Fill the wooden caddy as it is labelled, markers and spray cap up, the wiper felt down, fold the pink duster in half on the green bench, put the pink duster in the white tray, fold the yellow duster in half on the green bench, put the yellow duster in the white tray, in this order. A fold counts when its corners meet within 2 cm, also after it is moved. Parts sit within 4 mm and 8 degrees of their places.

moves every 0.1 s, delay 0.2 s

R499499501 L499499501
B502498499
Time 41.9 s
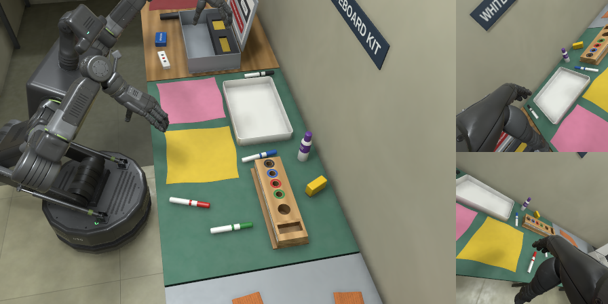C550 R442710456500600500599500487096t515488623i521606624m504606625r487607622l472604602e380699400 L489686551500600500401500513096t515512623i521394624m504394625r487393622l472396602e427681609

B508492496
B515484491
B523476486
B530469482
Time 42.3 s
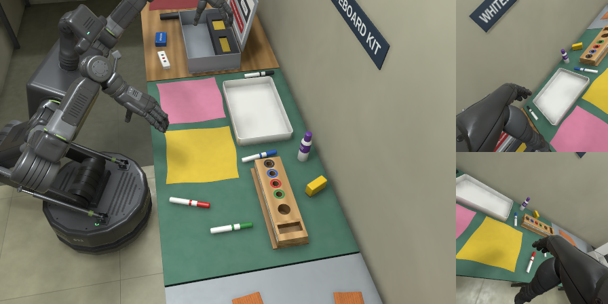C550 R443710452500600500599500485096t515488623i521606624m504606625r487607622l472604602e381699396 L491686547500600500401500515096t515512623i521394624m504394625r487393622l472396602e431681604

B535463480
B539458477
B542454475
B544452474
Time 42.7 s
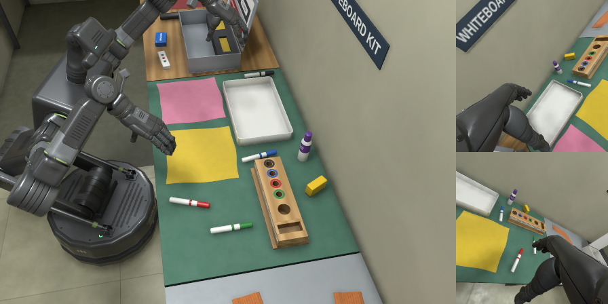C550 R451710427500600500598500479096t515488623i521606624m504606625r487607622l472604602e385699376 L505687519500600500402500521096t515512623i521394624m504394625r487393622l472396602e447681580

B545452473
B545453473
B542455475
B539458478
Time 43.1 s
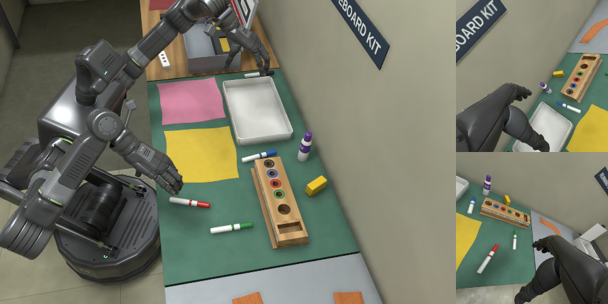C550 R459710394500600500596500471096t515488623i521606624m504606625r487607622l472604602e389699349 L520687480500600500404499529096t515512623i521394624m504394625r487393622l472396602e467681547

B535463480
B529469482
B523476486
B516483491
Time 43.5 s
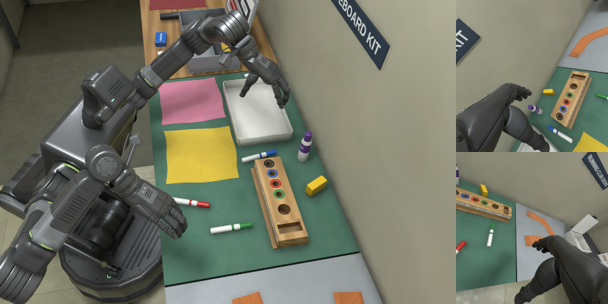C550 R463710367500600501594500465096t515488623i521606624m504606625r487607622l472604602e390699327 L529686450500600501406499535096t515512623i521394624m504394625r487393622l472396602e481681520

B508492495
hold
hold
hold
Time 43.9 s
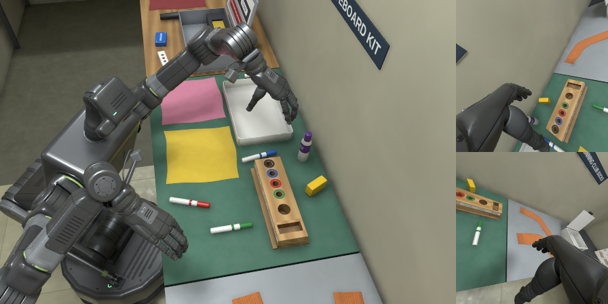C550 R463710360500600500593500464096t515488623i521606624m504606625r487607622l472604602e390699321 L532686441500600501407500537096t515512623i521394624m504394625r487393622l472396602e485681513

hold
hold
hold
hold
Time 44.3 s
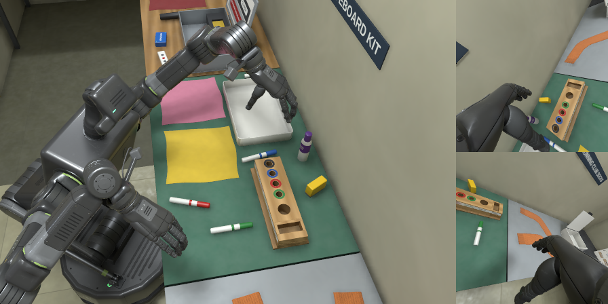C550 R464710360500600500593500464096t515488623i521606624m504606625r487607622l472604602e390699321 L532686442500600500407500537096t515512623i521394624m504394625r487393622l472396602e485681512

hold
R499499501 L499499501
Li501500500r500508501l500501501
Li502500500m501500500r500538496l502520507
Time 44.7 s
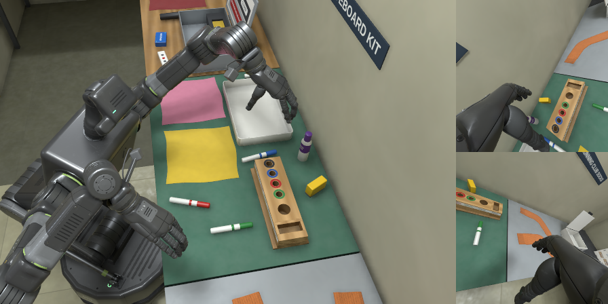C550 R463710361500600500593500464096t515488623i521606624m504606625r487607622l472604602e390699321 L531686442500600500407500537096t515512623i521394624m504394625r487393622l472396602e485681512

Li502500500m502500500r502563471l505552498
Lr502554450l507563471
Lr503528451l505542452
hold
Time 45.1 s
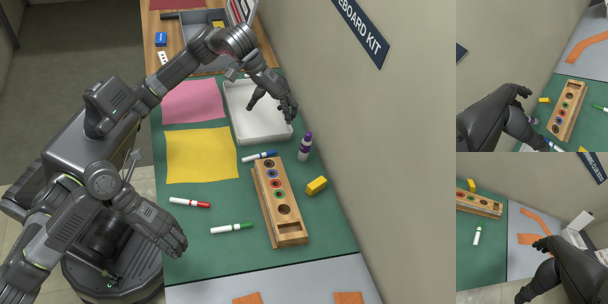C550 R464710360500600500593500464096t515488623i521606624m504606625r487607622l472604602e390699321 L532686442500600500407500537096t515512623i523394624m506394625r489455595l477447600e485681512

Ll501500484
Lr500499497l501500498
L502503501500501500500t500495501i501509501m500506500r500499498l500500497
L506509501501502499500t500489501i501514501m500511500
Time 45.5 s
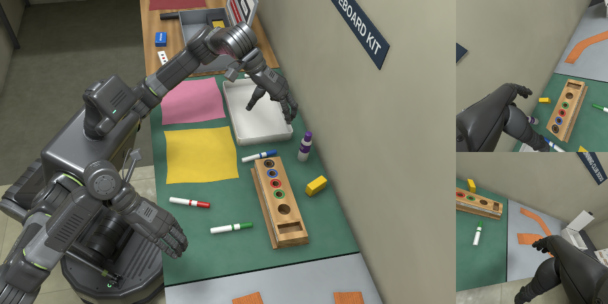C550 R464710360500600500593500464096t515488623i521606624m504606625r487607622l472604602e390699321 L532686442500600500407500537096t515512623i523394624m506394625r490460567l479461563e485681512

L513518500502505499500t500489501i500514501m500512500
L520528498503508498500t500487500i500511500m500512500
L526536497504511496500t500487500i500512500m500512500
L529540496505514495500t500487500i500511500m500512500
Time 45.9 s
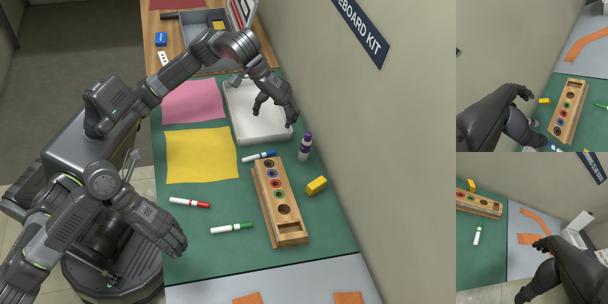C550 R463710360500600500593500464096t515488623i521606624m504606625r487607622l472604602e390699321 L537694441501600503410500543076t515500624i524410626m506407625r490459566l478461559e488686513

L529541496505516495500t500488500i500504500m500512500e514521501
L530541495505516495500t500496500i500504500m500505500
L530540495505516495500t500497500i500503500m500504500
L532541494506516495500t500498500i500502500
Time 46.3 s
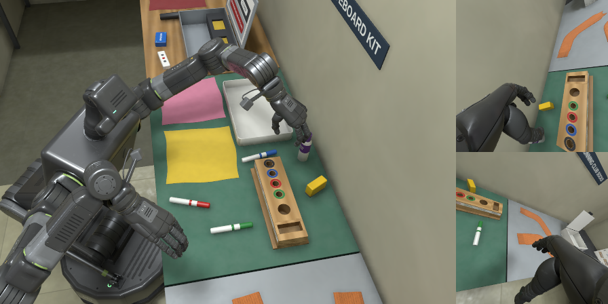C550 R464710360500600500593500464096t515488623i521606624m504606625r487607622l472604602e390699321 L550712439510599510421502562051t515486624i524420626m506421625r490459566l478461559e494695514

L533540493505515496500t501485498i499507499m500508498r500500498l501500498
L532539493504512496500t500498500i500502500m500501500r500501500l501500500
L530539494503509497500i500499500r500500501e509520486
L528538495502506498500i500497500l500500501e508518484
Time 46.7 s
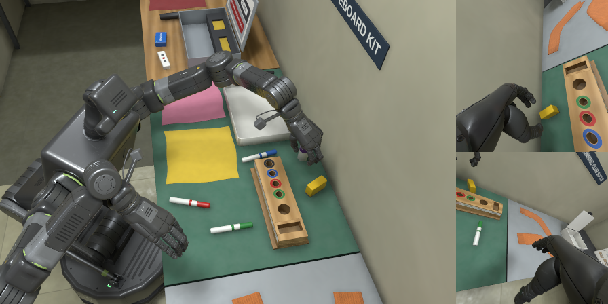C550 R464710360500600500593500464096t515488623i521606624m504606625r487607622l472604602e390699321 L565729436518597514437500577037t516477624i523426625m506426624r490460565l479461558e499706510

L523531496i500498500
L516523498
L509514499500500499500
hold
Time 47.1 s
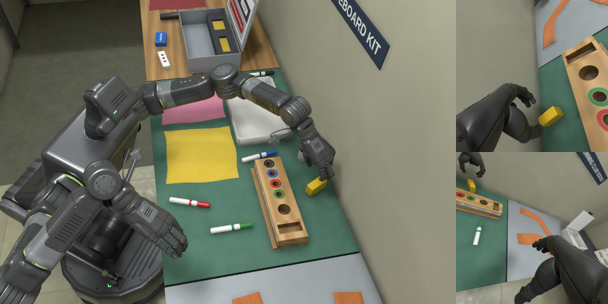C550 R464710360500600500593500464096t515488623i521606624m504606625r487607622l472604602e390699321 L575743434520597515441499581045t515483624i523423625m506423625r490460566l479461559e502712504

hold
L499499501
hold
L499499501
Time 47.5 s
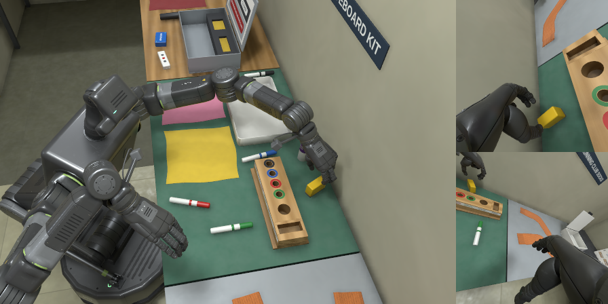C550 R463710360500600500593500464096t515488623i521606624m504606625r487607622l472604602e390699321 L576745434521597515441500581046t515483624i523422625m506423625r490460566l479461559e502713504

hold
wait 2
L498497502
hold
hold
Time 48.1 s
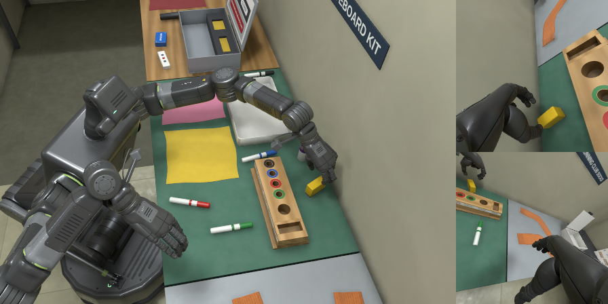C550 R464710360500600500593500464096t515488623i521606624m504606625r487607622l472604602e390699321 L576745434521597515441500581046t515483624i523422625m506423625r490460566l479461559e502713504

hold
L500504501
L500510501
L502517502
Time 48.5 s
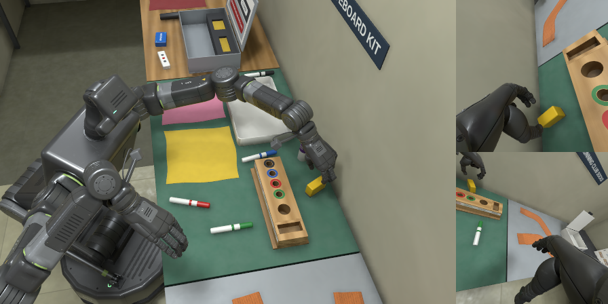C550 R464710360500600500593500464096t515488623i521606624m504606625r487607622l472604602e390699321 L576745434521597515441500581046t515483624i523422625m506423625r490460566l479461559e502713504

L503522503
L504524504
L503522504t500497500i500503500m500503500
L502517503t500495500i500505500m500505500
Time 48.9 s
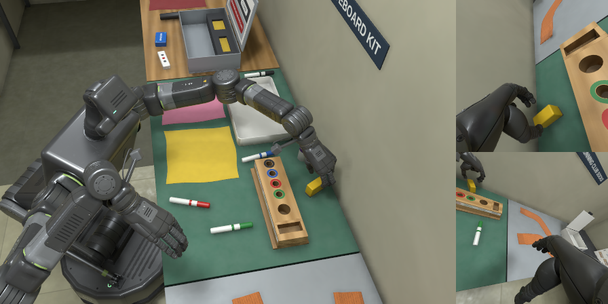C550 R464710360500600500593500464096t515488623i521606624m504606625r487607622l472604602e390700321 L577753435521597515441500581046t515483624i523422625m506423625r490460566l479461559e503718506

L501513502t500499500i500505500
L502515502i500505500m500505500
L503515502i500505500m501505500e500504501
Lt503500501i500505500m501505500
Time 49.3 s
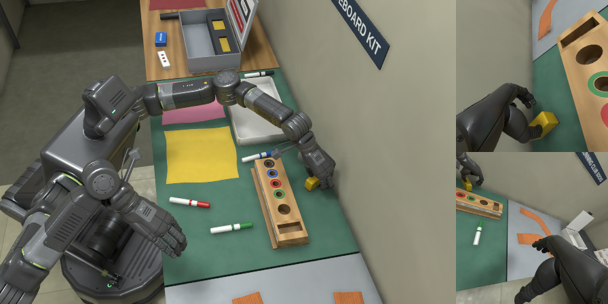C550 R463710360500600500593500464096t515488623i521606624m504606625r487607622l472604602e390699321 L578757435521596515441500581041t513483624i523427625m506427625r490460566l479461559e504720505

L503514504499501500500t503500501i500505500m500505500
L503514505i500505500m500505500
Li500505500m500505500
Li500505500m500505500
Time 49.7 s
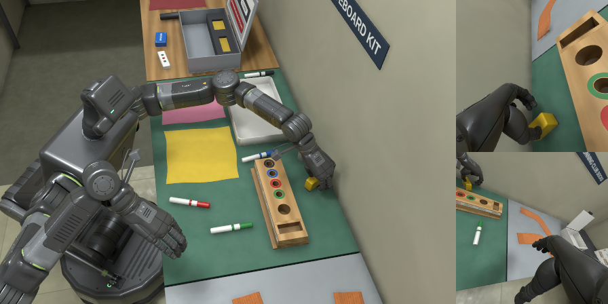C550 R463711360500600500593500464096t515488623i521606624m504606625r487607622l472604602e390699321 L578757435521597516441500581037t512485624i523433625m506434625r490460566l479461559e504719505

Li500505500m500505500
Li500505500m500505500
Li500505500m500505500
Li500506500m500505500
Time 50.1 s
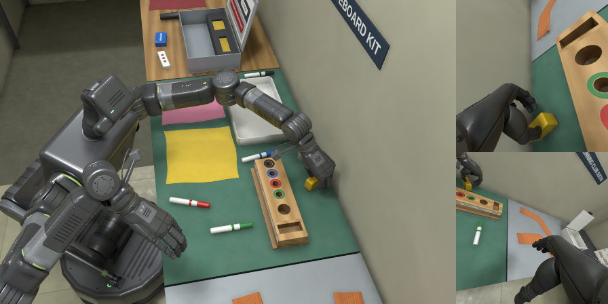C550 R463710360500600500593500464096t515488623i521606624m504606625r487607622l472604602e390699321 L578757435521597516441500581030t512485624i523439626m506440625r490460566l479461559e504719505

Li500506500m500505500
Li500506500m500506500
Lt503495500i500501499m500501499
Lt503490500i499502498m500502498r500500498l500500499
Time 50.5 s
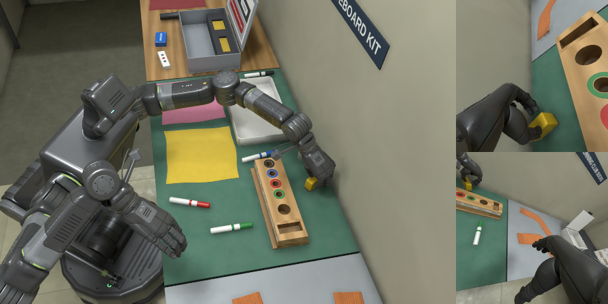C550 R463710360500600500593500464096t515488623i521606624m504606625r487607622l472604602e391699321 L578757435521597516441500581024t512485624i524446626m506446626r490460566l479461559e504719505

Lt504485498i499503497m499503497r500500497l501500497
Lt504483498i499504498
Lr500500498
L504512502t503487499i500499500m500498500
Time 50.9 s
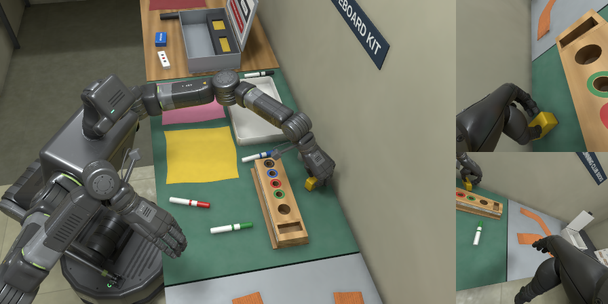C550 R463710361500600500593500464096t515488623i521606624m504606625r487607622l472604602e391699321 L578757435521597516441499581018t513482623i523449624m506450623r490460564l479461558e504719505

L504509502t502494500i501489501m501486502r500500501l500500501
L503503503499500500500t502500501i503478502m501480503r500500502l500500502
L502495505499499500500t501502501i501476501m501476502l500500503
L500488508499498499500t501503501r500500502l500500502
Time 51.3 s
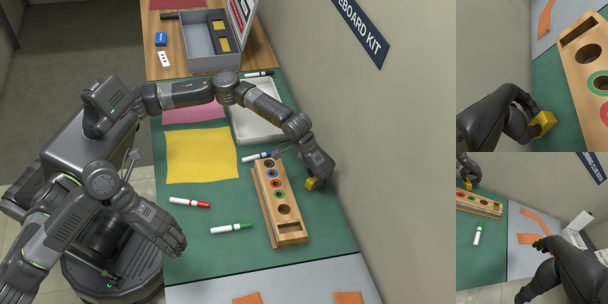C550 R463710360500600500593500464096t515488623i521606624m504606625r487607622l472604602e390700321 L578757436520597516441499581023t514482624i523444624m506443624r490460564l479461557e504719505

L496481511498496499500m500491500
L493478511498495499500t500501500
L494484510499496499500
L497492506500497500500
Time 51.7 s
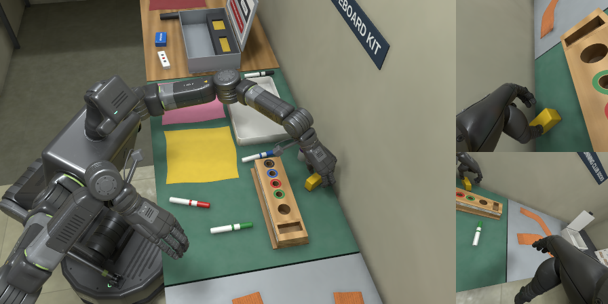C550 R464710360500600500593500464096t515488623i521606624m504606625r487607622l472604602e390699321 L578752439520597516437500578046t515484625i524423625m507423625r491460566l479461559e503716509

hold
hold
hold
hold
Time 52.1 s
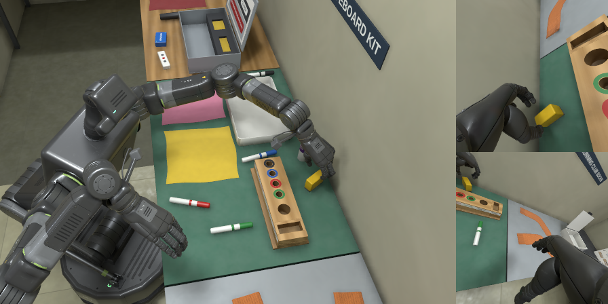C550 R464710360500600500593500464096t515488623i521606624m504606625r487607622l472604602e390699321 L577749441520597516434501575046t515484624i524423625m507423625r491460566l479461560e502715510

hold
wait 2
L500501501
hold
hold
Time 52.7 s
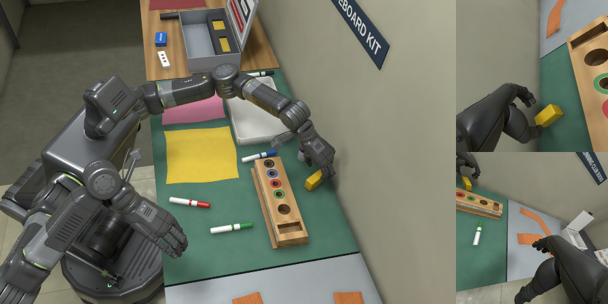C550 R463710360500600500593500464096t515488623i521606624m504606625r487607622l472604602e390699321 L577749441520597516434501576046t515484624i524423625m507423625r491460566l479461560e502715510

hold
L499503500
L500507500
L501513501501501500500
L501516501t500496500i500502500m500503500
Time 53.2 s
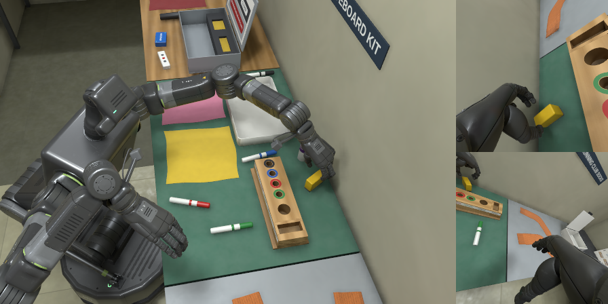C550 R463710360500600500593500464096t515488623i521606624m504606625r487607622l472604602e390699321 L577751441520597516434501576046t515484624i524423625m507423625r491460566l479461560e502716510

L501517502t500494500i500504500m500505500e501506500
L502516503
L501513503t500495500i500504500m500505500
L501510502t500496500i500504500m500505500
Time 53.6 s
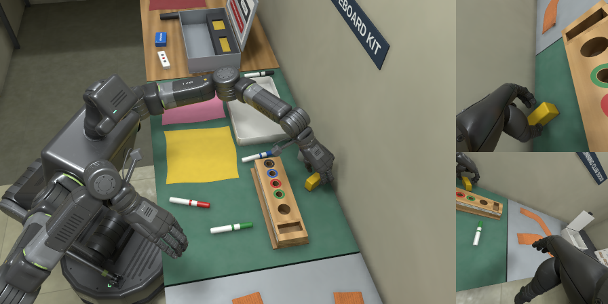C550 R464710360500600500593500464096t515488623i521606624m504606625r487607622l472604602e390699321 L578758441520597517435500576038t515479624i524426625m507427625r491460566l479461560e503718511

L500505501t500496500m500505500
L500502501t500496500i500504500m500505500
Lt500496500i500504500m500505500
Lt500496500m500505500
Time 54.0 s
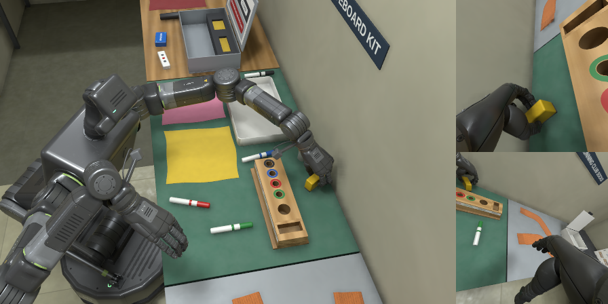C550 R464710360500600500593500464096t515488623i521606624m504606625r487607622l472604602e390699321 L579761441520597517435500576029t515475624i524430625m507433625r491460566l479461560e503720511

Lt500501500i500504501m499500500
Li500504500m500499499
Li500502500
Lt500491498i499501499m500505499
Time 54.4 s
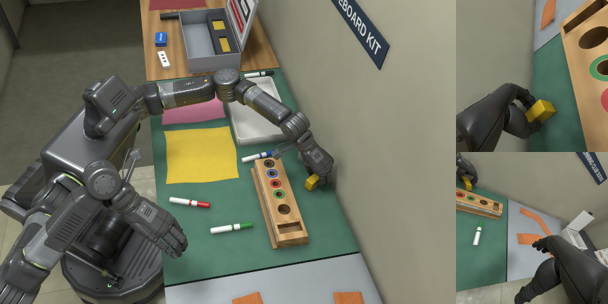C550 R463710360500600500593500464096t515488623i521606624m504606625r487607622l472604602e390699321 L579761441520597517435500576027t515476625i524434626m506434626r491460566l479461560e503720511

L499498500t501485497i499503499m500507499r500500497l500500498
L498494500t501482496i499505498m499509498l501500497
L497488498500501500500t501484496i499507498
L494479491500504500500t501486496r500500497l501499497
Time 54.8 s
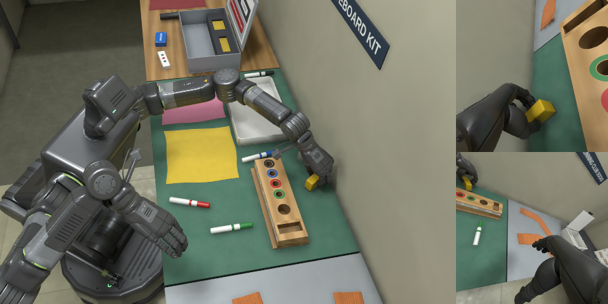C550 R464710360500600500593500464096t515488623i521606624m504606625r487607622l472604602e390699321 L579760441520597517435500576024t515473624i524434625m506434626r491460564l479461558e503720511

L490473483500507500500
L484468473500510500500r499500497l500500498
L480468466500512500500r499500497l500500498e499485477
L477472460500513500500
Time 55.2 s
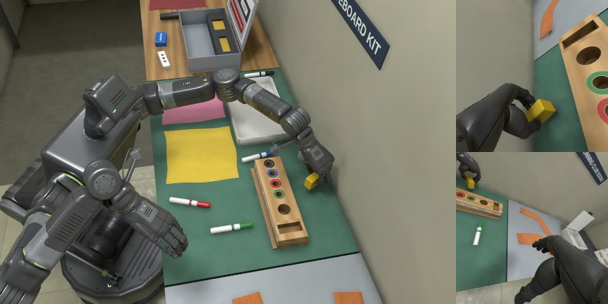C550 R464710361500600500593500464096t515488623i521606624m504606625r487607622l472604602e390699321 L575750434521597515442500582023t516473624i524434625m506435626r490460561l479460555e503716507

L475476457500514500500r500499497l500499498
L474482455500514500500
L473487455499514500500
L474495457499513500500t500486496m500509496r500499499l500499499e497499471
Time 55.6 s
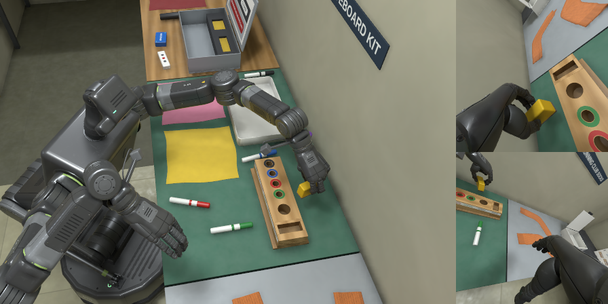C550 R464710360500600500593500464096t515488623i521606624m504606625r487607622l472604602e390699321 L565740416524597511460499592023t516473624i524434625m506435626r490459558l479460553e502712495

L475500459500512500500e496500470
L479504467500509500500e496502477
L482507474499507500500m500508497r500499499l500499499
L489506484499505500500
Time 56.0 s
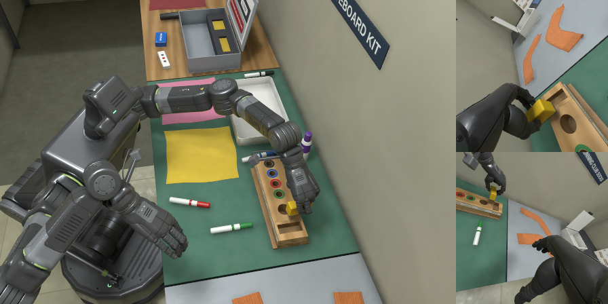C550 R463710360500600500593500464096t515488623i521606624m504606625r487607622l472604602e390699321 L555740398525597507477499597023t515473624i524435625m506435625r490458557l478459552e500711484

L493504490
L496502496500501500500
hold
hold
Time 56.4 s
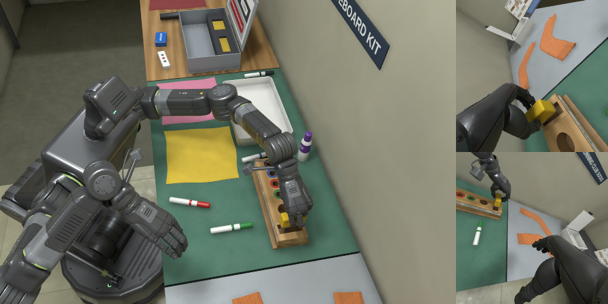C550 R464710360500600500593500464096t515488623i521606624m504606625r487607622l472604602e390699321 L551742392525597505481500598023t515473624i524435625m506435625r490458556l478458551e500713481

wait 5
L499499502
L499500502500501499500
L500502501
L500504501500501499500
L499506501499502499500
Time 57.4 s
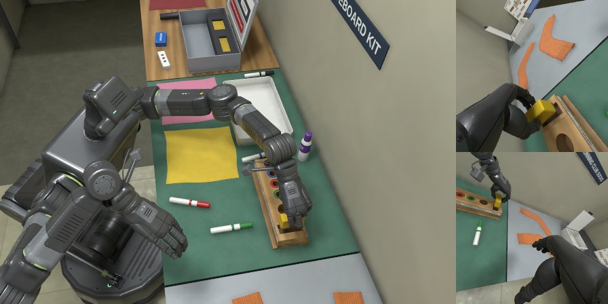C550 R463710360500600500593500464096t515488623i521606624m504606625r487607622l472604602e390699321 L551743393526596505482500598023t515473624i524435625m506435625r490458556l478458551e500713481

L499507501
L499507502500501499500
L499508502
L499510501
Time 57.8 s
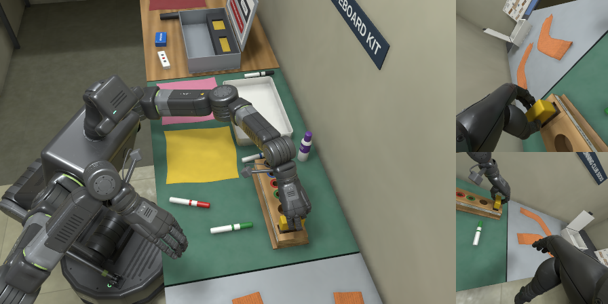C550 R464710360500600500593500464096t515488623i521606624m504606625r487607622l472604602e390699321 L551746392527596504484501599023t515473624i524435625m506435625r490458556l478458551e501715482

L499511501t500489497i500504499m500507497
L499511501t500496499i500501499m500502499
L499510501t500501500i500499500m500499500
L499506501t500501500i500498500m500499500
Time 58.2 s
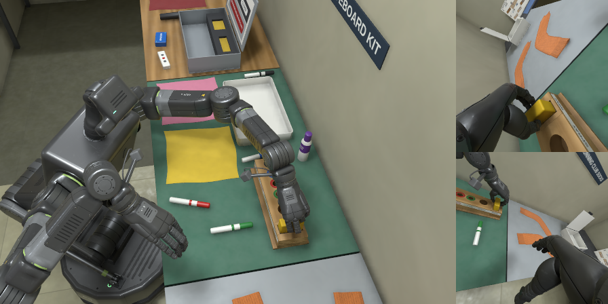C550 R463710360500600500593500464096t515488623i521606624m504606625r487607622l472604602e390699321 L551751392528596504484500599024t515474624i524435625m506435625r490458556l478458551e502718483

L500502502t500502500i500498500m500498500
Lt500502500i500497500m500498500
Lt500505500i500494500m500493500r500501501l500501501
Lt500505500m500493500r500503503l500500503
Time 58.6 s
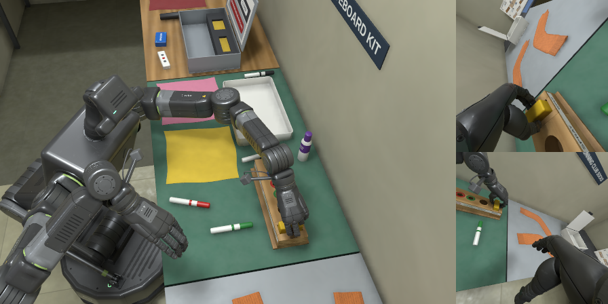C550 R463710360500600500593500464096t515488623i521606624m504606625r487607622l472604602e390699321 L551754392528596504484500599028t515476624i524432625m506433625r490458556l478458551e502719483

Li500496500r500501506l500501504
Lr500501505l501503504
L499498501l501502505
L497494501r500500502l500500503
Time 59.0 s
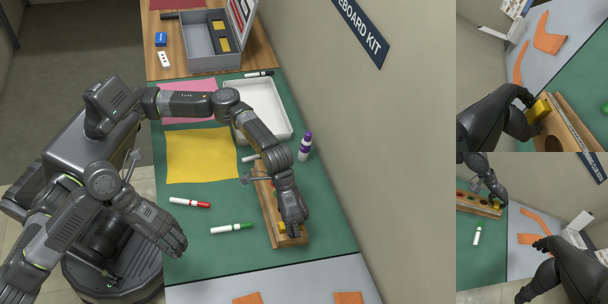C550 R463710360500600500593500464096t515488623i521606624m504606625r487607622l472604602e390699321 L551754392528596504484500599039t515480624i524427625m507426625r490460560l478459554e502719483

L496488501t500501500i500498500m500499500r500500502l500500503
L497481506499497500500r500500502e498487503
L499477512499494501500r500500502
L505476523498490502500r500500502
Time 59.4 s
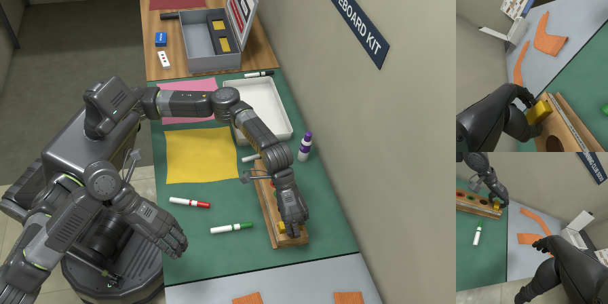C550 R464710360500600500593500464096t515488623i521606624m504606625r487607622l472604602e390699321 L551750392528596504484500599041t515481624i524425625m507425625r490460564l478460558e502716484

L511480533497486504500
L517486543497483504500
L519491548497482504500
L519493551497482504500e499496534
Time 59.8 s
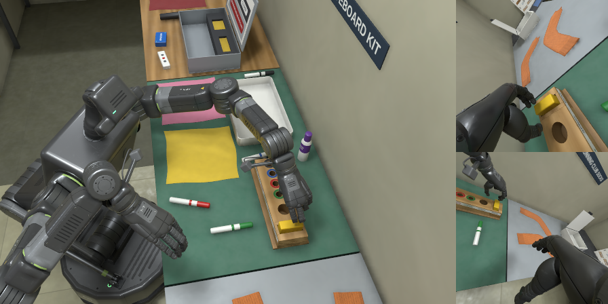C550 R463710360500600500593500464096t515488623i521606624m504606625r487607622l472604602e390699321 L554742403523597505467503595042t515481624i524424625m507425625r490460566l478461559e502712494

L518493552496482505500e498495533
L516492552496482505500
L515492552497482504500
L515490553497482504500
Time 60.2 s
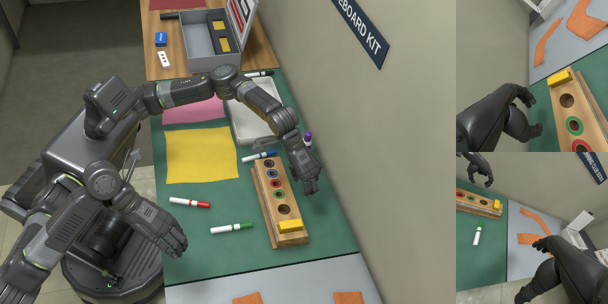C550 R463710360500600500593500464096t515488623i521606624m504606625r487607622l472604602e390700321 L562739425515599505443504582042t515481624i524424625m507425625r490460566l478461559e501710509

L514489552497482504500
L512488553497481504500e493495524
L510487552497482504500e492493522
L509487550497483504500
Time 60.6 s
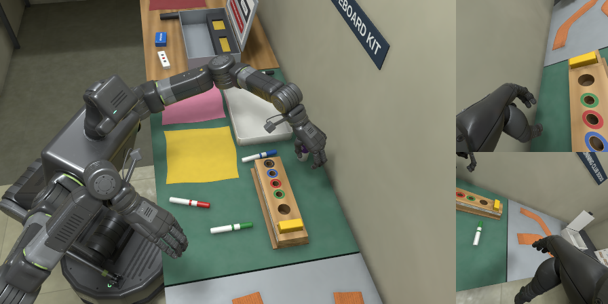C550 R464710360500600500593500464096t515488623i521606624m504606625r487607622l472604602e390700321 L568735447508600503423504564042t515481624i524424625m507425625r490460566l478461559e498710521

L507488546498485504500
L505491536499489503500
L503493524499492502500
L501496513
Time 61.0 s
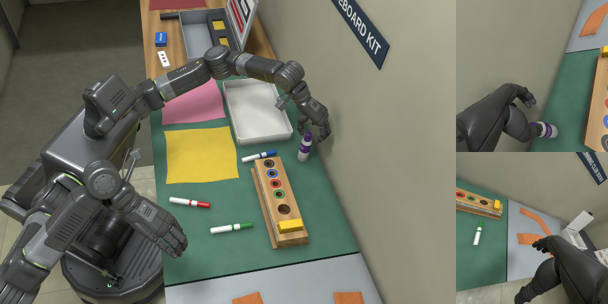C550 R463710361500600500593500464096t515488623i521606624m504606625r487607622l472604602e390699321 L572731467501600500410501543042t515481624i524424625m507425625r490460566l478461559e495708529

hold
hold
L499499500
hold
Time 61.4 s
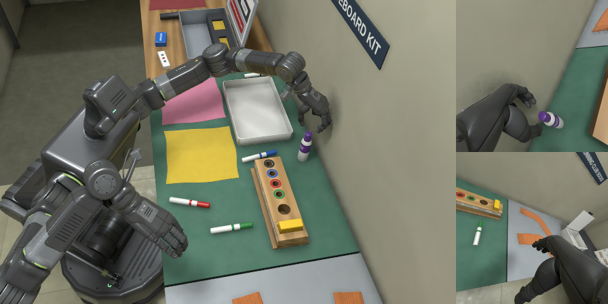C550 R464710361500600500593500464096t515488623i521606624m504606625r487607622l472604602e390699321 L573730472500600500408500539042t515481624i524424625m507425625r490460566l478461559e495708530

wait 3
L498499499
hold
L499499499
hold
hold
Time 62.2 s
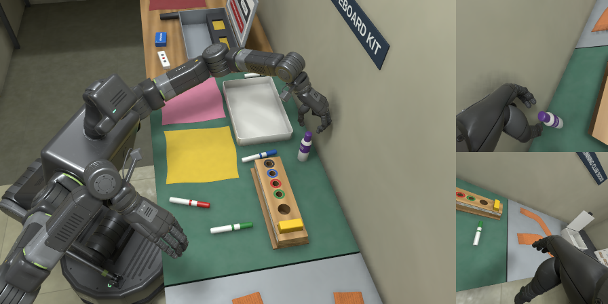C550 R464710361500600500593500464096t515488623i521606624m504606625r487607622l472604602e390699321 L572730472500600500408500539042t515481624i524424625m507425625r490460566l478461559e495708530

L499502500
L498507500
L498513501
L499517501t500497500i500502500m500503500
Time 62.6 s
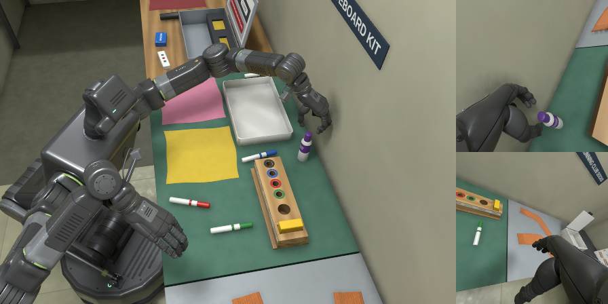C550 R464710361500600500593500464096t515488623i521606624m504606625r487607622l472604602e390699321 L572731471500600500408500539042t515481624i524424625m507425625r490460566l478461559e495709531

L499518501500499500500t500495500i500504500m500505500
L499517500m500505500e500506504
L499512500t500496500i500504500m500505500e499503503
L499508500t500496500i500504500m500505500e500502501
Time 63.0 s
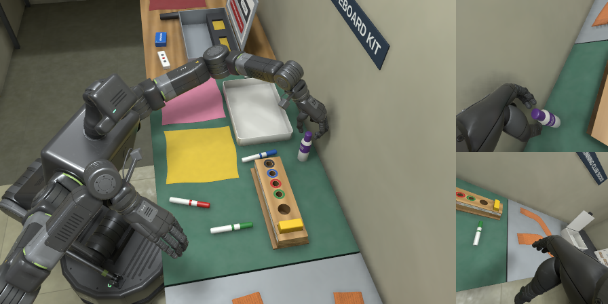C550 R464710361500600500593500464096t515488623i521606624m504606625r487607622l472604602e390700321 L572739471500600500408500538034t515477624i524428625m507429625r490460566l478461559e495712533

L499503500t500496500i500504500m500505500
Lt500496500i500504500m500505500
Lt500496500i500504500m500505500
Lt500496500i500504500m500505500
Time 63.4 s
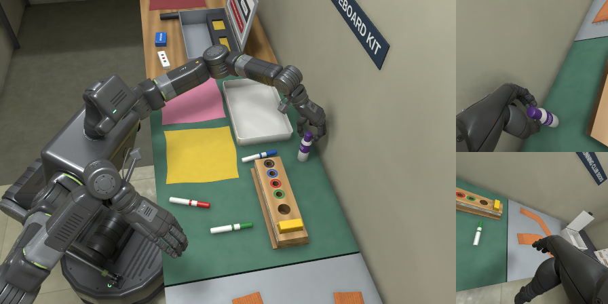C550 R463710361500600500593500464096t515488623i521606624m504606625r487607622l472604602e390699321 L572742471500600500408500538025t515473624i524432625m506435625r490460566l478461559e495713534

L499499500t500496500i500504500m500505500
Lt500501500i500504501m500501500
Li500504500
Lt500495499i499500500m500503499
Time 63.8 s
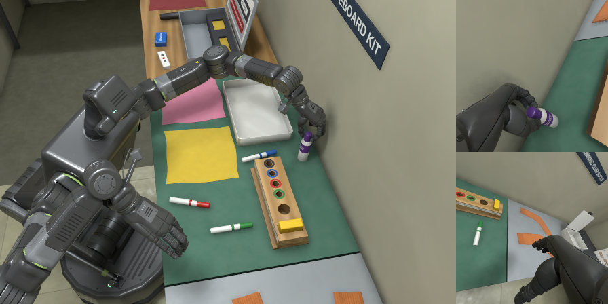C550 R464710361500600500593500464096t515488623i521606624m504606625r487607622l472604602e390699321 L572742471500600500408500538019t515472625i524436626m507439626r490460566l478461559e495713534

Lt501488497i499501499m500506498r500499498l501500499
Lr500500497l501500497
L499498500i500504499
L498494499t500490497i499505498m499506497r500500497
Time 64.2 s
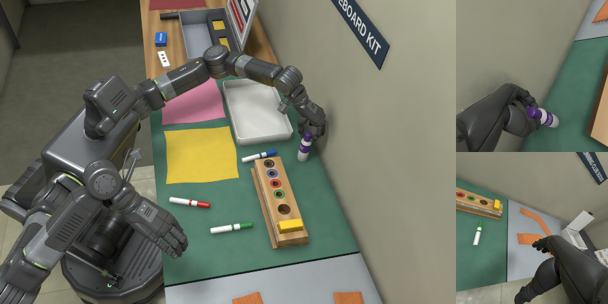C550 R464710361500600500593500464096t515488623i521606624m504606625r487607622l472604602e390699321 L572742471500600500408500538017t516470624i524436626m507439626r490459564l479461558e495713534

L497490496r500500497l501500498
L494482489500498499500t500489497l501499498
L491476480500496500500r500500497l500499498
L486473468500494500500t500488497i500505499m500506498l500500498
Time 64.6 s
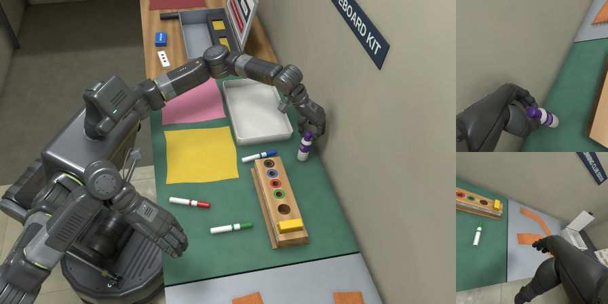C550 R464710361500600500593500464096t515488623i521606624m504606625r487607622l472604602e390699321 L572739469500600500407500537017t516470624i523437625m506440625r491460561l480461555e495712532

L483474460500493500500t500486496i500506498m500507497r499500497l500500498
L481476456500492500500r499499498l500500498e502478468
L481478455500491500500i499506498
L480481453500491500500r500499499l500499499
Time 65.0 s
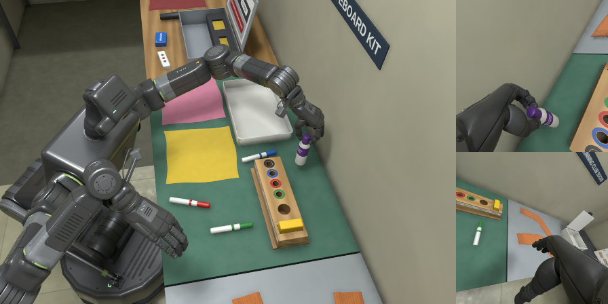C550 R464710360500600500593500464096t515488623i521606624m504606625r487607622l472604602e390699321 L565728454500600500404500528016t515470624i524437625m506440625r490460558l479460553e496704521

L481484452500492500500r500499499
L481487452500492500500
L481490453500492500500e496488455
L483494456500493500500r500499499l500499499e494491458
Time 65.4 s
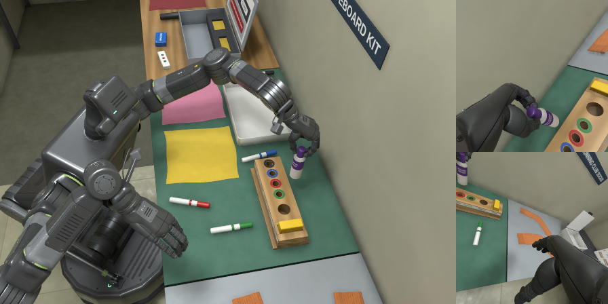C550 R464710360500600500593500464096t515488623i521606624m504606625r487607622l472604602e390700321 L557722433500600500401500515016t515470624i524437625m506440625r490459557l478459552e496697504

L484497460500495499500e494494461
L487501467e496499466
L490504474500499500500e496501474
L493504481
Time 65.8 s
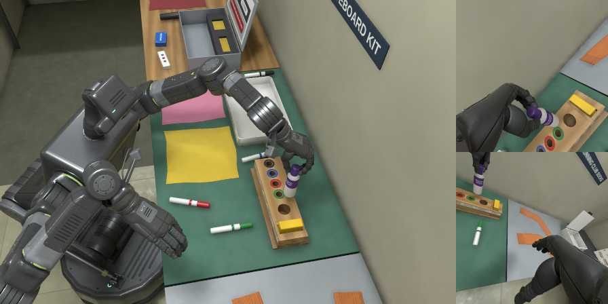C550 R463711360500600500593500464096t515488623i521606624m504606625r487607622l472604602e390699321 L551721416501600500400500508016t515470624i524437625m506440625r490458556l478458551e494694488

L494503488499500500500
L496503494
L498502497
L499500499
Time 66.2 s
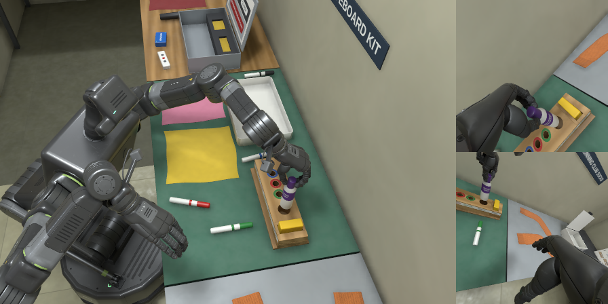C550 R463710360500600500593500464096t515488623i521606624m504606625r487607622l472604602e390699321 L548723409500600500400500507016t515470624i524437625m506440625r490458556l478458551e493694482

hold
hold
hold
hold
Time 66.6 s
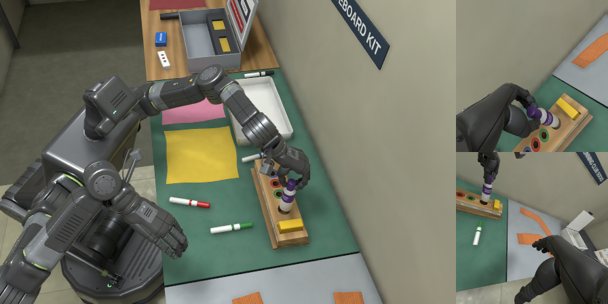C550 R463710360500600500593500464096t515488623i521606624m504606625r487607622l472604602e390699321 L548723408500600500400500507016t515470624i524437625m506440625r490458556l478458551e493695482

hold
L500499503
hold
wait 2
L499499501
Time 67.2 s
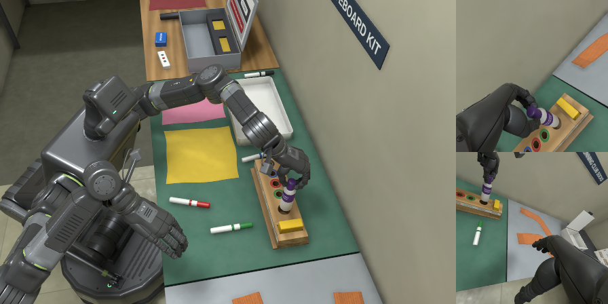C550 R464710360500600500593500464096t515488623i521606624m504606625r487607622l472604602e390699321 L549723409500600500400500507016t515470624i524437625m506440625r490458556l478458551e493695482

L499501502
L498503502
L499505503501499500500
L499506503
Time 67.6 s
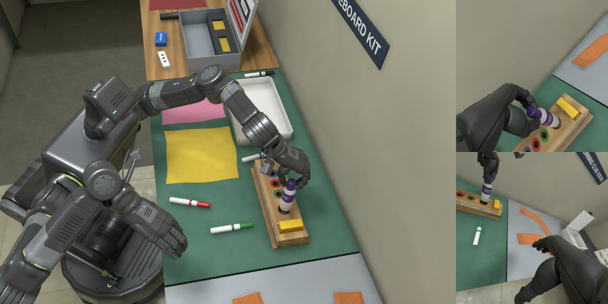C550 R463710360500600500593500464096t515488623i521606624m504606625r487607622l472604602e390699321 L548724409500600500400500507016t515470624i524437625m506440625r490458556l478458551e494695483

L499507502
L499507502
L499509501
L499511501
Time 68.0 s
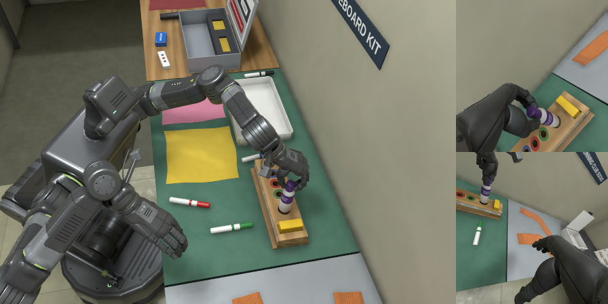C550 R463710360500600500593500464096t515488623i521606624m504606625r487607622l472604602e390699321 L548727409500600501400500507016t515470624i524437625m506440625r490458556l478458551e494696483

L499513501
L499516502
L500517502t500490497i499505499m500506498r500499500
L500516502t500497499i500502499m500502499r500499500
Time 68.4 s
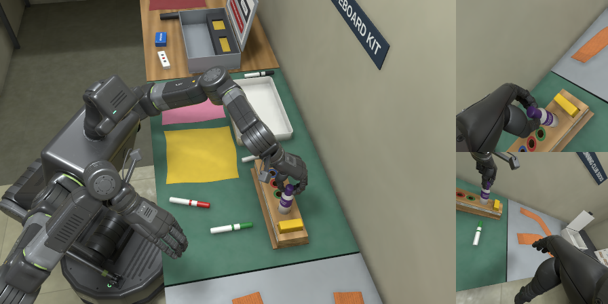C550 R464710360500600500593500464096t515488623i521606624m504606625r487607622l472604602e390699321 L548733409500600501400500507016t515470624i524437625m506440625r490458556l478458551e496699485

L499511501t500501500i500499500m500499500r500501500
L499506501t500501500m500499500r500501500e501502500
L499502501t500501500i500498500m500498500e500500499
Lt500502500i500497500m500497500e498499500
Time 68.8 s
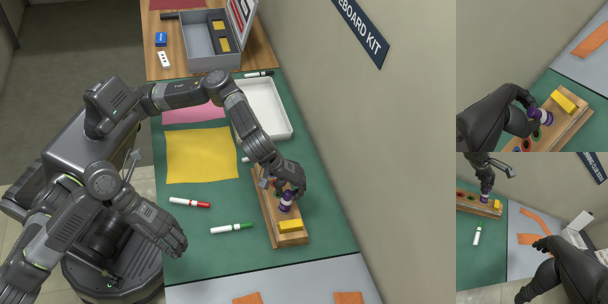C550 R464710360500600500593500464096t515488623i521606624m504606625r487607622l472604602e390699321 L548739409500600501400500507019t515471624i524436625m506439626r490458556l478458551e497701486

Lt500506500i500494500m500492500r500500501l500501501
Lt500507500i500492500m500490500r500502503
Lt500505500i500495500r500501506l501502505
Lr500501504l501501504
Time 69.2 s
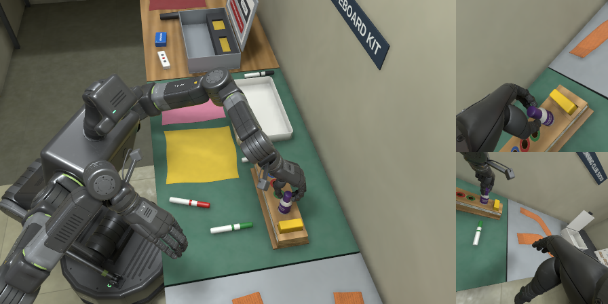C550 R464711360500600500593500464096t515488623i521606624m504606625r487607622l472604602e390699321 L548740409500600501400500507028t515475624i524431625m506433626r490458556l478459551e497701486

Lm500499500r500500503l501502504
L499494501r500500502l501502503
L499489501500501500500t500498500i500501501m500503500r500500505l500501504
L498481500500503500500t500497499i499500500m500502499
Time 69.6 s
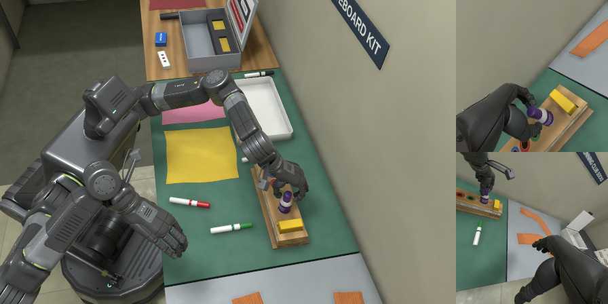C550 R463710360500600500593500464096t515488623i521606624m504606625r487607622l472604602e390699321 L548740409500600501400500507036t515478624i524428625m506427626r490460562l479461556e497700486

L496476499499506500500t501492499i499502500m500504499r500500501l500499501
L491476496498510501500t500499500i500501500m500501500r500500501l500499501
L487480495498513502500t500496500i500503500m500503500r500500499l500499500
L484487493498516502500t499503501i500501500m500499501r500500501l500500501
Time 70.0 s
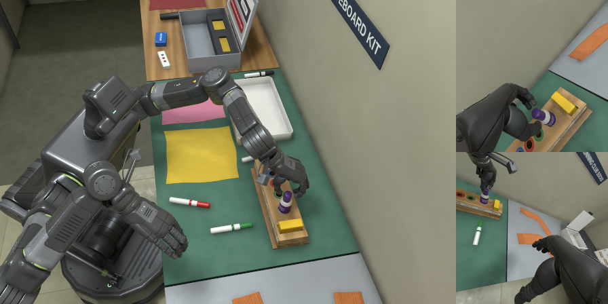C550 R463710360500600500593500464096t515488623i521606624m504606625r487607622l472604602e390699321 L547732408500600500401500513029t515474623i523429625m506431625r490460565l479461559e496698486

L482495492498518502500m500499500
L480502492498519502500
L479506493497519502500e505507511
L480509494497518502500
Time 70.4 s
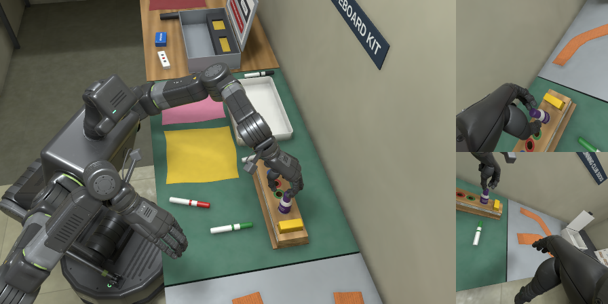C550 R463710360500600500593500464096t515488623i521606624m504606625r487607622l472604602e390699321 L540728405497600498407498537030t515475624i523430625m506430625r490460566l479461560e497699489

L481511495497518502500
L482512496497518502500
L482514497497519502500
L482515498498519502500
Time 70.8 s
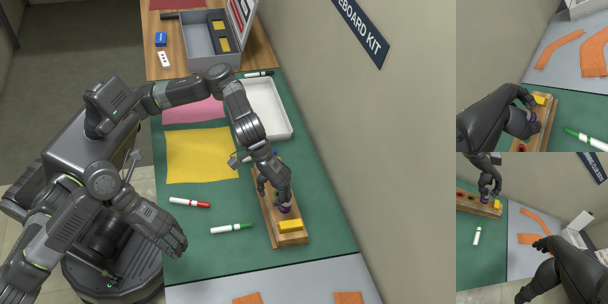C550 R463710360500600500593500464096t515488623i521606624m504606625r487607622l472604602e390700321 L531732401493600496421497561031t515476624i523430625m506430625r490460566l479461560e499704495

L483516498498518503500
L484516498497518503500e505516506
L484517499497519502500
L485517501497518502500
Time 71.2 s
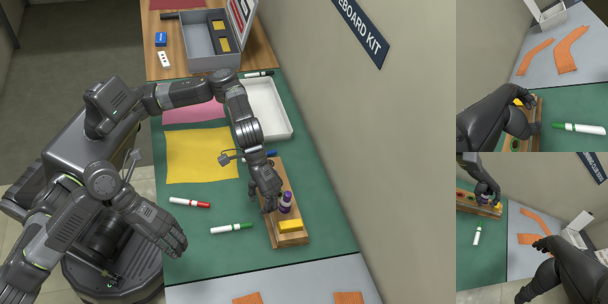C550 R463710360500600500593500464096t515488623i521606624m504606625r487607622l472604602e390699321 L524739400488599495440497580031t515476624i523430625m506430625r490460566l479461560e502711498

L485518501498518502500
L487518501498518502500
L488517501498516502500
L490515501498512502500
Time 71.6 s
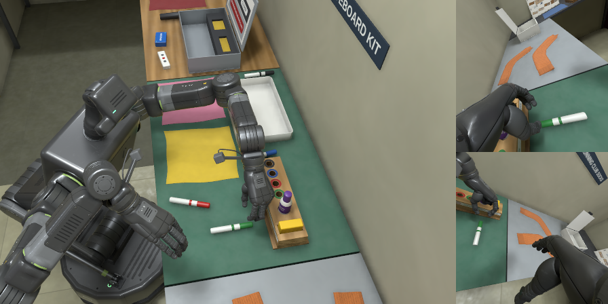C550 R464710360500600500593500464096t515488623i521606624m504606625r487607622l472604602e390699321 L518747400485599496464499593031t515476624i523430625m506430625r490460566l479461560e504719500

L492510501499509501500
L496505502
hold
hold
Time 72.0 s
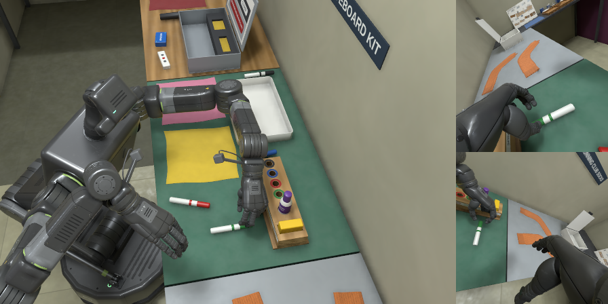C550 R464710360500600500593500464096t515488623i521606624m504606625r487607622l472604602e390699321 L514753400482598496480500598031t515476624i523430625m506430625r490460566l479461560e504724500

L499499501
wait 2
L499504501
L499509501499501501500
L499515501
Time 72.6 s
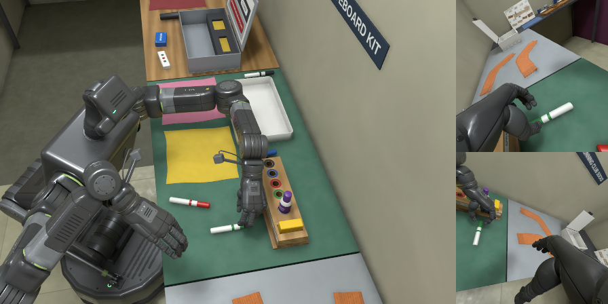C550 R463710360500600500593500464096t515488623i521606624m504606625r487607622l472604602e390699321 L514754400482598496480500598031t515476624i523430625m506430625r490460566l479461560e504725500

L500519501e501508502
L499521502
L499520502t500497500i500502500m500502500
L499516501t500495500i500504500m500505500
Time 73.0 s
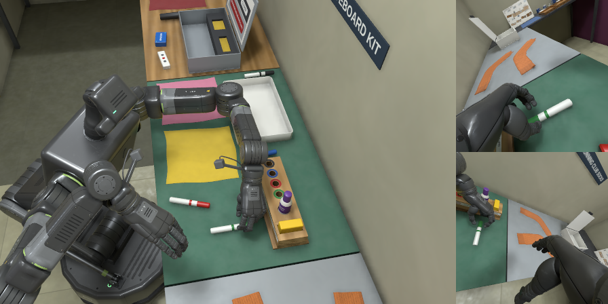C550 R464711360500600500593500464096t515488623i521606624m504606625r487607622l472604602e390700321 L514762400481598496481500598031t515476624i523430625m506430625r490460566l479461560e505728501

L500511501t500495500i500504500
L500506501t500495500i500504500m500505500
Lt500496500i500504500m500505500
L499500501t500496500i500504500m500505500
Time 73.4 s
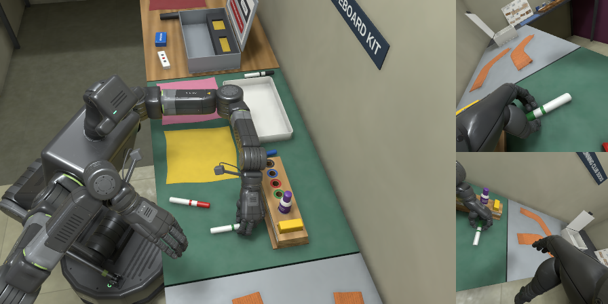C550 R463710360500600500593500464096t515488623i521606624m504606625r487607622l472604602e390700321 L514768400481598496481500598021t515471625i523434625m506435625r490460566l479461560e505731502

Lt500495500i500504500m500505500
Lt500500499i500504500m500500499
Li500503500m500499500
Lt501493498i500502499m500503499r500500499l500500499
Lt501487497i499504498m500506498r500500497l501500497
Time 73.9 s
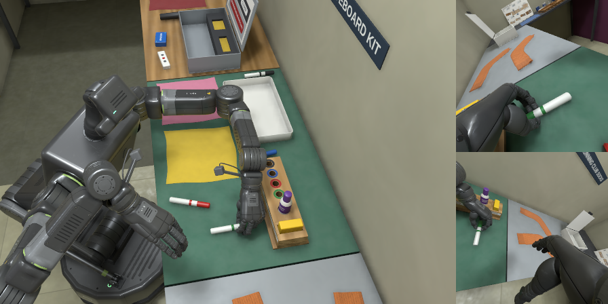C550 R463710360500600500593500464096t515488623i521606624m504606625r487607622l472604602e390700321 L514768400481598496481501598016t515469625i524439626m506437625r490460566l479461560e505732502

L499498502t501483496i499506498m499508498
L500495502500501499500t501485496m499508497r500500497
L500490502500501498500i499507498r500500497l501500497
L501482502500501494500
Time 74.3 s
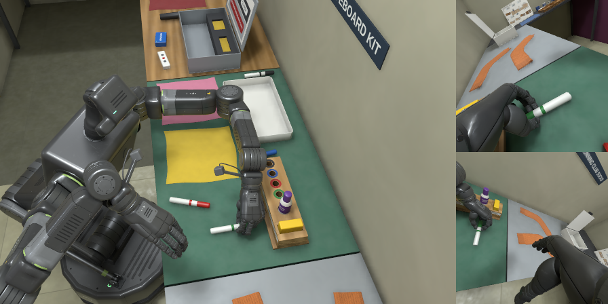C550 R464710360500600500593500464096t515488623i521606624m504606625r487607622l472604602e390700321 L514768400481598496481500598013t515467624i523438625m506438625r491460563l479461557e505731502

L503477504500501490500r500500497
L505475506500502486500r499500497l500500498
L506476507500503483500
L507478508501504481500r500499497l500499498e497480507
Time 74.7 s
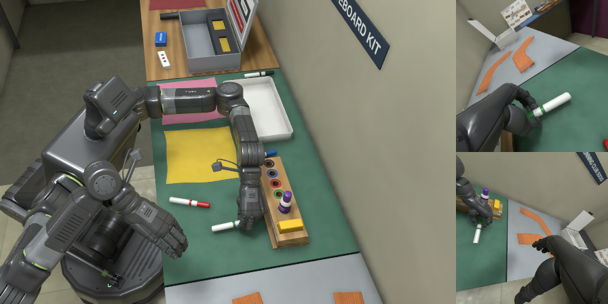C550 R463710360500600500593500464096t515488623i521606624m504606625r487607622l472604602e390700321 L515761401491600496483502599013t515467624i523439625m506438625r491460560l480461555e505726503

L508480509501503481500
L509480509500503481500
L509481509500503481500r499499499l500499499
L510481510500504481500
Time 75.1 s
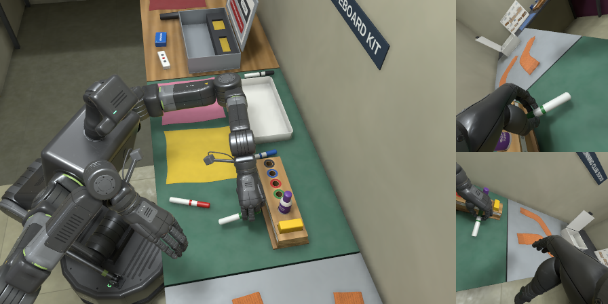C550 R463710360500600500593500464096t515488623i521606624m504606625r487607622l472604602e390700321 L520752404519598497489505599013t515467624i523439625m506438625r491459557l479460552e503719507

L510482510500504481500
L509483511500503481500r500499499l500499499
L509484511500503481500
L510484511501503481500e496493512
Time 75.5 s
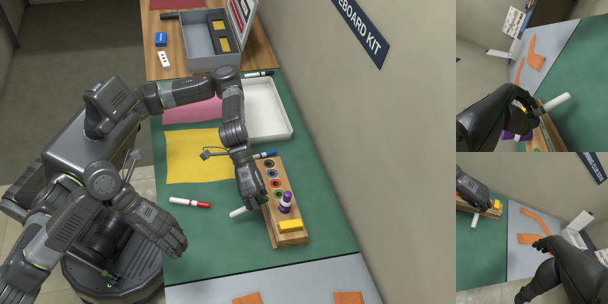C550 R463710360500600500593500464096t515488623i521606624m504606625r487607622l472604602e390700321 L526744408545589495496508600013t515467624i523439625m506438625r490459557l479459552e502715512

L511484511501503481500e496494513
L511483512500503480500e496497514
L511486512500503481500
L511486512500504481500
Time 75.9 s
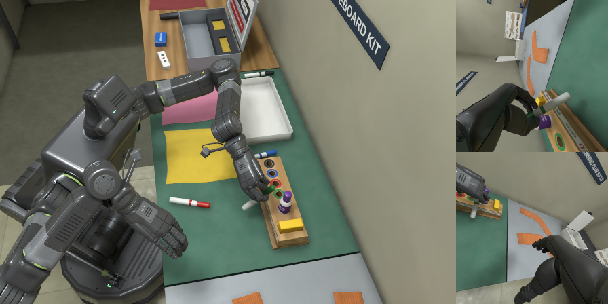C550 R463710360500600500593500464096t515488623i521606624m504606625r487607622l472604602e390699321 L531737412568573493503507600013t515467624i523439625m506438625r490458556l478458551e500713517

L511488513500504481500
L512488514500503481500
L513490514500503481500
L512494513500503483500
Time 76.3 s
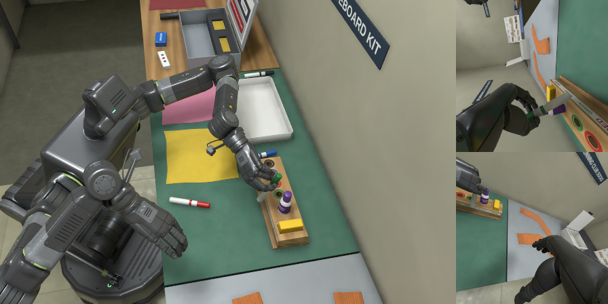C550 R464710360500600500593500464096t515488623i521606624m504606625r487607622l472604602e390699321 L537730417586550489510505599013t515467624i523439625m506438625r490458556l478458551e499715524

L510499512501502484500
L508504510501502487500
L505506507500502490500
L502505504500501493500
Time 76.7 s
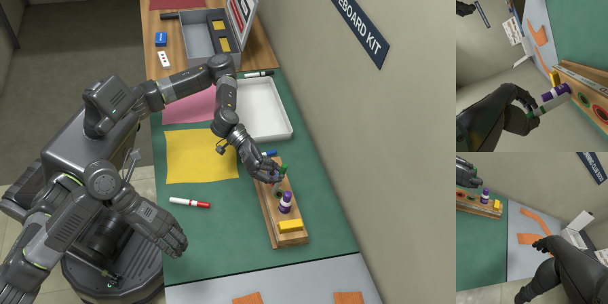C550 R464710360500600500593500464096t515488623i521606624m504606625r487607622l472604602e390699321 L542728422595528486514501599013t515467624i523439625m506438625r490458556l478458551e498720531

L501503502500501496500
hold
L500500501
hold
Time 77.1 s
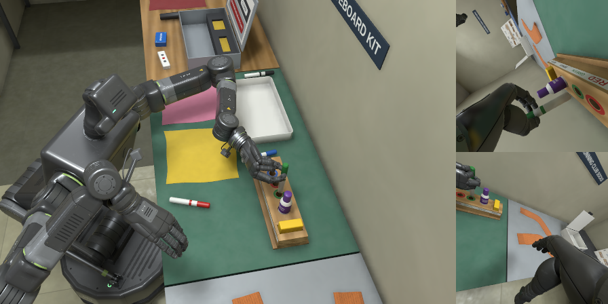C550 R464710360500600500593500464096t515488623i521606624m504606625r487607622l472604602e390699321 L544730423597520484517500599013t515467624i523439625m506438625r490458556l478458551e497723532

L499499501
hold
L499499501
hold
hold
L499499500
Lt500487495r500499500
L499499500
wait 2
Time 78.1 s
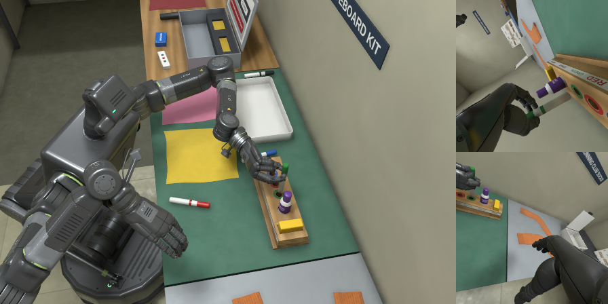C550 R464710360500600500593500464096t515488623i521606624m504606625r487607622l472604602e390699321 L544730423597520484517500599013t515467624i523439625m506438625r490458556l478458551e497723532

hold
L499500500
L498502500501499500500e501497498
L498503501502499500500
L499504501
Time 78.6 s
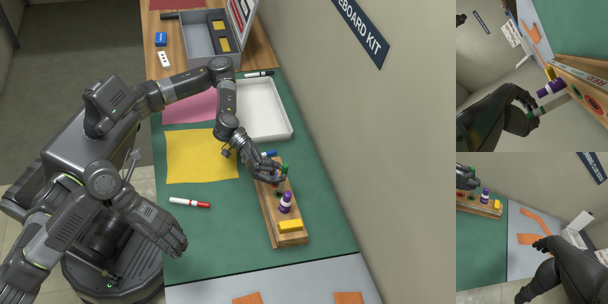C550 R464710360500600500593500464096t515488623i521606624m504606625r487607622l472604602e390699321 L544731423597520484516500599013t515467624i523439625m506438625r490457556l478458551e498723532

L499505500501500500500
L498508500
L498509501
L499511501
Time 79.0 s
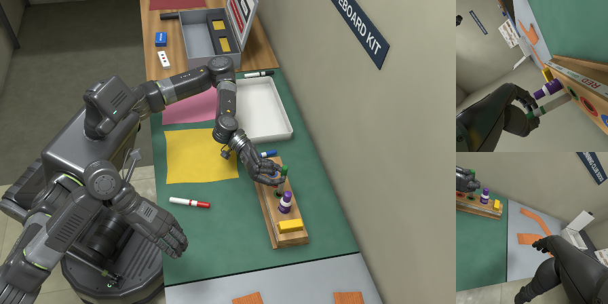C550 R464710360500600500593500464096t515488623i521606624m504606625r487607622l472604602e390700321 L544733423597520485516498599013t515467624i523439625m506438625r490457556l478458551e498724531

L500513501
L500516501
L500518501t501490497i499505498m500505498
L499515500t500497499i500502499m500502499
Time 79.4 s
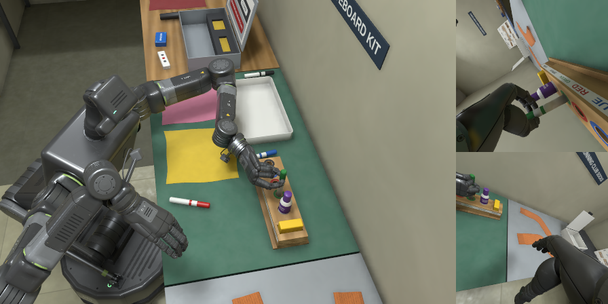C550 R464710360500600500593500464096t515488623i521606624m504606625r487607622l472604602e390700321 L543739423597520485516498599013t515467624i523439625m506438625r490457556l478458551e498728532

L499511500t500501500i500499500m500499500
L499506501t500501500i500498500
L499503501t500501500i500498500m500498500
Lt500502500i500497500m500497500
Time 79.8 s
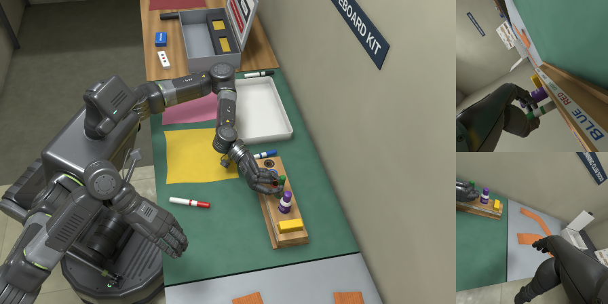C550 R464710360500600500593500464096t515488623i521606624m504606625r487607622l472604602e390700321 L544745423597520485516498599016t515469624i523438625m506437625r490457556l478458551e498731532

Lt500505500i500495500m500495500r500501501l500501501
Lr500502504
Lr500501504l501502505
Lr500501507l500501504
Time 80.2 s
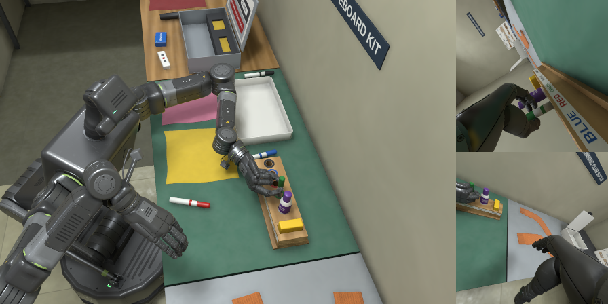C550 R464710360500600500593500464096t515488623i521606624m504606625r487607622l472604602e390700321 L543746423597520485516498599023t514472624i523434625m506433625r490458557l478459551e498732532

Ll501502504
Lr500501505l500501504
Lr500500502l501500504
Lr500500502
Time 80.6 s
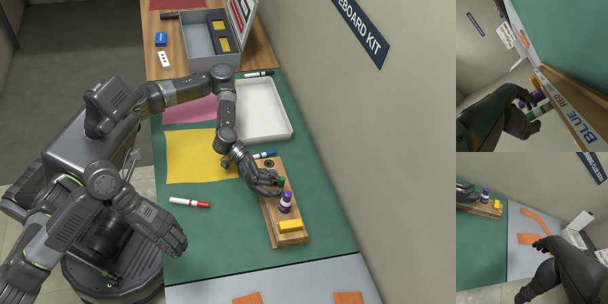C550 R464710360500600500593500464096t515488623i521606624m504606625r487607622l472604602e390700321 L543746423597520485516498599027t514474624i523432625m506432625r490459564l479461556e498732532

hold
Lt501501500
hold
hold
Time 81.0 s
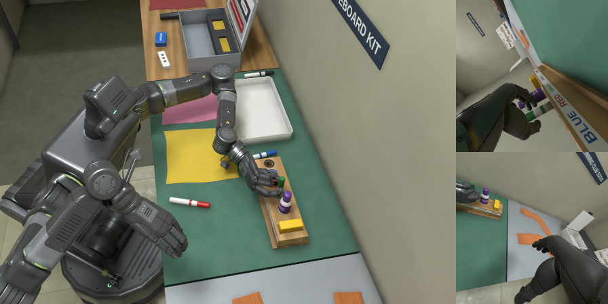C550 R464710360500600500593500464096t515488623i521606624m504606625r487607622l472604602e390700321 L543746423597520485516498599027t514474624i523432625m506432625r490460566l479461559e498732532

hold
hold
hold
hold
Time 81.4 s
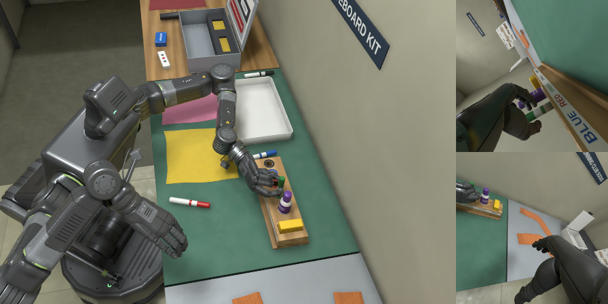C550 R464710360500600500593500464096t515488623i521606624m504606625r487607622l472604602e390700321 L543746423597520485516498599028t515475624i523432625m506432625r490460566l479461560e498732532

L495498502
L489496502500500501500t500501500i500498500m500498500
L481495503500500503500e499491502
L476494503501500506500e499488501
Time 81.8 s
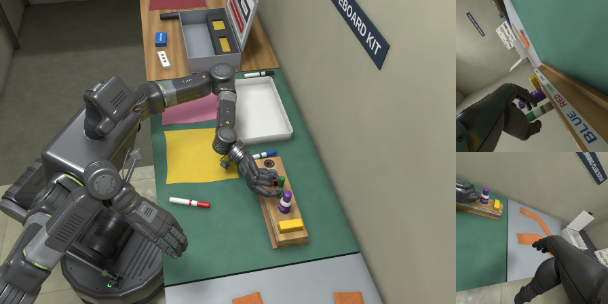C550 R464710360500600500593500464096t515488623i521606624m504606625r487607622l472604602e390700321 L542746423597521485516498599028t515475624i523432625m506432625r490460566l479461560e498731532

L474494503502500511500e499486500
L474496502502500515500e499483498
L474499501503500518500
L475500500503500519500
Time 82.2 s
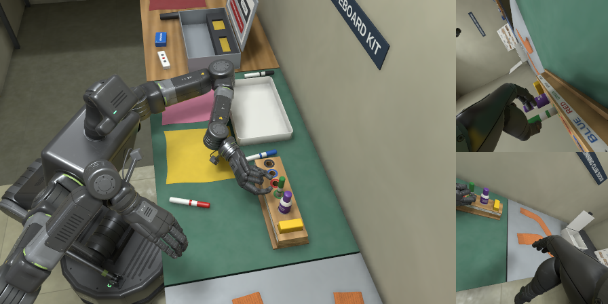C550 R463710360500600500593500464096t515488623i521606624m504606625r487607622l472604602e390700321 L532744424593532486516498599031t515476624i523430625m506430625r490460566l479461560e498725532

L476500498503500520500
L476502498503499520500
L476502498503499520500
L476503498502500520500
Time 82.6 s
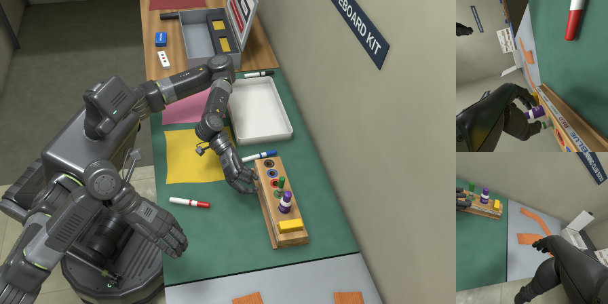C550 R464710360500600500593500464096t515488623i521606624m504606625r487607622l472604602e390700321 L522746424581558488517498599031t515476624i523430625m506430625r490460566l479461560e498719530

L477503498502500520500
L477502498503500520500
L477501498503500520500e501493492
L476501497503500519500
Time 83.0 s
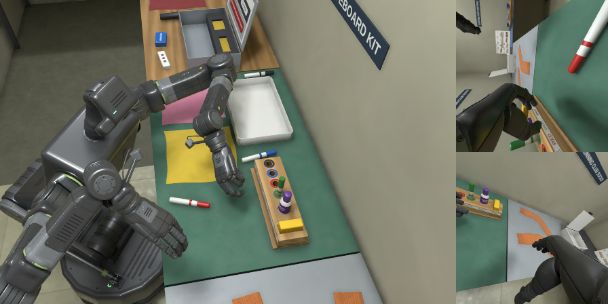C550 R464710360500600500593500464096t515488623i521606624m504606625r487607622l472604602e390700321 L511749423561579491516499599031t515476624i523430625m506430625r490460566l479461560e498717527

L476501497503500519500
L477502498503500520500
L477501498502500520500
L477500498502499519500
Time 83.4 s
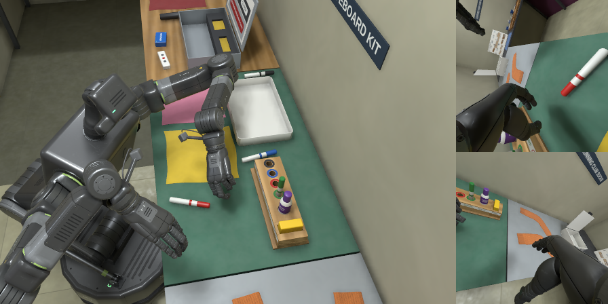C550 R463710360500600500593500464096t515488623i521606624m504606625r487607622l472604602e390699321 L500750422536593495517499599031t515476624i523430625m506430625r490460566l479461560e499715523

L477501498503499519500
L478501498503500519500
L478503499503500519500e503506493
L479504499502500518500
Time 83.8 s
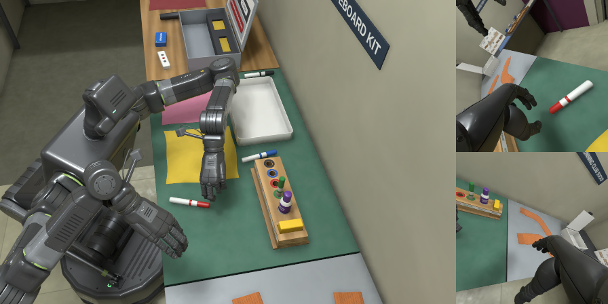C550 R463710360500600500593500464096t515488623i521606624m504606625r487607622l472604602e390699321 L489751421508600499516500599031t515476624i523430625m506430625r490460566l479461560e501718520

L483503499502500514500
L488503500501500510500
L494501500500500505500
L498500501500500502500
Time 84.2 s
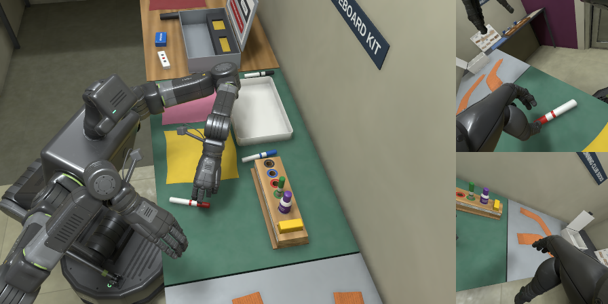C550 R464710360500600500593500464096t515488623i521606624m504606625r487607622l472604602e390699321 L481753420484599503516500599031t515476624i523430625m506430625r490460566l479461560e502721518

hold
hold
L499499501
hold
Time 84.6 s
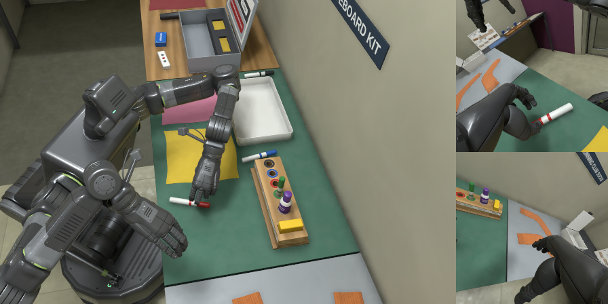C550 R464710360500600500593500464096t515488623i521606624m504606625r487607622l472604602e390699321 L480753420481598503516500599031t515476624i523430625m506430625r490460566l479461560e502721518

L499500501
L499504501
L499509501
L499515501
L499519501
L499522502
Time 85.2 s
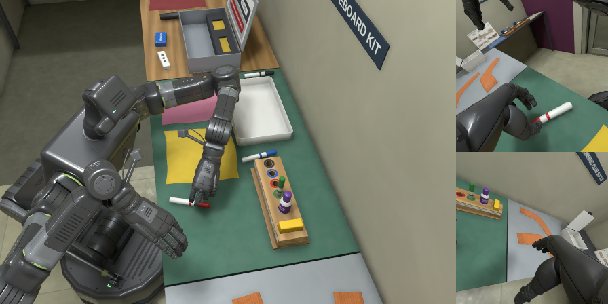C550 R463710360500600500593500464096t515488623i521606624m504606625r487607622l472604602e390699321 L479757420481598503516500599031t515476624i523430625m506430625r490460566l479461560e502723518

L500521501t500498500i500502500m500503500
L500516501t500496500i500504500m500505500e500505501
L499511501t500496500m500505500
L499506501t500496500i500504500m500505500
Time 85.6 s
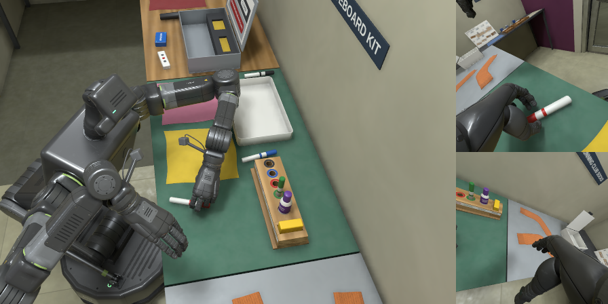C550 R464710360500600500593500464096t515488623i521606624m504606625r487607622l472604602e390699321 L479766420481598503516500599027t515474624i523432625m506432625r490460566l479461560e502728519

L499503501t500497500i500504500m500505500
Lt500497500i500504500m500505500
L500500501t500497500i500504500m500505500
Lt500496500i500504500m500506499
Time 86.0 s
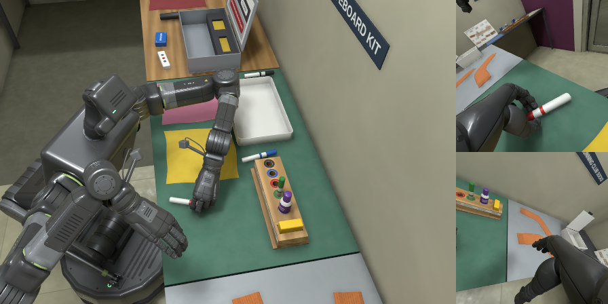C550 R463710360500600500593500464096t515488623i521606624m504606625r487607622l472604602e390699321 L479768420481598503516500599018t515470624i523437625m506438626r490460566l479461560e502728519

Lt500501500i500504500m500501499
Lt500499500i501500500m500502499
Lt500493498i500501499m500503498r500500499l500500499
L499499501t500487497i499503499m500506498r500500497l500500497
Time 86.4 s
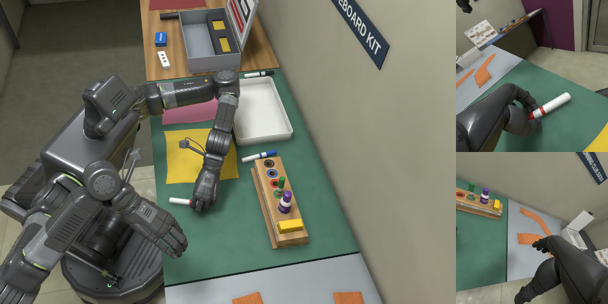C550 R463710360500600500593500464096t515488623i521606624m504606625r487607622l472604602e390699321 L479768420481598503516500599016t516470625i524440625m506439625r490460566l479461560e502728519

L500495501500500499500t501485495i498506498m499508497
L502490501500500498500t501486496r500500497
L507483502499500494500i499507498r500500497l501500498
L512479502498500490500m500508497l501499498
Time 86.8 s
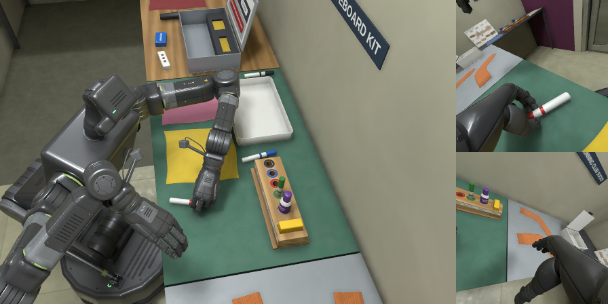C550 R464710360500600500593500464096t515488623i521606624m504606625r487607622l472604602e390699321 L480766420482598503516500599013t516468624i523439625m506440625r490460563l479461557e502727519

L516476503498500486500r500500497l501499498
L520476503498500483500r500500497l500500498
L521477504497500482500
L521479505497500481500r500499497l500500498
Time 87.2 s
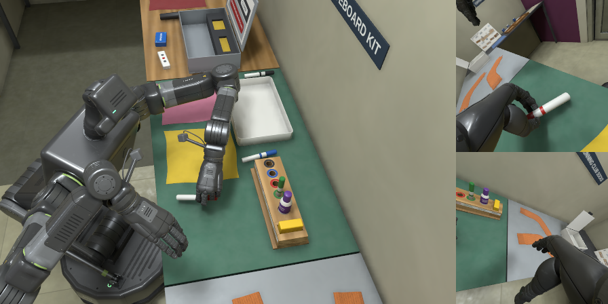C550 R463710360500600500593500464096t515488623i521606624m504606625r487607622l472604602e390699321 L488757421502600500516500599013t516468624i523440625m506440625r491460560l479460554e501721521

L520480505497500480500e495486508
L521481505497500481500e494485509
L521481506497500481500r499499499l500499499e495491509
L521483506497500481500e495493510
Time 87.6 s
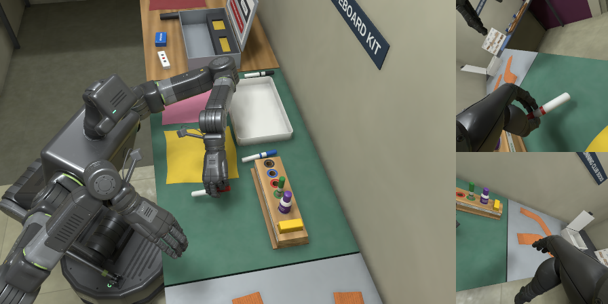C550 R464710360500600500593500464096t515488623i521606624m504606625r487607622l472604602e390699321 L498749422529596495516500599013t516468624i523440625m506440625r491459557l479460552e499715524

L522483506497500481500e495494511
L522483507497500481500r500499499l500499499e495496510
L522484507497500481500
L522484507497500481500
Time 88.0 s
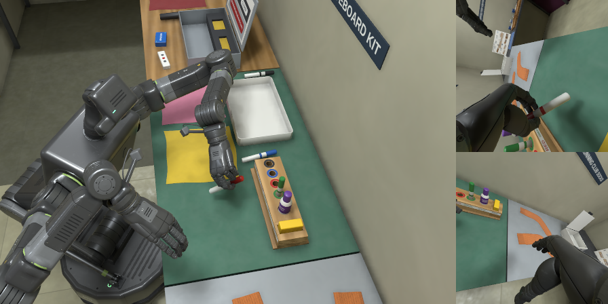C550 R464710360500600500593500464096t515488623i521606624m504606625r487607622l472604602e390699321 L509741424555583491516500599013t516468624i523440625m506440625r490458557l478459552e497712528

L523486507497500481500
L524486508497500481500
L524487508497500481500
L524488508497500480500
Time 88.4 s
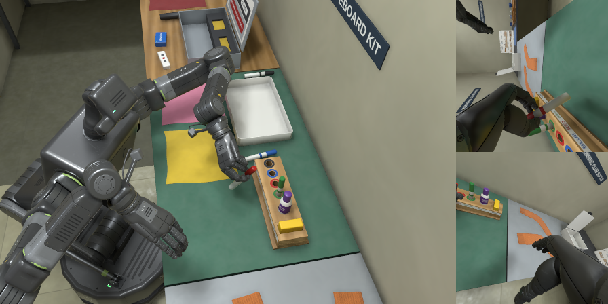C550 R464710360500600500593500464096t515488623i521606624m504606625r487607622l472604602e390699321 L520735427575565488516500599013t516468624i523440625m506440625r490457556l478458551e495714533

L523489508497500481500
L524491509497500482500
L524494508497500483500
L523498508497500484500
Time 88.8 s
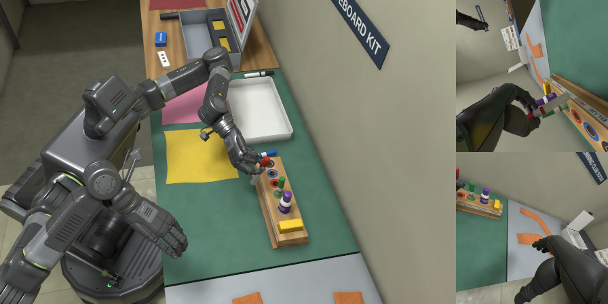C550 R464710360500600500593500464096t515488623i521606624m504606625r487607622l472604602e390699321 L531729430590541485516500599013t516468624i523440625m506440625r490457556l478458551e494718538

L518501507498500487500
L514503506498500490500
L509502504499500493500
L505501503499500496500
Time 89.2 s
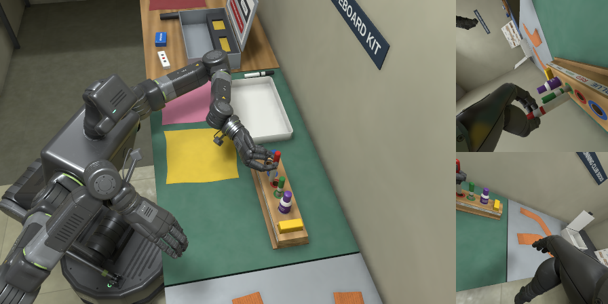C550 R464710360500600500593500464096t515488623i521606624m504606625r487607622l472604602e390699321 L540729433596522484516500599013t516468624i523440625m506440625r490457556l478458551e493724541

L502501502
hold
hold
hold
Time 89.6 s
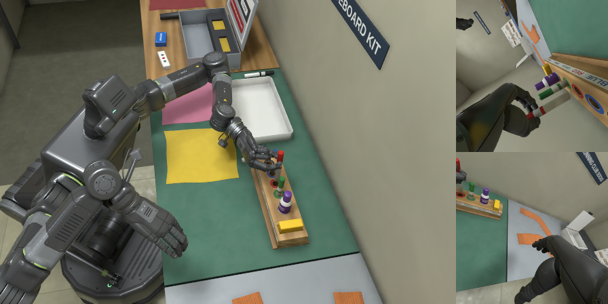C550 R464710360500600500593500464096t515488623i521606624m504606625r487607622l472604602e390699321 L541730434597519484516500599013t516468624i523440625m506440625r490457556l478458551e493726542

L499500500501500500500
L499501499
L499503499502500500500
L499505499503500501500t500486496m500507498e501495497
L500506499503500501500
L499507499502500501500
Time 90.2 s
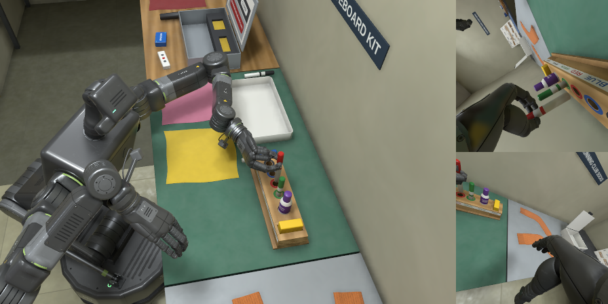C550 R464710360500600500593500464096t515488623i521606624m504606625r487607622l472604602e390699321 L541731433597520485516498599013t516468624i523440625m506440625r490457556l478458551e493725541

L499509500
L499509501501500500500
L500511501
L499513501
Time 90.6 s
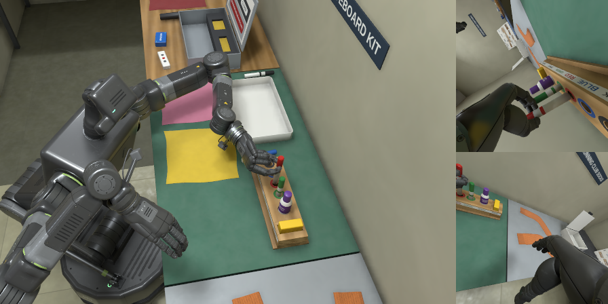C550 R464710360500600500593500464096t515488623i521606624m504606625r487607622l472604602e390699321 L541735433597521485516495599013t515468624i523440625m507440626r490457556l478458551e493726541

L499516500
L499517500t500489497i499505499m499505498
L499516500t500496499i500502499m500502499
L499512501t500501500i500499500m500499500
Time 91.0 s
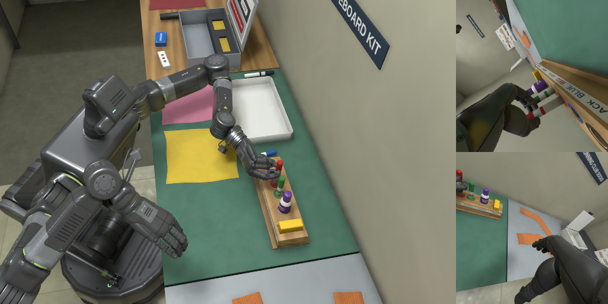C550 R464710360500600500593500464096t515488623i521606624m504606625r487607622l472604602e390699321 L541741433597521485516495599013t515468624i523440625m507440626r490457556l478458551e494730541

L499506501t500501500
L499502501t500502500i500498500m500498500
Lt500502500i500497500m500498500
Lt500505500i500494500m500493500r500501501l500501501
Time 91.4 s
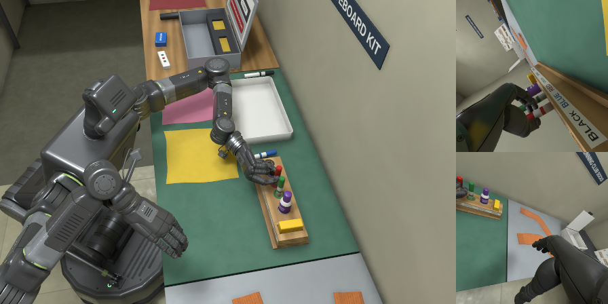C550 R464710360500600500593500464096t515488623i521606624m504606625r487607622l472604602e390699321 L541746433597521485516495599017t515470625i523439625m507438626r490457556l478458551e494733541

Lm500493499r500503503
Lt500503500i500496500m500495499r500502506l501502505
Ll500501503
Ll501501506
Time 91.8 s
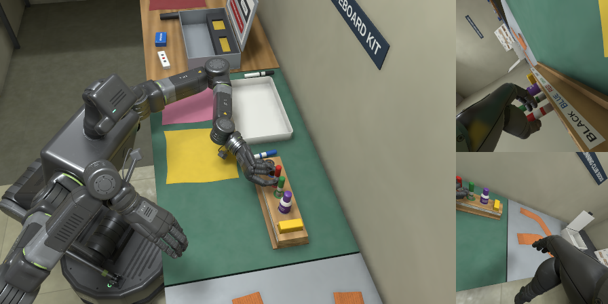C550 R464710360500600500593500464096t515488623i521606624m504606625r487607622l472604602e390699321 L541746433597521485516495599027t515475625i523433625m507432626r490460558l478459552e493733541

Lr500500502
Lm500501500r500500502l501501504
Lr500500502l500500502
Lr500500502l500500501
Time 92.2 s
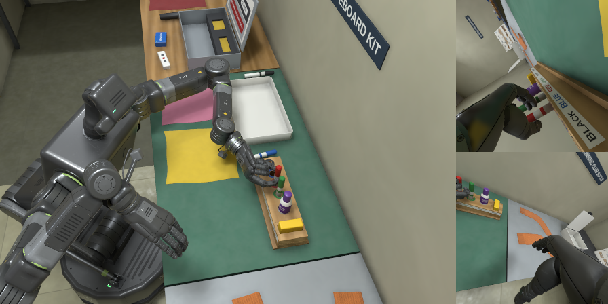C550 R464710360500600500593500464096t515488623i521606624m504606625r487607622l472604602e390699321 L541746433597521485516495599029t515475625i524432625m507431625r490460563l479461558e494733541

Lr500500502
hold
hold
hold
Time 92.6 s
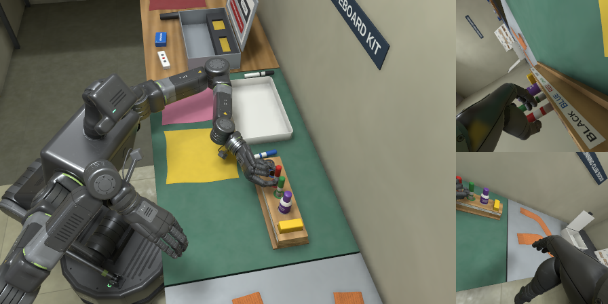C550 R464710360500600500593500464096t515488623i521606624m504606625r487607622l472604602e390699321 L541746433597521485516495599028t515475625i524432625m507432625r490460565l479461559e494733541

L495498501
L490497502t500501500i500498500m500498500
L484495504500499502500
L481494506499498506500
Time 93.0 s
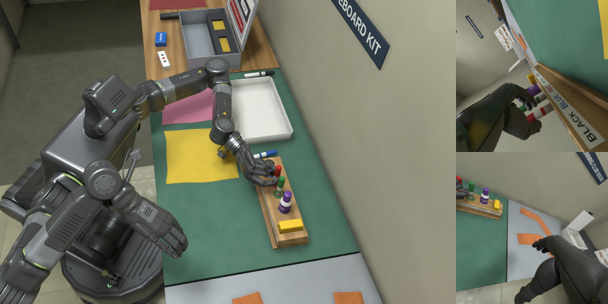C550 R464710360500600500593500464096t515488623i521606624m504606625r487607622l472604602e390699321 L540746433597521485516495599029t515475625i524432625m507432625r490460566l479461559e493732541

L482494508498497510500e497488505
L486494510498496514500
L491495513498495516500
L496497516498495518500
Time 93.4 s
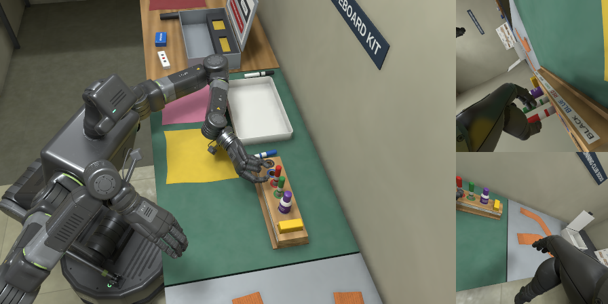C550 R464710360500600500593500464096t515488623i521606624m504606625r487607622l472604602e390699321 L533745436593534489513499599031t515476625i524430625m507430625r490460566l479461559e492728543

L500498517498495518500
L503497518498495518500
L504497518498495518500
L505498518498495518500
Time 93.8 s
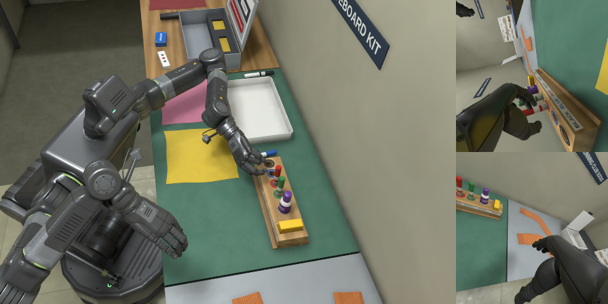C550 R464710361500600500593500464096t515488623i521606624m504606625r487607622l472604602e390699321 L532745443582557494505504600031t515476625i524430625m507430625r490460566l479461559e489725548

L505499518498495518500
L506498518497494519500
L506498518497494519500
L506499518498495518500
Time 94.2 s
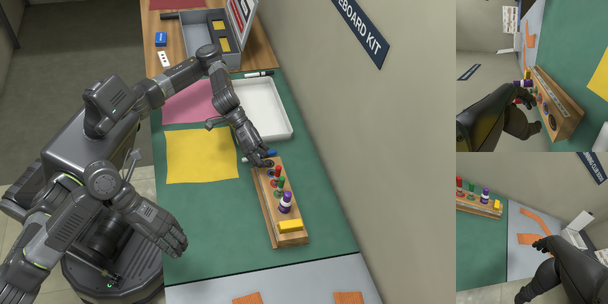C550 R464710361500600500593500464096t515488623i521606624m504606625r487607622l472604602e390699321 L534745451564577497495507600031t515476625i524430625m507430625r490460566l479461559e486723551

L506499518498495518500
L506499518498495518500
L506499518498495518500
L506500518498495518500
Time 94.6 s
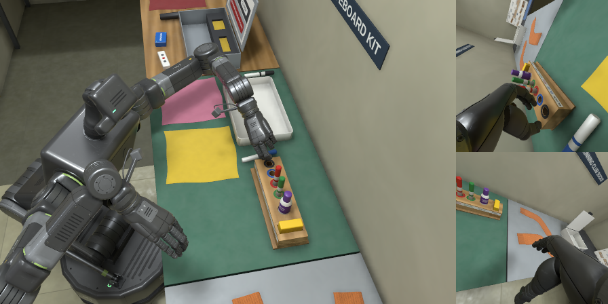C550 R464710361500600500593500464096t515488623i521606624m504606625r487607622l472604602e390699321 L536746459541591499486508599031t515476625i524430625m507430625r490460566l479461559e485723552

L505501518498495518500
L505502518498495518500e501499499
L505504517498495518500e501499499
L505505516498495518500
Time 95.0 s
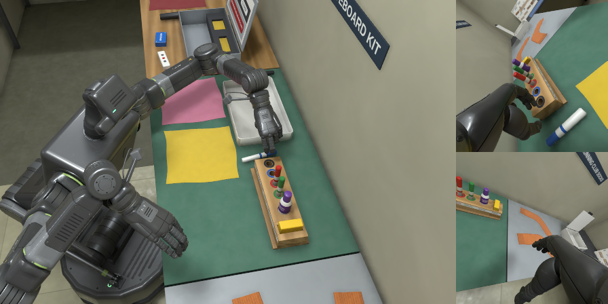C550 R464710361500600500593500464096t515488623i521606624m504606625r487607622l472604602e390700321 L538747466515599498477506597031t515476625i524430625m507430625r490460566l479461559e485724552

L504507514498495517500
L503510512498495516500
L502510508499496512500
L501507505499497508500
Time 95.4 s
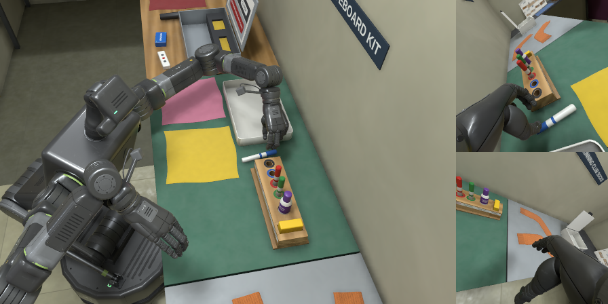C550 R464710361500600500593500464096t515488623i521606624m504606625r487607622l472604602e390700321 L539751472490599495469502595031t515476625i524430625m507430625r490460566l479461559e486725551

L500503502500499504500
hold
L499499500500500500500
hold
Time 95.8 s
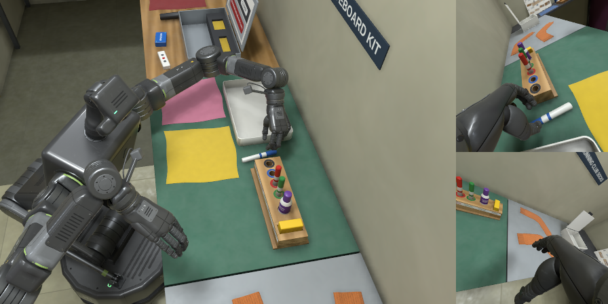C550 R464710361500600500593500464096t515488623i521606624m504606625r487607622l472604602e390700321 L539753474482598494467500594031t515476625i524430625m507430625r490460566l479461559e487726551

hold
L499504499
L499509499
L499515500
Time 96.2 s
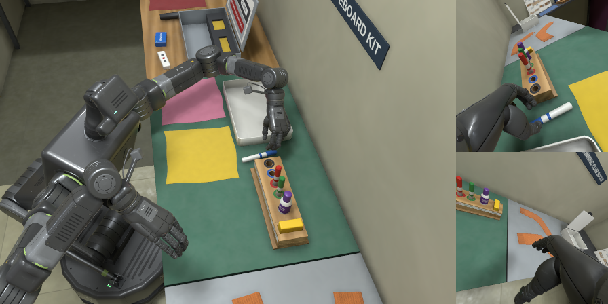C550 R464710361500600500593500464096t515488623i521606624m504606625r487607622l472604602e390700321 L539754474482598494466500594031t515476625i524430625m507430625r490460566l479461559e487726551

L499520501
L499523500
L499521500t500496500i500502500m500503500
L499516500t500494500i500505500m500505500
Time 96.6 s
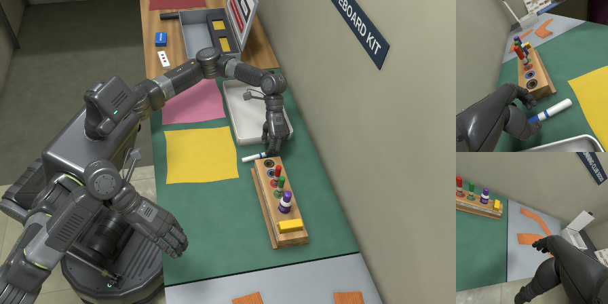C550 R464710361500600500593500464096t515488623i521606624m504606625r487607622l472604602e390700321 L539762474482598494466500594031t515476625i524430625m507430625r490460566l479461559e486729552

L499511500t500494500e500500500
L499506500t500495500i500505500m500505500
L499502500500499500500t500496500i500505500m500505500
Lt500495500i500505500m500505500
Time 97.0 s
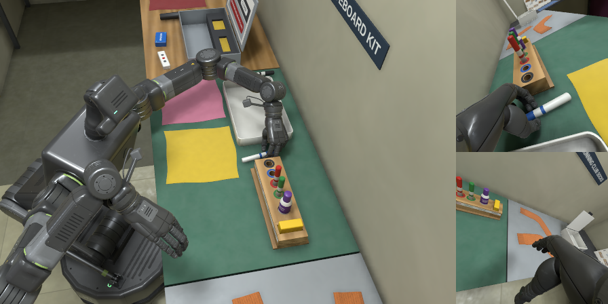C550 R464710361500600500593500464096t515488623i521606624m504606625r487607622l472604602e390700321 L539768474482598494466500594020t515470625i524435625m507435625r490460566l479461559e485730552

Lt500495500i500505500m500505500
Lt500497499i500501499m499502499
Lt501491497i499503499m499504498r500500499l500500499
Lt501486495i499505498m499506497r500500497l500500497
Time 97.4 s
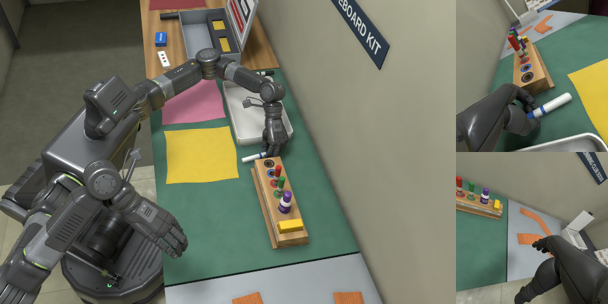C550 R464710361500600500593500464096t515488623i521606624m504606625r487607622l472604602e390700321 L539768473482598493466500594015t515468625i524439626m507438626r490460566l479461559e485730553

Lt501485495i499507498l501500497
L499499501m500508497r500500497
L499495501i499508498r500500497l501499498
L499490501500501498500l500500498
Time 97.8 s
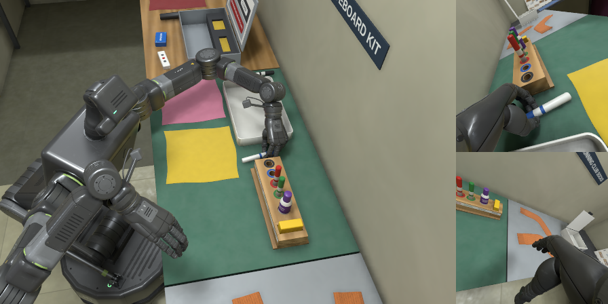C550 R464710361500600500593500464096t515488623i521606624m504606625r487607622l472604602e390700321 L539768473482598493466500594013t515466624i524438625m506438625r490460563l479461557e485730553

L497482502500502494500r500500497l500500498
L495476503501503490500r500500497l500500498
L493472505502503485500
L492471506502504482500r500499498l500499498
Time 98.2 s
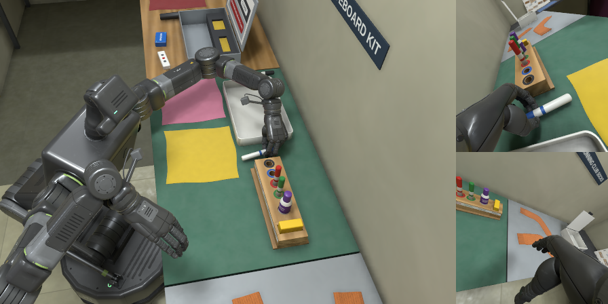C550 R464710361500600500593500464096t515488623i521606624m504606625r487607622l472604602e390700321 L538762475490599494468502595013t515467624i524439626m507438625r490460559l479460554e484729554

L491472507502505482500
L491472507502505482500
L491472507502505481500r499499499l500499499
L490472505502505481500
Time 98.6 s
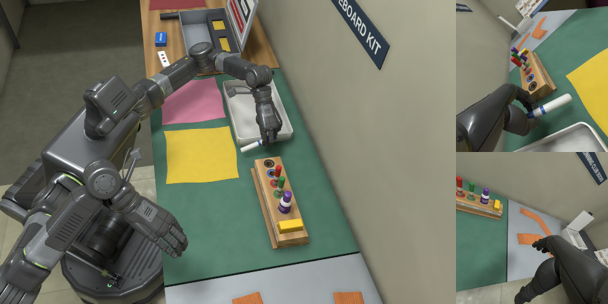C550 R464710361500600500593500464096t515488623i521606624m504606625r487607622l472604602e390700321 L536750477516599497476507597013t515467624i524439626m507438625r490459557l479459552e478727560

L491473502502505481500
L492473498502505481500r500499499
L493475493502505482500e495495504
L494477488502505481500e497494502
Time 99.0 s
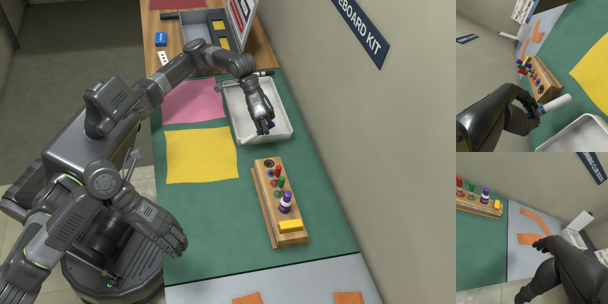C550 R464710361500600500593500464096t515488623i521606624m504606625r487607622l472604602e390700321 L534738479543590498485510598013t515467624i524439626m507438625r490458557l478458552e474726564

L496480483501505481500
L498484480501505481500
L501488476502505481500
L502492475502505481500
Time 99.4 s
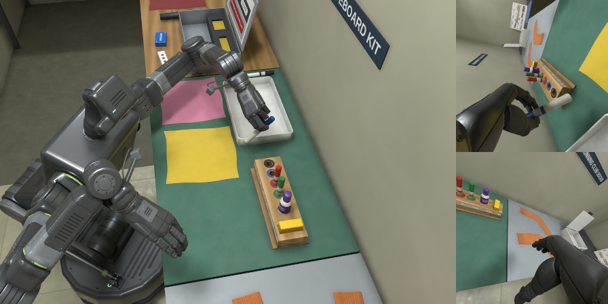C550 R464710361500600500593500464096t515488623i521606624m504606625r487607622l472604602e390699321 L533730472566575495495510599013t515467624i524439626m507438625r490458556l478458551e474724563

L502496474502505481500
L503498473502505481500
L504500473501505481500
L504502474501505481500
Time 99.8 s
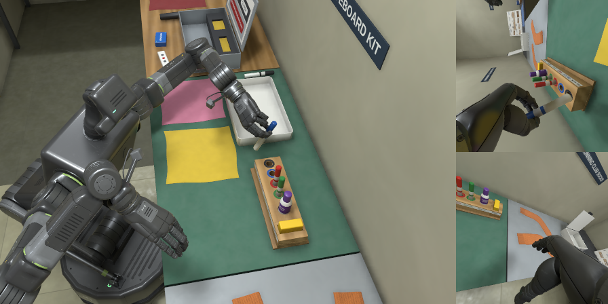C550 R464710361500600500593500464096t515488623i521606624m504606625r487607622l472604602e390699321 L536727461584554492505507600013t515467624i524439626m507438625r490458556l478458551e478724559

L504504475502504482500
L504505477502504484500
L504506480501504487500
L503506484500503490500e509506489
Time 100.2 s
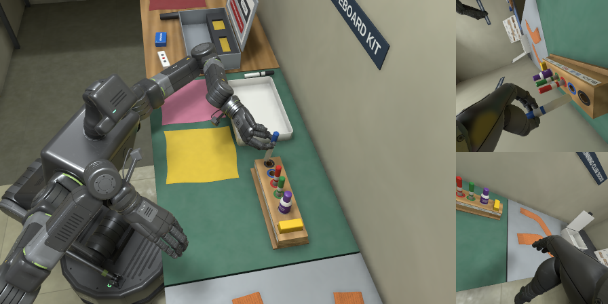C550 R464710361500600500593500464096t515488623i521606624m504606625r487607622l472604602e390699321 L538728449594531487513502599013t515467624i524439625m507438625r490458556l478458551e483727554

L502504489500501493500e507504492
L501502493500501495500e504500495
L500501497e502501497
L500499499
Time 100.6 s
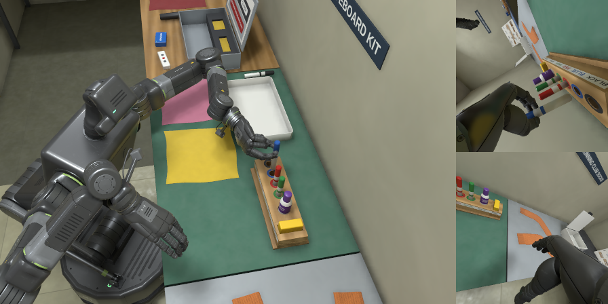C550 R464710361500600500593500464096t515488623i521606624m504606625r487607622l472604602e390699321 L540730444597520485516500599013t515467624i524439626m507438625r490458556l478458551e486728551

hold
hold
hold
L499500501
L499501501
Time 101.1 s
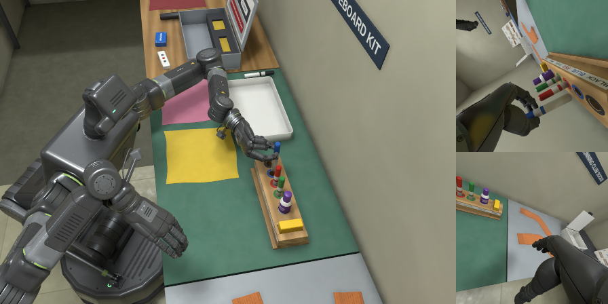C550 R464710361500600500593500464096t515488623i521606624m504606625r487607622l472604602e390699321 L540730443597520484516500599013t515467624i524439625m507438625r490458556l478458551e487729551

L499502501500500501500
L499503501
L499505501500500501500
L498507501
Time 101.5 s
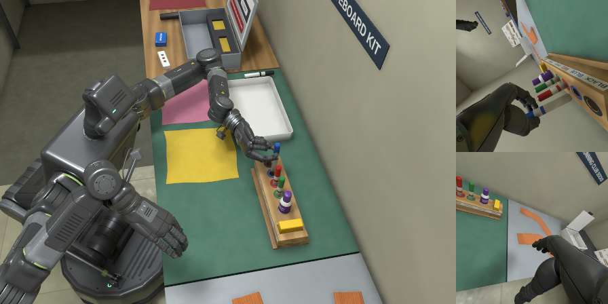C550 R464710361500600500593500464096t515488623i521606624m504606625r487607622l472604602e390699321 L540731444597521484516500599013t515467624i524439625m507438625r490458556l478458551e486729551

L499508500
L499509500
L499511500
L499513501
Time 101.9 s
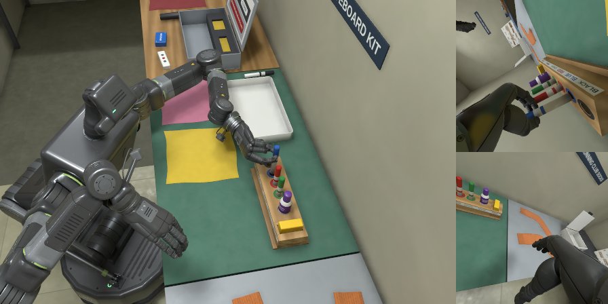C550 R464710361500600500593500464096t515488623i521606624m504606625r487607622l472604602e390699321 L540735443596521484516501599013t515467624i524439626m507438625r490458556l478458551e486731551

L499516501
L499518500t502489497i499506498m499505498r500499500
L499515500t501496499i500502499m500502499
L499511500t500501500i500499500m500499500r500501500
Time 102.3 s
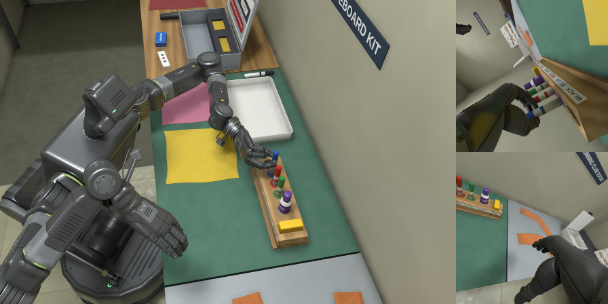C550 R464710361500600500593500464096t515488623i521606624m504606625r487607622l472604602e390699321 L540742444596521484516501599013t515467624i524439625m507438625r490458556l478458551e486735552

L499506501t500501500i500499500r500501500
L499503500t500502500i500498500m500498500
L499500500t500502500i500497500m500497500
Lt500506500i500494500m500494500r500500501l500501501
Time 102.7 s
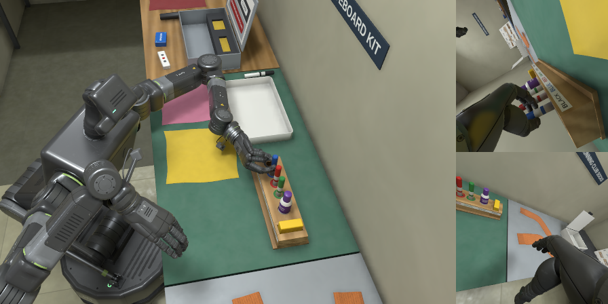C550 R464710361500600500593500464096t515488623i521606624m504606625r487607622l472604602e390699321 L540746444596521484516501599017t515469625i524437626m507437625r490458556l478458551e486737552

Lm500496500r500502503l500501504
Lr500501506l500501503
Lt500501500l501502503
L495498501r500500503l501502503
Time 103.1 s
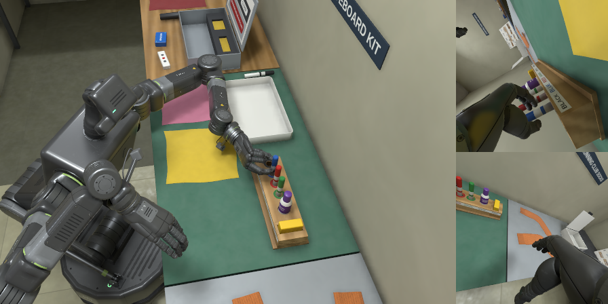C550 R464710361500600500593500464096t515488623i521606624m504606625r487607622l472604602e390699321 L540746444596521484516501599028t515475625i524432626m507432625r490460559l478460554e486737552

L489496502500500501500r500500502l501501503
L484493505499498503500r500500502
L481491506498497505500r500500502l500500502
L482488509497495508500r500500502
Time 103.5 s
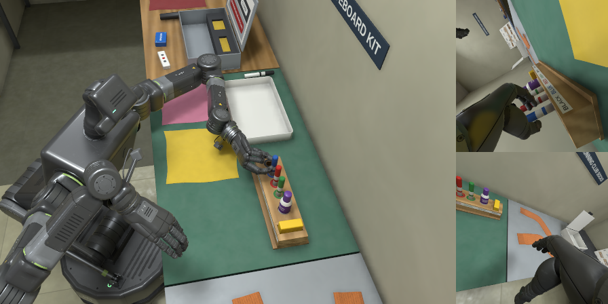C550 R464710361500600500593500464096t515488623i521606624m504606625r487607622l472604602e390699321 L536745445596523485515501599028t515475625i524431626m507432625r490460563l479461557e485736553

L484486511496492511500r500500502l500500502
L487483513495491514500
L490483514494491516500e497484503
L493482515494490516500
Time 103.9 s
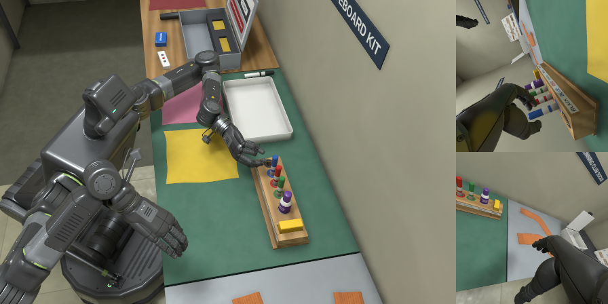C550 R464710361500600500593500464096t515488623i521606624m504606625r487607622l472604602e390699321 L529740449593537493504508600028t515475625i524431626m507432625r490460566l479461560e484732554

L493482515495490515500
L493482515495490515500
L493482516495490516500
L492482515494490516500
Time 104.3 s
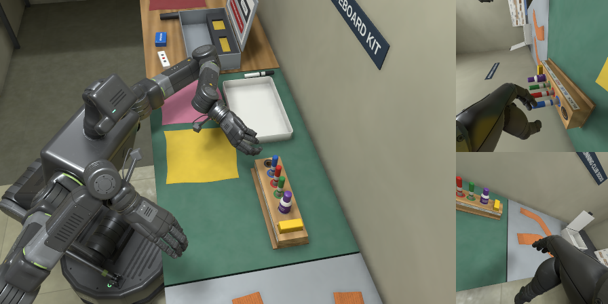C550 R464710361500600500593500464096t515488623i521606624m504606625r487607622l472604602e390699321 L526734456582557502487516598028t515475625i524431626m507432625r490460566l479461560e483726555

L492482515494490515500
L492483515495490515500
L491483516495490516500
L490483515495490516500
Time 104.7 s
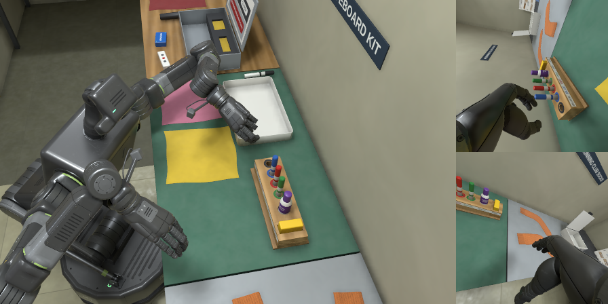C550 R464710361500600500593500464096t515488623i521606624m504606625r487607622l472604602e390699321 L522728463566575507469519593028t515475625i524431626m507432625r490460566l479461560e482722555

L490483514495490515500
L490484514495490515500
L490485514494490515500
L489485514494490515500
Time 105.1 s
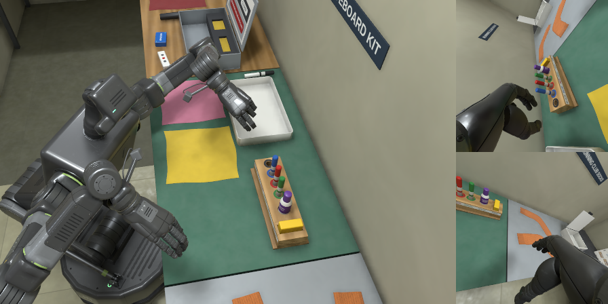C550 R464710361500600500593500464096t515488623i521606624m504606625r487607622l472604602e390699321 L518722469546589509452516586028t515475625i524431626m507432625r490460566l479461560e482719555

L488485515495490516500
L487486514495490516500
L486487513495490515500
L486487512495490514500
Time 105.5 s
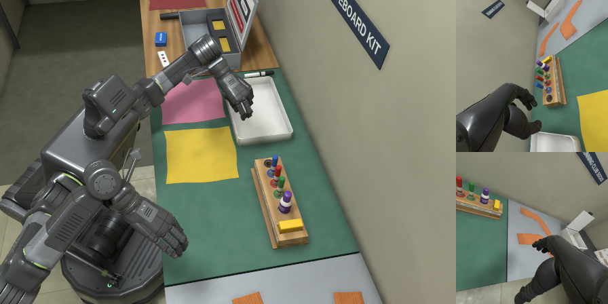C550 R464710361500600500593500464096t515488623i521606624m504606625r487607622l472604602e390699321 L512716475523597506437510577028t515475625i524431626m507432625r490460566l479461560e481716555

L486488511496491513500e496493502
L488491508497494510500
L492494506498496507500
L496497503499498504500
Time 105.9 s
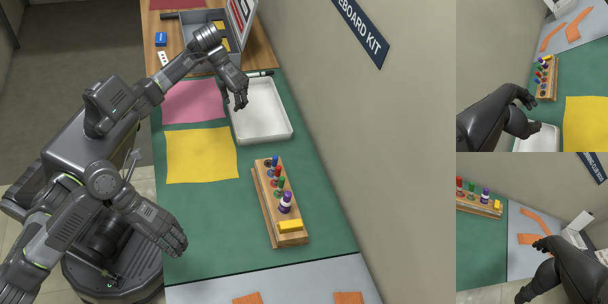C550 R464710361500600500593500464096t515488623i521606624m504606625r487607622l472604602e390699321 L506712479504600502426502568028t515475625i524431626m507432625r490460566l479461560e479713555

L498498501
hold
hold
hold
hold
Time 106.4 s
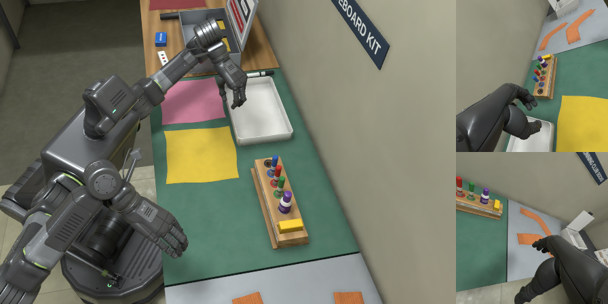C550 R464710361500600500593500464096t515488623i521606624m504606625r487607622l472604602e390699321 L505711480500600501425500566028t515475625i524431626m507432625r490460566l479461560e479713555

B500501503
B500501510
B501502517
B501503524
B501505531
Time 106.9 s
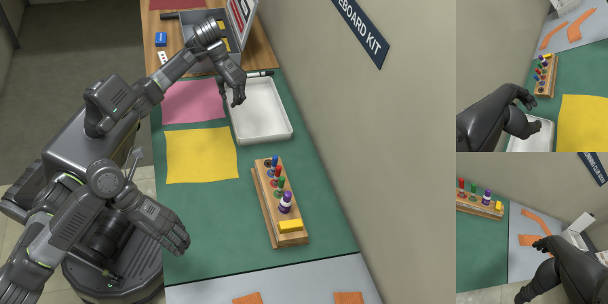C550 R466710363500600500594500466096t515488623i521606624m504606625r487607622l472604602e394699322 L504711484500600501423500564028t515475625i524431626m507432625r490460566l479461560e477713558

B501505538
B502506544
B502507549
B502507554
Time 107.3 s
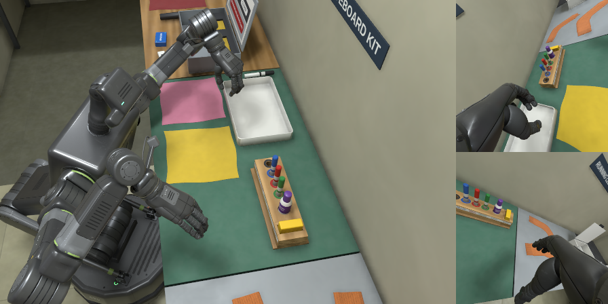C550 R478710376500600500597500477096t515488623i521606624m504606625r487607622l472604602e411699326 L502711500500600501417500555028t515475625i524431626m507432625r490460566l479461560e466713571

B502508560
B502509566
B502509569
B502510572
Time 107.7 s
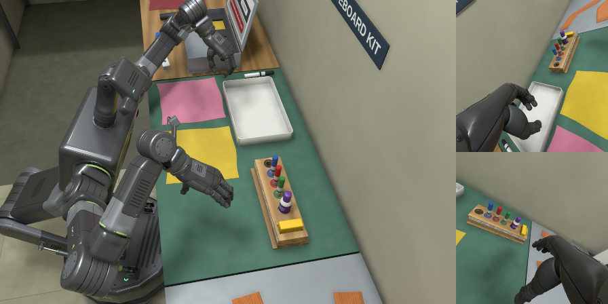C550 R493710398500600500600500495096t515488623i521606624m504606625r487607622l472604602e436699337 L494711524500600501408500539028t515475625i524431626m507432625r490460566l479461560e446713588

B502511575
B502511578
B502510580
B502511581
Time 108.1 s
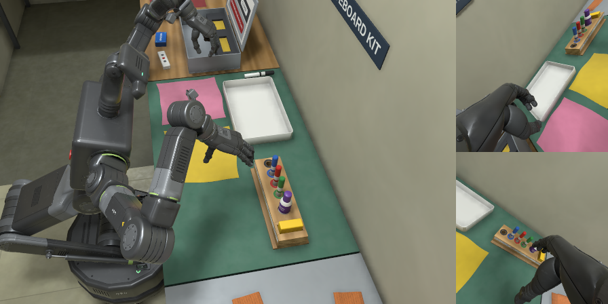C550 R506710430500600500598500519096t515488623i521606624m504606625r487607622l472604602e464699357 L478711553500600501401500517028t515475625i524431626m507432625r490460566l479461560e416713603

B503511581
B503511583
B502511583
B502511581
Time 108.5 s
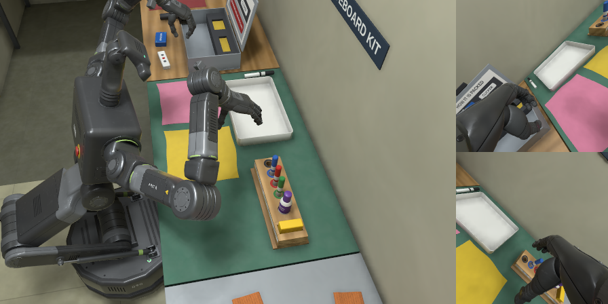C550 R511710466500600500591500543096t515488623i521606624m504606625r487607622l472604602e489699386 L453711578500600501400500491028t515475625i524431626m507432625r490460566l479461560e381713612

B502511579
B502511577
B503510574
B503509571
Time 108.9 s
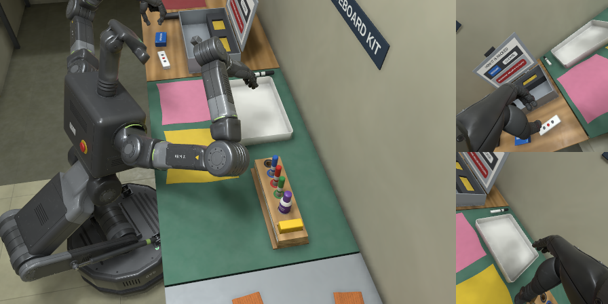C550 R507710502500600500577500563096t515488623i521606624m504606625r487607622l472604602e505699419 L423711597499600500406500467028t515475625i524431626m507432625r490460566l479461560e345713611

L500499499 B502509567
B502509562
B502508558
B501507553
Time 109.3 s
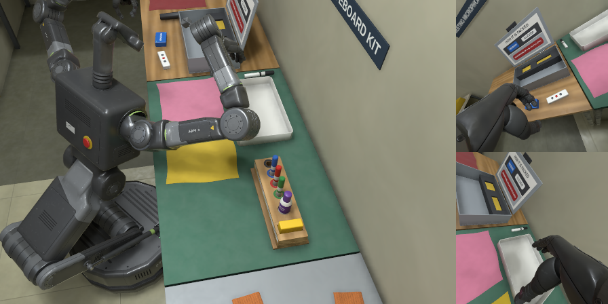C550 R497710531500600500563500578096t515488623i521606624m504606625r487607622l472604602e513699449 L395711606499600500414500448028t515475625i524431626m507432625r490460566l479461560e316713604

B501506546
B502506541
B502505535
B501504528
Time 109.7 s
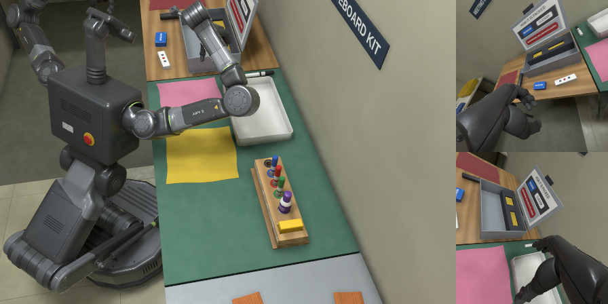C550 R486710550500600500550500586096t515488623i521606624m504606625r487607622l472604602e514699471 L374711609499600500423500436028t515475625i524431626m507432625r490460566l479461560e296713596

B500503521
B500502514
B500500507
hold
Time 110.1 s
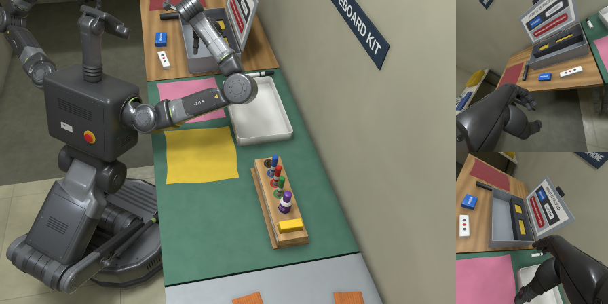C550 R480710558500600500544500590096t515488623i521606624m504606625r487607622l472604602e513699482 L364711610499600500427500431028t515475625i524431626m507432625r490460566l479461560e287713591

hold
hold
hold
hold
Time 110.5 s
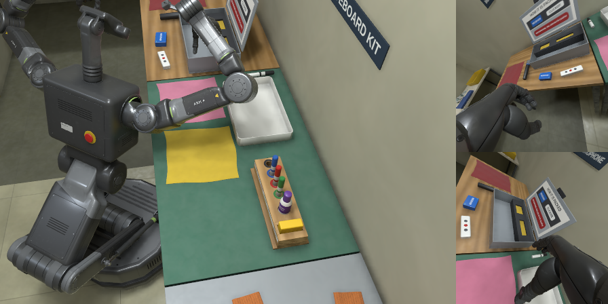C550 R480710558500600500544500590096t515488623i521606624m504606625r487607622l472604602e513699482 L365711610499600500428500431028t515475625i524431626m507432625r490460566l479461560e287713590

hold
Ri501500500r500489501l500498501
Ri502500500m501500500r500458494l502476507
Rm502500500r502436467l506446496
Ri502500500m502500500r503448447l507438468
Rr502475456l504461454
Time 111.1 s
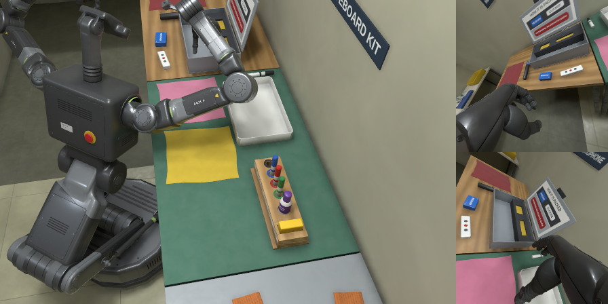C550 R480710558500600500544500590096t515488623i522605624m504606625r487578620l473590608e513699482 L364711610499600500428500431028t515475625i524431626m507432625r490460566l479461560e287713590

Rl502488462
Rl500500484
Ri500498501r500501495l501501494
R494498500t500506501i500491501m500494500
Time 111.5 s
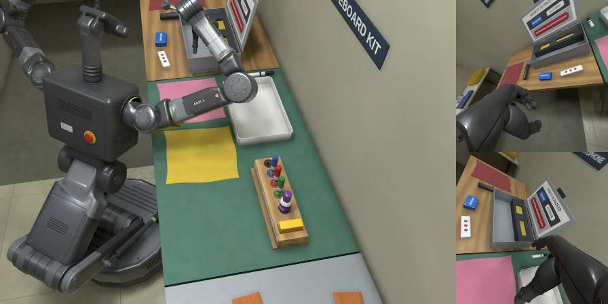C550 R480710558500600500544500590096t515488623i524605624m506606625r490539571l478539563e513699482 L364711610499600500428500431028t515475625i524431626m507432625r490460566l479461560e287713590

R485495501t500511501i500486501m500488500
R484495501t500511501i500488500m500488500
Rt500513500i500490499m500488500
R498498499t500513500i500489500m500488500
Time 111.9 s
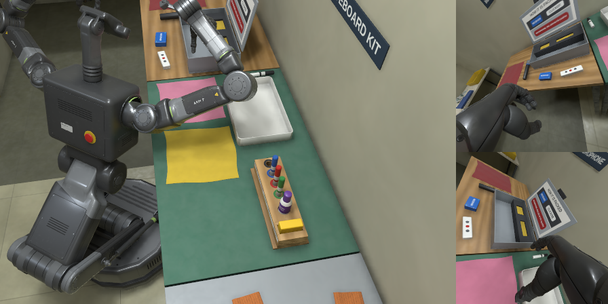C550 R476709559500600500544500590085t515496624i524594626m506598625r490540567l479539559e512697484 L365711610499600500428500431028t515475625i524431626m507432625r490460566l479461560e287713590

Rt500513500i500488500m500488500
Rt500513500i500487500m500488500
Rt500511500i500488500m500488500
Rt500510500i500495500m500488500
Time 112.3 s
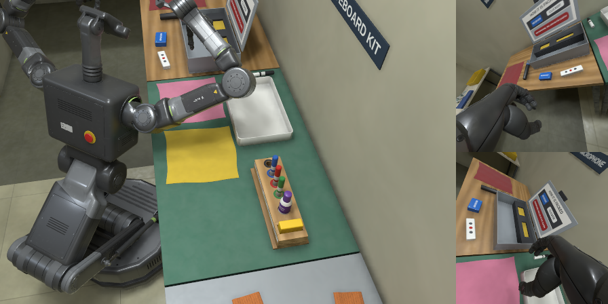C550 R475709559500600500544500590056t515511624i524580625m506583625r490540567l479539559e512697485 L364711610499600500428500431028t515475625i524431626m507432625r490460566l479461560e287713590

R500498498t500508500i500496500m500495500
Rt500502500i500498500m500496500
Rt500499500i500499500m500499500
Rt500507498i499495499m500494498r500500498l500500499
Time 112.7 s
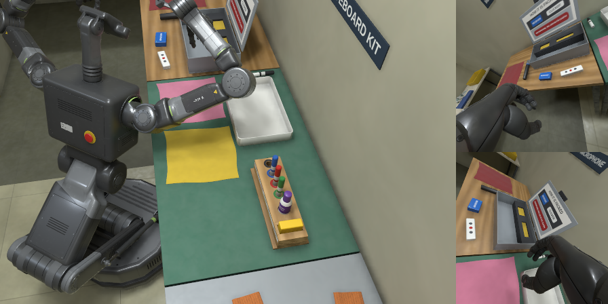C550 R475709559500600500544500590034t515522624i524571625m506572625r490540567l479539559e512697485 L364711610499600500428500431028t515475625i524431626m507432625r490460566l479461560e287713590

Rt500502500i500499500m500499500r500500499l500499500
Rt500507499i500497499m500497499l500500499
R499500499500500501500t500498501i500502501m500502501r500500501l500500501
R496501500500500503500
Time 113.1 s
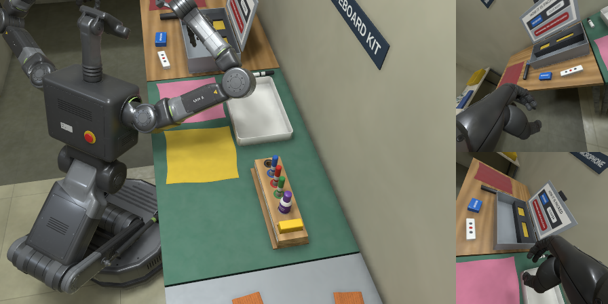C550 R475709559500600500544500590028t515525624i523568625m506568625r490540565l479539559e512697485 L364711610499600500428500431028t515475625i524431626m507432625r490460566l479461560e287713590

R493503502500500506500
R489505503501499509500e500501498
R484507504501499512500e500500497
R480507504500500515500e501502499
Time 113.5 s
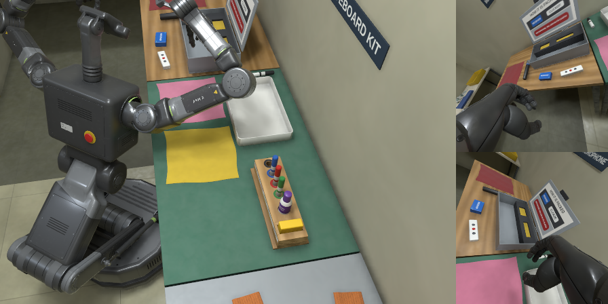C550 R473710560494600500544503590030t515524624i523570626m506570625r490540566l479539560e512697485 L364711610499600500428500431028t515475625i524431626m507432625r490460566l479461560e287713590

R477507504499501518500e502503500
R473508505499502522500e502504499
R470506505499503526500e502504497
R468503504497504530500e503506498
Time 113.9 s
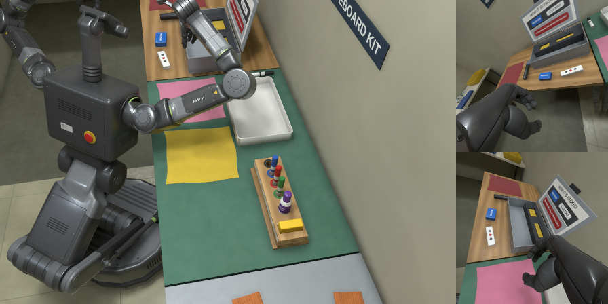C550 R463713562470596500542513590031t515524624i523570626m506570625r490540566l478539560e513698484 L364711610499600500428500431028t515475625i524431626m507432625r490460566l479461560e287713590

R467498505496506533500e502505499
R466495506494508536500e504508498
R468490507492510539500e503507498
R472484509489513543500e503507497
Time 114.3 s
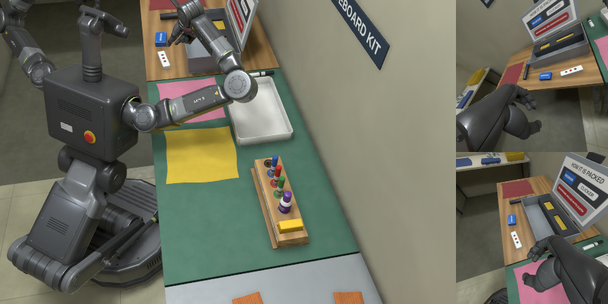C550 R448714565432573499538536585031t515524624i523570626m506570625r490540566l478539560e514700483 L364711610499600500428500431028t515475625i524431626m507432625r490460566l479461560e287713590

R478478512487515546500e503508497
R486474516484518548500e504509496
R496472520482519549500e503508497
R505470524481520550500e503507496
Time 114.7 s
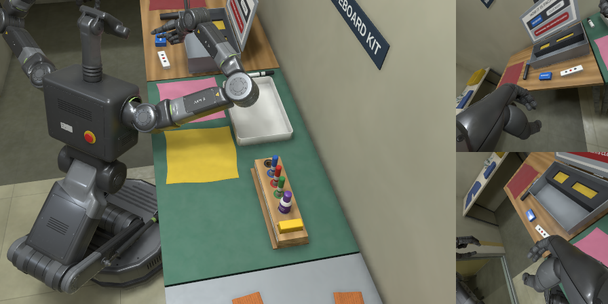C550 R435704570402519509519568571031t515524624i523570626m506570625r490540566l479539560e515703482 L364711610499600500428500431028t515475625i524431626m507432625r490460566l479461560e287713590

R515470526481520551500e503507495
R523470524483520548500e502505494
R528472521486519543500e501503494
R531476518489519539500e500500493
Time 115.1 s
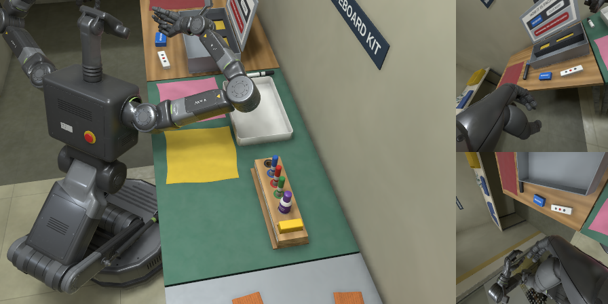C550 R440689582420456540478585548031t515524624i523570626m506570625r490540566l479539560e516706480 L364711610499600500428500431028t515475625i524431626m507432625r490460566l479461560e287713590

R538481518488521537500e499498493
R547488517486522537500
R560495515485523539500e501503490
R570505512483524542500e501506492
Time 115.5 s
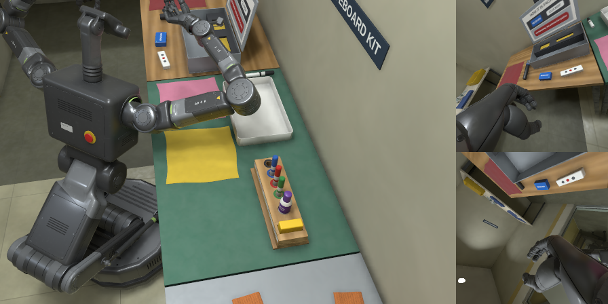C550 R457680592470433568445571545031t515524624i523570626m506570625r490540566l479539560e516705477 L364711610499600500428500431028t515475625i524431626m507432625r490460566l479461560e287713590

R577514508481525546500e502508490
R578523501481524549500e502509490
R573531494481523549500e502509489
R565539486481523549500
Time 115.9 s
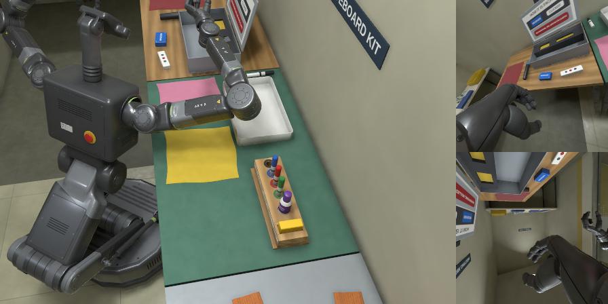C550 R489684597535455582426541554031t515524624i523570626m506570625r490540566l478539560e516708472 L364711610499600500428500431028t515475625i524431626m507432625r490460566l479461560e287713590

R553545480481521548500
R539546476482519546500
R528546472482518545500
R516543470482516542500
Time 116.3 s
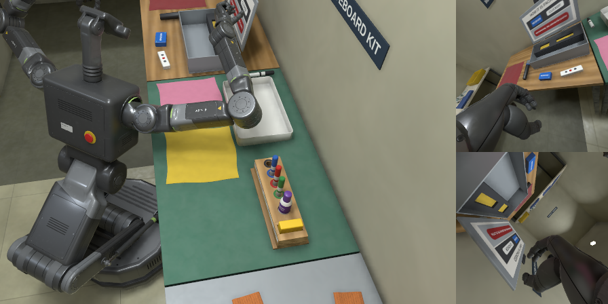C550 R517705590571518568430505571031t515524624i523570626m506570625r490540566l479539560e517713467 L365711610499600500428500431028t515475625i524431626m507432625r490460566l479461560e287713590

R507539468482515540500
R502532466482514538500
R499524465483512536500
R498516464484511532500
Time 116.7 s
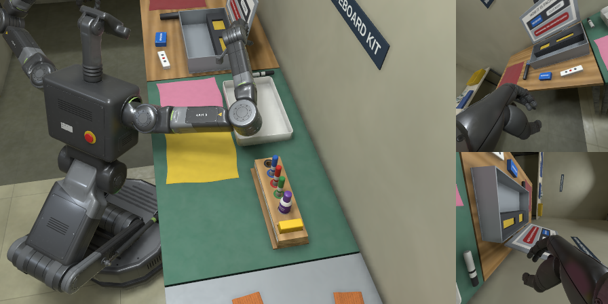C550 R523725576555573540452488587031t515524624i523570626m506570625r490540566l478539560e517716464 L365711610499600500428500431028t515475625i524431626m507432625r490460566l479461560e287713590

R499507466486509527500
R500500469488507523500e501507498
R501496472489505519500e501506499
R501495474491503515500e501505500
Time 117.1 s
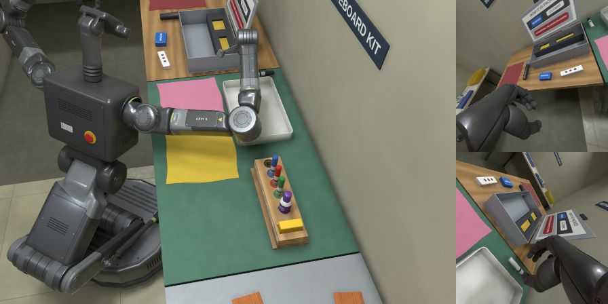C550 R521732561519597516471490595031t515524624i523570626m506570625r490540566l478539560e517720461 L365711610499600500428500431028t515475625i524431626m507432625r490460566l479461560e287713590

R501494476493502513500e501505499
R500494479493502511500
R500494482494502509500
R500494485496501507500
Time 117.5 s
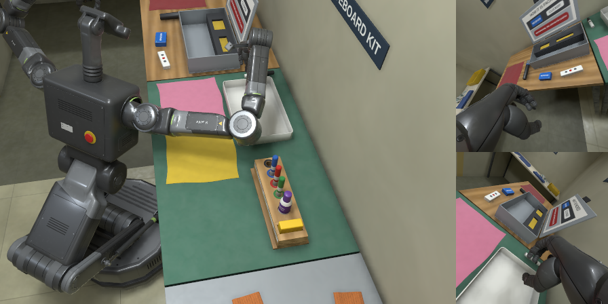C550 R521731549497600503477496597031t515524624i523570626m506570625r490540566l478539560e517722460 L365711610499600500428500431028t515475625i524431626m507432625r490460566l479461560e287713590

R500496489497500506500
R499497493
R499498496499500501500
hold
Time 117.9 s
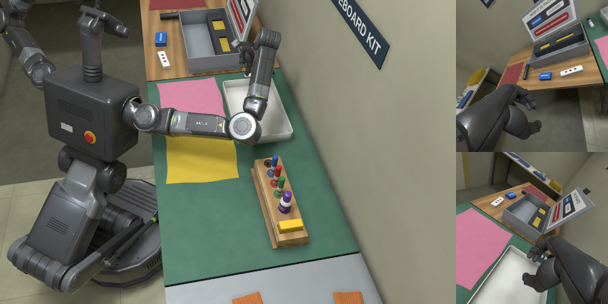C550 R521729544487599497478500598031t515524624i523570626m506570625r490540566l478539560e517722459 L365711609499600500428500431028t515475625i524431626m507432625r490460566l479461560e287713590

hold
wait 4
R498499500
hold
hold
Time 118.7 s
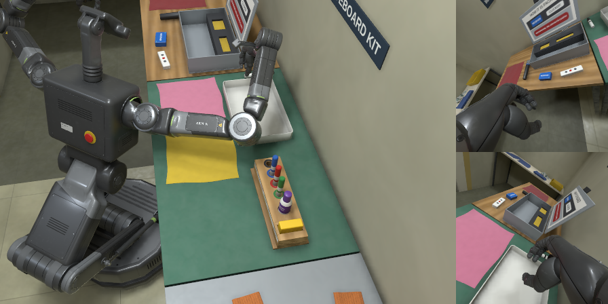C550 R520729543487599497478500598031t515524624i523570626m506570625r490540566l478539560e517722459 L365711610499600500428500431028t515475625i524431626m507432625r490460566l479461560e287713590

R499498499
hold
R501501504
R504504510
R508509520
R511513528
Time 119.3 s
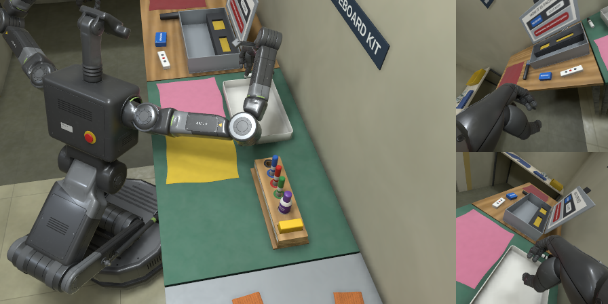C550 R521729544487599497478500598031t515524624i523570626m506570625r490540566l478539560e517722460 L365711609499600500428500431028t515475625i524431626m507432625r490460566l479461560e287713590

R515517534
R517519538
R518519539
R519519539501500500500
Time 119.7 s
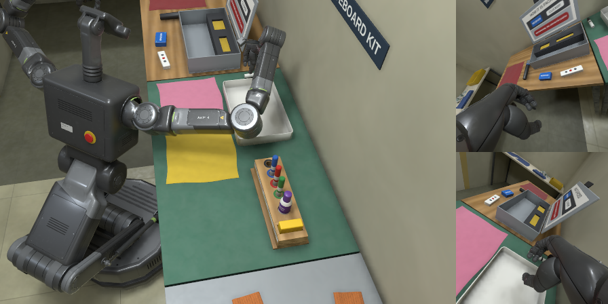C550 R527736557486599496478500598031t515524624i523570626m506570625r490540566l478539560e519719471 L365711610499600500428500431028t515475625i524431626m507432625r490460566l479461560e287713590

R519519539
R519520538
R518519535
R516517531
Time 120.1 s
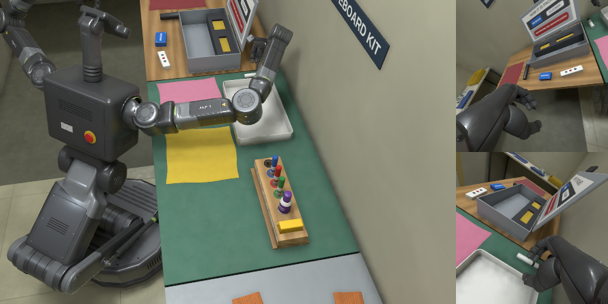C550 R535745574486599497478500597031t515524624i523570626m506570625r490540566l478539560e519719488 L365711610499600500428500431028t515475625i524431626m507432625r490460566l479461560e287713590

R512513524
R508509516
R503504508e496498512
hold
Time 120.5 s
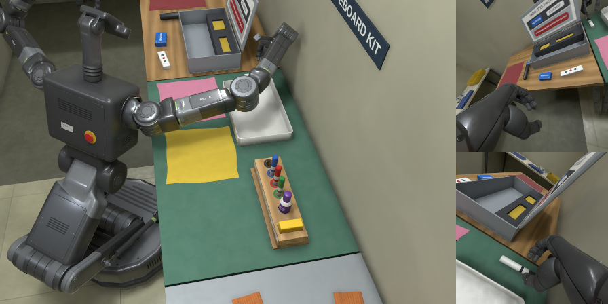C550 R542752587486599497478500597031t515524624i523570626m506570625r490540566l478539560e517720502 L365711610499600500428500431028t515475625i524431626m507432625r490460566l479461560e287713590

R500498499500501500500
hold
hold
hold
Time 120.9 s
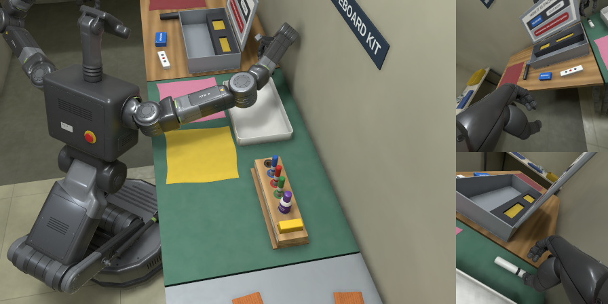C550 R542753588486599497478500598031t515524624i523570626m506570625r490540566l478539560e516719503 L364711609499600500428500431028t515475625i524431626m507432625r490460566l479461560e287713590

R499503499
R500508498
R501515498
R501520498500499499500
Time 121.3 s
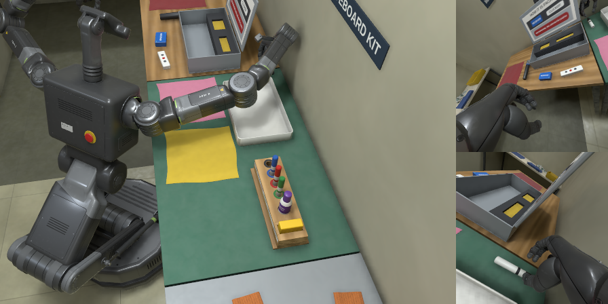C550 R542754588486599497479500598031t515524624i523570626m506570625r490540566l478539560e517720502 L364711610499600500428500431028t515475625i524431626m507432625r490460566l479461560e287713590

R500522498
R500520499t500503500i500496500m500497500
R499516499501500500500t500506500i500493500m500495500
R499511499
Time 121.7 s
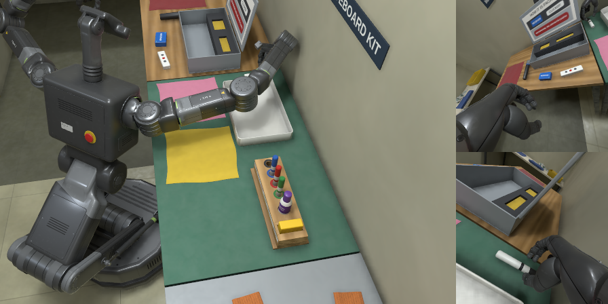C550 R543763587487599497478500597031t515524624i523570626m506570625r490540566l478539560e518725501 L365711610499600500428500431028t515475625i524431626m507432625r490460566l479461560e287713590

R500506499t500505500i500493500m500495500
R500502499t500504500i500493500m500495500
Rt500504500i500493499m500495500
Rt500499500i500498499m500495500
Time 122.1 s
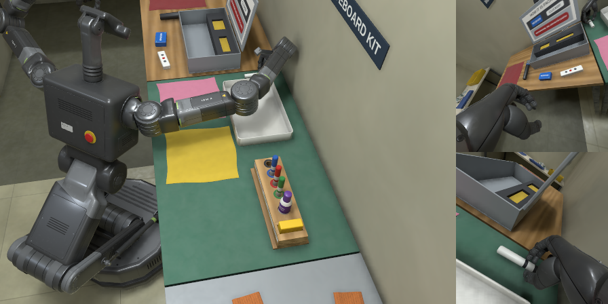C550 R543768587487599497478500598018t515530624i523562626m506564625r490540566l478539560e518726500 L365711610499600500428500431028t515475625i524431626m507432625r490460566l479461560e287713590

Rt500503499i500496499m500499499
Rt501510497i499494498m500498498r500501498l500500499
Rt501516496i499492498m500496498r500500497l501500497
R499499499t501517495i498491497m500494498
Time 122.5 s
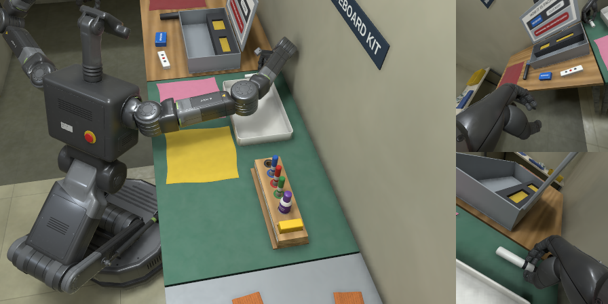C550 R543768588487599497478499598015t515530625i524560626m506561625r490540566l478539560e518726500 L365711610499600500428500431028t515475625i524431626m507432625r490460566l479461560e287713590

R499498499t501515495i498490497r500500497l501501497
R499495499m500494497r500500497l501500498
R498489497501500498500r500500497l500500498
R496479493502499495500r500500497l500500498
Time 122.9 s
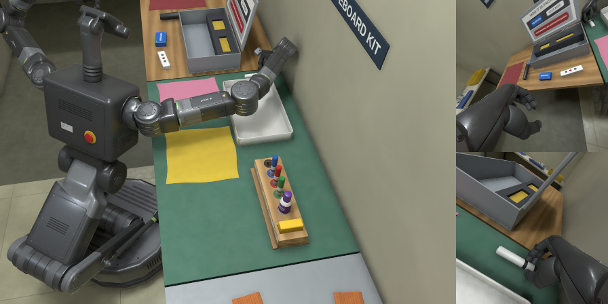C550 R543768587487599497478500598013t515532624i524560626m506561625r490540563l479540556e518726500 L365711610499600500428500431028t515475625i524431626m507432625r490460566l479461560e287713590

R494471489503498492500e502487479
R490467486505498489500t502515496i499491497r500501497l500501498e503486471
R488467485507497486500
R486469486507496484500
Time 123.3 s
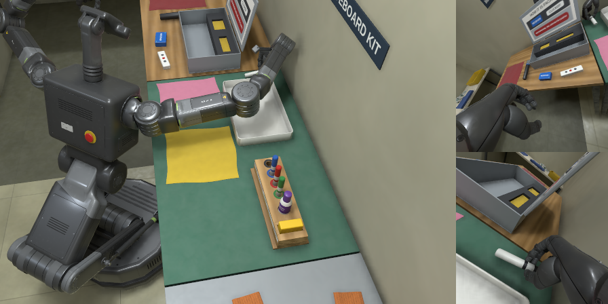C550 R542759584495600500476499597013t515531624i524559626m507560625r490540560l479540554e519722491 L365711609499600500428500431028t515475625i524431626m507432625r490460566l479461560e287713590

R485469489508496483500t503515495r500501498l500501498
R484470491508497483500
R483471493507497483500
R482472495507496483500r499501499
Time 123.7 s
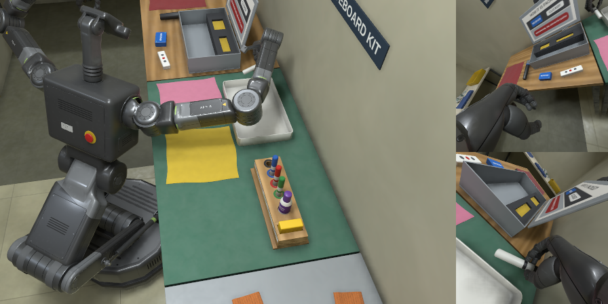C550 R537746580519597512470494595013t515531624i525559626m507560625r490541557l478541552e519720478 L365711609499600500428500431028t515475625i524431626m507432625r490460566l479461560e287713590

R481472496507496483500
R481472498508497483500e498495489
R480473500508497483500e498493493
R479475501507496483500
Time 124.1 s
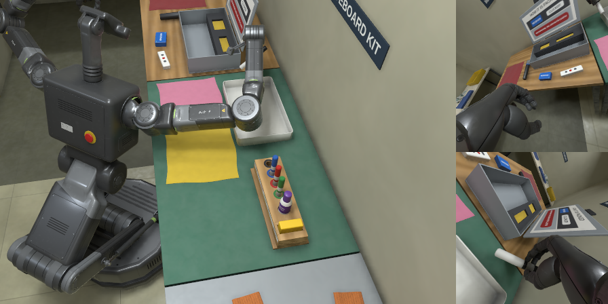C550 R530734578542588524464492593013t515531624i525559626m507560625r490542556l478542551e519718472 L365711610499600500428499431028t515475625i524431626m507432625r490460566l479461560e287713590

R479476502507496483500
R479477504508497483500
R478476506508497483500
R477478508507496483500
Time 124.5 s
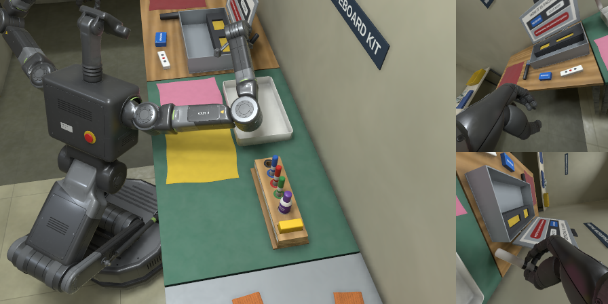C550 R522723580561571535457492590013t515531624i525559626m507560625r490542556l478542551e518716471 L365711610499600500428499431028t515475625i524431626m507432625r490460566l479461560e287713590

R476480509507496483500
R475483511508496483500t504515496r500501500
R476485512508496483500
R477491513508497483500e498492514
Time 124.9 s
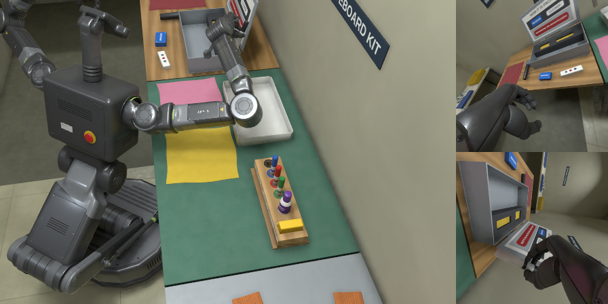C550 R513713584574549545451494587013t515531624i525559626m507560625r490542556l478542551e518714475 L364711610499600500428500431028t515475625i524431626m507432625r490460566l479461560e287713590

R477498514507497484500
R479505513506497485500
R483511511505497488500
R488516508504498492500
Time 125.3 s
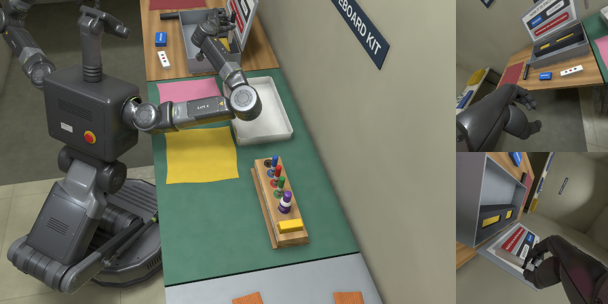C550 R504710591581525553446498584013t516531624i525559626m507560625r490543556l478542551e518712481 L364711610499600500428500431028t515475625i524431626m507432625r490460566l479461560e287713590

R492516505502499496500
R496513502
R498508501
R499504500
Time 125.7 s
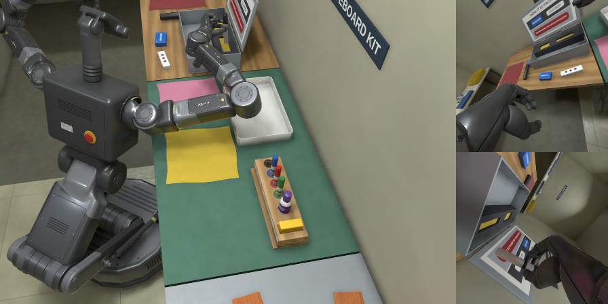C550 R499716594582514556444500583013t516531624i525559626m507560625r490543556l478542551e518715484 L364711610499600500428500431028t515475625i524431626m507432625r490460566l479461560e287713590

hold
hold
hold
hold
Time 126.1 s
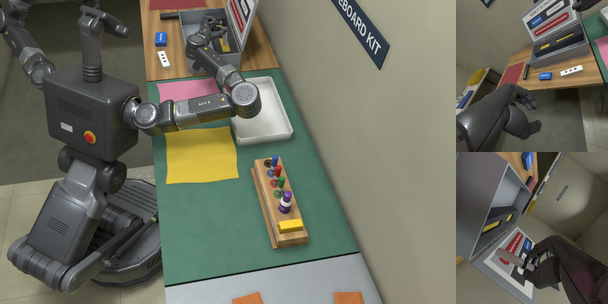C550 R499718595582514556444500583013t516531624i525559626m507560625r490543556l478542551e518715485 L364711610499600500428500431028t515475625i524431626m507432625r490460566l479461560e287713590

hold
R501499498
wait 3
B500500498
B499501491
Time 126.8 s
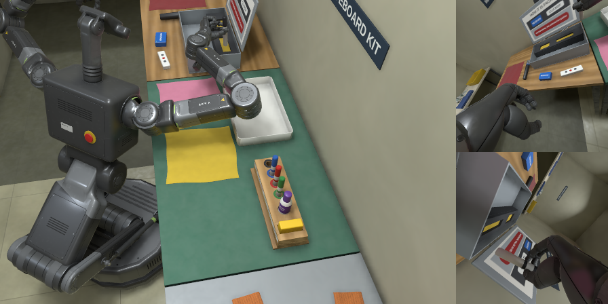C550 R499718594582514556444500583013t516531624i525559626m507560625r490543556l478542551e518715484 L364711610499600500428500431028t515475625i524431626m507432625r490460566l479461560e287713590

B497502481
B496503470
Rt503516495m499495499 B495503460
B493504452
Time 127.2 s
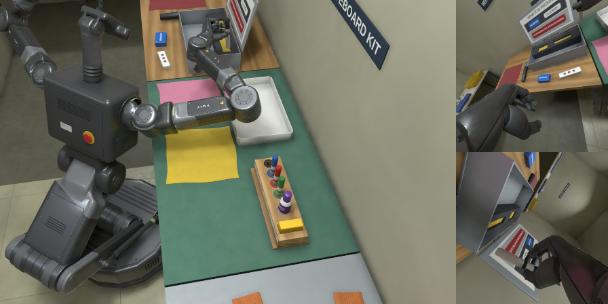C550 R504718587585514551448500586013t516531624i525559626m507560625r490543556l478542551e517715476 L370711610499600500424500435028t515475625i524431626m507432625r490460566l479461560e292713594

B492505444
B492506438
B491506432
B491506428
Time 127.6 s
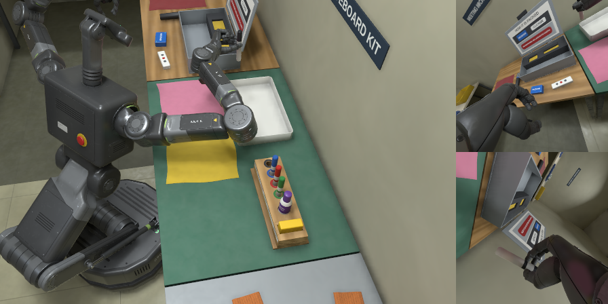C550 R516718562592514536463500593013t516531624i525559626m506560626r490543556l478542551e511715451 L388711607499600500414500449028t515475625i524431626m507432625r490460566l479461560e309713605

B490507425
B490507422
B490507422
R499498499500500499500 B490507422
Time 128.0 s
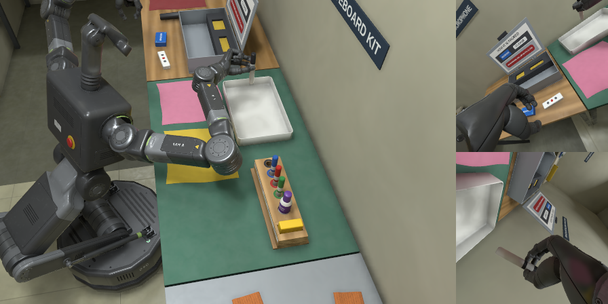C550 R526718526598514514486500599013t516531624i525559626m506560626r490543556l478542551e495715419 L412711599499600500405499470028t515475625i524431626m507432625r490460566l479461560e334713616

B490507423
B490507427
R499499500 B491506433
B492506437
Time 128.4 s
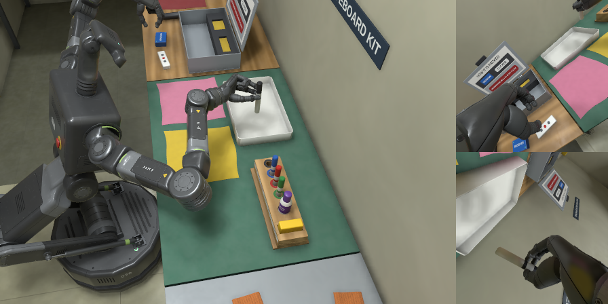C550 R527718488599513491509500600013t516531624i525559626m506560626r490543556l478542551e472715391 L433711586499600501400499493028t515475625i524431626m507432625r490460566l479461560e361713620

B493505446
B493504452
B495503462
B496503471
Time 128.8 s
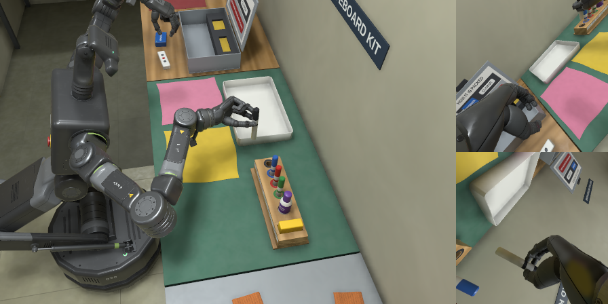C550 R522718461596513474526500597013t516531624i525559626m506560626r490543556l478542551e451715374 L446711573499600501401499510028t515475625i524431626m507432625r490460566l479461560e382713619

B497502481
B499501491
hold
hold
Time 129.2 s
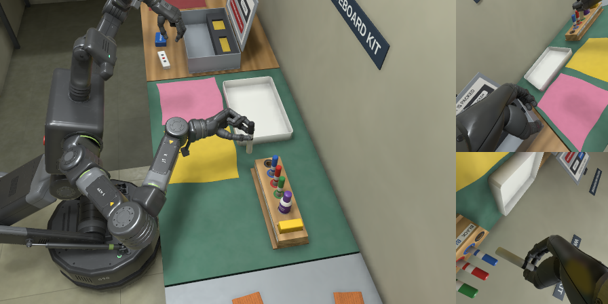C550 R519718451594513468532500595013t516531624i525559626m506560626r490543556l478542551e443715369 L450711567500600501401500516028t515475625i524431626m507432625r490460566l479461560e389713618

hold
hold
R501500500
R505503501
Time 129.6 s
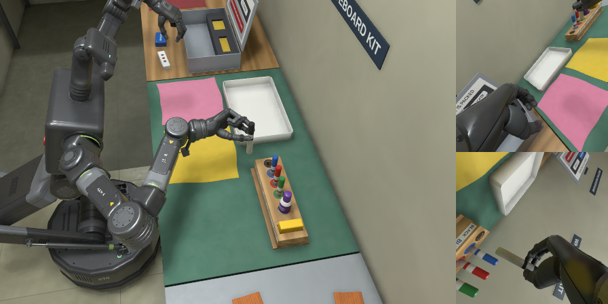C550 R519718451594513468532500595013t516531624i525559626m506560626r490543556l478542551e443715369 L451711568500600501401500516028t515475625i524431626m507432625r490460566l479461560e389713618

R513509502
R521515503
R527520505
R529522505500501500500
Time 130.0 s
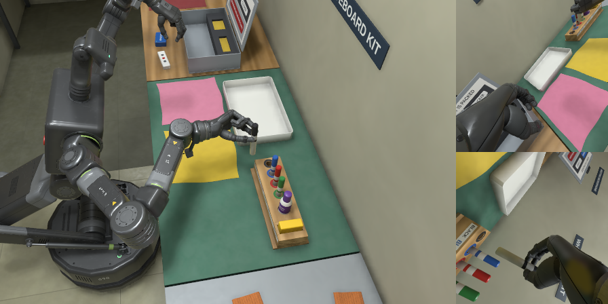C550 R525722452594514468532500595013t516531624i525559626m506560626r490543556l478542551e446717371 L451711568500600501401500516028t515475625i524431626m507432625r490460566l479461560e389713618

R525520505
R518516503
R511510501
R506506500e503501503
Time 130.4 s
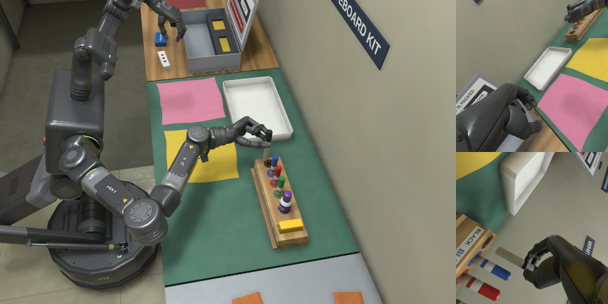C550 R536731454593514467533501594013t516531624i525559626m506560626r490543556l478542551e451721375 L451711568500600501401500516028t515475625i524431626m507432625r490460566l479461560e389713618

Re501499501
R500500500
hold
hold
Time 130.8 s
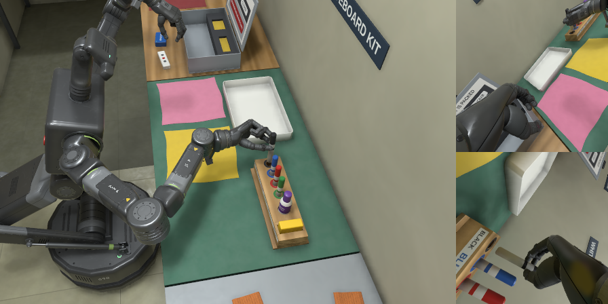C550 R538733454593514467533500594013t516531624i525559626m506560626r490543556l478542551e452721376 L451711568500600501401500516028t515475625i524431626m507432625r490460566l479461560e389713618

R499499500t502516495i497490496m500495497
hold
hold
hold
R499500499501500500500
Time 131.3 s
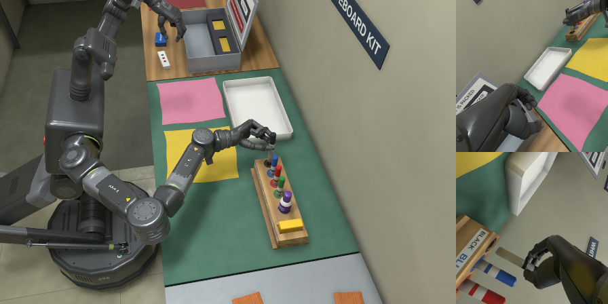C550 R538733454593514467533500594013t515531624i523559626m506560625r490543556l478542551e452721376 L451711568500600501401500516028t515475625i524431626m507432625r490460566l479461560e389713618

hold
R499502500501500500500
R499503501501500500500
R500505501
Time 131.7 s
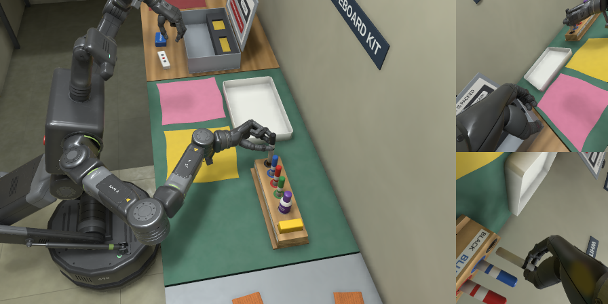C550 R538734454593514467533499594013t515531624i523559626m506560625r490543556l478542551e452722376 L451711568500600501401500516028t515475625i524431626m507432625r490460566l479461560e389713618

R500505500501500500500
R499507500
R499508500
R499511500
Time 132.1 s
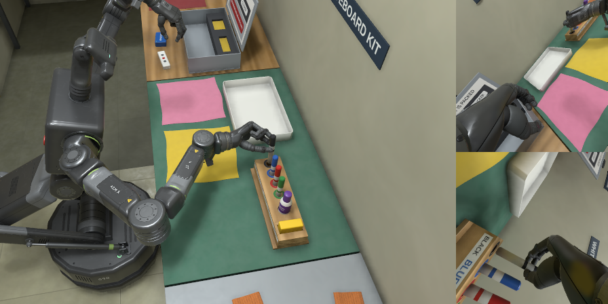C550 R538737455593515468533498594013t515531624i523559626m506560625r490543556l478542551e452724376 L451711568500600501401500516028t515475625i524431626m507432625r490460566l479461560e389713618

R499513499i499491497
R499516499
R499517500t502512497i499493498m500496499
R499516500t500504499i499498499m500499499
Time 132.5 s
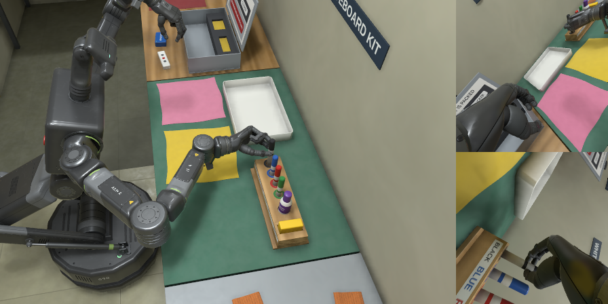C550 R538742455593515467533498594013t515531624i524559626m506560625r490543556l478542551e453727376 L451711568500600501401500516028t515475625i524431626m507432625r490460566l479461560e389713618

R499512500t500499500i499500500m500501500e501503500
R499506499t500499500i500501500
R499502500t500498500i500502500m500502500
Rt500498500i500503500m500503500
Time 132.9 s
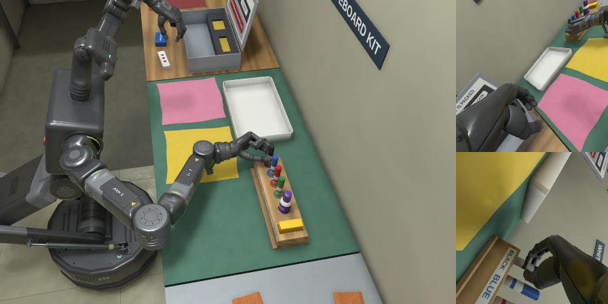C550 R538748455593515468533498594016t515529625i523560626m506561625r490543556l478542551e453729376 L451711568500600501401500516028t515475625i524431626m507432625r490460566l479461560e389713618

Rt500495500i500507500m500506500r500499501l500499501
Rt500496500i500507500r500499504l501498503
Ri500505499l501498505
Rr500499507
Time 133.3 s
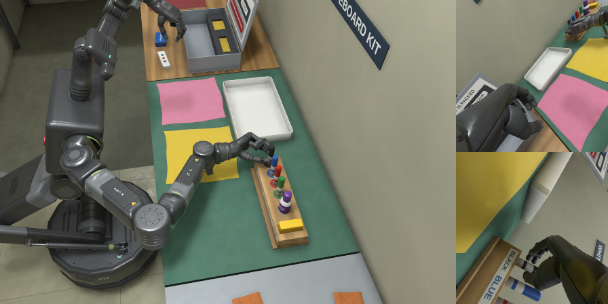C550 R538748455593515468533498594026t515525625i524567626m506567625r490542557l478540552e453729377 L451711568500600501401500516028t515475625i524431626m507432625r490460566l479461560e389713618

Rm500501500
Rr500499505l500500502
Rr500500502
Rt500501500r500500502l500500502
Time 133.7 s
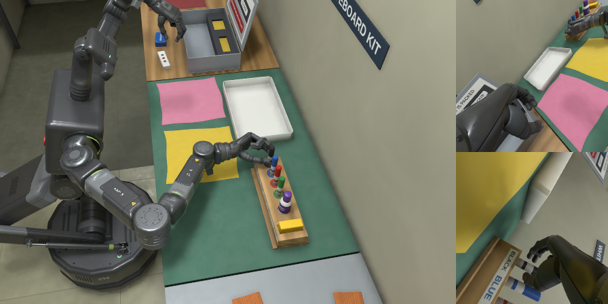C550 R538748455593515468533498594029t515525625i523569625m506568625r490541564l478539556e453729377 L451711568500600501401500516028t515475625i524431626m507432625r490460566l479461560e389713618

hold
Rl501500502
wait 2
R496498500 L503502496
R492498502 L509506492500499500500
R486497504502501501500 L519511486501497500500
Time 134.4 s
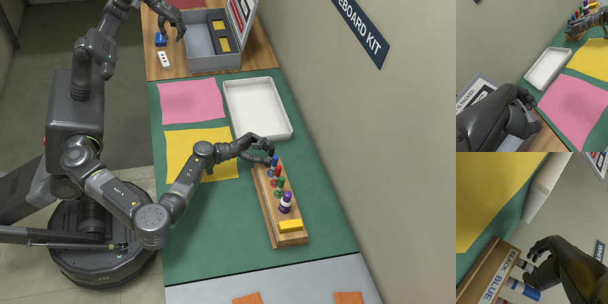C550 R538748455593515467533498594028t515526625i523569625m506568625r490541566l479539559e453729376 L451711568500600501401500516028t515475625i524431626m507432625r490460566l479461560e389713618

R482496506503502503500 L527516480501496500500
R481495508506504505500 L534520475501495500500
R483494508509506507500 L538521473501494499500
R486494508512507509500 L540521472501493499500
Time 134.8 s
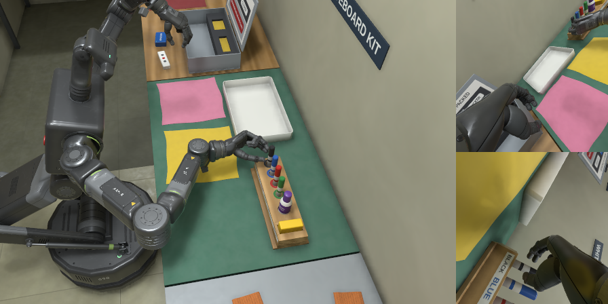C550 R532748457592519466535496594028t515526625i523569625m506568625r490541566l479539559e454728377 L460717561499600502401499512028t515475625i524431626m507432625r490460566l479461560e399712614

R488493508513508510500 L541521472501492499500e537495481
R490494508513509511500 L541520473501493499500e535495478
R491494508513509511500 L541519474502493499500
R492495508513509511500 L541520475501493499500
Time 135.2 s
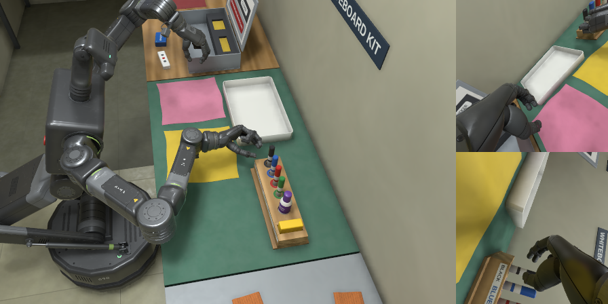C550 R526746460585537461546486588028t515526625i523569625m506568625r490541566l479539559e457726382 L478727549499600503400499501028t515475625i524431626m507432625r490460566l479461560e414710606

R493494509513509510500e508492512 L541518476501494499500
R493494509513509510500 L536516480
R492494509513509510500 L529512484500498499500
R493495509513508510500 L518508490
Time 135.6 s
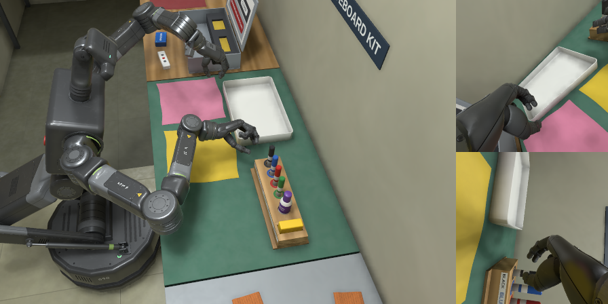C550 R523745464572557460560478577028t515526625i523569625m506568625r490541566l479539559e461723387 L496735539499600505400499493028t515475625i524431626m507432625r490460566l479461560e428711595

R493494510513508511500 L509503495500499499500
R493494510513508511500 L502501498
R494494509513509510500
R495494508513509510500
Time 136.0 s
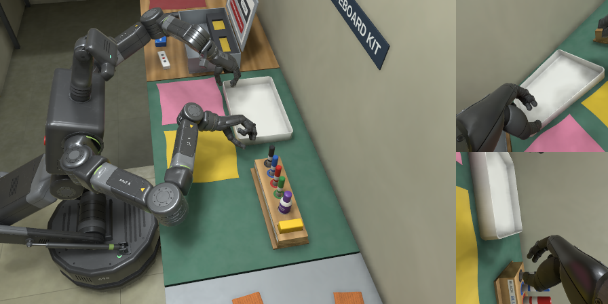C550 R519744468556575465573475564028t515526625i523569625m506568625r490541566l479539559e463722392 L503739535499600505400500491028t515475625i524431626m507432625r490460566l479461560e432712591

R494494509513509510500
R494494509513509510500e504497509
R494495508513508510500
R494494508514508511500
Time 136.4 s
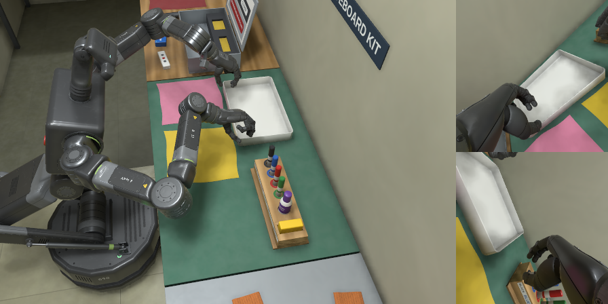C550 R517743472540588475584476548028t515526625i523569625m506568625r490541566l479539559e465722396 L503739535500600505400500491028t515475625i524431626m507432625r490460566l479461560e432712591

R494495507513509511500
R494494507513509510500
R493494508513508510500
R493494507513509511500
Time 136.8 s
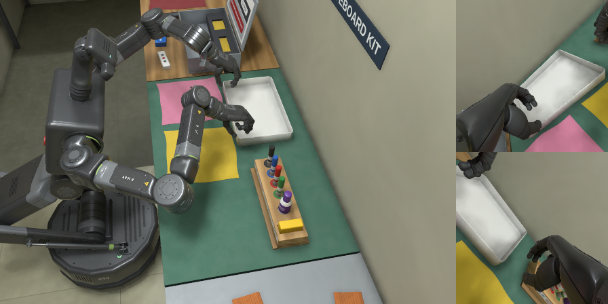C550 R514741476523597489593482533028t515526625i523569625m506568625r490541566l479539559e466722399 L503739535500600505400500491028t515475625i524431626m507432625r490460566l479461560e432712591

R493495507513509511500
R493496507512508510500
R492496507512507509500
R492496505510506507500e500501500
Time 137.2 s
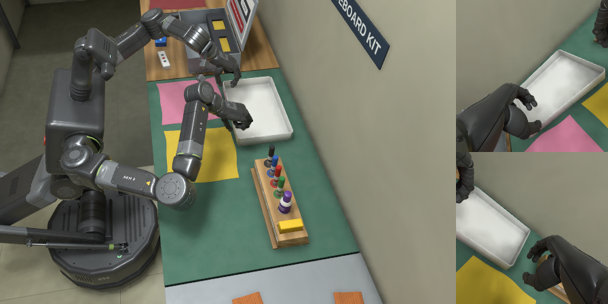C550 R511740480507600507598492518028t515526625i523569625m506568625r490541566l479539559e467723400 L503739535500600505400500491028t515475625i524431626m507432625r490460566l479461560e432712591

R493497504507505505500
hold
hold
R499499500500500500500
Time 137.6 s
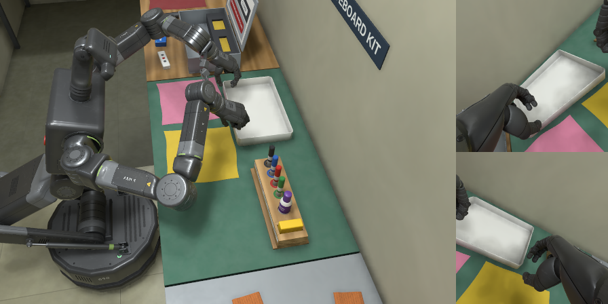C550 R508739483499598519600500509028t515526625i523569625m506568625r490541566l479539559e467724400 L503739535500600505400500491028t515475625i524431626m507432625r490460566l479461560e432712591

hold
hold
R499499500
hold
R499500501
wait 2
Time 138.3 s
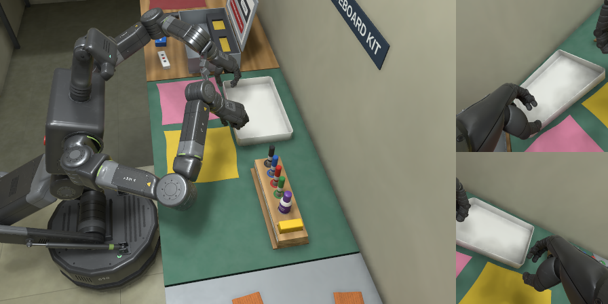C550 R508739483499598519600500509028t515526625i523569625m506568625r490541566l479539559e467724400 L503739535500600505400500491028t515475625i524431626m507432625r490460566l479461560e432712591

hold
B499501501
B492506503
B481515508
B470524513
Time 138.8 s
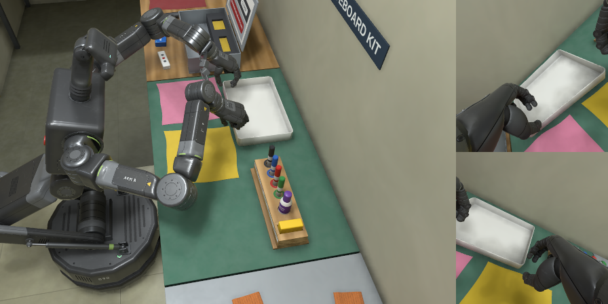C550 R507740484498598519600500509028t515526625i523569625m506568625r490541566l479539559e466724402 L502739535499600505400500491028t515475625i524431626m507432625r490460566l479461560e430712592

B461530517
B456534519
B454536520
L502501499 B455535520
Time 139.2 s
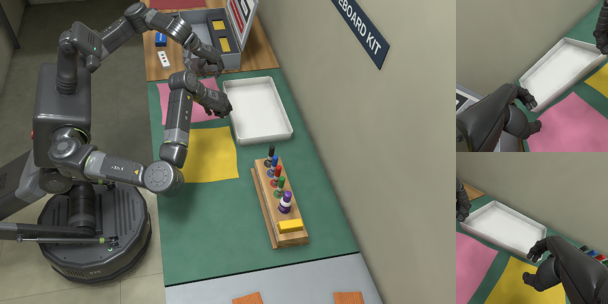C550 R487738501498598519599499514028t515526625i523569625m506568625r490541566l479539559e452724416 L480738552500600505401501486028t515475625i524431626m507432625r490460566l479461560e406712605

B459531518
B467526515
B476519510
B487510506
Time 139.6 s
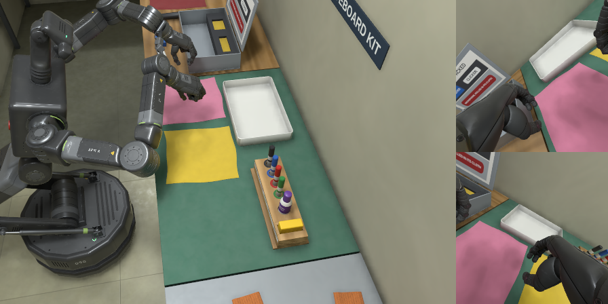C550 R465738518497598519598499519028t515526625i523569625m506568625r490541566l479539559e435724432 L455738569500600505402501481028t515475625i524431626m507432625r490460566l479461560e379712617

hold
hold
hold
hold
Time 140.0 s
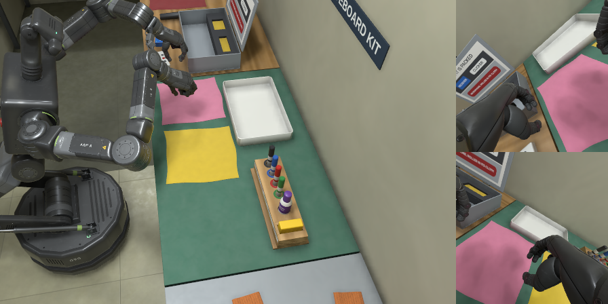C550 R463740521496598519598500520028t515526625i523569625m506568625r490541566l479539559e432724434 L452739572499600505402500480028t515475625i524431626m507432625r490460566l479461560e374712619

hold
hold
hold
hold
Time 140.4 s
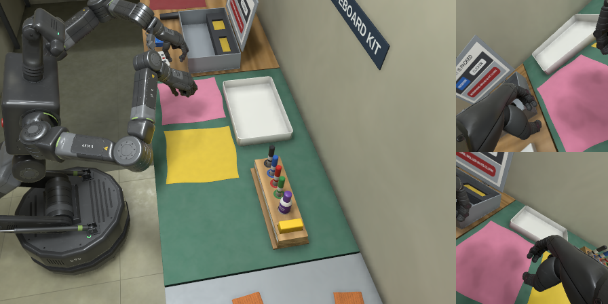C550 R462739521497598519598500520028t515526625i523569625m506568625r490541566l479539559e432724434 L451739572499600505402500480028t515475625i524431626m507432625r490460566l479461560e374712619

R499499500 Lt500501500i500498500
Lt500509501i499489502m499509494
Lt500522502i497476502m498522477
Lt500531500i495469499m499523462
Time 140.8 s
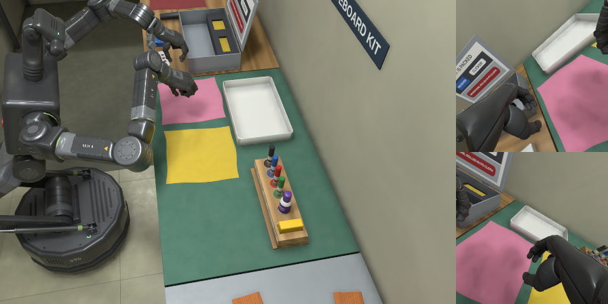C550 R462739521496598519598500520028t515526625i523569625m506568625r490541566l479539559e432724434 L451739572499600505402500480031t515476625i524428626m506434624r490460566l479461560e374712619

Lt500529497i493475496m499512461
Li494486496m501504472
Li496495498m501502490
Lm501501495
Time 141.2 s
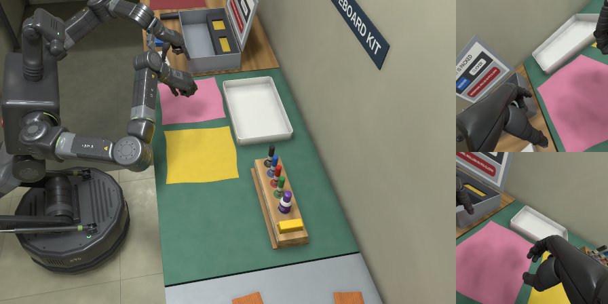C550 R462739521496598519598500520028t515526625i523569625m506568625r490541566l479539559e432724434 L451739572499600505402500480068t515509624i517398625m505455580r490460566l479461560e374712619

hold
Rt500499500i500502501m500499500
Rt500491501i499511502m499492496 Lm500500499
Rt500478502i497524502m499479478
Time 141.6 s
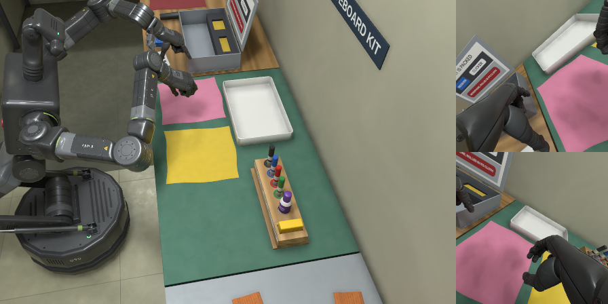C550 R462739521496598519598500520028t515526625i523569625m506568625r490541566l479539559e432724434 L451739572499600505402500480072t515512623i515395624m506456575r490460566l479461560e374712619

Rt500469499i494529499m499477461
Rt500471497i493523497m499487460
Ri494515496m500495475
Rm501499488
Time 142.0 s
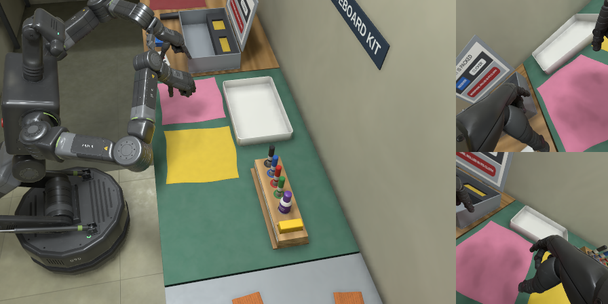C550 R462739521496598519598500520060t515497625i519599626m505544588r490541566l479539559e432724434 L451739572499600505402500480072t515512623i515395624m506456575r490460566l479461560e374712619

Ri499503499m501499494
hold
hold
hold
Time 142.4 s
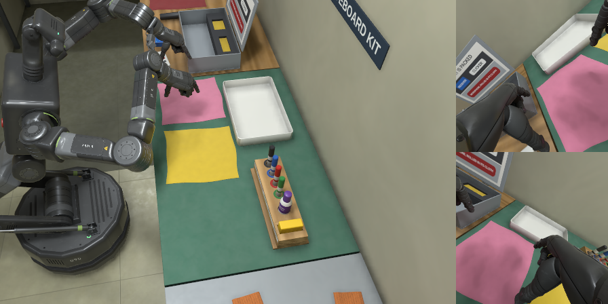C550 R462739521496598519598500520071t515488623i516605624m506544575r490541566l479539559e432724434 L451739572499600505402500480072t515512623i515395624m506456575r490460566l479461560e374712619

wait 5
R497501499t500508501i499491501 L497501499t500496501i500504501
R496505498t500514501i499485501 L495505498t500491502i500509502
R494510497t500515501i500484501 L493510498t500488501i500511501
R492513497t500513500i500487500 L492513497t500487500i500513500
R490516496t500506500i500493500 L491516497t500490500i500511500
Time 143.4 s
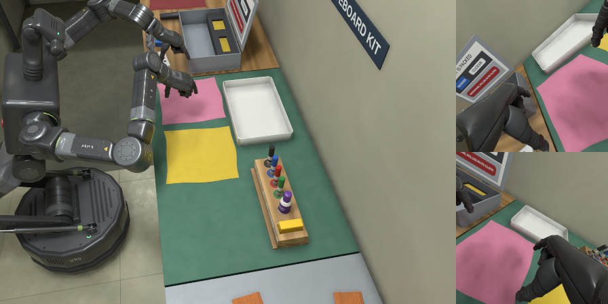C550 R461741520496598519598500520055t515498624i515593625m506544575r490541566l479539559e432725433 L450741571499600505402500480063t515506624i515401625m506456575r490460566l479461560e374713620

R489517496t500507500i500495500 L490518496t500489500i500510500
R490517496t500507500i500495500m500500499r500500499 L490517496t500494500i500506500
R491515496t501517499i501485499m500500497r500500497l500500498 L491515496t500495500
R493511497t500501500i500498500m500500499r500499500l500500501 L493511497t500496500i500504500
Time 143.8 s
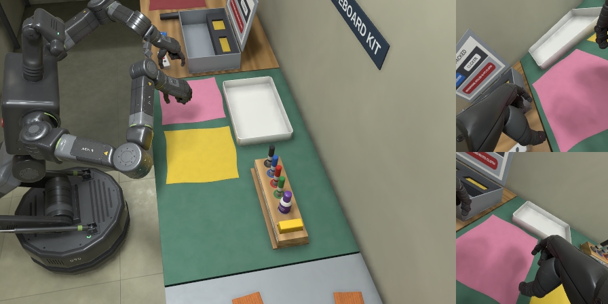C550 R457748519496598519598500520040t515509624i515584625m506544575r490541566l479539559e431729430 L447748570499600505402500480041t515492625i515415625m506456575r490460566l479461560e372717622

R495507498i500504500m500500501r500500501l500500501 L495507498t501486499i501514499m500500497r500500498l500499498
L497503499t500499500i500502500m500500499r499500500l501500500
Rt500497500 Li500496500m500500501r500500501
L499499500i499492500m500500502r500500501l500500501
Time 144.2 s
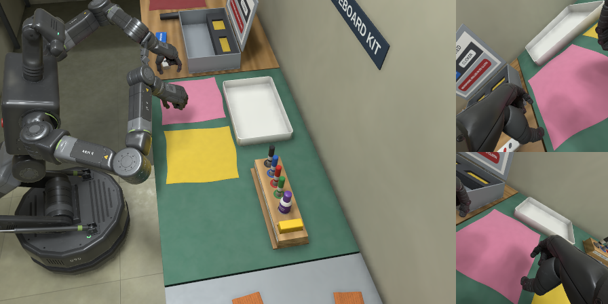C550 R455753518496598519598500520034t515513624i515580625m506544574r490540566l479539560e431732428 L444753569499600505402500480028t516483624i516425625m506456573r490460565l478461559e372719623

Lm500500501
hold
R499499500
R499500500 L499499500
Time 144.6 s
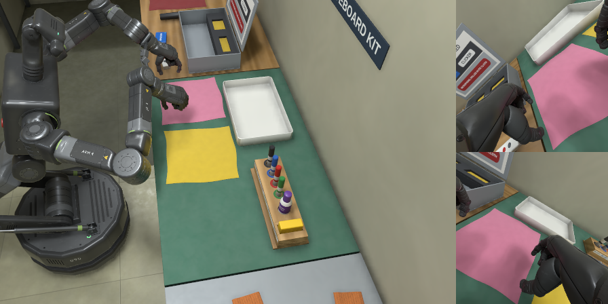C550 R455753518496598519598500520037t515511624i515582625m506544574r490540566l479539560e431732428 L444753569499600505402500480036t515488625i515418625m506456575r490460566l478461560e372719623

R498504500 L498504500
R496509500 L496510500
R495517499500500501500 L495517499e498506503
R494523498 L494522499500500501500
R494525498 L494524499
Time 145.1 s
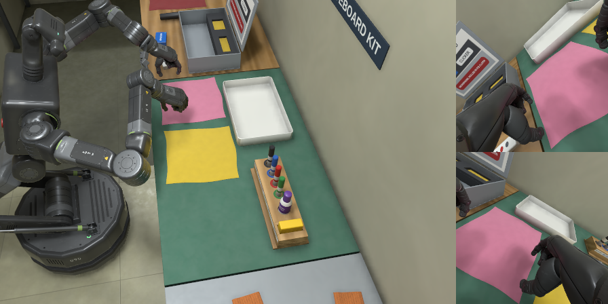C550 R454757518496598519598500520037t515511624i515582625m506544574r490540566l479539560e430734428 L443757569499600505402500479036t515488625i515418625m506456575r490460566l478461560e371721624

R495523499e498509496 L495523499
R496517500 L497518500
R497513499 L498513500
R499508499 L499507500
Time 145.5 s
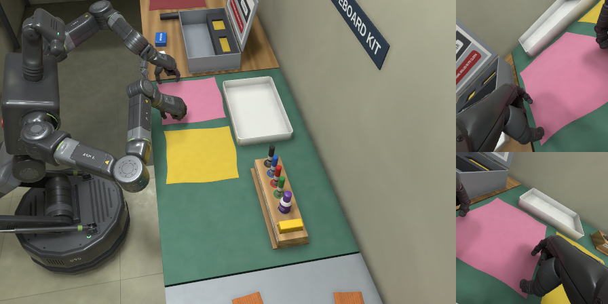C550 R452767517495598519598501520037t515511624i515582625m506544574r490540566l479539560e430738426 L442767569498600505402499480036t515488625i515418625m506456575r490460566l478461560e371725625

R500505500 L499504500
R500505500499500501500 L499505500
Lt500501500i500500501
Ri500500501
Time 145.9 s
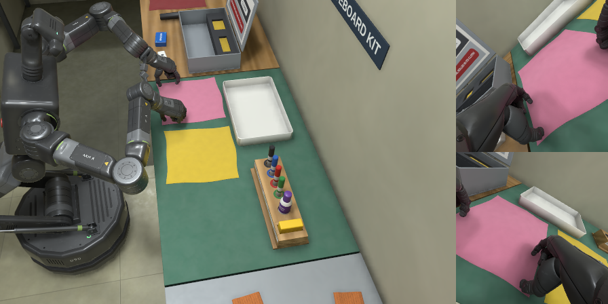C550 R452768517496598519598500520037t515511624i515582625m506544574r490540566l479539560e429739425 L442768568499600505402500480036t515488624i515418625m506456575r490460566l478461560e371726625

hold
Rt500503500i500498501 Lt501498500i501502500
R498505499t500510500i500491500m500500499r500500499l500500499 L498504500t501491499i501509499m500500499r500500499l500500499
Rt501521497i502481497m500500497r500500497l500500497 Lt502480497i502519497m500500497r500500497l501500497
R498504499t502534493i503468492l501500497 L497504500t503467493i504532493
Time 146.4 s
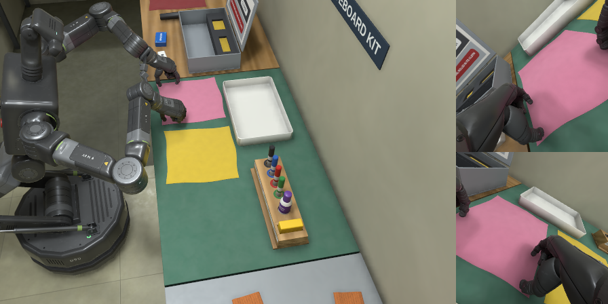C550 R452768517497598519598499520036t515511624i515582626m506544574r490540566l479539560e429739425 L442768568499600505402500480036t514488624i514418625m506456574r490460566l478461560e371726625

R497504499t503540488i505460487m500500497r500500497 Lt504462488i506540487m500500497r500500497
R495503499t502528490i504468489m500500497r500500497l501501497 L495503499t503473491i505533489m500500497r500500497l501500498
Rt501513495i501487495m500500497r500500498l500500498 Lt501488496i499515494m500500497r500500498l500500498
R497499500t499505499i495493498m500500499l500500499 L496500499t499496500i492507498m500500499l500500499
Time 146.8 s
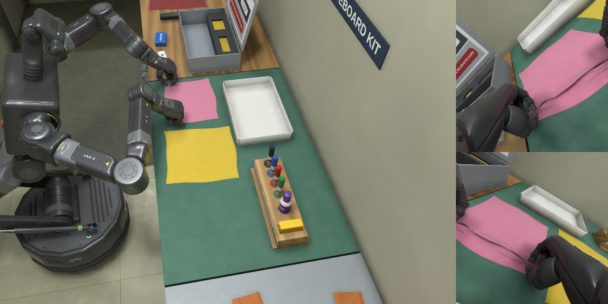C550 R452769517495598519598501520000t517540619i523554620m506544570r490540563l479539556e429740425 L441769569499600505402500479000t518459618i527446620m506456570r490460562l479461557e371727625

Rt498493503i492505502m500500503r500500502l500500502 Lt499508504i493497502m500500503r500500502l500500502
R498500499t499484505i495514504m500500505l500499504 L497501501t502517505i497486504m500500505l500500502
R498501499i496514504 L497501501t502515504i497486504
R497501499t500484504i496515504r500500502l500500502 Lt501515504i496485504r500500502l500500502
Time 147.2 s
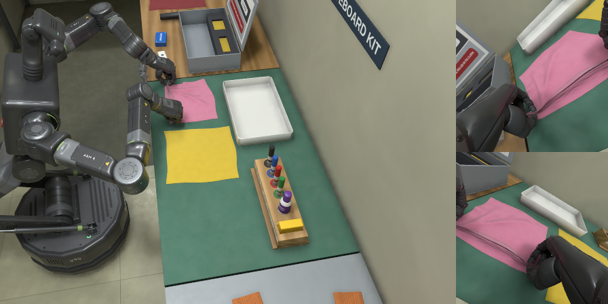C550 R451769517495598519598501520000t515537621i518557622m506544572r490540563l479539557e429739425 L441769568499600505402500480000t515463621i518444622m506457572r490460563l479461557e371726625

Rt500492503i498508503m500500501r500500503 L498503501t500506502i497492503m500500501r500500503l500500502
Ri498506502r500500502 L498503501i497494502r500500502
R499504499t500500501i499503501 Lt500500501i499497501
R498504499t500507499i500498500 L498504501t500494499i500503499
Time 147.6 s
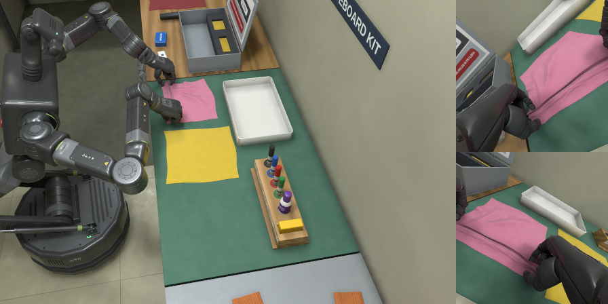C550 R450768517495598519598501521010t516528624i516563625m506544574r490540566l478539559e429739425 L440768568499600505402500480011t515472624i516436625m506457574r490460566l479461559e370726626

Rt501519494i502486495m500500497r500500498l501500498 L497504501t502481495i502514496m500500498r500499498l500500498
R498504499t503531488i505473489r500500497 Lt504469488i505527489m500500497r500500497
R497504499t504534483i506466482m500500497l501500497 L498504501t504462482i506532483m500500497l501500497
R496502500t503526486i506472485m500500497r500500497 Li505524486m500500497r500500497
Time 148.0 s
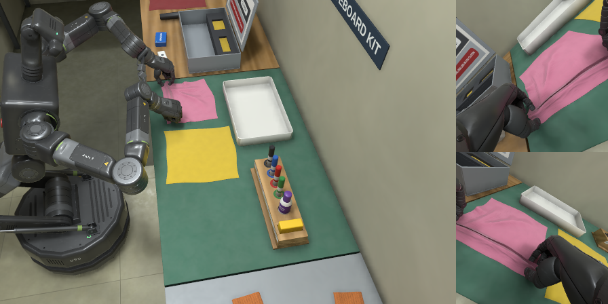C550 R450769517496598519598501520000t516541621i516557623m506544572r490540564l479539558e429739425 L439769568498600505402499480000t515463622i517447622m506457572r490459564l478461558e370726626

R496502500t503526486m500500497r500500497l500500498 L498502501m500500497r500500497l501499498
R496502500t503526486i506471485m500500497l500500498 Li505525486m500500497l501499498
Rm500500497r500500497l500501498 L497502500t504469485m500500497r500500497l500499498
R496502499t503527485i506470484m500500497l501501498 Lt504469484i505526485m500500497l500500498
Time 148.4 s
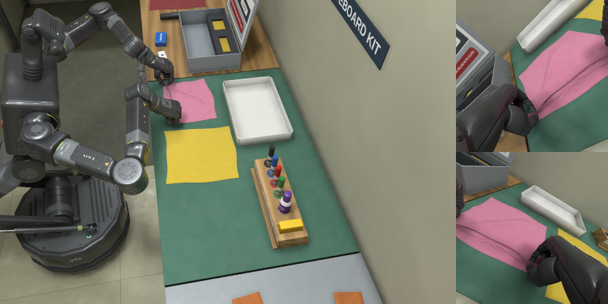C550 R450769517496598519598500520000t516543621i516557623m507544569r490540561l479539555e429739425 L439769568498600505402499480000t516461622i517446622m506456569r490460561l479460555e370726626

Ri506469483m500500497r500501497l500501498 L497502500i505527485m500500497r500499497l500500498
R496503500t503528485m500500497l500501498 Lt505469484m500500497l500499498
Ri506469483m500500497 Li505528484m500500497
Rm500501498r499501498l500501498 Lm500499498r499499499l500499499
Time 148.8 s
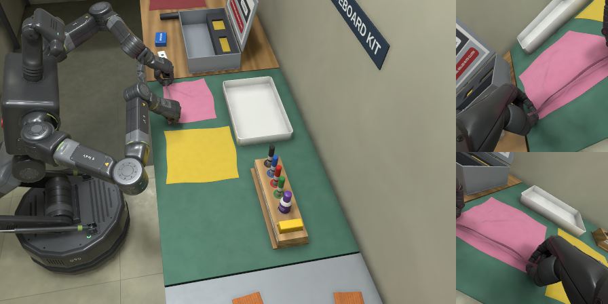C550 R450769516496598519598500520000t516543621i517557624m507544565r490541558l479541553e429739425 L439769568499600505402500479000t516460622i517446623m507456565r491459558l479460552e370726626

Rt503529484 Lt504468483i505529484m500499498r499499499l500499499
R497502500t503526487i506471485m500501499r500501499 L497502500t504471485i505527486
R497498500t502521490i504476489r500502499 L497498500t503476489i504522490r500499499
R497493500t502517492i504479491 L498492500t502480491i503518492
R498484500t501515494i503481493 L498483500t502482493i503516494r500499499
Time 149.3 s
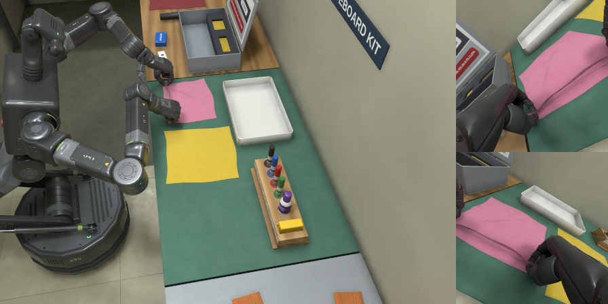C550 R449768516496598519598500520000t516543622i516557624m507545563r490542556l478542551e429739425 L439769568499600505402500479000t515460622i517445623m507455563r490458557l478458551e370726626

R499475500t500509497i502488496 L499475500t502483494i503514495e500486498
R499472500t500503500i501495499 L499473500t502485495i502512496e500484497
R499475500 L499475500
R500480501m500500501l500500501 L500480500
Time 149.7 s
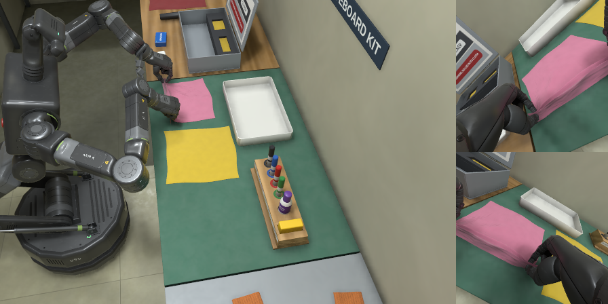C550 R449761516495598519598501520000t516541623i516556625m507545562r490543556l478542551e430735426 L438761568498600505402499479000t516461623i518446624m507455562r490457556l478458551e370721625

R500486500r500500501 L500486500t501486495
R499492500 L499493500i502511496
Rt500503499m500500501
R499499500r500500501
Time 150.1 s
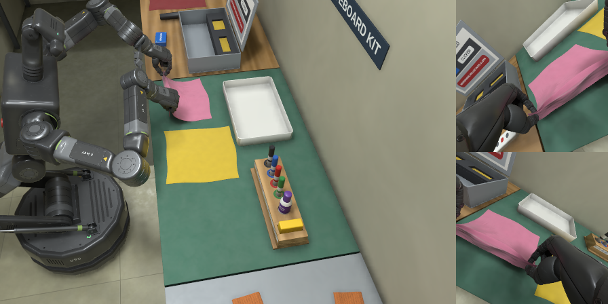C550 R449754516495598518598501520000t516541623i516557625m507545563r490543556l478542551e430732427 L438754568498600505402499480000t515461624i516446624m507455562r490457556l478458551e370719625

Rm500499501l501499501 Lt501487495
hold
Rm500500501 Li501510496
Rr500499500
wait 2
R495494499500500501500 L495494499500500501500
R489486498499500503500 L489487497500500503500
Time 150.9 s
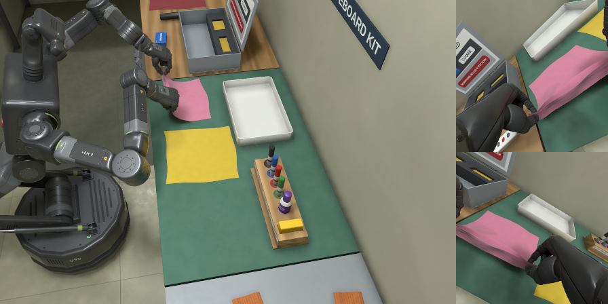C550 R449754517495598519598501520000t516541623i516557625m507545565r490542558l479541552e430732427 L438754568498600505402499480000t515461624i516446624m507455562r490457556l478458551e370718625

R482476496499500505500e500484504 L482478496499500505500
R477469495498500506500e500478505 L477472495498500507500
R473464495498500507500t500504499e499472504 L474467494498500507500
R473463495498500508500t500503499e494461500 L473465494499500508500
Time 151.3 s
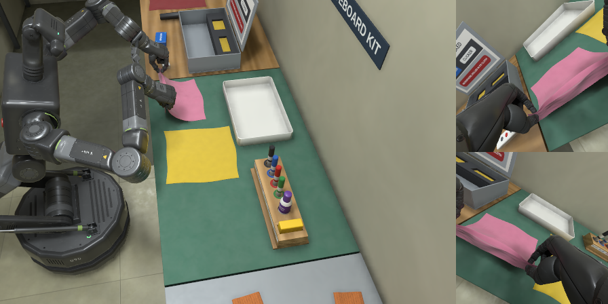C550 R444747515490598518598507520000t516541623i516557625m507545565r490542558l479541552e430726429 L433748567493600504402494480000t515461624i516446624m507455562r490457556l478458551e369714624

R478461495499500507500t500504499e491460498 L477463495499500507500
R483461496499500505500t500505498i501493498r500501500e490463499 L482463496499501505500e493474494
R488463498t500504498i501494498m500500499r500501499l500501499e490469501 L489465497e491473494
R493464499t500503499i501495499e489471501 L494465499e491472492
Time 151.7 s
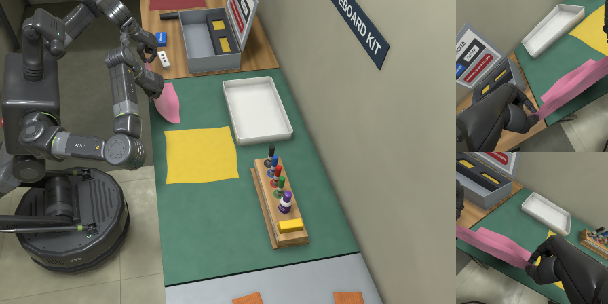C550 R433731513480597516597516520000t516541624i516557625m507545565r490542558l479541552e427710429 L422733565483599502403484480000t515461624i516446624m507455562r490457556l478458551e367704622

R498470499m499500500l501500500e490476500 L497470499e491475492
R501477500r500500501l500499501e493483501 L500476500e495482492
R506490501m500500501 L506489501
R512502503t499505499i500495498 L512502503
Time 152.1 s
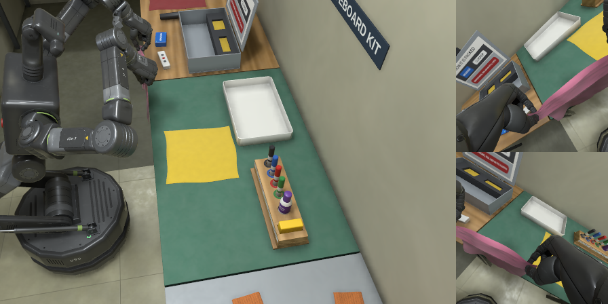C550 R431717513479597515596518520000t516540624i517556625m506545564r490543557l479541552e423699429 L420719564482598502403483480000t515461624i516446624m507455562r490457556l478458551e363694619

R518512504 L518512504
R521518505 L521518504
R523522504500500501500 L522522505500499501500
R524524504 L523524505
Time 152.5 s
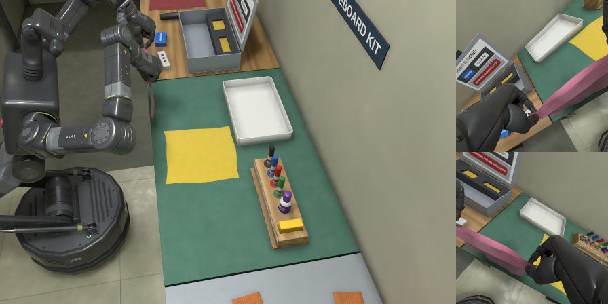C550 R437720514479597515596518520000t516540624i516557625m507545565r490543558l478541553e425702430 L426721565482598502404482481000t515461624i516446624m507455562r490457556l478458551e366697618

R526526505500500501500 L525525505499500501500
R526526506500500501500 L525525506499500501500e513513496
R526526506500500502500 L525526506500500501500e512512496
R525525506 L526526505500500501500e513512493
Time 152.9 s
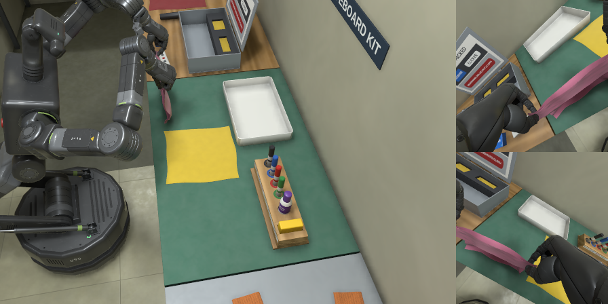C550 R448730516477596514596520520000t516540624i516557625m507545565r490543558l478541553e428709431 L437732567479598501404480480000t515461624i516446624m507455562r490457556l478458551e371702617

R525525505500500501500 L525524505500500501500e515516493
R525526505 L525525505500500501500e516521493
R525525505500500501500 L524524505499500501500e515518492
R522522505 L521522505
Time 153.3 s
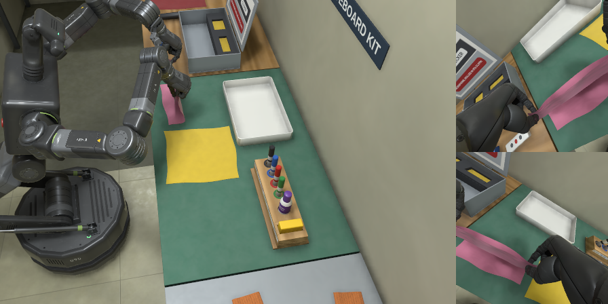C550 R460742519474596514595523520000t516540624i516557625m507545565r490543558l478541553e430715434 L448743570477597501405478480000t515461624i516446624m507455562r490457556l478458551e378709614

R517517504500501501500 L516517504500500500500
R512511503 L511511503
R505504501 L505504501500500500500
R500501500
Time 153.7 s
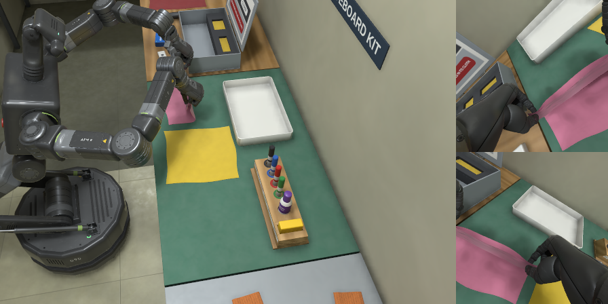C550 R469751521472595514595525520000t516540624i516557625m507545565r490543558l478541553e432719437 L457752572475597500405476480000t515461624i516446624m507455562r490457556l478458551e381713612

L499499500
hold
hold
hold
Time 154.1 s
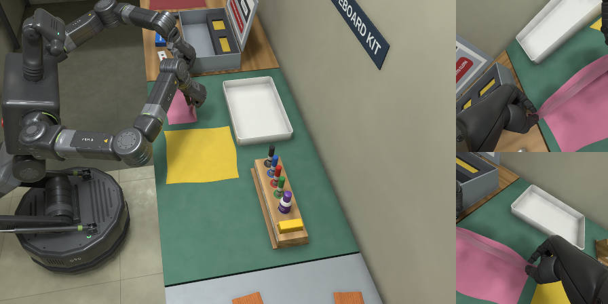C550 R469752521472595514595525520000t516540624i516557625m507545565r490543558l478541553e432719437 L458753572475597500405476480000t515461624i516446624m507455562r490457556l478458551e382714611

R495501499500499498500 L494500498501500498500
R489503497501499496500 L487502496501499496500
R481506495502498493500 L479505493502498493500
R476508493502498490500 L474508491502498491500
R478513494502498489500 L476511492502498489500
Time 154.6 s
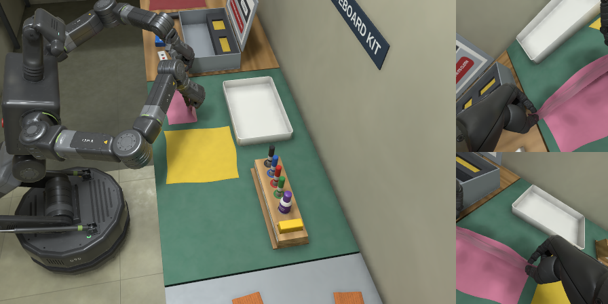C550 R467753520476596514596521521000t516540624i516557625m507545565r490543558l478541553e431721432 L455754571479598501404480479000t515461624i516446624m507455562r490457556l478458551e379714615

R483516496503498489500 L481515495502498489500
R493519498503498489500 L492518497503498489500e493505508
R501518500503499490500 L500518500503499490500e496508506
R506517501502500492500 L505515501502500491500e499509503
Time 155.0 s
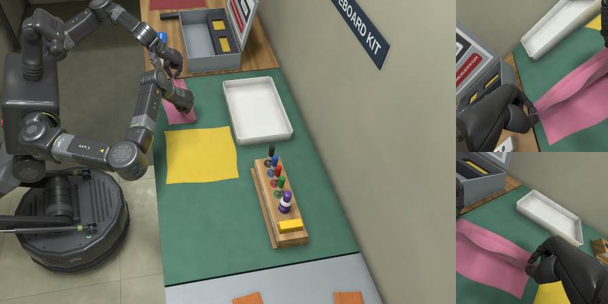C550 R459759518492598518597504524000t515540624i516557625m507545565r490543558l478541553e429725425 L447760568495600504403496476000t515461624i516446624m507455562r490457556l478458551e373717621

R507514502502500493500r500499500 L507514502502500493500t502487496
R508510502502500494500t500501499i500497499m500500502r500499501l501500502 L508509502501500495500t501492497i501506498m500500502r500501502l500501501
R507507502501500496500t500495500i500502500m500499505r500498504l501498503 L507507502501500496500t501501499i500498500m500501507r500502507l501501503
R507503502t499491500i499505500m500499507l501499505 L506503502t500507500i499493501m500501510r500502506l501502507
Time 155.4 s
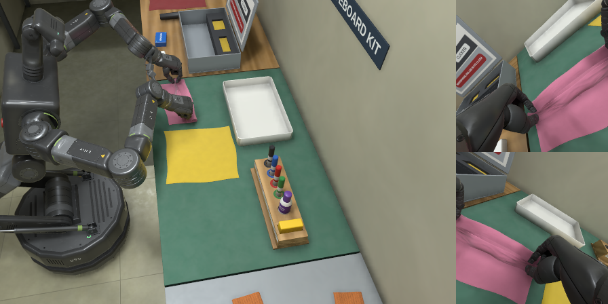C550 R463767519503598521597492525000t515540624i516557625m507545565r490542558l478541553e429729423 L450767569507599508403509475000t515461624i516446624m507455562r490457556l478458551e373720622

R506501502500500498500t499491501i499506501m499500505l500500504 L505501502t501508501i499492501l500502504
R505502501500500499500t500493501m499501503r500500502l500500503 L505501502t500508501m499500505r500500502l500501502
R504502501t500494500i500503500m500500502r500500502 L504501501t500508501i499496500r500500502l500500502
R502502501500500500500t500489500i500507500m500500502l500500501 L502501500500500499500t500513501i499490501m500500502
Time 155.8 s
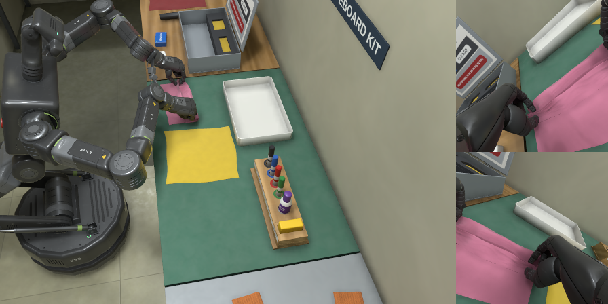C550 R466768520507597521596488525005t515532624i515561626m506544572r490541562l479540558e429730424 L453768570510599508404512475004t515467624i516439625m507456572r490459562l478460556e374721622

R499502500t499484499i500512499r500500502l500500501 L499501500t501519500i499483500m500500501r500500502
R495502499500500499500t499477499i499517500r500500502 L496501500t502525499i500476499r500500502l500500501
R492501499t499470499i500518500 L493501499500500499500t502532498i500479499
R491501498500500499500t499470498i500513500 L491501498t502530498i500490500
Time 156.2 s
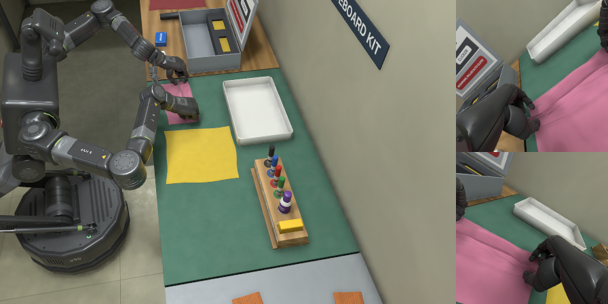C550 R467768520507597522596488525017t516525623i515571625m506544574r490541564l478539559e429730424 L454767570511599508404513475019t514475623i515427625m506456574r490459564l478460558e374721622

R491502498t499474498 L491502498501501499500t501525498i500498501r500500501l501501501
R491503498500500499500t498481498 L491502498t501518498
R491502498t498500501i500495500 L491503498500500499500t501511499
R491502498500500499500t499513502i501488500m500499498r500500498l501500498 L491502498t501506499i500501500
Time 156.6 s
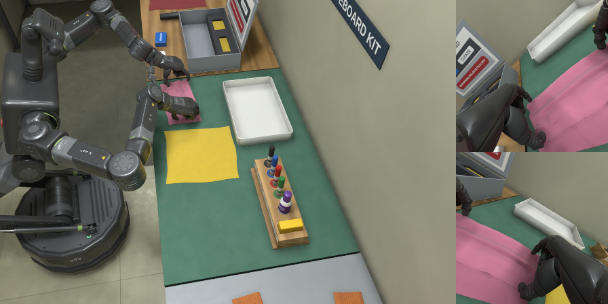C550 R464767519509597522596486524050t517500622i515586625m506544574r490540565l478539559e429730423 L452767569513599509404514476052t516501622i515413625m506456574r490460566l479461559e373721623

R491503498t499519501i501484499m500500497r500500497 L491502498501500499500t501502500
R492503498500500498500t499504501i500505500m500500501r500500501l500500501 L491502498t500496502i500504500
R493502498i499511500m500500502 L492502498501500498500t500487503i501510500m500500497r500500497l500500498
R494502498t498497500 L492502498t500482502i501516499
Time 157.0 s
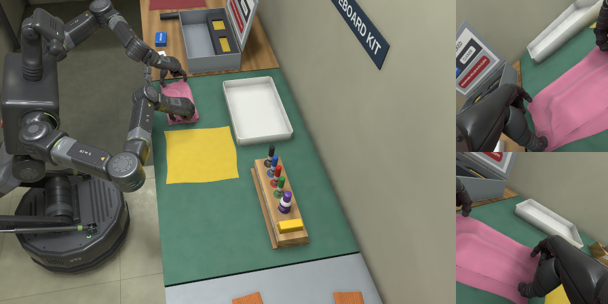C550 R461767518509597523596485524034t516510624i516573625m506544572r491540563l479539558e428731422 L449767568514599509404515476053t516503623i515414625m506456574r490460566l479461560e372721623

R493502498500500499500t498495500 L492503499t500483500i501514498m500500497r500500497l501500497
R492501498t497492500 L492502500500500498500t500497499i499491500m500500502r500500502l500500501
R492501498500500499500t497490500 L493502500r500500502
R492501498500500498500t497489500 L494501499501500498500t500506500
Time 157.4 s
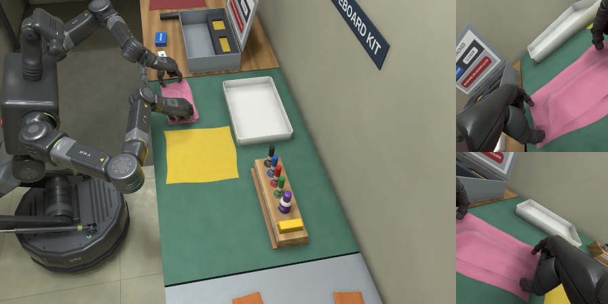C550 R459767518511597523596483524036t516514624i515586625m506544574r490540566l478539560e428731421 L446766567515598509404516476030t515488625i516429624m506456571r490460563l479461557e371721624

R492501498t497489499 L493500498t499507500r500500501l500500501
R493498498t497488499 L493497499t499509500e499496500
R495495499t498498500i500497500e500494500 L495494500t500498500i500503500e499494500
R499487500499500502500t500509500i500491500 L500486500500500501500t500494500i500509500e500492498
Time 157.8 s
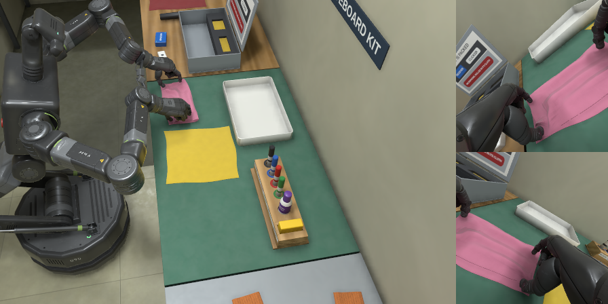C550 R457766517513596523595481524039t515510624i515586625m506544574r490540566l478539560e427731420 L444766567517598510405519476039t515489624i515414625m506456574r490460566l479461559e370721625

R504479502499500504500i500489500 L504479501499500504500t500491500i500511500e502489495
R509475503498500507500t501511500i500495500 L509475502498500508500i500505500
R513476503497500510500t501503500i500496500 L513476504497500511500t500497500i500504500
R512479503497500510500t500502500 L512479503497500510500t500498500
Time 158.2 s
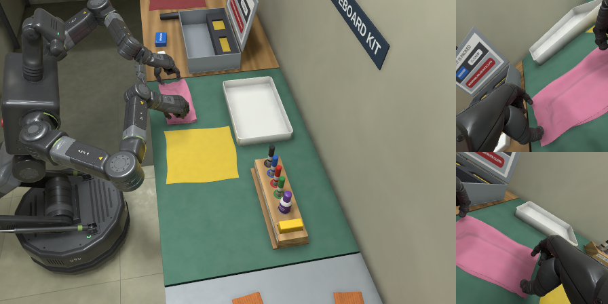C550 R457760517509597522596486524030t515515624i515577625m506544574r490540566l478539560e428726422 L444760567512599509404514476030t515485624i515423625m506456574r490460566l479461560e371716623

R509485503498500508500t500498500i500499500 L509485502498500508500t500501500i500501500
R504491502499499505500t500504500i500494500m500500499r500500499l501500499 L504491501499500504500t501496500i501505499r500500499
Rt500501500i500499500m500500501r499500500l501500500 Lt500499500i500501500r499500500
Rt500504500i500496500m501500500l500500499 Lt500497500i500503500r499500500
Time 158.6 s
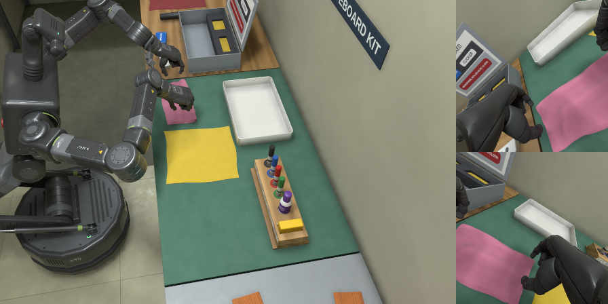C550 R462753519496598519597500525027t515517624i515575625m506544574r490540566l478539560e429722426 L449753568499600506403500475028t515483624i515425625m506456574r490460566l479461560e374713620

Rt500500501i500502500m500500501l500499500 Lt500499500i500498500r500500501
Rt500499500l500499500 Li500499500
Rt500499500l501500500
R500500500t500504500i500497500 L500500500t500498500i500502500
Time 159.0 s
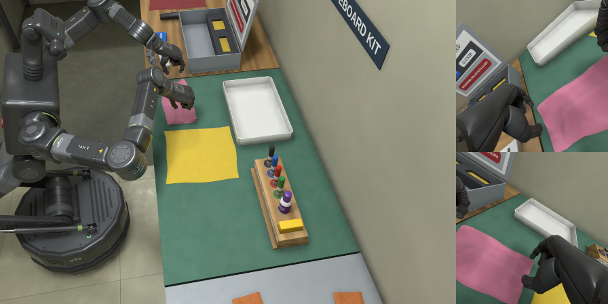C550 R462753519495598518597501525024t515519625i515574625m506543574r490540566l479539560e429722426 L449752568499600505403500475024t515481624i515426625m506456574r490460566l479461560e373713620

R503503501t500506500i500495500 L503504500t500496500i500504500
R506509502 L507509500t500496500i500504500
R512516504t500506499i500495499m500500499 L513516501t500499500i500501500
R517520505t501514497i501486497m500500497r500500498l500500498 L518521501t501491498i501509498m500500499r500500499l500500499
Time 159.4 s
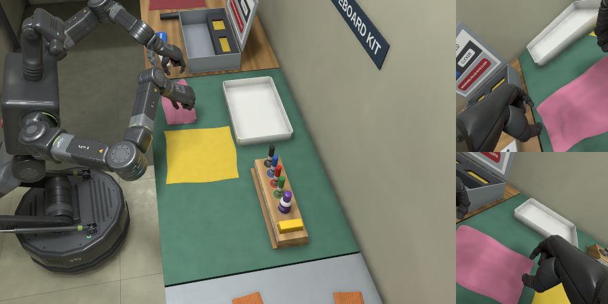C550 R463755519495598518597501525018t515524625i515570625m506543574r490540566l479539559e429723427 L450755568499600505403500475020t515478624i516429625m506456574r490460566l479461560e374714619

R516522504t500499500i500499500m500501500r501500500l500500501 L518524501t500499500i500501500m500500501l501500500e510510493
R514521503500501499500t500496501m500500501l500500501 L515522501500500500500t500492499i500508499m500500499l500500499
R509518502r500500501l500500501 L509518500t501481494i502519494m500500497r500500497l500499498
R504514502 L504514500t500497500i500503500m501500500r500500501l500499500
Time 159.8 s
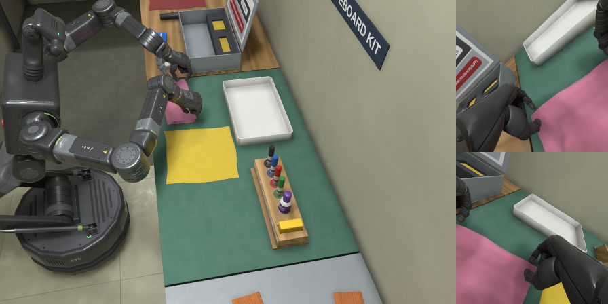C550 R470764521495598518597501525012t515528624i516566625m506544574r490540566l479539560e431728429 L458764569498600505403499475014t515473624i516433625m506457574r490460566l479461559e378718617

R501510501t500499500 L501509500t500508502i499492502m500500502r500500501l500500501
R499506500e500500501 L499505500t499514504m500500502
L499503500t499510502
Lt499508501i499496500
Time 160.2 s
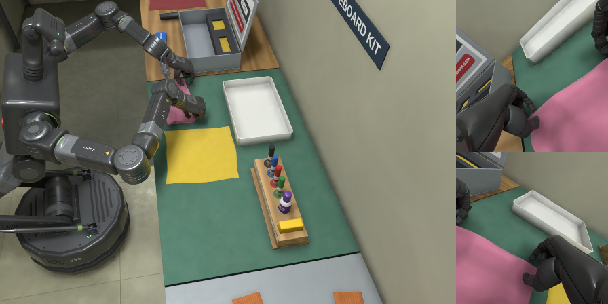C550 R472768521495598519597500524016t515525624i516568625m506544574r490540566l479539560e431729429 L460768569499600505403500475009t515470623i516434625m506456574r490460566l478461559e379721616

Lt500509501i499497500
hold
Rt499502500i499498500 Lt500504502i500500501
R498503500t500508499i500494499m500500499l500500499 L497503500t500499501i500502500
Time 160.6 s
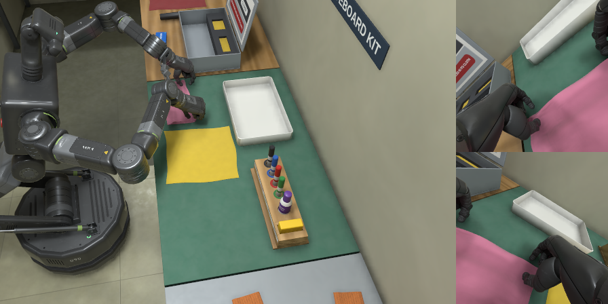C550 R472768521495598519597500524016t515525624i516568625m506544574r490540566l479539560e431729429 L460768569499600505403500475012t515472623i515432625m506456574r490460566l478461559e379721616

R497503500t500502500i500499500m499500500l501500500 L495504500t502489498i502512497m500500498r500500498l501500498
R496503499t500502500i500499500m500500501 L495504500t503477492i504525491m500500497r500500497
R496503499t501512497i501490497m500500498r500500498l500500499 L495504500t503474490i504526490m500500497r500500497l501499497
R496503499t500501500i500499500m501500500r500500501l500500501 L496503500t504474489i504521490m500500497r500500497l501500497
R496503499t500498501i500498501r500500501l500500501 L496502500t504473487i505523488m500500497r500500497l501500498
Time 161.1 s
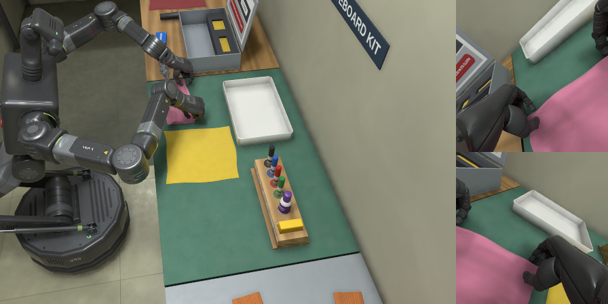C550 R471768521495598519597500524011t515528624i515565625m506543574r490540566l479539560e431729429 L459769568498600505403500476000t516461621i517446621m506456572r490460564l479461558e379721617

R496502499m500500501r500500501l500500501 L495502500i505524487m500500497r500500497l500500498
R495502499i500498501 L494502500t504473486i505526486m500500497r500500497l500500498
R494503499i500495500 L494502500t505473486i506527486m500500497l500500498
R494503499 L494502500t505472485m500500497r500499497l500499498
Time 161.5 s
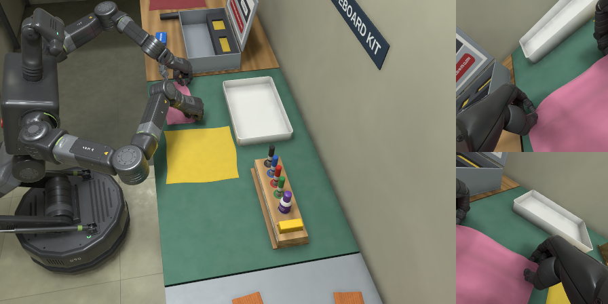C550 R470768521496598519597500524006t516532624i516562626m507543574r490540566l478539560e430729428 L458769568499600505403500475000t515458621i517445622m507456568r490460560l479460555e378721617

Rt500513497i502484495m500500499r500500499l501500498 L495502499i506528485m500500497l500499498
R495504499t502528490i506470487m500500497r500500497l501500497 L495502499t505471485i506528485
Rt504538482i507466479 Lm500499498r499499499l500499499
Ri507470481m500500497r500500497l501500497 Lt505471484i506529484l500499499
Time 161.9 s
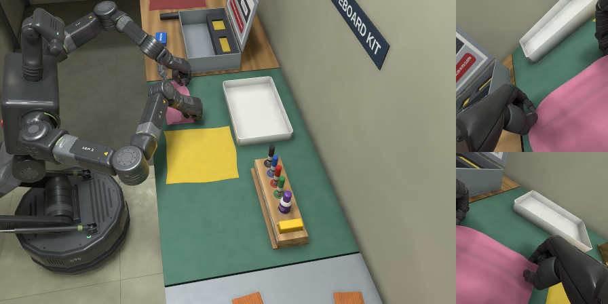C550 R469768520496598519597500524000t516534623i516554624m506543573r490540566l479539559e430729428 L457769568499600505403500475000t515459621i517445623m507456564r490459557l479460552e378721618

Rm500500497r500500497 Lt505470484r500499499
Rm500500497l501501497 Lr500498499
Ri507469481m500500497r500500497
R498501499t503528487i506472485m500500497l500500498 L497502500t505473486i506528486
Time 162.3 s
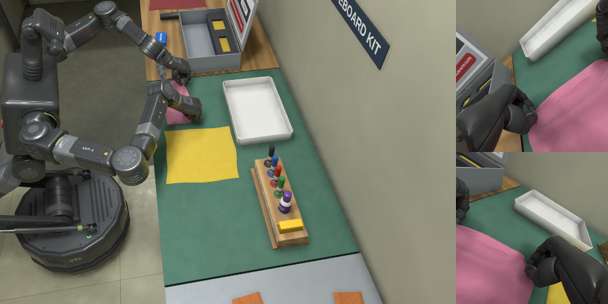C550 R469769520495598519597500524000t517539622i517553624m507544569r490540562l479539556e430729428 L456769568499600505403501475000t515458622i517445623m507455563r490458556l478459551e378721618

R498497499t502523490i505477488m500500497r500501497l500500498 L497498500t504478490i504523490
R498492499t501519492i504479490m500500497l500500498 L498493500t503481492i503519492
R498484500t501517494i503481492m500500497r500501498l500501498 L498484500t503482493i503517493
R498476500t501512496i503486495r500501498 L498476500t502484494i501515494
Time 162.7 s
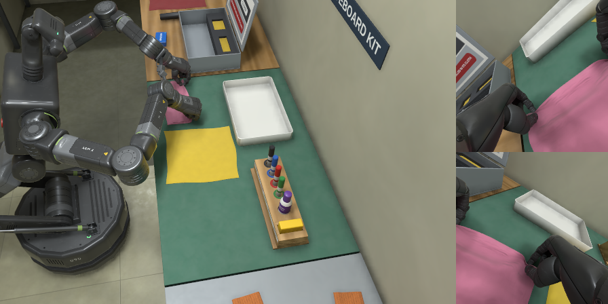C550 R469768520495598518597500524000t516539622i517553624m507544566r490540559l479540553e430729428 L456768568499600505403500475000t515460623i517446624m507455563r490457556l478459551e378720618

R499473500t499506499i500493498m500501498l500501499 L498473500t501485494i499513494
R499474500t498505499i498495498r499501499l500501499 L499475500t501486495i500513495e500487496
R499480500m500501500r499502499l500501500 L500479500i502512495
R499486500r499501500 L499486500t502487496i501511496
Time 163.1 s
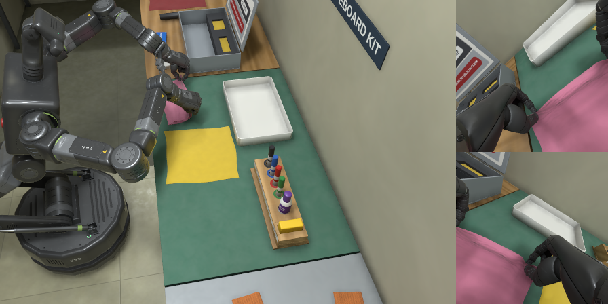C550 R468759520495598518597500524000t517538624i518553625m507544563r490541557l479541551e430725429 L456759568498600505403500475000t514460623i517446624m507455563r490457556l478459551e377715617

R499494500m500500501 L499493500
Rm500500501r500500501
R499499500t500505498m500500501l501500501
Rm500500501
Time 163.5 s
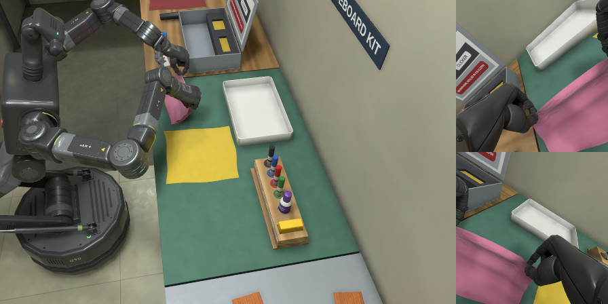C550 R468754520495598518597500524000t516538624i516553625m507545563r489542557l478542551e430723429 L456754568498600505403500475000t514460624i516446624m507455563r490457556l478459551e377714616

hold
Rt500505499
R499498500i501495499 L499498500
R499493500 L499493500
R499485500m500500501 L499485500
R499474500i501494498e500487506 L499475500
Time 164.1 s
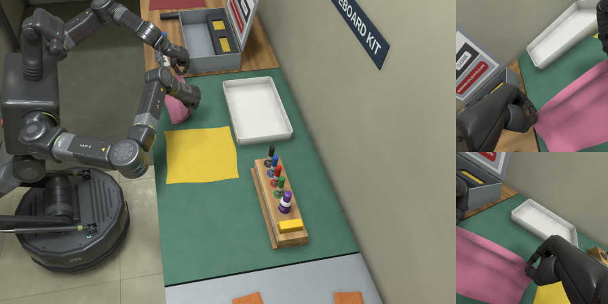C550 R468753520495598518597500524000t516538624i517553625m507545564r490543557l479542552e430723429 L456753568498600505403500475000t514460624i516446624m507455563r490457556l478459551e377713616

R499466500t500506498e499482506 L498466499
R495462500500499498500e498482505 L494461499500499499500
R491461500501498496500e497484502 L489461499501498497500
R485465499502498494500e496487498 L481465498502498494500
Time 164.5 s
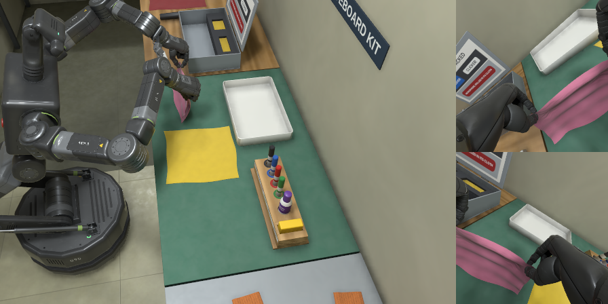C550 R468740520496598518597499525000t516538624i517553625m507545565r490543557l479542552e430716430 L455740568499600505403500475000t514460624i516446624m507455563r490457556l478459551e377707615

R481471499502497492500e495489494 L476471497502497492500
R483478499502497493500r500500501 L478478498502497492500
R487486499502498495500 L484486498502498494500
R493493499501499497500 L492493499
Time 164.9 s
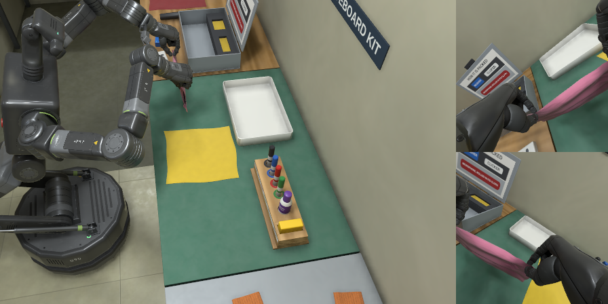C550 R462728520505598521595489529000t516538624i517553625m507545565r490543558l479542552e427711428 L447728567509599508405511471000t514460624i516446624m507455563r490457556l478459551e371701617

Rl500499500
L499499500
hold
hold
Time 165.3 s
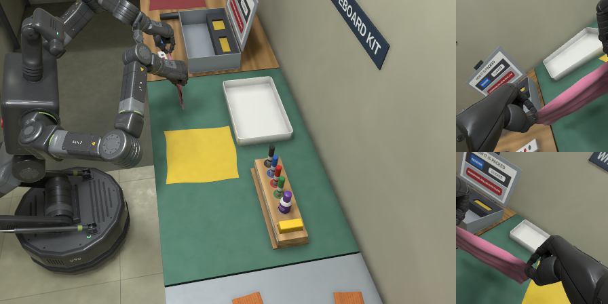C550 R460726520508597522595486529000t516538624i517553625m507545565r490542558l478541552e427710428 L446726567511599509405514471000t514460624i516446624m507455563r490457556l478459551e370701617

hold
hold
hold
hold
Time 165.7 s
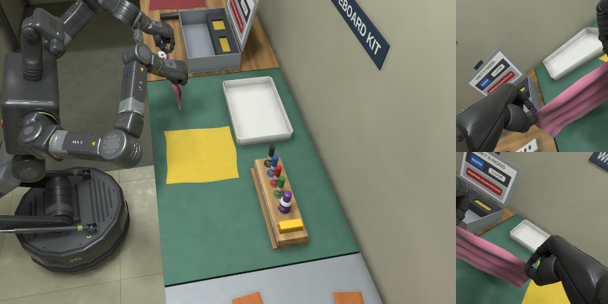C550 R460726520508597522595486529000t516538624i517553625m507545565r490543558l478541552e427710428 L446726567511599509405514471000t514460624i516446624m507455563r490457556l478459551e370700617

B503499499
B512495494
B524489488
B536483482
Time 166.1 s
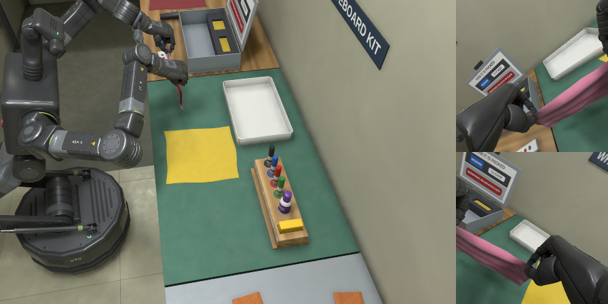C550 R461725519508597522595486529000t516538624i517553625m507545565r490543558l478541552e429710427 L447725566512599509405514471000t514460624i516446624m507455563r490457556l478459551e373700617

B544479478
B546478476
B545479477
B539482480
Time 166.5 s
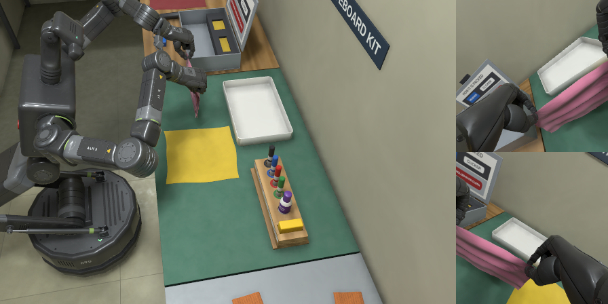C550 R484727506509597521596486523000t516538624i517553625m507545565r490543558l478541552e443711417 L472727554512599508403513477000t514460624i516446624m507455563r490457556l478459551e400701610

B529487485
B516493491
hold
hold
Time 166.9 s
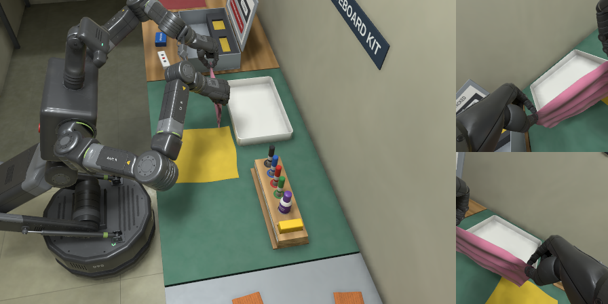C550 R498727496510597521597486518000t516538624i517553625m507545565r490543558l478541552e453710408 L489727544512599508402513482000t514460624i516446624m507455563r490457556l478459551e419700604

hold
hold
hold
hold
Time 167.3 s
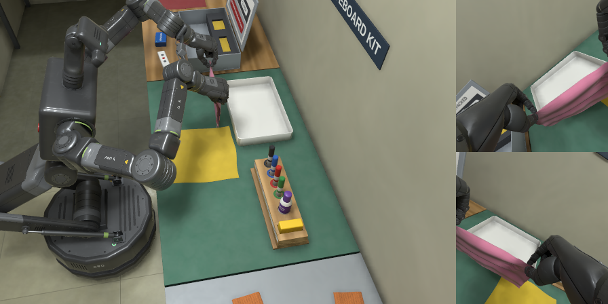C550 R496726497510597521597486518000t516538624i517553625m507545565r490543558l478541552e453710409 L487726545513599508403514482000t514460624i516446624m507455563r490457556l478459551e419700604

hold
hold
hold
hold
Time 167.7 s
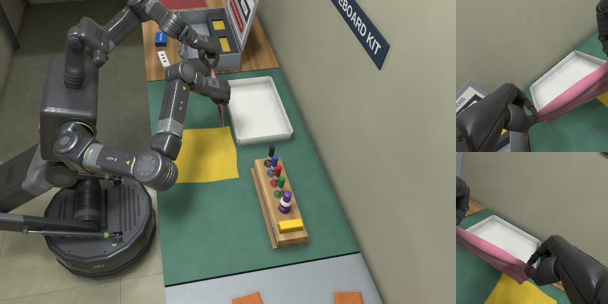C550 R497726497510597521597486518000t516538624i517553625m507545565r490543558l478541552e453710409 L488726545512599508403514482000t514460624i516446624m507455563r490457556l478459551e419700604

hold
hold
hold
hold
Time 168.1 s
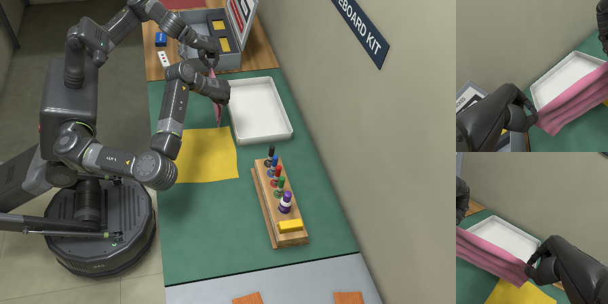C550 R497726496510597521597486518000t516538624i517553625m507545565r490543558l478541552e453710409 L488726545512599508403514482000t514460624i516446624m507455563r490457556l478459551e419700604

hold
hold
hold
hold
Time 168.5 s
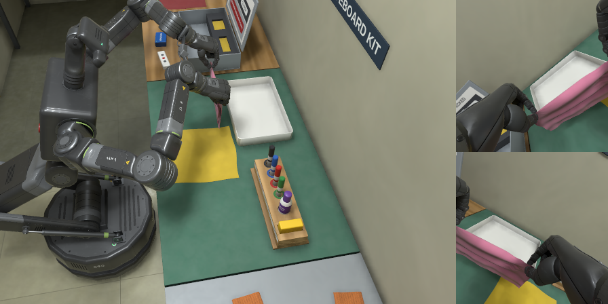C550 R497726496510597521597486518000t516538624i517553625m507545565r490543558l478541552e453710409 L488726545512599508403514482000t514460624i516446624m507455563r490457556l478459551e419700604

hold
hold
hold
hold
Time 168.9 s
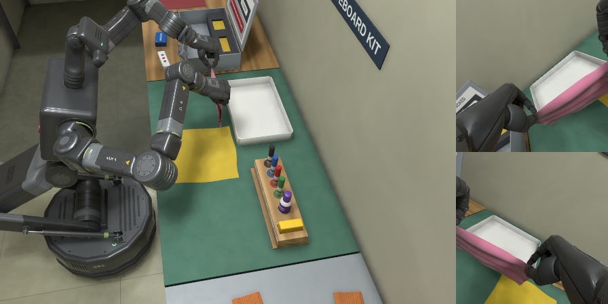C550 R497726496510597521597486518000t516538624i517553625m507545565r490543558l478541552e453710409 L488726545512599508403514482000t514460624i516446624m507455563r490457556l478459551e419700604

hold
hold
hold
hold
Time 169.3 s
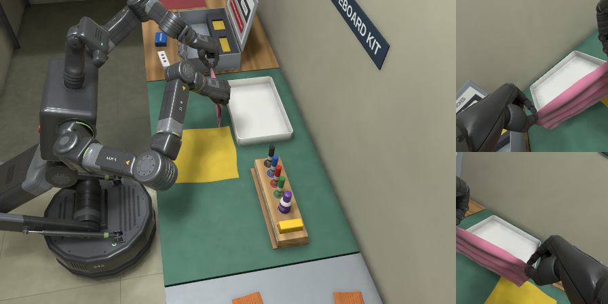C550 R497726496510597521597486518000t516538624i517553625m507545565r490543558l478541552e453710409 L488726545512599508403514482000t514460624i516446624m507455563r490457556l478459551e419700604

hold
hold
hold
hold
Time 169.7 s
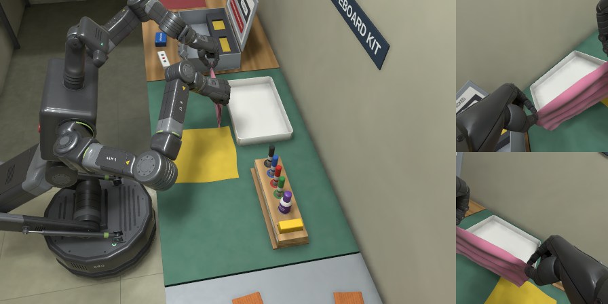C550 R497726496510597521597486518000t516538624i517553625m507545565r490543558l478541552e453710409 L488726545512599508403514482000t514460624i516446624m507455563r490457556l478459551e419700604

hold
hold
R505499501 L505499501
R513499503 L513499503
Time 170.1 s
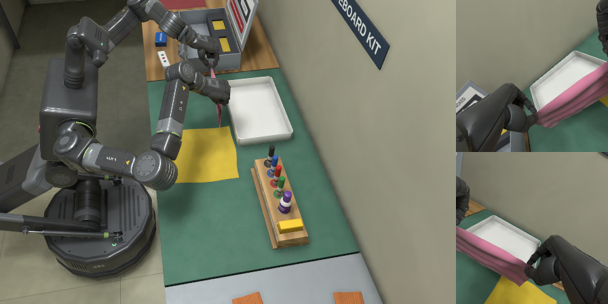C550 R497726496510597521597486518000t516538624i517553625m507545565r490543558l478541552e453710409 L488726545512599508403514482000t514460624i516446624m507455563r490457556l478459551e419700604

R521502504 L521502504
R526505505 L526505505
R526511505 L525511505
R521516504 L521517504500500499500
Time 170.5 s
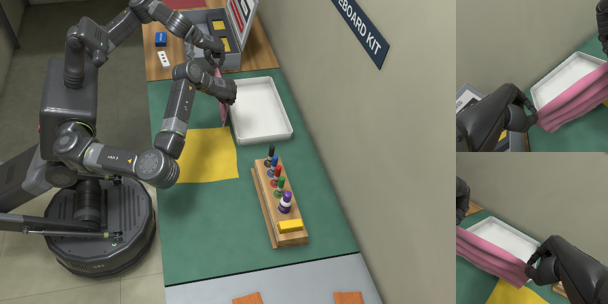C550 R506727498510597521597486518000t516538624i517553625m507545565r490543558l478541552e455712412 L497727546512599508403513482000t514460624i516446624m507455563r490457556l478459551e422702601

R517521503 L517521504
R515524503e504512503 L515524503e506512499
R517525504e504512504 L517525504e507511497
R519523504e505511507 L519524504
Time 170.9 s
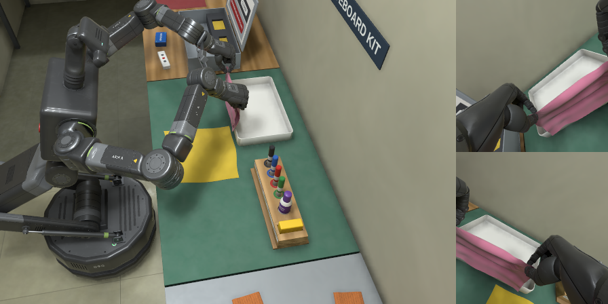C550 R514736500510597521597486518000t516538624i517553625m507545565r490543558l478541552e457717414 L505736548512599508403514482000t514460624i516446624m507455563r490457556l478459551e425707600

R520523504 L521522504
R522523504 L521522504
R522522504 L521522505
R522522505 L522523505
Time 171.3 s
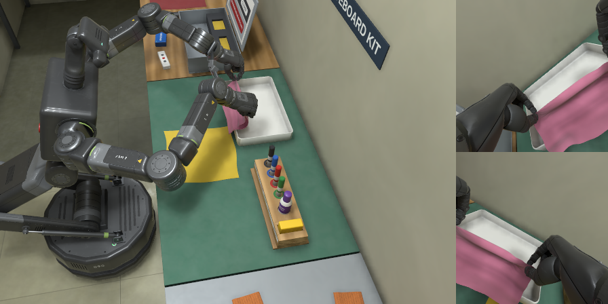C550 R523747501510597521597486518000t516538624i517553625m507545565r490543558l478541552e460721417 L514747550512599508403513482000t514460624i516446624m507455563r490457556l478459551e429713598

R522522504 L522522505
R521522504 L521521504
R521521504 L521520504
R520518505 L520520504
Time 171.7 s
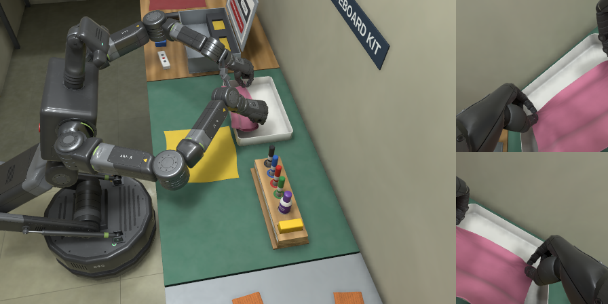C550 R533757503510597521597487518000t516538624i517553625m507545565r490543558l478541552e462727422 L524757552512599508403513482000t514460624i516446624m507455563r490457556l478459551e433719594

R519515504 L519516504e509509486
R516512503e503505514 L516512504
R512507502e502502512 L512506503
R509502502 L508503502t503488496i502511496
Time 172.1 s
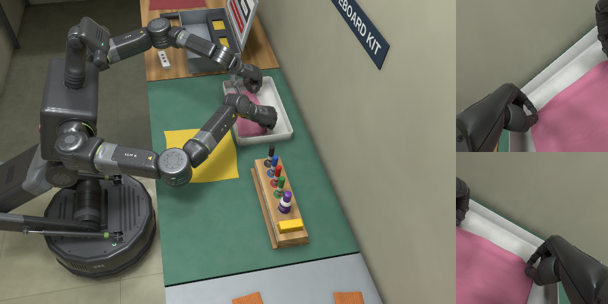C550 R542765505510597521597487518000t516538624i517553625m507545565r490543558l478541552e464730428 L533764553512599508403513482000t514460624i516446624m507455563r490457556l478459551e436723589

R505501502t500502499i500499499m500499502r500499501l501500502 L505501501t502494498i501506498m500500502r500501502l500501501
R503500501t499495500i499507500m500499505r500498503l500500503 L504499501t501505500i499496500m500500504r500501504l501501503
R503498500t499490500i498513500m500499508r500499503l500499503 L503498500t501512501i499489501m500502508r500503507l501502507
R502498501i498513500r500497504l501497504 L502498501t501513501i498487501m499501509r500502508l500501505
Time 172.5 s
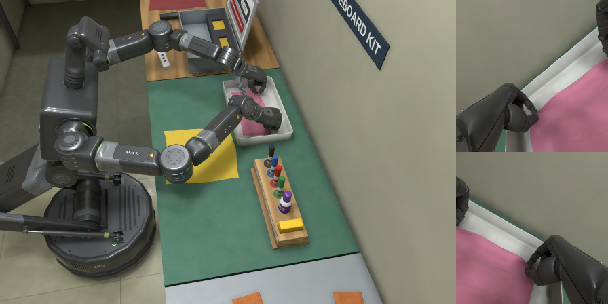C550 R545766505510597521597486518000t516537624i516554625m507544567r490542560l479540554e464731431 L536766554512599508403514482000t514461624i516445624m507455565r490458558l478459552e437724587

R502498501m500499503r500498504l501498503 L502498501i499491501r500501505
R502497501i500503500m499500502r500499503 L502498501t500504500m500500502r500500502l500500502
R502496501l500500501 L502496500m500500501r500500501
R502494501r500501501l500501501 L502494500m500500501r500500501
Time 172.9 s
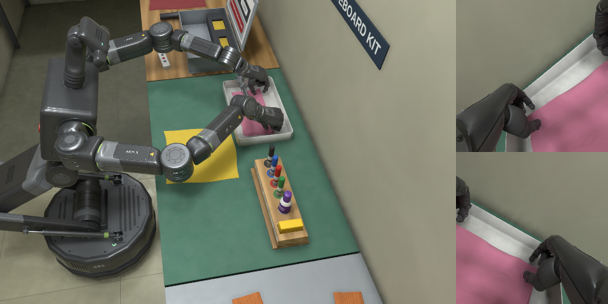C550 R547766506510597521597486518012t515528624i515566625m507543574r490539564l479538558e464731432 L538765554513599508403514482013t515473625i515434625m506457573r490460565l478461557e438724585

R501489500r500501501 L501489500l501500501
R498484499t500496500i499504500r500501501l500501501 L498484500t500502500i500498500
R492480498500500501500t500492500i499508500 L492480499500500501500t500508500i500492500
R486479498500500503500i500507500 L486479498499500503500
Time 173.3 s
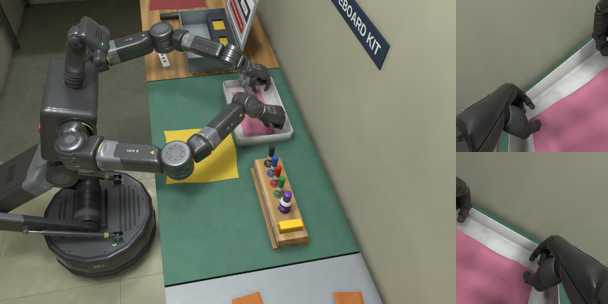C550 R547762506510597521597486518013t515527624i515567625m506543575r490540565l479539559e464729433 L538762554513599508403514482014t515473625i515433625m506457574r490460566l479461559e438722584

R480479497499500504500 L480480496499500504500
R477483496499500505500 L476482496499500505500t500502500
R479487496499500505500e498491493 L479487497499500504500
R485491497e498493495 L485491497499500503500e497493503
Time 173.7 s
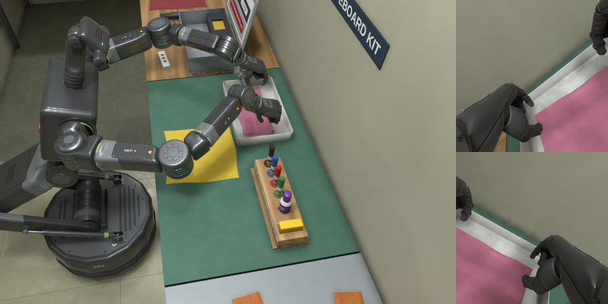C550 R540754505505598520598491518024t515520624i515574625m506544575r490540566l478539559e463725430 L531754553507600507402508482025t515481625i515426625m506456574r490460566l479461559e436718587

R491495498500499502500 L491496499
L496497500500500501500
hold
hold
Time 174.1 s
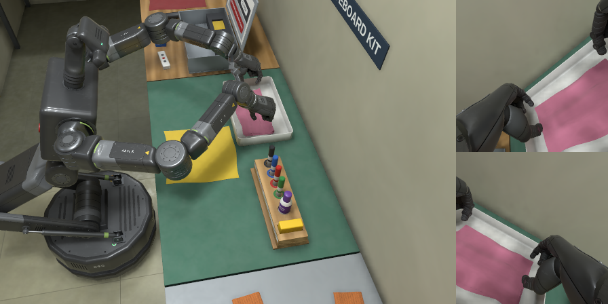C550 R536752504502598520598495519024t515520624i515574625m506544575r490540566l478539559e463723428 L527752552505600506402506482025t515481625i515426625m506456574r490460566l479461559e434716589

L499498500
hold
hold
hold
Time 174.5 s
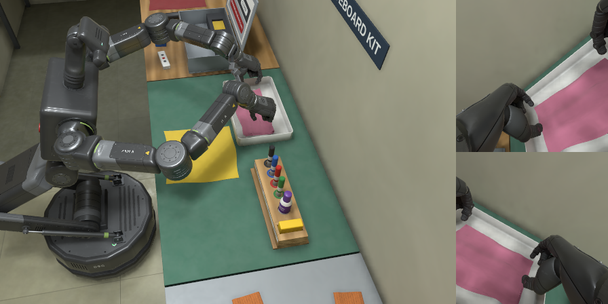C550 R536752504501598520598495519024t515520624i515574625m506544575r490540566l478539559e463723428 L527752552504600506402505482025t515481625i515426625m506456574r490460566l479461559e435716589

R492497497499501500500t501494500i500506500 L492497497t500505500i500495500
R483495494t501492500i500508500 L483494494499500500500t500508500i500492500
R472491489498501500500t500493500 L472489490498501500500
R463489485497501501500 L462487487497501501500
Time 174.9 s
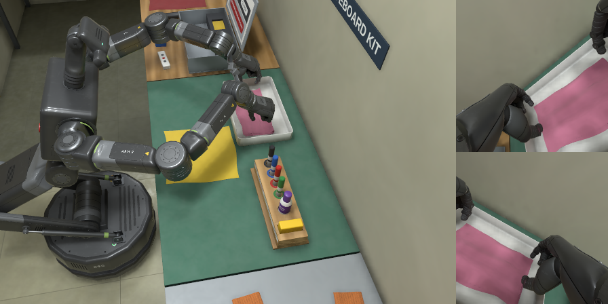C550 R533751502501598519598495518031t515515624i515578625m506544575r490540566l478539559e462723425 L524751551504600505402505482031t515485625i515421625m506456574r490460566l479461559e434715591

R456487483496501501500e491490475 L456486485496501501500e487492518
R452486482495502501500e489488475 L453486485495502502500e486491518
R451486482495502502500e489489479 L451485485495502502500e486492517
R452485484495502502500e490489482 L451484486495502502500e486493515
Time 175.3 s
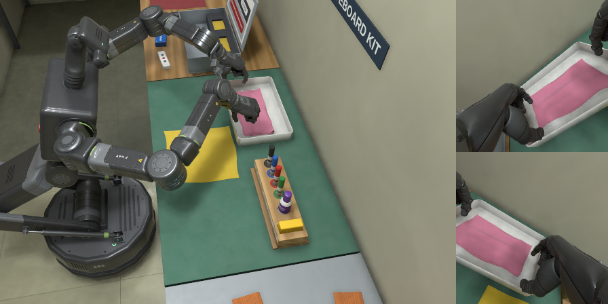C550 R515746495502599514599496516036t515512624i515582625m506544575r490540566l478539559e458719414 L506746545503600500401503484037t515489625i515418625m506456574r490460566l479461559e428712599

R454486486496501502500e490488485 L455487489496502502500
R458487488496501502500 L462489492497501502500
R467488491 L473491494
R477492495498501501500 L484495497499500501500
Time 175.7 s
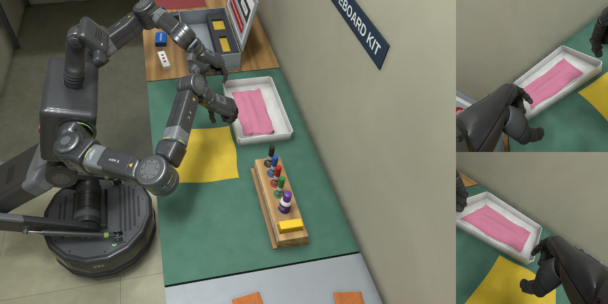C550 R496741489500600508599499514036t515512624i515582625m506544575r490540566l478539559e453714407 L488740540502600494401501486037t515489625i515418625m506456574r490460566l479461559e422709606

R489496497 L493497499
hold
hold
hold
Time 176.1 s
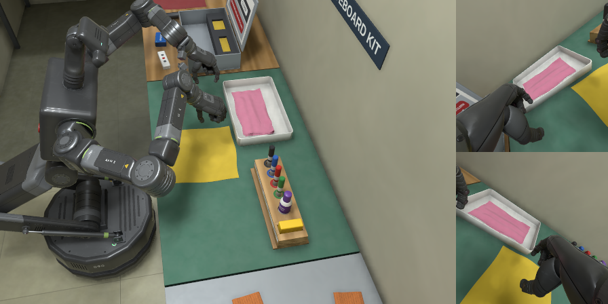C550 R491739487499600507599500513036t515512624i515582625m506544575r490540566l478539559e452713405 L484739539501600494401500486037t515489625i515418625m506456574r490460566l479461559e421708606

B499499500
B495493500
B488482500
B479470500
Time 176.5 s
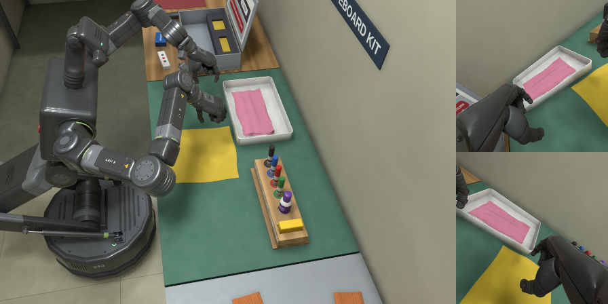C550 R490739487499600506599500513036t515512624i515582625m506544575r490540566l478539559e452713404 L483739538501600493401500486037t515489625i515418625m506456574r490460566l479461559e420708605

L497497494 B473461499
B469455499
R499499500 B468454500
B470458500
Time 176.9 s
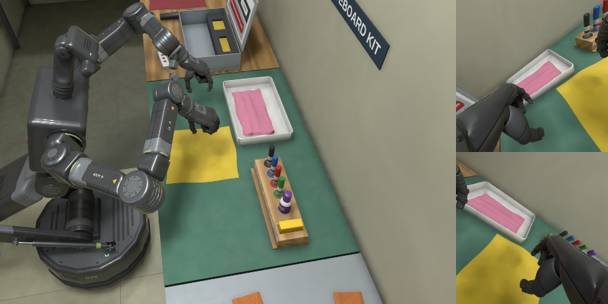C550 R482739468499600507599500513036t515512624i515582625m506544575r490540566l478539559e443712386 L475739519501600494401500486037t515489625i515418625m506456574r490460566l479461559e412708587

B475465500
B483474500
B491487500
hold
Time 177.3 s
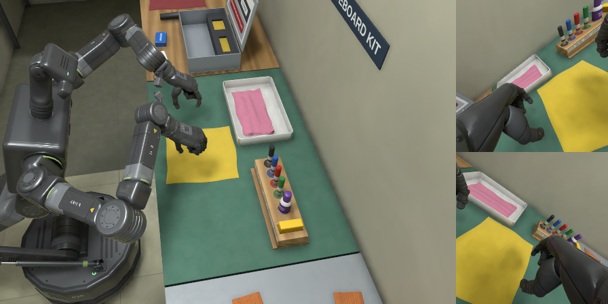C550 R474739450499600507599500513036t515512624i515582625m506544575r490540566l478539559e436713369 L467739501501600494401500486037t515489625i515418625m506456574r490460566l479461559e404708570

hold
hold
hold
hold
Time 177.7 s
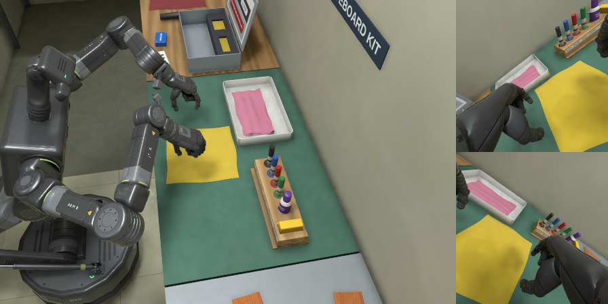C550 R474739451499600506599500513036t515512624i515582625m506544575r490540566l478539559e435713368 L467739502501600493401500486037t515489625i515418625m506456574r490460566l479461559e404708569

hold
hold
hold
R497502500 L497502500
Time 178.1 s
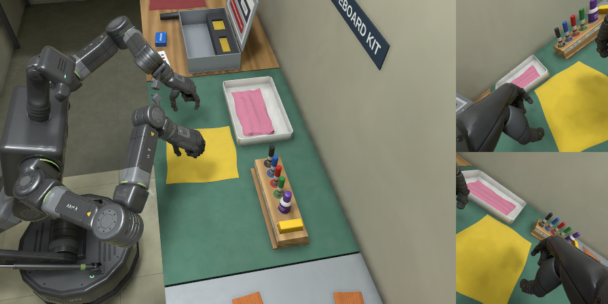C550 R474739449499600507599500513036t515512624i515582625m506544575r490540566l478539559e435712368 L467739501501600494401500486037t515489625i515418625m506456574r490460566l479461559e404708569

R495505499 L495505499
R493509498 L493509499
R492513498 L492513499
R490516498 L490516499
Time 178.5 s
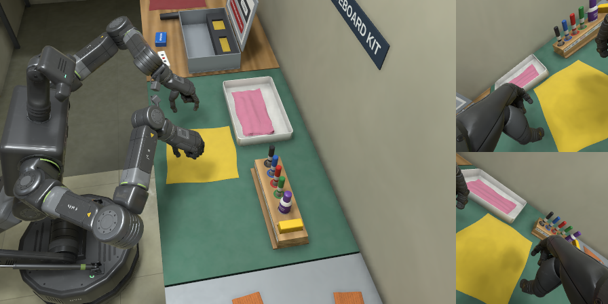C550 R472741449499600507599500513036t515512624i515582625m506544575r490540566l478539559e435714367 L465741501501600494401500486037t515489625i515418625m506456574r490460566l479461559e404709569

R490518498 L489518498
R490517498 L490516498499501500500
R490515498500499500500 L491515498
R493510498 L493511499
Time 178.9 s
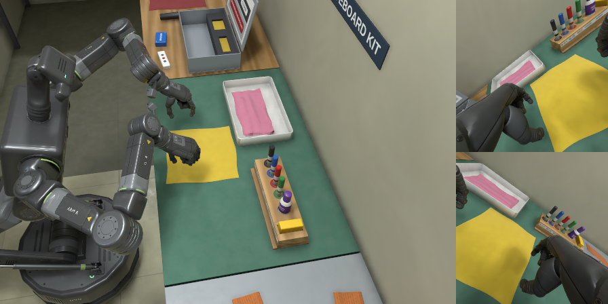C550 R468749448499600507599500513036t515512624i515582625m506544575r490540566l478539559e434717364 L461749500501600493401500486037t515489625i515418625m506456574r490460566l479461559e403713571

R495507499 L494507499
L497503500
hold
R499499500
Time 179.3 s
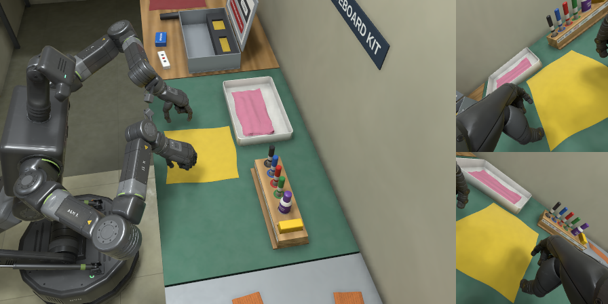C550 R466753448499600507599500513036t515512624i515582625m506544575r490540566l478539559e434719363 L459753500501600493401500487037t515489625i515418625m506456574r490460566l479461559e403715572

hold
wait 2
R498503500 L498504500
R497509499 L496510499
R495517499 L495517499e500506502
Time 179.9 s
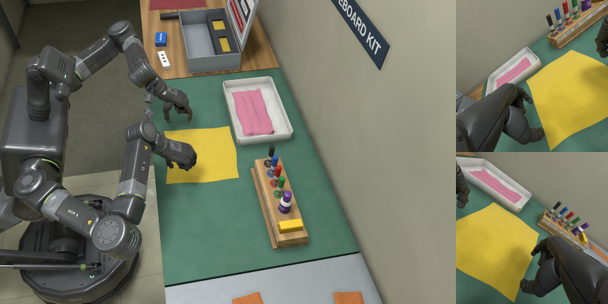C550 R466753448499600507599500513036t515512624i515582625m506544575r490540566l478539559e434720363 L459753500501600493401500487037t515489625i515418625m506456574r490460566l479461559e403715573

R494522499500500501500e499508496 L494522499e500507502
R494524499 L494524499
R495522499 L495522500
R497518500 L496517500501500500500
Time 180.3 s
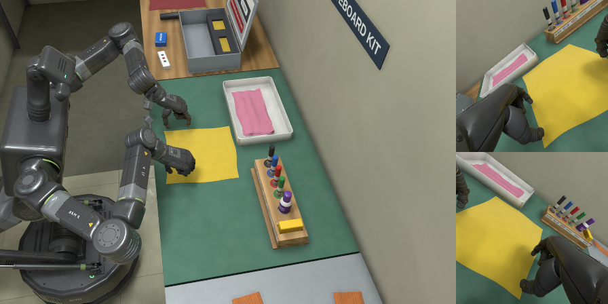C550 R464762447498600507599501513036t515512624i515582625m506544575r490540566l478539559e434723362 L457762499501600493401500487037t515489625i515418625m506456574r490460566l479461559e403719574

R498513500 L498513500
R498508500 L499508500500500500500
R499504500 L499505500
hold
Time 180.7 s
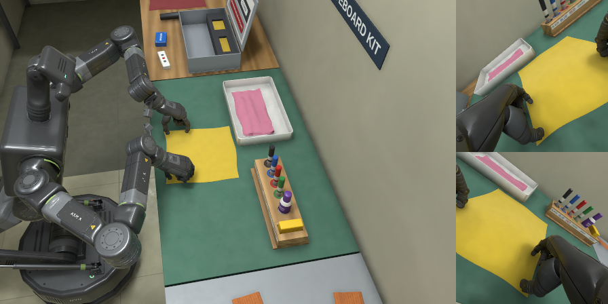C550 R464768447499600507599500513036t515512624i515582625m506544575r490540566l478539559e434726361 L457768499501600493401500487037t515489625i515418625m506456574r490460566l479461559e404722574

L499504500
Rt500499501i499501501 Lt501500500
hold
Rt501501500i500500501 Lt501497500i500502500
Rt501508499i501493499m500500499 Lt501489499i501510499m500500499r500500499
R498504499t501517498i501484498m501500497r500500497l501500498 L498504500t502478497i502521497m500500497r500500497l500500498
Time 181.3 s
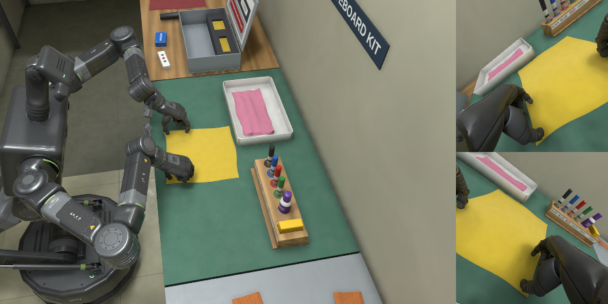C550 R464768447499600507599500514035t514512625i515581626m506544575r490540566l478539559e434726361 L457768499501600493401500487037t515489624i515418625m506456574r490460566l479461559e404722574

Rt502530494i503472494 L497504500t503464492i503534492
R497503500t504541488i505461488m500500497r500500497l501500497 Lt504459488i505538488m500500497r500500497l500500497
R498503500t503534489i504469489m500500497r500500497 L499503501i503524491m500500497r500500497
R499501500t502519493i501487494m500500497l500500498 Lt501484495i500510497m500500497
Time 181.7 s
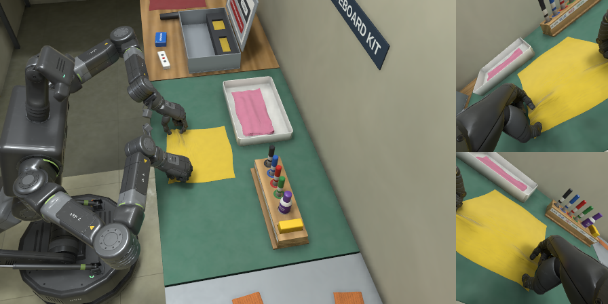C550 R463769447498600507599501513000t516535621i518555621m507544572r490540563l479539557e434727361 L456769499500600493401499487000t517462620i519447619m506456571r490460563l479461557e404723574

R498500500t500509498i499495499m500500499r500500499l501500500 L498499500t499492498i496504499m500500499r500500499
R497500499t500496502i499506503m500500502r500500502l500500502 L497500500t500505502i498493503m500500502r500500502l500500502
Rt499486504i498515505r500501504l500500504 Lt500515504i497485505m500500505r500499504l500500503
R497500499m500500502r500500504 L497500501m500500505
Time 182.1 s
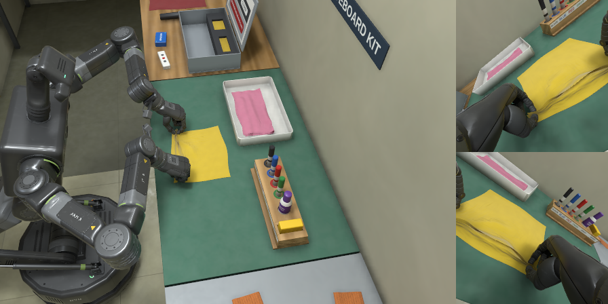C550 R463769447499600507599501513000t516539620i517556621m506544570r490540562l479539556e434727361 L456769499501600493401500487000t515461620i517445621m506456569r490460562l479461556e404722574

Rt499484504i498514504m500500502 Lt499516504i497485504m500500502r500500502l500500502
R498502500t499489503i498510503m500500502 L498502501t499510503i497490503m500500501r500500502
Ri498509502m500500502 L498503500t499508502i497491502
R498503499t499498501i499503501 Lt500502501i499497501
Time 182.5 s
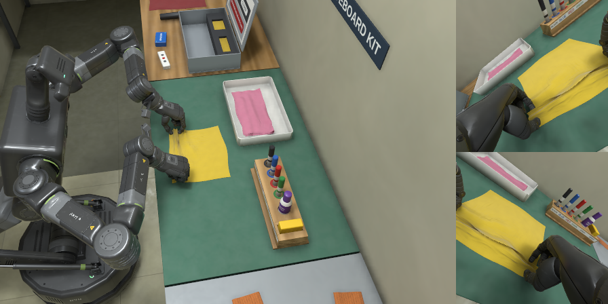C550 R462768447499600507599500513009t515529624i516563625m507543573r490540566l479539560e434726361 L455768499501600493401500487010t515471624i516436625m506457574r490460565l478461559e403722574

R497503499t500505499i500497499 L497504501t501494499i501503499
Rt501516496i502486496m500500498r500500498l500500498 Lt501483496i502514496m500500498r500500497l501500498
Rt503528489i505473489m500500497r500500497 L497504501t503471489i505527489m500500497
R497503499t504535483i506466483m500500497l501500497 L497503500t504464483i506534483m500500497l501500497
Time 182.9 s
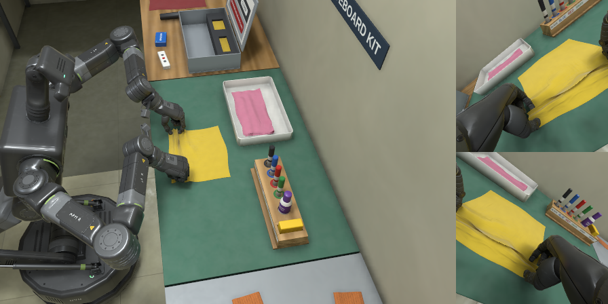C550 R462768447499600507599500513006t515532624i515563625m507544573r490540565l479539559e434726361 L455768499501600493401500487007t515468624i516437625m506457573r490459566l479461559e403722574

Rt504530485m500500497r500500497 Lt504469484i505525486m500500497r500500497
R499501500m500500497r500500497l501501498 L499502500m500500497l500500498
R498501500i505475486m500500497l500500498 L498502500t504469484m500500497r500500497l500500498
Rt504530484i505474485m500500497r500500497l500500498 Lt504468483i505526485m500500497r500500497l500500498
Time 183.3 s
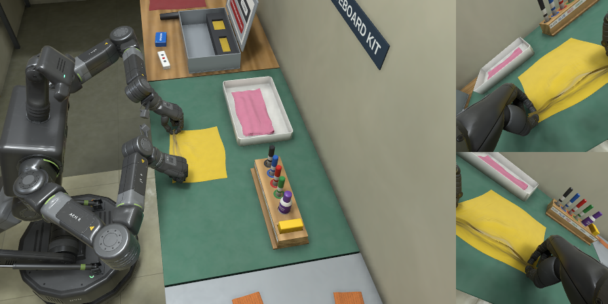C550 R461769447498600507599501513000t516539622i518554622m507544569r490540562l479539556e433727361 L454769499501600493401500487000t516462622i517446622m506456569r490460562l479461556e403722574

R498501500t504530484i505473485m500500497l500500498 L498502500i505527484m500500497l500499498
R497501500500500500500t504531484i506472485m500500497r500501497l500501498 L497502500t504468483m500500497r500500497l500499498
Rm500500497l500501498 Li505528484m500500497l500499498
Ri506471484l500501498 Lr499499498l500499498
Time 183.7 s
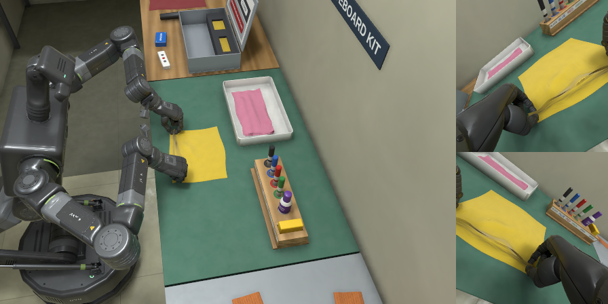C550 R461769447499600507599500513000t516540622i517554623m507544566r491540559l479540553e433727361 L454769499501600493401500487000t516461622i517446623m507456566r491460559l479460553e403722574

Rt504532483m500501498r499501498 Lt504468483m500499498
Rl500501499 Ll500499499
Rt503529486i505474486r499501499l500501499 L498501500t504470485i505526486m500499499r500499499
R498497499t503524490i504478490r500502499 L498497500t503476489i504521490
R498492499t502520492i503481492 L498492500t502479492i503518493r500499499
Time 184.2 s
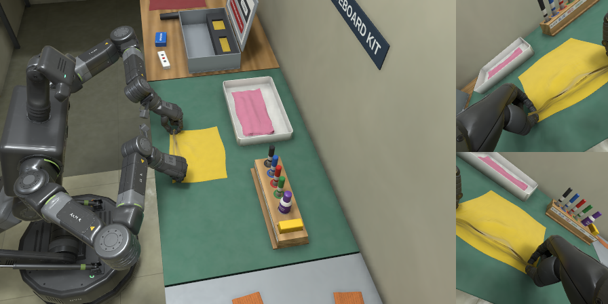C550 R461769447499600507599500513000t516540623i517554623m507545563r490542556l478542551e433727361 L454769499501600493401500487000t516461622i517446623m507455563r490459557l478458551e403722574

R498483500t502518493i503483493 L499483500t502482493i503515494r500498499
R498476500t501517493i502485493e499486502 L499476500t502483494i503514495
R499473501t500516494i499486494 L499473500i502513495
R499474500t500515495i498488495 L499474500t501485495i501512496e498485498
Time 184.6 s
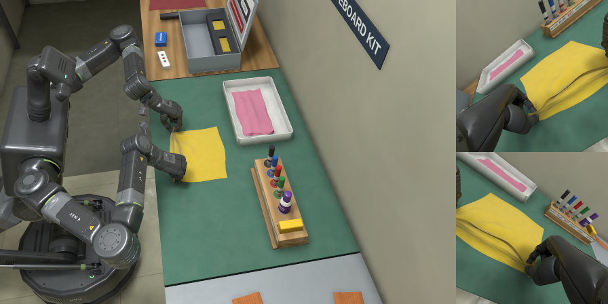C550 R460763446499600507599500513000t517539623i521554624m507545563r490543556l478542551e433723361 L453763499501600493401500487000t516461623i518446624m507455563r490457556l478458551e403719574

R500480500t501514495 L499480500
R500486500i502488495 L499486500i502511496
R499493500t502513495i501488495 L499493500t501485495
R499497500
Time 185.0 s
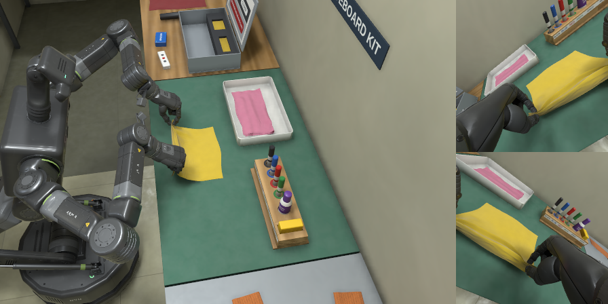C550 R460754447499600507599501513000t515540624i518555624m507545563r490543556l478542551e433719361 L453754499501600493401500487000t516462624i518446624m507455563r490457556l478458551e402714573

hold
Ri501489496
hold
Rt502512496 Lt501486495
hold
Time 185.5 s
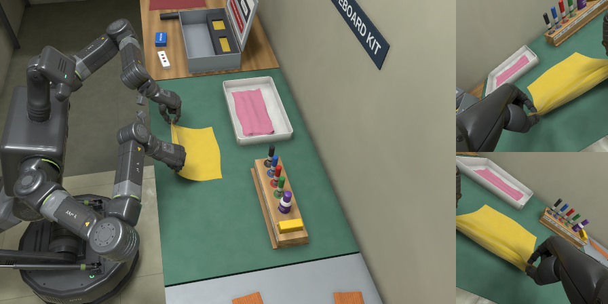C550 R460754447498600507599501513000t514540624i517555624m507545563r490543556l478542551e433719362 L453754499501600493401500487000t516462624i517446624m507455563r490457556l478458551e402714573

R498499500 L499498500
R496493500500500502500 L497493500500500502500
R493485499500500503500 L493487500500500503500
R489474499499500505500 L489477499499500505500
R485466498499500508500 L485469498499500507500
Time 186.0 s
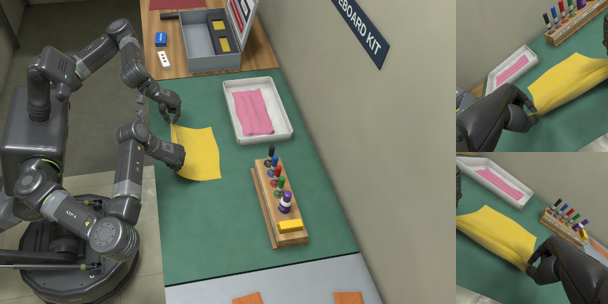C550 R459751446496600507599503513000t514539624i516554624m507545563r490543556l478542551e433718362 L452751499498600493401497487000t516462624i517446624m507455563r490457556l478458551e402713573

R484461498499500509500e498478507 L484464498499500508500
R484460498499500508500e498477507 L484463498499500508500
R487460499499500505500 L487463498499500506500
R490461499499500503500e494475507 L490463498499500504500
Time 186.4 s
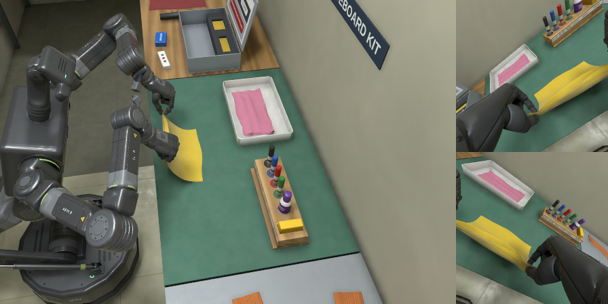C550 R453736445485599506598514513000t514539624i516554624m507545563r490543556l478542551e432709364 L445737498487599492402486487000t516462624i517446624m507455563r490457556l478458551e401705571

R493465499e491474505 L493465499
R496466499e492478505 L495466500
R499473500e493483503 L499473500
R503483501e493486501 L503483500
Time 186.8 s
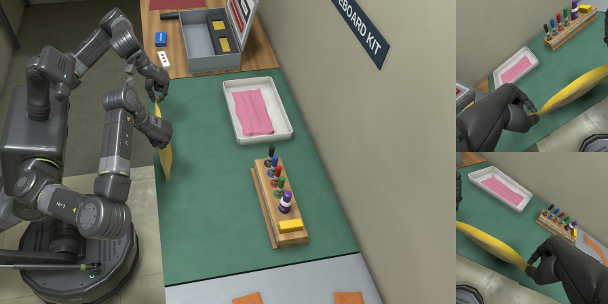C550 R450720445482598505598517513000t514539624i516554624m507545563r490543556l478542551e429699367 L442722497484598491402483487000t516462624i517446624m507455563r490457556l478458551e400698568

R509496501e497493502 L509496501
R514507502 L514507503
R519515503500500501500 L519516504500500501500
R522520504 L521519503
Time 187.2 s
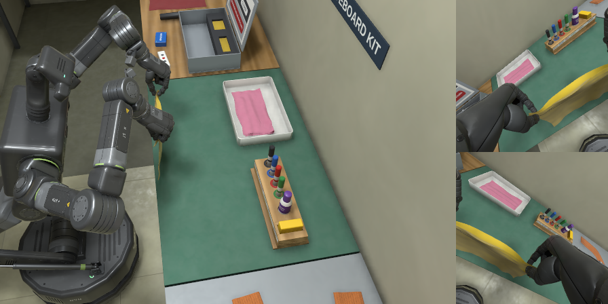C550 R453718445482598505598517513000t514539624i516554624m507545563r490543556l478542551e427696367 L446720498484598491402483487000t516462624i517446624m507455563r490457556l478458551e400698566

R523522504500500501500 L523522503500500501500e507512500
R524524503500500501500t502513495 L523524504500500501500e507511499
R525525503500500501500 L524525504
R525525504500500501500 L524524504500500501500
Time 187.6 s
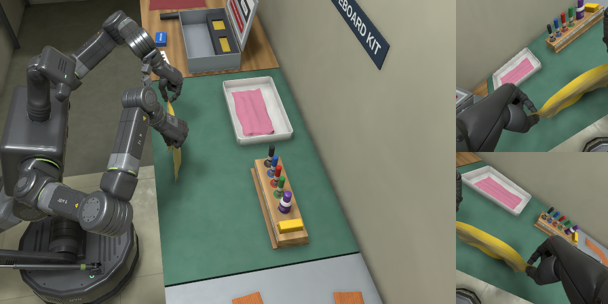C550 R463727447480598504597520513000t514539624i516554624m507545563r490543556l478542551e431702369 L456729499482598491403480487000t516462624i517446624m507455563r490457556l478458551e404702566

R525525504500500501500 L525524504
R525525503500500501500 L525524504500500501500
R525525504500500501500 L525525504499500501500
R525525504500500501500 L524525504499500501500
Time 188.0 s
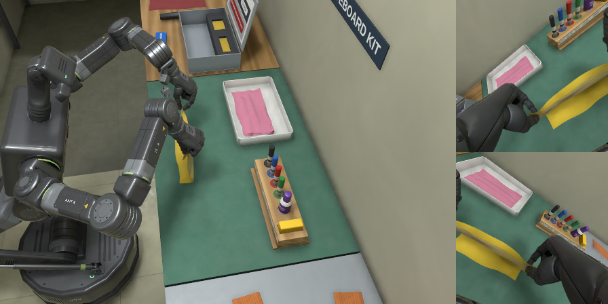C550 R475738448477597504597522513000t514539624i516554624m507545563r490543556l478542551e435708371 L467740501480597491403479487000t516462624i517446624m507455563r490457556l478458551e408709564

R524523504 L523523504500500501500
R522521503500500501500 L521520503500500501500
R516516502 L515515502
R510510501 L510510502
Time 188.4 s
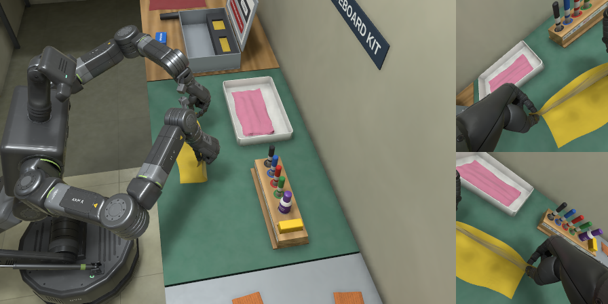C550 R485749450475597504596524513000t514539624i516554624m507545563r490543556l478542551e439713375 L477750502477597490404476487000t516462624i517446624m507455563r490457556l478458551e412715561

R504504501 L504505501
hold
R499499500
hold
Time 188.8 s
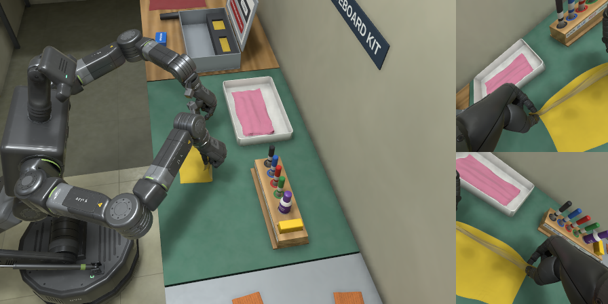C550 R488752450475597504596524513000t514539624i516554624m507545563r490543556l478542551e440715376 L480754502477597490404476487000t516462624i517446624m507455563r490457556l478458551e413716560

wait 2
R494500499500500498500 L494499499500499498500e498497502
R487502498500500496500 L487500496501499496500
R478504496501499493500 L477502493501499494500
R473507495502498491500 L471505492501498491500
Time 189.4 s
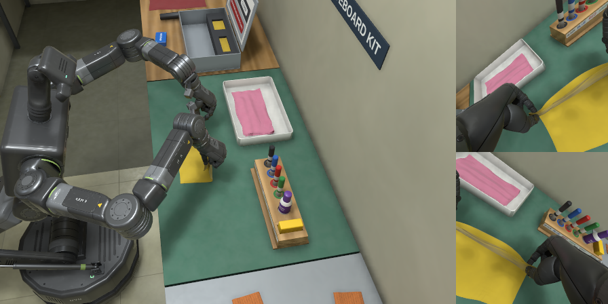C550 R487753450477597504597522513000t514539624i516554624m507545563r490543556l478542551e439715374 L479754502479597490403478486000t516462624i517446624m507455563r490457556l478458551e412715562

R475510496502498490500 L473508492502498489500
R480514497501498489500 L479512493502498489500
R490517498502498489500 L489516496502499489500
R499518500502499490500 L499518499502500490500
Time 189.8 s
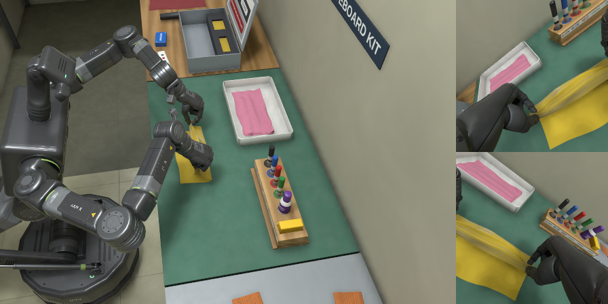C550 R478757448490599506598509516000t514539624i516554624m507545563r490543556l478542551e435718365 L469757499493600492402492484000t515462624i517446624m507455563r490457556l478458551e408717568

R505517501501500492500 L505516501501500492500e499509504
R507515502501500493500 L508515502501500493500e500507502
R508511502501500494500 L509511503501500494500
R508508502501500495500e501504501 L508509502501500496500i501510496
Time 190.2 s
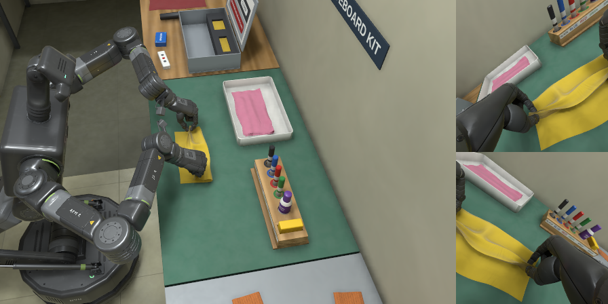C550 R478764448504600508598495517000t514539624i516554624m507545563r490543556l478542551e434723362 L470764498507600494402506483000t515462624i517446624m507455563r490457556l478458551e407720569

R508505502t502508497i501493497m500500502r500499502l500499501 L507506502500500497500t500491497i500506498m500500502r500501502l500501501
R507502501500500498500t501499500i500501500m500500504r500498506l501499503 L506503501500500498500t500500499i499498500m500500504r500503506l500501503
R505501501t501493501i499507501m500498508r500499506l501497506 L506502502t500507500i499493501m500503508r500503508l501503506
R505501501t501494501i499506501m499499509r500498508l501498507 L506502502t500505500i499495501m500501509r500502507l501502507
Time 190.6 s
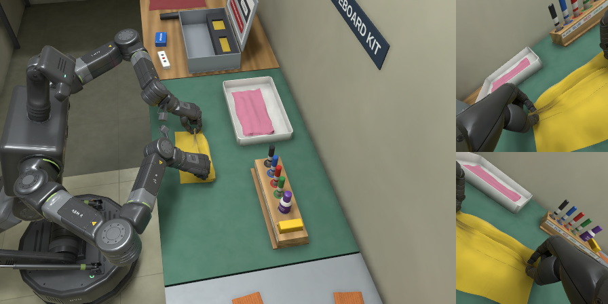C550 R482768449510599509598489517000t514539624i516555624m507545564r490542557l478541551e435724363 L473768499513599495402512483000t515461624i516445624m507455564r490457557l478459552e408722569

Rt501489501i499510501r500499505 Lt500510501i499491501
Rt501484500i499512500m500500502r500499503 Lt500515500i499487500r500500502
R497501500500500499500t501477499i499516500m500500502r500500501l500500501 L498501500500500499500t500522500i499484500m499500502r500500502l500500501
R494501500t501469498i500518500m500500501r500500501l500500501 L494501499t501530499i500483500r500500501
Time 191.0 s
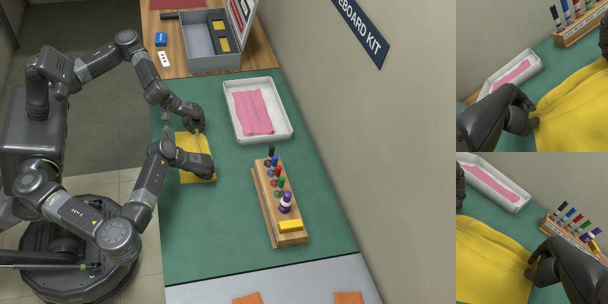C550 R484767449511599509598488517006t515532624i515563625m506543573r490540565l479539559e435724363 L475767499514599495402513483006t515468624i515438625m507457573r490460565l479461559e408723569

R491500499500500499500t501465497i500516500 L491501499501500499500t501534498i500484500
R490500499t500469497 L491501499t501531497
R491501499500500499500t500477497 L491502499t500525497
R492501499t499491500i500498500 L491502499500500499500
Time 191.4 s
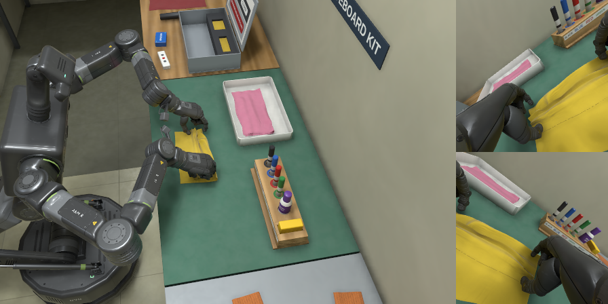C550 R483767449512599509598486517042t517506622i515584625m506543574r490540566l479539560e434724362 L474767499515599496403514483039t516491623i515417625m506457574r490460566l479461559e408722569

R491501498500500499500t498510503i500492500m500500499r500500499l500500499 L491502499t499510499
R490501498t499520503i501487499m500500497r500500497l501500497 L490502498501500499500t499507499
R491502498500500498500t499520502i501486499 L490502498501500499500t498504499
R493502499t498505500i500508500m500500501r500500501l500500501 L491502499t498503499
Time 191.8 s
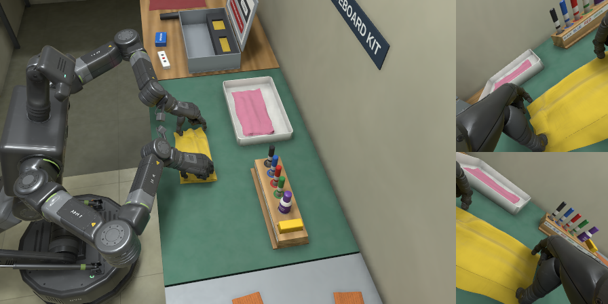C550 R480767449513599510597485517047t517501623i515581625m506543574r490540566l479539559e433724361 L472767499516599496403515483052t517502622i515414625m506457574r490460566l479461559e407722570

R494502499500500498500t497501500l500500502 L491502499500500499500t498501499
R494501499 L492501499500500498500
R492501498500500498500t497497500 L492501499
R491501498t497495500 L491501499501500499500
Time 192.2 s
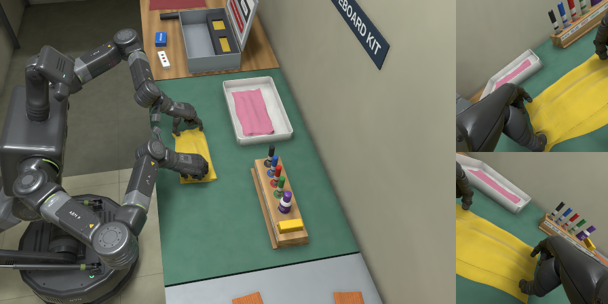C550 R477767448515598510597484517038t516511624i515584625m506543574r490540566l479539559e433725360 L468767498518598496403517483049t515499622i515414625m506457574r490460566l479461559e407723570

R491501498t498493500 L491500499501500499500t499504500
R492500498500500499500t498492500 L492500500
R494498499t499491500 L494498500500500499500t500503500
R496495499t499500500i500497500e499495500 L496494500t500500501i500503500e499494500
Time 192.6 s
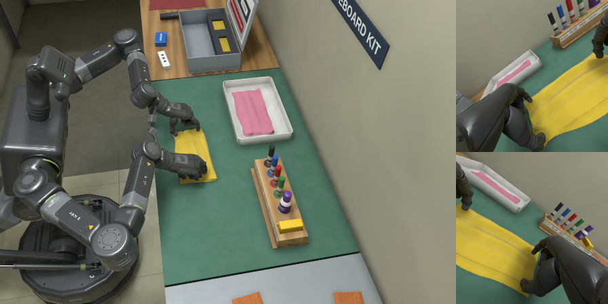C550 R474766448516598510597482517038t515512624i515586625m506543574r490540566l479539559e432725359 L466766498519598497403518483048t515498622i515414625m506457574r490460566l479461559e406723571

R499488500499500501500t501505500i500491500 L499487500500500501500t500491502i500509500
R503480501499500503500i500492500 L503480501500500503500t500485502i500511500
R509475502499500507500t501505500i500495500 L509475502499500507500i500505500
R513474503498500511500t500501500 L513475503498500511500t501489501i500504500
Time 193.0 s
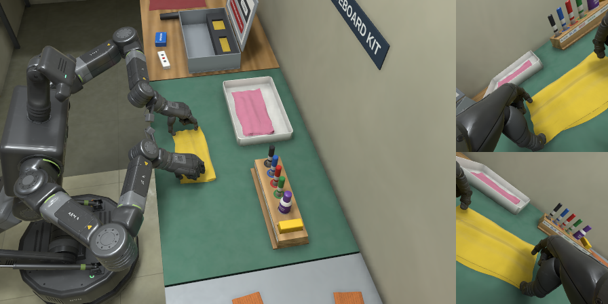C550 R474763447516598510597483517036t514511624i515581625m506543574r490540566l479539559e432722360 L465763498518598496403517483042t514495623i515419625m506457574r490460566l479461559e406719570

R512478503498500511500t500503500i500496500 L512479502498500511500t500499501i500504500m500500499
R509485503499500508500t500504500 L509485501498500508500t500501500i500502500m501500500
R505491501499500504500 L505491501499500504500t500497500i500501500
Rt500501500i500498500 L501495501i500504499
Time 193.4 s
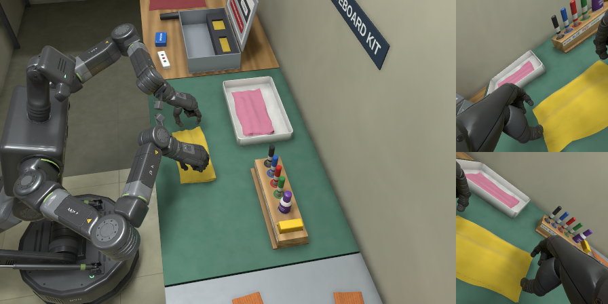C550 R478754448501600508599497517030t515515624i515576625m506543574r490540566l479539559e434717364 L470754498504600494402503482028t515484625i515425625m506457574r490460566l479461559e408715567

R499498500500500500500t500506499i500493499m500500499r500500499l500500499 L499498500500500500500t500498500i500501500
Rt500500501i500499500m500500501r499500500l500500501 Lt500498500i500502500
Rt500506499i500495499m500500499r500500499l500500499 Li500498501
Rt500499501i500503501m500500501r500500501l500500501
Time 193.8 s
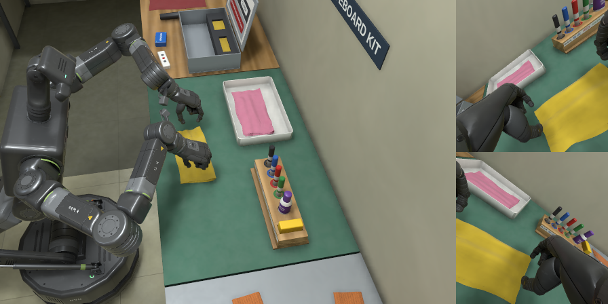C550 R479752448499600507599500517023t515520624i515571625m506543574r490540565l479539559e434717365 L471752498501600494402500482025t515482624i515427625m507457574r490460566l479461559e408715567

R499500500t500502500i500499500 Lt500497500i500502500
R502503501500499500500i500501500 L501502501t500495500i500505500
R505506502t501510498i501490498m500500499r500500499l500500499 L504506501500499500500t500498500i500502500
R510512504500498501500t500502500i499499500m500501500r500500499l501500500 L507512502500498501500t501490498i501510498m499500499r500500499l500500499
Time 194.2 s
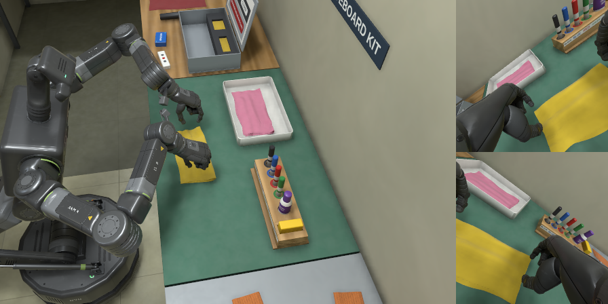C550 R480753448499600507598500517021t515521624i515572625m506543574r490540566l478539560e434717365 L471753499502600494402500482021t515479625i515428626m507457574r490460566l479461559e408715567

R515516505500497500500t500508499i500494499m500500499l500500499e505506506 L509516502500497501500t500498500i500502500m499500500r500499500l501500500e505505495
R517518505500496500500t501520495i502483495m500500498r500500498l500501498 L511519502500497500500t500492498i500509498m500500499r500500499
R517519505500496500500t500503500i500497500m500500501r500500501l500501500 L512518502499496499500t499502501i499497501m500499501r500500501l500500501
R514519504500497500500t500493502i499506502m500500501r500500501l500500501 L509518502499497500500
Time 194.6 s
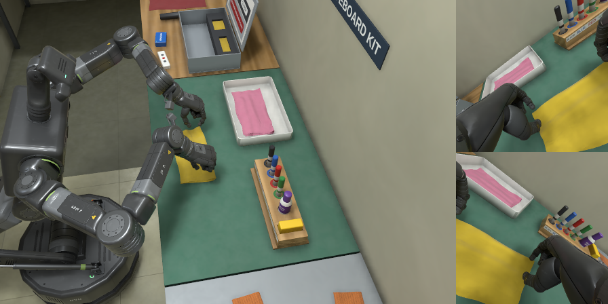C550 R486760450498600507598501522007t515531623i516563623m506543573r490540565l478539559e436720367 L475760499501600494402499479013t516473624i516434625m506457574r490460566l479461559e410717566

R510516504500498500500t499487503 L507516501500498500500
R505512502 L503513500
R502510501500499499500 L500510500
R500507500 L499507501
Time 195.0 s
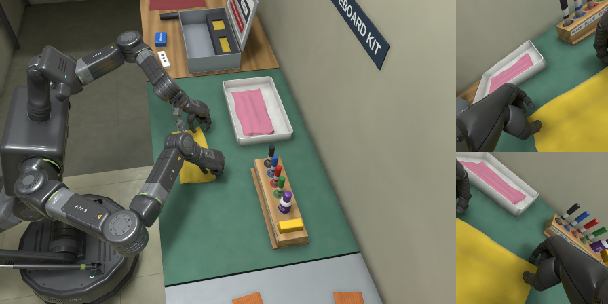C550 R491767452497600507597501525015t515525624i515568625m506543574r490540566l478539560e438724369 L479767500501600493403499476016t515475625i515431626m506456575r490460566l478461560e411721564

R499504500 L499504501
hold
hold
R498504500t500502500i500498500 L499504500t500499500i500502500
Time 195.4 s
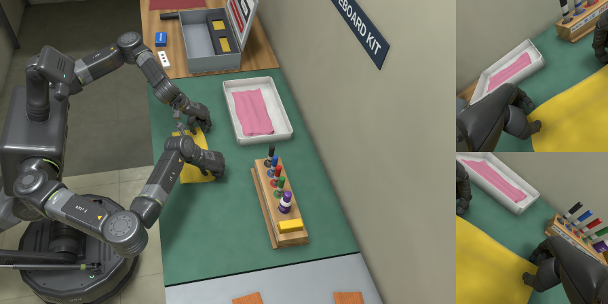C550 R491768452498600507597500526016t515525624i515568625m506543574r490540566l478539560e438724369 L478768500501600493403500476016t515475624i515431626m506456575r490460566l478461560e411722565

R497504499t501507499i501493499r500500499l501500499 L497504500t501493498i501508498m500500499r500500499l501500499
R496504499t500502500i500498500r500500501l501500500 L496504500t500497500i500503500r499500500l501500500
R496504499t500504500i500496500r500500501 L496503500t501495499i501506498r500500499
R497504499i500497501 L497503500t502484496i502515495m500500498r500500498l500499498
R496504499i500496500 L496503500t504471489i505529487m500500497r500500497l500500497
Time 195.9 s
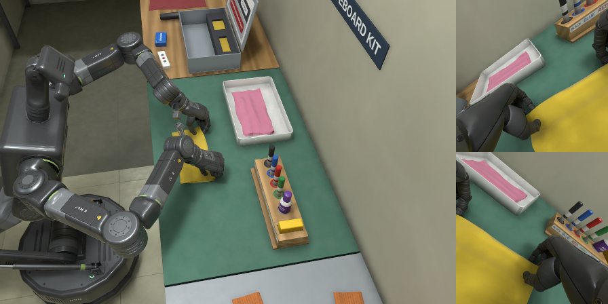C550 R490768452498600507597501526011t515528624i516565625m506543574r490540566l479539559e438725368 L478768499501600493403499476010t515471624i516436625m506456574r490460566l479461559e411722565

R495504499t500503501i500494500r500500499 L496502500t504466485i505529485m500500497r500500497
R495504498t500503500i500491499 L496501500i505524487m500500497r500500497l501500497
R494504498t501504500i501491499 L496501499t504473487i505525487m500500497r500500497
R494504499t500504500 L496501499i505526486m500500497r500500497l501499498
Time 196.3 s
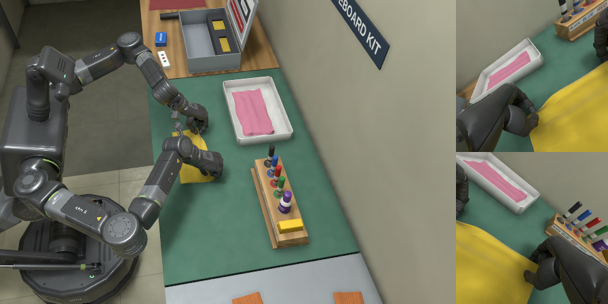C550 R489768451498600507597500526008t515531624i515564627m506543574r490540566l479539560e437725367 L477769499501600493403499475000t516460621i517446622m506456571r490460563l479461557e411723565

R495504499 L495501499t504472486i506527485m500500497r500500497l500500498
Rt500503500 Lt504471485i506528484m500500497l500500498
Rt501506498i502487496 Li506529484m500500497r500499497l500500498
Rt502519493i505474490m500500497r500500497l500500498 Lm500500497l500499498
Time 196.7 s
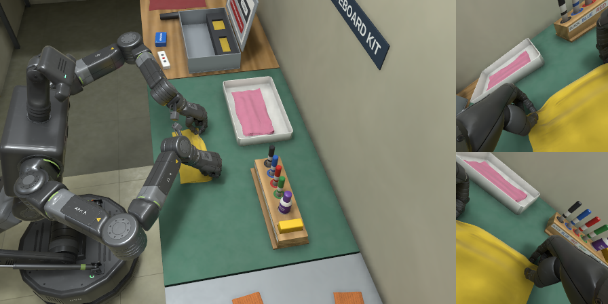C550 R488768451498600507597500526001t515536624i515560626m506543574r490540566l479539560e437725367 L476769499502600493403500475000t515460622i517446623m506456567r490460559l479460554e411723565

Rt503527487i506468484 Lt504470484i506530483m500500497
Rt502523490i505474487m500500497r500500497l501500497 Lm500499498r500499499l500499499
Rt502520492i505477489m500500497r500500497 Lt504471485i506529483l500499499
Rt502518493i504479490m500500497r500500497l501501497 Lt504472486i506528484r499499499
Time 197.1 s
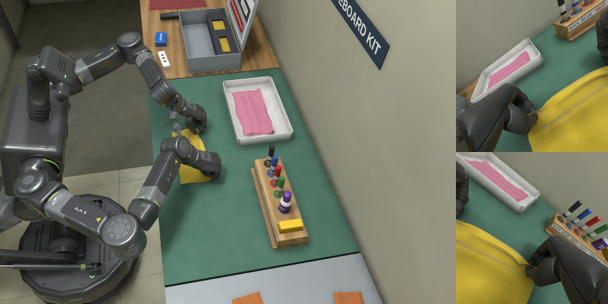C550 R488768451498600507597500526000t516539623i516554625m506543571r490540563l479539558e437725367 L476769499501600493403500475000t515459622i517447623m506456564r490459557l479460552e411722565

Rt501515494i503482492m500500497r500500497 Lt503476489i504524487r499499499
R498499499t501513495i503483493m500500497r500500497l500500498 L498497500t503480492i504521491r499499499l500499500
R498493500m500500497l500500498 L498492500t502483493i503518492r500498499
R498484500t501511496i498486494m500500497r500501497l500500498e500490502 L499483500t502485494i503517493e499489498
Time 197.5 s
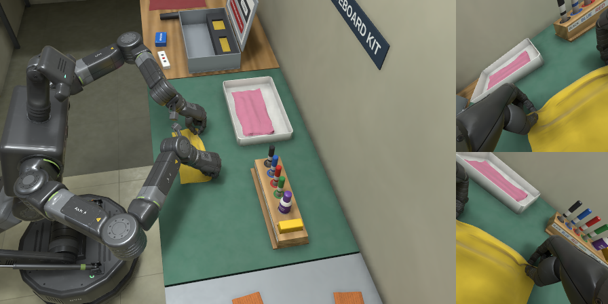C550 R488768451498600507597500526000t516540623i521553625m506544568r490540560l479540555e437725367 L475769499501600493403500475000t515459622i517446624m506455563r490458556l478459551e411722565

R498476500t503511496i502485494m500500497l500501498 L499476500t502485495i503515494r500499500
R498473500500500500500i502486494m500501498 L498473500t501486495i502514494
R499475500m500501498r499501499l500501499 L498475500t502486495
R500480500m500501499 L500480501t500487495i499513494
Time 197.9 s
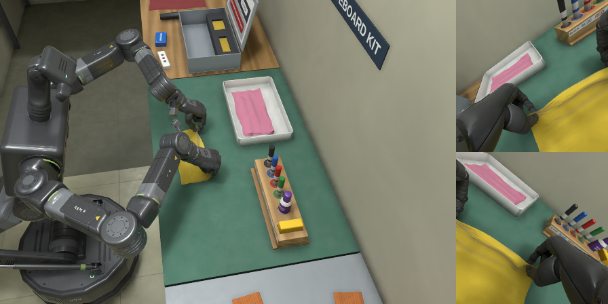C550 R487761451498600507597500526000t514539623i519553625m506544564r491541557l479540552e437720367 L475761499501600493403500475000t516460623i519447625m506455563r490457556l478458551e410717565

R500487500t503511497r499501499l500501499 L500487501i502513495
R499493501i502487495r500502499 L499493500t502488496
L499497500i502512495
Ri502487495
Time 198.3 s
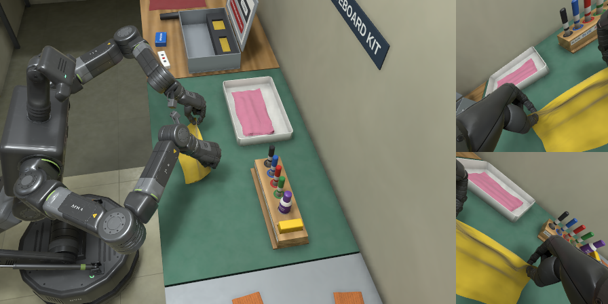C550 R488754451497600507597501525000t513539623i517552625m506545563r490542556l478541551e437718368 L475754499501600493403499476000t515460623i517447625m506455563r490457556l478458551e410715564

Ri502486495
hold
Rt504512496
R499498500i503486494 L499498500
R499493500t504514495 L499493500
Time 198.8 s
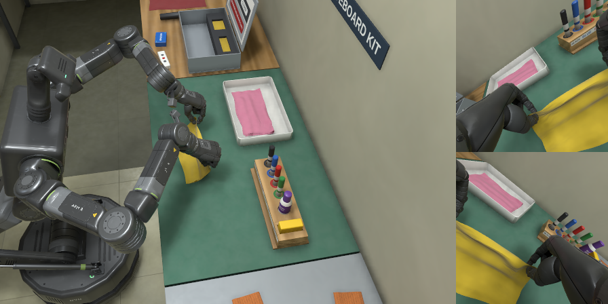C550 R488754451497600507597501525000t513538624i517552625m506545563r490543556l478542551e437718368 L475754499501600493403499476000t515460623i516447625m506455563r490457556l478458551e410715564

R499485500 L499486500
R499475500 L499475501
R498468500e499484505 L498467501e497482495
R495463500500501498500 L496463501500500499500
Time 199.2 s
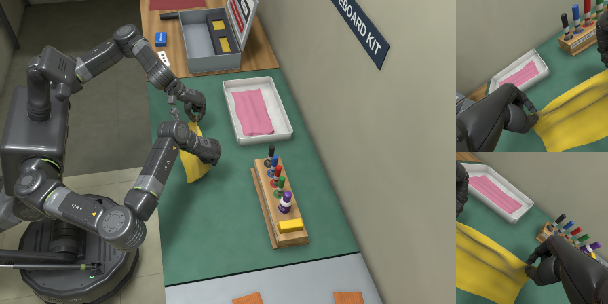C550 R488748451497600507597501526000t515538624i520551625m506545563r490543556l478542551e436716369 L475748499501600493403499476000t515460623i516447625m506455563r490457556l478458551e410713564

R490461501501502496500 L492462501501501496500
R483465502501503494500 L488466503501503494500
R478470503502504492500 L485470504502504492500
R480478503502504492500 L486478504502504492500
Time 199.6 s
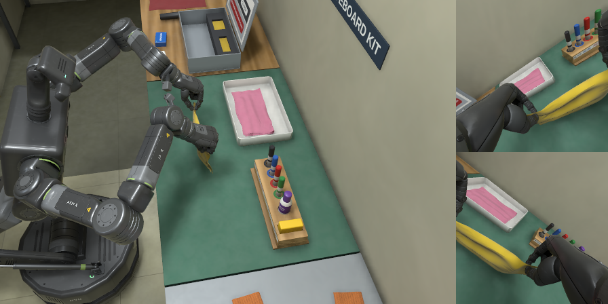C550 R484733451503600508597496523000t515538624i520551625m506545563r490543556l478542551e435708369 L473733499506600494403505478000t515460623i517447625m506455563r490457556l478458551e407705564

R485486502501503494500 L489485502501503494500
R492493501 L494493502
R497497500
hold
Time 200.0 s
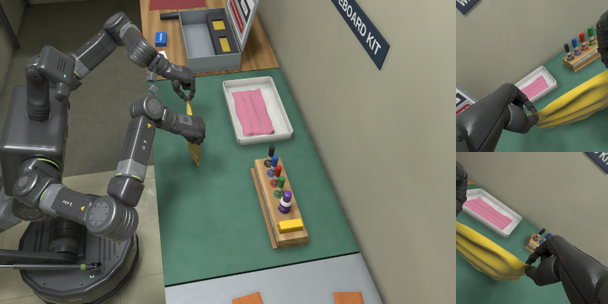C550 R478727452512599509597486518000t515538624i520551625m506545563r490543556l478542551e433705368 L469726501514599495403513482000t514461624i517447625m506455563r490457556l478458551e403703567

hold
hold
hold
hold
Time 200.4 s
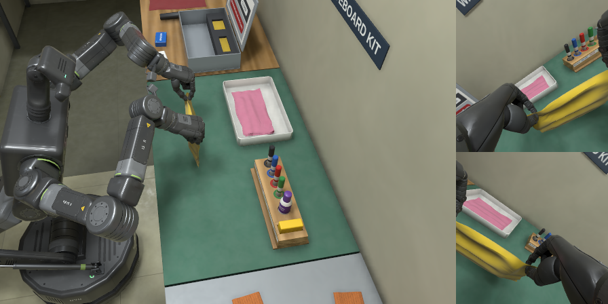C550 R478726452512599509597487519000t515538624i520551625m506545563r490543556l478542551e433705368 L469727501514599495403513482000t514461624i517447625m506455563r490457556l478458551e403703567

hold
B502504500
B508513500
B517524499
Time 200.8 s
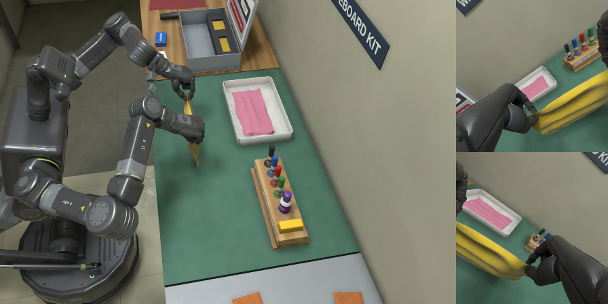C550 R478726452512599509597487519000t515538624i520551625m506545563r490543556l478542551e433705369 L469726501514599496403513482000t514461624i517447625m506455563r490457556l478458551e403703568

B524535499
B529543500
B532549500
L498497500500500499500 B532549500
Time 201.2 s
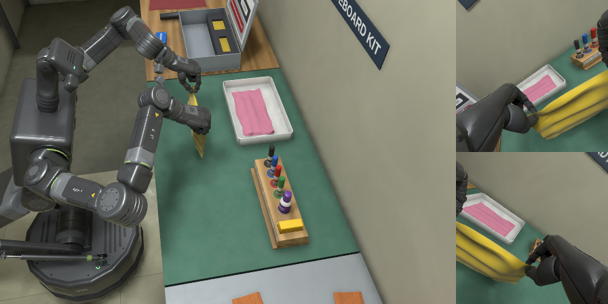C550 R485727468512599509597487518000t515538624i520551625m506545563r490543556l478542551e440705385 L476727517514599496403513482000t514461624i517447625m506455563r490457556l478458551e410704584

B530546499
B527540499
B521531499
B514520500
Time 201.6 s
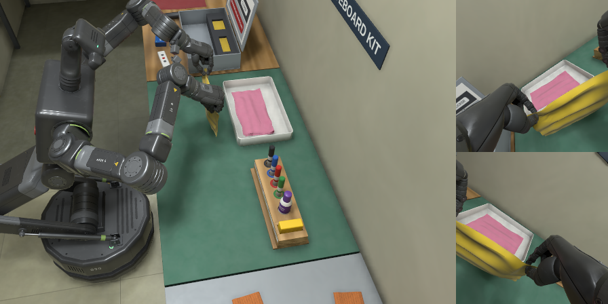C550 R495727491512599509597487518000t515538624i520551625m506545563r490543556l478542551e449705407 L486727540515599495403514482000t514461624i517447625m506455563r490457556l478458551e420703606

B506509500
hold
hold
hold
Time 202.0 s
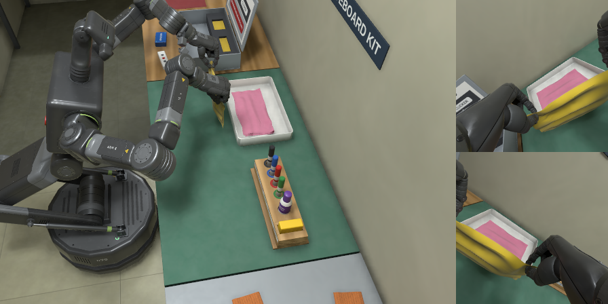C550 R497726496512599509597487518000t515538624i520551625m506545563r490543556l478542551e451705412 L488726545515599495403514482000t514461624i517447625m506455563r490457556l478458551e423703611

hold
hold
hold
hold
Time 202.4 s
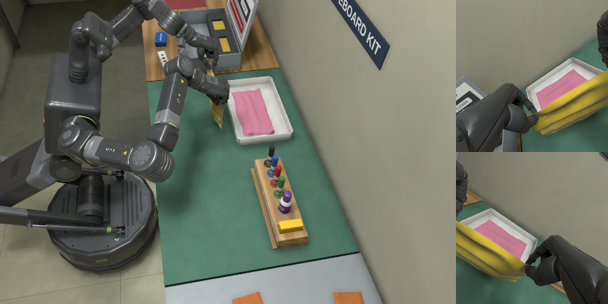C550 R497727496512599509597487518000t515538624i520551625m506545563r490543556l478542551e451705413 L488727545515599495403514482000t514461624i517447625m506455563r490457556l478458551e423703611

hold
hold
hold
hold
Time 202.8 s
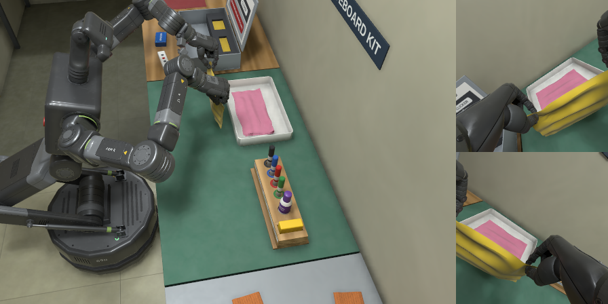C550 R497726496512599509597487518000t515538624i520551625m506545563r490543556l478542551e451705413 L488726545515599495403514482000t514461624i517447625m506455563r490457556l478458551e423703611

hold
hold
hold
hold
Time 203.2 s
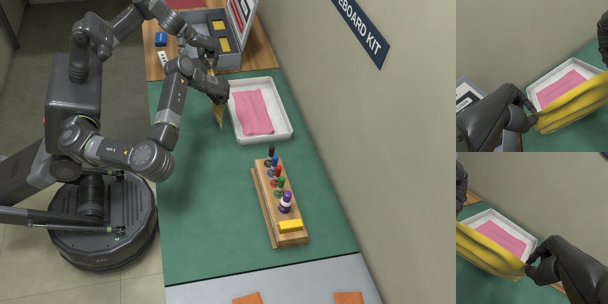C550 R497727496512599509597487518000t515538624i520551625m506545563r490543556l478542551e451705413 L488726545515599495403514482000t514461624i517447625m506455563r490457556l478458551e423703611

hold
hold
hold
hold
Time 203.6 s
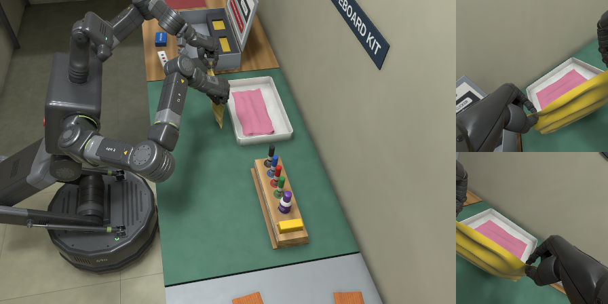C550 R497727496512599509597487518000t515538624i520551625m506545563r490543556l478542551e451705413 L488726545515599495403514482000t514461624i517447625m506455563r490457556l478458551e423703611

hold
hold
hold
hold
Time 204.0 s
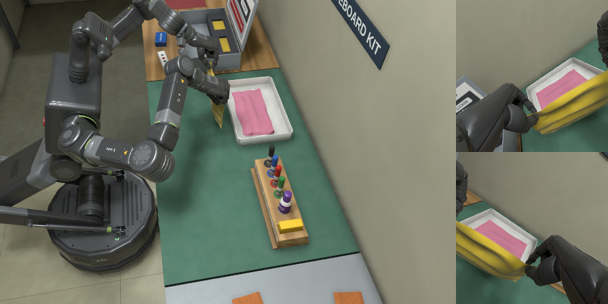C550 R497727496512599509597487518000t515538624i520551625m506545563r490543556l478542551e451705413 L488726545515599495403514482000t514461624i517447625m506455563r490457556l478458551e423703611

hold
R505499502 L505499502
R513499503 L513499503
R524499505 L524500505
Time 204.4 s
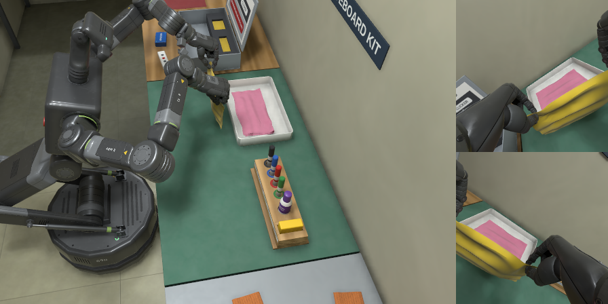C550 R498726496512599509597487518000t515538624i520551625m506545563r490543556l478542551e452705413 L489726545515599496403514482000t514461624i517447625m506455563r490457556l478458551e423703611

R531501506 L530501506
R532506507 L531506507
R528511506500500499500 L528511506
R522517505e506508507 L522517505e507510496
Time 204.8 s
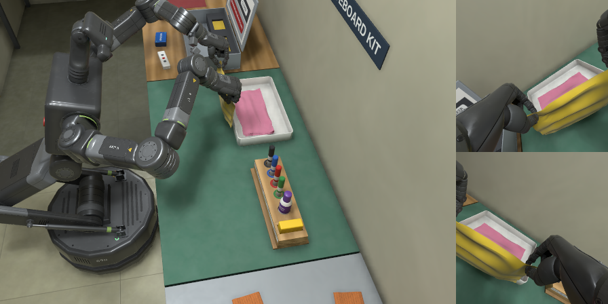C550 R510728499511599509598487518000t515538624i520551625m506545563r490543556l478542551e455707418 L501728547514599495403513482000t514461624i517447625m506455563r490457556l478458551e426706608

R518522504 L518522504e506512498
R517523503 L516523503e506513498
R518524504 L518524503e507515497
R520523504 L520523504e508514495
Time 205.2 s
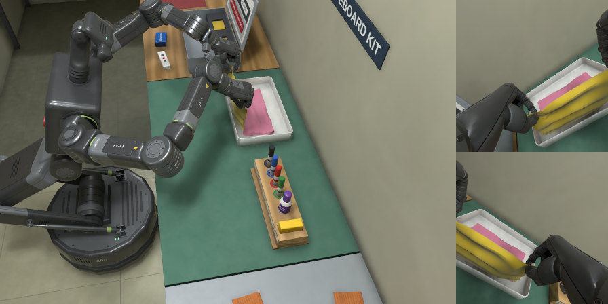C550 R519737501512599509597487518000t515538624i520551625m506545563r490543556l478542551e458711421 L510737549514599496403513482000t514461624i517447625m506455563r490457556l478458551e429710607

R521523504 L522524505e509514493
R522522504 L522523505
R521522505 L521522504
R522522505 L521522504
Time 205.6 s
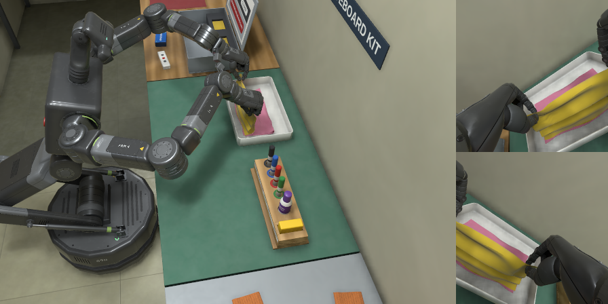C550 R529747502512599509597487518000t515538624i520551625m506545563r490543556l478542551e461716425 L520748551514599495403513482000t514461624i517447625m506455563r490457556l478458551e433716604

R522523505 L522522505
R522522504 L523522505
R521521504 L522521505
R520517504 L519517504
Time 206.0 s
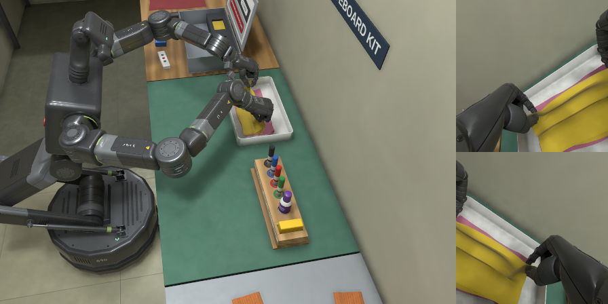C550 R539758504512599509597487518000t515538624i520551625m506545563r490543556l478542551e463722430 L530758553514599495403513482000t514461624i517447625m506455563r490457556l478458551e436722600

R517513504 L516512503
R513507503e503503514 L513508503
R510504502t501513496 L510504502t502488496i502511496
R506500501t501508497i498492496m500500502r500499502l500499501 L507501502t501494498i501506498m500500502r500501502l500501501
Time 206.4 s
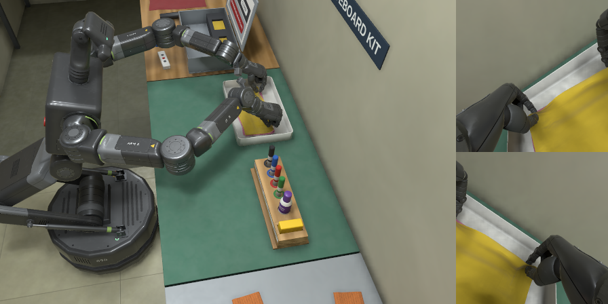C550 R547764506512599509597487518000t515538624i520551625m506545563r490543556l478542551e465725436 L538764554514599495402513482000t514461624i517447625m506455563r490457556l478458551e439726595

R503500501t501497499i497504499m500500506r500499503l501498505 L504500501t501504500i500495500m500501504r500501503l501502505
R503499501t501490500i497513500m500497509r500498508 L502499500t501511501i499488501m500502509r500502508
R503499501t501489501i497515500m500499509r500499505l501498507 L502498500t500512501i498487501m500501505r500501505
R502498501t500491501i498513501m500499504 L502498501
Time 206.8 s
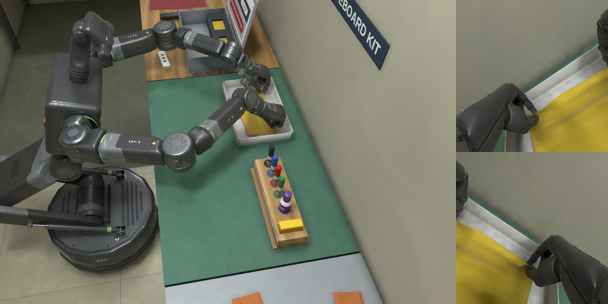C550 R549765506512599509597486518000t515535623i517555624m506544568r490542560l479540555e466726439 L540765555515599495403514482000t515464624i516443625m507456567r490458560l478460555e440727593

R502497501t500496501i499505501m500500502r500500502 L502498501t500504500m500500502r500500502l500500502
R502496501t500499500m500500501 L502497501i500499500m500500502
R502494500i500499500r500500502 L502494500r500500502
R501490500r500500502 L501489500m500500502r500500502l500500502
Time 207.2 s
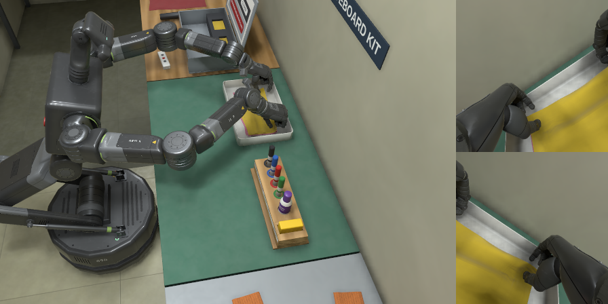C550 R551764507512599509597486518013t515527624i515567626m507543573r490541564l479539559e466726440 L542764555515599495403514482013t515473624i515433626m507456572r490459564l478460557e441727591

R498485500t500498500i500501499 L499485500t500502500i500498500e501491495
R493481499500500501500t500492500i500508500r500499501 L493481500500500501500t500508500i500493500m500500502r500501501
R487478498500500502500 L487478498500500502500i500493500l501501501
R481479496499500504500 L480479497499500504500
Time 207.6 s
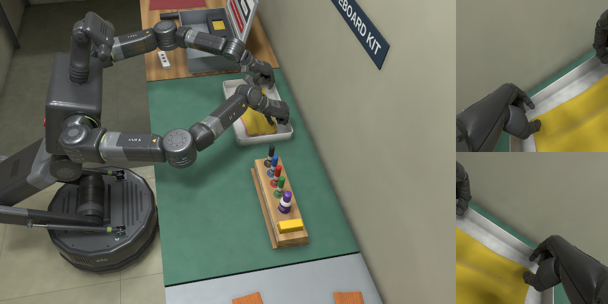C550 R551759507512599509597487518016t515525624i515568625m507543574r490541566l479539559e466723440 L542759555514599495402513482016t515475624i515431626m507456574r490459566l478460559e441723591

R477482495499500505500 L476482496499500505500
R479486496499500505500 L479487496499500504500
R484490497 L484490497499500503500
R491495499500500502500 L491495498
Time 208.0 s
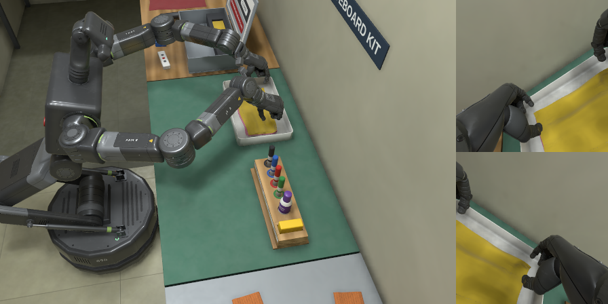C550 R542752505506599508598493518024t515520624i515574626m507543574r490540566l479539559e464719436 L533752553509599494402508482025t515481624i515426626m507456574r490460566l479461560e438719595

L497497500500500501500
hold
R499498500
L498499500
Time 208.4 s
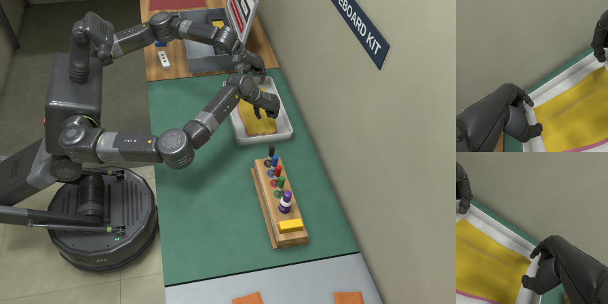C550 R540751505504600508598495518024t515519624i515574626m507543574r490540566l479539559e464719436 L531751553507600494402505482025t515481624i515426626m507456574r490460566l479461560e438718595

hold
hold
hold
R492494498t500494500i499506500e498495496 L492494500t500505500i500495500
R485488495t500490500i499510500 L484488500t500510500i500490500
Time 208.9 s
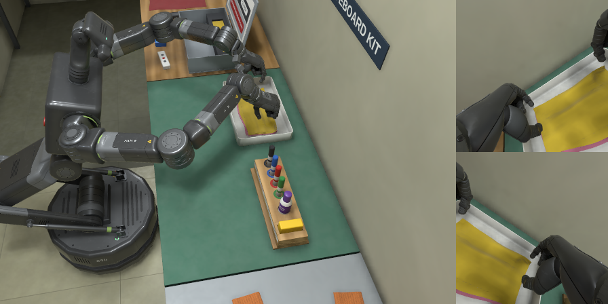C550 R540751505504600508598495518024t515519624i515574626m507543574r490540566l479539559e464719436 L531751553507600494402505482025t515481624i515426626m507456574r490460566l479461560e438718595

R475479491i500509500 L474478499
R467474489 L465473498e487485517
R462470487 L459470498e484483519
R459468486 L457468499e484483517
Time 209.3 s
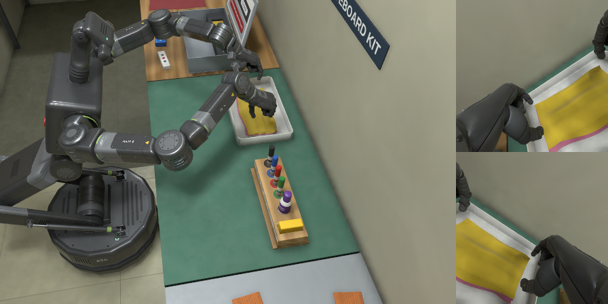C550 R533745502504600508598494518037t515511624i515583626m507543574r490540566l479539559e461714428 L523745553507600494402506482038t515489624i515417626m507456574r490460566l479461560e434714602

R460469486 L458468499e485484514
R463471487 L461470498
R471477490 L469478499
R480484494 L479484500
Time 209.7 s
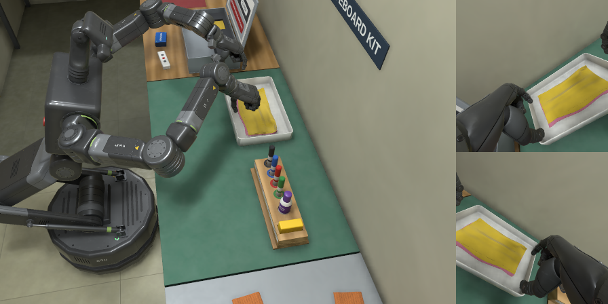C550 R516732496505600508598494518039t515510624i515584626m507543574r490540566l479539559e456708418 L506732552507600494402506482039t515490624i515416626m507456574r490460566l479461560e426707609

R490491497 L489491500
R496496499
hold
hold
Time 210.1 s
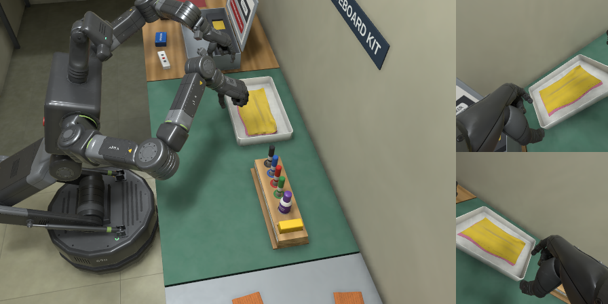C550 R509726494504600508598494518039t515510624i515584626m507543574r490540566l479539559e454707416 L498726552507600494402506482039t515490624i515416626m507456574r490460566l479461560e424705610

hold
hold
hold
hold
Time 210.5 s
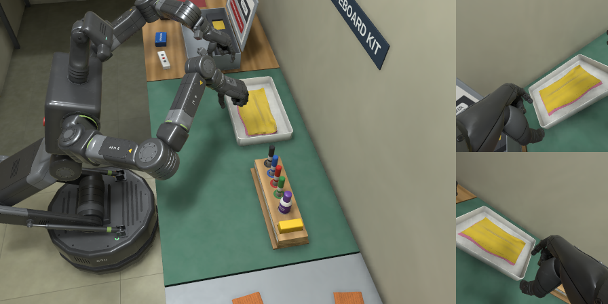C550 R509727494504600508598495518039t515510624i515584626m507543574r490540566l479539559e454707416 L498726552507600494402505482039t515490624i515416626m507456574r490460566l479461560e425705610

hold
hold
hold
hold
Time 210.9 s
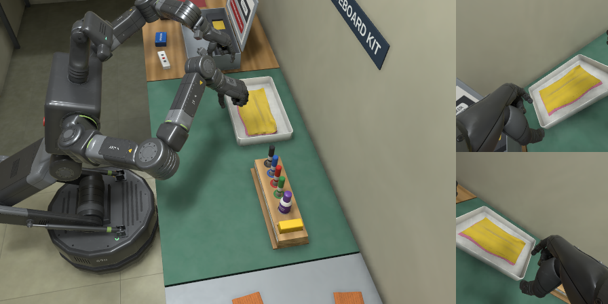C550 R509727494504600508598495518039t515510624i515584626m507543574r490540566l479539559e454707416 L498726552507600494402505482039t515490624i515416626m507456574r490460566l479461560e425705610

done
